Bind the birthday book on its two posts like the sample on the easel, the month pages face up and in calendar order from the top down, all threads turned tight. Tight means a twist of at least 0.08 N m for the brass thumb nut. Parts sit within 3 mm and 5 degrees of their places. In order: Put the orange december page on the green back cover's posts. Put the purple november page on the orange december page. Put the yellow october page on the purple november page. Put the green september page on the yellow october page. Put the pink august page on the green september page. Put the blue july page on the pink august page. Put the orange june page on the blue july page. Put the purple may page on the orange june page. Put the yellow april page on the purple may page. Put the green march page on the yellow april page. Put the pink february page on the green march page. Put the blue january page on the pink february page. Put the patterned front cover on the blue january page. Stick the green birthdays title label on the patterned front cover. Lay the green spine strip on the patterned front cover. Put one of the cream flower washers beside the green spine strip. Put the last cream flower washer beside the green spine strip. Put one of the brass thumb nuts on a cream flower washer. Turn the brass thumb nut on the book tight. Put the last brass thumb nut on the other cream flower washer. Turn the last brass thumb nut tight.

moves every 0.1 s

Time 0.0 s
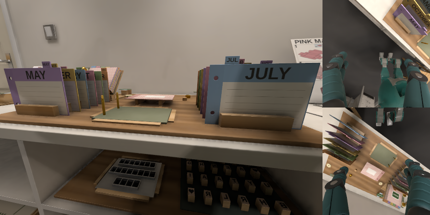C513 R502452317500600500410500456126t500425646i512574647m488574647e573418317 L406460282500600500590500544126t500575645i512426647m488426647e378424217 E474513

hold
R500498500e499502503 L500498500
R500492499e496504508 L500492499e496503505
R500485499e494501510 L501485499e495502508
R500479500501500500500e493496509 L500479500501500500500e496496508
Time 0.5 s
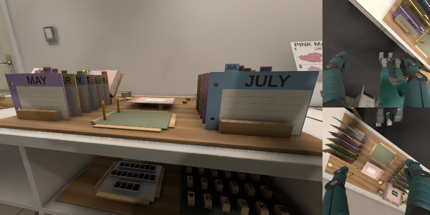C513 R502451316500600500410500456126t500425646i512574647m488574647e571422319 L406459281500600500590500544126t500575645i512426647m488426647e377429218 E474514

R501474500e492492507 L500473500e499489507
R501472499e492489505 L500472499e500486506
R501474499500500500500e494486502 L501475499e501485505
R500476500e497483499 L501476500500500501500e502483503
R500481499501500500500e499482498 L500480500e502484501
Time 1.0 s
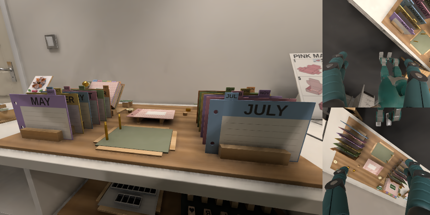C513 R503449314499600501410500456126t500425646i512574647m488574647e569428320 L407457280499600501590500544126t500575645i512426647m488426647e378433220 E474514

R501481499e501480496 L500480499e501484500
R500479499e501479495 L500480499e502482499
R500478500e501478494 L500479500501500500500e503482499
R500481500e501480494 L501480500e503482498
R500482500e501482494 L500482499e503482499
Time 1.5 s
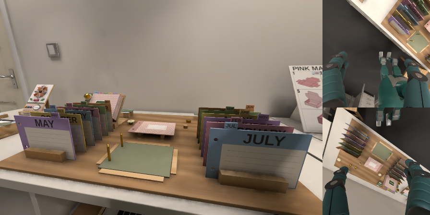C513 R504450313499600502410500456126t500425646i512574647m488574647e570428315 L408459278499600502590500544126t500575645i512426647m488426647e380436218 E474513

R500483500e501482494 L500483500e505484499
R499485501e501483494 L499486501499500500500e505484500
R499491502499500500500e500488494 L499492502e505489499
R499500504498500499500e500494497 L499501503498500499500e504494500
R498502503 L499502503
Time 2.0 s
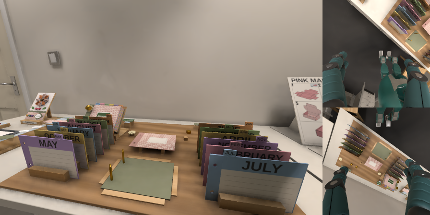C513 R504458313500600500410500456126t500425646i512574647m488574647e571434311 L408467278500600500590500543126t500575645i512426647m488426647e383442216 E474513

hold
hold
hold
hold
B501502496
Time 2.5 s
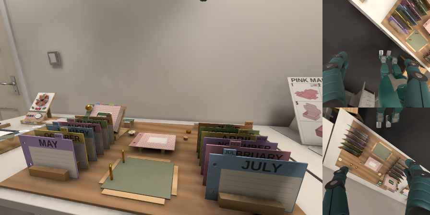C513 R504458313500600500410500456126t500425646i512574647m488574647e570434311 L408466278500600500590500543126t500575645i512426647m488426647e383442216 E474513

B505507485
L499500500 B509512472
B513518459
B517523448
B521527438
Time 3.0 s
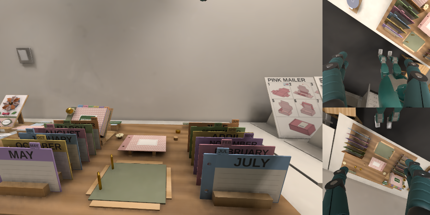C513 R504458313500600500410500456126t500425646i512574647m488574647e569434313 L408466278500600500590500543126t500575645i512426647m488426647e384442213 E474513

B523529431
B524531427
B525532425
B525532425
B524530428
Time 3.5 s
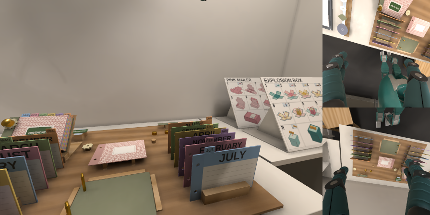C513 R504458313500600500410500456126t500425646i512574647m488574647e570434313 L408466278500600500590500543126t500575645i512426647m488426647e385442213 E474513

B522528435
B519525442
B516521452
B512515463
B507510477
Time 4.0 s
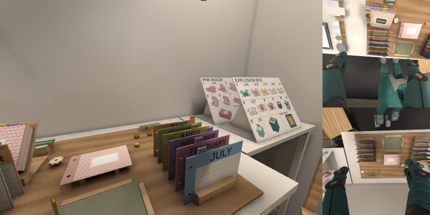C513 R504458313500600500410500456126t500425646i512574647m488574647e570434312 L408467278500600499590500543126t500575645i512426647m488426647e384442215 E474513

B503504490
hold
hold
hold
hold
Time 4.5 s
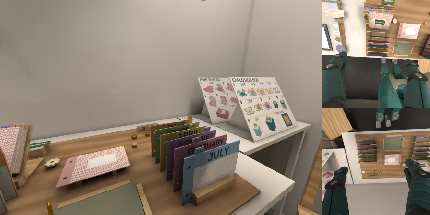C513 R504458313500600500410500456126t500425646i512574647m488574647e570434311 L408466278500600500590500543126t500575645i512426647m488426647e383442216 E474513

E501501
E517516
E544542
E573570
E588584
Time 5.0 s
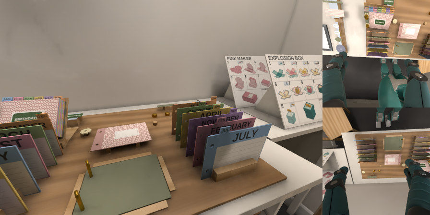C522 R516455311500600500405500470126t500425646i512574647m488574647e582430300 L417463291500600500596500530126t500575645i512426647m488426647e382438234 E483522

E580577
E554552
hold
hold
hold
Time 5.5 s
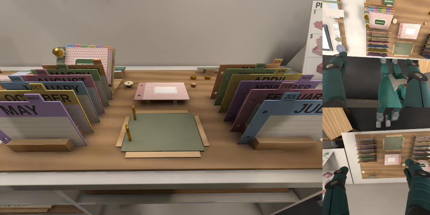C537 R539448305500600500400500498126t500425646i512574647m488574647e599424276 L438457314500600500600500502126t500575645i512426647m488426647e389432269 E499537

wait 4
R500500501
R499501502501501501500
R497503504502502501500
R496504506504504502500
R494505509505505503500e502499498
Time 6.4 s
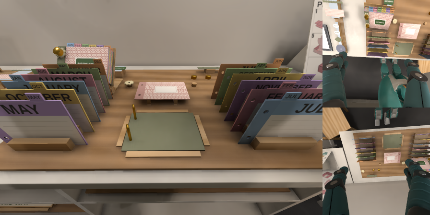C537 R538450307498600503400498502126t500425646i512574647m488574647e600425276 L438457314500600500600500501126t500575645i512426647m488426647e389432269 E499538

R493505511506505504500e503500498
R492506513507506505500e503500498
R491508516507507506500e504501498
R490507518509508506500e504498496
R489508520510508507500e505501497
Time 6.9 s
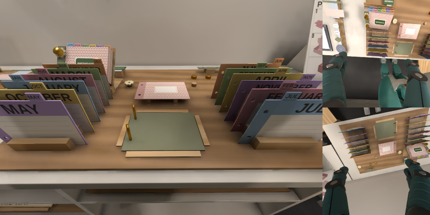C537 R534453315491598517402488513126t500425646i512574647m488574647e601424275 L438457314500600500600500501126t500575645i512426647m488426647e389432269 E499538

R488506521511508509500e505501497
R488507523511508510500e507502496
R487505523513507510500e506501496
R486504523513507511500e506501496
R485504523513506513500e507501495
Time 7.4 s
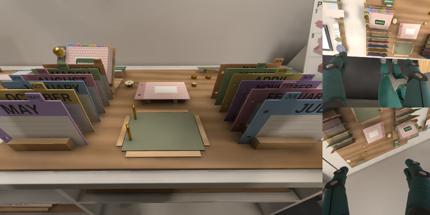C537 R526456328478589540408467522126t500425646i512574647m488574647e604425273 L438457314500600500600500501126t500575645i512426647m488426647e389432269 E499538

R485501522514504514500e508501494
R484500519514502514500e508503495
R483499516513501516500e509503494
R481497513512499517500e508502494
R480496508512497517500e507501494
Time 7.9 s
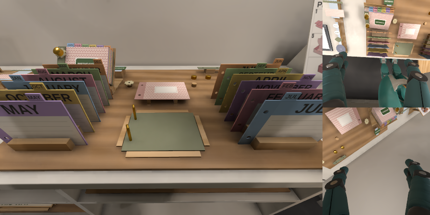C537 R518456338460570559421441515126t500425646i512574647m488574647e608426270 L438457314500600500600500501126t500575645i512426647m488426647e389432269 E499538

R479496501511494517500e509502493
R479492496511491518500e510503492
R482481493513489517500e512503490
R487466491518486515500e513500487
R493454488523484513500e514498483
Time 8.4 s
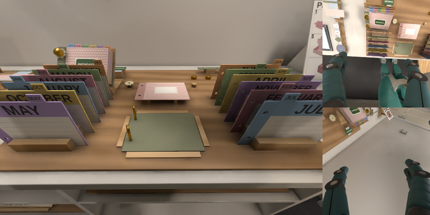C537 R506446336430534562445418484126t500425646i512574647m488574647e614427265 L438457314500600500600500501126t500575645i512426647m488426647e389432269 E499538

R497449482527482510500e516499481
R496452476530480507500e513498483
R490476476528480500500
R482500480525480494500
R478516481523479490500e491501513
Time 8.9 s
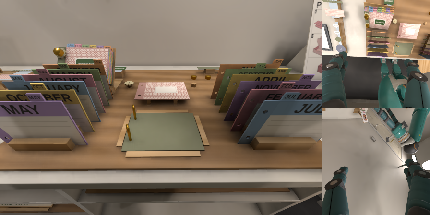C537 R502428326410503544465434434126t500425646i512574647m488574647e617425260 L438457314500600500600500501126t500575645i512426647m488426647e389432269 E499538

R477525477520478488500e490502515
R478531470515477487500e489500514
R479532463509477487500e488499514
R481534459505477485500e486499513 Le500501500
R486538460503478483500e485498513
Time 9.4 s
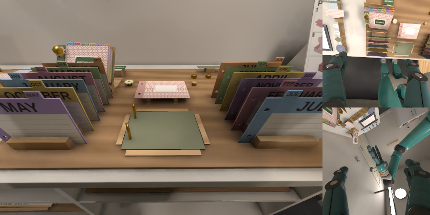C537 R489445306402521501491462408126t500425646i512574647m488574647e611426268 L438457314500600500600500501126t500575645i512426647m488426647e389433270 E499538

R493541464503479481500e484496512
R499548469502481479500e485499513
R504544474503484478500e485498511 Le499498498
R510544479503486477500e486498510
R514543485504488476500e486499510
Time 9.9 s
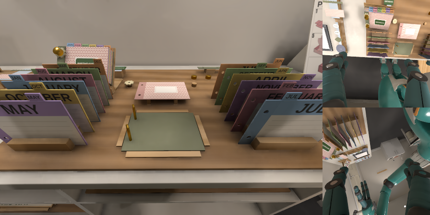C537 R490470289422556473509466406126t500425646i512574647m488574647e603425274 L438457314500600500600500501126t500575645i512426647m488426647e389432269 E499538

R517541491505491476500e487499509
R519536497506493477500e486498508
R520535501507494478500e487499508
R520529505508496479500e487498507
R520526508508497480500e487499507
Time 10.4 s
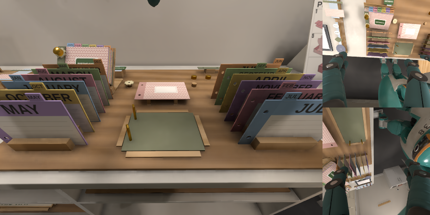C537 R502490288456585473508474404126t500425646i512574647m488574647e596425278 L438457314500600500600500501126t500575645i512426647m488426647e389433269 E499538

R520522511508498481500e489499506
R518517512509499483500e490499505
R517515513509500485500e491500505
R515511513508501487500e491499504
R513509513508501489500e493499503
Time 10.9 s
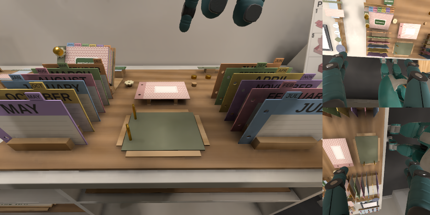C537 R512500295484598487503487401126t500425646i512574647m488574647e591425281 L438457314500600499600500501126t500575645i512426647m488426647e389433269 E499538

R510506512508501490500e493499503
R509505510506501491500e494500503
R507504509505501493500e495499502
R505502507504501495500e497499501
R504502504503501497500
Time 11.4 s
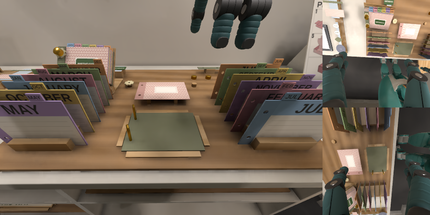C537 R517503300498600498501498400126t500425646i512574647m488574647e588425282 L438457314500600500600500501126t500575645i512426647m488426647e389433269 E499538

R503501503
R501500501501500499500
hold
hold
hold
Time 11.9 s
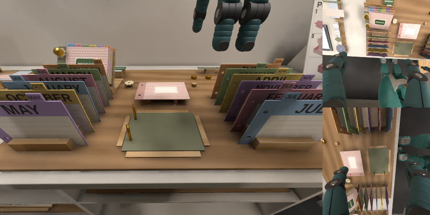C537 R518503301500600500500500400126t500425646i512574647m488574647e588425282 L438457314500600500600500501126t500575645i512426647m488426647e389433269 E499538

L499507502500493500500e497498496
L498515504500485500500e495496493
L496523506500479500500e494494491
L494528507500474500500e493498492
L494531508500471500500
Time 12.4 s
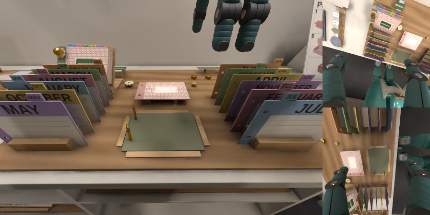C537 R518503301500600500500500400126t500425646i512574647m488574647e588425282 L437465316500600499597500526126t500575645i512426647m488426647e387431266 E499538

L494532508501470500500
L494532508501469500500
L495531508500469500500
L495532508500470500500
L494532508500470500500
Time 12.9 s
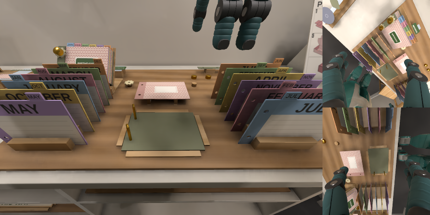C537 R518503301500600500500500400126t500425646i512574647m488574647e588424283 L434483321500600500563500578126t500575645i512426647m488426647e385436266 E499538

L494532508501469500500
L495531508501470500500
L495530508500472500500
L495527507500474500500
L496521505501480500500
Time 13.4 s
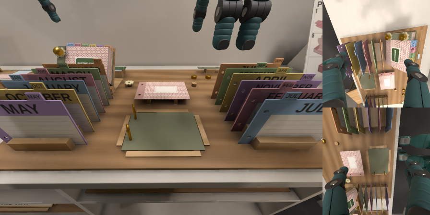C537 R518503301500600500500500400126t500425646i512574647m488574647e588424282 L431500325500600500514500599126t500575645i512426647m488426647e384442267 E499538

L498515503501486500500
L499507502500492500500
hold
L500501500
hold
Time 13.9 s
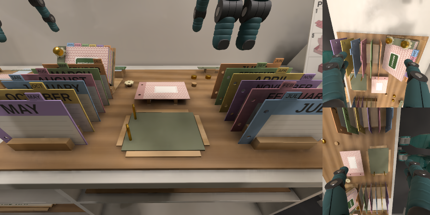C537 R518503301500600500500500400126t500425646i512574647m488574647e588424282 L430504326500600500500500600126t500575645i512426647m488426647e384444268 E499538

hold
hold
R498504500 L500502501t500492500i500509500m500509500
R495509499499500500500 L499504503499500500500t500488500i500512500m500512500
R493513499 L499506503t500489500i500511500m500511500
R491514499499500500500 L499506503498500500500t500491500i500511500m500511500
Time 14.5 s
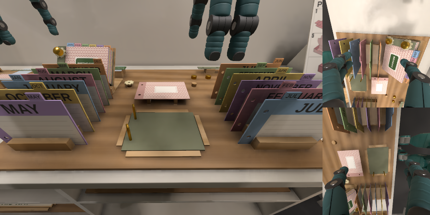C537 R516505301500600499500499400126t500425646i512574647m488574647e586426284 L430505327500600499500501600113t500566646i512436647m488436647e384445269 E499538

R490516498498500500500 L499506504t500493500i500511500m500511500
R489519497498500501500 L500507504498499499500t500494500i500511500m500511500
R487521497498500501500 L500508504t500494500i500511500m500511500
R486522498498500500500 L499509504498500500500t500494500i500511500m500511500
R486524498498500500500 L499509503t500493500i500511500m500511500
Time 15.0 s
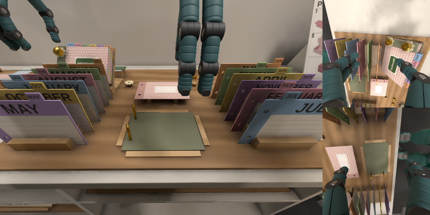C537 R510517300500600495500495400126t500425646i512574647m488574647e579432289 L430510329501600495499505600083t500554646i512454647m488454647e386447271 E499538

R488525498498500500500 L500508503499500500500t500492500i500511500m500511500
R490525498 L500506502t500491500i500512500m500512500
R492523498499500500500 L500506502499500500500t500491500i500512500m500512500
R495521499 L499506501t500491500i500511500m500511500
R497520499 L500505501t500490500i500506500m500506500
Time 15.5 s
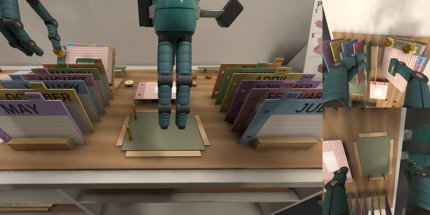C537 R505529298500600493500493400126t500425646i512574647m488574647e572440293 L430513330501600493499507600054t500541646i512471647m488471647e387449273 E499538

R498517500500500501500 L500504500t500489500i500504500m500504500
R499513500 L500504500t500488500
R500510500e497503501 L500503500t500493498i500507498m500507498
R500507500 L500502500t500496500i500501500m500501500
R500504500 Lt500498500
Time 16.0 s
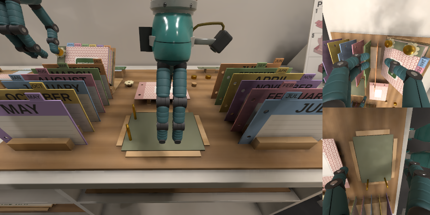C537 R504536298500600493500493400126t500425646i512574647m488574647e571444294 L429515330501600494499506600034t500528645i512477646m488477646e387450273 E499538

R500502500 L500501499
hold
L500500500t500499500
hold
hold
L501509499t500495500i500506500m500506500
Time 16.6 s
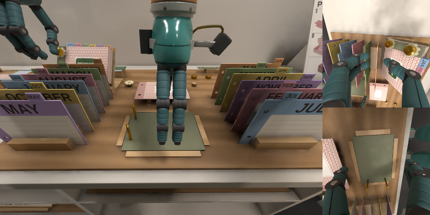C537 R504537298499600493500493400126t500425646i512574647m488574647e571444294 L430516330501600494499506600033t500526646i512476647m488476647e387450273 E499538

L502518499500499500500
L502521499t500494500i500506500m500506500
L500517500t500495500i500506500m500506500
L500510500t500495500i500506500m500506500
Lt500495500i500506500m500506500
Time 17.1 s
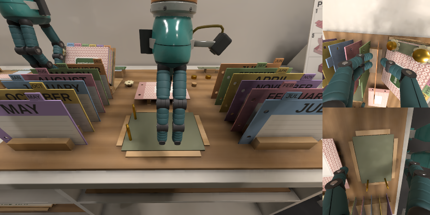C537 R504537298499600493500493400126t500425646i512574647m488574647e571444294 L430524330501600493498507600015t500517646i512485647m488485647e387454273 E499538

Lt500495500i500506500m500506500
Lt500495500i500506500m500506500
Lt500495500i500506500m500506500
Lt500495500i500506500m500506500
Lt500495500i500505500m500505500
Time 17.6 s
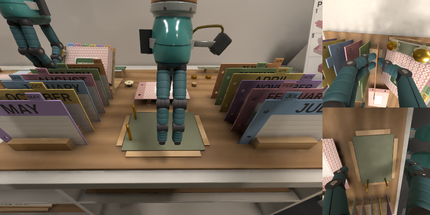C537 R504537298499600493500493400126t500425646i512574647m488574647e571444294 L430524330501600493498507600000t500510646i512493647m488493647e387454273 E499538

Lt500499499i500502499m500502499
Lt500489494i500509495m500509495
Lt500478487i500517490m500517490
Lt500471482i500522487m500523487
Lm500522488
R501499501500499500500 L500497500t500473483
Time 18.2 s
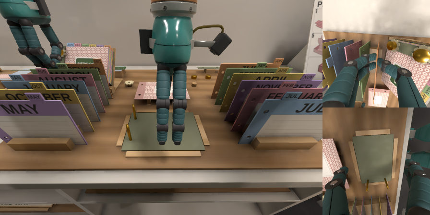C537 R504537298499600493500493400126t500425646i512574647m488574647e571444294 L430524330501600493498507600000t500508644i512495646m488495646e387454273 E499538

R503493503504495502500 L500483500
R505485507509490504500 L502466500
R508478510513485506500 L514451501
R511475512515482507500 L528444502e517475509
R512472514516480508500 L545449502
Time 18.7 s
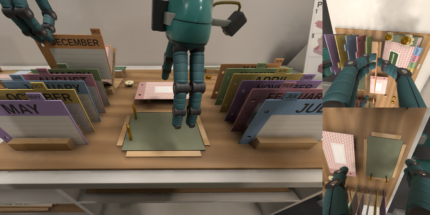C537 R507528303491599509521511403126t500425646i512574647m488574647e580437290 L436505330501600494498506600000t500508644i512495646m488495646e390446275 E499538

R512471515517479508500 L556458501498499500500
R513471515518479509500 L559472498492493497500
R513470516518479509500 L555483496485485493500
R513470516518479509500e538495475 L541501492479479489500
R510472516518479508500e535496475 L529515490476475487500
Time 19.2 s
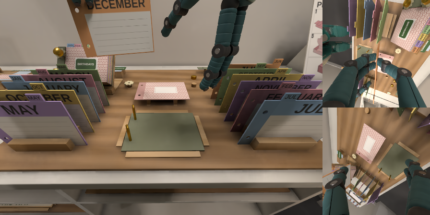C537 R513512312466589532551546428126t500425646i512574647m488574647e601432279 L464492328513596475481527594000t500508644i512495646m488495646e409443286 E499538

R500479517517480508500 L523521488475473487500
R488487519514483507500 L522521488475473487500
R479500516508490504500 L521521488475473487500
R473510511503496502500 L520520489476474487500
R476512507 L516516491481479490500
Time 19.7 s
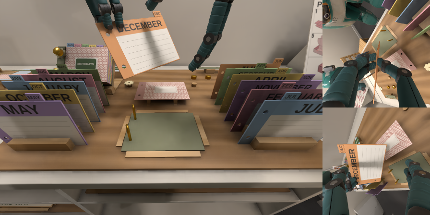C537 R506508320449577538561564453126t500425646i512574647m488574647e603436279 L478502321552570451454572553000t500508644i512495646m488495646e406460287 E499538

R484509504 L512512492486485493500
R493504502 L508506495492492496500
Re495498502
R500500500 L501500500500500499500e499497500
hold
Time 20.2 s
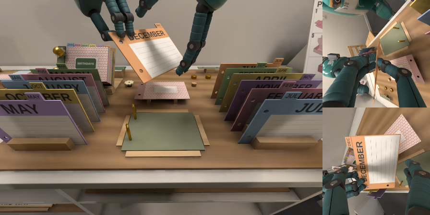C537 R502510322449577539561564453126t500425646i512574647m488574647e599437282 L482505319564559450453581536000t500508644i512495646m488495646e404464285 E499538

R499500500
hold
L500501500
hold
R500502501t500504500i500496500m500496500
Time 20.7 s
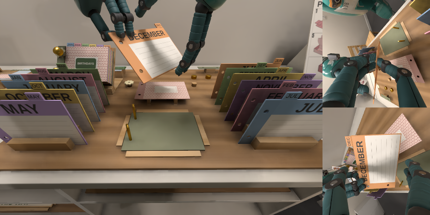C537 R501510322449577539561564453126t500425646i512574647m488574647e599437282 L482505319564559450453581536000t500508644i512495646m488495646e404464285 E499538

R496510504499501498500t500505500i500495500m500495500
R492518507498502497500
R493514505t500507502i500495501m500495501
Rt500501500i500499500m500499500
Rt500509502i500493502m500493502
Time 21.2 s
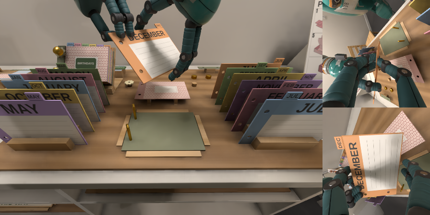C538 R499515324452579538562561451117t500433647i512567647m488567647e595440285 L482505319564559450453581536000t500508644i512495646m488495646e404464285 E499538

Rt500498499i500501499m500501499
Rt500500499i500498499m500498499
R500501500500501500500t500507499i500492499m500492499
R500500500t500510499i500490499m500490499
Ri500490500m500490500
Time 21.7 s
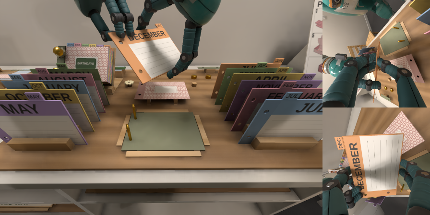C537 R499515324452579539561561450105t500438646i512560647m488560647e595440285 L482505319564559450453581536000t500508644i512495646m488495646e404464285 E499538

Rt500501501i500499501m500499501
Rt500506503i500496502m500496502
Rt500512503i500492502m500493502
hold
Rt500513501i500489501m500489501
hold
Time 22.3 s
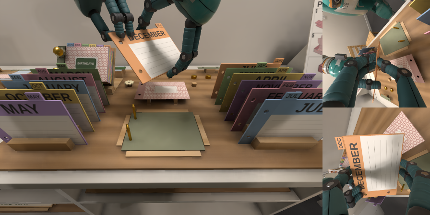C537 R499515324452579539561562450104t500439646i512560647m488560647e595440285 L482505319564559450453581536000t500508644i512495646m488495646e404464285 E499538

hold
L500500500501499500500t500486493i500511495m500512494
Lt500501500i500501500m500501500
Lt500501500i500499500m500499500
L499499501499500500500t500502500i500497500m500497500
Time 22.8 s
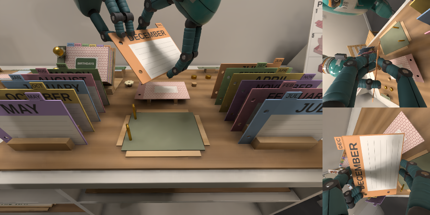C537 R499515324452579539561561450104t500439646i512560647m488560647e595440285 L482505319564559451453581536000t500511645i512494646m488493647e403464285 E499538

L495496504t500503500i500496500m500496500
R500501499499500500500 L491492507501501500500t500508500i500490500m500490500
R501503495496504498500 L484487509504504502500t500516500i500483500m500483500
R501506489492510496500 L480484508509509505500t500523500i500476500m500477499
R501509482486517493500 L483490500516515508500t500527501i500473501m500474500
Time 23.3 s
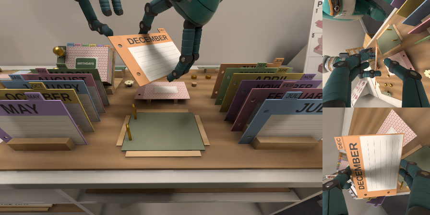C537 R500517320459584536558554439104t500438646i512560647m488560647e593440286 L474499322557567452453574548040t500530645i512473647m488473647e404460286 E499538

R502512478482521491500e474491508 L488497491521521511500t500528500i500472500m500472500
R503513476480524490500 L491501487524524512500t500527500i500472500m500472500
R504514475480525489500 L491501486525524513500t500527499i500472499m500475499
R504516474479525489500 L491503486525524513500t500523500i500479500m500475499
R503516475479525490500 L491502486525524513500t500515499i500487500
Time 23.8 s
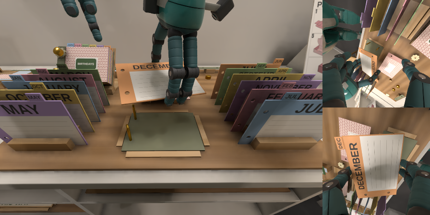C537 R502525308486598516532520407104t500438646i512560647m488560647e579438291 L468501316524592469469538587116t500569646i512435647m488436647e401448283 E499538

R503518476480524490500 L492501486523523512500t500506500i500491500
R503522479483522491500 L493501487520520510500m500497500
R503525487489514494500 L494501490516515508500
R502525495495506498500e492514504 L495502493511511506500
R500516499 L498501496506506503500
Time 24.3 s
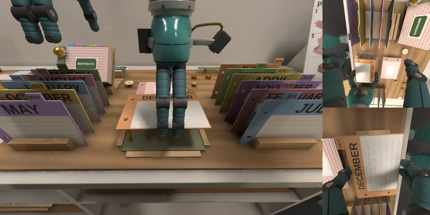C537 R504537298501600493501493400104t500438646i512560647m488560647e571446294 L464502311500600500499500600126t500575646i512426647m488426646e397442278 E499538

R500506500
R500500500500499500500
hold
hold
R499502501
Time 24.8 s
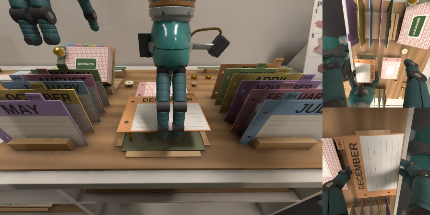C537 R504538298501600493502493400104t500438646i512560647m488560647e570446294 L464502311500600500499500600126t500575646i512426647m488426646e396442278 E499538

R499504501
R500506500
R500506500500501501500
R500504500
R500502500500500500500
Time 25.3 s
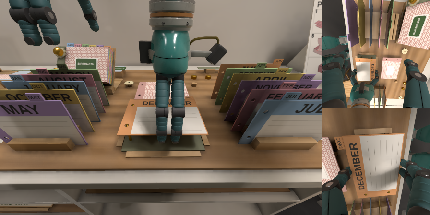C537 R504540298500600493501493400104t500438646i512560647m488560647e570448295 L464502311500600500499500600126t500575646i512426647m488426646e396442278 E499538

hold
hold
hold
R501500500
hold
R501501500
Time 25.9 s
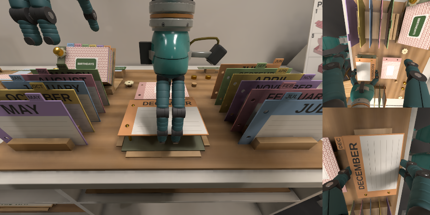C537 R504541298500600493502493400104t500438646i512560647m488560647e570448295 L464502311500600500499500600126t500575646i512426647m488426646e396442278 E499538

R500502500
R500504500501500500500
R500507499502500500500
R500511499503500500500
R500513500504500500500
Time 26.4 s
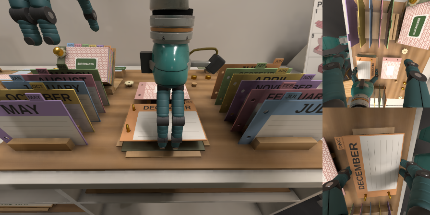C537 R504545298500600496502496400104t500438646i512560647m488560647e570449295 L464502311500600500499500600126t500575646i512426647m488426646e396442278 E499538

R500512500504500500500
R500510499503500500500
R499506499
hold
R500501500 L500500500
hold
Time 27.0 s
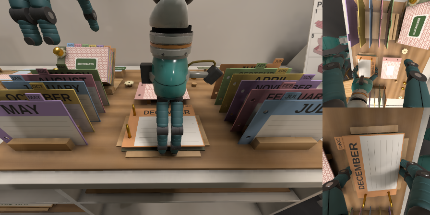C537 R504548298500600499502499400104t500438646i512560647m488560647e568451295 L464502311500600500499500600126t500575646i512426647m488426646e396442278 E499538

Rt500510501i500492501m500492501
Rt500503500i500497500m500497500
R500500500t500499500i500501500m500501500
Rt500498500i500502500m500502500
Rt500497500i500504500m500504500
Rt500497500i500504500m500504500
Rt500496500i500505500m500504500
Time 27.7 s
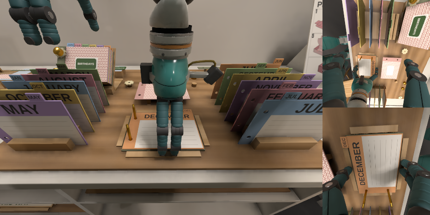C537 R504548298500600500502500400113t500434645i512564646m488564647e568451295 L464502311500600500499500600126t500575646i512426647m488426646e397442278 E499538

Rt500498500i500503500m500503500
hold
hold
hold
R500486500t500510500i500491500m500491500
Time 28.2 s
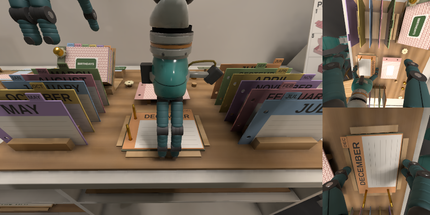C537 R504548298500600500502500400118t500432645i512567646m488567647e568451295 L464502311500600500499500600126t500575646i512426647m488426646e396442278 E499538

R501469500t500514500i500487500m500488500
R505454501i500488500m500488500
R514447501t500506500i500488500m500488500e521465489
R528446502t500503500i500487500m500488500e534464483
R542451504t500504500i500488500m500488500e546469477 L502501499
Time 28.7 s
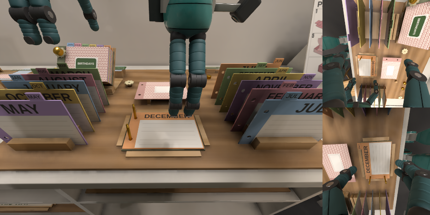C537 R510524299500600500501500400086t500446646i512549646m488549647e579436290 L464502311500600500499500600126t500575646i512426647m488426646e397442278 E499538

R553460506t500506500i500488500m500488500 L512507496499500500500
R560471506t500508500i500488500m500488500 L524516492
R565486507498500499500t500509500i500488500m500488500 L537524488498500500500
R567498508497500499500t500509500i500488500m500488500 L546529485497500500500
R569504509497501499500t500509500i500495500m500494500e544508466 L550533483497500500500
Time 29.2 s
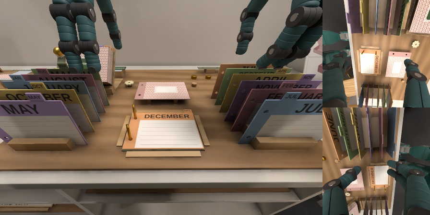C537 R543511302500600497501497400057t500457646i512531647m488532647e608431273 L479512306500600497499503600126t500575646i512426647m488426646e408447286 E499538

R566504509498501499500t500511500i500495500m500495500e537506466 L549534483497500500500
R559504507498501500500t500512500i500496500m500496500e528505470 L542538485
R549505505498500500500t500505500i500499500m500499500 L531542489498500499500
R533508504499500499500t500503499i500495499m500495499 L517535494499500499500
R516512502t500504500i500499500m500499500 L506527498
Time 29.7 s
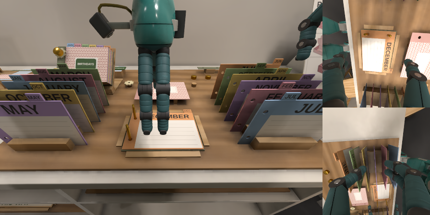C537 R572514305500600493500493400040t500469645i512526646m488526647e623435258 L498532299500600493499507600126t500575646i512426647m488426646e425459293 E499538

R505508501t500504500i500498500m500498500 L500515500
R502503501t500508498i500496499m500495499
Rt500501500i500499500m500499500
Rt500500501i500501500m500501500 L500500500
Rt500499501
hold
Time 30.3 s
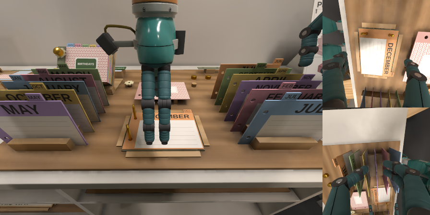C537 R573517306501600493500493400033t500474646i512524646m488524646e623435258 L498536299500600493499507600126t500575646i512426647m488426646e426461293 E499538

R499502499t500504500i500497501m500496501
R498510498499500500500t500505500
R498518497t500505500i500496500m500495500
R499521498t500505500i500494500m500494500
R499519500t500505500i500494500m500494500
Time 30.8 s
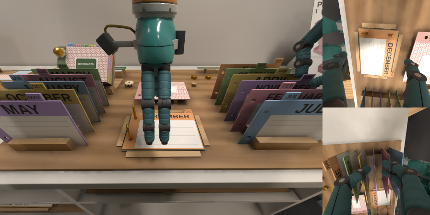C537 R573523305501600492500492400023t500480646i512520647m488519647e623438260 L498536299500600493499507600126t500575646i512426647m488426646e426461293 E499538

R500511500t500505500i500495500m500494500
R500503500t500505500i500494500m500494500
Rt500505500i500495500m500494500
Rt500505500i500495500m500494500
Rt500505500i500494500m500494500
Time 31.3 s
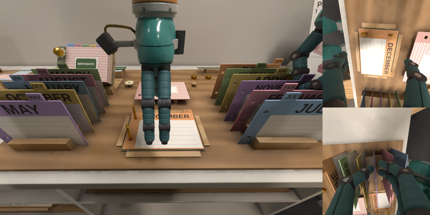C537 R573526305501600493500493400007t500487646i512512647m488510647e622439261 L498536299500600493499507600126t500575646i512426647m488426646e426461293 E499538

Rt500505500i500495500m500494500
Rt500505500i500494500
Rt500505498i500496498m500495498
Rt500515492i500489494m500486493
Rt500525484i500481489m500479487
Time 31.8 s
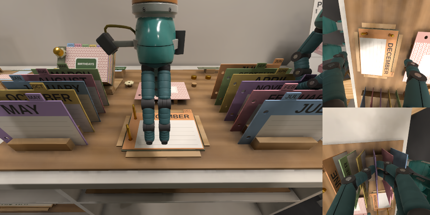C537 R573526305501600493500493400000t500492645i512506646m488506647e622439261 L498536299500600493499507600126t500575646i512426647m488426646e426461293 E499538

Rt500527482i500479488m500477486
Rt500527483m500476487
R500497500i500479489m500476487 L500499501
R500484500 L498494503504504498500
R499468500 L495488506508509497500
R492452500e498481493 L492482509511513495500
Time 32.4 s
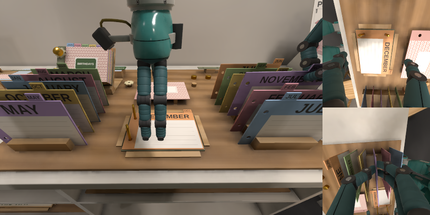C537 R572519305501600493500493400000t500493644i512506646m488506647e623437259 L497533300502600499505501600126t500575646i512426647m488426646e423459292 E499538

R483443501 L492479511512515494500e478482493
R468442502499500501500 L490476512514517493500
R457449503497502502500 L489475513515519493500
R452469507490510505500 L489476514515519493500
R453487513482518509500 L489474515516519493500
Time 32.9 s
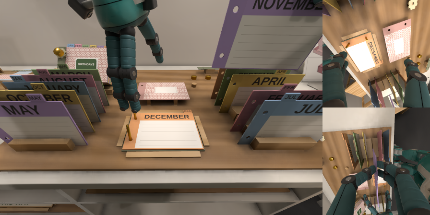C537 R555492307497599487494487401000t500493644i512506646m488506647e613427265 L493521308518596521535473590126t500575646i512426647m488426646e409451287 E499538

R459505516477523512500 L489474515516519492500
R464515517476525512500 L489475514516519492500
R467519516476526512500 L490476514516519493500
R468520515476526513500 L493477515515519493500
R469520515476525512500 L505487516513516494500
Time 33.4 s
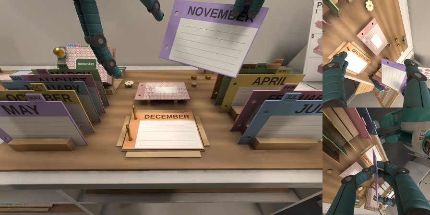C537 R533499314462581455461442429000t500493644i512506646m488506647e600439282 L488507316542583538557444560126t500575646i512426647m488426646e391449276 E499538

R472518514478523511500 L519499516510512495500e504507505
R477515511482519509500 L525507514
R484511507487514507500 L525511509502502499500
R491505504493508504500 L519509505
R497502501498503502500 L512507503
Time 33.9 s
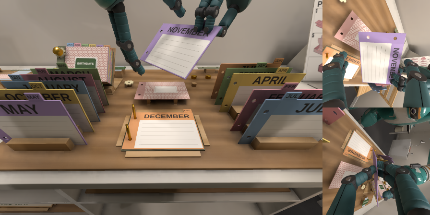C538 R522505319438559449454420463000t500493644i512506646m488505647e597451287 L498508322550577540560436547126t500575646i512426647m488426646e398453281 E499538

L506504501
L502502500
L500501500
hold
hold
hold
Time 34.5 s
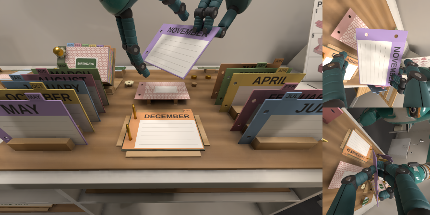C537 R521505319436558450454419464000t500493644i512506646m488505647e597451286 L501510323550577540560436548126t500575646i512426647m488426646e399454282 E499538

L506504505498501500500t500495499i500505499m500505500
L511507509497501501500
L508506507m500505500
R500500500 L503502503t500498501i500501501m500502501
L500500500t500487504i500510503m500510503
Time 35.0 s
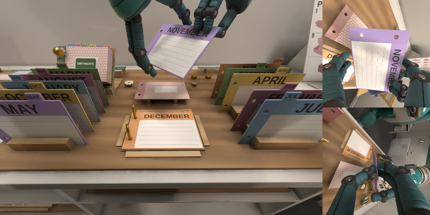C537 R521505319436559450454419463000t500493644i512506646m488505647e597451286 L504512325550578537561438549120t500569646i512431647m488432647e403455285 E499538

Lt500497502i500504501m500503501
Lt500500499i500500499m500500499
L500500500499501499500t500506498i500505498m500505498
Lt500505498i500508498m500508498
L500500501500500500500t500503499i500510499m500510499
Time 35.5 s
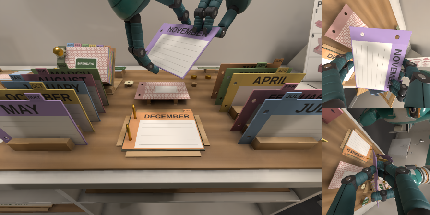C537 R521505319436559450454419463000t500493644i512506646m488506647e597451286 L504512325551578536561438549111t500569646i512442646m488441646e402456284 E499538

Lt500496500i500498500m500498500
L501499500t500490502i500500502m500500502
Rm500476486 Lt500486502i500504502m500504502
Lt500488502i500508502m500508502
Lt500488501i500511501m500511501
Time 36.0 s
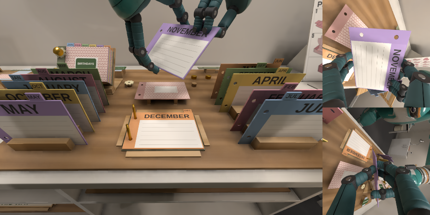C537 R521505319436559450454419463000t500493644i512506646m488506647e597451286 L504512325551578537561438549105t500562646i512441647m488440647e403455285 E499538

hold
Li500511501m500511501
Rt500520488i500484492m500481490
Rt500507497i500494498m500493497
Rt500499500i500501500m500501500
Rt500498500i500502500m500502500
R501499501t500497500i500503500m500503500
R504496503t500497500i500504500m500504500e498495500
R508492507501500500500t500488500i500512500m500513499 L500501499500499500500
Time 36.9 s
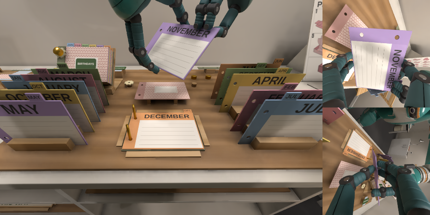C537 R523504320436559450454419463005t500488645i512510646m488510647e597451286 L504512325551578537561437549105t500562646i512441647m488441647e403456284 E499538

R512486510505496499500t500480500i500520500m500520499 L499503494496494502500
R514485510509492498500t500474500i500525500m500526500 L498508488491488505500
R507488504517486497500t500473500i500528500m500528500 L497510482486483507500e517492508
R498495497524481496500t500473500i500528500m500528500 L496514476482478509500
R493497493528478496500t500473500i500528500m500528500 L496515474480475510500
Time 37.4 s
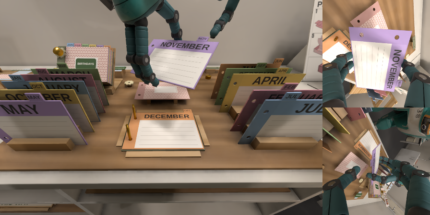C537 R526499322451575456464437431081t500449646i512548647m488548647e595444286 L502518316530591529548459578105t500562646i512441647m488441647e409453288 E499538

R492497492528477496500t500473500i500523500m500523500 L496516474479474510500
R492498492528478495500t500480500i500518500m500518500 L495517474479474510500
R492499491528478495500t500488499i500513499m500513499 L495518474478474511500
R493499491528478496500i500508499 L495520475479475510500
R494499491528478496500 L495523478482478509500e516510505
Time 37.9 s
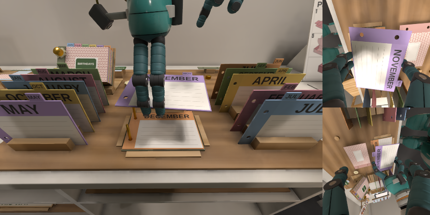C537 R523499318471595486498485401126t500425645i512573646m488573646e598433281 L498528301505600499508500600105t500562646i512441647m488441647e422456292 E499538

R493499491528478496500e506481488 L496526485489485506500
R493500491527478495500e505483489 L499526493495493503500
R494500491525479496500t500501500 L500517498
R495501492523481496500 L500506500
R497499494518486497500
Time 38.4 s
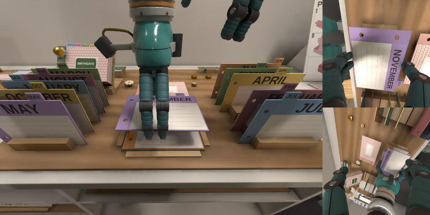C537 R520498315476595519533526410126t500425645i512574646m488574646e601426276 L498537298501600492498508600105t500562646i512441647m488441647e425461293 E499538

R498500496513490498500
R499500498507495499500
R499500499502498500500
hold
hold
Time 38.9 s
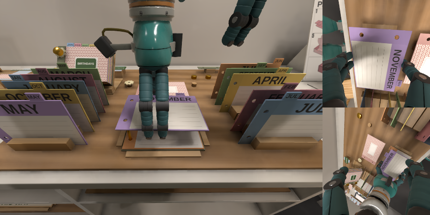C537 R519498314476593528543537417126t500425645i512574646m488574646e602425274 L498537298501600492498508600105t500562646i512441647m488441647e425461293 E499538

L501502499499500499500
L501504499499500498500
L501506499
L500506500
L500504500
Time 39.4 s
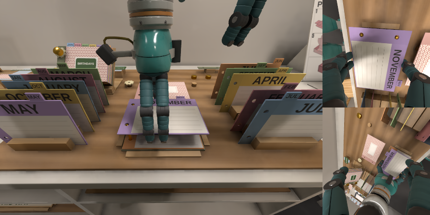C537 R519498314476593528543536417126t500425645i512574646m488574646e602425275 L498539298503600491498509600105t500562646i512441647m488441647e424463293 E499538

hold
L500501500
hold
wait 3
L501500501
hold
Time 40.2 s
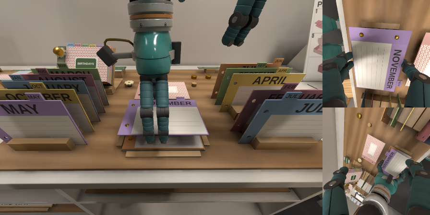C537 R519498314476593528543536417126t500425645i512574646m488574646e602425275 L498540298503600491498509600105t500562646i512441647m488441647e425463293 E499538

L500501500
L500505499502500500500
L500508499503500500500
L500511499503500500500
L500512500504500500500
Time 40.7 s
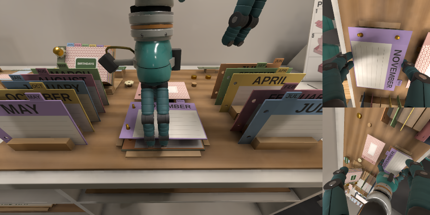C537 R519498314476593528543536417126t500425645i512574646m488574646e602425275 L498543298503600495498505600105t500562646i512441647m488441647e425465293 E499538

L500512500504500500500
L500509499503500500500
L500505499
hold
hold
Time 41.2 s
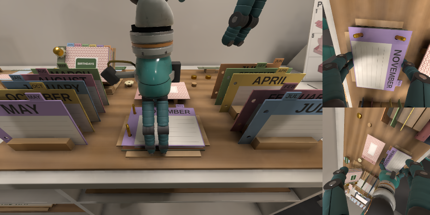C537 R519498314476593528543536417126t500425645i512574646m488574646e602425275 L498547298503600499498501600105t500563646i512441647m488441647e425466293 E499538

Lt500490502i500507501m500507501
L500500500t500497500i500502500m500502500
Lt500501500i500499500m500499500
Lt500502500i500498500m500498500
Lt500503500i500497500m500497500
Lt500504500i500496500m500496500
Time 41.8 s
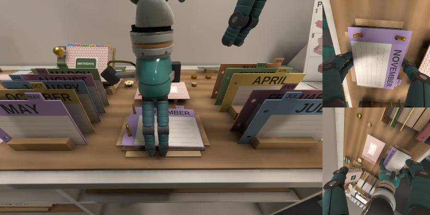C537 R519498314476593528543536417126t500425645i512574646m488574646e602425275 L498547298503600499498501600110t500565646i512438647m488438647e425466293 E499538

Lt500504500i500495500m500496500
Li500496500m500496500
hold
Li500499500
hold
Lt500499500
L500498500t500495500i500504500m500503500
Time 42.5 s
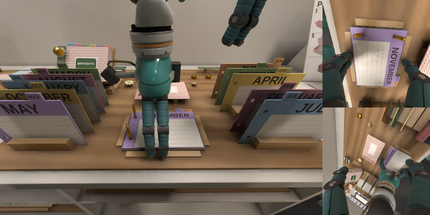C537 R519498314476593528543536417126t500425645i512574646m488574646e602425275 L498547298503600499498501600119t500569646i512433647m488433647e425466293 E499538

L500485500t500487500i500511500m500511500
L499470501i500511500
R500500500 L494455501t500492499i500511499m500510499
L486446500500500500500t500495500i500511500m500510500
L472446499t500496500i500512500m500511500
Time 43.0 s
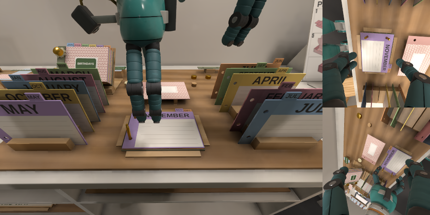C537 R519498314475593528542536417126t500425645i512574646m488574646e602425275 L494525298503600499498501600089t500555646i512450647m488448647e420456292 E499538

L457451498t500495500i500512500m500512500
L445460498t500493500i500512500m500511500e448473473
L439472499t500492500i500512500m500512500e446480467
L435486499498500501500t500491500i500512500m500512500e447490463
L431499498497500502500t500491500i500512500m500512500e449498459
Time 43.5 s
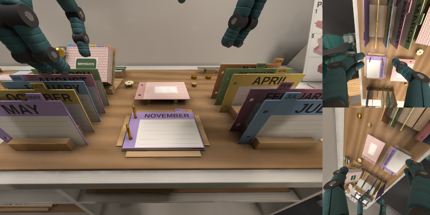C537 R519499314475593528543536417126t500425645i512574646m488574646e602425275 L462510297502600498498502600060t500544646i512468647m488466647e393444276 E499538

L430503499497500502500t500491500i500505500m500511500e454498456
L433504498497500501500t500489500i500505500m500506500
L439504499498500501500t500488500i500503500m500504500
L449504499498501502500t500498500i500502500
L467509499t500497499i500505499m500505499
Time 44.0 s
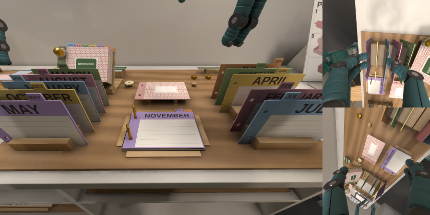C537 R519498314475593528543536417126t500425645i512574646m488574646e602425275 L430512296501600494499506600041t500532646i512474647m488475647e373444254 E499538

L483512500t500496500i500501500m500501500
L493509501t500496499i500502499m500502499
Lt500492499i500505499m500504499
Lt500499500i500500501m500499500
Lt500496500i500502500m500502500
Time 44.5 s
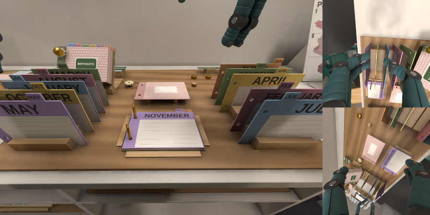C537 R519499314476593528543536417126t500425645i512574646m488574646e602425275 L427515296500600493499507600030t500525645i512478646m488478646e372444251 E499538

Lt500501501i500497501m500497501
hold
L500502500t500497500i500504500m500503500
L500510498t500495500m500505500
L500518497t500495500i500505500
L500521498t500495500i500505500m500505500
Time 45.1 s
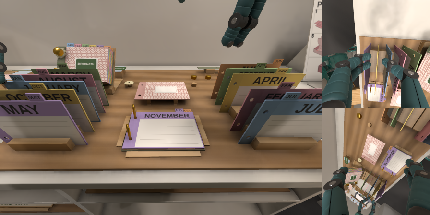C537 R519499314476593528543536417126t500425645i512574646m488574646e602425275 L427520296500600493499507600023t500521645i512481647m488481647e371446252 E499538

L501519499t500495500i500505500m500505500
L501511500t500495500i500505500m500505500
L500504500t500495500i500505500m500505500
Lt500495500i500505500m500505500
Lt500495500i500505500m500505500
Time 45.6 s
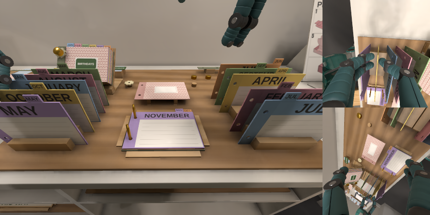C537 R519499314476593528543536417126t500425645i512574646m488574646e602425275 L427525296500600494499507600009t500514645i512488647m488487647e372448253 E499538

Lt500495500i500505500m500505500
Lt500495500i500505500m500505500
Lt500495500i500505500m500505500
Lt500499500i500501500m500501500
Lt500489494i500509495m500508495
Lt500479487i500517491m500517491
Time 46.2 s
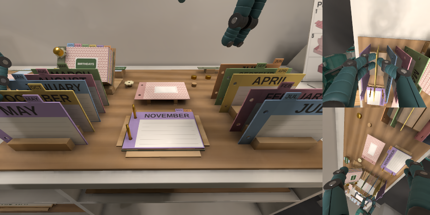C537 R519499314476593528543536417126t500425645i512574646m488574646e602425275 L427525296500600494499506600000t500509646i512493647m488493647e372448253 E499538

Lt500472481i500522487m500522487
Lt500474483m500521489
L500497500i500522488
R498501501502498501500 L500483500
R495502501503496502500 L502466501
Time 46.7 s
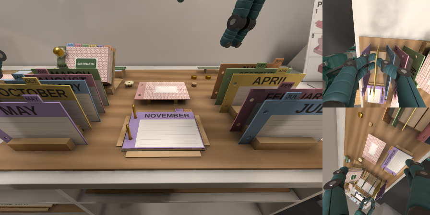C537 R518499314474592529544538419126t500425645i512574646m488574646e602425274 L427520295500600493499507600000t500507644i512494646m488494646e371447252 E499538

R493502500504494502500 L509450501e504481499
R491503501505493502500 L519443503498498499500e510479508
R491504501506492503500 L535456510491492496500e521487528
R490504501507490504500 L549475518484484492500e530500544
R489505502508490504500 L551496522478478490500e532513546
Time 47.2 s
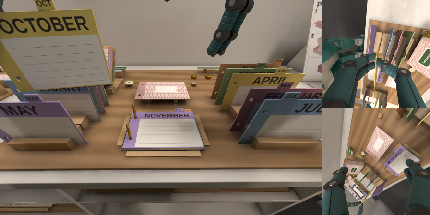C537 R513500315464587534553549431126t500425645i512574646m488574646e603428275 L444498300510597478484523596000t500507644i512494646m488494646e380440262 E499538

R487504503508490504500 L548506524476475488500e531518540
R486504502508489504500 L546511524475473487500
R486507502507490503500 L545512522475473487500
R487509504506492503500 L544511522476474487500
R487512506505493503500e493510508 L542511521477475488500
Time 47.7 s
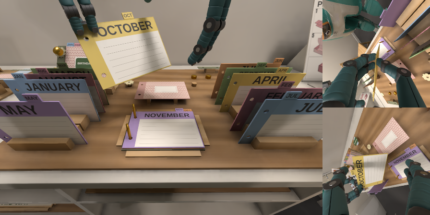C537 R505504317453580538560561448126t500425645i512574646m488574646e603433278 L470503312549573451456569558000t500507644i512494646m488494646e396453280 E499538

R489513506503496502500e492508508 L533509516482479490500
R490511506502498501500 L525507512487484493500
R493510505 L513504506493492496500
R495509504 L504501502498497498500
R496507503
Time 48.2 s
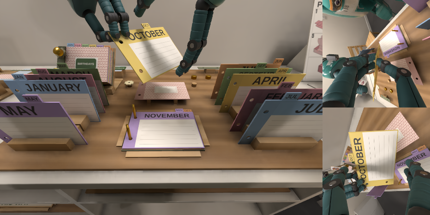C537 R501510320450578538561563451126t500425645i512574646m488574646e599437282 L480505316564559451453581536000t500507644i512494646m488494646e401461284 E499538

R497504502
R498502501
hold
R500501500
hold
hold
Lt500475484m500522488
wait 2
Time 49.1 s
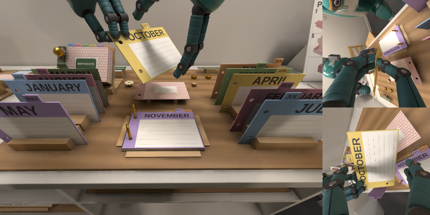C537 R500511320450578538561563451126t500425645i512574646m488574646e598438283 L480505316564559451453581536000t500507644i512494646m488494646e401461284 E499538

R495509504501500500500t500506500i500494500m500494500
R491516508501500501500
R493512506t500505500i500495500m500495500
R497503502t500507502i500494502m500495502
Rt500501500i500499500m500499500
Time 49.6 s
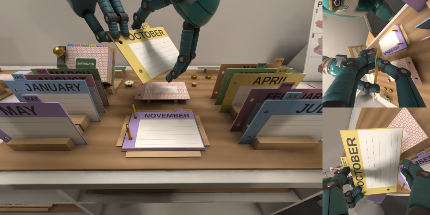C538 R498515322450577539561563452118t500432645i512567647m488567647e595442285 L480505316564559451453581536000t500507644i512494646m488494646e401461283 E499538

Rt500505502i500494501m500494501
Rt500500499i500498499m500498499
R500500501501501499500t500509499i500490499m500491499
Rt500509499i500490499m500490499
R500500500500500500500t500504500i500500501m500501500
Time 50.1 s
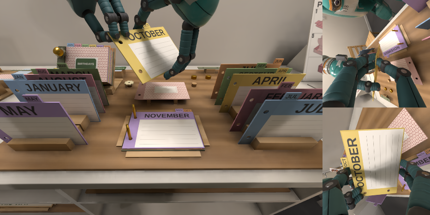C537 R498515322451577540561563452105t500437645i512560646m488560646e595443286 L480505316564559451453581536000t500507644i512494646m488494646e401461284 E499538

Rt500504502i500497502m500498502
Rt500509503i500492502m500493502
Rt500511502i500490501m500490501
Rt500513502i500489501m500489501 L500500500
Rt500513501i500489501
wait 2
Lt500487494i500512495m500512495
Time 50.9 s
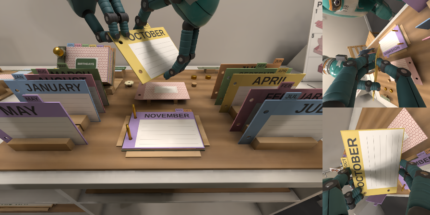C537 R498515322450577540561563452104t500438646i512560647m488560647e595443286 L480505316564559451453581536000t500507644i512494646m488494646e401461284 E499538

Lt500501500i500501500m500501500
Lt500501500i500499500m500499500
L499499501t500502500i500497500m500497500
L496496503t500502499i500496499m500496499
R500500499499501500500 L492492507500501500500t500508500i500491500m500492500
R501502495495505498500 L487486511504504501500t500517500i500483500m500484500
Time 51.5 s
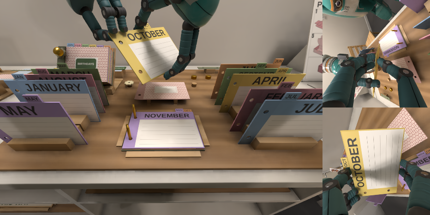C537 R498515322451578539560563451104t500438646i512560647m488560647e595443286 L478503318564559451453581536006t500512644i512489646m488488646e401461284 E499538

R501506489491510496500e488493504 L485483513510508502500t500523501i500477501m500477501
R501510483486516493500 L492487508518514503500t500527500i500474500m500473500
R502513479482522491500 L501494501524519504500t500528500i500473500m500472500
R503514477480524489500 L506497498527522504500t500527500i500472500m500472500
R503514476479525489500 L506497498528523505500t500526500i500472500m500472500
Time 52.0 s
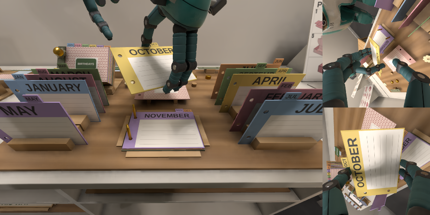C537 R499521313474592529546538420104t500438646i512560647m488560647e584440290 L475499321547578459465559573083t500551646i512452647m488451647e403452284 E499538

R502514476479525489500e471499508 L506497498528523505500t500522501i500478500m500479500
R503516476479525489500e473503508 L506496497528523504500t500515500i500486499m500486499
R503519477479524490500e477510507 L505497497528523504500t500507500i500491499m500492499
R503522480481521491500 L506499497527522505500t500505499
R502524488488514494500 L506496497528522505500t500502499
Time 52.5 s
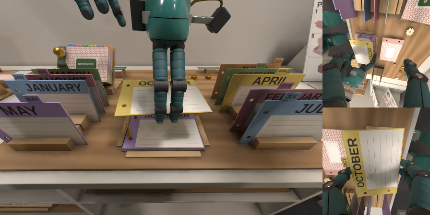C537 R502531300499600497507498400104t500438646i512560647m488560647e571444293 L477498320528595491501510600126t500574646i512426646m488427646e401444282 E499538

R501527494495506497500 L505500496527522504500
R500517498499502499500 L504499497525521504500
L504498497523519504500
L503499497518515503500
L502500498512510502500
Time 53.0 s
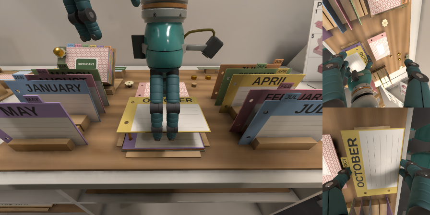C537 R502538298502600493501493400104t500438646i512560647m488560647e569449295 L480497320524594523535470589126t500575645i512426646m488426646e396441278 E499538

L501500499506505501500
hold
hold
R500501501
R500503501
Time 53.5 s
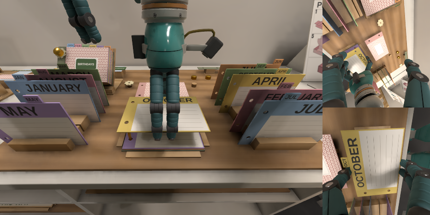C537 R502539298502600493501493400104t500438646i512560647m488560647e569449295 L480497319524593529541463583126t500575645i512426646m488426646e395441277 E499538

R499506500
R499507500
hold
R501502500
hold
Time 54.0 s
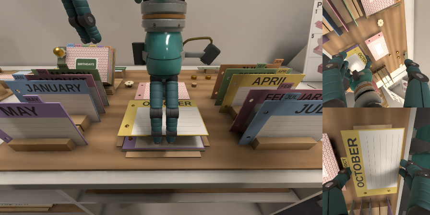C537 R502541298502600493501493400104t500438646i512560647m488560647e568450295 L480497319524593529541464583126t500575645i512426646m488426646e395441277 E499538

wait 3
R500501500
R500505500
R500508500501499500500
R500511500503499500500
R499512500503500500500
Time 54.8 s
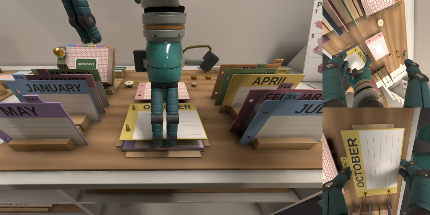C537 R502544298502600495502495400104t500438646i512560647m488560647e568452295 L480497319524593528541464583126t500575645i512426646m488426646e395441277 E499538

R499512499503500500500
R500509500503500500500
R500505500
R500502500
hold
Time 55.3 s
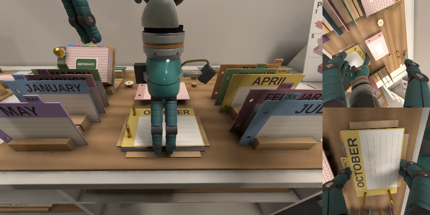C537 R502548298502600498502498400104t500438646i512560647m488560647e567454296 L480497319524593528541464583126t500575645i512426646m488426646e395441277 E499538

hold
R500500500t500507501i500495501m500495501
R500499500t500501500i500500501m500500501
Rt500499500i500502500m500502500
Rt500497500i500502500m500502500
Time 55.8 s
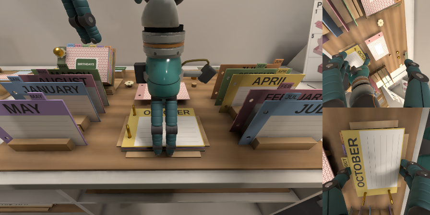C537 R502548298502600498502498400107t500437645i512562647m488562647e567454295 L480497319524593528541464583126t500575645i512426646m488426646e395441277 E499538

Rt500496500i500503500m500503500
Rt500495500i500505500m500505500
hold
hold
hold
hold
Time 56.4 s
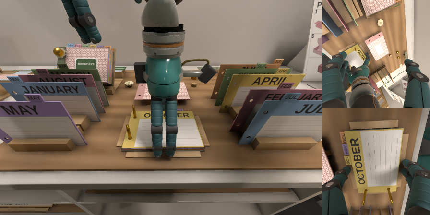C537 R502548298502600498502498400119t500431645i512567647m488567647e567453295 L480497319524593528541464583126t500575645i512426646m488426646e395441277 E499538

hold
R500485500t500510500i500493499m500493499
R501468500t500514500i500489499m500489499
R507452502i500489500m500489500
R516445505t500507500i500488500m500488500e522464490
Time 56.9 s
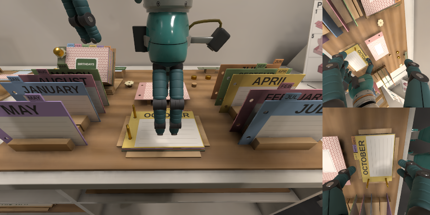C537 R504532299501600499502499400095t500444645i512556647m488556647e570446294 L480497319524593528541464583126t500575645i512426646m488426646e396441277 E499538

R531445511t500504500i500487500m500488500
R545453515t500504500i500488500m500488500
R556463518t500505500i500488500m500488500
R562474520t500507500i500488500m500488500
R565487522498501500500t500509500i500488500m500488500
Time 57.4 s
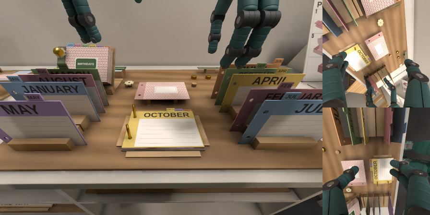C537 R531511308501600498502498400068t500452646i512537647m488538647e595433283 L480497319524593529541464583126t500575645i512426646m488426646e395441277 E499538

R567498524t500510500i500488500m500488500e542502474
R568504524498501500500t500509500i500489500m500489500
R566504523498500500500t500511500i500495500m500495500
R561504521498500499500t500512500i500496500m500496500
R551505518t500512500
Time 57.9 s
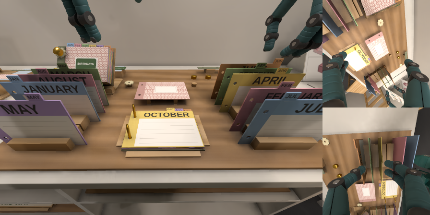C537 R566513320500600493500493400041t500468646i512526647m488526647e614437270 L480497319524593529541464583126t500575645i512426646m488426646e395441277 E499538

R533509511499500499500t500502499i500496499m500496499
R517512506t500503500i500499500m500499500
R506509503500500500500t500504499i500498499m500498499
Rt500509498i500495499m500495499
R500500500t500501500i500499500m500499500
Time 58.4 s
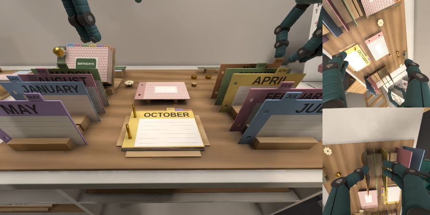C537 R573517322500600492500492400028t500476644i512522646m488522646e617440268 L480497319524593528541464583126t500575645i512426646m488426646e395441277 E499538

R500500500t500499501i500502501m500502501
hold
hold
R499509500t500505500i500495500m500495500
R499518499501501499500i500495500
R499521499t500505500i500495500m500495500
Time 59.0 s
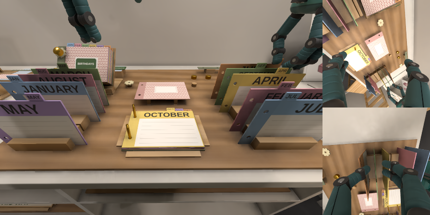C537 R573522322501600493500493400025t500478645i512520647m488520647e617441269 L480497319524593528541464583126t500575645i512426646m488426646e395441277 E499538

R499517500500500500500t500505500i500495500m500495500e497503504
R500510500t500505500i500495500m500495500
Rt500505500i500495500m500496500
Rt500505500i500495500m500496500
Rt500505500i500495500m500496500
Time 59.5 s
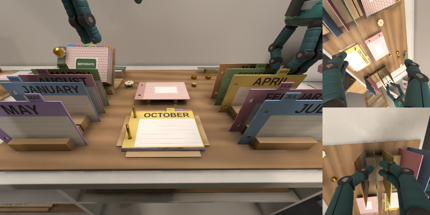C537 R573526322501600493500493400009t500486645i512513647m488512646e616442270 L480497319524593528541464583126t500575645i512426646m488426646e395441277 E499538

R499500500t500505500i500495500m500496501
Rt500505500i500495500m500496501
Rt500505500i500495500m500496500
Rt500505500i500495500m500495500
Rt500505498i500496498m500495498
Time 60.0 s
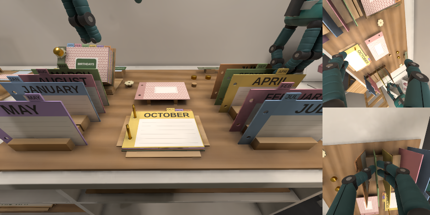C537 R573526322501600493500493400000t500491646i512508647m488508647e616442270 L480497319524593528541464583126t500575645i512426646m488426646e395441277 E499538

Rt500515491i500488493m500487493
Rt500525484i500480489m500479488
Rt500527482i500479488m500478487
R500498500i500479489m500478488
R500486500 L503501500502502499500
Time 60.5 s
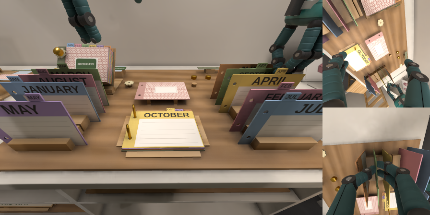C537 R573525322501600493500493400000t500493644i512506646m488506646e616442270 L480497319524593528541464583126t500575645i512426646m488426646e395441277 E499538

R499471500 L505502501504505498500
R497455500 L507502501505506498500
R492445501 L508503501505507497500
R483439502498501501500 L509503501506509497500e498503499
R473444501495503503500 L510504501507509497500e497503499
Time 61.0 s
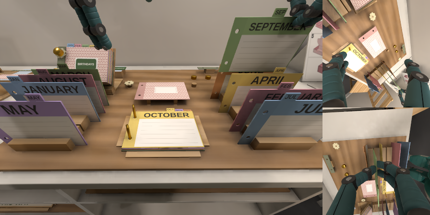C537 R567498322500600492499492400000t500493644i512506646m488506646e615434268 L485498320533588534550453573126t500575645i512426646m488426646e394443277 E499538

R463465501489511507500 L511504501507510496500
R456490500481519510500 L512505502508511496500
R456509499477523511500e473512527 L513505503508511496500
R457516499476525512500e477518524 L514507503507510496500
R459518498476525512500e483524520 L514509504506509497500
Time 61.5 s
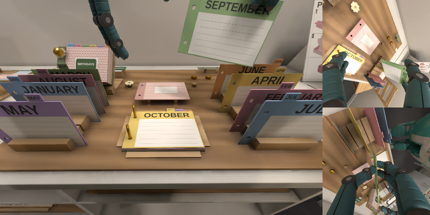C537 R546495321476590464471458414000t500493644i512506646m488506646e602436280 L491501321545581538558441556126t500575645i512426646m488426646e394448277 E499538

R460520497476524512500e487527517 L514512505505507497500
R461519497477523511500 L512512506504504498500
R463517497479522511500 L510512506502502499500
R470513498483519509500 L508510505
R479510498487514507500 L506509504
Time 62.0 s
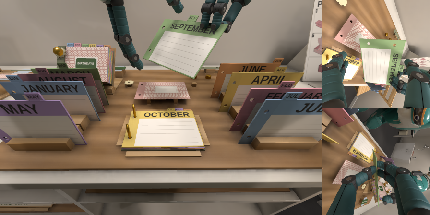C537 R524504319440562450454422458000t500493644i512507646m488506646e597450286 L498507325550577539560437548126t500575645i512426646m488426646e397453281 E499538

R488505499493508504500 L504507503
R495503499 L502505502
L501502501
L501501501
hold
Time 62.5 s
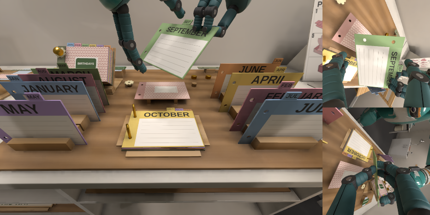C537 R521505319437559450454419463000t500493644i512507646m488506646e597452287 L499509326550577539560437548126t500575645i512426646m488426646e398455282 E499538

hold
hold
L505506504t500496500i500504500m500504500
L509511507t500494500i500505500m500506500
L507509505t500494500i500505500
L502503502501500500500t500497501i500502501m500502501
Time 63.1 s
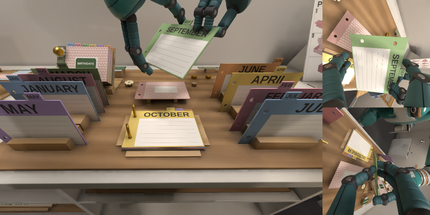C537 R521505319437559450454419463000t500493644i512507646m488506646e597452286 L501512327550578538560437549121t500570645i512431647m488432647e401457284 E499538

Lt500487504i500510503m500510503
Lt500498501i500503501m500503501
Lt500501499i500500499m500500499
L500500500499500500500t500507498i500505498m500505498
L500500500499501500500i500508499m500508499
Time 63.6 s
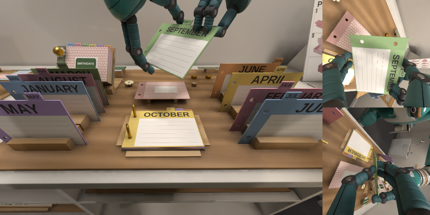C537 R521505319437559450454419463000t500493644i512507646m488506646e597452286 L501512328550577539560437548114t500567646i512436647m488437647e401457284 E499538

L500499500i500510499m500510499
L500499500501500500500t500495500i500498500m500499500
Lt500490501i500499501m500501501
Lt500486502i500503502m500504502
Lt500488502i500507502m500509502
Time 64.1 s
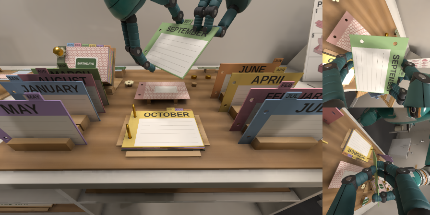C537 R521505319437559450454419463000t500494644i512507646m488506646e597452286 L501512328550577539561436548107t500564646i512440647m488440647e401457284 E499538

Lt500488501i500511501m500513501
hold
Lm500513501
Rt500520489i500484492m500482491 Li500509501m500512501
R500500500499500500500t500507497i500494498m500494498
Rt500499500i500501500m500501500
Rt500498500i500502500m500502500
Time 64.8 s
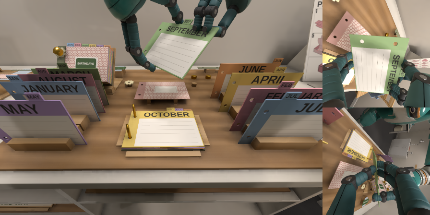C537 R521505319437559450454419464000t500492645i512507646m488508647e597452287 L501512328550577539561436548104t500563646i512442648m488441647e401457284 E499538

R501500501t500497499i500503499m500503499
R504497503t500497500i500504500m500504500
R508492506501500500500t500487500i500512500m500513500 L500501499499498500500
R513486510505497500500t500480501i500520501m500520500 L499503494495494502500e505495502
R515483512510492499500t500474501i500525501m500525500 L498507487491489504500e510493505
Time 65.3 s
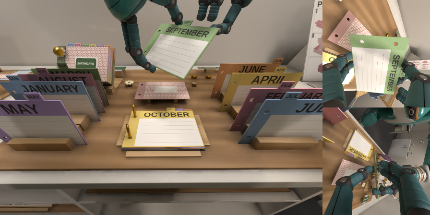C537 R525502322437560450455420461023t500479645i512519646m488520647e597451286 L501513326548579538559439552104t500563646i512442648m488442647e402457284 E499538

R508488506518486497500t500473500i500528500m500527500 L497511480486483507500
R499496499524481496500t500472500i500528500m500528500 L496515474482478509500
R495497496527478495500t500473500i500528500m500528500 L495514472480476509500
R495498495528478495500t500472500i500528500m500525500 L495516471479475510500
R495499495528478496500t500479499i500520499m500520499 L494517471478474510500
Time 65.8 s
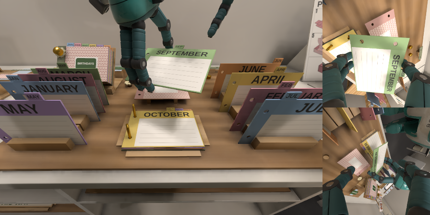C537 R526499322458583463472450418109t500436646i512562648m488562647e597441285 L498521313521595523538470587104t500563646i512442648m488442647e412455289 E499538

R495499495528478496500t500489499i500512499m500512499 L495517472479474510500
R495500494529477495500i500504499 L495521472480475510500e520506506
R495499493528477495500t500499500 L495524475482478509500
R496499494528478496500 L496526484488485506500
R496502494527479496500 L498527493494494502500
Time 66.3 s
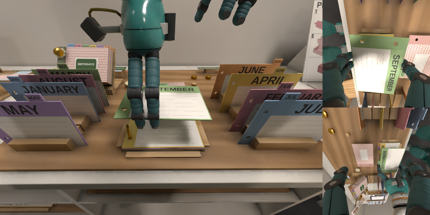C537 R524499320474597498511501401126t500425645i512574646m488574646e601433279 L495533299501600495500505600104t500563646i512442648m488442647e421460292 E499538

R496501494525480496500e509488489 L500517499
R497500495523482496500 L500506500500500500500
R498499496518486497500
R499500497513490498500
R499501499507494499500
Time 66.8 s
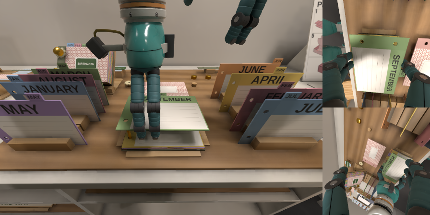C537 R523499319476594526539534414126t500424645i512574646m488574646e605429275 L495537298501600493499507600104t500563646i512442648m488442647e422463292 E499538

hold
hold
hold
L501501499501500499500
L501503499
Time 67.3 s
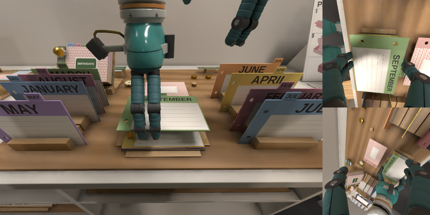C537 R522499319475593529542537417126t500425645i512574646m488574646e605429275 L495537298502600494499506600104t500563646i512442648m488442647e422463292 E499538

L500505499
L500507499
hold
L501502500
hold
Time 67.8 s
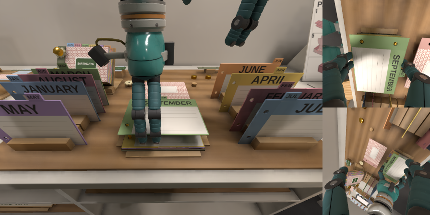C537 R522499319476593529542537417126t500425645i512574646m488574646e605429275 L495540298502600494499506600104t500563646i512442648m488442647e422465292 E499538

hold
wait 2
L500500500500499500500
L500501500
L500502500t500487502i500508501m500511501
L500505500501500500500
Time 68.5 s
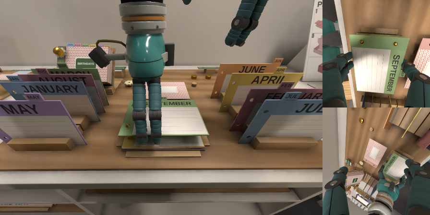C537 R522499319475593529542537417126t500425645i512574646m488574646e605429275 L495540298502600494498506600104t500563646i512442648m488442647e422465292 E499538

L500508500502500500500
L500510499503500500500
L500512499503500500500
L500511500502500500500
L500508500502500500500
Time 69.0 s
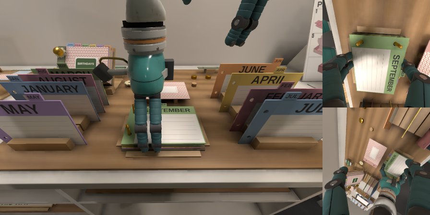C537 R522499319476593529542537417126t500425645i512574646m488574646e605429275 L495546298502600499498501600104t500563646i512441647m488441647e422468292 E499538

hold
hold
hold
Lt500490502i500506501m500508501
L499500501t500497500i500502500m500503500
Lt500501500i500499500m500499500
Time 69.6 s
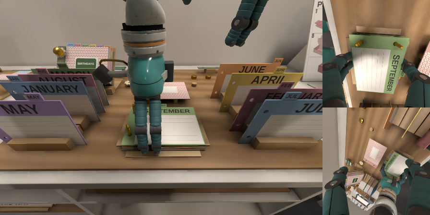C537 R522499319475593529542537417126t500425645i512574646m488574646e605429275 L495546298502600500498500600106t500563646i512441647m488441647e422468292 E499538

Lt500502500i500498500m500498500
L500500500t500503500i500497500m500497500
Lt500504500i500496500m500496500
Li500496500m500495500
Li500496500
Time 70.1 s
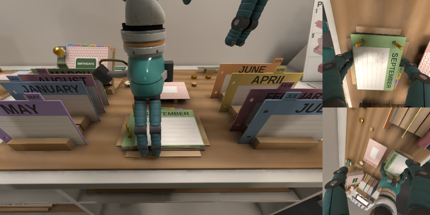C537 R522499319475593529542537417126t500425645i512574646m488574646e605429275 L495546298502600500498500600117t500569645i512435647m488435647e422468292 E499538

hold
Lm500499500
Lt500499500
hold
L500498500t500495500i500503499m500504500
L500487500t500488500i500511499m500512500
L500474500t500489500i500511500
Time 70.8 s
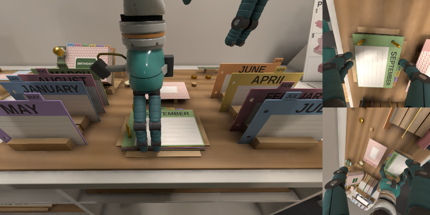C537 R522499319475593529542537417126t500425645i512574646m488574646e605429275 L495542298502600500498500600103t500560646i512441647m488441647e422467292 E499538

L497460501t500492500i500512500m500511500
L491451502t500495500i500512500m500512500e488468497
L479448506t500495500i500512500m500512500e478465492
L467451509t500494500i500512500m500512500
L456459512t500493500i500512500m500512500
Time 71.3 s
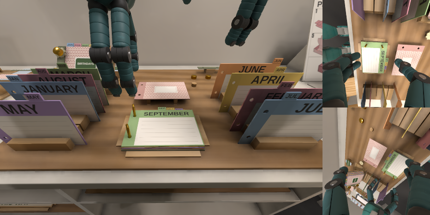C537 R522499319475593529542537417126t500425645i512574646m488574646e605429275 L484516301502600500498500600076t500551646i512458647m488458647e412451288 E499538

L449469513499500500500t500492500i500512500m500512500
L444483515498500501500t500491500i500512500m500512500
L440495516497500501500t500491500i500512500m500512500
L439502517497500501500t500490500i500505500m500505500
L441504516497500501500t500488500i500505500m500505500
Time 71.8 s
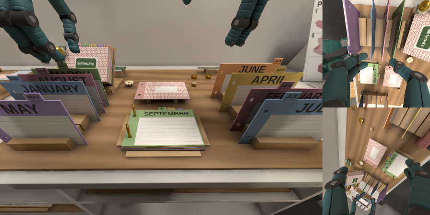C537 R522499319475593529542537417126t500425645i512574646m488574646e605429275 L456510308502600496498504600050t500539646i512473647m488472647e389447274 E499538

L449505513498500502500t500488500e478498479
L458506511t500499500m500503500
L473508508499501501500t500496499i500505499m500506499
L487511504i500501500m500501500
L496509501t500492499i500504499m500503499
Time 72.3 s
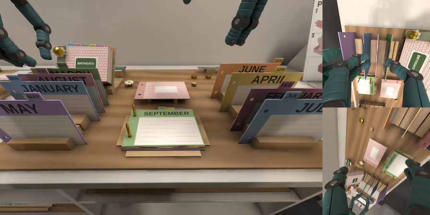C537 R522499319475593529542537417126t500425645i512574646m488574646e605429275 L437515313500600493499507600034t500528645i512477646m488477646e382448267 E499538

Lt500498500i500498500m500498500
L500500500t500499500
hold
hold
hold
L501510499t500496500i500504500m500504500
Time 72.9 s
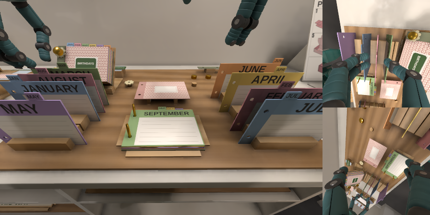C537 R522499319476593529542537417126t500425645i512574646m488574646e605429275 L436515313500600494499506600034t500526645i512475646m488476646e382448267 E499538

L501519498500499500500
L501521498i500504500m500504500
L501517499t500496500i500504500m500504500
L500512499t500496501i500503501m500504501
Li500502501m500504500
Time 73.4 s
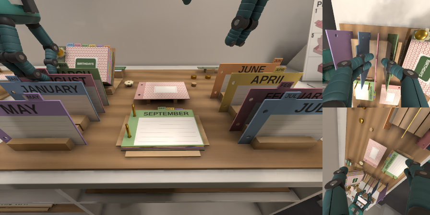C537 R522499319475593528542537417126t500425645i512574646m488574646e605429275 L437523313500600493498507600018t500520645i512487645m488482647e382452268 E499538

Lt500496500i500501502m500505500
Lt500495500i500501502m500506500
Lt500495500i500502501m500505500
Lt500495500i500503501m500505500
Lt500495500i500504501m500506500
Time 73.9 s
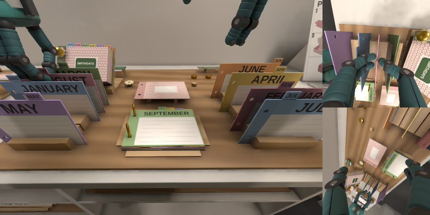C537 R522499319475593529542537417126t500425645i512574646m488574646e605429275 L437524313500600493498507600005t500513646i512492647m488489647e382452268 E499538

Lt500495500i500504500m500505500
Lt500495500m500506500
Lt500499499i500502499m500501499
Lt500489494i500510495m500508495
Lt500479488i500518491m500516491
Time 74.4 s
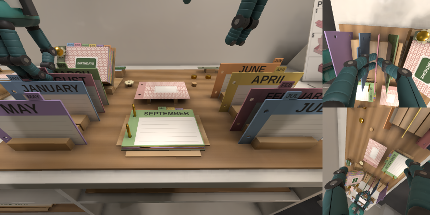C537 R522499319475593529542537417126t500425645i512574646m488574646e605429275 L437524313500600494498506600000t500509645i512495646m488494646e382452268 E499538

L500498500t500472482i500523487m500521488
R498501500501498501500 L500486500t500473483
R495502500503496502500 L501470501499500500500t500474484
R493502500505494502500 L507454502497498499500m500520489
R492503501506493502500 L516445503495495497500
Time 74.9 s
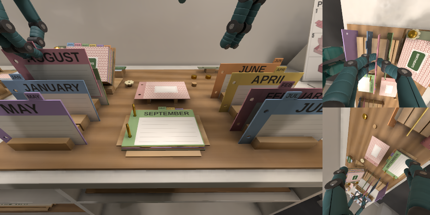C537 R520500319471590532547542422126t500425645i512574646m488574646e606430275 L439509313501600491496509599000t500508644i512495646m488494645e382448268 E499538

R491503501506492503500 L530445506490490495500e522481517
R490504501506491504500 L542453508485484492500e533485526
R489504502507490504500 L549472510480480490500
R488504502508489504500 L549493512477476488500
R486507502508489504500 L546512514475474488500
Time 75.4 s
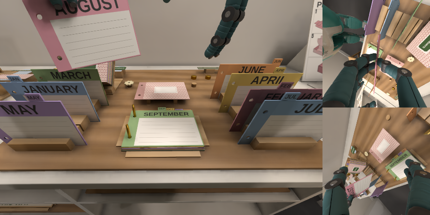C537 R514502320460584536555553436126t500425645i512574646m488574646e606434276 L460493317523591466471540587000t500508644i512495646m488494645e398445280 E499538

R486507503508490504500 L542520514476475488500
R486509504507492503500 L540525513477475488500
R487511506505494503500 L537524512479476489500
R488512506503496502500e492508508 L531520510482480490500
R491512506502498501500e491507508 L523514508487486493500
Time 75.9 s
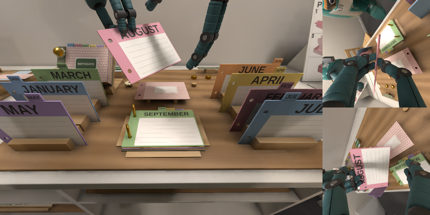C537 R506508323450578539560563451126t500425645i512574646m488574646e605440279 L483504324560562450453578542000t500508644i512495646m488494645e410462288 E499538

R492510505e493506507 L513507504493492496500
R494510504 L505504501
R496505504 L501500500500499499500
R497504502
R499503501
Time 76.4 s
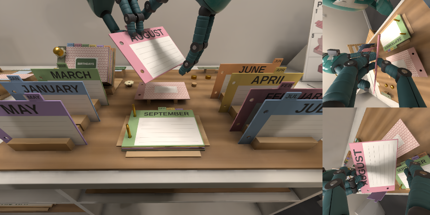C537 R504511324450577539560563451126t500425645i512574646m488574646e602442282 L486505324564559451454581536000t500508644i512495646m488494645e411465289 E499538

hold
R500500501
hold
hold
R495508504500499498500t500504500i500496500m500496500
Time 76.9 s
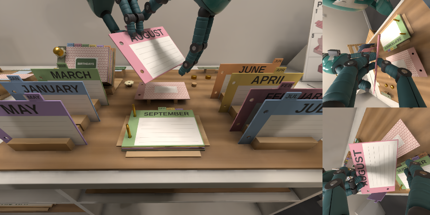C537 R503512325450577539560563451126t500425645i512574646m488574646e601442282 L486505324564559451454581536000t500508644i512495646m488494645e411465289 E499538

R491514508500499496500t500505500i500494500m500495500
R493511506t500505500i500495500m500495500
R497503503501500498500t500502500i500499500m500499500
R500500500t500509503i500494502m500493502
R500500499500500500500t500502500i500499500m500499500
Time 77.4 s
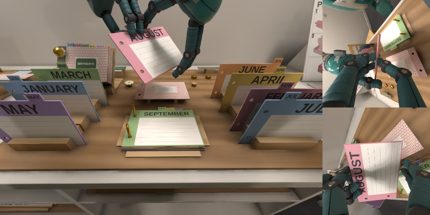C537 R501515327453579539563561452118t500432646i512567647m488567647e597444285 L486505324564559451453581536000t500508644i512495646m488494645e411465289 E499538

Rt500504501i500496501m500496501
Rt500502498i500495499m500496499
R500500500501501500500t500509499i500490499m500490499
R500500500501500500500t500509499i500491499m500491499
R500500500t500501500i500501500m500502500
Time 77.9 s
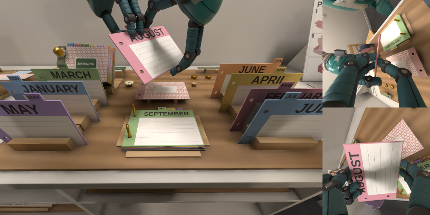C537 R501515327453579540563561453105t500438645i512560646m488560646e597444285 L486505324564559451454581536000t500508644i512495646m488494645e411465289 E499538

R500499500499500500500t500504502i500498502m500498502
Rt500509503i500493502m500493502
Rt500511503i500490502m500491502
Rt500512501i500488501m500489501
Rt500512501m500490501
hold
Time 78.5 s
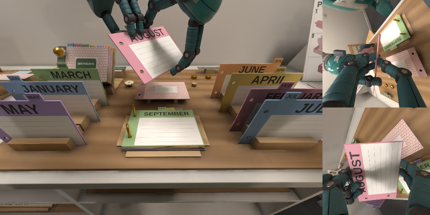C537 R501515327453579539563561452104t500438646i512560647m488560647e597444285 L486505324564559451454581536000t500508644i512495646m488494645e411465289 E499538

Lt500480489i500518491m500515493
Lt500493497i500506497m500505498
L500500500501499500500t500501500i500499500m500499500
Lt500502500i500498500m500498500
R500500500 L499499501499500500500t500503500i500497500m500497500
L495496503499501500500t500503500i500496500m500496500
R501501499 L491492506501501500500t500513500i500486500m500487500
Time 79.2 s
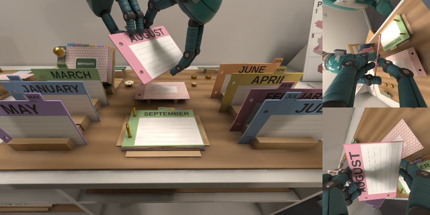C537 R501515327453579539563561452104t500438646i512560647m488560647e597444285 L485504325564559451453581536004t500512645i512492646m488491646e411465289 E499538

R501503494496505498500 L487486510505504501500t500520500i500478500m500480500
R502506488491511496500 L484482510509508502500t500526500i500474500m500474500
R503509480486517494500e484492506 L491486503517514503500t500527500i500471500m500472500
R504513475482522492500 L499493496524519504500t500528500i500471500m500471500
R504515472480525491500 L502496492527523505500t500525500i500471500m500472500
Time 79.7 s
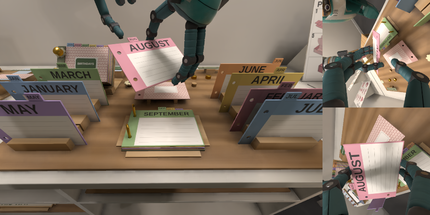C537 R503519320466588534555548432104t500438646i512560647m488560647e591442288 L480498328555570454459570558066t500543645i512460647m488460647e411457289 E499538

R505515471479525490500 L503497491528523505500t500528500i500473500m500472500
R505515471479526490500 L503497491528523504500t500519500i500485500m500484500
R505515472479526490500 L503496490528523504500t500510500i500489499m500489499
R505519473480524491500e481507507 L503496490528523505500t500503500
R505522476482522492500 L503497490528522505500t500501500
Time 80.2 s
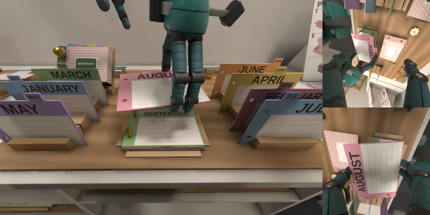C537 R506527304494600507519508402104t500438646i512560647m488560647e579444292 L480497323532592479489525596126t500574646i512428647m488428647e406448285 E499538

R503525485488514495500 L503498489527522504500
R501526493495506498500 L502497489527523504500
R501517498499502499500 L502497490526521504500
L502498491523519504500e488491490
R500500501 L501499493517515503500e491493492
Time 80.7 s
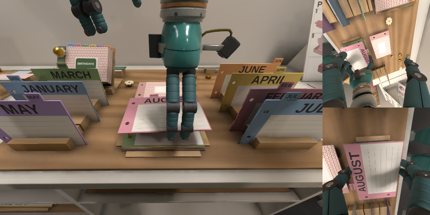C537 R508538298501600493501493400104t500438646i512560647m488560647e576450294 L482496319524595520532473591126t500575646i512426646m488426646e398442280 E499538

L501499495512510502500
L501501497506505501500
L500500499502502500500
hold
hold
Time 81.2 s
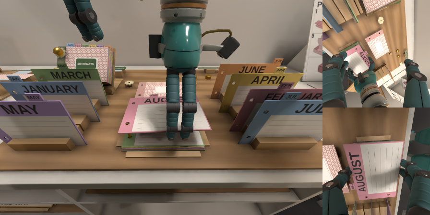C537 R508538298500600493501493400104t500438646i512560647m488560647e576450294 L482496317525593529542463583126t500575646i512426646m488426646e396441278 E499538

R499501500500500503500
R499503500500500505500
R500505500
R500507500
R500505500
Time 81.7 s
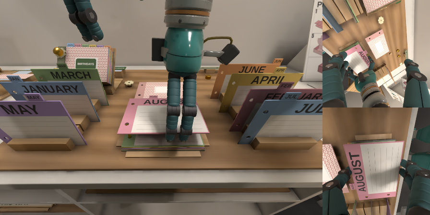C537 R507540298496600493501493400104t500438646i512560647m488560647e578452294 L482496317525593529541463583126t500575646i512426646m488426646e396441278 E499538

hold
hold
hold
Rm500492500
hold
hold
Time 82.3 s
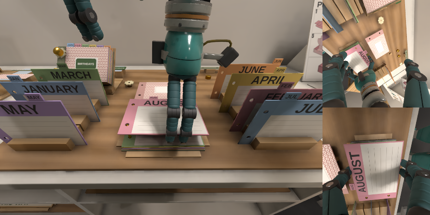C537 R507541298496600493501493400104t500438646i512560647m488560646e578452294 L482496317525593529541463583126t500575646i512426646m488426646e396441278 E499538

R500501500
R500502500
R500505500501500500500
R500508499503499501500
R500512499505499501500
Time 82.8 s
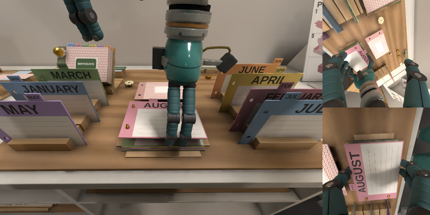C537 R507543298495600496502496400104t500438646i512560647m488560646e578453294 L482496317525593529541463583126t500575646i512426646m488426646e396441278 E499538

R500513499506500500500
R499508499
R500503500
hold
hold
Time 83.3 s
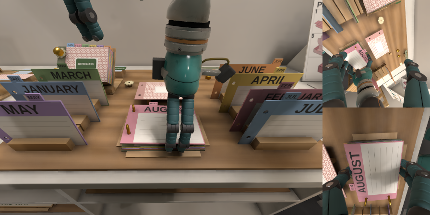C537 R507546298495600501502501400104t500438646i512560647m488560646e577455294 L482496317525593529541463583126t500575646i512426646m488426646e396441278 E499538

R500495501498500497500
R500490501496501494500
R499488501496501493500
R498489500496500494500
R499492500
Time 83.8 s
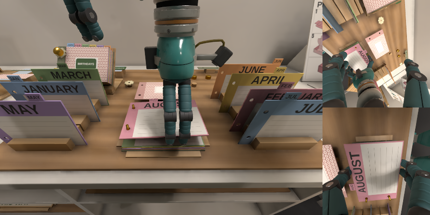C537 R507542298505600495501495400104t500438646i512560647m488560646e572452295 L482496317525593529541463583126t500575646i512426646m488426646e396441278 E499538

R500497500499500499500
hold
hold
hold
R500499500500500503500
R500499499499501505500
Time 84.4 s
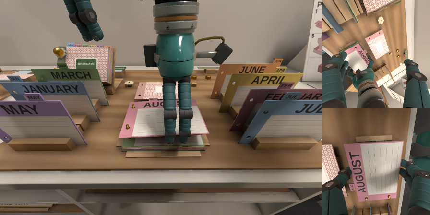C537 R507541298504600494501494400104t500438646i512560647m488560646e573452295 L482496317525593529541463583126t500575646i512426646m488426646e396441278 E499538

R501500499499501504500
R500502500e502498500
R500505500502500500500
R499508500504500500500
R500511499505500500500
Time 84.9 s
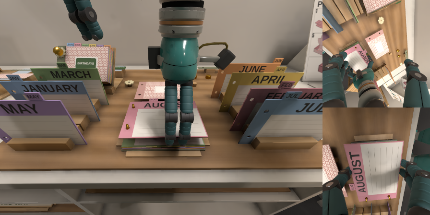C537 R507542298501600495501495400104t500438646i512560647m488560646e574452295 L482496317525593529541463583126t500575646i512426646m488426646e396441278 E499538

R500513499505500500500
R500509500504500500500
hold
hold
Rt500509501i500492501m500493501
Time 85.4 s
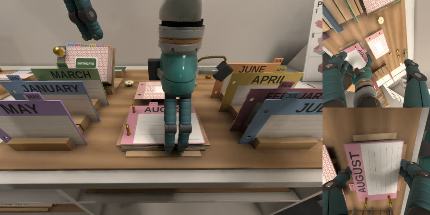C537 R507546298501600502501502400104t500438646i512560647m488560646e573453295 L482496317525593529541463583126t500575646i512426646m488426646e396441278 E499538

R500499500t500503501i500497501m500498501
Rt500499500i500501500m500501500
Rt500498500i500502500m500502500
Rt500497500i500503500m500503500
Rt500496500i500504500m500504500
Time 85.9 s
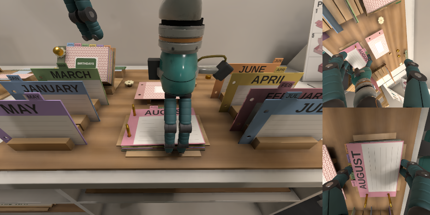C537 R507546298501600502501502400111t500435646i512563647m488563646e573453295 L482496317525593529541463583126t500575646i512426646m488426646e396441278 E499538

Rt500496500i500504500m500505500
Rt500498500
hold
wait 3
R500486500t500509500i500492500m500491501
R501471499t500512500i500489500m500487501
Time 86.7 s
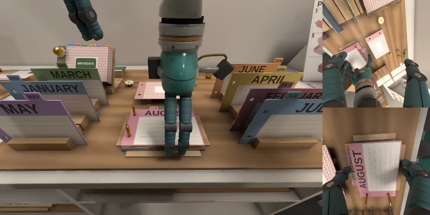C537 R507544298501600501501501400114t500434646i512565647m488566647e574452295 L482496317525593529541463583126t500575646i512426646m488426646e396441278 E499538

R505456499t500511500i500489500m500488500
R512449498t500506500i500489500m500489500
R526447496t500504500i500489500m500489500e532466483
R540453493t500504500i500489500m500489500e543468476
R551462492499500500500t500506500i500489500m500489500e553475469
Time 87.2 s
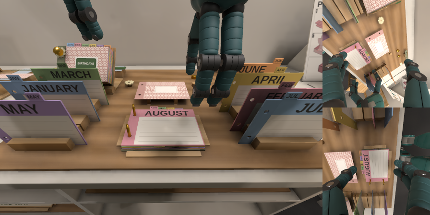C537 R518518296500600502501502400083t500446646i512547647m488547647e589435287 L482496317525593529541463583126t500575646i512426646m488426646e396441278 E499538

R558473492t500508500i500488500m500489500
R563486492497500500500t500509500i500488500m500488500
R565498491496500499500t500509500i500488500m500488500
R565504491496500499500t500508500i500489500m500488500
R564504491497500499500t500509500i500494500m500494500
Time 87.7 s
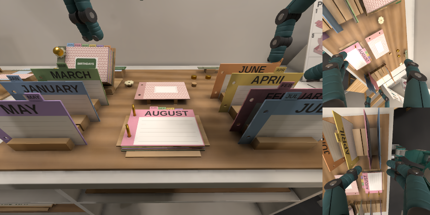C537 R548511292500600498501498400057t500457646i512531647m488532647e618434264 L482496317525593529541463583126t500575646i512426646m488426646e396441278 E499538

R557504492497500499500t500511500i500495500m500495500e532503456 L500500500
R546505494497501499500t500512500
R530509496t500502499i500496499m500496499
R515512498t500505498i500494498m500494498
R506508500t500504500i500500499m500500499
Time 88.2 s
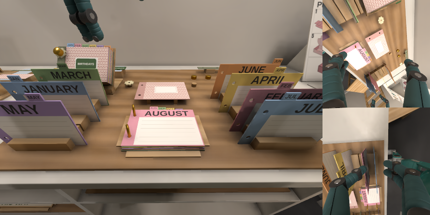C537 R573516288500600493500493400036t500470645i512523646m488523646e629436248 L482496317525593529541463583126t500575646i512426646m488426646e396442278 E499538

Rt500504500i500502500m500502500
Ri500503501m500503501
hold
hold
R500510500t500505500i500496500m500496500
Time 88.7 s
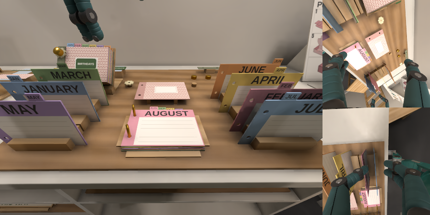C537 R573517288501600493500493400034t500474645i512525646m488525646e629437248 L482496317525593529541463583126t500575646i512426646m488426646e396442278 E499538

R499520500i500495500m500495500
R499523500t500505500
R500519500t500505500i500495500m500495500
R500511500t500505500i500495500m500495500
R500503500t500505500i500495500m500495500
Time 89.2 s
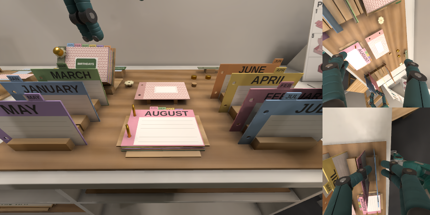C537 R573526288501600493500493400020t500481645i512518646m488518646e629440251 L482496317524593529541463583126t500575646i512426646m488426646e396442278 E499538

Rt500505500i500495500m500495500
Rt500505500i500495500m500495500
Rt500505500i500495500m500495500
Rt500505500i500495500m500495500
Rt500505500i500495500m500495500
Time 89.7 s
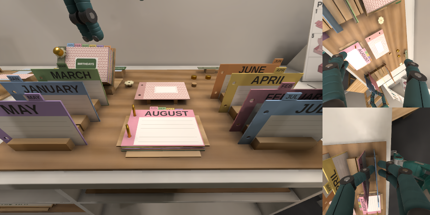C537 R573526288501600493500493400004t500489645i512511647m488511647e629440251 L482496317525593529541463583126t500575646i512426646m488426646e396442278 E499538

Rt500505500i500495500m500495500
Rt500505500i500495500m500495500
Rt500504498i500496498m500496498
Rt500515492i500488494m500488494
Rt500525484i500481489m500481489
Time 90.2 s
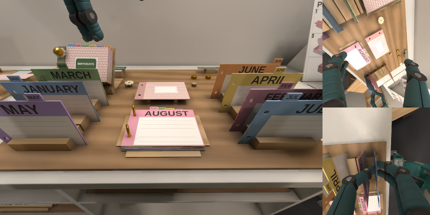C537 R573526288501600493500493400000t500493645i512507646m488507646e629440251 L482496317525593529541463583126t500575646i512426646m488426646e396442278 E499538

R500498500t500527482i500479488m500479488
R500485500t500527482i500479488m500478488 L503501501503503499500
R499470500i500479489 L507502501505506498500
R491457500497503502500t500526483 L510503501506509497500
R481451501493506504500e492484505 L512504501507510496500
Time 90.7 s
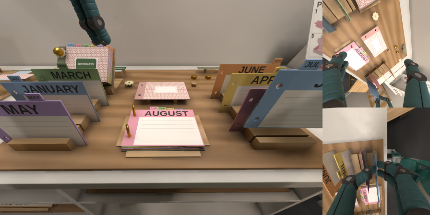C537 R570512288499600490497490401000t500494644i512507646m488507646e629437249 L485497318531589533548456576126t500575646i512426646m488426646e396443278 E499538

R465455506487513507500e483484523 L514506501509512495500
R451467511481519510500e474490537 L515505502510514495500
R448486521477522511500 L516510503509514496500
R451496533477524512500 L518507506510513495500
R454505539476524512500 L518512506508510496500
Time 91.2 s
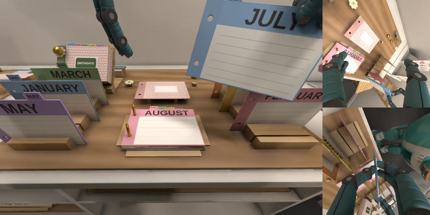C537 R545500299472587460467452418000t500494644i512507646m488507646e616434267 L495500320547580538559440554126t500575646i512426646m488426646e395449279 E499538

R456510540477524512500 L516516507505506497500
R458512540478524512500 L513515507503504498500
R462511537480522511500 L509513506e508506505
R469509530483518509500 L506509505
R477507522488514506500 L504506503
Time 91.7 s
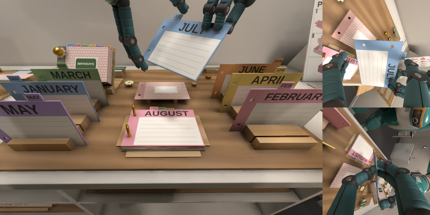C537 R525504316442563449455423456000t500494644i512507646m488507646e599449285 L500507323550577539560436548126t500575646i512426646m488426646e398455282 E499538

R488505511494508503500 L502505501
R496501504498503502500
L500500500
hold
hold
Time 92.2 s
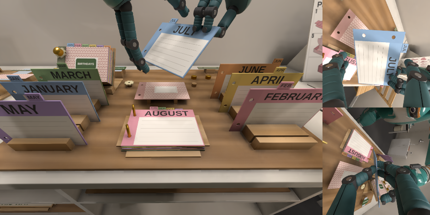C537 R521505319436558450454419464000t500494644i512507646m488507646e597452287 L501508323550577539560437548126t500575646i512426646m488426646e399456282 E499538

L506506503500499502500t500496500i500505500m500505500
L510511505499499503500t500495500m500506500
L509508503499499502500i500505500m500505500
L503503501t500496500
Lt500493502i500506502m500506502
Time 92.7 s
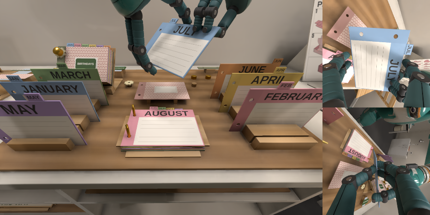C537 R521505319436558450454419463000t500494644i512507646m488507646e597452286 L504511325547579539561439550119t500569646i512433647m488433646e403457285 E499538

Lt500498500i500501500m500501500
Lt500497501i500504501m500505501
Lt500497499i500505499m500505499
L500500500499501500500t500491499i500510499m500510499
L500500500500501500500t500491499i500509499m500509499
L500499500501500500500t500501500i500499500m500501500
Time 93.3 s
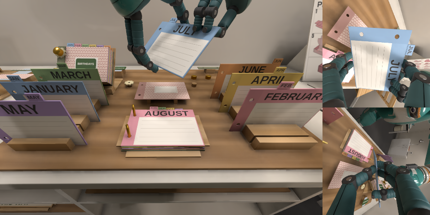C537 R521505319436558450454419463000t500494644i512507646m488507646e597452286 L503512325548579538562439549105t500562645i512441646m488440646e403457285 E499538

Lt500496502i500502502m500504502
Lt500490502i500506502m500508502
Lt500488502i500508502m500510502
Lt500487501i500511501m500512501
Lm500513501
hold
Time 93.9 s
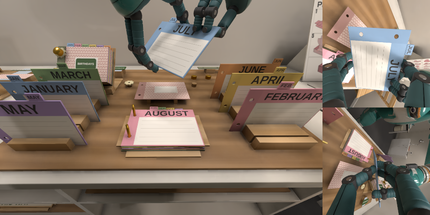C537 R521505319436558450455419463000t500494644i512507646m488507646e597452286 L503511325547579539562439549104t500562646i512441647m488441647e403457285 E499538

Rt500520489i500484492m500483492
Rt500507497i500494498m500494498
R500501500500500499500t500499500i500501500m500501500
Rt500498500i500502500m500502500
R500499501500500500500t500497499i500503499m500503499
R504496503t500496500i500504500m500503500
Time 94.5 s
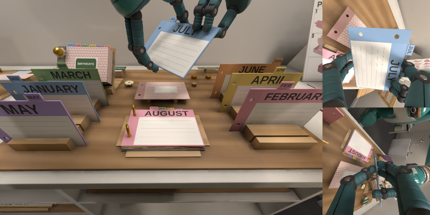C537 R522505319437559450454419463001t500491645i512509646m488510646e597452287 L503511325548579539562439549104t500562646i512441647m488441647e403457285 E499538

R510492507t500497500m500503500 L500501499499499501500
R522487512504496498500 L499504495496494503500
R533486516509491496500t500499500 L499507489491489505500
R541492514516484492500t500498500i500502500m500501500 L500511482486483507500
R544500509522477489500m500501500 L500516477482478510500
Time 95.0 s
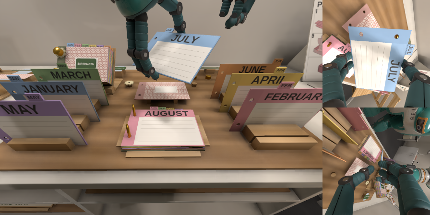C537 R538500326451572451456431442009t500487645i512513646m488513646e596448286 L503516319533588533555453570104t500562646i512441647m488441647e408456287 E499538

R547503506525474487500 L499518474480476511500e532496512
R548504505526473486500t500499500e514476486 L499518474480475512500
R547505505526473486500e519477481 L499518474479475512500
R547507505526473487500 L498519474479475512500
R544515505524476488500 L498521476480476511500
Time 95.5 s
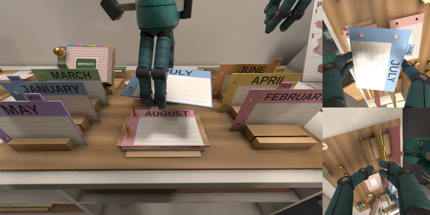C537 R565504329490597478486477404011t500486645i512514646m488513646e605438278 L501526304502600504520495598104t500562646i512441647m488441647e425457293 E499538

R537525504520480489500 L499526478482478510500
R523530503512487493500 L499528486488486507500
R508529502505495498500t500499500 L499526495495494503500
R501519500 L499517499
hold
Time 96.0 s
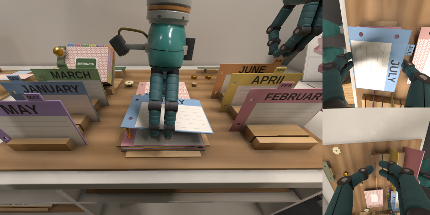C538 R573517331500600493500493400011t500485645i512514646m488513646e612440273 L500538298494599489501511599104t500562646i512441647m488441647e431465294 E499538

R500500500
hold
hold
Lt500487502i500509501
R500501500500500499500 L499500500501500499500
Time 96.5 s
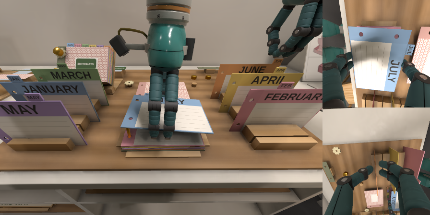C537 R573517331500600493500493400012t500485645i512514646m488513646e612440273 L500538299495599489502511599104t500562646i512441647m488441647e431465294 E499538

R499509499 L496500499502498496500
R498518499499500499500 L493500498503496494500
R498521500 L494501499503497495500
R499518501 L498502500
R501511500 L500504500500500500500
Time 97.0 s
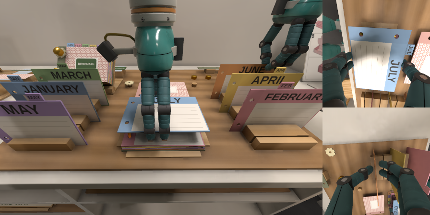C537 R573526330502600492500492400012t500485645i512514646m488513646e611444275 L498538298502600493498507600104t500562646i512441647m488441647e425466293 E499538

L501506499
L500505500
hold
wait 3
Rt500503500i500496500m500496500
L499500499
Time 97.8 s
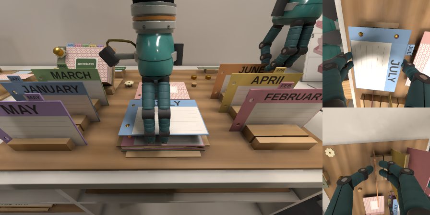C537 R573526331501600492500492400010t500485645i512513646m488513646e611444275 L498540298501600493499507600104t500562646i512441647m488441647e425467293 E499538

Rt500503500i500496500m500495500
Rt500503501i500496500m500495500 L499502500
Rt500503501i500496500m500495500 L500505500502500500500
Rt500504500i500496500m500496500 L500507499504500500500
Rt500501500i500498500m500499500 L500508499505500500500
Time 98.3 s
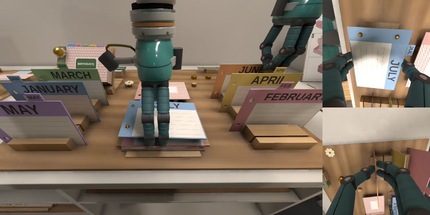C537 R573526331501600492500492400000t500490646i512507646m488507647e611444275 L498542298501600496498504600104t500562646i512441647m488441647e425468292 E499538

Rt500504498i500498499m500497498 L500508499505500500500
Rt500509496i500495498m500493497 L500505500
Rt500512494i500493496m500491495
Rt500511495m500491496
Ri500492496m500491496
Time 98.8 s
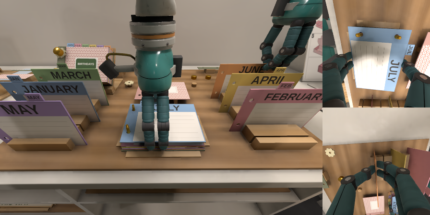C537 R573526331501600492500492400000t500491645i512506646m488506646e611444275 L498544298501600500498500600104t500562646i512441647m488441647e425468292 E499538

Rt500513494i500490496m500489495 Lt500490501i500506500m500509501
R500500500500499500500t500522488i500483492m500482491 Lt500497500i500502500m500503500
R500498500t500527483i500479489m500478488 Lt500501500i500499500m500499500
R500485500m500478488e499490498 Lt500502500i500498500m500498500
R498469500 Lt500503500i500497500m500497500
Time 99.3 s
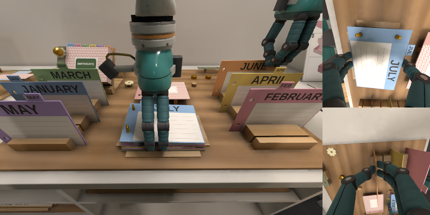C537 R573521331502600492501492400000t500492644i512506646m488506646e611442275 L498544298501600500498500600109t500565645i512439647m488438646e425468292 E499538

R487456500 Lt500504500i500496500m500496500
R474453500 L499499500t500510500i500492501m500488500
R456462501500500501500 L499496500i500490500m500490500
R441473501 L500490500i500492500m500493500
R434480500499501501500e462489521 L500478501502502500500
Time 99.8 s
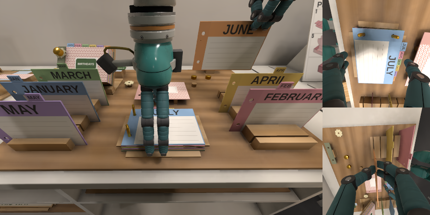C537 R555503331501600493501493400000t500492644i512506646m488505646e602434279 L498542298501600500498500600126t500575645i512427647m488427646e424467292 E499538

R437482499497504503500e460491520 L497466504504505499500
R450490495489512507500 L493461510509512496500
R464499492481520510500 L489461517515520493500
R478508491476523512500 L487464519518525492500
R486509490476524512500 L486464521519527491500
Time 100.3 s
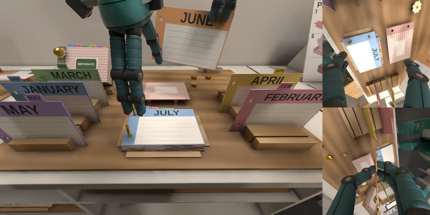C537 R529500327480592467474463411000t500492644i512506646m488505646e588437287 L493520306516596522529474592126t500575645i512426647m488426646e412455289 E499538

R490510489476525512500 L485465522519527491500e456484478
R490510488476525512500 L485466522520527491500e456487474
R490510489477524512500 L489467523520527491500e460493473
R490508490478523511500 L495472524519526492500e469498477
R493508492482518509500 L512491522513518494500e494507497
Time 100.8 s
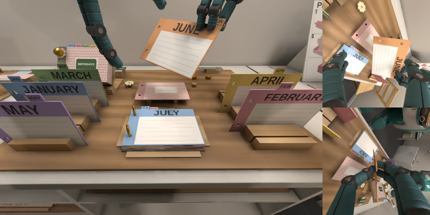C537 R523504320444566450454425452000t500492644i512506646m488505646e594450288 L489503319546580539559440554126t500575645i512426647m488426646e391450276 E499538

R495507494487513507500 L529509517507510497500e517514515
R498504497493508504500 L531514512e523514519
L522509507e518508513
L511506502
R499500499
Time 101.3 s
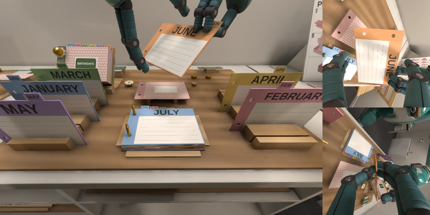C537 R521505319436559450454419463000t500492644i512506646m488505646e598454286 L501508323549578539561437549126t500575645i512426647m488426646e400455283 E499538

L500501501
hold
hold
hold
L505507504499501500500t500495500i500504499m500505500
L508513507499502501500t500494500i500505499m500506500
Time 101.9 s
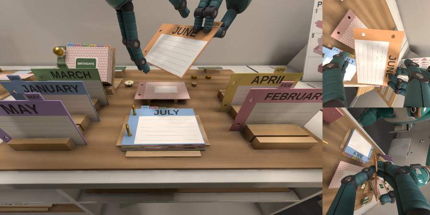C537 R521505319436559450454419463000t500492644i512506646m488505646e598454286 L502509324549578538561437549126t500574645i512427647m488427647e401456283 E499538

L506511505t500495500i500504500m500505500
Lt500497501i500502501m500502501
L500500500t500487504i500510503m500510503
Lt500498501i500503501m500503501
Lt500501499i500500499m500500499
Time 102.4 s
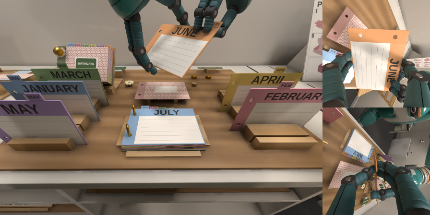C537 R521505319436559450454419463000t500492644i512506646m488505646e598454286 L503512326549579537562438548109t500563648i512436649m488437649e403457285 E499538

L500500500499500500500t500507498i500505498m500505498
Li500508499m500508499
Li500510499m500510499
Lt500496500i500498500m500499500
Lt500490501i500500501m500501501
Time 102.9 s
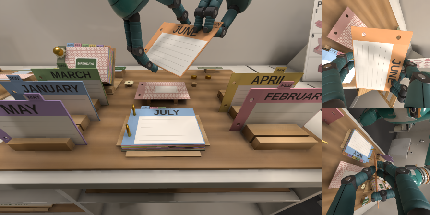C537 R522505319436559450454419463000t500493644i512506646m488505646e598453286 L503512325549579537562439549109t500568646i512442647m488442646e402457285 E499538

Lt500486502i500503502m500505502
Rt500525484i500479488m500477487 Lt500488502i500508502m500509502
Lt500488501i500511501m500512501
hold
Lm500512501
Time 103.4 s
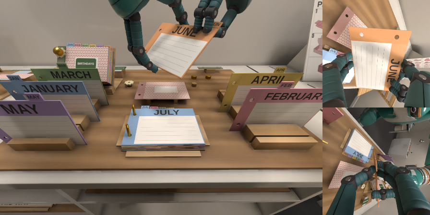C537 R521505319436559450454419463000t500492644i512505645m488505646e598454286 L503512325549579537562439549105t500563646i512441647m488441647e403457285 E499538

Rt500520489i500484492m500482491
R500500500499499500500t500507497i500494498m500494498
Rt500499500i500501500m500501500
Rt500498500i500502500m500502500
R501500500500501500500t500497499i500503499m500503499
R504496503t500497500i500504500m500504500
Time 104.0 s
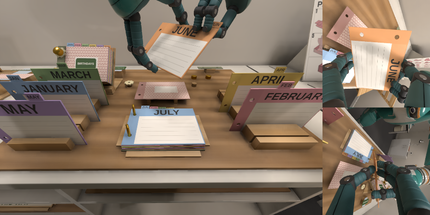C537 R521505319437558449454419463001t500490645i512508646m488508646e598454286 L503512325549579537562439549105t500563646i512441647m488441647e403457285 E499538

R509492507501500500500t500487500i500513500m500514500 L500501499500499501500
R513486510505496499500t500480501i500521501m500521501 L499504495496494502500
R514483511510492498500t500474501i500526501m500526501 L498507488491489504500
R506488505518486497500t500473500i500528500m500528500 L497510481487483506500
R498495498524481496500t500472500i500528500m500528500 L497514476483477508500e522494510
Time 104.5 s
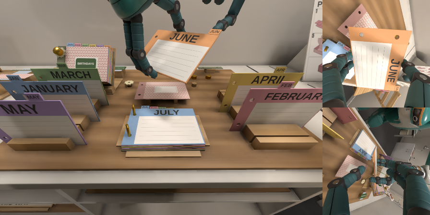C537 R527499323444567452458427447057t500462646i512535647m488536647e597449286 L502515321539586534556449565105t500563646i512441647m488441647e406457286 E499538

R494498494527478496500t500472500i500528500m500528500 L497516474480474509500
R493499493528477496500t500473500i500526500m500528499 L496516474480474510500
R493499493528477495500t500483500i500521499m500520499e503478492 L495517473479474510500
R493499493528478495500m500512499e504478491 L495517473479474510500
R493499493528478496500t500495499 L496520475481474509500
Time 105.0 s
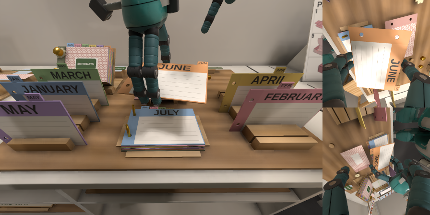C537 R524499320466591475486469406126t500427646i512573647m488573647e598438283 L499524305510599510521488597105t500563646i512441647m488441647e419457291 E499538

R494500492528477496500t500498499m500501500 L496524477483477508500
R494499492528478495500 L497527486488485505500
R494499492527479495500 L498526494495494502500
R495500492525479496500 L500517498499498501500
R496501493523481497500
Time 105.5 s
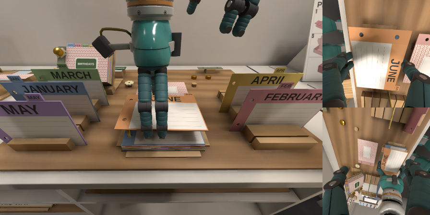C537 R521499318477597509523515404126t500425645i512574646m488574647e602432278 L497536298502600494498506600105t500563646i512441647m488441647e424465292 E499538

R497500495518485498500
R498500496513490498500
R498501498507495499500
R499501500
hold
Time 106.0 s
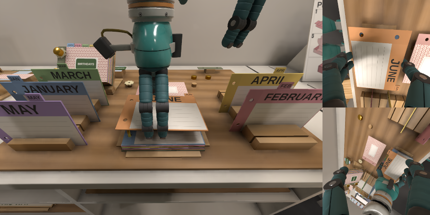C537 R520499316476593529542537417126t500425645i512574646m488574647e604431276 L498537298501600494498506600105t500563646i512441647m488441647e424465292 E499538

hold
hold
hold
L500502499499500498500
L501504498499500497500
L500506498
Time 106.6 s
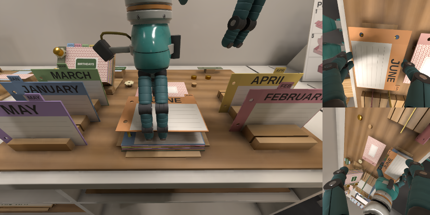C537 R520499316476593528542536417126t500425645i512574646m488574647e604431276 L498538298503600493498507600105t500563646i512441647m488441647e423466292 E499538

L500506500500500499500
L500505500
hold
hold
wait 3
L501500500
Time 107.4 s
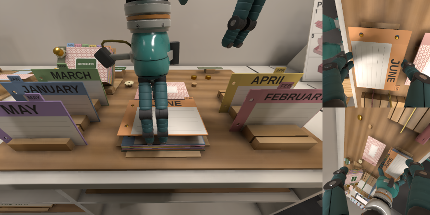C537 R520499316476593528542536417126t500425645i512574646m488574647e604431276 L498540298504600493498507600105t500563646i512441647m488441647e422467292 E499538

L501501500501501500500
L500502500
L500504499502500500500
L500507499504500500500
L500509499505500500500
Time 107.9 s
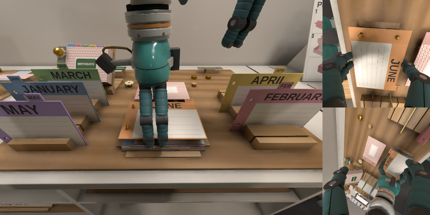C537 R520499316476593528542536417126t500425645i512574646m488574647e604431276 L498542298504600498499502600105t500563646i512441647m488441647e423468292 E499538

L500510499505500500500t500487502i500509501m500510501
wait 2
L500500500
hold
Lt500490502i500507501m500508501
L500499500t500497500i500502500m500503500
Lt500501500i500499500m500499500
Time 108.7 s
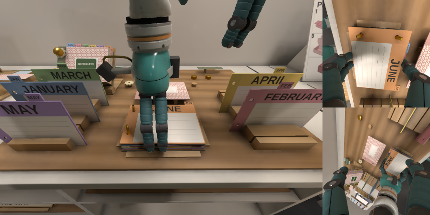C537 R520499316476593528542536417126t500425645i512574646m488574647e604431276 L498544298504600501499499600105t500563646i512441647m488441647e423469292 E499538

Lt500502500i500498500m500498500
Lt500503500i500497500m500497500
Lt500504500i500496500m500496500
Li500495500m500495500
hold
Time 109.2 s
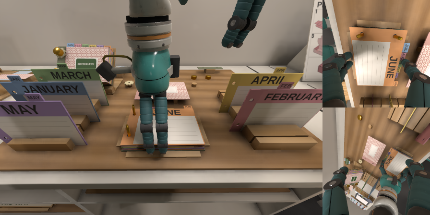C537 R520499316476593528542536417126t500425645i512574646m488574647e604431276 L498544298504600501499499600117t500569645i512435647m488434647e423469292 E499538

hold
Li500499500
Lt500499500
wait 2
L500486500t500491500i500507500m500508500
L499470500t500488500i500511500m500512500
L494456500t500490500i500511500m500511500e491470499
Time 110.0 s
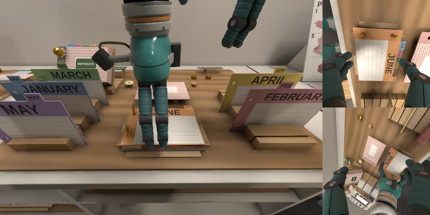C537 R520499316476593528542536417126t500425645i512574646m488574647e604431276 L498540298504600501499499600109t500563646i512437647m488438647e422465292 E499538

L487448498t500493500i500510500m500511500
L472448496i500511500m500511500
L457454494t500495500i500511500m500511500
L446465492t500494500i500511500m500511500
L440475492498500501500t500492500i500511500m500512500
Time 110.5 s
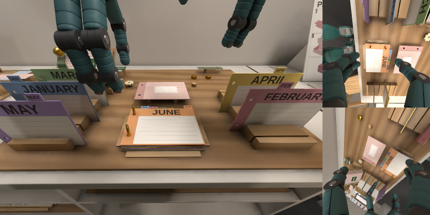C537 R520499316476593528542536417126t500425645i512574646m488574647e604431276 L480513295504600502499498600079t500552646i512455647m488456647e403449284 E499538

L437489491497500501500t500492500i500511500m500512500
L434499491496500502500t500491500i500512500m500512500e448493456
L433504491496500502500t500492500i500512500m500511500e454492452
L436504491497500502500t500490500i500506500m500505500
L443504492497500502500t500488500i500506500m500505500
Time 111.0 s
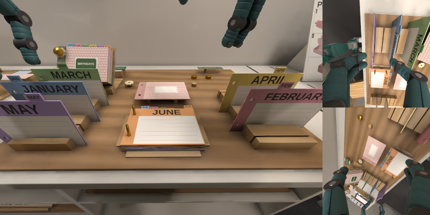C537 R520499316476593528542536417126t500425645i512574646m488574647e604431276 L445511290502600496499504600050t500539646i512471647m488472647e377445259 E499538

L453504494497500502500t500488500
L470508496t500498499i500505499m500504499
L484512498t500495498i500506498m500506498
L494509500500500501500t500497499i500502499m500501499
Lt500492499i500503499m500503499
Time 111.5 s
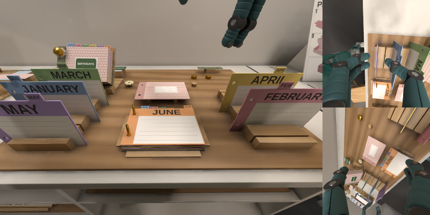C537 R520499316476593528542536417126t500425645i512574646m488574647e604431276 L430515288501600493499507600034t500529645i512478646m488478646e370445248 E499538

L500501500t500490498i500505499m500505499
Lt500500501i500497501m500497501
hold
hold
L501509498t500496501i500504501m500504501
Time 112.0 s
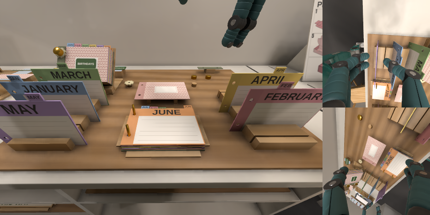C537 R520499316476593528542536417126t500425645i512574646m488574647e604431276 L430515288500600494499506600033t500525645i512476647m488476646e370445248 E499538

L501519497500500501500t500496500i500505500m500504500
L500523497t500495500i500506500m500505500
L500519499t500495500i500506500m500505500
L500511500t500495500i500506500m500505500
Lt500495500i500506500m500505500
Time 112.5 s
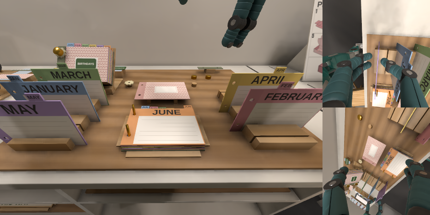C537 R520499316476593528542536417126t500425645i512574646m488574647e604431276 L430524287500600493499507600018t500518646i512484647m488482647e370449250 E499538

Lt500495500i500506500m500505500
L500500500t500495500i500506500m500505500
Lt500495500i500506500m500505500
Lt500495500i500506500m500505500
Lt500495500i500505500m500505500
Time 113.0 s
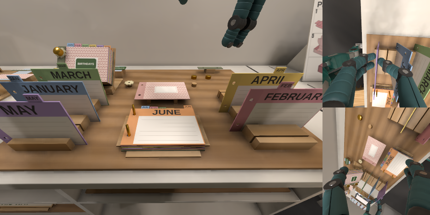C537 R520499316476593528542536417126t500425645i512574646m488574647e604431276 L430525287500600494499506600004t500511646i512491647m488489647e370449250 E499538

Lt500495500m500505500
Lt500499500i500503499m500501500
Lt500489494i500511495m500508496
Lt500478487i500520489m500516491
Lt500471481i500525486m500522488
L500498500t500473482m500521489
R498501500502498500500e499496499 L500485500i500525486
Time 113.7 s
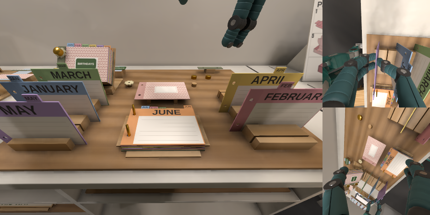C537 R520499316476593528542536417126t500425645i512574646m488574647e604431276 L430524287500600493498507600000t500507645i512494647m488494646e370449250 E499538

R495502500504495501500e499499500 L501470501499499499500
R493502500505493502500e501502500 L505455501496496498500
R492503501505493503500 L512448503491491496500
R491502501506492503500 L524456509485485492500
R489504501506491503500 L535473516479479489500
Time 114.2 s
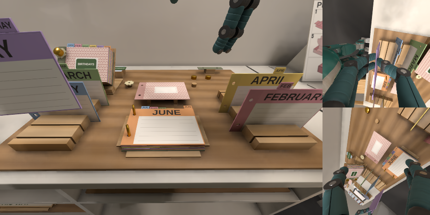C537 R516500317469589533550545426126t500425645i512574646m488574647e604432276 L436502289508598481486520597000t500507644i512494647m488494646e373443253 E499538

R488504502507490504500 L543490527477477488500e526509542
R487505502508489504500 L550503535477476489500
R487506503508489504500 L552510538478477489500
R487506503508490504500 L552511539479477489500
R487509504506492503500 L550511538480478490500
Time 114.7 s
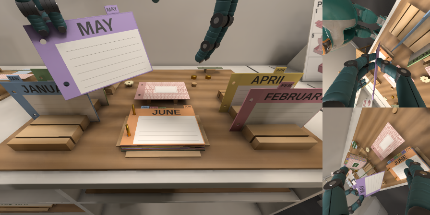C537 R509503318456581538559558444126t500425645i512574646m488574647e605436278 L463502306542578453458562566000t500507644i512494647m488494646e390453276 E499538

R487512506505494502500 L546511534482479490500
R489513507503496502500 L537510527485483492500
R490512505 L527507520489487494500
R493509505501499500500 L515503511495493497500
R494508504 L505501504499497499500
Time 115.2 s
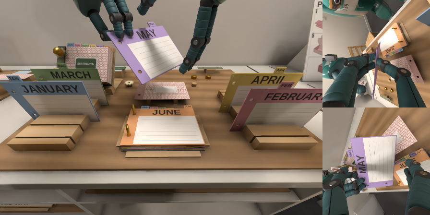C537 R503509321451578538561562451126t500425645i512574646m488574647e601442282 L481505318563559450453581536000t500507644i512494647m488494646e404463285 E499538

R496506503 L500500501
R497505502
hold
R500501501
hold
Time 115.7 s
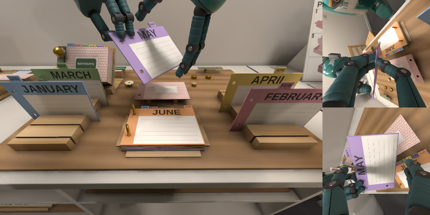C537 R501511322451578538562562452126t500425645i512574646m488574647e600444283 L482505319564559451453581536000t500507644i512494647m488494646e404463285 E499538

hold
hold
R495508503501500501500t500506500i500494500m500495500e495504504
R491515507502501501500e490510508
R493512505t500505500i500495500m500496500
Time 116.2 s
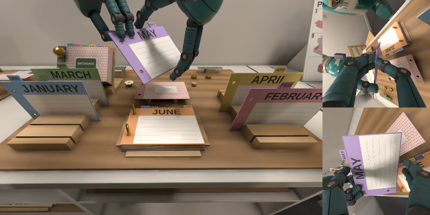C537 R499515324451577540561564453121t500431645i512568647m488569647e598446285 L482505319564559451453581536000t500507644i512494647m488494646e404463285 E499538

Rt500502501i500498501
Rt500512503i500490502m500491502
Rt500503501i500496501m500497501
Rt500499499i500499499m500499499
Rt500494498i500494498m500493498
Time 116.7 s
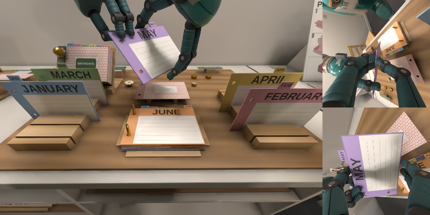C537 R499515324451577540561564453112t500434646i512563647m488564647e597446285 L482505319564559451453581536000t500507644i512494647m488493646e404463285 E499538

R500500500501500500500i500491499m500491499
Ri500496499m500490499
R500500501500500501500t500507501i500500501m500500501
Rt500513502i500497502m500498502
Rt500516502i500492502m500494502
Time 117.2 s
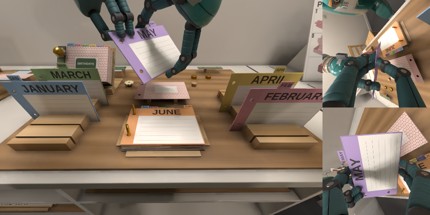C537 R499515324450576541560564453106t500436646i512559647m488560647e598447285 L482505319564559451453581536000t500507644i512494647m488493646e403463285 E499538

Rt500511502i500490502m500490502
Rt500512501i500487501m500487501 Lt500474484i500526485
hold
Rm500488501
Rm500489501 Lt500480489i500520490m500516492
Lt500493497i500507497m500506498
L500500500500499499500t500501500i500499500m500499500
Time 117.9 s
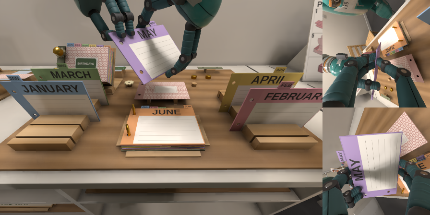C537 R499515324450577541560564453104t500436645i512558647m488558647e598447285 L482505319564559451453581536000t500508645i512494647m488493646e403463285 E499538

R500499500 L500500500500500499500t500502500i500498500m500498500
L499500500500501500500t500503500i500497500m500497500
L496496503t500503499i500496499m500496499
R500500499499501499500 L491492507t500512500i500487499m500488500
R501503494495505498500 L486486510504504501500t500520500i500480499m500481500
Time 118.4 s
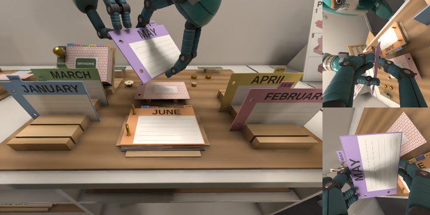C537 R499515324451577541560564452104t500436645i512558647m488558647e597446285 L480503320564559451454581536009t500514645i512488647m488487646e404463285 E499538

R501507488491511496500 L485483512510508502500t500526501i500475500m500475501
R502510482486517493500 L493487506518514503500t500527500i500473500m500473500
R503512478481522491500e475492510 L502493499524520504500t500527500i500472500m500472500
R503513475478524491500e472492510 L506495495527522505500t500527500i500472500m500472500
R503514474478525490500 L506496495528523505500t500528499i500477500m500477500
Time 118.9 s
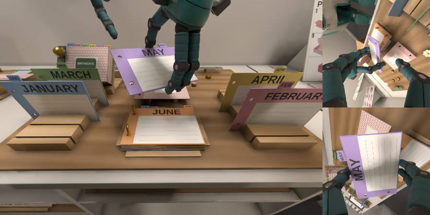C537 R501522312476594526542534416104t500436645i512558647m488558647e588444290 L477498322545581462468554578098t500559646i512444647m488443648e405454286 E499538

R503515474478526489500 L506497494528523505500t500519500i500482500m500482500
R503515475478525490500 L506497494527523504500i500487500m500487499
R504518476479524491500 L505497494527522504500t500505499i500492499
R504522478481522491500 L506497494528522504500t500503500e492483492
R502525487488514494500 L506496494528522505500t500502500m500499500
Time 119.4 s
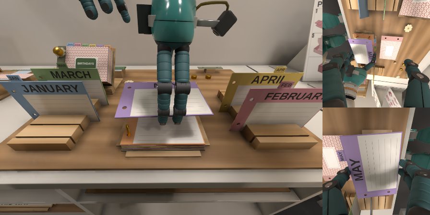C537 R503531300498600497506497400104t500436645i512558647m488558647e576448294 L479497320528595490501510600126t500575645i512427647m488427647e402445283 E499538

R501526494494506497500 L505497493527523505500i500499500
R501517498498502499500 L505499494525521504500
R500506500 L504498495522518503500
L503498495517514503500
L502499496513511502500
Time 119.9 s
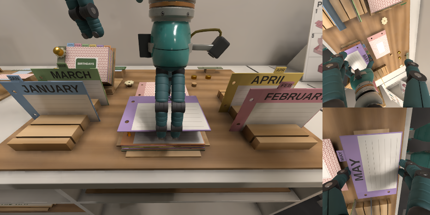C537 R504538298500600492499492400104t500436645i512558647m488558647e574453295 L482496318523594526539467586126t500576646i512426646m488426647e397441279 E499538

L501500498507506501500
hold
hold
R500501500t500514502i500490500m500490500
R499502499
R499505499499500500500
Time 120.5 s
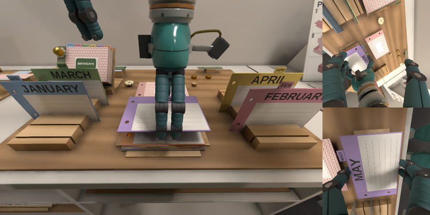C537 R504538298500600492500492400104t500437645i512558647m488558647e573454295 L482496317524593529541463583126t500576646i512426647m488426647e396441278 E499538

R499507500
R500505500
hold
hold
R500500500
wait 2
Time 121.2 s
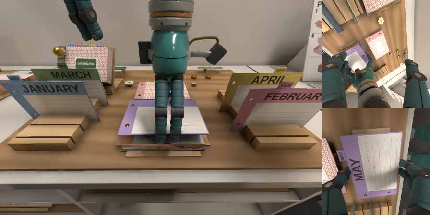C537 R504540298500600491500491400104t500437645i512558646m488559647e573455295 L482496317524593529541464583126t500576646i512426647m488426647e396441278 E499538

R500501500501500500500
hold
R499501499
R499502500501500500500
R500505500502500500500
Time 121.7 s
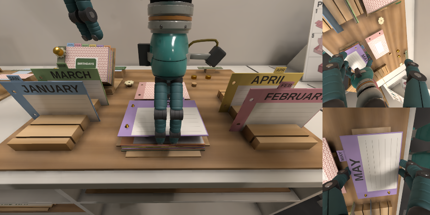C537 R503541298500600493500493400104t500437645i512558646m488559647e573455295 L482496317524593529541464583126t500576646i512426647m488426647e396441278 E499538

R500507500503500500500
R500509499504500500500
R500509499504500500500
R500505499503500500500
R500501500
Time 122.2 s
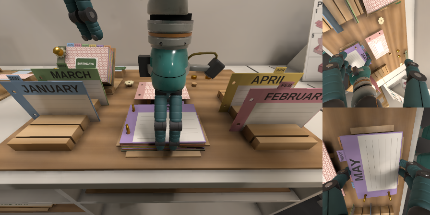C537 R503545297500600499500499400104t500437645i512558646m488559647e572456295 L482496317524593529541464583126t500576646i512426647m488426647e396441278 E499538

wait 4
R501501501
hold
hold
hold
Rt500507501i500494501m500495501
R500500500t500499500i500500501m500500501
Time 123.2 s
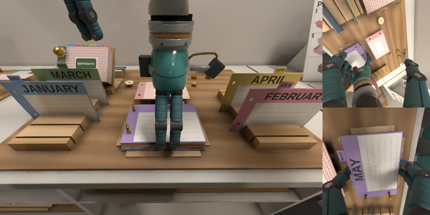C537 R504545298500600499500499400105t500436645i512559646m488559647e572456295 L482496317524593529541464583126t500576646i512426647m488426647e396441278 E499538

Rt500498500i500502500m500501500
Rt500497500i500502500m500502500
Rt500497500i500503500m500503500
Rt500495500i500507500m500507500
Rt500498500
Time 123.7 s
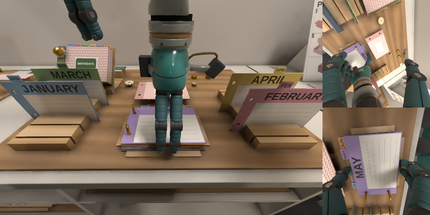C537 R504545298500600499500499400118t500430645i512565647m488565647e572456295 L482496317524593529541464583126t500576646i512426647m488426647e396441278 E499538

Rm500503500
Rt500502500
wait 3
R500486500t500509500i500491500m500492500
R501470500t500512500i500488500m500488500
R506455501t500511500i500488500m500488500e511469494
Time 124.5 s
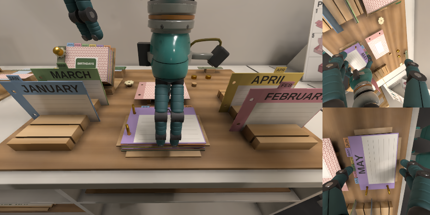C537 R504539298500600499500499400104t500439645i512560647m488560647e573453295 L482496317524593529541464583126t500576646i512426647m488426647e396441278 E499538

R515448503t500507500i500488500m500488500e519465490
R530448507t500504500i500488500m500488500 L501500500
R545456510t500504500i500488500m500488500
R556468513t500506500i500488500m500488500
R561478514499500500500t500508500i500488500m500488500
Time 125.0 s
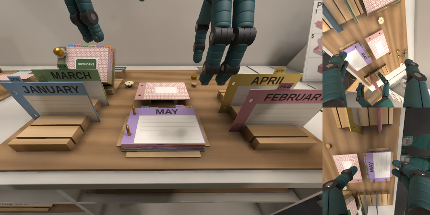C537 R523514302500600499499499400077t500448645i512542647m488542647e593438285 L482496317524593529541464583126t500576646i512426647m488426647e397441278 E499538

R564490515498500499500t500509500i500488500m500488500
R565499516497500499500t500509500i500488500m500488500e543501470
R566504517497499499500t500509500i500490500m500490500e538503470
R564504516498499500500t500512500i500495500m500495500e531504472
R559503514498500499500t500512500i500496500m500496500e525503475
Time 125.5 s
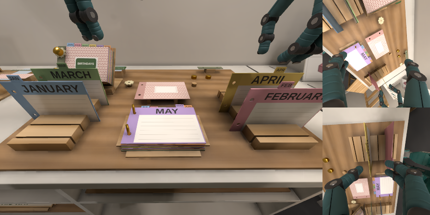C537 R558512310500600494500494400047t500463645i512527647m488527647e616439269 L482496317524593529541464583126t500576646i512426647m488426647e396441278 E499538

R548505511498500499500t500511500i500498500m500498500e517504482
R531509508t500502499i500496499m500496499e509505491
R515512505t500502500i500499500m500499500e504505497
R506509502t500503500i500498500m500498500e501503500
R502503501t500508499i500495499m500495499
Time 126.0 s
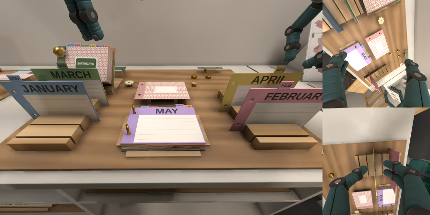C537 R573517314500600492500492400035t500472645i512524646m488524646e621441264 L482496317524593529541464583126t500576646i512426647m488426647e396441278 E499538

Rt500501500i500499500m500500499
Rt500500501i500502500m500502500
Rt500498501
hold
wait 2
R499499500
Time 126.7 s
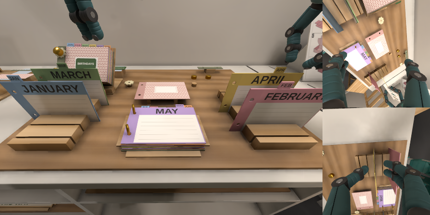C537 R573517314501600492500492400033t500474646i512524646m488524646e621441264 L482496317524593529541464583126t500576646i512426647m488426647e396441278 E499538

hold
hold
hold
R499509500t500505500i500496501m500496501
R498517501
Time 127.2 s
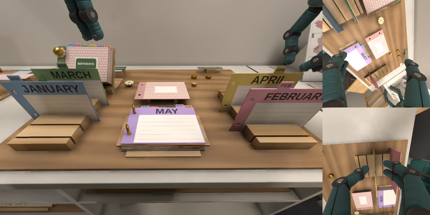C537 R573519314501600492500492400030t500476646i512523647m488523647e621441264 L482496317524593529541464583126t500576646i512426647m488426647e397441278 E499538

R499519501t500505500i500495500m500495500
R500516501501500499500t500505500i500494500m500494500
R500510500t500505500i500494500m500494500
Rt500505500i500494500m500494500
Rt500505500i500494500m500494500
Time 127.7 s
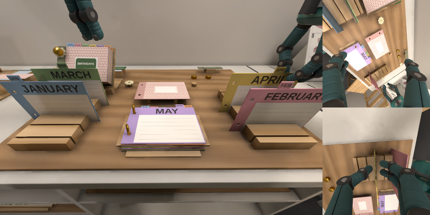C537 R572525314501600493500493400014t500484646i512515647m488515647e620444266 L482496317524593529541464583126t500576646i512426647m488426647e396441278 E499538

Rt500505500i500494500m500494500
Rt500505500i500494500m500494500
Rt500505500i500494500m500494500
Rt500505500i500494500m500494500
Rt500505500
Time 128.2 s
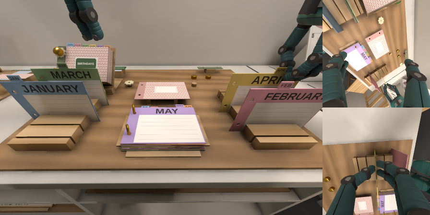C537 R573525314501600493500493400001t500490646i512508647m488508647e620444266 L482496317524593529541464583126t500576646i512426647m488426647e396441278 E499538

Rt500506498i500495498m500495498
Rt500516491i500487493m500487493
Rt500526484i500479488m500479488
Rt500528482i500478487m500477487
R500498500t500528482i500477487m500477487
R500486499 L503501501502503499500
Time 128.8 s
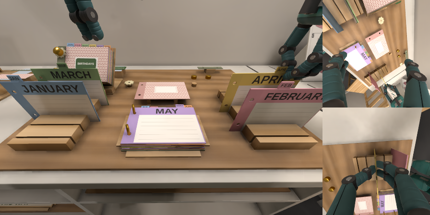C537 R573524314501600493500493400000t500493645i512505646m488506647e620444266 L482496317524593529542463583126t500576646i512426647m488426647e396441278 E499538

R499471498499500501500 L507503501505507498500
R496457497497503502500 L510503501507509497500
R491449498493507504500 L512503501507510496500
R481455502486514508500e487489511 L514505501508512495500
R470469506480520511500e478495523 L515507502510513495500
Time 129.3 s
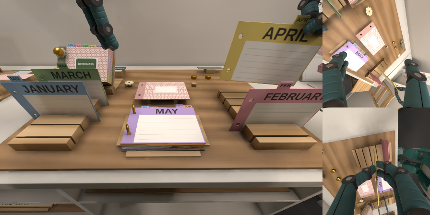C537 R566502314490597479486478404000t500493645i512506646m488506647e619438266 L489498318537586535553449568126t500576646i512426647m488426647e395445278 E499538

R458486509477523512500 L516508504510514495500
R450500509476524511500 L517509505509513495500
R446508508476524511500 L517513506507510496500
R446510507477524512500 L516515507505507497500
R448511506479523511500 L514515507503504499500
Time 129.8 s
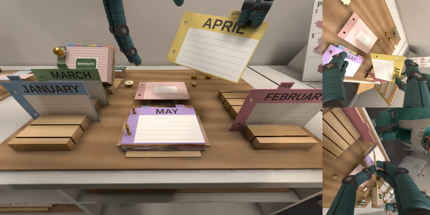C537 R541502317459578453460439432000t500493645i512506646m488506647e604446281 L497504321549579538560438550126t500576646i512426647m488426647e396452280 E499538

R453510506480521510500 L510513506
R461508505484517508500 L506509505501500500500e506503504
R472506503489512506500 L504507503
R484503501494507504500 L502503502
hold
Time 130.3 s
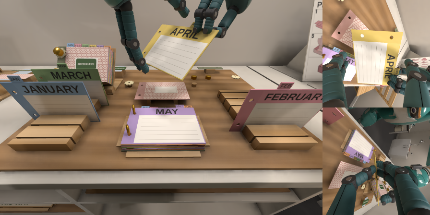C537 R521505319437559450454419463000t500493645i512506646m488506647e598455286 L501508324549578539561437549126t500576646i512426647m488426647e400455283 E499538

R499500500500501501500
L500500500
hold
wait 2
L504508502499500501500t500495500i500504500m500504500
L508514503498500503500i500505500m500505500
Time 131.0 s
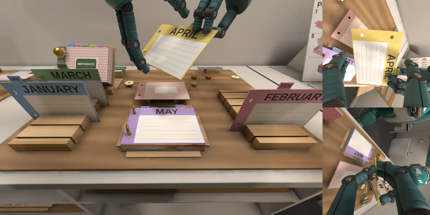C537 R521505319436559450454419463000t500493645i512506646m488506647e598456286 L501510324549578538561438549126t500574646i512427647m488427647e400456283 E499538

L506511502i500505500m500505500
L502504501t500498501i500502501m500501501
Lt500487503i500510502m500509502
L499500500t500497501i500503501m500503501
Lt500501498i500500499m500500499
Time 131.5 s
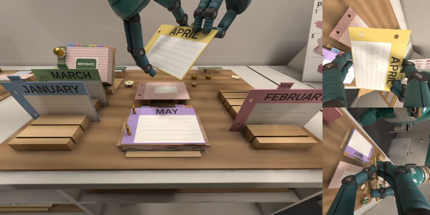C537 R521505319436559450454419463000t500493645i512506646m488506647e598455286 L503512324547580537562440550110t500564648i512437648m488436648e403457285 E499538

L500500500500501500500t500506497i500505498m500505498
L500500500i500508499m500508499
Li500510499m500510499
Lt500494501i500499500m500499500
Lt500489502i500501501m500501501
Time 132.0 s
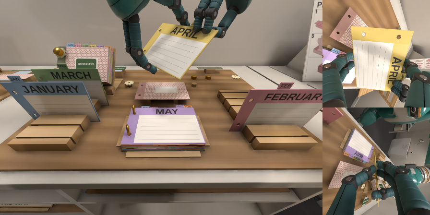C537 R521505319436559450454419463000t500493645i512506646m488506647e598455286 L502513325548580537563440549110t500569645i512443647m488443647e403457284 E499538

Lt500485503i500505502m500504502
L500500500500499500500t500487502i500510502m500508502
L500500500t500488501i500513501m500511501
hold
Lm500511501
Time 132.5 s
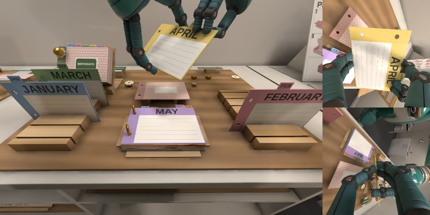C537 R521505319436559450454419463000t500493645i512506646m488506647e598456286 L503512325547580537562440550105t500563646i512442647m488441647e403457285 E499538

Rt500521488i500483492m500482491
Rt500507496i500494497m500493497
R500500500499499499500t500499500i500501500m500501500
Rt500498500i500502500m500502500
R501500501500500500500t500498500i500503500m500503500
R505496503t500497500i500504500m500504500
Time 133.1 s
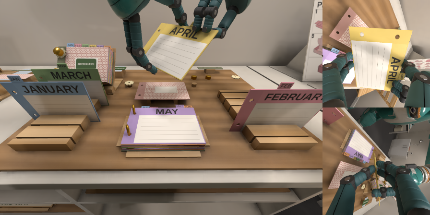C537 R522505319437559449454419464002t500489645i512508647m488509647e598455286 L503512325547580537562440550105t500563646i512442647m488441647e403457285 E499538

R509492506501500500500t500487500i500512500m500513500 L500500499
R513486511505497500500t500480500i500520500m500519500 L499503495496495502500
R515484512510492499500t500475500i500525500m500525500 L498507489491489504500
R508488507518486497500t500474500i500527500m500527500 L498511481486482506500
R499495499524481496500t500473500i500528500m500528500e497479499 L498514476483478508500e522495510
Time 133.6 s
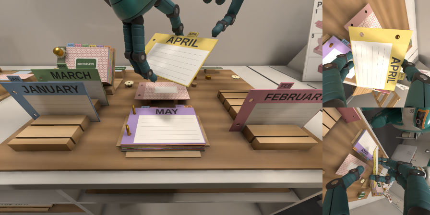C537 R527499324446570454460430441063t500459646i512538647m488539648e597451286 L501516318535588532554453570105t500563646i512442647m488441647e407457286 E499538

R495498496527478495500t500475500i500528499m500528499 L497515474481475509500e525495511
R495499495528477495500t500472500i500523500m500527499 L496516474480474509500e525499510
R495499495528477495500i500518500m500522499 L496518474479473509500e524503509
R495498495529478496500t500490500i500512500 L497517475479474509500
R495499494528478496500t500494499i500509499 L497520476480475509500
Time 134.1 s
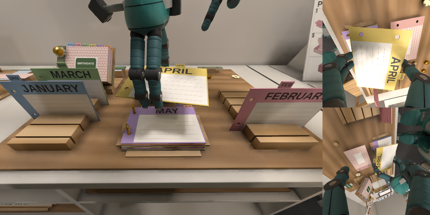C537 R525499322466591475486469406126t500427646i512569647m488573647e598440283 L499524305510599510521488597105t500563646i512442647m488441647e419457292 E499538

R496499494528478496500t500497499 L496524478482478508500
R496500495528478496500 L497526486489486505500
R496500494527478496500 L499526494495494503500
R496500494525480496500 L500516498
R497500495523482496500e508490490
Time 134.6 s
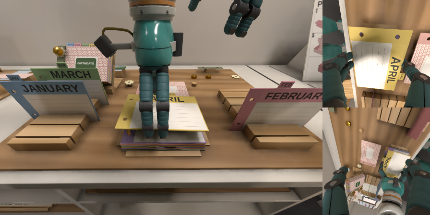C537 R523499320476596516530523408126t500424645i512574646m488574647e604434278 L498537298501600492498508600105t500563646i512442647m488441647e424464293 E499538

R498501496518486497500 L500500500
R498501497513490498500t500501500
R500502499506495499500
R500500500502498500500
hold
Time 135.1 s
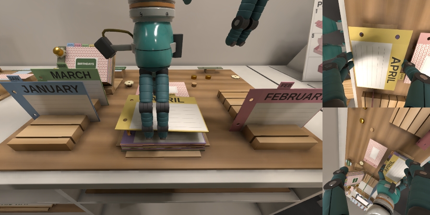C537 R523499319475592529543537418126t500425645i512574646m488574647e606433275 L498537298501600493499507600105t500563646i512442647m488441647e424464293 E499538

R500500500
hold
hold
hold
R501501501
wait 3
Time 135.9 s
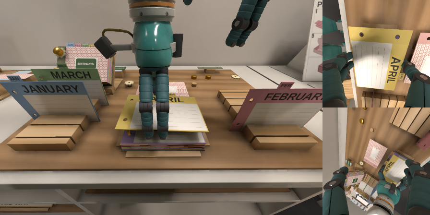C537 R523499319475593529543537417126t500425645i512574646m488574647e606433275 L498537298501600493499507600105t500563646i512442647m488441647e424464293 E499538

L500502499500499497500
L501504498500499496500
L500506499500499497500
L500506500
L500505500
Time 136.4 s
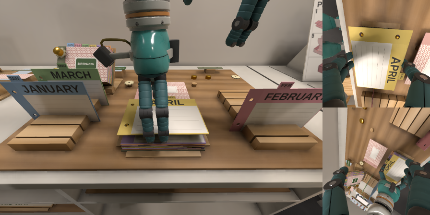C537 R523499319475593529543537417126t500425645i512574646m488574647e606433275 L498539298505600493498507600105t500563646i512442647m488441647e422466292 E499538

hold
hold
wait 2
L500500500501501500500
L500501500
hold
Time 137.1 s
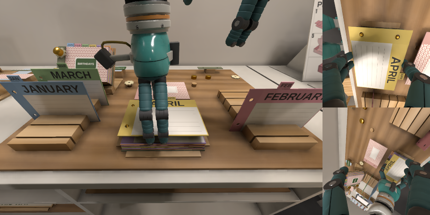C537 R523499319475593529543537417126t500425645i512574646m488574647e606433275 L498540298505600493498507600105t500563646i512442647m488441647e422467292 E499538

L500502500501500500500
L500505500502500500500
L500507499503500500500
L500508499504500500500
L500507500504500500500
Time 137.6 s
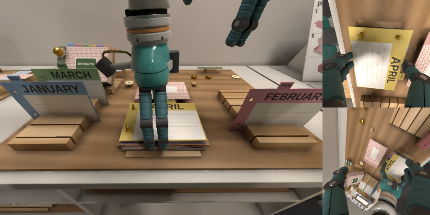C537 R523499319475593529543537417126t500425645i512574646m488574647e606433275 L498543298505600499498501600105t500563646i512442647m488441647e422468292 E499538

L500504500
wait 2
R500500500 Lt500493501i500505500m500505500
L500500500t500499500i500500501m500500501
Lt500501500i500499500m500498500
Lt500503500i500498500m500497500
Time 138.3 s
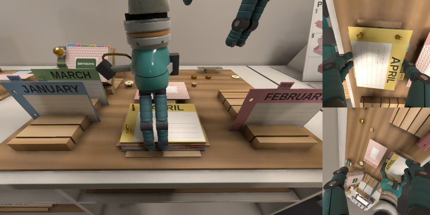C537 R523499319475593529543537417126t500425645i512574646m488574647e606433275 L498543298505600500498500600108t500565645i512440647m488440647e422468292 E499538

Lt500504500i500497500m500497500
Lt500504500i500494500m500495500
Lt500502500
hold
Li500499500m500499500
hold
Lt500499501
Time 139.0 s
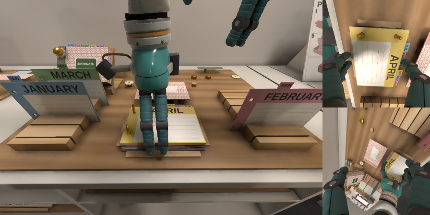C537 R523499319475593529543537417126t500425645i512574646m488574647e606433275 L498543298505600500498500600118t500569645i512433647m488434647e422468292 E499538

hold
L500498500t500494500i500504500m500502499
L500486500t500488500i500511500m500510500
L499470501i500511500m500511500
L493455503t500492500i500511500m500511500
L485447505t500495500i500511500m500511500
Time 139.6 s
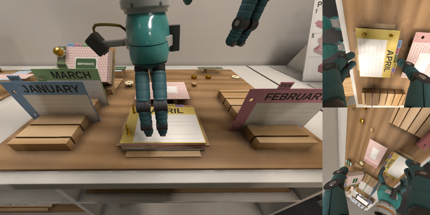C537 R523499319475593529543537417126t500425645i512574646m488574647e606433275 L497532298505600500498500600095t500557646i512445647m488445647e420461292 E499538

L470449511t500495500i500511500m500511500
L455456516t500494500i500511500m500511500
L444468519t500493500i500511500m500511500e454479477
L439480521499500501500t500492500i500512500m500511500e456485474
L436492522498500502500t500491500i500512500m500512500
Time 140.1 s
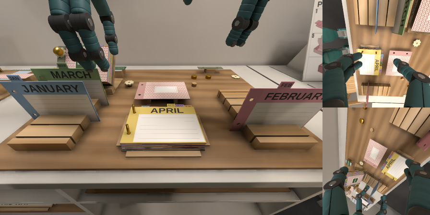C537 R523499319475593529543537417126t500425645i512574646m488574647e606433275 L476512305506600500499500600072t500549646i512460647m488459647e399449282 E499538

L435499523497500503500t500491500i500512500m500512500
L436504523497500503500t500491500i500505500m500507500
L436504523498500503500t500489500i500506500m500506500
L443504520498500502500t500488500m500504500
L453505516498500502500t500498499i500503499m500503499
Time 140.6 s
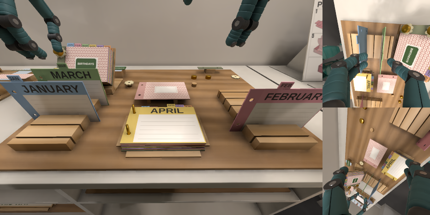C537 R523499319475593529543537417126t500425645i512574646m488574647e606433275 L438512319502600494498506600042t500532646i512473647m488473647e384450269 E499538

L469509511t500495499i500506499m500506499
L484512506t500498500i500501500m500502500
L494509502t500492499i500504499m500504499
L498503501t500498500i500498500m500498500
Lt500498500
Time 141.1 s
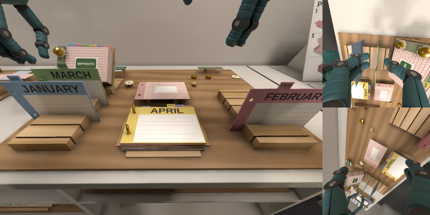C537 R523499319475593529543537417126t500425645i512574646m488574647e606433275 L429516322501600493498507600032t500526645i512477646m488477646e382451268 E499538

L500500500500500501500
hold
hold
hold
L502509499t500496500i500503500m500504500
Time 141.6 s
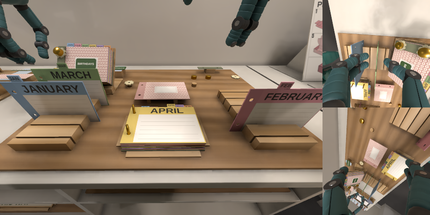C537 R523499319475593529543537417126t500425645i512574646m488574647e606433275 L429516322500600494498506600034t500526645i512475646m488475646e382451268 E499538

L504518498499501500500i500504500
L503522499t500496500m500504500e502506503
L501518500t500496500i500504500m500504500
L500510500t500496500i500504500m500504500
Lt500496500i500504500m500504500
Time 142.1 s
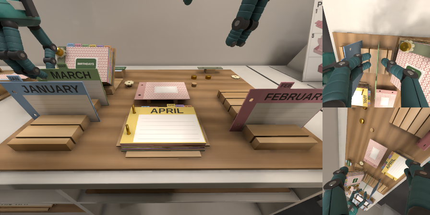C537 R523499319475593529543537417126t500425645i512574646m488574647e606433275 L430525321500600493499507600022t500520645i512480646m488481646e383454269 E499538

Lt500496500i500504500m500504500
L500500500t500496500i500504500m500504500
Lt500496500i500504500m500504500
Lt500496500i500504500m500504500
Lt500496500i500504500m500504500
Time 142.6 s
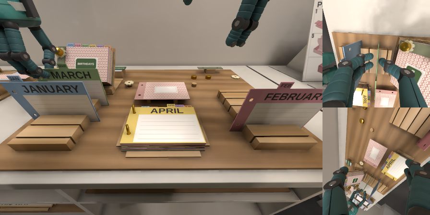C537 R523499319475593529543537417126t500425645i512574646m488574647e606433275 L430525321500600493499507600010t500514645i512486646m488487646e383454269 E499538

Lt500496500i500504500m500504500
Lt500496500i500504500m500504500
Lt500496500i500504500m500505500
Lt500496500i500504500m500505500
Lt500501500i500504500m500502500
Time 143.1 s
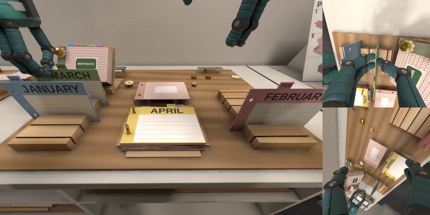C537 R523499319475593529543537417126t500425645i512574646m488574647e606433275 L430525321500600493499507600000t500509646i512491647m488492647e383454269 E499538

L500497500t500495498i500503499m500504498
R498501500502498500500 L500484500t500484492i500511495m500512494
R495501500504495501500 L502468501500499499500t500474484i500518490m500519490
R492502500505494502500 L514455501498497498500t500472482i500521488m500522488
R492503501505493503500 L529453501494494497500
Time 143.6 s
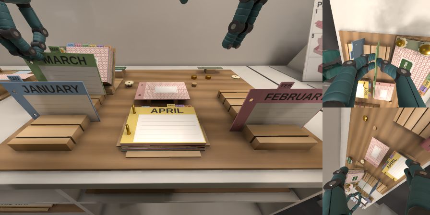C537 R521500319473591531546541421126t500425645i512574646m488574647e607434275 L431515321501600492498508600000t500507644i512493646m488493646e384450269 E499538

R491504501506492503500 L548461503489489495500
R490504502507491503500 L560474503485485493500m500522488
R488504502507490504500 L560487501481481491500
R487504501508489504500 L553496500478476489500
R487505502508489504500 L542505498476474488500
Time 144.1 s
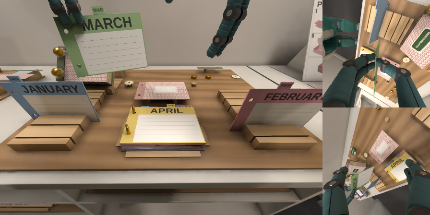C537 R515502320461584537556554437126t500425645i512574646m488574647e607437276 L461500321522591466471539587000t500506644i512493646m488493646e401451283 E499538

R486506503508490504500 L535510497476474487500e511521508
R486509505506492503500 L531512496477475487500
R487512506505493502500 L528511496478476488500
R489513506503495502500 L523510497482480490500
R491512506502498501500 L517507498487486493500
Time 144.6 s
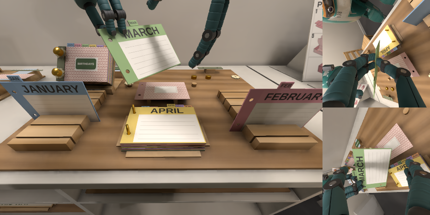C537 R507507323451578538561563452126t500425645i512574646m488574647e606443279 L479504319559564451453577544000t500506644i512493646m488493646e404463285 E499538

R493510505 L510504498493493496500
R494509504 L503502499497497498500
R496506503e495501504
R497504502
R498502502
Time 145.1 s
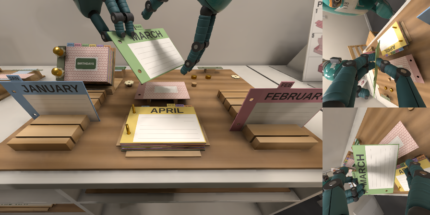C537 R504511325450578539562563453126t500425645i512574646m488574647e603445282 L482505319564558450454581535000t500506644i512493646m488493646e403466285 E499538

L500499500
hold
hold
R500501500
hold
hold
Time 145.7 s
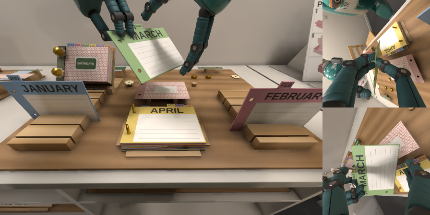C537 R504511325451578539561563453126t500425645i512574646m488574647e602446282 L482505319564559451454581536000t500506644i512493646m488493646e403466285 E499538

hold
hold
hold
R500499499
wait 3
R494508502498501501500t500506500i500495500m500495500
R489514503497502502500
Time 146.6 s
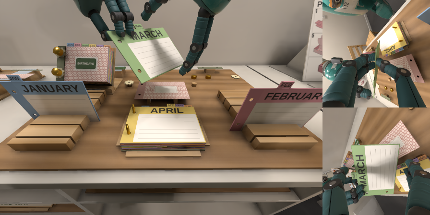C537 R504511325450578539561563453126t500426645i512574646m488574647e602447283 L482505319564559451454581536000t500506644i512493646m488493646e403466285 E499538

R492511502t500505500i500495500m500496500
Rt500502501i500498501
R500500500t500512504i500490503m500490503
Rt500503502i500496501m500497501
Rt500499499i500500499m500499499
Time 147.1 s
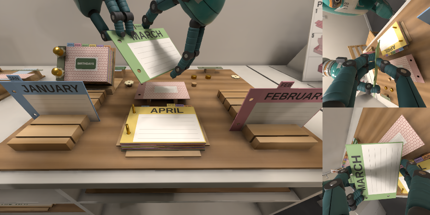C537 R501515326450578538559563450110t500437648i512564648m488565648e600449285 L482505319564559451454581536000t500506644i512493646m488493646e403466285 E499538

R500500500500501500500t500494497i500495498m500494498
Rt500495498i500492499m500492499
Ri500490499m500490499
Rt500506501i500501501m500501501
Rt500512502i500500501m500499501 Lt500474484m500523488
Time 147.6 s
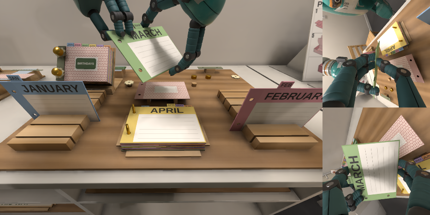C537 R501515326450578539559563450109t500431646i512557647m488557647e600449285 L481505319564559451454581536000t500506644i512493646m488493646e403466285 E499538

Rt500515502i500496502m500495502
Rt500510502i500491502m500491502
Rt500511501i500487501m500487501
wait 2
Ri500490501m500489501 Lt500480489i500516492m500517491
L500500500501499500500t500493497i500506498m500506498
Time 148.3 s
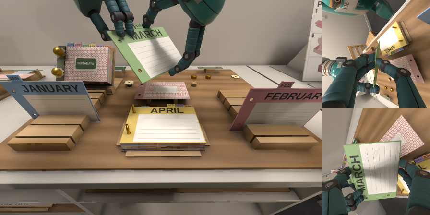C537 R501515326450578539559563450105t500436646i512558647m488558647e600449285 L482505319564559451454581536000t500507645i512493646m488493646e403466285 E499538

Lt500501500i500499500m500499500
L500499501500500500500t500502500i500498500m500498500
L496496503499501500500t500503500i500497500m500497500
R500501499499500500500 L492492506500501501500t500503500i500496500m500496500
R501503494496505498500 L487486511504504501500t500512500i500488500m500488500
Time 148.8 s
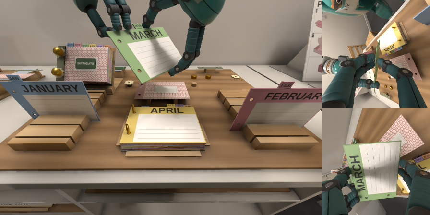C537 R501515325451578538559562448105t500436646i512558647m488558647e600449285 L479502321563560451453580537006t500511645i512489646m488489647e403464285 E499538

R502506488491511495500 L484483513510508502500t500520500i500480500m500481500
R503509481486516493500e484492507 L492487507517514503500t500526500i500475500m500475500
R504513475482521491500 L501492500524520504500t500527500i500472500m500473500
R505514473480524489500 L506495497527523505500t500528500i500472500m500472500
R505514472479525489500 L506496497528523505500t500527500i500472500m500472500
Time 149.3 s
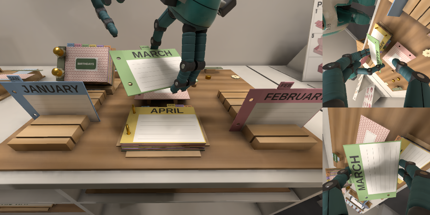C537 R504522313476594526541533415105t500436646i512558647m488558647e591447289 L477498323544581461468555577082t500550646i512451647m488452647e406456286 E499538

R505514472479526489500 L505495497528523504500t500527500i500475500m500477500
R505515472479525489500 L505495496528523504500i500479500m500482500
R505518474480524489500e478506508 L506496496527523505500t500510500i500488499m500487499
R505522477482521491500e482510507 L505496496527522505500t500506499
R503526486489514494500 L505497495528523504500
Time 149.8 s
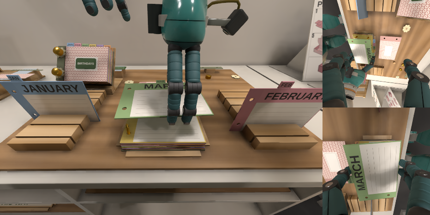C537 R507530300499600498505498400105t500436646i512558647m488558647e579449293 L479496322527596490501510599126t500574646i512427647m488427647e403448284 E499538

R501525494495506497500 L505497495527522504500t500502500
R500515498 L505496496525521504500
R500506500t500513502m500490501 L504497496523519504500
L503498497518514503500
L502499498512510502500
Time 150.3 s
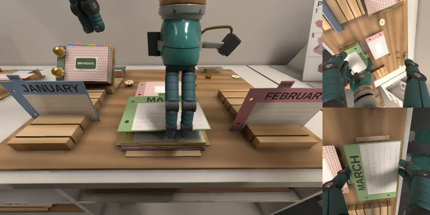C537 R507537298501600493500493400105t500436646i512558647m488558647e577454294 L481494320523594526539467586126t500576646i512426646m488426647e398444280 E499538

L501500499506506501500
L500500499502502500500
L500500500
hold
hold
R500501499500501501500
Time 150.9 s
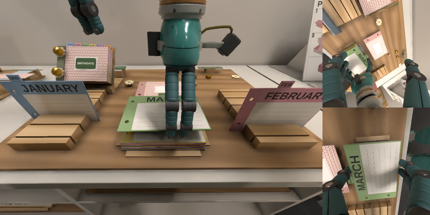C537 R507537298501600494500494400105t500436646i512558647m488558647e577454294 L481494320524593528542464583126t500576646i512426646m488426647e397444279 E499538

R500503499
R500505499
R499506500
R500505500
R500502500
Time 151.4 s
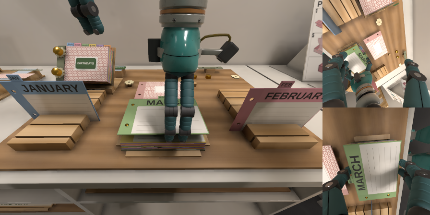C537 R507540298500600493499493400105t500436646i512558647m488558647e577455294 L481494320524593528542464583126t500576646i512426646m488426647e397444279 E499538

hold
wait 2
R500501500
R500502500
R500506499504500501500
R500509499508500501500
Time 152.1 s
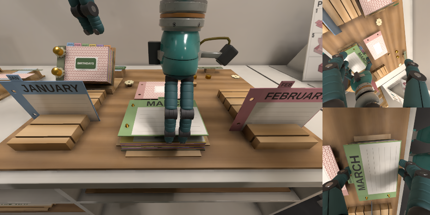C537 R507541298500600496499496400105t500436646i512558647m488558647e577456294 L481494320524593528542464583126t500576646i512426646m488426647e397444279 E499538

R500506499506500500500
hold
R500500500
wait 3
Rt500507501i500495500m500495500
R500499500t500501500i500500501m500500501
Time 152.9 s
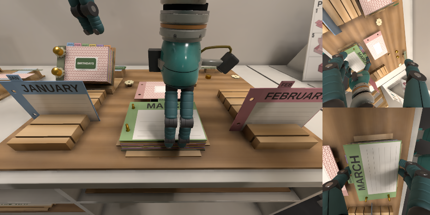C537 R507543297500600501499501400105t500436646i512558647m488559647e577456294 L481494320524593528542464583126t500576646i512426646m488426647e397444279 E499538

Rt500498500i500501500m500501500
Rt500497500i500502500m500502500
Rt500496500i500503500m500503500
Rt500496500i500505500m500505500
Rt500498500i500505500m500505500
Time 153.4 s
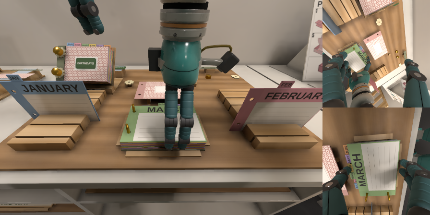C537 R507542297500600501499501400115t500431645i512563647m488563647e577456294 L481494320524593528542464583126t500576646i512426646m488426647e397444279 E499538

Rt500501500i500504499
hold
Rt500501500m500501499
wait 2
R500487500t500510500i500492500m500493500
R501472500t500513500i500488500m500487500
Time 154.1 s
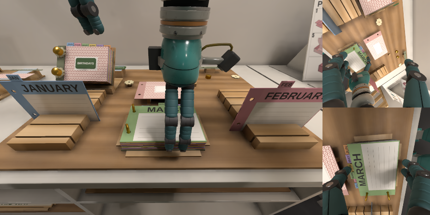C537 R507540297500600501499501400114t500434645i512565647m488565646e577454294 L481494320524593528542464584126t500576646i512426646m488426647e397445279 E499538

R505458500i500488500m500488500
R512451499t500507500i500488500m500488500e516468490
R526451499t500504500i500488500m500488500
R541456499t500504500i500488500m500488500
R554468499t500506500i500488500m500488500
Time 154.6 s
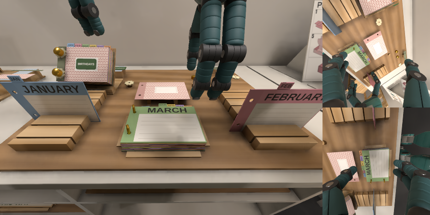C537 R518516297500600501499501400081t500447646i512545647m488545646e591440287 L481495320524593528542464583126t500576646i512426646m488426647e397445279 E499538

R560479500498499500500t500508500i500488500m500488500
R562491500497499499500t500509500i500488500m500488500
R563499500497500499500t500509500i500488500m500488500e546499461
R564503500497500499500t500509500i500494500m500494500e542499458
R563504500497500499500t500511500i500495500m500495500
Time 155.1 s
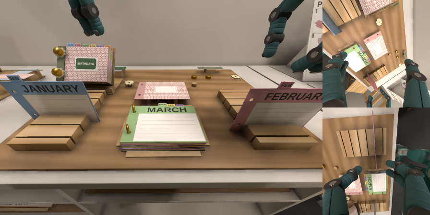C537 R552511297500600497500497400052t500459646i512529647m488529647e618438266 L481495320524593528542464583126t500576646i512426646m488426647e397445279 E499538

R556505500497500499500t500512500i500496500m500496500
R545506500497499499500t500508500i500499500m500499500
R528508500t500503499i500495499m500496499
R513511500t500503500i500499500m500499500
R505508501t500503500i500498500m500498500
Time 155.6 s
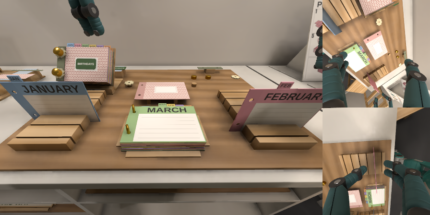C537 R572515297500600493501493400037t500470645i512524646m488525646e628440253 L481495320524593528542464583126t500576646i512426646m488426647e397445279 E499538

Rt500508498i500496499m500496499
R500501500t500501500i500499500m500499500
Rt500500501i500501500m500501500
R500500500t500499501m500502501
hold
R500501500t500504500i500496500m500497500
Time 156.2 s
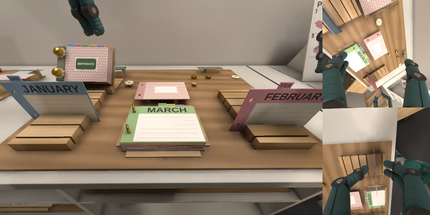C537 R573516297501600493501493400034t500474645i512524646m488525647e628440253 L481495320524593528542464583126t500576646i512426646m488426647e397445279 E499538

R500510500t500505500m500495500
R500519500500501500500t500505500m500495500
R500521501t500505500i500496500m500495500
R500519501t500505500i500496500m500495500
R500511500t500505500i500496500m500495500
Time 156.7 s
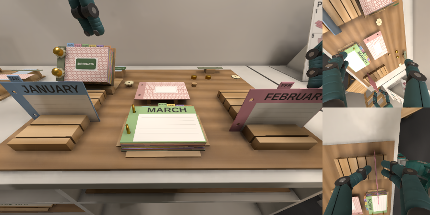C537 R573524297501600493500493400020t500481645i512518646m488518647e627443255 L481495320524593528542464583126t500576646i512426646m488426647e397445279 E499538

Rt500505500i500496500m500495500
Rt500505500i500496500m500495500
R500500500t500505500i500496500m500495500
Rt500505500i500496500m500495500
Rt500505500i500496500m500495500
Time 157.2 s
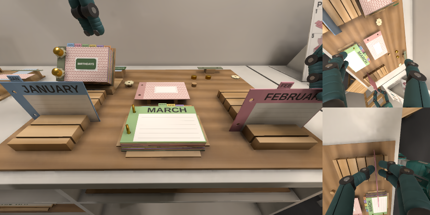C537 R573525297501600493500493400006t500489645i512513646m488511647e628444255 L481495320524593528542464583126t500576646i512426646m488426647e397445279 E499538

Rt500505500i500496500m500495500
Rt500505500i500496500m500495500
Rt500500499i500496501m500499500
Rt500499499i500496500
Rt500507497i500497498m500494497
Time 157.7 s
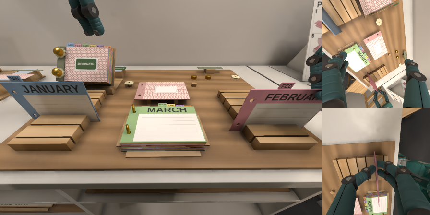C537 R573525297501600493500493400001t500491646i512508647m488508647e627444255 L481495320524593528542464583126t500576646i512426646m488426647e397445279 E499538

Rt500519491i500490494m500485493
R500498500t500528484i500482490m500478489
R500486500t500529482i500479489m500476487 L503501500502503499500
R499471500499500500500e501488494 L507503501505506498500
R496456500496503502500i500479489m500475487e498483495 L510504501507509497500e498503499
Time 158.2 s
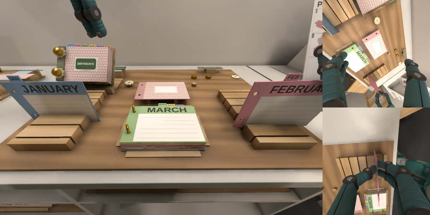C537 R573519297501600493500493400000t500495645i512508646m488508647e628441254 L483495321526592530545461580126t500576646i512426646m488426647e396445279 E499538

R491449501493508504500t500527483 L512504501507511496500
R480455505487514507500 L514503502508512496500
R469470510480520511500 L515507502509513496500
R458485519477523512500 L517508503510514495500
R451499525476523512500 L517509505510513495500
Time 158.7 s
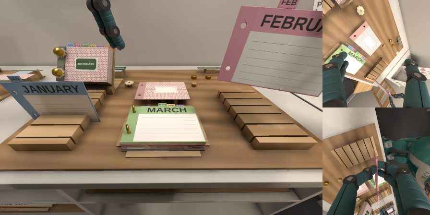C537 R559499301481593469475464410000t500495645i512508646m488507647e620438263 L491498322541584537557445561126t500576646i512426646m488426647e395450279 E499538

R446508528476523512500 L517513506507510496500
R446510528478523511500e466521538 L515515507505507498500
R448510527479523510500e468522531 L512515507503504499500
R451510525480522510500e471525525 L509513506
R461508520484518508500 L507509504
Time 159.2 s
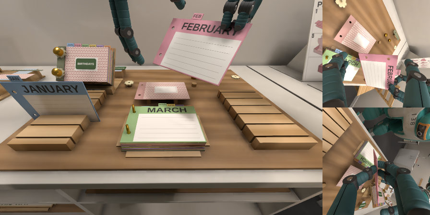C537 R532503313449570450456429445000t500495645i512508646m488507647e602450283 L498505325548579538562438549126t500576646i512426646m488426647e399457282 E499538

R472506515489513506500i500478488 L504507503
R485504508494507504500 L502505501
R495501503
hold
L500500501
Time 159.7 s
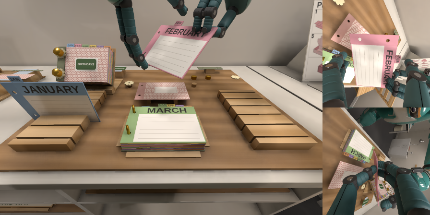C537 R521505319437559450454419464000t500495645i512508646m488507647e598455286 L500507326549579538561438549126t500576646i512426646m488426647e400459283 E499538

hold
hold
hold
L504508502499500498500t500499500
L507515505498499497500
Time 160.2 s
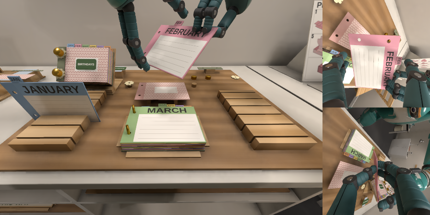C537 R521505319437559450454419463000t500495645i512508646m488507647e598455286 L501509327549578538561438549126t500575646i512426646m488426647e400460283 E499538

L506512504
hold
L500500500
hold
Lt500496500i500505500m500504500
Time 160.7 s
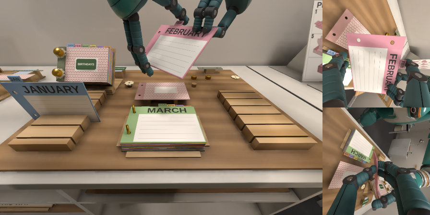C537 R521505319437559450454419463000t500495645i512508646m488507647e598455286 L502512328550578537559437551126t500574646i512427646m488427647e401462284 E499538

Lt500489500i500512500m500512500
L500500501500501500500t500489500i500512500m500512500
Lt500495500i500504500m500507500
L500499500500500500500t500497502i500502502m500501501
L500499500500499500500t500492504i500506503m500504503
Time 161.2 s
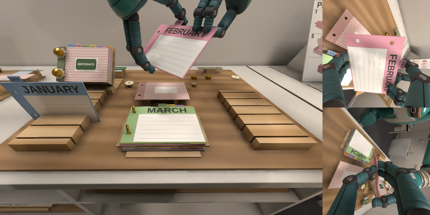C537 R521505319437559450454419463000t500495645i512508646m488507647e598455286 L502512328550578537560438550120t500570645i512433646m488433646e401462284 E499538

Lt500487504i500510503m500508503
Lm500510503
Lt500487502i500512502m500511502
Rt500520488i500483491m500481490
Rt500507497i500494498m500493498 Lm500511502
Rt500499500i500501500m500501500
Rt500498500i500502500m500502500
R501500500t500497500i500503500m500503500
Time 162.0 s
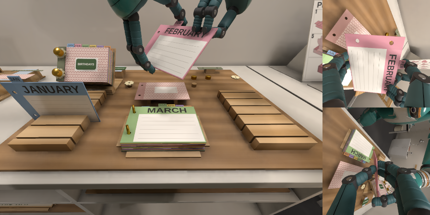C537 R521505319437559450454419463000t500492645i512509646m488509648e598455286 L502512328550578537560438551118t500568646i512433647m488433647e402462284 E499538

R504496503t500497500i500504500m500504500
R509492507501500500500t500487500i500512500m500511499 L500501499499499500500
R513486511505497499500t500480500i500519500m500518499 L499504494496495502500
R515484512510492498500t500474500i500525500m500524499 L498507487492490504500
R508488505518486497500t500473500i500528500m500527500 L496511480487483507500e514493508
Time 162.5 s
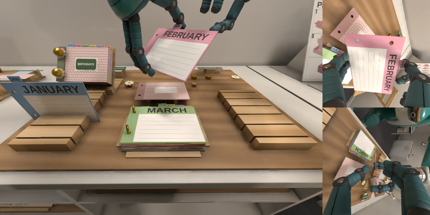C537 R527500323440563451455423455038t500472646i512528647m488527647e597452286 L501513325545582536557443559118t500568646i512433647m488433647e403462285 E499538

R499496498524481496500t500473500i500528500m500528500 L495516475482478509500e520493510
R495498494527478496500t500476500i500528500m500528500 L494517473480476510500e523496511
R494498494528478496500t500473500i500527500m500527500 L494517473480475510500
R494500494529478495500t500477499i500516500m500522499 L494519471479474511500
R494498494529477495500t500486499i500511499 L494519472479474510500
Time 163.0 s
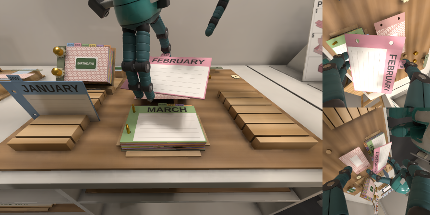C537 R526499322460585466475454415115t500435646i512567647m488566648e598442284 L498522312519596520533475591118t500568646i512433647m488433647e414460290 E499538

R495498493528477496500 L494522474480476510500
R495500492528478496500m500501500 L494526476482479509500
R495500493529478496500t500499500e510484488 L496527485488486506500
R496500493528478496500 L498526494495494502500
R496500493526480496500 L500516498
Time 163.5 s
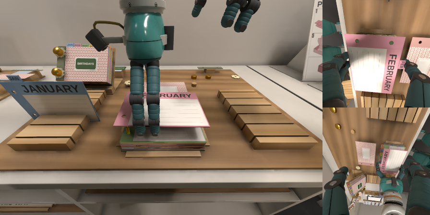C537 R523499319475596507519512403126t500425645i512574646m488574646e603434278 L495536300501600494499506600118t500568646i512433647m488433647e421468292 E499538

R497501493523482496500 L500506499500500500500
R498501495518486497500
R498501497513490498500
R499500499507495499500
hold
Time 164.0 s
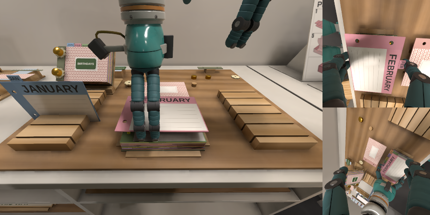C537 R522499317475592530542538418126t500424645i512574646m488574647e607433275 L495537300501600494499506600118t500568646i512433647m488433647e421469292 E499538

hold
R500500500
hold
L501501500500500499500
L502503500
L501505500500500499500
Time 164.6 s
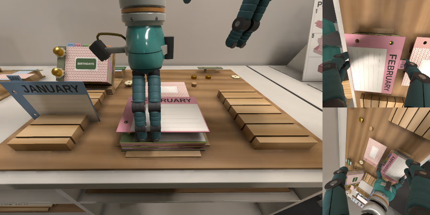C537 R522499317475592530542538418126t500424645i512574646m488574647e607433275 L495538300502600494499506600118t500568646i512433647m488433647e421469291 E499538

L500507500
hold
L500502500
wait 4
L501500500
L501501500
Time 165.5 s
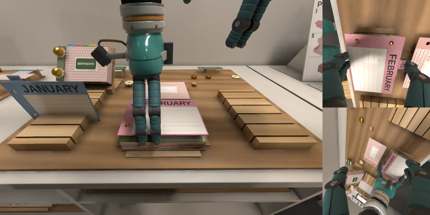C537 R522499317475592530542538417126t500424645i512574646m488574647e607433275 L495540300503600494499506600118t500568646i512433647m488433647e421470291 E499538

L500502500
L499505499503500500500
L500507499506500500500
L500505499505500500500
hold
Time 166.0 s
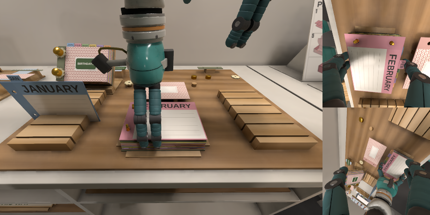C537 R522499317475592530542538418126t500424645i512574646m488574647e607433275 L495542300503600500499500600118t500568646i512433647m488433647e421471291 E499538

hold
hold
Lt500494502i500506501m500505501
L500499501t500501500i500500501m500500501
Lt500501500i500499500m500499500
Lt500502500i500498500m500498500
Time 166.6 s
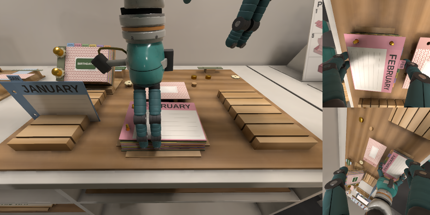C537 R522499317475592530542538418126t500424645i512574646m488574647e607433275 L495542300503600500499500600121t500570645i512432646m488432647e420471291 E499538

Lt500503500i500497500m500497500
Lt500504500i500495500m500495500
hold
hold
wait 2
L500489499t500491500i500509500m500508500
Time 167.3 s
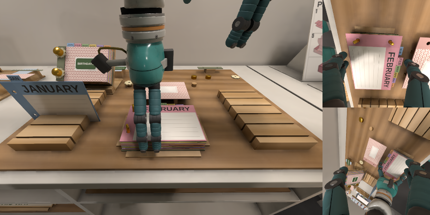C537 R522499317475592530542538417126t500424645i512574646m488574647e607433275 L495542300503600500499500600126t500575645i512426646m488426647e420471291 E499538

L500476500t500487500i500513500m500512500
L498464500t500488500i500512500m500511500e496476500
L494458500t500491500i500511500m500510499e492472499
L482455502t500494500i500512500m500510500
L469458503t500495500i500512500m500511500
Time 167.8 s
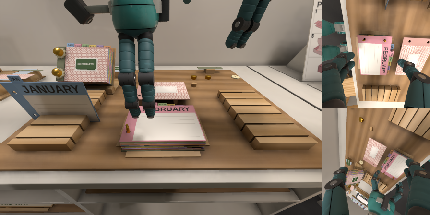C537 R522499317475592530542538417126t500424645i512574646m488574647e607433275 L491523300503600500499500600097t500558646i512445647m488444647e416459290 E499538

L458464504t500495500i500512500m500512500
L451472504499500500500t500493500i500512500m500511500
L446483504498500501500t500492500i500512500m500511500
L444493504498500501500t500491500i500512500m500512500
L444499505498500501500t500491500i500512500m500512500
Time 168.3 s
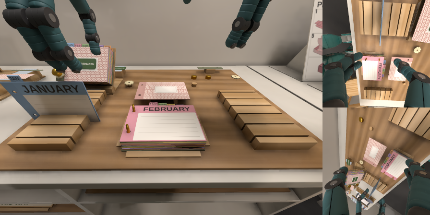C537 R522499317475592530542538418126t500424645i512574646m488574647e607433275 L465510302503600498499502600070t500548646i512463647m488460647e393452278 E499538

L443502505497500502500t500491500i500512500m500512500
L444504505497499502500t500491500i500505500m500511500
L447504504498499502500t500489500i500505500m500506500e474494470
L454504504498500501500t500488500m500504500
L464505503498500501500t500498500i500502500
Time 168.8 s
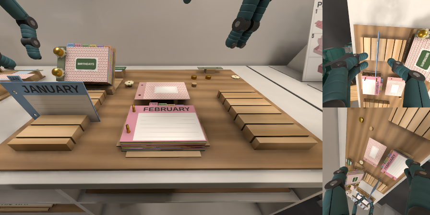C537 R522499317475592530542538418126t500424645i512574646m488574647e607433275 L436512304501600494499506600042t500533646i512474647m488474647e377450262 E499538

L477509502t500497499i500505499m500505499
L490510501t500496500i500501500m500501500
L497507501t500495499i500502499m500502499
Lt500491498i500505499m500505499
Lt500499500i500499500m500499500
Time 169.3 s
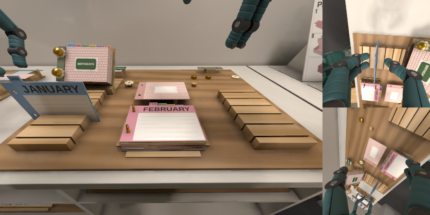C537 R522499317475592530542538417126t500424645i512574646m488574647e607433275 L430516305500600493498507600034t500528645i512477646m488477646e375451259 E499538

Lt500500501i500497501
Lm500496501
hold
L500502500t500496500i500504500m500504500
L501509497t500494500i500505500m500505500
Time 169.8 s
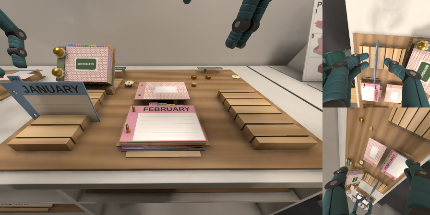C537 R522499317475592530542538418126t500424645i512574646m488574647e607433275 L430516305500600493498507600034t500526646i512475647m488475647e375451259 E499538

L502517495501501500500i500505500m500505500
L501519496t500495500i500505500m500505500
L500518498t500495500i500505500m500505500
L500511500t500495500i500505500m500505500
Lt500495500i500505500m500505500
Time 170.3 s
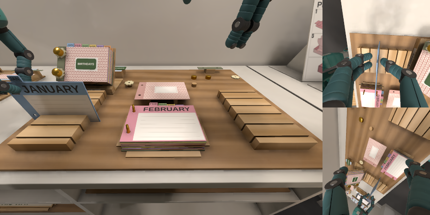C537 R522499317475592530542538418126t500424645i512574646m488574647e607433275 L430524303500600494499506600018t500518646i512483647m488483647e374454259 E499538

Lt500495500i500505500m500505500
Lt500495500i500505500m500505500
Lt500495500i500505500m500505500
Lt500495500i500505500m500506500
Lt500494500i500506500m500506500
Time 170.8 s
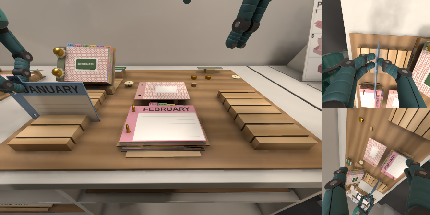C537 R522499317475592530542538418126t500424645i512574646m488574647e607433275 L430524304500600494499506600003t500510646i512491647m488491647e374454259 E499538

Lt500499499i500501499m500501499
Lt500491495i500506497m500506497
Lt500480488i500514492m500514492
Lt500472482i500521489m500521488
Li500520489
R499500500500499500500 L500497500
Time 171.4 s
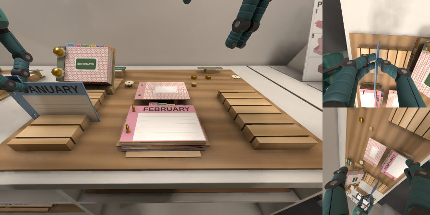C537 R522499317475592530542538417126t500424645i512574646m488574647e607433275 L430525304500600494499506600000t500507644i512494645m488494646e375454259 E499538

R497501500502497501500 L500485500m500520489
R494502500504495502500 L500470502499499500500
R492503500506493503500 L504456503496496498500
R491504501506492503500 L510450504492492496500
R489504502507490504500 L521457506486485493500e515489518
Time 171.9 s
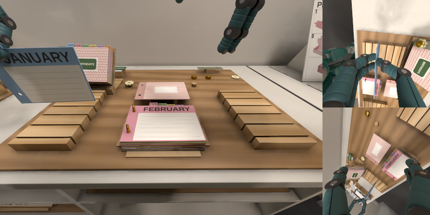C537 R519500317469589533547545424126t500424645i512574646m488574647e608435275 L431510304502599490495510599000t500507644i512494645m488494646e376449260 E499538

R487504502508489504500 L532472508480480490500e521497526
R487505502509488504500 L542489512477477489500
R485505502510488505500 L550500516477476488500
R484509504509489505500 L554509518477476488500
R484511505508491504500e497510506 L554511519478476489500
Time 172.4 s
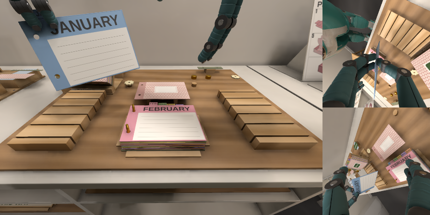C537 R510503319453579539558561446126t500424645i512574646m488574647e608441277 L456501311534584457463554576000t500507644i512494645m488494646e391454276 E499538

R486512507505494502500 L551511518479477490500
R488513507503496501500 L548510516481479490500
R490513506 L540509513485483491500
R493510505 L528506509489487494500
R495507504 L515503505494492496500
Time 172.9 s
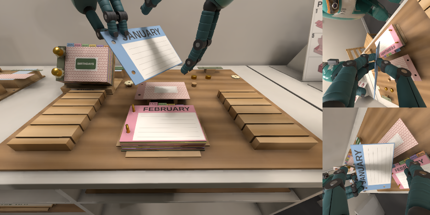C537 R504510322449576540560565453126t500424645i512574646m488574647e604445281 L480505318562561450453580538000t500507644i512494645m488494646e403466285 E499538

R496506503 L505502501
hold
L500500500
hold
R500500500
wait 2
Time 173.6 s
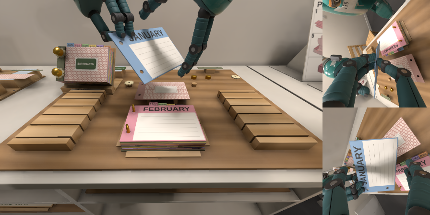C537 R503511323449576540560565453126t500424645i512574646m488574647e603447282 L482505319564559451453581536000t500507644i512494645m488494646e403467285 E499538

R494508504500499500500t500505500i500495500m500495500
R490515508500498500500
R492512506t500505500i500495500m500495500
Rt500502501i500498501
Rt500513503i500490502m500490502
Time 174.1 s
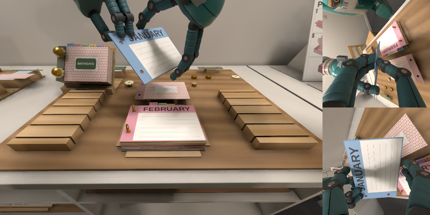C538 R500515325448576539561565454121t500430646i512568647m488568647e600450284 L482505319564559451453581536000t500507644i512494645m488494646e403467285 E499538

Rt500503501i500497501m500497501
Rt500499498i500500499m500499499
Rt500494498i500495499m500493499
R500500500500501500500i500491499m500491499
Ri500490499m500491499
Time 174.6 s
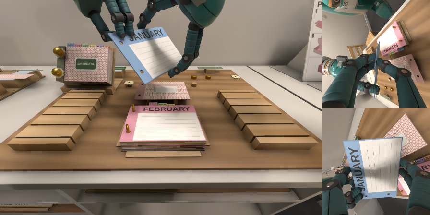C537 R500515325449576539560565454111t500431646i512559647m488559647e600450284 L482505319564559451453581536000t500507644i512494645m488494645e403467285 E499538

Rt500505500i500503500m500501500
R500499500500499500500t500510501i500501501m500499501
Rt500514502i500497502m500495502
Ri500493502m500489502
R500501500t500513501i500489501m500486501
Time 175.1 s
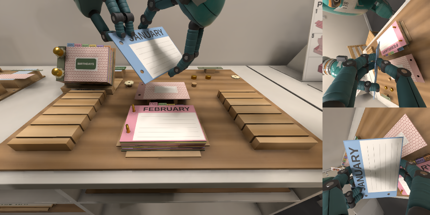C537 R500515325448576539561565454105t500437646i512560648m488560647e600450284 L482505319564559451454581536000t500507644i512494645m488494645e403467285 E499538

hold
hold
Ri500492501 Lt500480489i500516492m500516492
L500500500500499500500t500493497i500506498m500506498
Lt500501500i500499500m500499500
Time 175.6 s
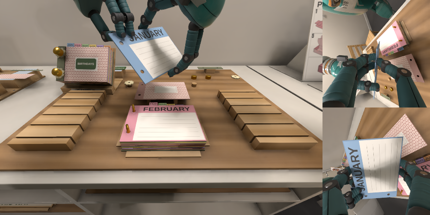C537 R500516325449576539561565454104t500437645i512558648m488558647e600450284 L482505319565559451453581536000t500508645i512494646m488493646e403467285 E499538

L499499501500501500500t500502500i500498500m500498500
L495496503t500503500i500497500m500497500
R500500499499501500500 L490492506t500503500i500496500m500496500
R501503494496505498500 L478487505502502502500t500512500i500487500m500487500
R502506488491511496500e490495505 L466485501506506503500t500520500i500479500m500480500
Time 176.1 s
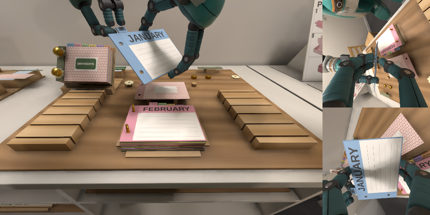C537 R500516324452579539559561448104t500437645i512558648m488558647e599450285 L475501321562561451453579539016t500517645i512484646m488484646e403464285 E499538

R502509481486517493500e483492508 L454491485512512506500t500526501i500474501m500474501
R502512475482522491500e477493510 L447500467518517509500t500528500i500472500m500472500
R503513473480525490500e474495511 L443503459520519511500t500528500i500472500m500472500
R504514472480526490500e473497511 L443504457520520511500t500529500i500472500m500472500
R505516472479527489500 L443505457520521511500t500527500i500473500m500472500
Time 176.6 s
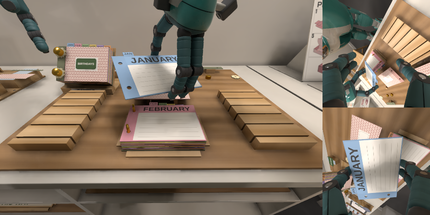C537 R503524310481595523535528411104t500437645i512558648m488558647e588447290 L445502302534585461461551577102t500561646i512442647m488442648e382454268 E499538

R504515474479526489500 L443504457521521510500t500517500i500484500m500484500
R504518475480524490500 L444504457520520510500i500488499m500489499
R504521477482522491500 L443504456520520511500t500505499
R503525485488515494500 L448504460519519510500t500502500i500497500
R501526493495507498500 L453504463517517509500t500501500
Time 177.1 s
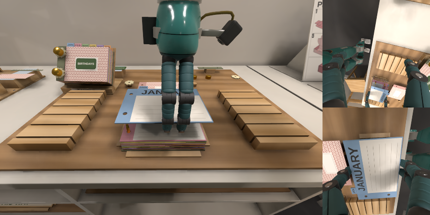C537 R506533298500600498502498400104t500437645i512558648m488558647e577452294 L417505283509599486484515598126t500575646i512426646m488426647e365441232 E499538

R500517498 L463503471513513508500
R500505500500500500500 L473502479509509506500
L486501490504505503500
R500500501
hold
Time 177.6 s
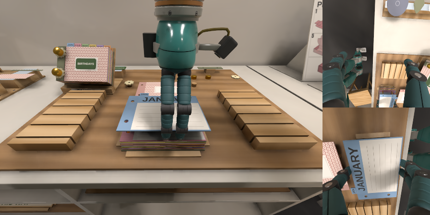C537 R506538298500600497500497400104t500437645i512558648m488558647e577455294 L405506274500600500499500600126t500575646i512426647m488426647e365433212 E499538

hold
R500501500500500499500
R499504500
R499506500500500499500
R500507500
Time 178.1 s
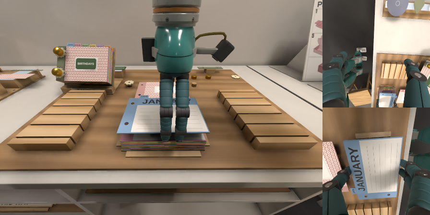C537 R505539298501600497500497400104t500437645i512558648m488558647e575456295 L405506274500600500499500600126t500575646i512426647m488426647e365433212 E499538

hold
R500502499
hold
hold
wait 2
R500500500501500500500
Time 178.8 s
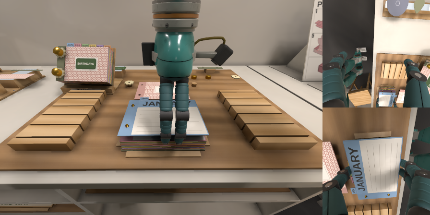C537 R505540298502600497500497400104t500437645i512558648m488558647e575457295 L405506274500600500498500600126t500575646i512426647m488426647e365433212 E499538

R500501500
R500502500
R500505500502500500500
R500507500504500500500
R500505499503500500500
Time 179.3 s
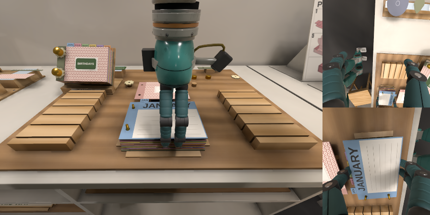C537 R505543298502600501500501400104t500437645i512558648m488558647e575457295 L405506274500600500498500600126t500575646i512426647m488426647e365433212 E499538

hold
R500501500t500514502m500489501
hold
Rt500511502i500494500m500492501
Rt500504501i500498500m500497500
R500500500t500499500i500501500m500501500
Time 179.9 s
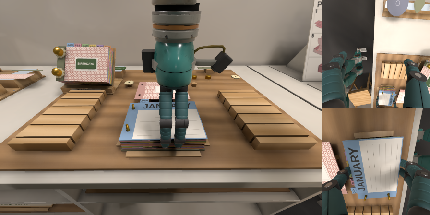C537 R505543298502600502500502400106t500436645i512559647m488559647e575457295 L405506274500600500498500600126t500575646i512426647m488426647e365433212 E499538

Rt500498500i500502500m500502500
Rt500497500i500503501m500503501
Rt500496500i500504501m500504501
R500499500t500490500i500511500m500512500
R500496500t500492500i500510499
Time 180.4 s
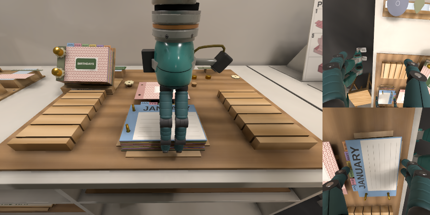C537 R505543298502600501500501400120t500429645i512566648m488566647e575457295 L405506274500600500498500600126t500575646i512426647m488426647e365433212 E499538

R500490501i500508499e501490499
R500479504
R500472511m500501500
R501480530499500500500
R502492548498500500500t500501500
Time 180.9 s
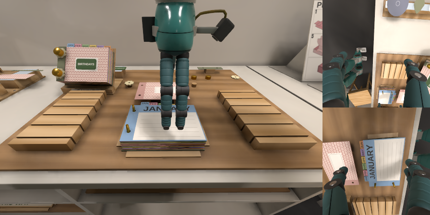C537 R506533307502600500500500400126t500424645i512574647m488574647e576452294 L405506274500600500498500600126t500575646i512426647m488426647e365433212 E499538

R501499558497500501500
R501502559
R502506554498500500500
R501510545
R501516528
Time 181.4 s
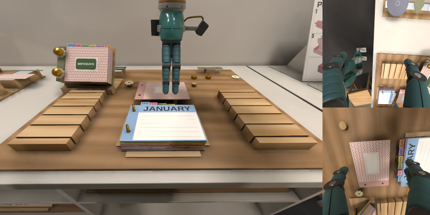C537 R506535333501600496500496400126t500425645i512574647m488574647e567458296 L405506274500600500498500600126t500575646i512426647m488426647e365433212 E499538

R501519512
R500513503
hold
R500500500500500500500
hold
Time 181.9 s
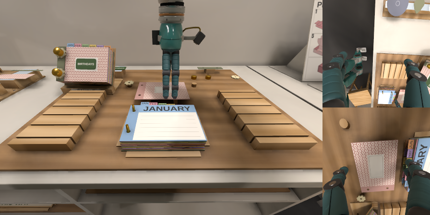C537 R507540336501600496500496400126t500425645i512574647m488574647e565462296 L405506274500600500498500600126t500575646i512426647m488426647e365433212 E499538

R500501500
hold
hold
hold
R499509499t500506500i500495500m500495500
R499517499
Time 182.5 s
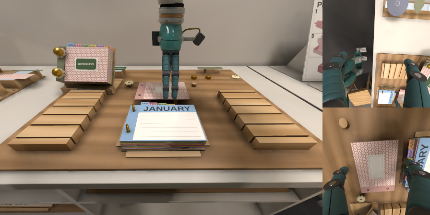C537 R506542336501600496500496400126t500427645i512572647m488573647e565463296 L405506274500600500498500600126t500575646i512426647m488426647e365433212 E499538

R500516499t500504500m500496500
R500509500500500501500t500502501
Rt500506502i500496501m500496501
Rt500501501i500499500m500499500
Rt500505501i500495501m500495501
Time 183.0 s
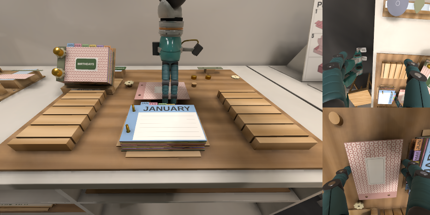C537 R506547335500600496500496400115t500434647i512566647m488566647e564466296 L405506274500600500498500600126t500575646i512426647m488426647e365433212 E499538

Rt500497499i500501499m500501499
Rt500501499i500498499m500498499
R500500500500500499500t500508499i500491499m500491499
Rt500510500i500489500m500489500
Rt500509500i500490500m500490500
Rt500501501i500499501m500499501
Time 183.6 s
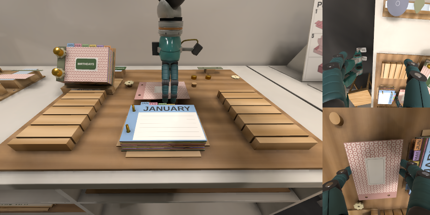C537 R506547335501600496500496400105t500437645i512560646m488560646e564466296 L405506274500600500498500600126t500575646i512426647m488426647e365433212 E499538

Rt500506502i500497501m500496501
R500500500500500501500t500511503i500493502m500493502
Rt500511502
Rt500513501i500490501m500489501
R500498499t500512501
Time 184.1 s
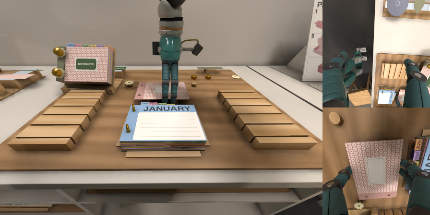C537 R506547335500600496500496400105t500438646i512560647m488561647e564466296 L405506274500600500498500600126t500575646i512426647m488426647e365433212 E499538

R500490498
R500479495m500490501
R500472482
R500472466
R501482452e521478497
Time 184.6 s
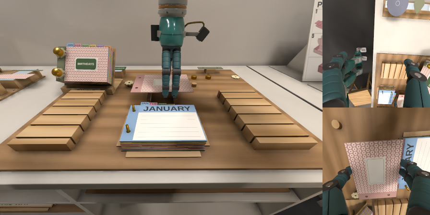C537 R506536327500600496500496400105t500438646i512560647m488560647e570458295 L405506274500600500498500600126t500575646i512426647m488426647e365433212 E499538

R501495445
R500501443499499499500
R500502448
R500507461
R501511478
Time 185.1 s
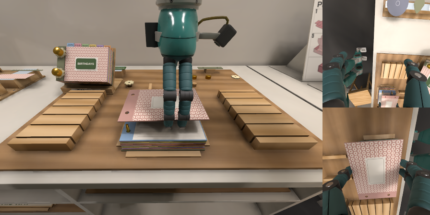C537 R506535301501600497501497400105t500438646i512560647m488560647e577453294 L405506274500600500498500600126t500575646i512426647m488426647e365433212 E499538

R500508490
R500503497
hold
hold
R500501501500501501500
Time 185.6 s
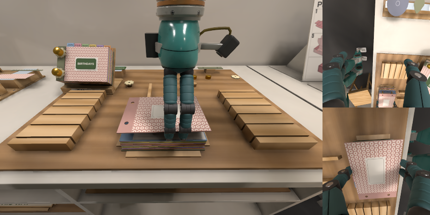C537 R507538298501600496501496400105t500438646i512560647m488560647e577454294 L405506274500600500498500600126t500575646i512426647m488426647e365433212 E499538

R499503501
R499505501500500501500
R500506500
R500505500
R500502500
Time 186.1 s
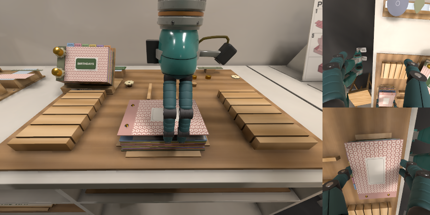C537 R506540298500600496501496400105t500438646i512560647m488560647e577456294 L405506274500600500498500600126t500575646i512426647m488426647e365433212 E499538

hold
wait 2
R500500501501500500500
R500501501
hold
R500502500
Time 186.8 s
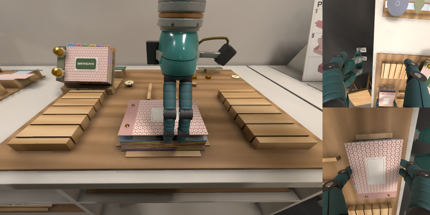C537 R506540298500600497501497400105t500438646i512560647m488560647e577456294 L405506274500600500498500600126t500575646i512426647m488426647e365433212 E499538

R500504500502500500500
R500506500503500500500
R500505500
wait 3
Rt500510502i500492502m500491502
Rt500504502i500498502m500497502
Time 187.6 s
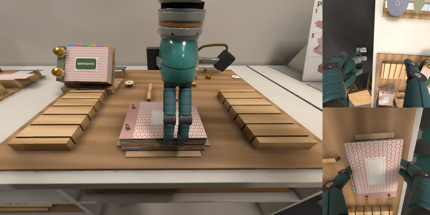C537 R506542298500600500501500400105t500438646i512560647m488560647e577457294 L405506274500600500498500600126t500575646i512426647m488426647e365433212 E499538

Rt500495502i500506502m500506502
Rt500492500i500510500m500510500
Rt500488499m500507500
Rt500492498i500508498m500508498
Rt500495499i500505499m500505499
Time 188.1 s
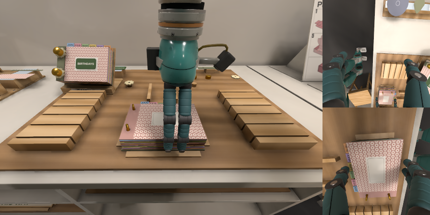C537 R506542298500600500501500400126t500426646i512571647m488570647e577457294 L405506274500600500499500600126t500575646i512426647m488426647e365433212 E499538

hold
hold
R500492500t500509500i500491500m500491500
R500485500t500513500i500488500m500488500
R500481500i500489499m500489499
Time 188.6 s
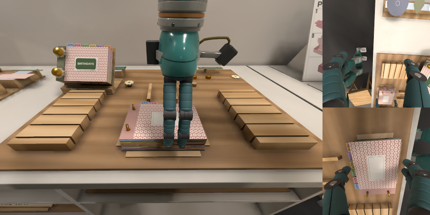C537 R506539298500600500501500400116t500433646i512566647m488565647e577455294 L405506274500600500498500600126t500575646i512426647m488426647e365433212 E499538

R500483499t500508499i500489499m500489499
R500489500t500506500i500489500m500488500
Rt500506499i500487500m500487500
Rt500506500i500487499m500487498
Rt500507499i500488494m500488493
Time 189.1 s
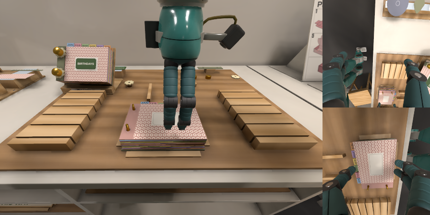C537 R506534298500600500501500400086t500444646i512548646m488547646e578453294 L405506274500600500498500600126t500575646i512426647m488426647e365433212 E499538

Rt500508500i500487488m500487487
Rt500509500i500487486m500488487 B500502503
Rt500510496i500490490m500496493 B501506510
Rt500510492i500497495m500496496 B501511518
Rt500510489i500498499 L498501500 B502517525
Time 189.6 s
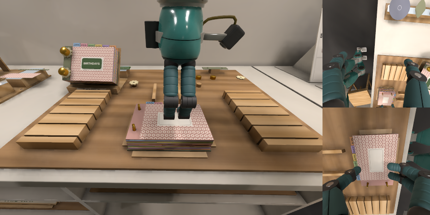C537 R506534298500600500501500400057t500456643i512530631m488532632e576453295 L405506274500600500498500600126t500575646i512426647m488426647e364433211 E499538

Rt500512489m500501500 B502521531
Rt500506498i500497499m500499499 B502525537
Rt500496503i500499500m500498500 B502529542
Rt500498499 B503532548
Rt500502494i500501500 B503534551
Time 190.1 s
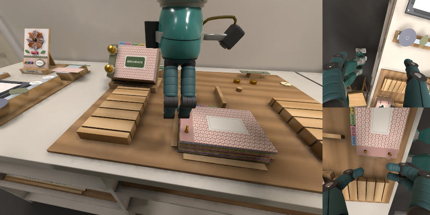C537 R506534298500600500501500400047t500464635i512528631m488529631e578453294 L405506274500600500498500600126t500575646i512426647m488426647e365433212 E499538

Rt500505494 B503536554
Rt500501498i500499499m500498499 B503536555
Rt500501499i500501500m500500499 B503537555
Rt500502500 B502537555
Ri500501500m500501500 B502535553
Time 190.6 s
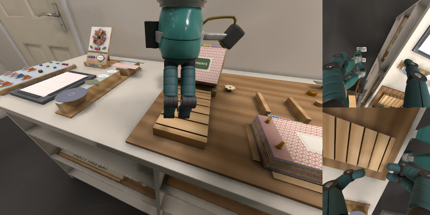C537 R506534298500600499501499400043t500468630i512529630m488528630e574453295 L405506274500600500498500600126t500575646i512426647m488426647e363433209 E499538

Rt500501500 B503533551
B503532548
B502529543
B502525537
B502521532
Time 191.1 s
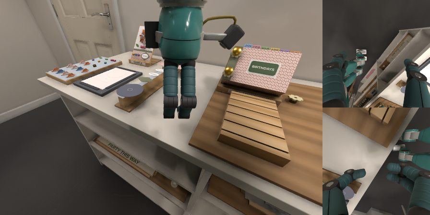C537 R506534298500600499501499400042t500470630i512529630m488529630e578453294 L405506274500600500499500600126t500575646i512426647m488426647e366433212 E499538

B502517525
B501512518
B501507511
hold
hold
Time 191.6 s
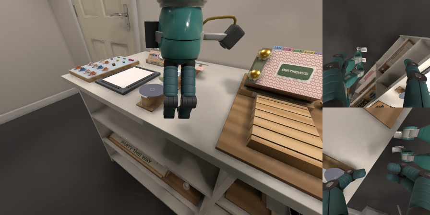C537 R506534298500600500501500400042t500470630i512529630m488529630e578453294 L405506274500600500498500600126t500575646i512426647m488426647e366433212 E499538

B500500500
E488499
E462497
E428496
E398494
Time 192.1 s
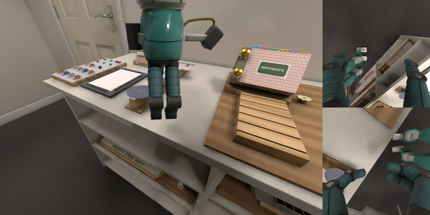C537 R497535298500600500514500401042t500470630i512529630m488529630e569453303 L400506261500600500485500599126t500575646i512426647m488426647e369433194 E492537

E379493
E378493
E394494
E425496
hold
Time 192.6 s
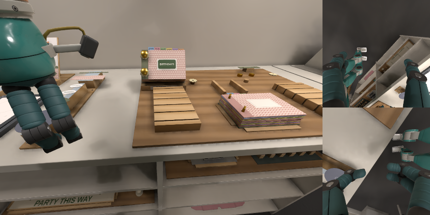C535 R459535285500600500567500425042t500470630i512529630m488529630e516454329 L399507199500600500433500574126t500575646i512426647m488426647e410434127 E458535

hold
hold
hold
hold
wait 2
R503488507500503500500
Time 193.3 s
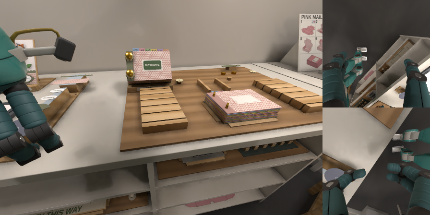C535 R456535282500600500571500430042t500470630i512529630m488529630e509454329 L401507193500600500428500570126t500575646i512426647m488426647e417434121 E454535

R507476518500506500500
R514475535500507500500
R520482549500506500500
R524486558500506500500
R524489560501507500500
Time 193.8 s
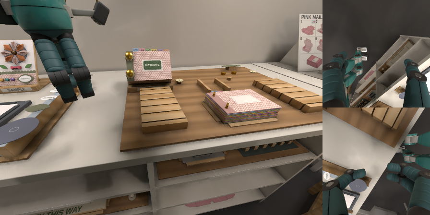C535 R464525303500600500563500422042t500470630i512529630m488529630e528447337 L401507193500600500428500570126t500575646i512426647m488426647e417434121 E454535

R524491561501507500500e545492509
R524491561500507500500e541492505
R524490561500507500500
R525490562501506500500
R525492561501506499500
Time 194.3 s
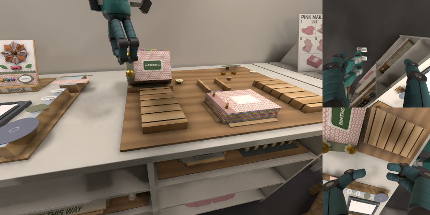C535 R476520332500600500553500415042t500470630i512529630m488529630e551445340 L401507193500600500428500570126t500575646i512426647m488426647e417434121 E454535

R524491562501507500500
R524491561501507500500
R524490560501507500500
R524491561501507500500
R524491561501507500500e499500500
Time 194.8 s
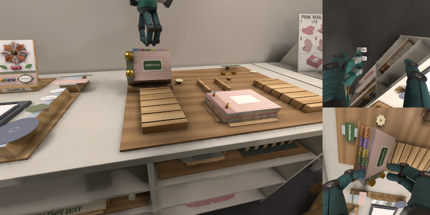C535 R489515365500600500542500409042t500470630i512529630m488529630e559446340 L401507193500600500428500570126t500575646i512426647m488426647e417434121 E454535

R525491562501506500500
R524491559501506500500
R521495553501506499500
R518499546501505499500
R514507539501505500500
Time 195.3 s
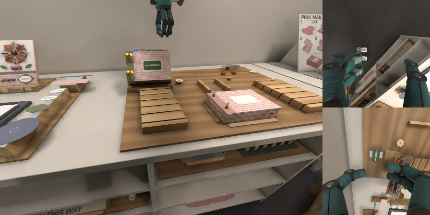C535 R502511396500600500531500405042t500470630i512529630m488529630e550449341 L401507193500600500428500570126t500575646i512426647m488426647e417434121 E454535

R509531526501506500500
R503554511501507499500
R499562503501507499500
R495554498501506500500
R489536492
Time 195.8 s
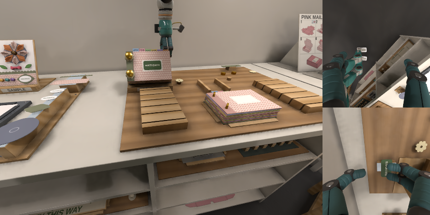C535 R504536405501600500519500402042t500470630i512529630m488529630e542464341 L401507193500600500428500570126t500575646i512426647m488426647e417434121 E454535

R486518489501501500500
R491506492
R498502497
hold
hold
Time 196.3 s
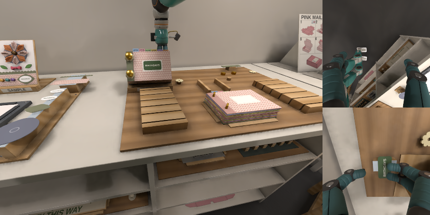C535 R501541402501600501518501402042t500470630i512529630m488529630e542466341 L401507193500600500428500570126t500575646i512426647m488426647e417434121 E454535

hold
R500506491500501499500
R500511482499501498500
R500510484499500498500
R501505491
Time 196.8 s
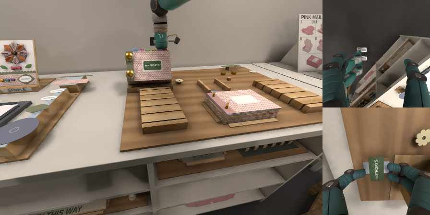C535 R501545396503600501518500402042t500470630i512529630m488529630e546465341 L401507193500600500428500570126t500575646i512426647m488426647e417434121 E454535

R500505496
R500506500
R499506501
R499504501
hold
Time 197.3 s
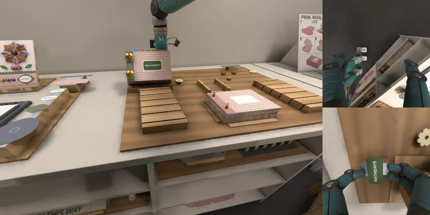C535 R501547396503600501518500402042t500470630i512529630m488529630e546466341 L401507193500600500428500570126t500575646i512426647m488426647e417434121 E454535

R500502500m500500501
hold
Ri500499501
Rt500505500i500496501m500496501
Rt500512500i500488501m500489501
Ri500488500m500488500
Rt500501500i500488500m500488500
Rt500498498i500502499m500502499
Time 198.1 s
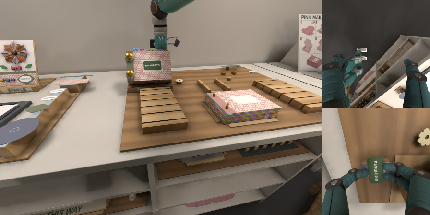C535 R501547396503600501518500402028t500476631i512520631m488520631e546466341 L401507193500600500428500570126t500575646i512426647m488426647e417434121 E454535

Rt500500497i500501498m500502498
Rt500503498m500503499
R500500500t500502499m500501500
Rt500505499i500496500m500497500
R500497499t500505499m500496500
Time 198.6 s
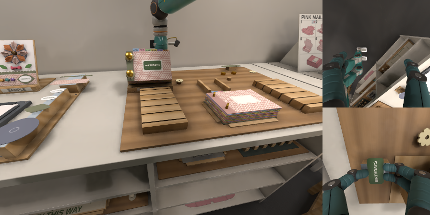C535 R501547396503600500518500402028t500476629i512521630m488521629e546466341 L401507193500600500428500570126t500575646i512426647m488426647e417434121 E454535

R500494500t500505499
R500493503t500506498i500495498m500495499
R499493505
R498490510
R499485515
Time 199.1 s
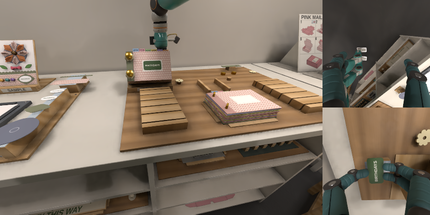C535 R500543398503600501518500402027t500476630i512521631m488521631e544465341 L401507193500600500428500570126t500575646i512426647m488426647e417434121 E454535

R506480516
R515478514
R534482516
R551489517
R562495508
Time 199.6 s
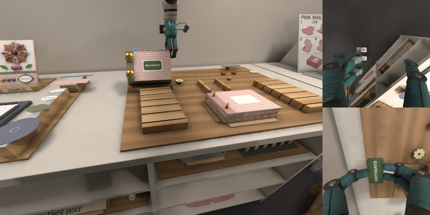C535 R514534407503600500518500402027t500476630i512521631m488521631e547463342 L401507193500600500428500570126t500575646i512426647m488426647e417434121 E454535

R561498494501500501500
R549500477e567476491
R532501465e555476487
R523501457e548477483
R522501448499500500500
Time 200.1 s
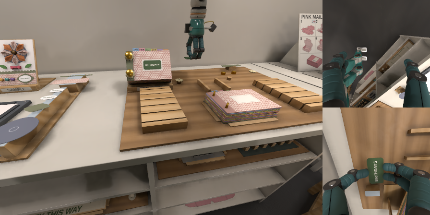C535 R536533397502600502518501402027t500476630i512521631m488521631e579451336 L401507193500600500428500570126t500575646i512426647m488426647e417434121 E454535

R522502441
R523503437
R522502437499500501500
R522502436
R523502436
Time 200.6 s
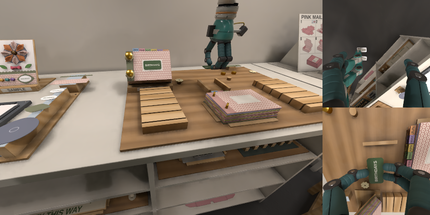C535 R549534365502600502517502401027t500476630i512521631m488521631e602440320 L401507193500600500428500570126t500575646i512426647m488426647e417434121 E454535

R523502436
R523503437e525485464
R521506440e521487466
R518510449
R511517469499500501500
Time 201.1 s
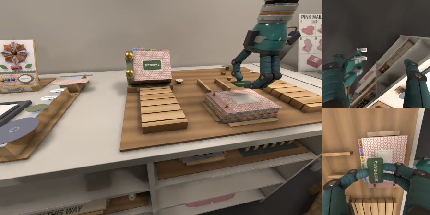C535 R562536329501600502517502402027t500476630i512521631m488521631e614432302 L401507193500600500428500570126t500575646i512426647m488426647e417434121 E454535

R504521488
R501514498
R500505500
R500501500
hold
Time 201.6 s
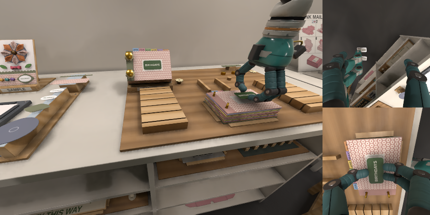C535 R563542326500600501517501401027t500476630i512521631m488521631e613432304 L401507193500600500428500570126t500575646i512426647m488426647e417434121 E454535

hold
hold
R499502501499500499500t500505498
R499505501497500499500t500504498i500496498m500496498
R500505501498500499500t500504499
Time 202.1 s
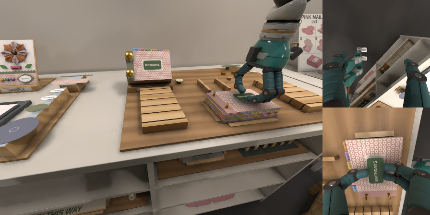C535 R563544326501600499517499401027t500476630i512521631m488521630e613433306 L401507193500600500428500570126t500575646i512426647m488426647e417434121 E454535

R500504500t500503499i500497499m500497499
hold
R500501500
Rm500498499
Ri500498499
hold
Rt500503499
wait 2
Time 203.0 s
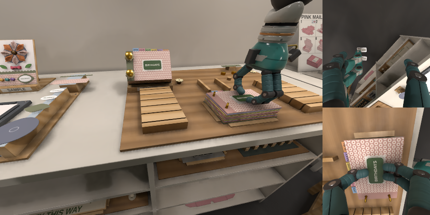C535 R563544326502600499517499401027t500476630i512520630m488520630e612434307 L401507193500600500428500570126t500575646i512426647m488426647e417434121 E454535

R500500500500499500500
R501501499
R501502499
R500503500
hold
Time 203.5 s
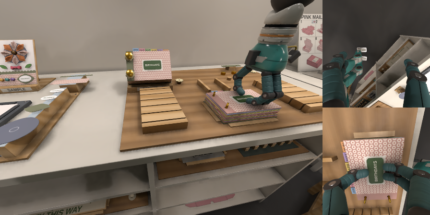C535 R563545326502600499518499402027t500476630i512521630m488521630e612434307 L401507193500600500428500570126t500575646i512426647m488426647e417434121 E454535

R500502500
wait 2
R500500500
R500499500
R500498500
R500497500
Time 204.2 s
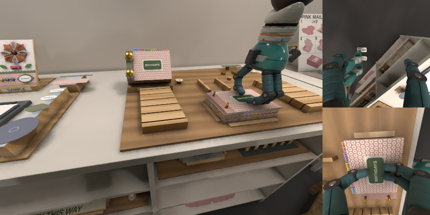C535 R563544326502600499518499402027t500476630i512521630m488521630e612433307 L401507193500600500428500570126t500575646i512426647m488426647e417434121 E454535

hold
R500499500
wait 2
R500501500
R500502500
R500503500
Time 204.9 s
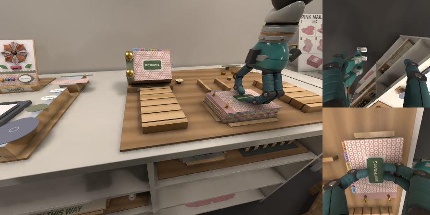C535 R563544326502600499518499402027t500476630i512521630m488521630e612433307 L401507193500600500428500570126t500575646i512426647m488426647e417434121 E454535

hold
R500501500
hold
hold
R501495500
R501491500
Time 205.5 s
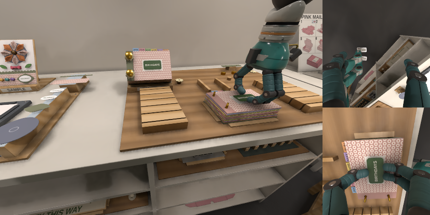C535 R563544326502600499518499402027t500476630i512521630m488521630e612433306 L401507193500600500428500570126t500575646i512426647m488426647e417434121 E454535

R500491500
R499495500
R500498500
R500499500
hold
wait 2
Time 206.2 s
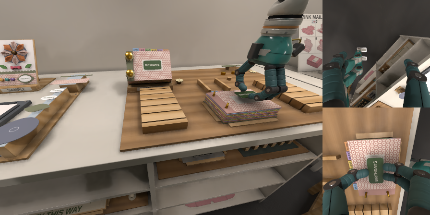C535 R563541326502600499518499402027t500476630i512521630m488521630e613432304 L401507193500600500428500570126t500575646i512426647m488426647e417434121 E454535

R500503500
R500506500501500501500
R500506500
R500504500
R501502500
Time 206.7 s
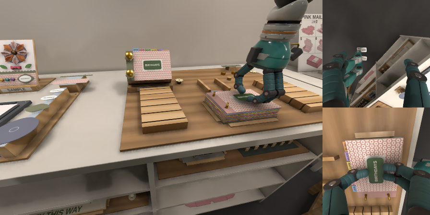C535 R563544326501600500518500402027t500476630i512521630m488521630e612433306 L401507193500600500428500570126t500575646i512426647m488426647e417434121 E454535

hold
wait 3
R500501501
hold
R500503500
R500505500
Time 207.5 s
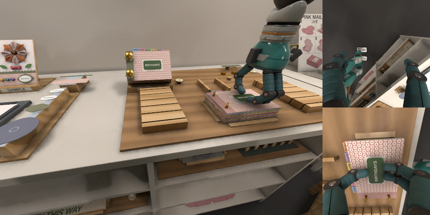C535 R563544326501600500518500402027t500476630i512521630m488521630e612433306 L401507193500600500428500570126t500575646i512426647m488426647e417434121 E454535

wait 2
R500502500
R500504500
R500505500
R500505500
R500505500
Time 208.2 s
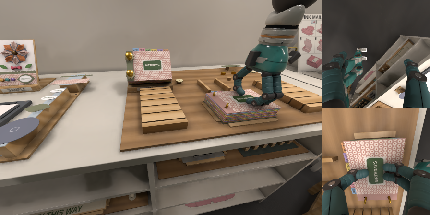C535 R563545326501600500518500402028t500476629i512521630m488521629e612433307 L401507193500600500428500570126t500575646i512426647m488426647e417434121 E454535

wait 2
R500502500
R500500500
R500498500
R500497500
hold
R500499500
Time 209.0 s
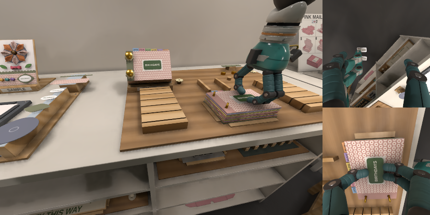C535 R563544326501600500518500402027t500476630i512521630m488521630e612433306 L401507193500600500428500570126t500575646i512426647m488426647e417434121 E454535

hold
hold
R500497500
R500493500
R500493500t500503498i500499500m500498500e505500493
R500495500
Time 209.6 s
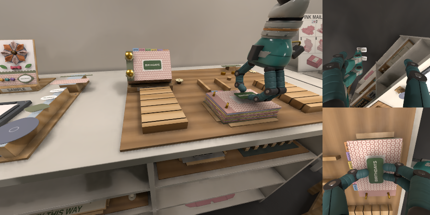C535 R564542326501600500518500402027t500476630i512521630m488521630e613432304 L401507193500600500428500570126t500575646i512426647m488426647e417434121 E454535

R500498500
R500500500
R500505500
R500508500
R500508500
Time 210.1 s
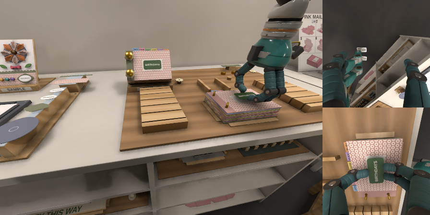C535 R563543326501600500518500402027t500476629i512521631m488521631e613433305 L401506193500600500428500570126t500575646i512426647m488426647e417434121 E454535

R500506500
R500504500
R500502500
hold
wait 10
Rt500502499
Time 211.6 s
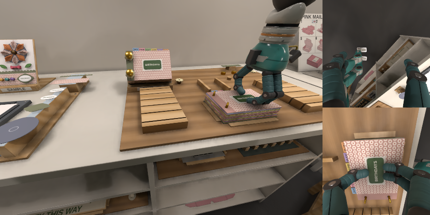C535 R563545326501600500518500402027t500476629i512521631m488521631e612433306 L401507193500600500428500570126t500575646i512426647m488426647e417434121 E454535

R500501500500499500500t500501500i500499500m500499500
Rt500499500i500501500m500501500
R500501500500501500500t500497500i500503500m500503500
Rt500496500i500504500m500504500
R501500500t500495500i500506500m500506500
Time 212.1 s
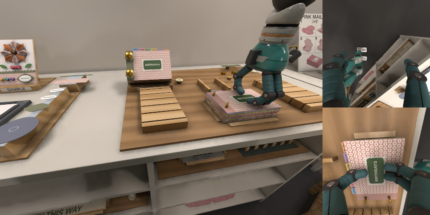C535 R563545326501600500518500402033t500473629i512523630m488523630e612433306 L401507193500600500428500570126t500575646i512426647m488426647e417434121 E454535

R501497500t500494500i500507500m500508500
R500493500t500497500i500506500
R499488500t500499500i500503500m500503500
R500484500t500501500i500500501m500500501
R500485500i500499500m500499500
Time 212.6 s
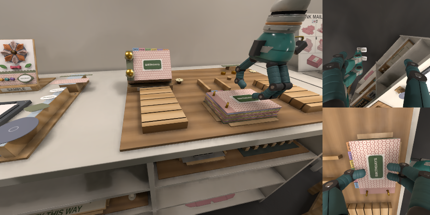C535 R564539326501600500518500402042t500470629i512529631m488529631e614431303 L401506193500600500428500570126t500575646i512426647m488426647e417434121 E454535

R500489499m500499500
R500494500
hold
hold
R500500500
R500501500
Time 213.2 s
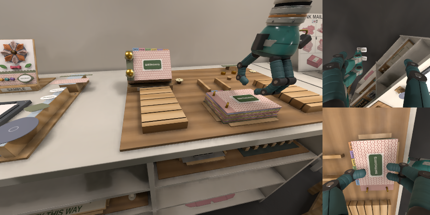C535 R564537326501600500518500402041t500470629i512528630m488529631e615430300 L401507193500600500428500570126t500575646i512426647m488426647e417434121 E454535

R500509500
R500517500
R500518500
R500514500
R500509500
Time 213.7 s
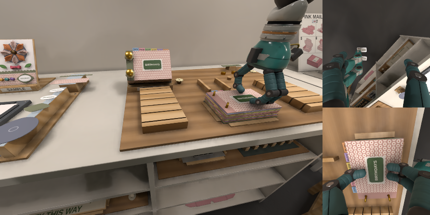C535 R564544326501600500518499402041t500470629i512528630m488529631e612433306 L401507193500600500428500570126t500575646i512426647m488426647e417434121 E454535

R500506500
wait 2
Ri500501501
hold
Rt500504500i500497501m500497501
Rt500512500i500489501m500489501
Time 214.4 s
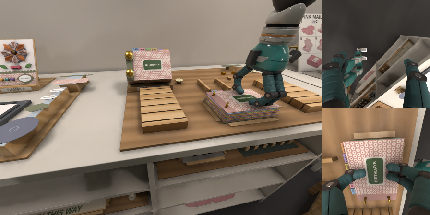C535 R563545326501600500518499402039t500471629i512528630m488528630e612433307 L401507193500600500428500570126t500575646i512426647m488426647e417434121 E454535

Ri500489501m500489501
Rt500501501i500489501m500489501
Rt500497499i500502499m500502499
Rt500500497i500502498m500502498
Ri500503499m500503499
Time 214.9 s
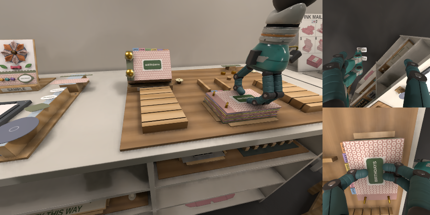C535 R563545326501600500518500402029t500475629i512521630m488521630e612433307 L401507193500600500428500570126t500575646i512426647m488426647e417434121 E454535

Rt500504499i500497500m500498500
R500499500
R500497500
R500496500
R500493500t500504499m500497499
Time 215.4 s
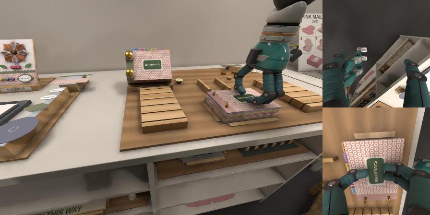C535 R563544326501600500518499402028t500476629i512521630m488521630e612433306 L401506193500600500428500570126t500575646i512426647m488426647e417434121 E454535

R500492500
R499495500
R498499500
R498503500
R499506500
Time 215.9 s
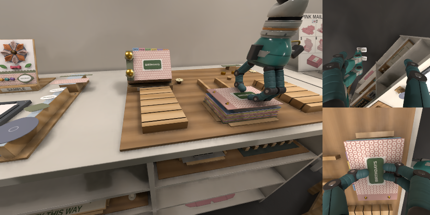C535 R563542326501600500518500402027t500476629i512521631m488521630e612432305 L401506193500600500428500570126t500575646i512426647m488426647e417434121 E454535

R500506500
R500505500
R500504500500501500500
hold
hold
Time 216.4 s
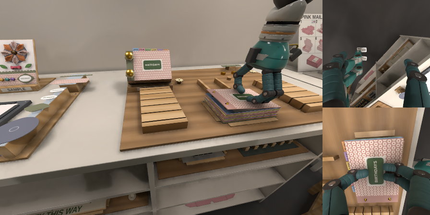C535 R563544326501600500517500402028t500476629i512521630m488521629e612433306 L401507193500600500428500570126t500575646i512426647m488426647e417434121 E454535

R500501500
R500499500
R501499500
R502500500500499500500
hold
hold
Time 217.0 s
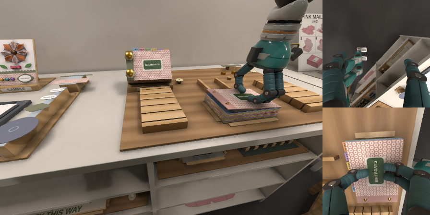C535 R563543326500600500518500402027t500476629i512521631m488521630e612432306 L401506193500600500428500570126t500575646i512426647m488426647e417434121 E454535

R501502500
R501504500
R500505500
R500504500m500498500
hold
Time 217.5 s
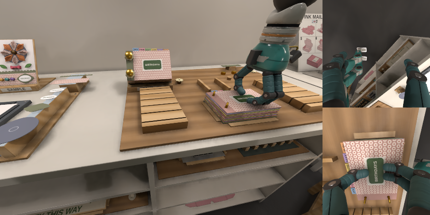C535 R563545326501600500518500402027t500476629i512521630m488521630e612433306 L401506193500600500428500570126t500575646i512426647m488426647e417434121 E454535

hold
R500501501i500497499
R500500501
R500498500m500499500
R500495500t500503499e504501496
R500492500
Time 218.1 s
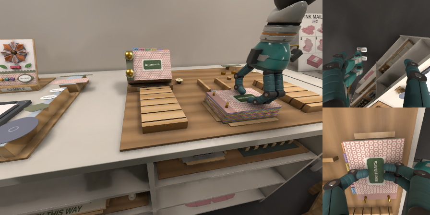C535 R564544326501600500518499402027t500476629i512521630m488521631e613433306 L401507193500600500428500570126t500575646i512426647m488426647e417434121 E454535

R500492500
R500495500
hold
R500500500i500498499
hold
hold
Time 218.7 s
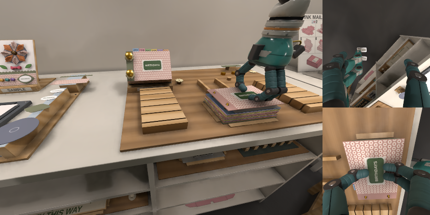C535 R564542326501600500518500402027t500476629i512521630m488521631e614433304 L401507193500600500428500570126t500575646i512426647m488426647e417434121 E454535

R500502500
R500505500
R500506500
R500506500
R500506500
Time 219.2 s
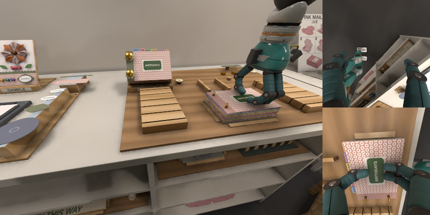C535 R564545326501600500518500402027t500476629i512521630m488521631e613433306 L401507193500600500428500570126t500575646i512426647m488426647e417434121 E454535

R500505500
hold
hold
hold
Rt500505498i500496499m500497500
R500502500t500508496i500493498m500494499
Rt500510495i500491497m500492498
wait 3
R500501500
hold
R500500501
R500498501
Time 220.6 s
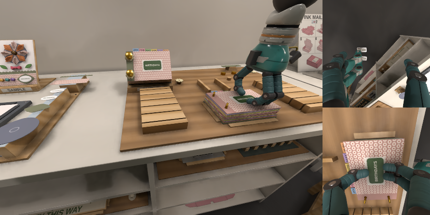C535 R564545326501600500518499402027t500476630i512521631m488521631e612434306 L401507193500600500428500570126t500575646i512426647m488426647e417434121 E454535

R500497500
hold
hold
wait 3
R500497500t500509495i500493497m500494497
R500493500t500507496i500495498m500496498
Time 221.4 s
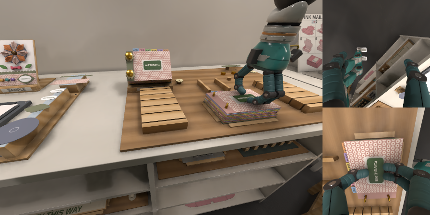C535 R563544326501600500518500402027t500476630i512521631m488521631e613433305 L401507193500600500428500570126t500575646i512426647m488426647e417434121 E454535

R499491501t500506496i500496498
R499492501499500501500t500505497m500497498
R499497501498500501500t500504498i500496499m500497499
R499501501498500501500i500497499
R499505501t500503499m500498499
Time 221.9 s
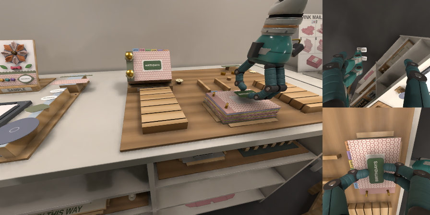C535 R563541326499600498518498402027t500477629i512521631m488521631e614432304 L401507193500600500428500570126t500575646i512426647m488426647e417434121 E454535

R500508500
R500508499
R500505500
hold
R500501500t500502499
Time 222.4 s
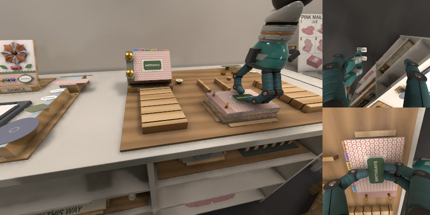C535 R563544326499600497518498402027t500477629i512521631m488521631e612433306 L401507193500600500428500570126t500575646i512426647m488426647e417434121 E454535

R500501500
hold
Ri500498499
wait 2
R500501500499501499500
hold
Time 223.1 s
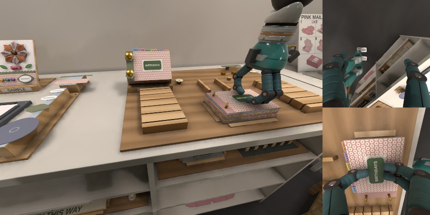C535 R563545326500600497518497402027t500476629i512521631m488521631e612434307 L401507193500600500428500570126t500575646i512426647m488426647e417434121 E454535

R499502500499500499500
R500502500
R500502500
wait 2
R500500500
R500499500
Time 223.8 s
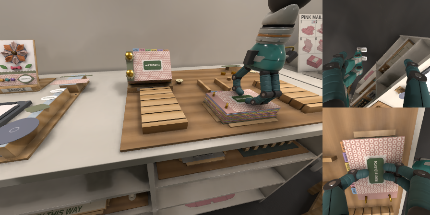C535 R563545326501600496517496402028t500476629i512521631m488521631e612434308 L401507193500600500428500570126t500575646i512426647m488426647e417434121 E454535

R500497500
R500496500
hold
hold
hold
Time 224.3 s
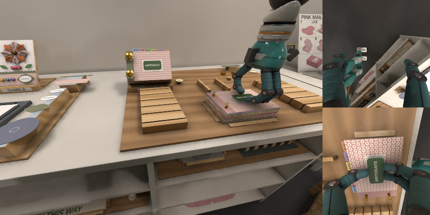C535 R563544326501600496518496402027t500476629i512521631m488521631e612434307 L401507193500600500428500570126t500575646i512426647m488426647e417434121 E454535

R500496500
R500493500
R500493500
R500495500
R500498500
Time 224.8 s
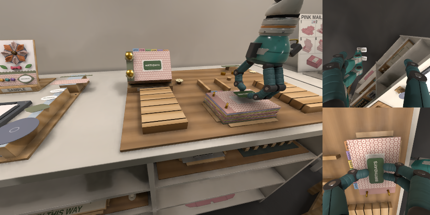C535 R563541326501600496517496402027t500476629i512521631m488521631e613433305 L401507193500600500428500570126t500575646i512426647m488426647e417434121 E454535

R500501500
R500505500
R500508500
R500508500
R500506500
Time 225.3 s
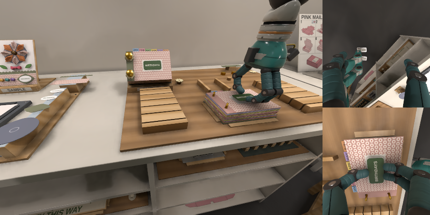C535 R563544326501600496518496402027t500476629i512521631m488521631e612433307 L401507193500600500428500570126t500575646i512426647m488426647e417434121 E454535

R500504500
hold
R500501500
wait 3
Rt500501500i500499500m500499500
R500500500500499500500t500501500i500499500m500499500
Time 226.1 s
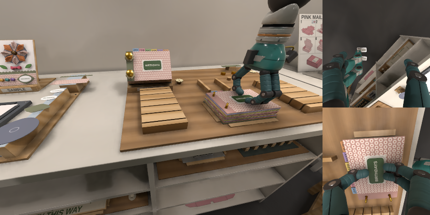C535 R563545326501600496517496402028t500476629i512521631m488521631e611434308 L401507193500600500428500570126t500575646i512426647m488426647e417434121 E454535

Rt500498500i500502500m500502500
R500500500500501500500t500497500i500503500m500503500
Rt500495500i500505500m500505500
R500499500t500494501i500506500m500506500
R501497500t500494502
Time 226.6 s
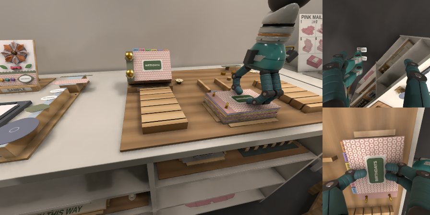C535 R563545326501600496517496402039t500471630i512527631m488527631e611434308 L401507193500600500428500570126t500575646i512426647m488426647e417434121 E454535

R500494501t500498500
R498493506
R497494512t500501499
R496497515
R496500515
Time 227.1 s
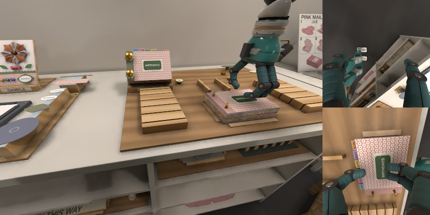C535 R562542331501600496517496402041t500470629i512528631m488528631e611434308 L401507193500600500428500570126t500575646i512426647m488426647e417434121 E454535

R497501509
hold
hold
hold
R500503500
R500506500
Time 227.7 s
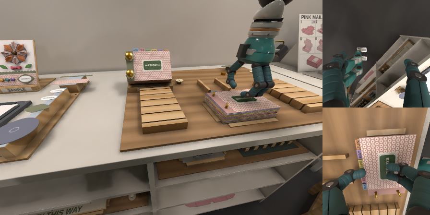C535 R561543333501600496517496402041t500470629i512528631m488528631e611435309 L401507193500600500428500570126t500575646i512426647m488426647e417434121 E454535

R500507500
R500505500
R500504500
R500504500
R500504500
R500505501
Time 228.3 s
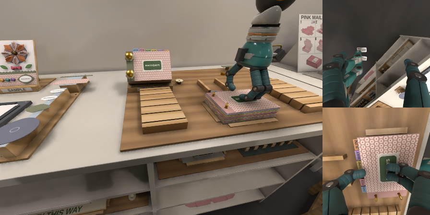C535 R561545333501600496517496402041t500470629i512528629m488528630e610435311 L401507193500600500428500570126t500575646i512426647m488426647e417434121 E454535

Ri500501501m500501501
hold
Ri500501502
Rt500500501m500501502
Ri500501502
R501506500i500502503
hold
R501507500t500500501m500502502
R500506501
R501503500m500502502
R501499500m500502503
R501495499t500500501i500502503e505500494
R501492497
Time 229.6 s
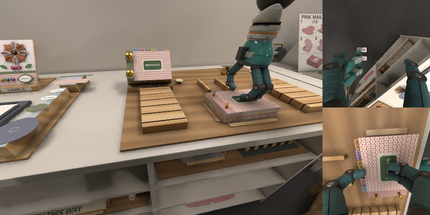C535 R561544333501600496517496402042t500470630i512530632m488530632e610435310 L401507193500600500428500570126t500575646i512426647m488426647e417434121 E454535

R502493491t500500499i500499500m500499500
R504498486t500500499i500498498m500498498
R504501487
R503502489
R501502494
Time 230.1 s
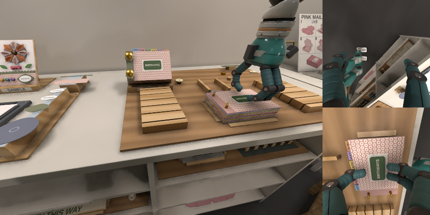C535 R563543328501600496517496402041t500471629i512528631m488528631e613433306 L401507193500600500428500570126t500575646i512426647m488426647e417434121 E454535

hold
R500501500
hold
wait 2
R500503500
R500505500
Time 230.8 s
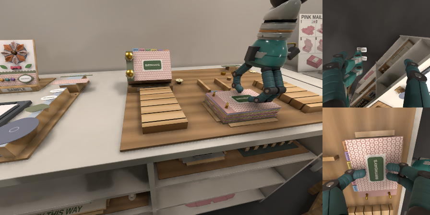C535 R563544326501600496517496402041t500471629i512528631m488528631e612434306 L401507193500600500428500570126t500575646i512426647m488426647e417434121 E454535

R500505500
R500504500
hold
hold
R501501499t500504501i500496500m500496500
Rt500512501i500488500m500488500
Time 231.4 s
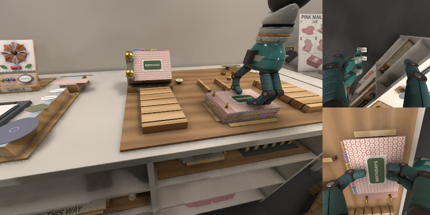C535 R563545326500600496517496402039t500471629i512528631m488528631e612434307 L401507193500600500428500570126t500575646i512426647m488426647e417434121 E454535

Ri500488500m500488500
Rt500509500i500493500m500490500
R500502500t500497499i500499499m500499499
Rt500499497i500497497m500498497
Rm500498497
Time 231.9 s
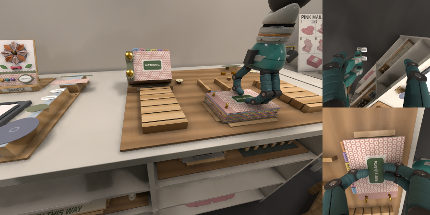C535 R563545326500600496517496402028t500476629i512521631m488521631e612434307 L401507193500600500428500570126t500575646i512426647m488426647e417434121 E454535

R500500500t500503499i500496499m500496499
R500498500
R500497500
R500497500
hold
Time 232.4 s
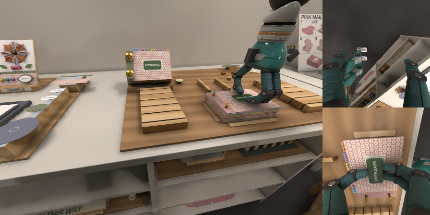C535 R563544326501600496517496402027t500475629i512520631m488520631e612434307 L401507193500600500428500570126t500575646i512426647m488426647e417434121 E454535

hold
hold
R500496501t500503499
R500493500i500498499m500498499
R500492499t500502499
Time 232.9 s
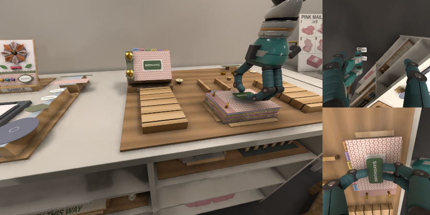C535 R563542326500600496517496402027t500475630i512520631m488520631e613433306 L401507193500600500428500570126t500575646i512426647m488426647e417434121 E454535

R500494499
hold
R500501500
R500505500
R500508500
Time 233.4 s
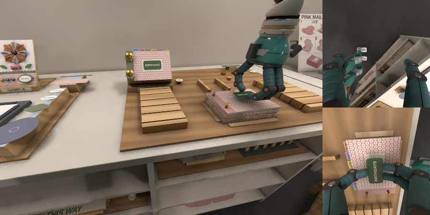C535 R563542326500600496517496402027t500475630i512520631m488520631e613433305 L401507193500600500428500570126t500575646i512426647m488426647e417434121 E454535

R500508500
R500507500
R500505500
R500503500
R500502500
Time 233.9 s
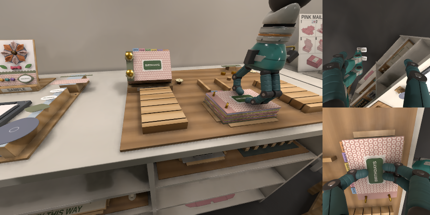C535 R563545326500600496517496402027t500475629i512520631m488520631e612434307 L401507193500600500428500570126t500575646i512426647m488426647e417434121 E454535

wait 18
R500501501500499500500
Rt500501500i500499500m500499500
R500501500t500499500i500501500m500501500
Rt500498500i500502500m500502500
R500501500499501500500t500496500i500504500m500504500
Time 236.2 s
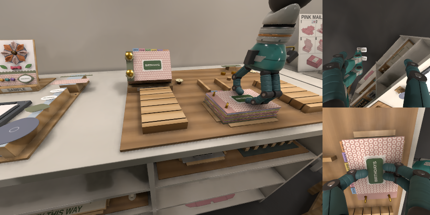C535 R563545326500600496518496402028t500475629i512520631m488520631e612434307 L401507193500600500428500570126t500575646i512426647m488426647e417434121 E454535

Rt500495501i500505500m500505500
R500500500500500500500t500494502i500507500m500506500
Rt500495502i500505500
R500500501
Rt500497501
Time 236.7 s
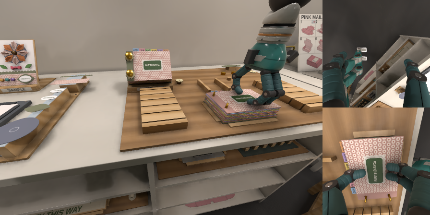C535 R563545326500600496517496402041t500470630i512528631m488527631e612434307 L401507193500600500428500570126t500575646i512426647m488426647e417434121 E454535

hold
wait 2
Rt500505501i500496500m500495500
Rt500507500i500495500
Ri500495500m500495500
Rt500504500i500495500m500495500
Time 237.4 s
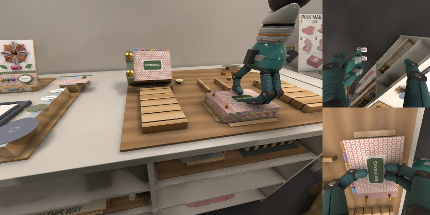C535 R563545326500600496517496402032t500474630i512524631m488523631e612434307 L401507193500600500428500570126t500575646i512426647m488426647e417434121 E454535

Ri500495500
Rt500502500
Rt500499499i500500499m500499499
Ri500500499m500499499
Rt500501499i500498499m500497499
hold
R500500500
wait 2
R500500500
R500499500
R500498500
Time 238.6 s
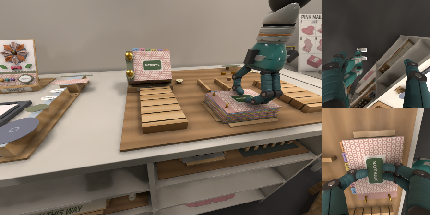C535 R563545326500600496517496402028t500475629i512520630m488520631e612434307 L401507193500600500428500570126t500575646i512426647m488426647e417434121 E454535

R500497500
hold
hold
hold
R500501499
R500501499500501500500
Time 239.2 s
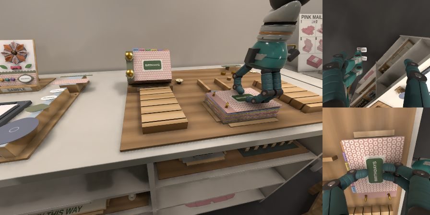C535 R563544326500600496517496402028t500475629i512520630m488520631e612433307 L401507193500600500428500570126t500575646i512426647m488426647e417434121 E454535

R501502499
R501502499
R500502500
hold
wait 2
Ri500499500
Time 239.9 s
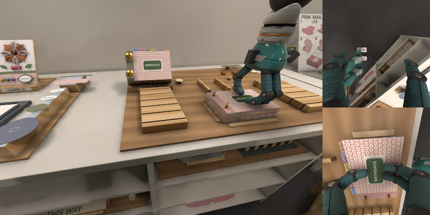C535 R563545326500600496516496401028t500475629i512520630m488520631e612434307 L401507193500600500428500570126t500575646i512426647m488426647e417434121 E454535

R500500500500499500500t500501500m500499500
Rt500499500i500501500m500501500
R500500500500500500500t500498500i500502500m500502500
R500500500500501500500t500496500i500504500m500504500
R500499500t500495500i500505500m500505500
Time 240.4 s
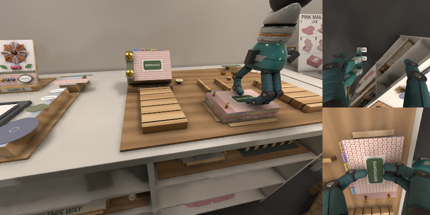C535 R563545326500600496516496401033t500472629i512522631m488522631e612434307 L401507193500600500428500570126t500575646i512426647m488426647e417434121 E454535

R500497500t500495500i500507500m500507500
R500493500t500498500
R500488500
R500484499t500501500e508497488
R500482499e508498486
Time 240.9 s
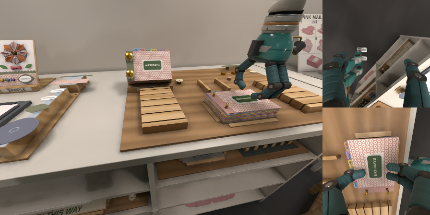C535 R563539326500600496516496401041t500470629i512528631m488528631e614432303 L401507193500600500428500570126t500575646i512426647m488426647e417434121 E454535

R500482500
R500489500
hold
hold
hold
hold
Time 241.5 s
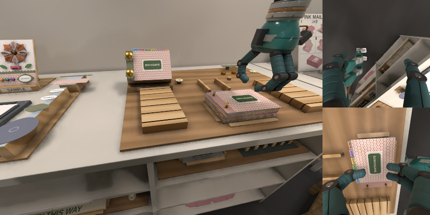C535 R563535326500600496516496401041t500470629i512528631m488528631e615431300 L401507193500600500428500570126t500575646i512426647m488426647e417434121 E454535

hold
B499498500
B497493500
B494488500
B492484499
B490480499
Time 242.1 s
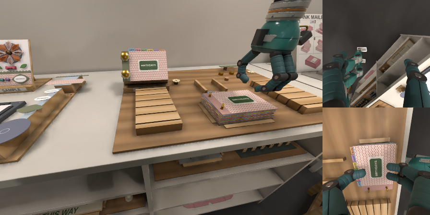C535 R563535326501600496516496401041t500470629i512528631m488528631e616431300 L401507193500600500428500570126t500575646i512426647m488426647e417434121 E454535

B488476499
B486472500
B485469500
B484467499
B483465499
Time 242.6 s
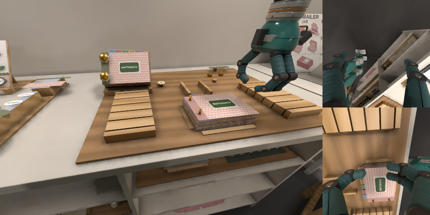C535 R563535326500600496516496401041t500470629i512528631m488528631e615431300 L401507193500600500428500570126t500575646i512426647m488426647e417434121 E454535

B482464499
B481463499
B481462499
B482463499
B482464499
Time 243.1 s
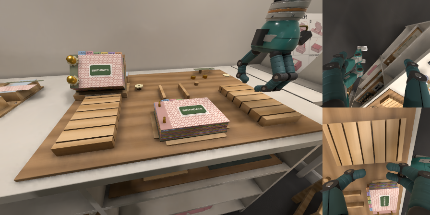C535 R563535326500600496516496401041t500470629i512528631m488528631e617431301 L401507193500600500428500570126t500575646i512426647m488426647e419434122 E454535

B483466499
B484468499
B486471499
B487474499
B489478500
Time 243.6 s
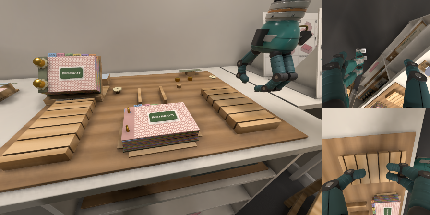C535 R563535326500600496516496401041t500470629i512528631m488528631e615431300 L401507193500600500428500570126t500575646i512426647m488426647e417434121 E454535

B491482500
B494487500
B496491499
hold
hold
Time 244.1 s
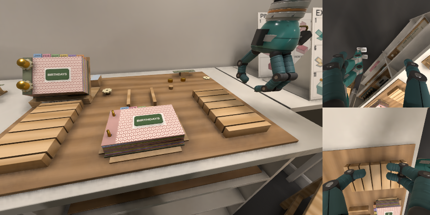C535 R563535326500600496516496401041t500470629i512528631m488528631e615431300 L401507193500600500428500570126t500575646i512426647m488426647e417434121 E454535

hold
hold
hold
hold
hold
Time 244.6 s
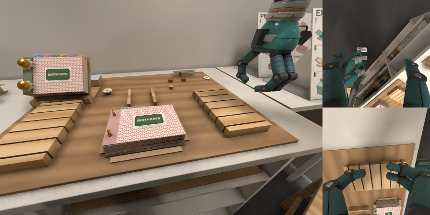C535 R563535326500600496516496401041t500470629i512528631m488528631e615431300 L401507193500600500428500570126t500575646i512426647m488426647e417434121 E454535

hold
R497494507501479500500t500506500i500495500m500494499
R493490516501458500500
R487494527501450500500i500495500
R483501536501449500500t500502500i500495500m500495500
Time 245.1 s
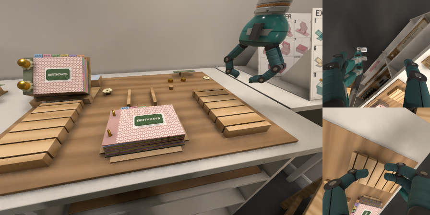C535 R559533334502600497569497427030t500476629i512523631m488523630e613432304 L401507193500600500428500570126t500575646i512426647m488426647e417434121 E454535

R480504543501448500500t500502500i500495500m500496500
R479505545501449500500t500502500
R479505546501449501500t500503500
R479505547501449501500t500500499
R479505547501450500500t500502499i500497499m500497499
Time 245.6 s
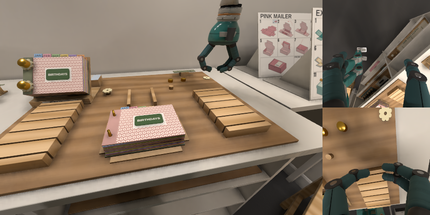C535 R547535359502600499599498514024t500478629i512519630m488519630e602440321 L401507193500600500428500570126t500575646i512426647m488426647e417434121 E454535

R478505547501449500500t500499500i500499500m500499500
R479505547501449501500t500502500i500498500m500498500e469515524
R480505546501449501500t500501501i500501501m500501501
R478504547502448500500
R480506545501449499500i500501500
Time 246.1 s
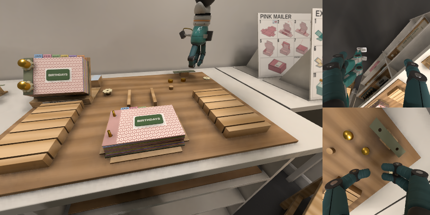C535 R536539385501600500546500589022t500479630i512518631m488518631e585450334 L401507193500600500428500570126t500575646i512426647m488426647e417434121 E454535

R481505542501449500500
R485506536501452500500
R490510524501464500500
R496512512501480500500
R499508505501491500500
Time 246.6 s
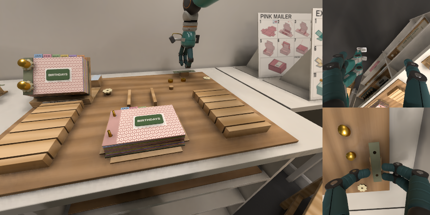C535 R530543398501600499485501599022t500479630i512519631m488519631e570460340 L401507193500600500428500570126t500575646i512426647m488426647e417434121 E454535

hold
R500500500500499500500
hold
hold
R499506500500500499500
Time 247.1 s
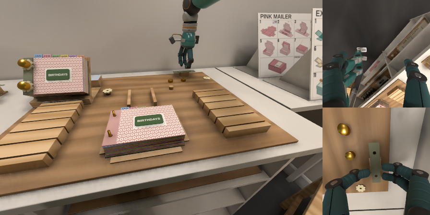C535 R530544398501600499482501598022t500479630i512519631m488519631e569461340 L401507193500600500428500570126t500575646i512426647m488426647e417434121 E454535

R499512500
R499514499500500499500e494503502
R500511500
R499507500
R500504500
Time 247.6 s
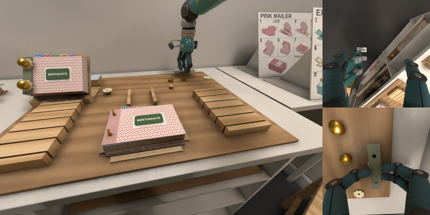C535 R529549398502600499482501598022t500479630i512519631m488519631e567462341 L401507193500600500428500570126t500575646i512426647m488426647e417434121 E454535

R500503500
hold
Rt500500501
hold
Rt500504501i500496500m500496500
Ri500495500m500495500
Rt500504501i500499500m500499500
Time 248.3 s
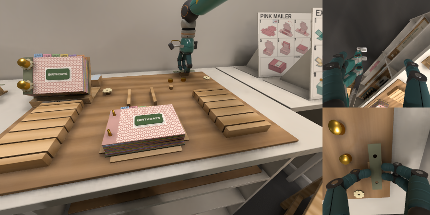C535 R529549398502600500482501598020t500481629i512518631m488518631e567462341 L401507193500600500428500570126t500575646i512426647m488426647e417434121 E454535

Rt500500499i500499499m500499499
Rt500502499i500497498m500497498
Rt500503498i500495497m500495497
Rt500504498i500495498
Rm500495498
R500500499
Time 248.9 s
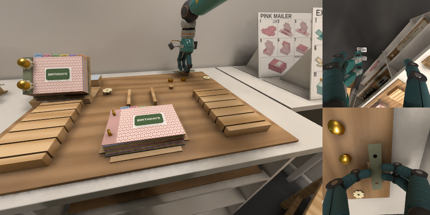C535 R529549398502600500482501598019t500482628i512518631m488518631e567462341 L401507193500600500428500570126t500575646i512426647m488426647e417434121 E454535

R500498499t500504499
R499495498500501500500
R495488489500510500500
R489484479500520500500t500505498i500495498m500495498
R482487464500524500500
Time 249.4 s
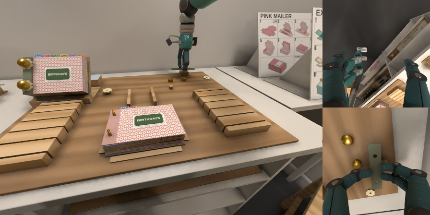C535 R527545394502600500497500600018t500482629i512517631m488517631e570458340 L401506193500600500428500570126t500575646i512426647m488426647e417434121 E454535

R475493451500525501500
R471495444499526501500
R471495441499526500500
R470494442499526500500
R471495442499526500500e493494501
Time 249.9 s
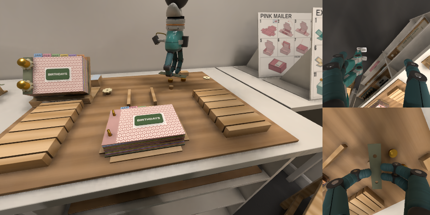C535 R510541361501600500547499588018t500481630i512516630m488516631e574452338 L401507193500600500428500570126t500575646i512426647m488426647e417434121 E454535

R470495441499526501500e488494502
R471495442499525501500
R470495441499526500500
R471495442499526499500
R470494442499526500500
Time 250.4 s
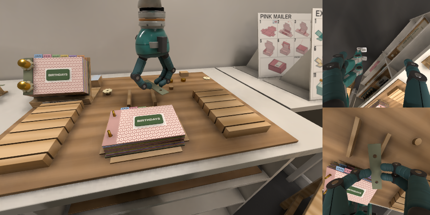C535 R496539333501600500579499561018t500481630i512516630m488516631e564452340 L401507193500600500428500570126t500575646i512426647m488426647e417434121 E454535

R471494444499526500500e462502504
R472495445499526500500e457501502
R475497450499524500500
R482503464500518500500
R490509480500511499500
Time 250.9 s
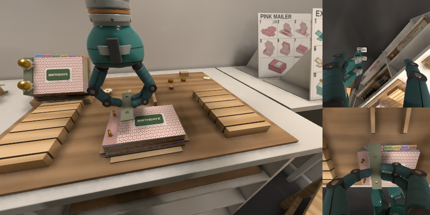C535 R482537305501600500598499521018t500481630i512516630m488516631e544454341 L401507193500600500428500570126t500575646i512426647m488426647e417434121 E454535

R496508492
R499504498499502500500t500506496i500496499m500496499
hold
hold
hold
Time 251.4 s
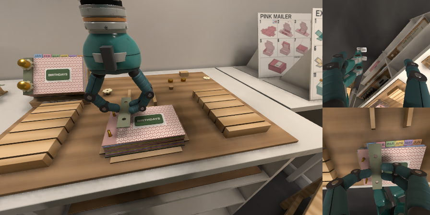C535 R481539304502600499598499518018t500482629i512517631m488517631e541456341 L401507193500600500428500570126t500575646i512426647m488426647e417434121 E454535

R491502494
R484504488499500501500
R484505488
R488505492499500500500
R493506496499500500500
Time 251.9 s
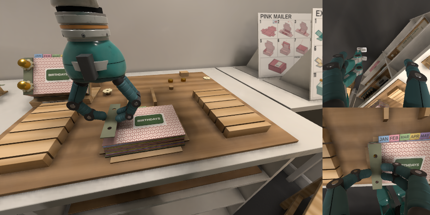C535 R474541299501600498598499518018t500482629i512517631m488517632e534458340 L401507193500600500428500570126t500575646i512426647m488426647e417434121 E454535

R498507498
R500505500
R500502500
hold
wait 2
R500501500500499497500
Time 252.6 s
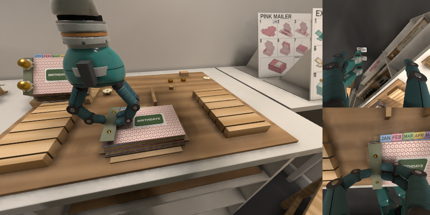C535 R474543299501600498598500518018t500482629i512517631m488517632e533460339 L401507193500600500428500570126t500575646i512426647m488426647e417434121 E454535

R499501499501499494500
hold
R500501500500500498500
R501504500
R501506500
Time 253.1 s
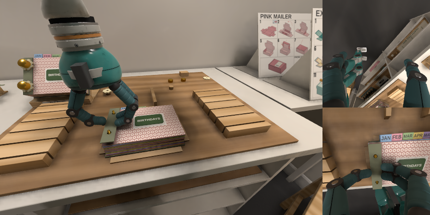C535 R474544299507600498598493519018t500482629i512517631m488517632e530460339 L401507193500600500428500570126t500575646i512426647m488426647e417434121 E454535

R500506500
hold
R500502500
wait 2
Rt500502499i500497499m500497499
R500502500500499500500t500501500i500499500m500500501
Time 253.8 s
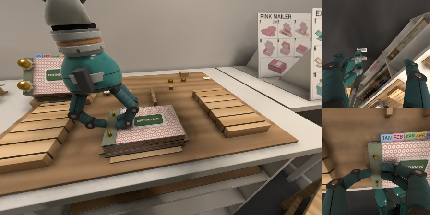C535 R474545299507600498598493519018t500482629i512517631m488517631e529461339 L401507193500600500428500570126t500575646i512426647m488426647e417434121 E454535

Rt500498500i500502500m500502500
R500502500500501500500t500497500i500503500m500503500
R500501500t500496500i500505500m500505500
R500500500t500492501i500510501m500510500
R501497500t500492501i500513500m500513499
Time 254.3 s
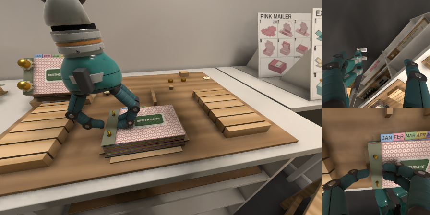C535 R474545299507600498598493519031t500475629i512523631m488524631e529461338 L401507193500600500428500570126t500575646i512426647m488426647e417434121 E454535

R502493501i500512500m500511499e502492501
R506484507500500501500i500505500m500504500
R513478515500501501500i500499500m500499500
R525483530500502501500
R537494542m500498500
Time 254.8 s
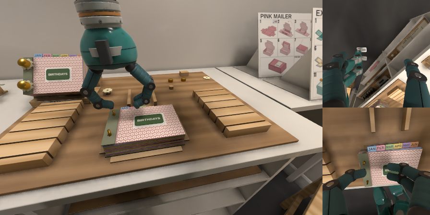C535 R482537308506600498598495517041t500471630i512529631m488529630e540455341 L401507193500600500428500570126t500575646i512426647m488426647e417434121 E454535

R543501548500502501500
R544503550i500499500e559490498
R543504550500502500500e553489494
R542504549500502500500e547491491
R544504550
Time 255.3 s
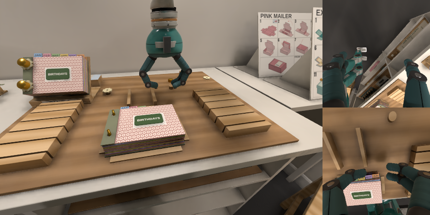C535 R504539332504600497599496514040t500471630i512528631m488528630e570450339 L401506193500600500428500570126t500575646i512426647m488426647e417434121 E454535

R544504549501501501500
R544504550501502501500
R543504550
R543504550500501500500
R543504550501502500500
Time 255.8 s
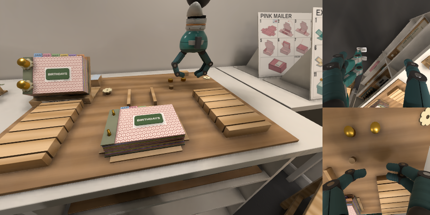C535 R530541362503600497599497511040t500471630i512528631m488528630e586448333 L401506193500600500428500570126t500575646i512426647m488426647e417434121 E454535

R543504550501502501500
R543504549
R542504547501501500500e500503501
R538505543501502500500e494505504
R527508532
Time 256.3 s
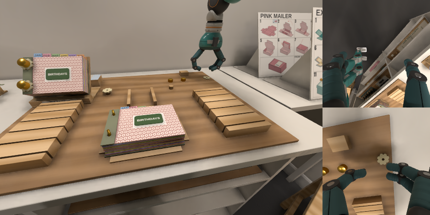C535 R550543385502600497600498508040t500471630i512528631m488528630e588450332 L401506193500600500428500570126t500575646i512426647m488426647e417434121 E454535

R515513518
R506510507
hold
R500500500500500501500
hold
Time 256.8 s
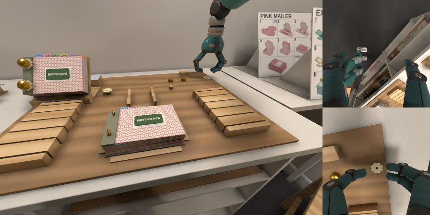C535 R555547390501600497600499507040t500471630i512528631m488528630e586452334 L401507193500600500428500570126t500575646i512426647m488426647e417434121 E454535

hold
hold
R501503497501501500500
R502505494501502500500
R503509494501502501500
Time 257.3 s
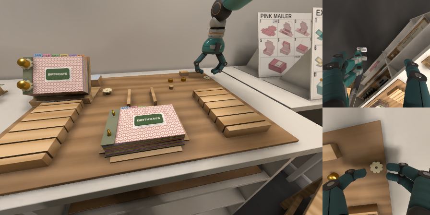C535 R555548388501600498600499506040t500471630i512528631m488528630e587452333 L401507193500600500428500570126t500575646i512426647m488426647e417434121 E454535

R502511497
R501512499500501500500
R499511500
R499508500
R500505500
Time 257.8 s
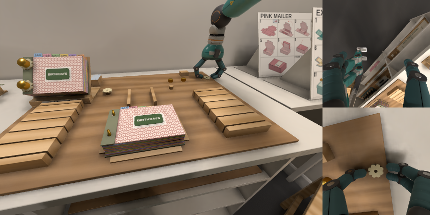C535 R555554388500600499600500504040t500471630i512528630m488528630e586454334 L401507193500600500428500570126t500575646i512426647m488426647e417434121 E454535

hold
hold
hold
Rt500508500i500492501m500492501
Rt500512500i500488501m500488501
Ri500488500m500488500
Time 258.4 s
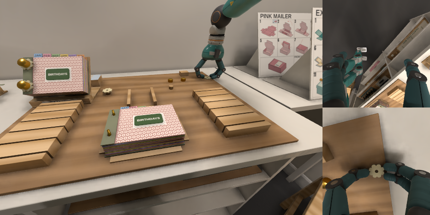C535 R556554388501600499600500504028t500477630i512522631m488523631e586454334 L401507193500600500428500570126t500575646i512426647m488426647e417434121 E454535

Rt500508500i500495500m500495500
Rt500495499i500499499m500499499
Rt500497498i500497498m500497498
Rt500498498m500496498
Rt500502499i500496499m500496499
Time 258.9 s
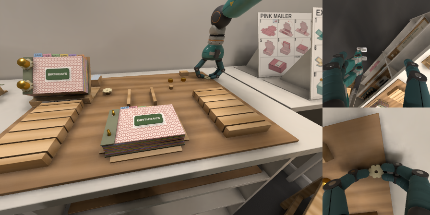C535 R556554388500600499600500504024t500477629i512518630m488519630e586454334 L401507193500600500428500570126t500575646i512426647m488426647e417434121 E454535

hold
Rm500497500
R499499500i500497500m500496500
R499496500t500503499
R496491495i500497499m500496499
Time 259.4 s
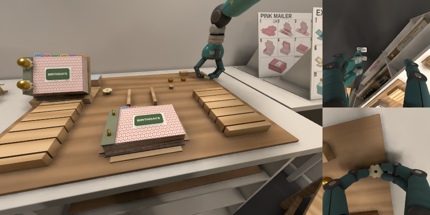C535 R555553388500600499600500504023t500477629i512516630m488518631e587454334 L401507193500600500428500570126t500575646i512426647m488426647e417434121 E454535

R489486486500499500500t500505498i500496499m500495498
R478485473500498500500
R468488460499498500500
R461492452499498500500t500506497i500495498m500494497
R458493449499498500500
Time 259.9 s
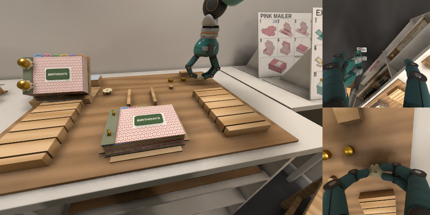C535 R542547371500600499600500507022t500477629i512516631m488518631e590449331 L401507193500600500428500570126t500575646i512426647m488426647e417434121 E454535

R457493448499498500500
R458493448499498500500e489498506
R457493447499498500500e484499508
R458493447499498500500e479501510
R459494448
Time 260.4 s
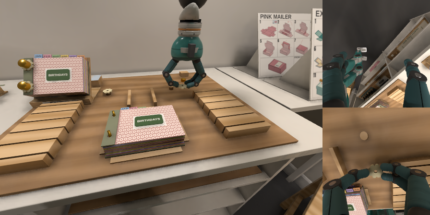C535 R519543343501600499599499512022t500477629i512516631m488517631e584449334 L401507193500600500428500570126t500575646i512426647m488426647e417434121 E454535

R458494448499498500500
R458494448
R458493449499498500500e452507512
R457493447499498500500
R458493448499498500500
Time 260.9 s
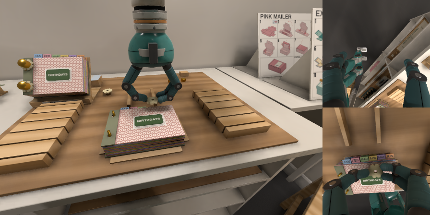C535 R494539312501600498599499516022t500477629i512516631m488517631e560453341 L401507193500600500428500570126t500575646i512426647m488426647e417434121 E454535

R459493449
R461493452499499500500e440505497
R468498460499498500500
R479506474
R489508488
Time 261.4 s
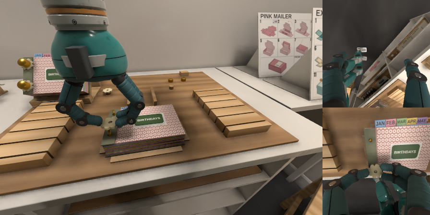C535 R478538293501600498598499518022t500477629i512516631m488517631e532457339 L401507193500600500428500570126t500575646i512426647m488426647e417434121 E454535

R497505496
R500502499500500500500
hold
hold
hold
hold
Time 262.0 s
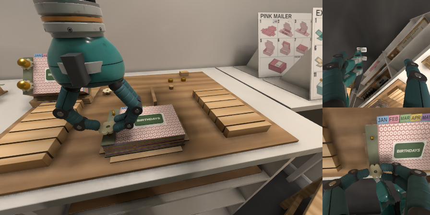C535 R477539291501600498598499518022t500477629i512516631m488517631e530458339 L401507193500600500428500570126t500575646i512426647m488426647e417434121 E454535

R498504501501506501500
R496508502502511501500
R497509502501508501500
R499508501500503500500
R500505500
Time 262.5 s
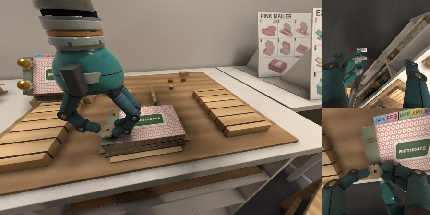C535 R476542292500600499600500508022t500477629i512516631m488517631e530460339 L401507193500600500428500570126t500575646i512426647m488426647e417434121 E454535

R500502500
hold
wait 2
R500500500
R500500499501499500500
R500501499
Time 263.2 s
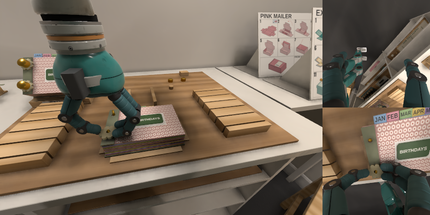C535 R476543292500600500600500508022t500477629i512516631m488517631e529461339 L401507193500600500428500570126t500575646i512426647m488426647e417434121 E454535

R500502499
R501503500
R500503500
R500502500
R500502500
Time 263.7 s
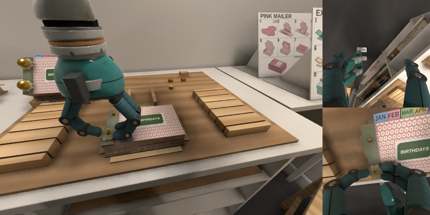C535 R476544292500600500600500508022t500477629i512516631m488517631e529461339 L401507193500600500428500570126t500575646i512426647m488426647e417434121 E454535

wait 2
Rt500503499i500498499m500497499
R500501500500499499500t500500501i500499500m500500501
Rt500498500i500502500m500502500
R500501500500501500500t500497500i500503500m500503500
Rt500495500i500505500m500504500
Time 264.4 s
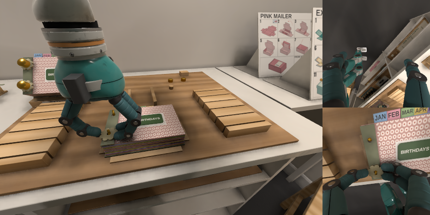C535 R476545292501600500600499508027t500475630i512518631m488519631e529461338 L401507193500600500428500570126t500575646i512426647m488426647e417434121 E454535

R500499500t500493500i500510500m500509500
R500496500t500496500i500509500
R500492500i500507500
R500485500
R500479500t500501500
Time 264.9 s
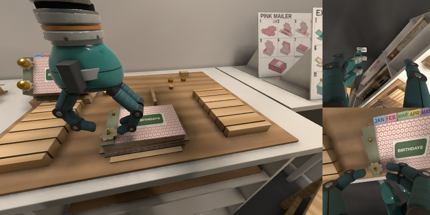C535 R476540292500600500600500508040t500470629i512528631m488528631e529459339 L401507193500600500428500570126t500575646i512426647m488426647e417434121 E454535

R500476500
R500477500e503483499
R500485500
hold
hold
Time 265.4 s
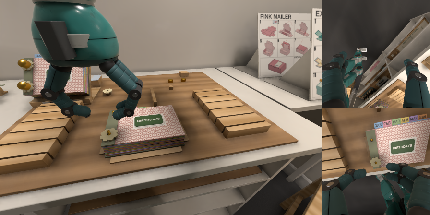C535 R476532292501600500600499508040t500471629i512528631m488528631e531454338 L401507193500600500428500570126t500575646i512426647m488426647e417434121 E454535

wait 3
Rt500498502i500502502m500502502
Rt500490510i500511510m500512510
Rt500477516i500528516m500528516
Rt500462513i500534513m500534513
Rt500466506i500529506m500529506
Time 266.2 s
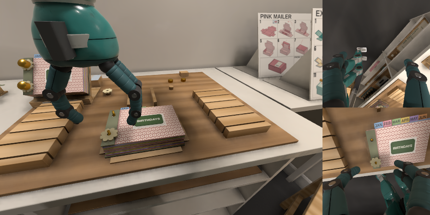C535 R476532292501600500600499508090t500447646i512554647m488554647e531454338 L401507193500600500428500570126t500575646i512426647m488426647e417434121 E454535

hold
Rt500491499i500510499m500510499
hold
hold
R497494508499512500500t500509500i500491500m500491500
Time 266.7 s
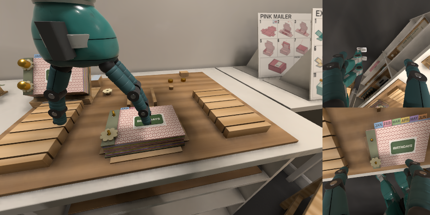C535 R476532292501600500600499508126t500425646i512574647m488574647e531454338 L401507193500600500428500570126t500575646i512426647m488426647e417434121 E454535

R493490518499525500500t500512500i500488500m500488500
R488495530499530500500t500511499i500489499m500489499
R484503539498530500500t500508499i500490499m500490499
R481507545498530500500t500506500i500489500m500489500
R479507549499530500500t500506500i500487500m500488500
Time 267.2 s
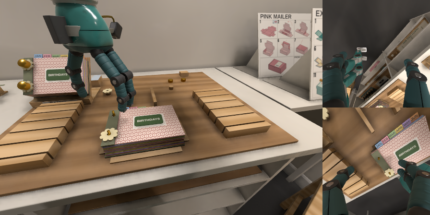C535 R469531309500600497590499457098t500441646i512556646m488556647e535454340 L401507193500600500428500570126t500575646i512426647m488426647e417434121 E454535

R479507550499530500500t500506500i500487500m500488500e498504500
R479507549499530501500t500507500i500488500m500488500e495504500
R479507549499530501500t500508500i500488500m500488500e492506499
R480508548499529501500t500508500i500488500m500488500
R482506545500529501500t500509500i500488500m500488500
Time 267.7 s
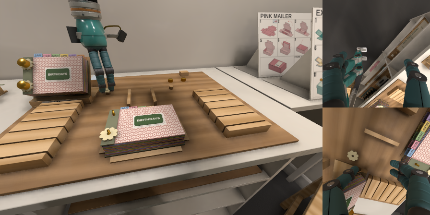C535 R457535335497600495553497415069t500451646i512537646m488538647e532458339 L401507193500600500428500570126t500575646i512426647m488426647e417434121 E454535

R485508538500528501500t500509500i500495500m500495500
R490511526500523501500t500509500i500495500m500495500
R495513513500515501500t500511500
R498509504500508501500t500501500i500499500m500499500
R499503501t500503499i500496499m500495499
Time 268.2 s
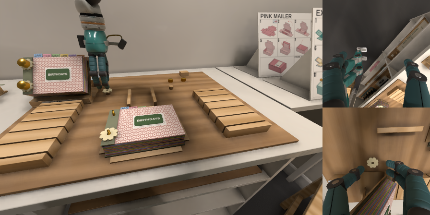C535 R453540347495600496520497402049t500464646i512530647m488530647e527462338 L401507193500600500428500570126t500575646i512426647m488426647e417434121 E454535

Rt500504500i500499500m500499500
Rt500505500
Rt500505500
Ri500498500m500498500
Ri500501500m500501500
Ri500501500m500501500
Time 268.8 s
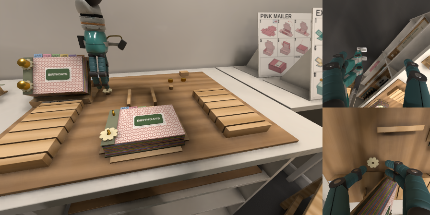C535 R453541347494600496519497402042t500469646i512528646m488529647e527462338 L401507193500600500428500570126t500575646i512426647m488426647e417434121 E454535

Ri500501500m500501500
R500503503502501500500
R499506506503502500500
R499510505
R500512503501500500500
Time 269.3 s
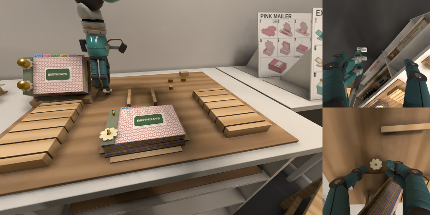C535 R452544349494600499518500402042t500470646i512529646m488529647e527463338 L401507193500600500428500570126t500575646i512426647m488426647e417434121 E454535

R500512501
R499510500
R499508500
R500505500
hold
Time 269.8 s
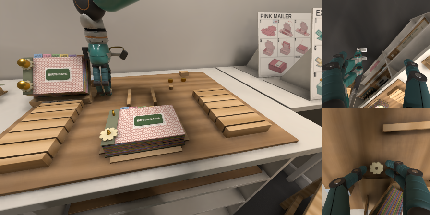C535 R452548349494600499518500402042t500470646i512529646m488529647e526466337 L401507193500600500428500570126t500575646i512426647m488426647e417434121 E454535

R500501500
hold
hold
Rt500504500i500496500m500496500
Rt500512500i500488500m500488500
Rt500512500m500488500
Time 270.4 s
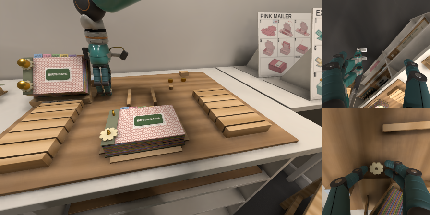C535 R452548349494600499518500402034t500474646i512525647m488525647e526466337 L401507193500600500428500570126t500575646i512426647m488426647e417434121 E454535

Rt500503499i500498499m500498499
Rt500505498i500497499m500496499
Rt500508497i500495498m500494498
Ri500494498
Ri500494499m500493498
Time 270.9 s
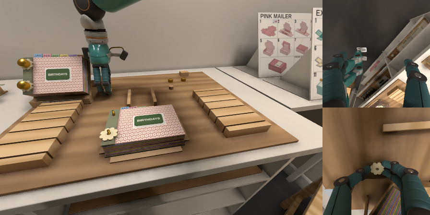C535 R452548349494600499518500402024t500480645i512520646m488521646e526466337 L401507193500600500428500570126t500575646i512426647m488426647e417434121 E454535

R500499500t500507498
R500497500
R501495500500497500500
R503491500500479500500
R507488501501459500500
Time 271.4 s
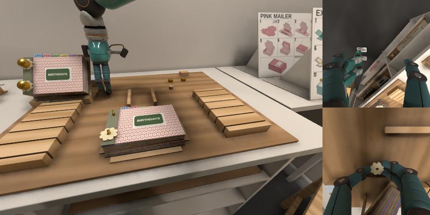C535 R453546349494600498531500405023t500479645i512520646m488520646e527465338 L401507193500600500428500570126t500575646i512426647m488426647e417434121 E454535

R513487503501449500500m500494498
R520488504501447499500
R526491504501447500500
R531495502501448500500
R532493495501447500500e527490505
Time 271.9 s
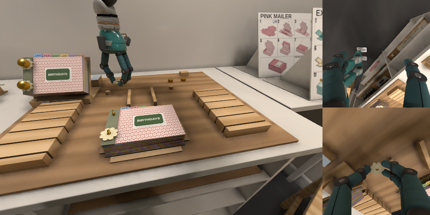C535 R464540351498600495596501471023t500479645i512519646m488520646e537462340 L401507193500600500428500570126t500575646i512426647m488426647e417434121 E454535

R529490486501447499500e524487503
R520486477500447499500
R511484471500447500500
R504482469500447500500
R501482468501447500500
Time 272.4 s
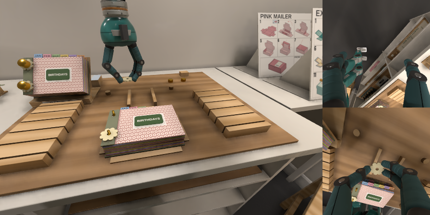C535 R474533339503600496576501565023t500479645i512519646m488520646e545457341 L401507193500600500428500570126t500575646i512426647m488426647e417434121 E454535

R499483467501448500500
R498482467500448500500e493489499
R499482467500448499500e491489498
R500483466500447499500e491491498
R499482467500447500500e491492498
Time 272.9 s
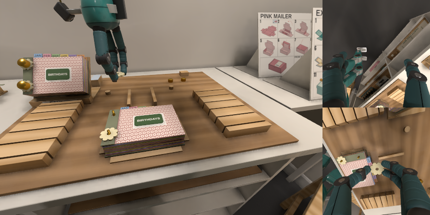C535 R473523321505600501488500599023t500479645i512519646m488520646e542452340 L401507193500600500428500570126t500575646i512426647m488426647e417434121 E454535

R499487468500448500500e490495498
R499498471500448500500e489500498
R499512475500447500500e489507499
R500525486500448500500e493514501
R500529495500448500500e497516501
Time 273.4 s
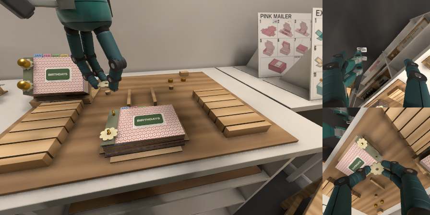C535 R473525307502600504411500545023t500479645i512519646m488520646e537453340 L401507193500600500428500570126t500575646i512426647m488426647e417434121 E454535

R500527500500448500500e500514501
R500523501500453500500e501510501
R500518500500471500500
R500511500
R500505500
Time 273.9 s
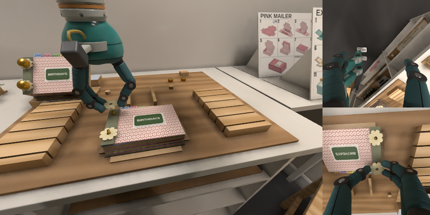C535 R473536307500600504402501481023t500479645i512519646m488520646e536459340 L401507193500600500428500570126t500575646i512426647m488426647e417434121 E454535

R500502500
hold
hold
hold
R500505500499501501500
R500509500498503502500
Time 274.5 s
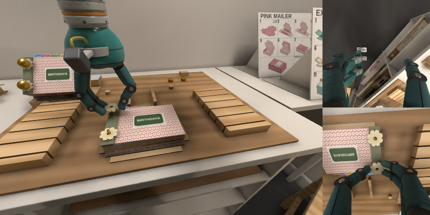C535 R473538307499600503402500483023t500479645i512519646m488520646e537460340 L401507193500600500428500570126t500575646i512426647m488426647e417434121 E454535

R501510501
R500508500
R500505500
hold
hold
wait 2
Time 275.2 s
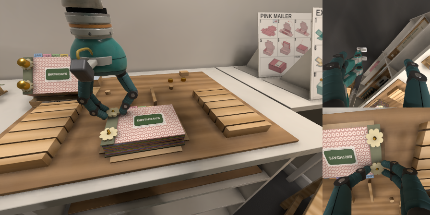C535 R473541307498600503401499484023t500479645i512519646m488520646e537462341 L401507193500600500428500570126t500575646i512426647m488426647e417434121 E454535

R500500499
R500500499500501500500
R500501499
hold
R500502500
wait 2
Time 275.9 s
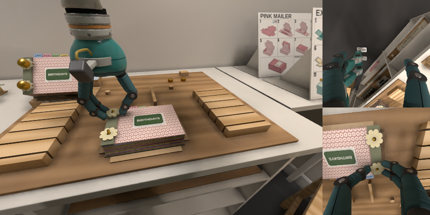C535 R473541307498600503401499485023t500479645i512519646m488520646e537462341 L401507193500600500428500570126t500575646i512426647m488426647e417434121 E454535

R500503500
hold
hold
R501503500
R501503500500500501500
Ri500494497
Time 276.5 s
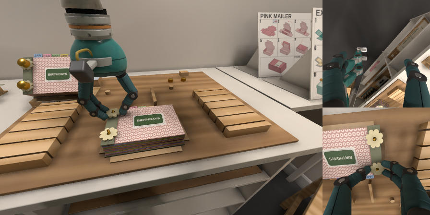C535 R473541307498600503401499485023t500480645i512520646m488521646e537462341 L401507193500600500428500570126t500575646i512426647m488426647e417434121 E454535

R500504500
hold
hold
R501505500
hold
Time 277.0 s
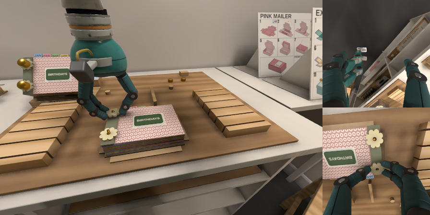C535 R473541307498600503401499485023t500480645i512519645m488521646e537462341 L401507193500600500428500570126t500575646i512426647m488426647e417434121 E454535

hold
R500503500
R500501500
hold
hold
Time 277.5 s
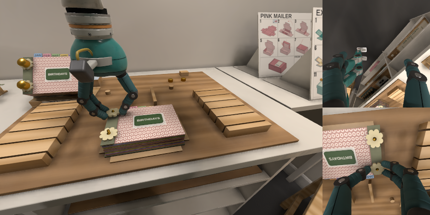C535 R473541307498600503401499485023t500480645i512519645m488521646e537462341 L401507193500600500428500570126t500575646i512426647m488426647e417434121 E454535

hold
R500501500t500503499i500497499m500496499
R500500500t500501500i500500501m500500501
Rt500498500i500502500m500502500
Rt500497500i500503500m500503500
Rt500497500m500503499
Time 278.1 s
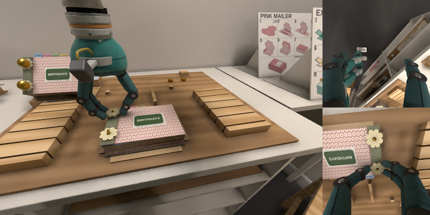C535 R473541307498600503401498485027t500478645i512522646m488523647e537462341 L401507193500600500428500570126t500575646i512426647m488426647e417434121 E454535

R500499500
R500496500t500498500m500501500
R500493500
R500493500t500498500i500502500
R500493500m500501500
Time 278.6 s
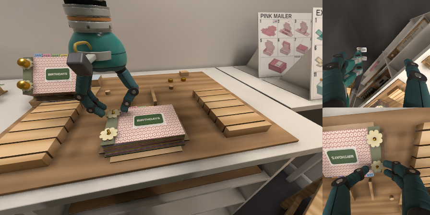C535 R473538307498600503401498485032t500475645i512523646m488525646e538461341 L401507193500600500428500570126t500575646i512426647m488426647e417434121 E454535

Ri500502501
Rt500499501
hold
R500500500
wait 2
R506494511500518500500t500502499i500498500m500499500
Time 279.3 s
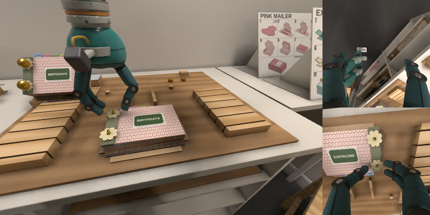C535 R473537307498600503401498488035t500473646i512525647m488526646e538460341 L401507193500600500428500570126t500575646i512426647m488426647e417434121 E454535

R513490524499536499500t500506498i500496499m500497499
R521494539499542499500t500502500i500499500m500499500
R527501550499542499500t500504499i500497499m500497499
R530504556499542500500t500500501i500499500m500500501e540492499
R532504559499542500500t500499501i500500501m500499501
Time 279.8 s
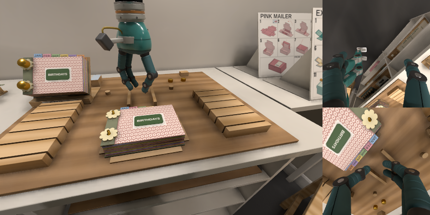C535 R487536332501600502422500562028t500478645i512522646m488524646e556457341 L401507193500600500428500570126t500575646i512426647m488426647e417434121 E454535

R532504559500542500500t500498501i500501501
R531505558499542499500m500499500
R531504558499541500500
R531504558500541500500
R530504556500542500500
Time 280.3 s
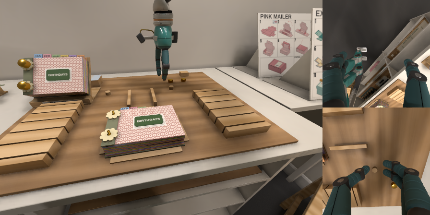C535 R504538363502600499490501600030t500476646i512523647m488523647e569456340 L401507193500600500428500570126t500575646i512426647m488426647e417434121 E454535

R527505551499540500500
R520509536499531500500e499503501
R511513520500521500500
R504509509501511500500
hold
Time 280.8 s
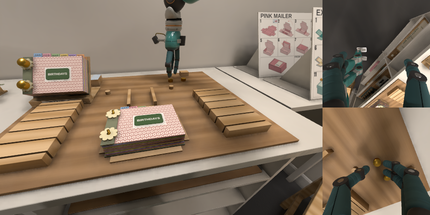C535 R512542377501600498533502594030t500476646i512523647m488523647e570458340 L401506193500600500428500570126t500575646i512426647m488426647e417434121 E454535

R500501500500500500500
hold
hold
hold
R499507500501500500500
R498514501
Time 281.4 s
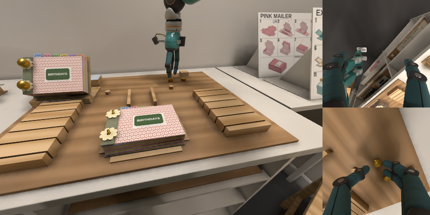C535 R512543377501600498533502594030t500476646i512523647m488523647e569458340 L401507193500600500428500570126t500575646i512426647m488426647e417434121 E454535

R498516501501500500500
R499512501
R500508500
R500505500
hold
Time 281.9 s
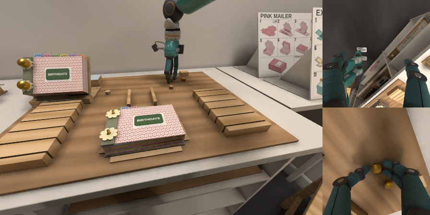C535 R511549378501600499533501594030t500476646i512523647m488523647e568461340 L401507193500600500428500570126t500575646i512426647m488426647e417434121 E454535

hold
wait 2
Rt500509500i500491500m500491500
Rt500502499i500498499m500498499
Rt500506498i500494498m500496499
Rt500509497i500492498m500493498
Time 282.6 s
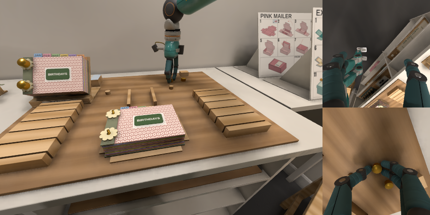C535 R511550378501600499533501594019t500482644i512518646m488518646e568461340 L401507193500600500428500570126t500575646i512426647m488426647e417434121 E454535

Rt500510497i500491498m500492498
hold
R500499500t500507498
R500497500
R498492495500491500500
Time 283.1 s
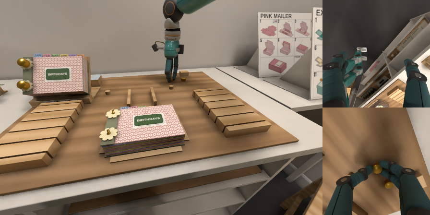C535 R511549378501600499533501594014t500484644i512515646m488516646e568461340 L401507193500600500428500570126t500575646i512426647m488426647e417434121 E454535

R493485486500476500500m500494498
R487483472501465501500
R481486456500462501500
R477489446500462500500
R475490443500462500500e493493501
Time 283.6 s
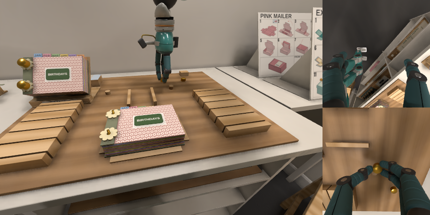C535 R503542360501600500474501597014t500484645i512515646m488516646e570457340 L401507193500600500428500570126t500575646i512426647m488426647e417434121 E454535

R475490443500462500500e488494502
R474490442499462500500e483498503
R475490442499463500500e478501504
R474490442499462501500e472502503
R474490442499462500500e467503503
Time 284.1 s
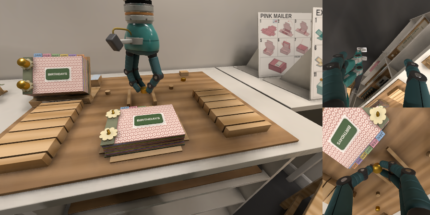C535 R488536325500600499413500549014t500484645i512515646m488516646e560456341 L401507193500600500428500570126t500575646i512426647m488426647e417434121 E454535

R474489443499463500500e463502502
R476492443499462500500e458504500
R476490446499462500500e456502497
R481495457499468500500e462503496
R489505473499478500500e475506496
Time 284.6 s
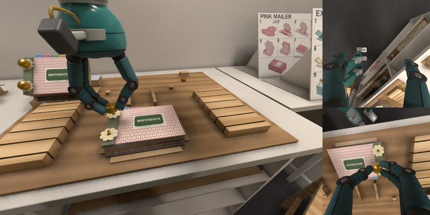C535 R476532298501600498401501486014t500484645i512515646m488516646e538458341 L401507193500600500428500570126t500575646i512426647m488426647e417434121 E454535

R495509487499488500500
R497505495499495500500
R499502499
hold
hold
R500500500
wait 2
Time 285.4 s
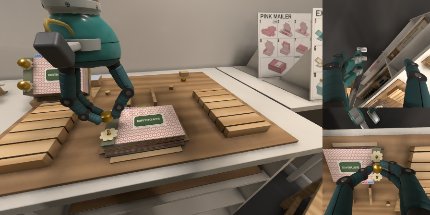C535 R475534296502600497402501478014t500484645i512515646m488516646e534460340 L401507193500600500428500570126t500575646i512426647m488426647e417434121 E454535

R502502494501500501500
R503503489502500501500
R503504489502500501500
R502505491
R502506495
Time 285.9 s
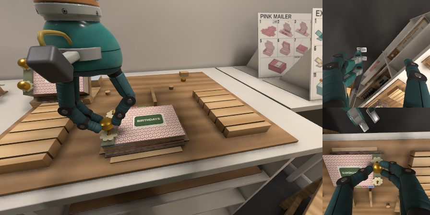C535 R476536292500600500402500478014t500484645i512515646m488516646e532461339 L401507193500600500428500570126t500575646i512426647m488426647e417434121 E454535

R501505498
R500504500
R500504500
R500504500
R500504500
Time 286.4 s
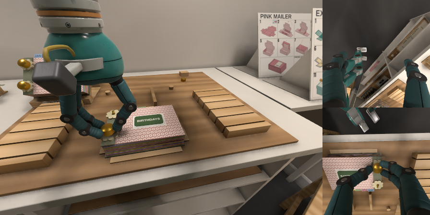C535 R476538291500600500402500478014t500484645i512515646m488516646e532463339 L401507193500600500428500570126t500575646i512426647m488426647e417434121 E454535

hold
hold
R500502500500524500500
R500502499500549500500
R500502499500559500500
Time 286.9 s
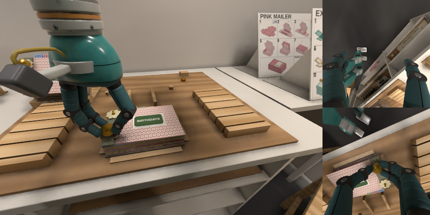C535 R476539291500600500403499523014t500484644i512515646m488516646e532464339 L401507193500600500428500570126t500575646i512426647m488426647e417434121 E454535

R500502499500560499500e498505500
R500502499499561499500
R499502499499560500500
R499502499499561500500
R499502499499560499500
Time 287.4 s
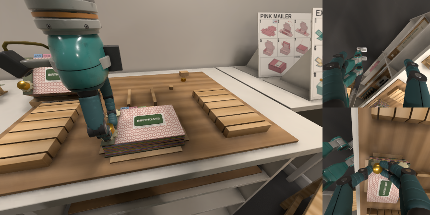C535 R475538291500600500478500598014t500485644i512515646m488516646e531467339 L401507193500600500428500570126t500575646i512426647m488426647e417434121 E454535

R499502500499561499500e499505499
R499502500500561500500
R499502500500560500500
R499502500499559499500
R499502500499560499500
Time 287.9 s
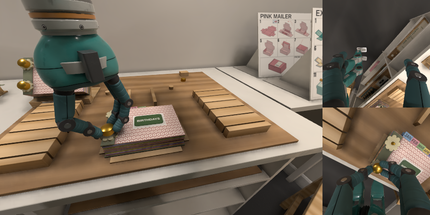C535 R475539291501600500578500563014t500485644i512515646m488516646e532471339 L401507193500600500428500570126t500575646i512426647m488426647e417434121 E454535

R499502501499560500500
R499502501499561500500e502506500
R500501501500560500500
R500501501500561500500
R500502501499560500500
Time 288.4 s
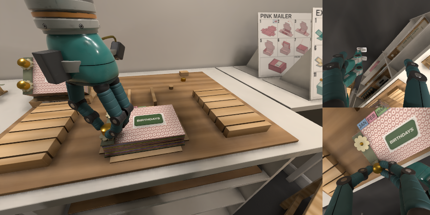C535 R475538292500600500591500458014t500485644i512515646m488516646e533474339 L401507193500600500428500570126t500575646i512426647m488426647e417434121 E454535

R500502501499561500500
R500502501499560500500e502507499
R501501501499560500500
R501502501499560500500
R501502500499560499500
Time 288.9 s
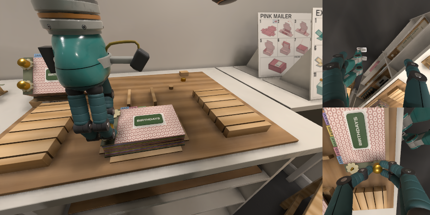C535 R475538292499600500502500400014t500485644i512515646m488516646e535479339 L401507193500600500428500570126t500575646i512426647m488426647e417434121 E454535

R501501500499557499500
R500502500500536500500
hold
Rt500508497i500494498m500495499
hold
Rt500506498i500495499m500496500
Rt500502500i500498500m500498500
R500502501500499500500t500499500i500501500m500501500
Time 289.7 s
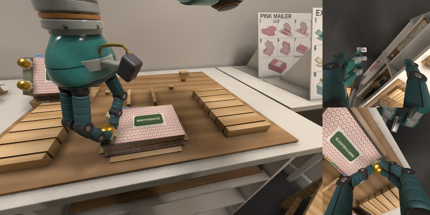C535 R476538292500600500461500408014t500485644i512516646m488517646e535481338 L401507193500600500428500570126t500575646i512426647m488426647e417434121 E454535

R500502501500498500500t500498500i500502500m500502499
R499501500500495500500t500496500i500503500m500503500
R499499500500485500500t500497500m500503500
R499498499501472499500m500501500e496491501
R500499499502459499500t500498500i500502500m500501500
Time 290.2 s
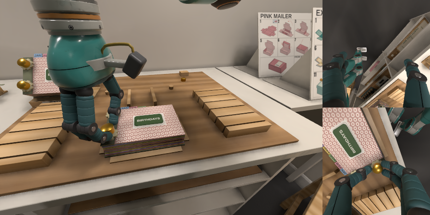C535 R476539292500600500484500401022t500481645i512519646m488520646e534480338 L401507193500600500428500570126t500575646i512426647m488426647e417434121 E454535

R499498499501449500500t500498500m500501500
R500499499501445500500i500502500
R499498499501444500500t500498500
R499499499501444499500m500501500e496490501
R500500499501443500500t500499501
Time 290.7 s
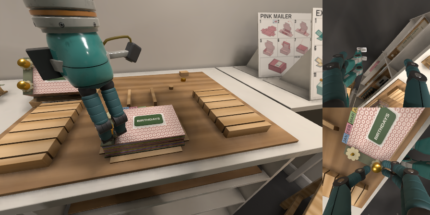C535 R475538291500600502574501433026t500478645i512521646m488521646e532475338 L401507193500600500428500570126t500575646i512426647m488426647e417434121 E454535

R500500499501443500500
R500500499501443500500
R500500499500443500500
R500500499500443500500e501491501
R500500500500444500500
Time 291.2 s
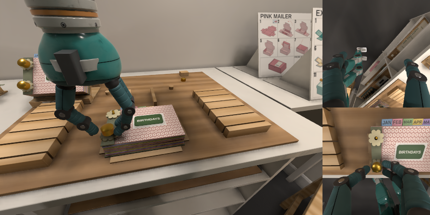C535 R475538291499600501595501533027t500477646i512521646m488521646e533472339 L401507193500600500428500570126t500575646i512426647m488426647e417434121 E454535

R500500499500444501500
R501501499500443500500
R501500500501443500500e499492501
R501500500501444500500
R501500500500444501500
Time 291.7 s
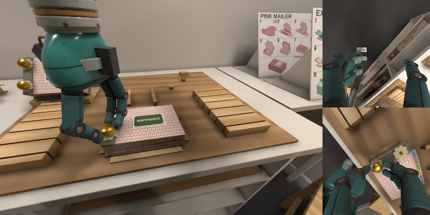C535 R476538291499600499518501598027t500477646i512521646m488521646e532468339 L401507193500600500428500570126t500575646i512426647m488426647e417434121 E454535

R501500500500444500500
R501500500501443500500
R500500500500444500500e498492500
R500500501500444500500
R500500501501443501500
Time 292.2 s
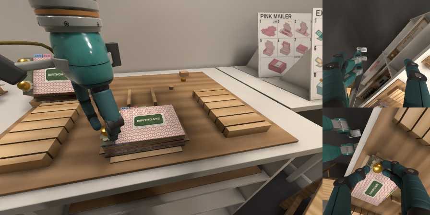C535 R476538291500600498424501565027t500477646i512521646m488521646e532465339 L401507193500600500428500570126t500575646i512426647m488426647e417434121 E454535

R501500501501443500500
R500500501500443500500
R500500500500447500500e497494500
R500500500500468500500
R500500500500488500500
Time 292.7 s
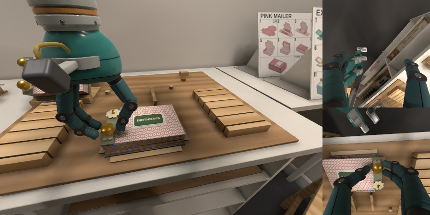C535 R476538291502600499402501479027t500477646i512521646m488521646e531462339 L401507193500600500428500570126t500575646i512426647m488426647e417434121 E454535

hold
hold
R499500500500501500500t500505500i500497501m500497501
Rt500511500i500489501m500489501
R500500501500502500500t500504499i500498500m500498500
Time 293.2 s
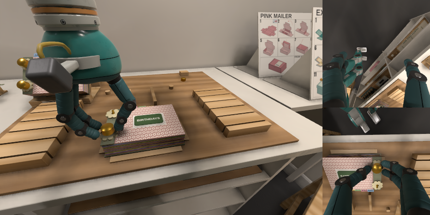C535 R476538291502600499403501478023t500480646i512520647m488520647e531462339 L401506193500600500428500570126t500575646i512426647m488426647e417434121 E454535

R500500501500503500500t500501499i500497499m500497499
R500500500500505500500t500503499i500497499m500496499
R500500500500510500500t500507498i500494498m500493498
R500500499500528500500t500511497i500492498m500491498
R500500499500547500500t500512496i500491497m500490497
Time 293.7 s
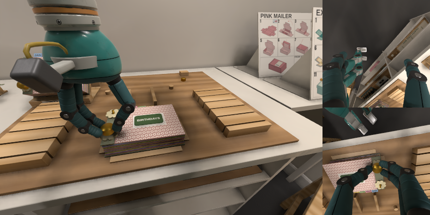C535 R476538291501600499400501500014t500484646i512514646m488516647e531463339 L401506193500600500428500570126t500575646i512426647m488426647e417434121 E454535

R500500499499555500500
R500500500499557500500
R500500500499557499500e501502500
R500500499500558499500
R500500499500558500500t500509497i500494498m500492497
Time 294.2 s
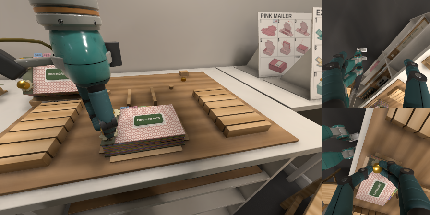C535 R476538291500600498451501587013t500484646i512514646m488516647e532465340 L401506193500600500428500570126t500575646i512426647m488426647e417434121 E454535

R500500500499558500500t500508497
R500500500499558500500m500493497
R499500500499558499500m500493498
R499500500499557499500t500509497e499503499
R499500500500557500500t500508497i500495498
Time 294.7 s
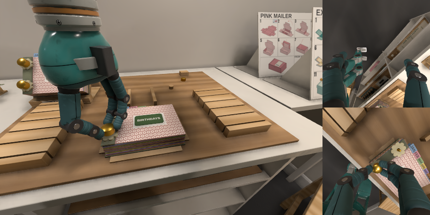C535 R475538291499600499544501590014t500484646i512514646m488516647e533469339 L401506193500600500428500570126t500575646i512426647m488426647e417434121 E454535

R500500500500557500500i500494498
R500500500499557500500t500509497i500493498m500491497
R499500500499558500500t500508497i500494498m500492497
R499500500500558500500
R499500500500557500500t500509497i500493498e499505499
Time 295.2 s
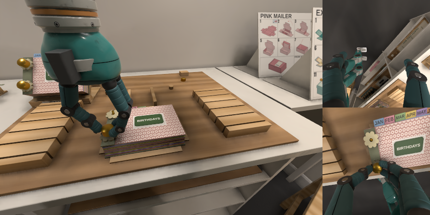C535 R475538291499600501600501505014t500484646i512514646m488516647e533473339 L401507193500600500428500570126t500575646i512426647m488426647e417434121 E454535

R500501501499558500500t500510496m500491497
R500500501499557500500t500511496i500492497
R500500501500558500500
R500500500500558500500
R500500500499558500500e500506499
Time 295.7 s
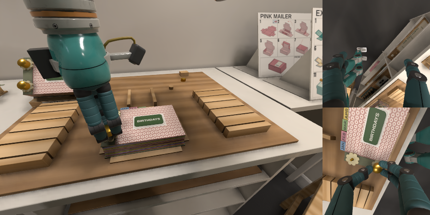C535 R476538291500600502542502409013t500484646i512514646m488516647e533477338 L401507193500600500428500570126t500575646i512426647m488426647e417434121 E454535

R500501500499557500500
R500500501499553500500
R499500501500533500500
R499500500500513500500
hold
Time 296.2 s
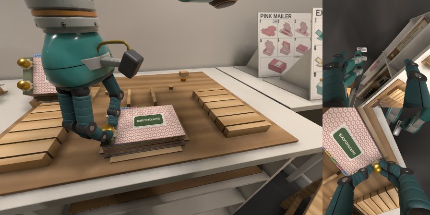C535 R476538291501600501471501404013t500484646i512514646m488516647e533480338 L401507193500600500428500570126t500575646i512426647m488426647e417434121 E454535

hold
R499500501500499500500t500508497i500494498m500493498
R499500501500498500500t500503499i500498499m500498499
R499500501500497500500t500499500i500501500m500501500
R499500501501495500500t500498500i500502500m500502500
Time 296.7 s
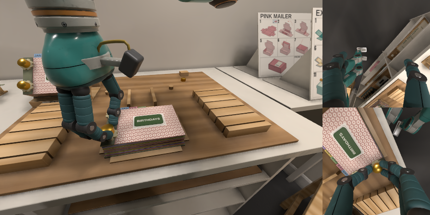C535 R476538292502600500473501404016t500483646i512515647m488517647e534480338 L401507193500600500428500570126t500575646i512426647m488426647e417434121 E454535

R499500500501484500500t500497500i500503500m500503500
R499500499500472500500t500496500i500504500m500504500
R499500499500459500500t500495500i500505500m500504500
R500500500500449500500e498490501
R500500499501445500500m500501499
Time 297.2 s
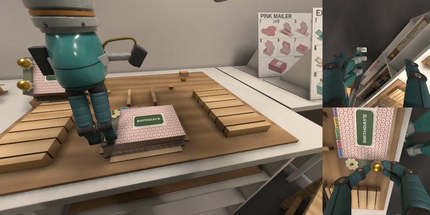C535 R475538291501600501531501405026t500478646i512521647m488522647e533477338 L401507193500600500428500570126t500575646i512426647m488426647e417434121 E454535

R500500499501444500500
R500500499500445500500
R500500499500445500500
R500500499500444500500e500490501
R499500499501444501500
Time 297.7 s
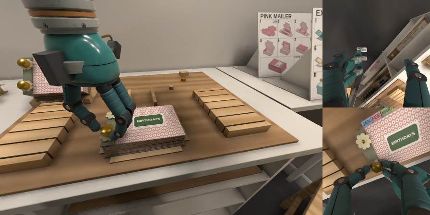C535 R475538291499600502599501489027t500477646i512522647m488522646e532473339 L401507193500600500428500570126t500575646i512426647m488426647e417434121 E454535

R500500499501444501500
R501500499500445500500
R500500500500445500500
R500500500501444500500
R501500499501444500500e499491501
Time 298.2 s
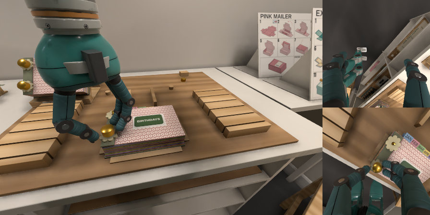C535 R475538290498600500568501573027t500477646i512522647m488522646e532470339 L401507193500600500428500570126t500575646i512426647m488426647e417434121 E454535

R501500499500444500500
R501500500500444500500
R501500501500445500500
R501500501501445500500
R500500500501444501500e499492500
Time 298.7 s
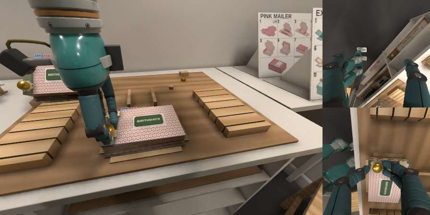C535 R476538290499600499461501592027t500477646i512522647m488522646e532467339 L401507193500600500428500570126t500575646i512426647m488426647e417434121 E454535

R500500500500444501500
R501499500500444500500
R500500501501445500500
R500500501501445500500
R500500501500444500500
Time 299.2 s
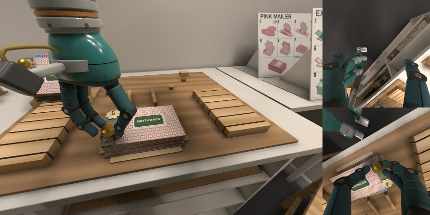C535 R476538291501600499401501513027t500477646i512522647m488522646e532464339 L401507193500600500428500570126t500575646i512426647m488426647e417434121 E454535

R500500500500448500500e497493500
R500500500500467500500
hold
hold
hold
Rt500510499i500491500m500492500
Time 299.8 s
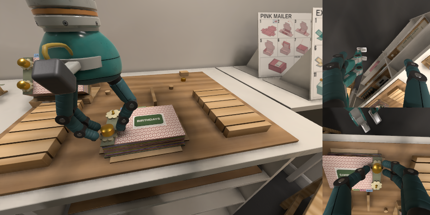C535 R476538291502600499404501473027t500477646i512522647m488522646e531462339 L401507193500600500428500570126t500575646i512426647m488426647e417434121 E454535

R500500500500501500500t500503499i500499500m500499500
R500500500500502500500t500506498i500496499m500496499
R500500500500503500500t500501500i500494500m500495500
R500500500500505500500t500499500i500495500m500496500
R500500500500510500500i500496500m500501500
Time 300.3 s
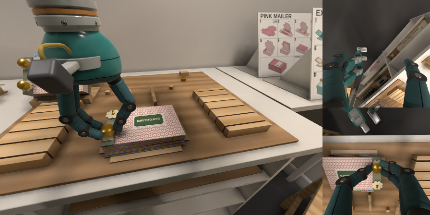C535 R476538291501600499402501478017t500482645i512515647m488517647e531462339 L401507193500600500428500570126t500575646i512426647m488426647e417434121 E454535

R500501500500528500500t500502499i500499499m500499499
R501501499500547500500t500506498i500497498m500496498
R500500499500556500500t500507498i500496498m500494498
R500500499499558500500
R500500500499558500500t500506498i500495498m500493498e502503500
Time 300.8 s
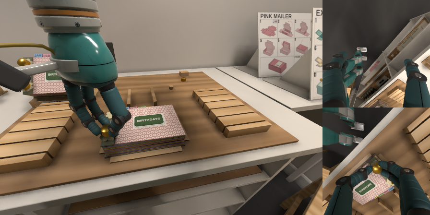C535 R476538290500600498417501556014t500484645i512513646m488517646e532465339 L401507193500600500428500570126t500575646i512426647m488426647e417434121 E454535

R500500500499557499500t500507498i500494498m500492498
R500500499499558499500
R500500499500558500500
R500500499500558500500t500507497
R500500499499558500500e500504500
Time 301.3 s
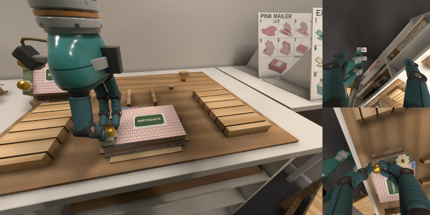C535 R475538290498600499510501599014t500484645i512513646m488517646e532468339 L401507193500600500428500570126t500575646i512426647m488426647e417434121 E454535

R500500500499558500500
R500500499499558500500
R500500499499558500500
R500500499499558500500
R500500499499558500500e498505498
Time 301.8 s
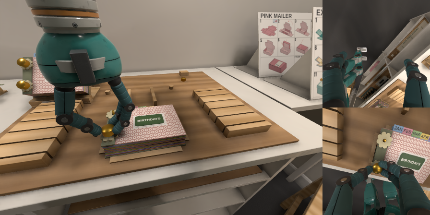C535 R475538291498600501593501538014t500484644i512513646m488517646e533471339 L401506193500600500428500570126t500575646i512426647m488426647e417434121 E454535

R500500499499558500500
R499500499499558500500
R499500499499557500500
R499500498499558500500
R499500499499558500500e499506499
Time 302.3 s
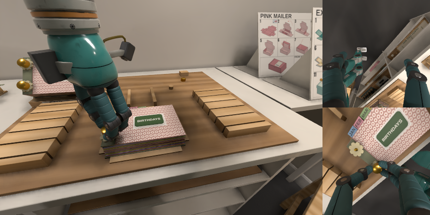C535 R476538291500600502583501444014t500484645i512513646m488516646e533476338 L401507193500600500428500570126t500575646i512426647m488426647e417434121 E454535

R499500499499557500500
R499500499500558500500
R499500499500558500500
R499500499499554500500
R499500500499534500500
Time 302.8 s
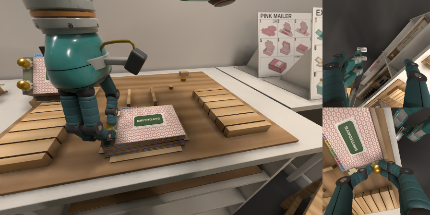C535 R476538291502600501482501402014t500483645i512512646m488516646e533480338 L401507193500600500428500570126t500575646i512426647m488426647e417434121 E454535

hold
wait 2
Rt500504499i500498500m500496499
Rt500499500i500499500m500499500
R499500500500498500500t500498500i500501500m500502500
R499500500500494500500t500497500i500503500m500503500
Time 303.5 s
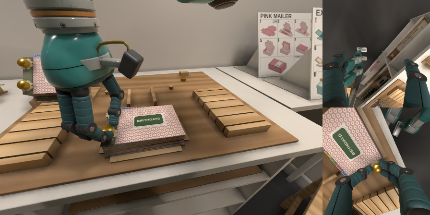C535 R476538291502600500472501404016t500482645i512513646m488517647e533480338 L401507193500600500428500570126t500575646i512426647m488426647e417434121 E454535

R499500501501484501500t500497500i500504500m500504500
R499500500501472501500e499492501
R499500500500459500500t500499500i500503500
R499500500500449500500t500501500i500501500
R500500499501445500500t500499500i500503500m500501500
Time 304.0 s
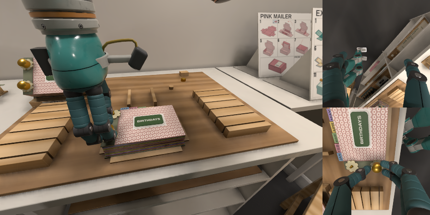C535 R475538291501600501532501405023t500479645i512518646m488520647e533477338 L401507193500600500428500570126t500575646i512426647m488426647e417434121 E454535

R500500499501443500500i500503500
R500500499500443500500i500503500
R500500499500443500500e500490502
R500500499501443500500
R499499500501443501500i500501500
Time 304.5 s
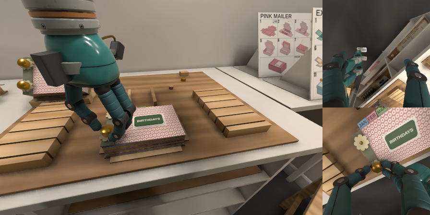C535 R475538291499600502598501482026t500478645i512521646m488521647e532473339 L401507193500600500428500570126t500575646i512426647m488426647e417434121 E454535

R500500500500444500500
R501500499500444500500
R500500499500444500500e500491501
R500500499501444501500
R500500500501444501500
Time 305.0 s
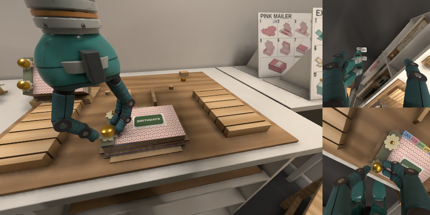C535 R475538290498600500565501576026t500478645i512521646m488521647e532469339 L401507193500600500428500570126t500575646i512426647m488426647e417434121 E454535

R501500500501443500500
R501500500500444500500
R501500500500444500500e500492500
R501500501501443500500
R500499500501444500500
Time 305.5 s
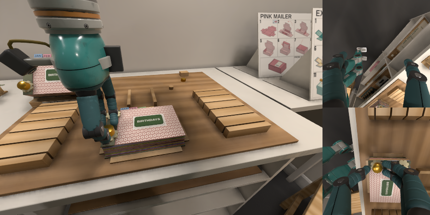C535 R476538290499600499465501594026t500478645i512521646m488521647e532466339 L401507193500600500428500570126t500575646i512426647m488426647e417434121 E454535

R501501500500444500500
R500500500500443500500
R500500501500443500500e497493500
R500500501501444500500
R500500501501444501500
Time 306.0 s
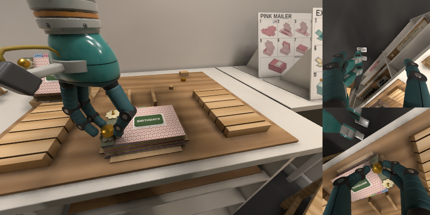C535 R476538291501600499401501516026t500478645i512521646m488521647e531463339 L401507193500600500428500570126t500575646i512426647m488426647e417434121 E454535

R500499500500447501500
R500500500500466500500
hold
hold
hold
Rt500507500i500492500m500491500
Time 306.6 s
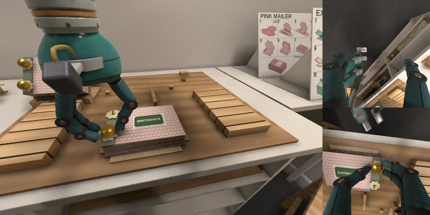C535 R476538291501600499406501466026t500478645i512521646m488521647e530463339 L401507193500600500428500570126t500575646i512426647m488426647e417434121 E454535

R500501500500501500500t500501500i500499500m500498500
R500501500500502500500t500504499i500497499m500496499
R500500500500503500500t500499500i500495500m500494499
R500500500500505500500i500496501m500495500
R501500500500510500500i500496501m500501500
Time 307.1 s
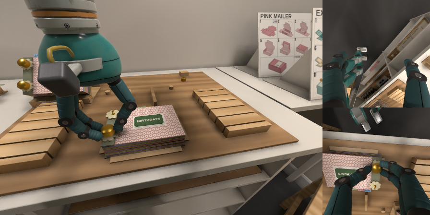C535 R476538291501600499405501470018t500480645i512515647m488515647e531463339 L401507193500600500428500570126t500575646i512426647m488426647e417434121 E454535

R501500500500527500500i500498500m500499500e501499500
R501500500499545500500t500503500i500498499m500496499
R500500500499553500500t500505498i500496498m500493498
R500501499499555499500t500506498m500493498
R500500499499555499500t500506498i500496498m500493497
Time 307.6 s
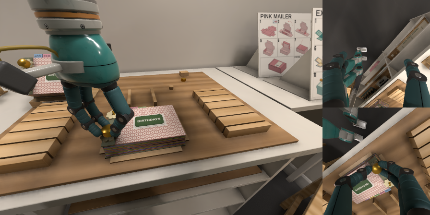C535 R476539290500600498411501545015t500482645i512513646m488516647e532465339 L401507193500600500428500570126t500575646i512426647m488426647e417434121 E454535

R500500499500556500500i500496498m500492497e501503500
R500500499500556500500t500506498i500495498m500491497
R500500499499555500500t500507498
R500500499499555500500
R500500499499555500500
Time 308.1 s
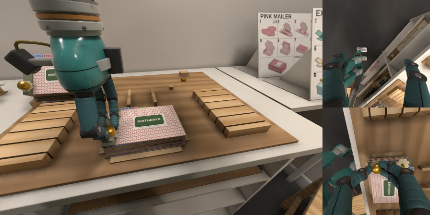C535 R475539290498600499494501600014t500483645i512513646m488515647e533468339 L401507193500600500428500570126t500575646i512426647m488426647e417434121 E454535

R500500498499555500500e499503500
R500500498499554499500
R500500499499554499500
R500500499499555500500
R500500498500555500500
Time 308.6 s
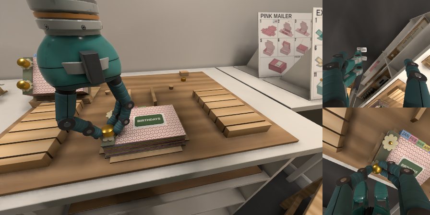C535 R475538291498600500582501557014t500483645i512513646m488516647e533471339 L401507193500600500428500570126t500575646i512426647m488426647e417434121 E454535

R500500498500555500500
R499500498499555500500
R499500498499555500500e499505499
R499500499499554500500
R499500499499554500500
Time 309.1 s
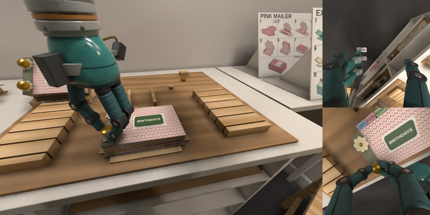C535 R475539291500600502591501459014t500483645i512513646m488515647e532474338 L401507193500600500428500570126t500575646i512426647m488426647e417434121 E454535

R499500499499555500500
R499500499500555500500
R499500499500555500500
R499500499500555500500e500506499
R499500500499555500500
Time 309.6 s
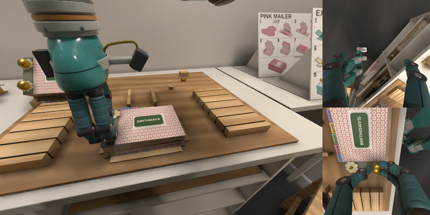C535 R476539291501600502522501402014t500483645i512513646m488515647e533479338 L401507193500600500428500570126t500575646i512426647m488426647e417434121 E454535

R499500500499551500500
R499500500500532500500
R499500500500512500500
hold
hold
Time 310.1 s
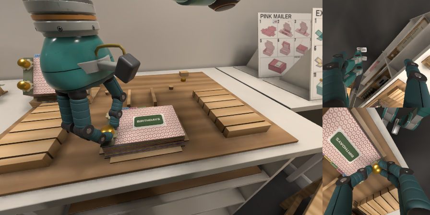C535 R476539291502600500463501407014t500483645i512513646m488515647e533481337 L401507193500600500428500570126t500575646i512426647m488426647e417434121 E454535

Rt500505498i500497499m500494498
R499500501500498500500t500502499i500499499m500498499
R499500501500497500500t500499500i500501500m500501500
R500500501501495501500t500498500i500502500m500502500
R499500500501484501500t500497500i500503500m500503500
R499500500500472500500t500496500i500504500m500504500
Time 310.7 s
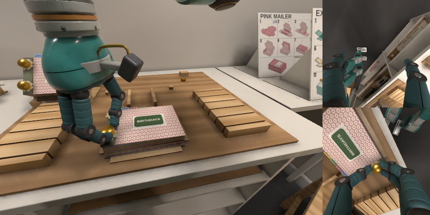C535 R476539291501600501474501403019t500480645i512515646m488517647e533481337 L401507193500600500428500570126t500575646i512426647m488426647e417434121 E454535

R499499500500459500500t500498500
R500499500501450500500i500504500m500504500e498489502
R500500500501447500500
R499500500500446500500i500503500
R500500499500447500500i500502501
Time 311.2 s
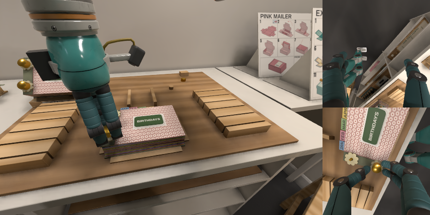C535 R475539291501600502551501414025t500478645i512520646m488522647e532477338 L401507193500600500428500570126t500575646i512426647m488426647e417434121 E454535

R500499499501446500500t500499501
R500500499501446500500e499490501
R500500499500446500500m500499500
R500500499500446500500
R500500499500446500500
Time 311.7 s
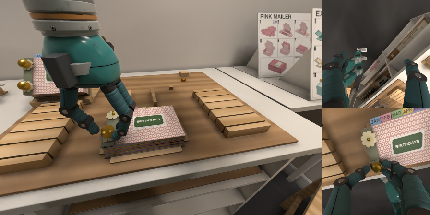C535 R475539290499600501600501507027t500477646i512521647m488522647e532473339 L401507193500600500428500570126t500575646i512426647m488426647e417434121 E454535

R500500500500445501500
R500500500500445501500
R500500499501446500500e499491501
R500500499501446500500
R501500500501446500500
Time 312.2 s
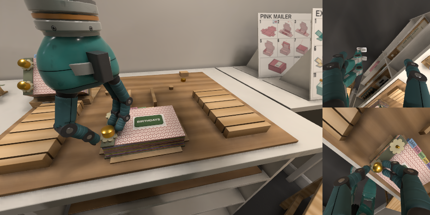C535 R475539290498600500546501589027t500477646i512521647m488521647e532469339 L401507193500600500428500570126t500575646i512426647m488426647e417434121 E454535

R501500500500446500500
R501500500500446500500
R501500500500446500500e499492501
R501500500500446500500
R500500501501445501500
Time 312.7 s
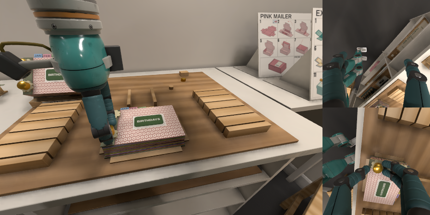C535 R476539290500600498449502586027t500477646i512521647m488521647e532466339 L401507193500600500428500570126t500575646i512426647m488426647e417434121 E454535

R500499501501445501500
R501500501500446500500
R500500501500446500500
R500500501501446500500e496493499
R500500500501446500500
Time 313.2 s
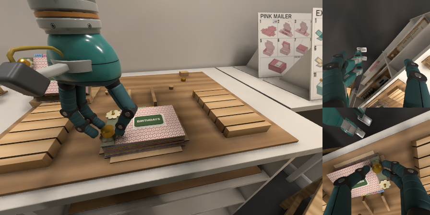C535 R476538291501600499400501502027t500477646i512521647m488521647e531463339 L401507193500600500428500570126t500575646i512426647m488426647e417434121 E454535

R499500500500449500500
R500500500500468500500
R500500500500488500500
hold
hold
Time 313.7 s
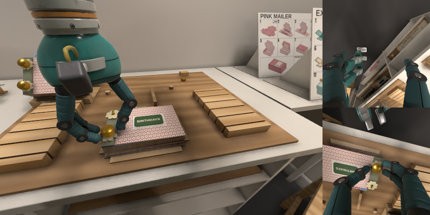C535 R476538291502600499411501455027t500477646i512521647m488521647e530462339 L401507193500600500428500570126t500575646i512426647m488426647e417434121 E454535

R500500500500501500500t500506500i500495500m500495500
R500500500500502500500t500511500i500489500m500494500
R500500500500502500500t500506500i500494500m500494500
R500500500500502500500t500501499i500494499m500494499
R500500500500505500500t500507497m500495498
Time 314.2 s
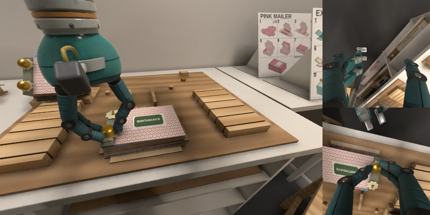C535 R476538291502600499410501457016t500483647i512515647m488517647e530462339 L401507193500600500428500570126t500575646i512426647m488426647e417434121 E454535

R500501500500511500500t500517493i500490496m500489496
R500500500500528500500t500524489i500485493m500484493
R500500500500546500500t500525488i500484493m500482492e502501501
R500500499499556500500i500484493m500481492
R500499499499558500500
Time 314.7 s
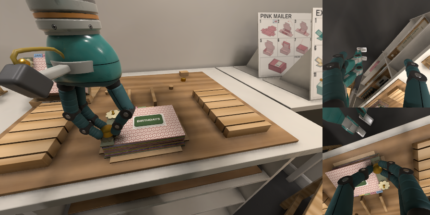C535 R476539290501600498402501518012t500485645i512513646m488516647e531464339 L401507193500600500428500570126t500575646i512426647m488426647e417434121 E454535

R500500500500557500500
R500500500500558500500
R500500499499557500500e501503500
R500500499499557499500
R500499499499558499500
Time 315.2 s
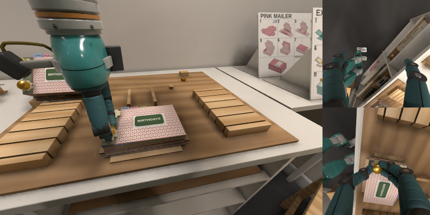C535 R476538290499600499469501595012t500486645i512513646m488516647e532466339 L401507193500600500428500570126t500575646i512426647m488426647e417434121 E454535

R500500500499558500500
R500500500499557500500
R500499499500557500500
R500500499500558499500e498504499
R500500499499558500500
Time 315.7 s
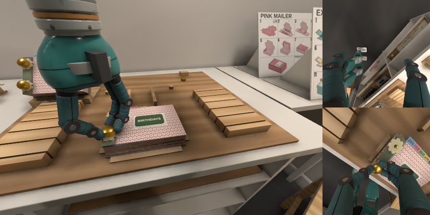C535 R475539291498600501569501572011t500486645i512513646m488516647e532470339 L401507193500600500428500570126t500575646i512426647m488426647e417434121 E454535

R500500499499557500500
R500500499499557500500
R500500498499558500500
R500500498499558500500e499506499
R500500498499557500500
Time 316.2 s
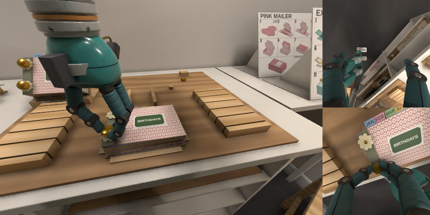C535 R475539291499600502597501474011t500486645i512513646m488516647e533474339 L401507193500600500428500570126t500575646i512426647m488426647e417434121 E454535

R500500498499557500500
R500500498499557500500
R499500498499557500500
R499500498499557500500e499507499
R499500498499558500500
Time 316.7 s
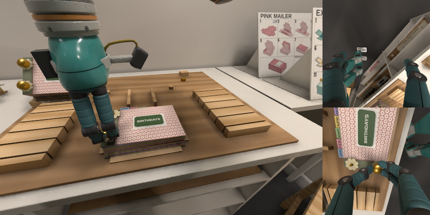C535 R476539291501600502534501406011t500485645i512512646m488516647e533478338 L401507193500600500428500570126t500575646i512426647m488426647e417434121 E454535

R500499498500558500500
R499499498500554501500i500488495m500479491
R497499499500534501500i500493497m500477490
R496499500500513501500i500497499m500476489
Ri500502501m500475489
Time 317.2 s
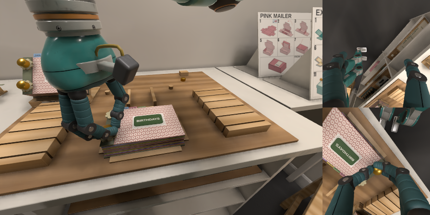C535 R477539291502600501453502412006t500486645i512501642m488518647e534482338 L401506193500600500428500570126t500575646i512426647m488426647e417434121 E454535

hold
Rt500517492m500480492
Rt500506498i500501501m500493498
R496499500500499500500t500499500i500501500m500501500
Rt500498500i500502500m500502500
R496499501500500501500t500497499i500504500m500503499
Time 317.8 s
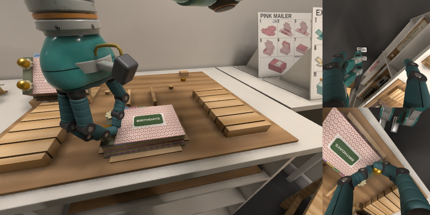C535 R477539291503600501453502412010t500483646i512501642m488520647e533482338 L401506193500600500428500570126t500575646i512426647m488426647e417434121 E454535

R496498501500501501500t500497500i500506501m500504500
R497496501t500492500i500519504m500506500
R497492501t500494500i500525505m500503500
R498488502500496501500i500527506m500500499
R503482508500479500500i500514503
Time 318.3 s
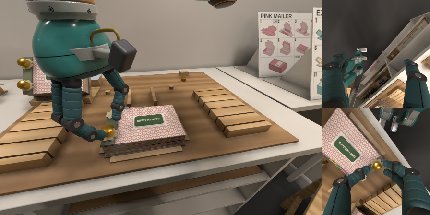C535 R476535291502600500454501411030t500476645i512523646m488524647e533480338 L401507193500600500428500570126t500575646i512426647m488426647e417434121 E454535

R509479517500461500500i500501501m500499500
R517486531500455501500i500496500
R523495542500455501500i500495499e548479508
R527502547500456500500
R527504548501457500500i500499500
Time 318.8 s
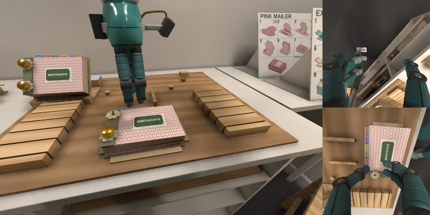C535 R487530311501600500537500407030t500476645i512523646m488524647e553470341 L401507193500600500428500570126t500575646i512426647m488426647e417434121 E454535

R527506549501457500500
R526506549500457500500
R527506548500457500500
R527506548501457500500
R527506548501457500500
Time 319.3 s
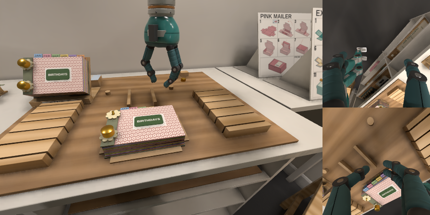C535 R502534338500600500592500461030t500476645i512523647m488524647e574463339 L401507193500600500428500570126t500575646i512426647m488426647e417434121 E454535

R527506549501457500500
R526505549501457500500
R526505549501456499500
R527506549501456499500e507495497
R527506549501456500500
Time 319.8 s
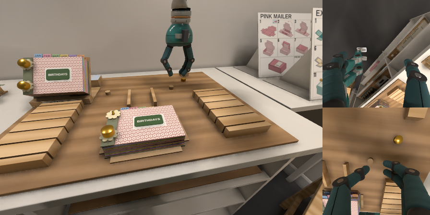C535 R517537364501600499592499539030t500476645i512523647m488524647e582459336 L401507193500600500428500570126t500575646i512426647m488426647e417434121 E454535

R525505546501456500500
R523507542502458499500
R516511529501469499500
R509513516501482499500
R503509507501492500500
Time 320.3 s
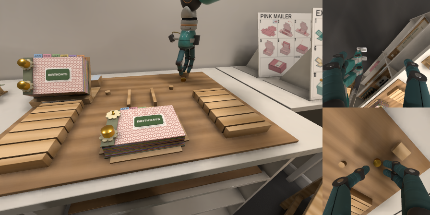C535 R526542380502600500558499582030t500476645i512523647m488524647e582462336 L401507193500600500428500570126t500575646i512426647m488426647e417434121 E454535

R501503502501497500500
hold
hold
R500501500
hold
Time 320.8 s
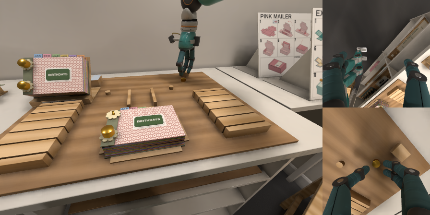C535 R526543381501600501557498582030t500476645i512523647m488524647e582463336 L401507193500600500428500570126t500575646i512426647m488426647e417434121 E454535

hold
hold
R500507499499500500500
R500515499498500500500
R500516500
R500512500
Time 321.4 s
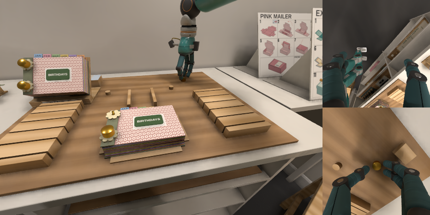C535 R526547380501600499557500582030t500476645i512523647m488524647e581465337 L401507193500600500428500570126t500575646i512426647m488426647e417434121 E454535

R500508500
R500505500
hold
hold
hold
Rt500508500i500491500m500491500
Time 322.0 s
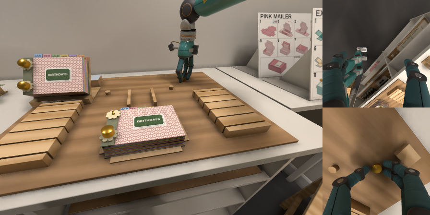C535 R526550380501600499557500582030t500476645i512523647m488524647e580466337 L401507193500600500428500570126t500575646i512426647m488426647e417434121 E454535

Rt500502500i500498500m500498500
Rt500505499i500495499m500495499
Rt500509497i500493498m500493498
Rt500510497i500492498m500492498
Rt500498501i500496500m500499500
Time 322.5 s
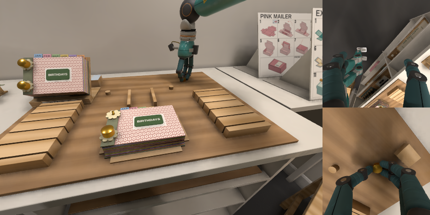C535 R526550380501600499557500582015t500484644i512516646m488516646e580466337 L401507193500600500428500570126t500575646i512426647m488426647e417434121 E454535

Rt500499500i500499500m500499500
Rt500504499i500498499m500496499
Rt500509497i500496498m500494498
Rm500495498
R500499500t500508497i500494498m500494498
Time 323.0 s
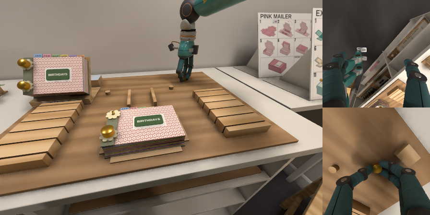C535 R526550380501600499557500582014t500484644i512515646m488516646e580466337 L401507193500600500428500570126t500575646i512426647m488426647e417434121 E454535

R500497500
R497492496500490500500
R491486488500473500500
R482483476500462500500
R472486464500458500500
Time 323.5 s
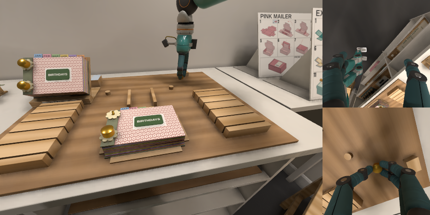C535 R522545375501600499526500597014t500484644i512515646m488516646e581464336 L401507193500600500428500570126t500575646i512426647m488426647e417434121 E454535

R464489455500457500500
R462490452500457500500e486499505
R462490451499458500500
R462490451499458500500
R462490451500458500500
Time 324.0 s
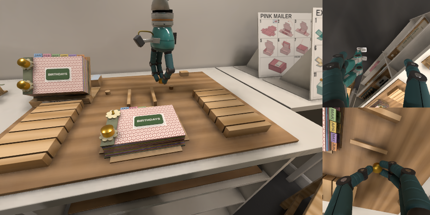C535 R500538347501600500441501581014t500484644i512515646m488516646e574464339 L401507193500600500428500570126t500575646i512426647m488426647e417434121 E454535

R462490451500457500500
R462490451499458500500
R462490451499458499500
R463490452500458499500
R465490456500458500500e455502499
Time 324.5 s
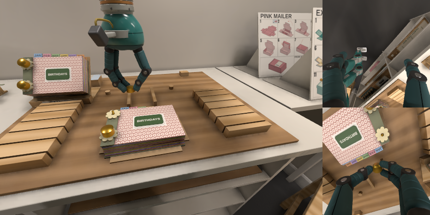C535 R479532321502600501401502514014t500484644i512515646m488516646e552470342 L401507193500600500428500570126t500575646i512426647m488426647e417434121 E454535

R472496465499464500500
R482505477499475500500
R492509489500487500500
R497505496500495501500
R499501499
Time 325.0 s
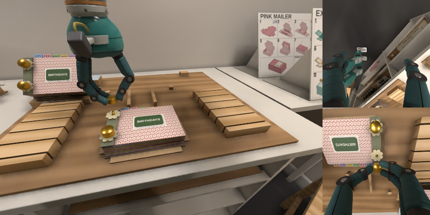C535 R472534312501600501402501480014t500484644i512515646m488516646e540472340 L401507193500600500428500570126t500575646i512426647m488426647e417434121 E454535

R500500500500500500500
hold
hold
R501502494
R503503488501500501500
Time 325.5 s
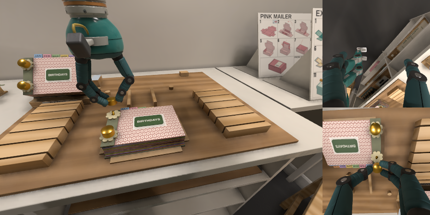C535 R472535310501600501402501480014t500484644i512515646m488516646e540472340 L401507193500600500428500570126t500575646i512426647m488426647e417434121 E454535

R503504487
R502504490
R501505495
R501506498
R500505500
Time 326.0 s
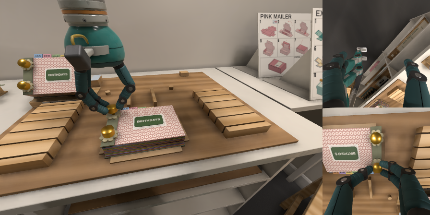C535 R473537307501600502402501480014t500484644i512515646m488516646e539474340 L401507193500600500428500570126t500575646i512426647m488426647e417434121 E454535

R500504500
R500504500
R500503500
R500502500
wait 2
R500502500500525500500
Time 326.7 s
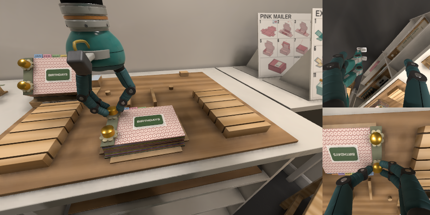C535 R473538307500600502402501480014t500484644i512515646m488515646e539475340 L401507193500600500428500570126t500575646i512426647m488426647e417434121 E454535

R500502499500549500500
R500502499499558499500
R500502499499561499500
R500502499499561500500
R500502499499560500500
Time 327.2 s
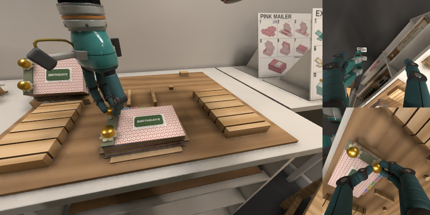C535 R473538306502600501432501573014t500484644i512515646m488515646e539478339 L401507193500600500428500570126t500575646i512426647m488426647e417434121 E454535

R500502499499560500500
R499502500499560499500
R499502500499561499500
R500502500499560500500
R500502500499560500500
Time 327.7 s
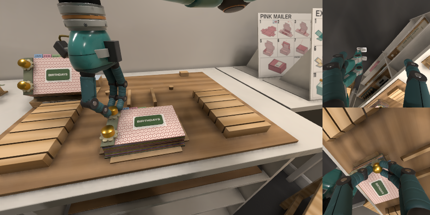C535 R472538306501600498535501594014t500484644i512515646m488516646e540482338 L401507193500600500428500570126t500575646i512426647m488426647e417434121 E454535

R499502500499560499500
R499502500499560499500
R500502500500560500500
R500502500500560500500
R500502501499560500500
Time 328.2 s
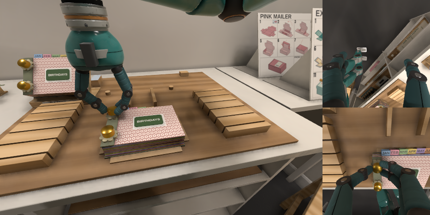C535 R472538306499600498600501510014t500484644i512515646m488516646e541487337 L401507193500600500428500570126t500575646i512426647m488426647e417434121 E454535

R500502501499560500500
R500502501499561500500
R500502500499560500500
R500502500499560500500
R501502501499561500500
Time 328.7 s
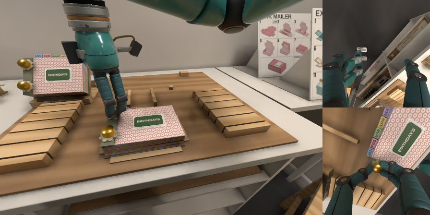C535 R472539307498600500553501415014t500484644i512515646m488516646e542493336 L401507193500600500428500570126t500575646i512426647m488426647e417434121 E454535

R501502500499561500500
R501502500500560500500
R501502500500556499500
R500502500499535500500
R500502501500513500500
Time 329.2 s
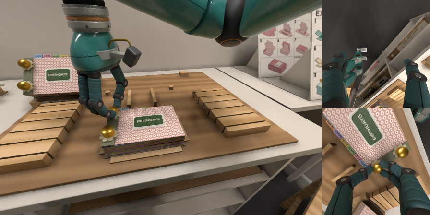C535 R473539307498600502461501408014t500484644i512515646m488516646e541499333 L401507193500600500428500570126t500575646i512426647m488426647e417434121 E454535

R500502501500503500500
hold
Rt500506498i500497499m500496499
Rt500502500i500499500m500499500e499496502
R499502500500499500500t500499500i500501500m500501500
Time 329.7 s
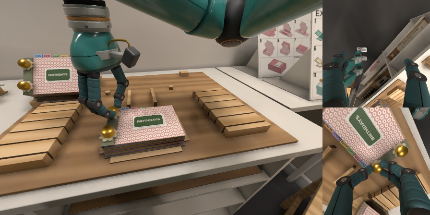C535 R473538307498600502459501409014t500484644i512516646m488516646e541498333 L401507193500600500428500570126t500575646i512426647m488426647e417434121 E454535

R499502500500498500500t500498500i500502500m500502500e500492504
R500501500500495500500t500497500i500503500m500503500e500487506
R500500500501484499500m500503500e499479508
R500499500501472498500
R499498500501459498500t500498500i500502500
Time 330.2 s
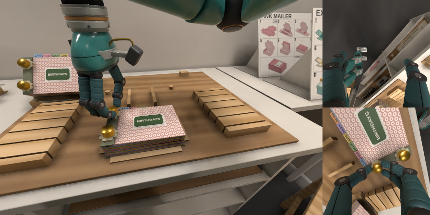C535 R473538307499600502482502402021t500481645i512519646m488519646e541491336 L401507193500600500428500570126t500575646i512426647m488426647e417434121 E454535

R500499499500448498500t500498500m500502500
R499498499500443499500t500498501i500502501
R499499499500442499500t500498501
R500500499501442499500
R500500499501441500500
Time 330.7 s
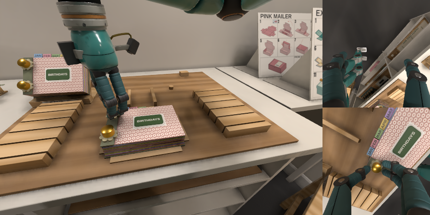C535 R472538307500600502575501434026t500478646i512521647m488521646e540485338 L401507193500600500428500570126t500575646i512426647m488426647e417434121 E454535

R500500499500442500500m500500501
R499500499500441500500e501488503
R500500499501441500500
R500500500501441500500
R500500500500443500500
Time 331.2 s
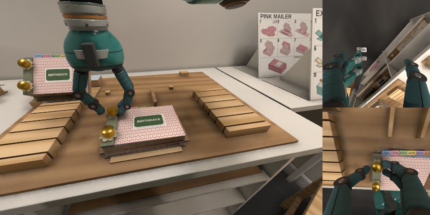C535 R472538306499600501596501527026t500478646i512521647m488521647e540480339 L401507193500600500428500570126t500575646i512426647m488426647e417434121 E454535

R501500499500442500500
R501500499500442501500
R501500500501442501500
R501500500501442500500
R501500500501441500500
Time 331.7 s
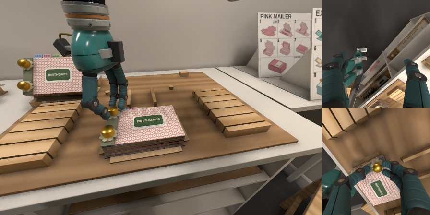C535 R473538306498600499522501598026t500478646i512521647m488521647e541477340 L401507193500600500428500570126t500575646i512426647m488426647e417434121 E454535

R500500500500442500500
R500500500500442500500
R500500501501442500500
R501500501501442500500
R501500501501442500500
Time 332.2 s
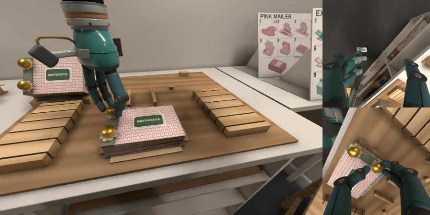C535 R473538306500600498417501555026t500478646i512521647m488521647e540474340 L401507193500600500428500570126t500575646i512426647m488426647e417434121 E454535

R500500501500446500500
R500500500500466500500
Re499495501
R500500500500498500500
hold
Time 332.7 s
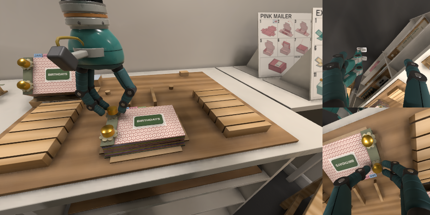C535 R473538306501600498400501506026t500478646i512521647m488521647e539472340 L401507193500600500428500570126t500575646i512426647m488426647e417434121 E454535

hold
R500500500500501500500t500504500i500495500m500495500
R500501501t500510500i500489500m500494500
R499501501500502500500t500505500i500494500m500494500
R500500500500503500500t500505500i500494500m500494500
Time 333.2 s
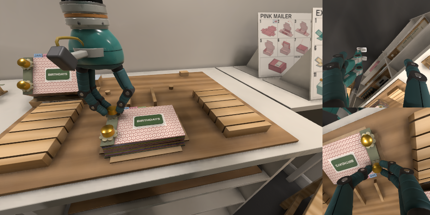C535 R473538306501600498400501509016t500483646i512515647m488516647e539472340 L401507193500600500428500570126t500575646i512426647m488426647e417434121 E454535

R500500500500505500500t500503499i500498499m500498499
R500500500500510500500t500507497i500495498m500496498
R500501499500528500500t500510496i500492497m500493497
R499500499500547500500t500512496i500491497m500492497
R499500499499555500500t500511496
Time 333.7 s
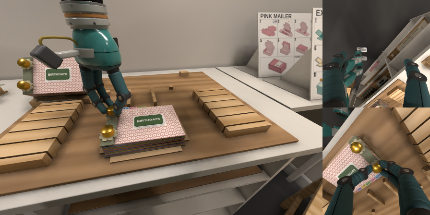C535 R473538306500600498418501557014t500484646i512514647m488516647e540473340 L401507193500600500428500570126t500575646i512426647m488426647e417434121 E454535

R499500499499557500500
R499500500499558500500
R499500500500558500500
R499500500500557500500
R499500500499557500500
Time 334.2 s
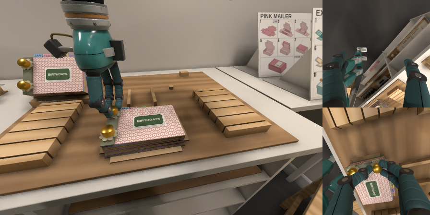C535 R472538306498600499510501599014t500484646i512514647m488516647e541476340 L401507193500600500428500570126t500575646i512426647m488426647e417434121 E454535

R499500500499558500500
R499500500499558500500
R500500500499557500500
R500500500499557500500
R500500500499557499500e498504499
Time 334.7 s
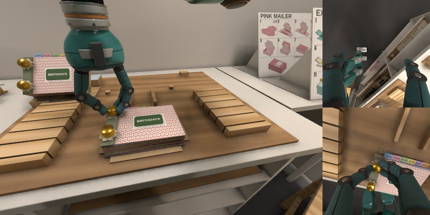C535 R472538306498600501592502539014t500484646i512514647m488516647e541480339 L401507193500600500428500570126t500575646i512426647m488426647e417434121 E454535

R500500500499557499500
R500500500500558500500
R500500500500558500500
R500500500499558500500
R500500500499557500500
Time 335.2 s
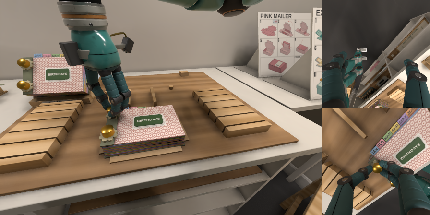C535 R472538307500600502578501437014t500484646i512514647m488516647e540484338 L401507193500600500428500570126t500575646i512426647m488426647e417434121 E454535

R500500500499557500500
R500500500500557500500
R500500500500557500500
R500500500499557500500
R500500500499558500500
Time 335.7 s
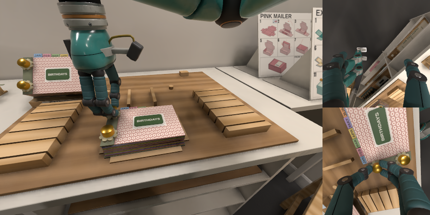C535 R473538307502600501482501402014t500484646i512514647m488516647e539489336 L401507193500600500428500570126t500575646i512426647m488426647e417434121 E454535

R500500500500553500500
R500500500500533500500
R499500500500512500500
hold
hold
Rt500508497i500493498m500494498
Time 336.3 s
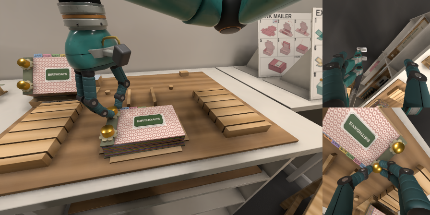C535 R473538307502600500445501417014t500484646i512514647m488515647e539492335 L401507193500600500428500570126t500575646i512426647m488426647e417434121 E454535

R499500500500498500500t500503499i500498499m500498499
R499500500500497500500t500499500i500501500m500501500
R500500500500495500500t500498500i500502500m500502500
R500500500500485501500t500497500i500503500m500504500
R500500500501472501500t500496500i500504500m500505500
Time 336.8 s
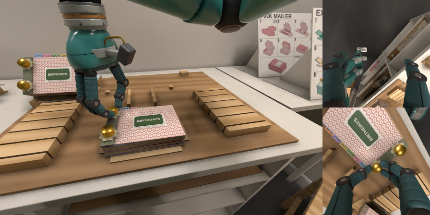C535 R473538307502600500455501411019t500481646i512516647m488517647e540492336 L401507193500600500428500570126t500575646i512426647m488426647e417434121 E454535

R499500500501459500500t500495500i500506500
R499500500501449500500t500497500
R500500500500445500500
R500500499500444500500
R500500499501444500500t500500499i500500499
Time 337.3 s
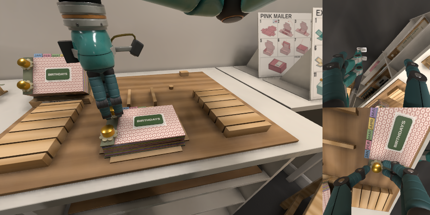C535 R472538307500600502553501415028t500477646i512522647m488521647e540487337 L401507193500600500428500570126t500575646i512426647m488426647e417434121 E454535

R499500499501445500500
R499500499501445500500
R500500499500444500500
R500499500500444500500
R500500500500445500500
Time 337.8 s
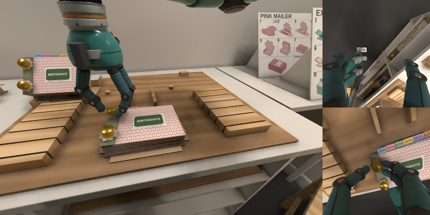C535 R472538306499600501600501492027t500477645i512522646m488521647e540482339 L401507193500600500428500570126t500575646i512426647m488426647e417434121 E454535

R500500499501444500500
R500500499501445501500e501489502
R501500499500444501500
R501500500500444500500
R501500500501444500500
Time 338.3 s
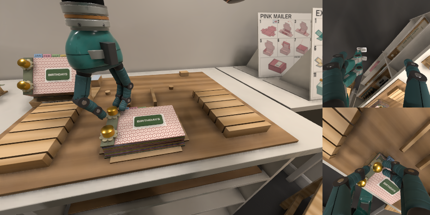C535 R472538306498600499557502582027t500477645i512522646m488521647e541478340 L401507193500600500428500570126t500575646i512426647m488426647e417434121 E454535

R501500500501445500500
R501500500501444500500
R500500500500444500500
R500500500500444500500
R500500500501444500500
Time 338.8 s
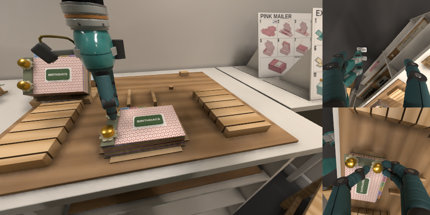C535 R473538306500600498449502586027t500477645i512522646m488521647e540475340 L401507193500600500428500570126t500575646i512426647m488426647e417434121 E454535

R501500500501445500500
R501500500500444500500
R500500501500445500500
R500500501501448500500
R500500501500467500500
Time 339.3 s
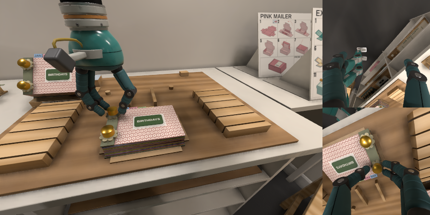C535 R473538306502600499401502512027t500477645i512522646m488521647e539473340 L401507193500600500428500570126t500575646i512426647m488426647e417434121 E454535

R500500500500488500500
hold
hold
Rt500508500i500492500m500491500
R500500501500501500500t500502500i500499500m500498499
R500500501500502500500t500504499i500497500m500496499
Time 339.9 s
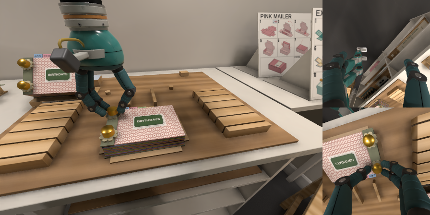C535 R473538306502600499400502502019t500481645i512518646m488518647e539473340 L401507193500600500428500570126t500575646i512426647m488426647e417434121 E454535

R500500501500503500500t500505500i500495500m500499500
R500500500500505500500t500504500i500496500m500501500
R500500500500510500500t500499500i500495500m500501500
R499500499500528500500t500502499i500499499m500498499e501499501
R499500499499547500500t500506498i500496499m500495499
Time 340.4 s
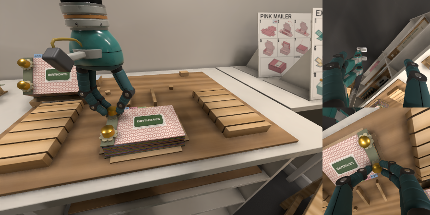C535 R473538306501600499401502516017t500482645i512515647m488518646e539473340 L401507193500600500428500570126t500575646i512426647m488426647e417434121 E454535

R500500500499556500500t500508498m500494499
R500500500499558500500t500506498i500498499m500496499
R500500500500558500500t500506498i500497499m500495499
R500500500500557500500t500507497i500496498m500494498
R500500500499557500500m500493498
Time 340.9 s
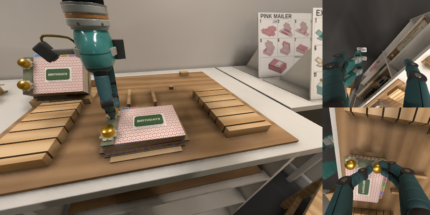C535 R473538306499600498464501593015t500484645i512514646m488517647e540475340 L401507193500600500428500570126t500575646i512426647m488426647e417434121 E454535

R499501500499558500500
R499500499499557499500t500507497i500495498
R500500499499558500500t500508497m500492497
R500500500499558500500
R500500500499557500500
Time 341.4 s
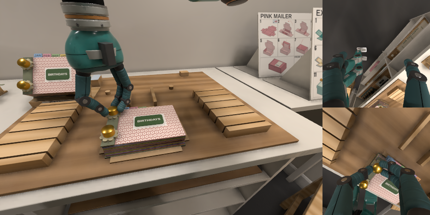C535 R472538306498600500573502568014t500484645i512514646m488517646e541479339 L401507193500600500428500570126t500575646i512426647m488426647e417434121 E454535

R500500500499557500500e498504499
R500500500499558500500
R500500500499557500500
R500500499500558500500
R500500499500558499500
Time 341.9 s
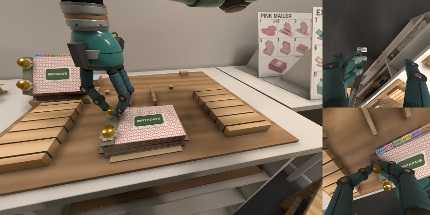C535 R472538307498600501598502479014t500484645i512514646m488516646e540482339 L401506193500600500428500570126t500575646i512426647m488426647e417434121 E454535

R500500499499557500500
R500500499499557500500
R499500499499557500500
R499500499499558500500
R500500499500558500500
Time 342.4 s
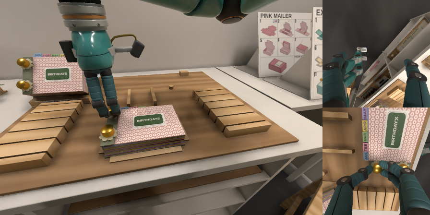C535 R473538307501600502528501404014t500484645i512514646m488516646e540488337 L401506193500600500428500570126t500575646i512426647m488426647e417434121 E454535

R500500499500558500500
R499500500499553500500
R499500500499534501500
hold
R499500500501502500500
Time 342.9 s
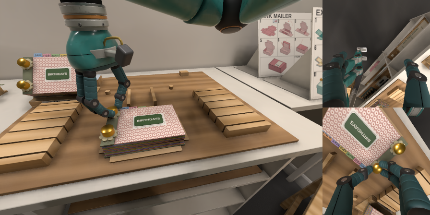C535 R473538307502600500447501415014t500484645i512514646m488516646e540492336 L401506193500600500428500570126t500575646i512426647m488426647e417434121 E454535

hold
hold
R499500500500499500500t500506497i500497499m500495498
R499500500500498500500t500502500i500499500m500498500
R499500500500497500500t500499500i500501500m500501500
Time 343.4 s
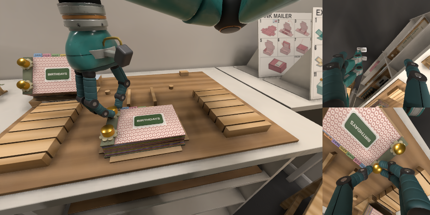C535 R473538307502600501448502415014t500484645i512514646m488516646e539492336 L401506193500600500428500570126t500575646i512426647m488426647e417434121 E454535

R499500501500495500500t500498500i500502500m500502500
R499500501500485500500t500497500i500504500m500504500
R499500500500472500500t500497500i500504500m500504500
R499500499500459500500m500502500
R500500499500449500500i500502500
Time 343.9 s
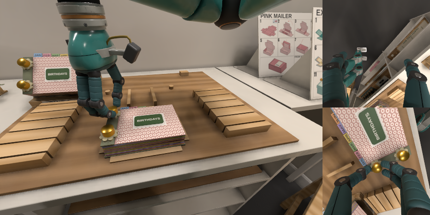C535 R473538307502600501477502403022t500480645i512518646m488520646e539490336 L401506193500600500428500570126t500575646i512426647m488426647e417434121 E454535

R500499500500444500500t500499500i500502500m500501500
R500500500500443500500t500499500
R499500499501443500500t500499500i500502500
R499500499501444501500t500499500
R500500499500443500500
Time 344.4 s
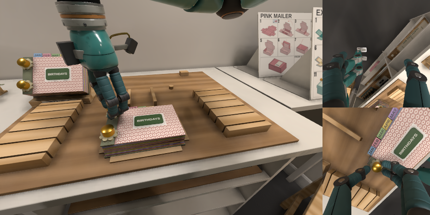C535 R472538306500600502579502439026t500478645i512521646m488521646e540485338 L401506193500600500428500570126t500575646i512426647m488426647e417434121 E454535

R500500499500444500500
R500500499501443500500
R500500499501443500500e502488502
R500499500500444500500
R500499500500444500500
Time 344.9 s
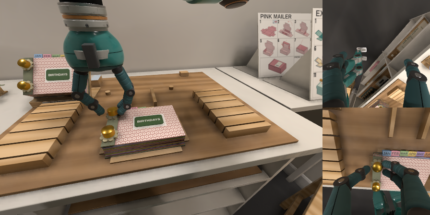C535 R472538306498600501592501538026t500478645i512521646m488521646e540480339 L401507193500600500428500570126t500575646i512426647m488426647e417434121 E454535

R501502499500443500500
R500500500501443501500
R501499500501443501500
R501500500500443500500
R501500500500443500500
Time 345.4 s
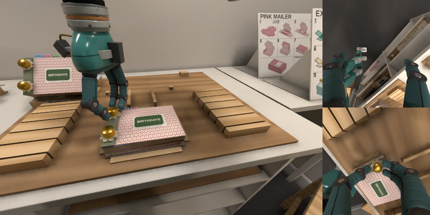C535 R473539306499600499511502599026t500478645i512521646m488521646e541477340 L401507193500600500428500570126t500575646i512426647m488426647e417434121 E454535

R501500500501443500500
R500500500501443500500
R500500500501444500500
R501500500500443500500
R501500501500444500500
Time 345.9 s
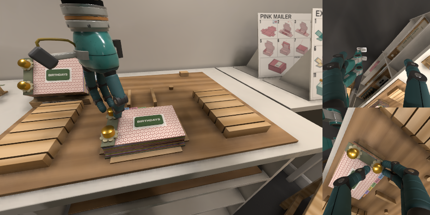C535 R473539306501600498419502558026t500478645i512521646m488521646e540474340 L401507193500600500428500570126t500575646i512426647m488426647e417434121 E454535

R500500501501443500500
R500500501501447500500
R500500500500467500500
R500500500500488500500
hold
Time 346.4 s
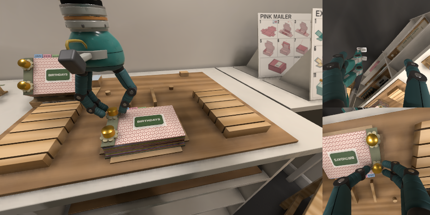C535 R473539306502600499400502490026t500478645i512521646m488521646e539473340 L401507193500600500428500570126t500575646i512426647m488426647e417434121 E454535

hold
Rt500504500i500497500m500496500
R500500501500501500500t500511500i500489500m500489500
R500500501500502500500t500503499i500499500m500498500
R500500500500503500500t500501500i500499500m500499500
R500500500500505500500t500503499i500499500m500497499
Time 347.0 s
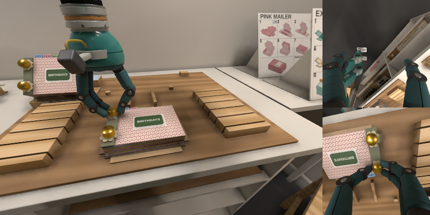C535 R473539306502600499400502493018t500482645i512517646m488518647e539473340 L401507193500600500428500570126t500575646i512426647m488426647e417434121 E454535

R500500500500510500500t500507498i500495499m500494498e500498501
R500500500499527500500t500507498
R500500499499545500500i500497499m500495499
R500500499500553500500i500497499m500495499
R499500499500555500500t500507498i500496499m500494499
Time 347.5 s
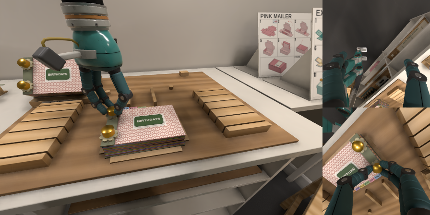C535 R473538306501600498414502550015t500484645i512516646m488516647e540473340 L401507193500600500428500570126t500575646i512426647m488426647e417434121 E454535

R499500499499555500500t500508497i500495498m500493497
R500500500499556500500t500509497m500492497
R500500500499555500500t500509496i500494498
R500500500500555500500t500510496
R499500500500555500500
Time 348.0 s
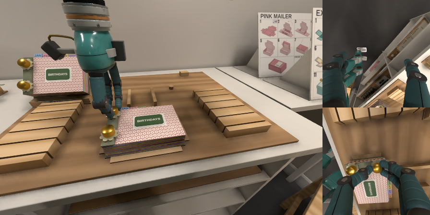C535 R473538306499600498489502599014t500484645i512515646m488516646e541477340 L401507193500600500428500570126t500575646i512426647m488426647e417434121 E454535

R499500500499555500500e499503499
R500500500499555500500
R500500500499556500500
R500500500499556500500
R500500500499555500500
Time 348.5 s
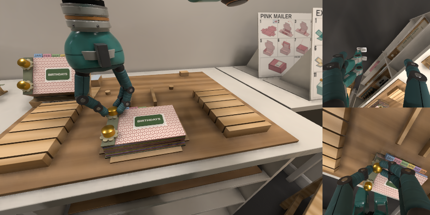C535 R472539306498600500585502552014t500485645i512515646m488516646e541479339 L401507193500600500428500570126t500575646i512426647m488426647e417434121 E454535

R500500500499555499500
R500500500499555499500
R500500500500555500500
R500500500500556500500
R501500499499556500500
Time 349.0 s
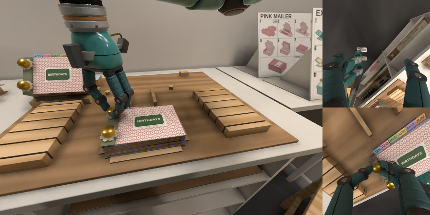C535 R472539307499600502589501454014t500485645i512515646m488516646e540484338 L401507193500600500428500570126t500575646i512426647m488426647e417434121 E454535

R501500499499555500500
R500500499499555500500
R500500499500555500500
R500500499500556500500
R500500499499555500500e500507498
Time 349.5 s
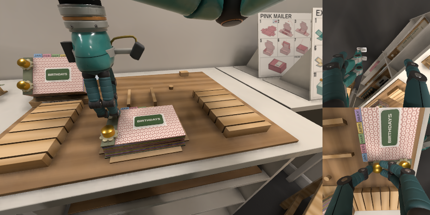C535 R473539307501600502506502400014t500484645i512515646m488516646e540489337 L401507193500600500428500570126t500575646i512426647m488426647e417434121 E454535

R500500499499555500500
R500500499500552500500
R500500499500532500500
R499500499500511500500
hold
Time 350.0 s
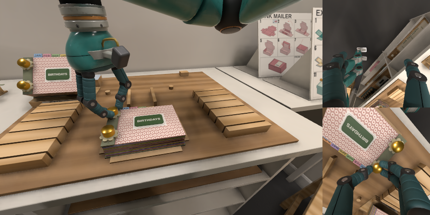C535 R473539307502600501440502420014t500484645i512515646m488516646e540492335 L401507193500600500428500570126t500575646i512426647m488426647e417434121 E454535

R499500500
Rt500508497i500496498m500494498
Rt500503499i500499499m500498499
R499500500500499501500t500499500i500501500m500501500
R499500500500497501500t500498500i500502500m500502500
R500500500500495500500t500497500i500503500m500504500
R500500500500485500500t500496500i500504500m500505500
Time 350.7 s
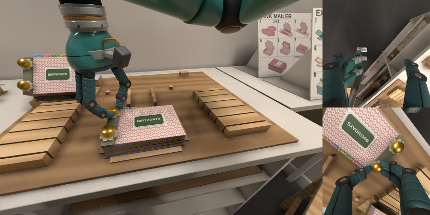C535 R473539307502600501445501416020t500481646i512517646m488519646e540492336 L401507193500600500428500570126t500575646i512426647m488426647e417434121 E454535

R500500500500472500500m500503500
R499500499501458500500m500502500
R499500499501447500500t500499500i500502501
R500499500501443500500t500499500
R500499500500442500500
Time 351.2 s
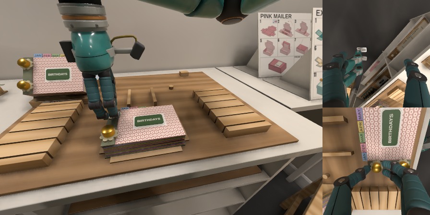C535 R473538307500600502530502405026t500478646i512521647m488521646e540488337 L401507193500600500428500570126t500575646i512426647m488426647e417434121 E454535

R500500499500442500500
R499500499501442500500
R499500500501442500500
R499500500500442500500
R500500499500442500500
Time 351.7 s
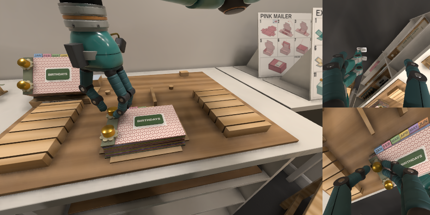C535 R472538306499600501598501482026t500478646i512521647m488521646e540483339 L401507193500600500428500570126t500575646i512426647m488426647e417434121 E454535

R501500499501442500500
R500500499501442501500
R500500499500442500500
R501500499500442500500
R501500500501442500500
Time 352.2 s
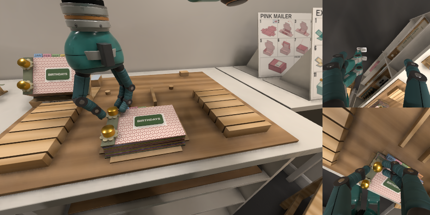C535 R473538306498600499561502579026t500478646i512521647m488521646e541479339 L401507193500600500428500570126t500575646i512426647m488426647e417434121 E454535

R500499500501442501500e500490502
R500500500500442500500
R501500500501441500500
R501500500501441500500
R501500500500442500500
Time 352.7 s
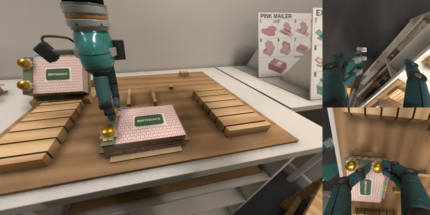C535 R473538306500600499468501595026t500478646i512521647m488521646e540475340 L401507193500600500428500570126t500575646i512426647m488426647e417434121 E454535

R501500501500442500500
R500500501501442500500
R500500501501442500500
R500500500500442500500
R500500500500446500500
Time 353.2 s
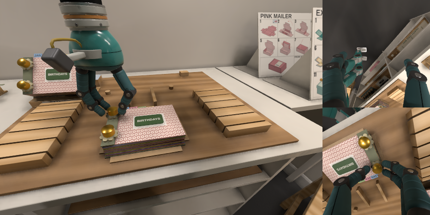C535 R473538306502600499400502506026t500478646i512521647m488521646e539473340 L401507193500600500428500570126t500575646i512426647m488426647e417434121 E454535

R500500501500466500500
R500500500500488500500
hold
hold
R500500501500501500500t500505500i500496500m500496500
R500501501500502500500t500509500i500492500m500492500
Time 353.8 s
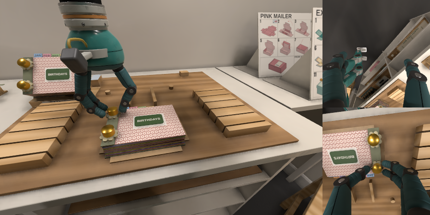C535 R473538306502600499401502486025t500478646i512520647m488521646e539472340 L401507193500600500428500570126t500575646i512426647m488426647e417434121 E454535

R500501501500502500500t500506498i500495499m500495499
R500500500500502500500t500501500i500497500m500498500e500496500
R500500500500505500500t500502499
R500500500500511500500t500512496i500492497m500492497
R500500500500528500500t500520491i500485494m500485494
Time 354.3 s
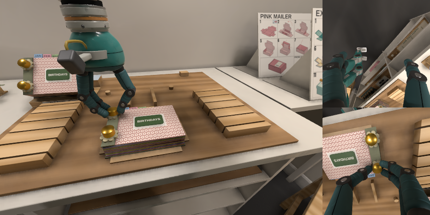C535 R473539306502600499400502496015t500484645i512515646m488517646e539472340 L401507193500600500428500570126t500575646i512426647m488426647e417434121 E454535

R500500499500545500500t500523489i500482493m500481493
R499500499500554500500i500483493m500482493
R499500499499557500500i500484493
R500500499499557500500
R500500500499556500500
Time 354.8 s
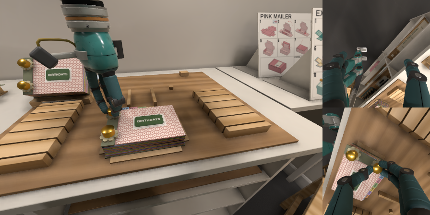C535 R473539306500600498439502580012t500485645i512513646m488516646e540474340 L401507193500600500428500570126t500575646i512426647m488426647e417434121 E454535

R500500500500556500500
R500500500500556500500
R500500499499557500500
R500500499499556500500
R500500500499556500500e499503500
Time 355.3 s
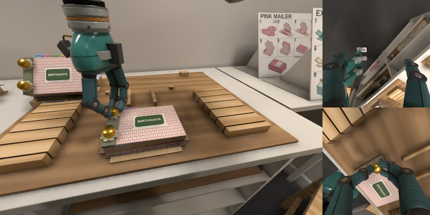C535 R473539306498600499538502592012t500485645i512513646m488516646e541478339 L401507193500600500428500570126t500575646i512426647m488426647e417434121 E454535

R500500500499556500500
R500500500499556500500
R500500499499557499500
R500500499499557499500
R500500499499556500500
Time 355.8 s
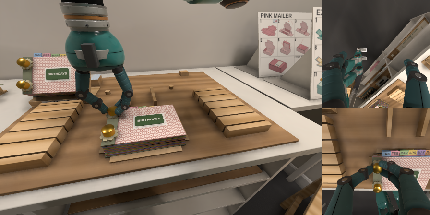C535 R472538307499600501599501512012t500485645i512513646m488515646e540481339 L401506193500600500428500570126t500575646i512426647m488426647e417434121 E454535

R500500499500556500500
R500500499500557500500
R500500499499556500500
R500500499499556500500
R500500499499556500500
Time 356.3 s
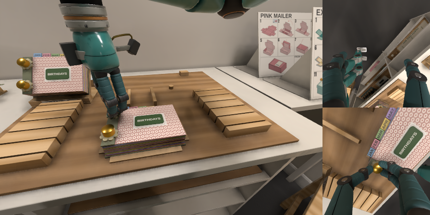C535 R473538307500600502560501420012t500485645i512513646m488515646e540485338 L401506193500600500428500570126t500575646i512426647m488426647e417434121 E454535

R500500498499556500500
R500500498500556500500
R499500498500556500500
R498499499499556501500i500488495m500480492
R498499500499553501500i500492496m500479491
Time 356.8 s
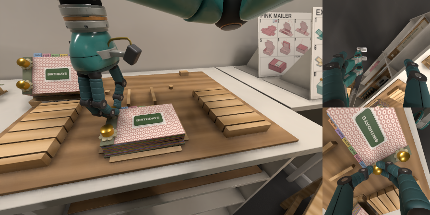C535 R474539307502600501461502408009t500486644i512507644m488518647e540491336 L401506193500600500428500570126t500575646i512426647m488426647e417434121 E454535

R497499500500534501500
Ri500497498m500476489
hold
Ri500499500
Rt500515493i500499500m500481492
Rt500505498i500499500m500493498
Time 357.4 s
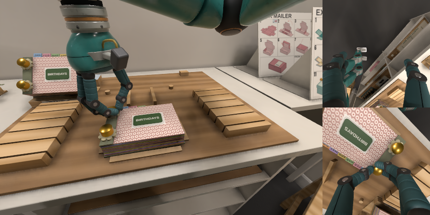C535 R474539306502600500436502423007t500487644i512505643m488518647e540493335 L401506193500600500428500570126t500575646i512426647m488426647e417434121 E454535

Rt500499500i500501500m500501500
Rt500498500i500502500m500502500
Rt500498500i500504500m500503500
R497497501500500500500t500497500i500506500m500504500
R497495501t500487500i500521502m500510499
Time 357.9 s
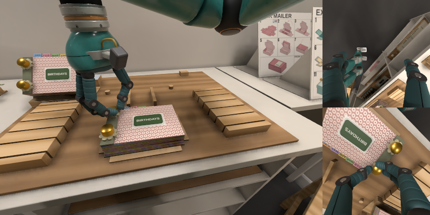C535 R473538306502600500435502424017t500481645i512508643m488523647e540493335 L401506193500600500428500570126t500575646i512426647m488426647e417434121 E454535

R497491501t500485500i500526503m500507499
R499488501500499500500t500490500i500524502e499490503
R501479499500495500500t500497500i500509501m500501500e498476507
R502472495500489500500i500500501e497464510
R504476491500478500500t500501500i500496501e497467508
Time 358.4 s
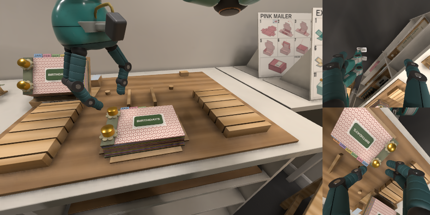C535 R474528305502600501445502416042t500470645i512530646m488528646e538483338 L401507193500600500428500570126t500575646i512426647m488426647e417434121 E454535

R505483488500469500500e498479504
R506487487499465500500e498482503
R506487487499464499500e497479503
R506487487500464499500e496483502
R505486487500466500500
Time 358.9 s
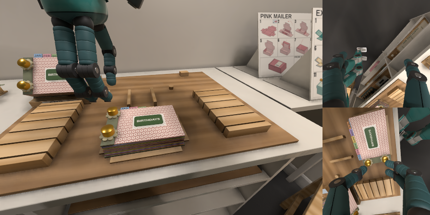C535 R477521298502600501508501400040t500470645i512528647m488528647e537472340 L401507193500600500428500570126t500575646i512426647m488426647e417434121 E454535

R505490489499472500500
R503493493499479500500
R502496496500488500500
R501498498500496500500
hold
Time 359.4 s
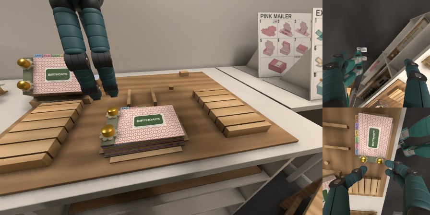C535 R478518295502600501534500406040t500470645i512528647m488528647e536471340 L401507193500600500428500570126t500575646i512426647m488426647e417434121 E454535

hold
hold
hold
hold
hold
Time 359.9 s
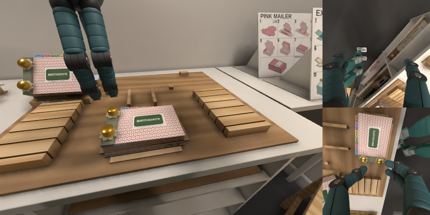C535 R478518295502600501534500406040t500470645i512528647m488528647e536471340 L401507193500600500428500570126t500575646i512426647m488426647e417434121 E454535

hold
hold
hold
hold
hold
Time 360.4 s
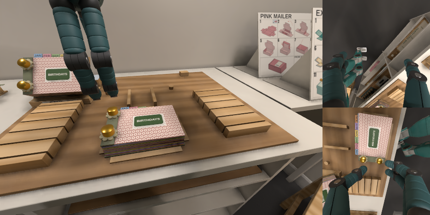C535 R478518295502600501534500406040t500470645i512528647m488528647e536471340 L401507193500600500428500570126t500575646i512426647m488426647e417434121 E454535

done
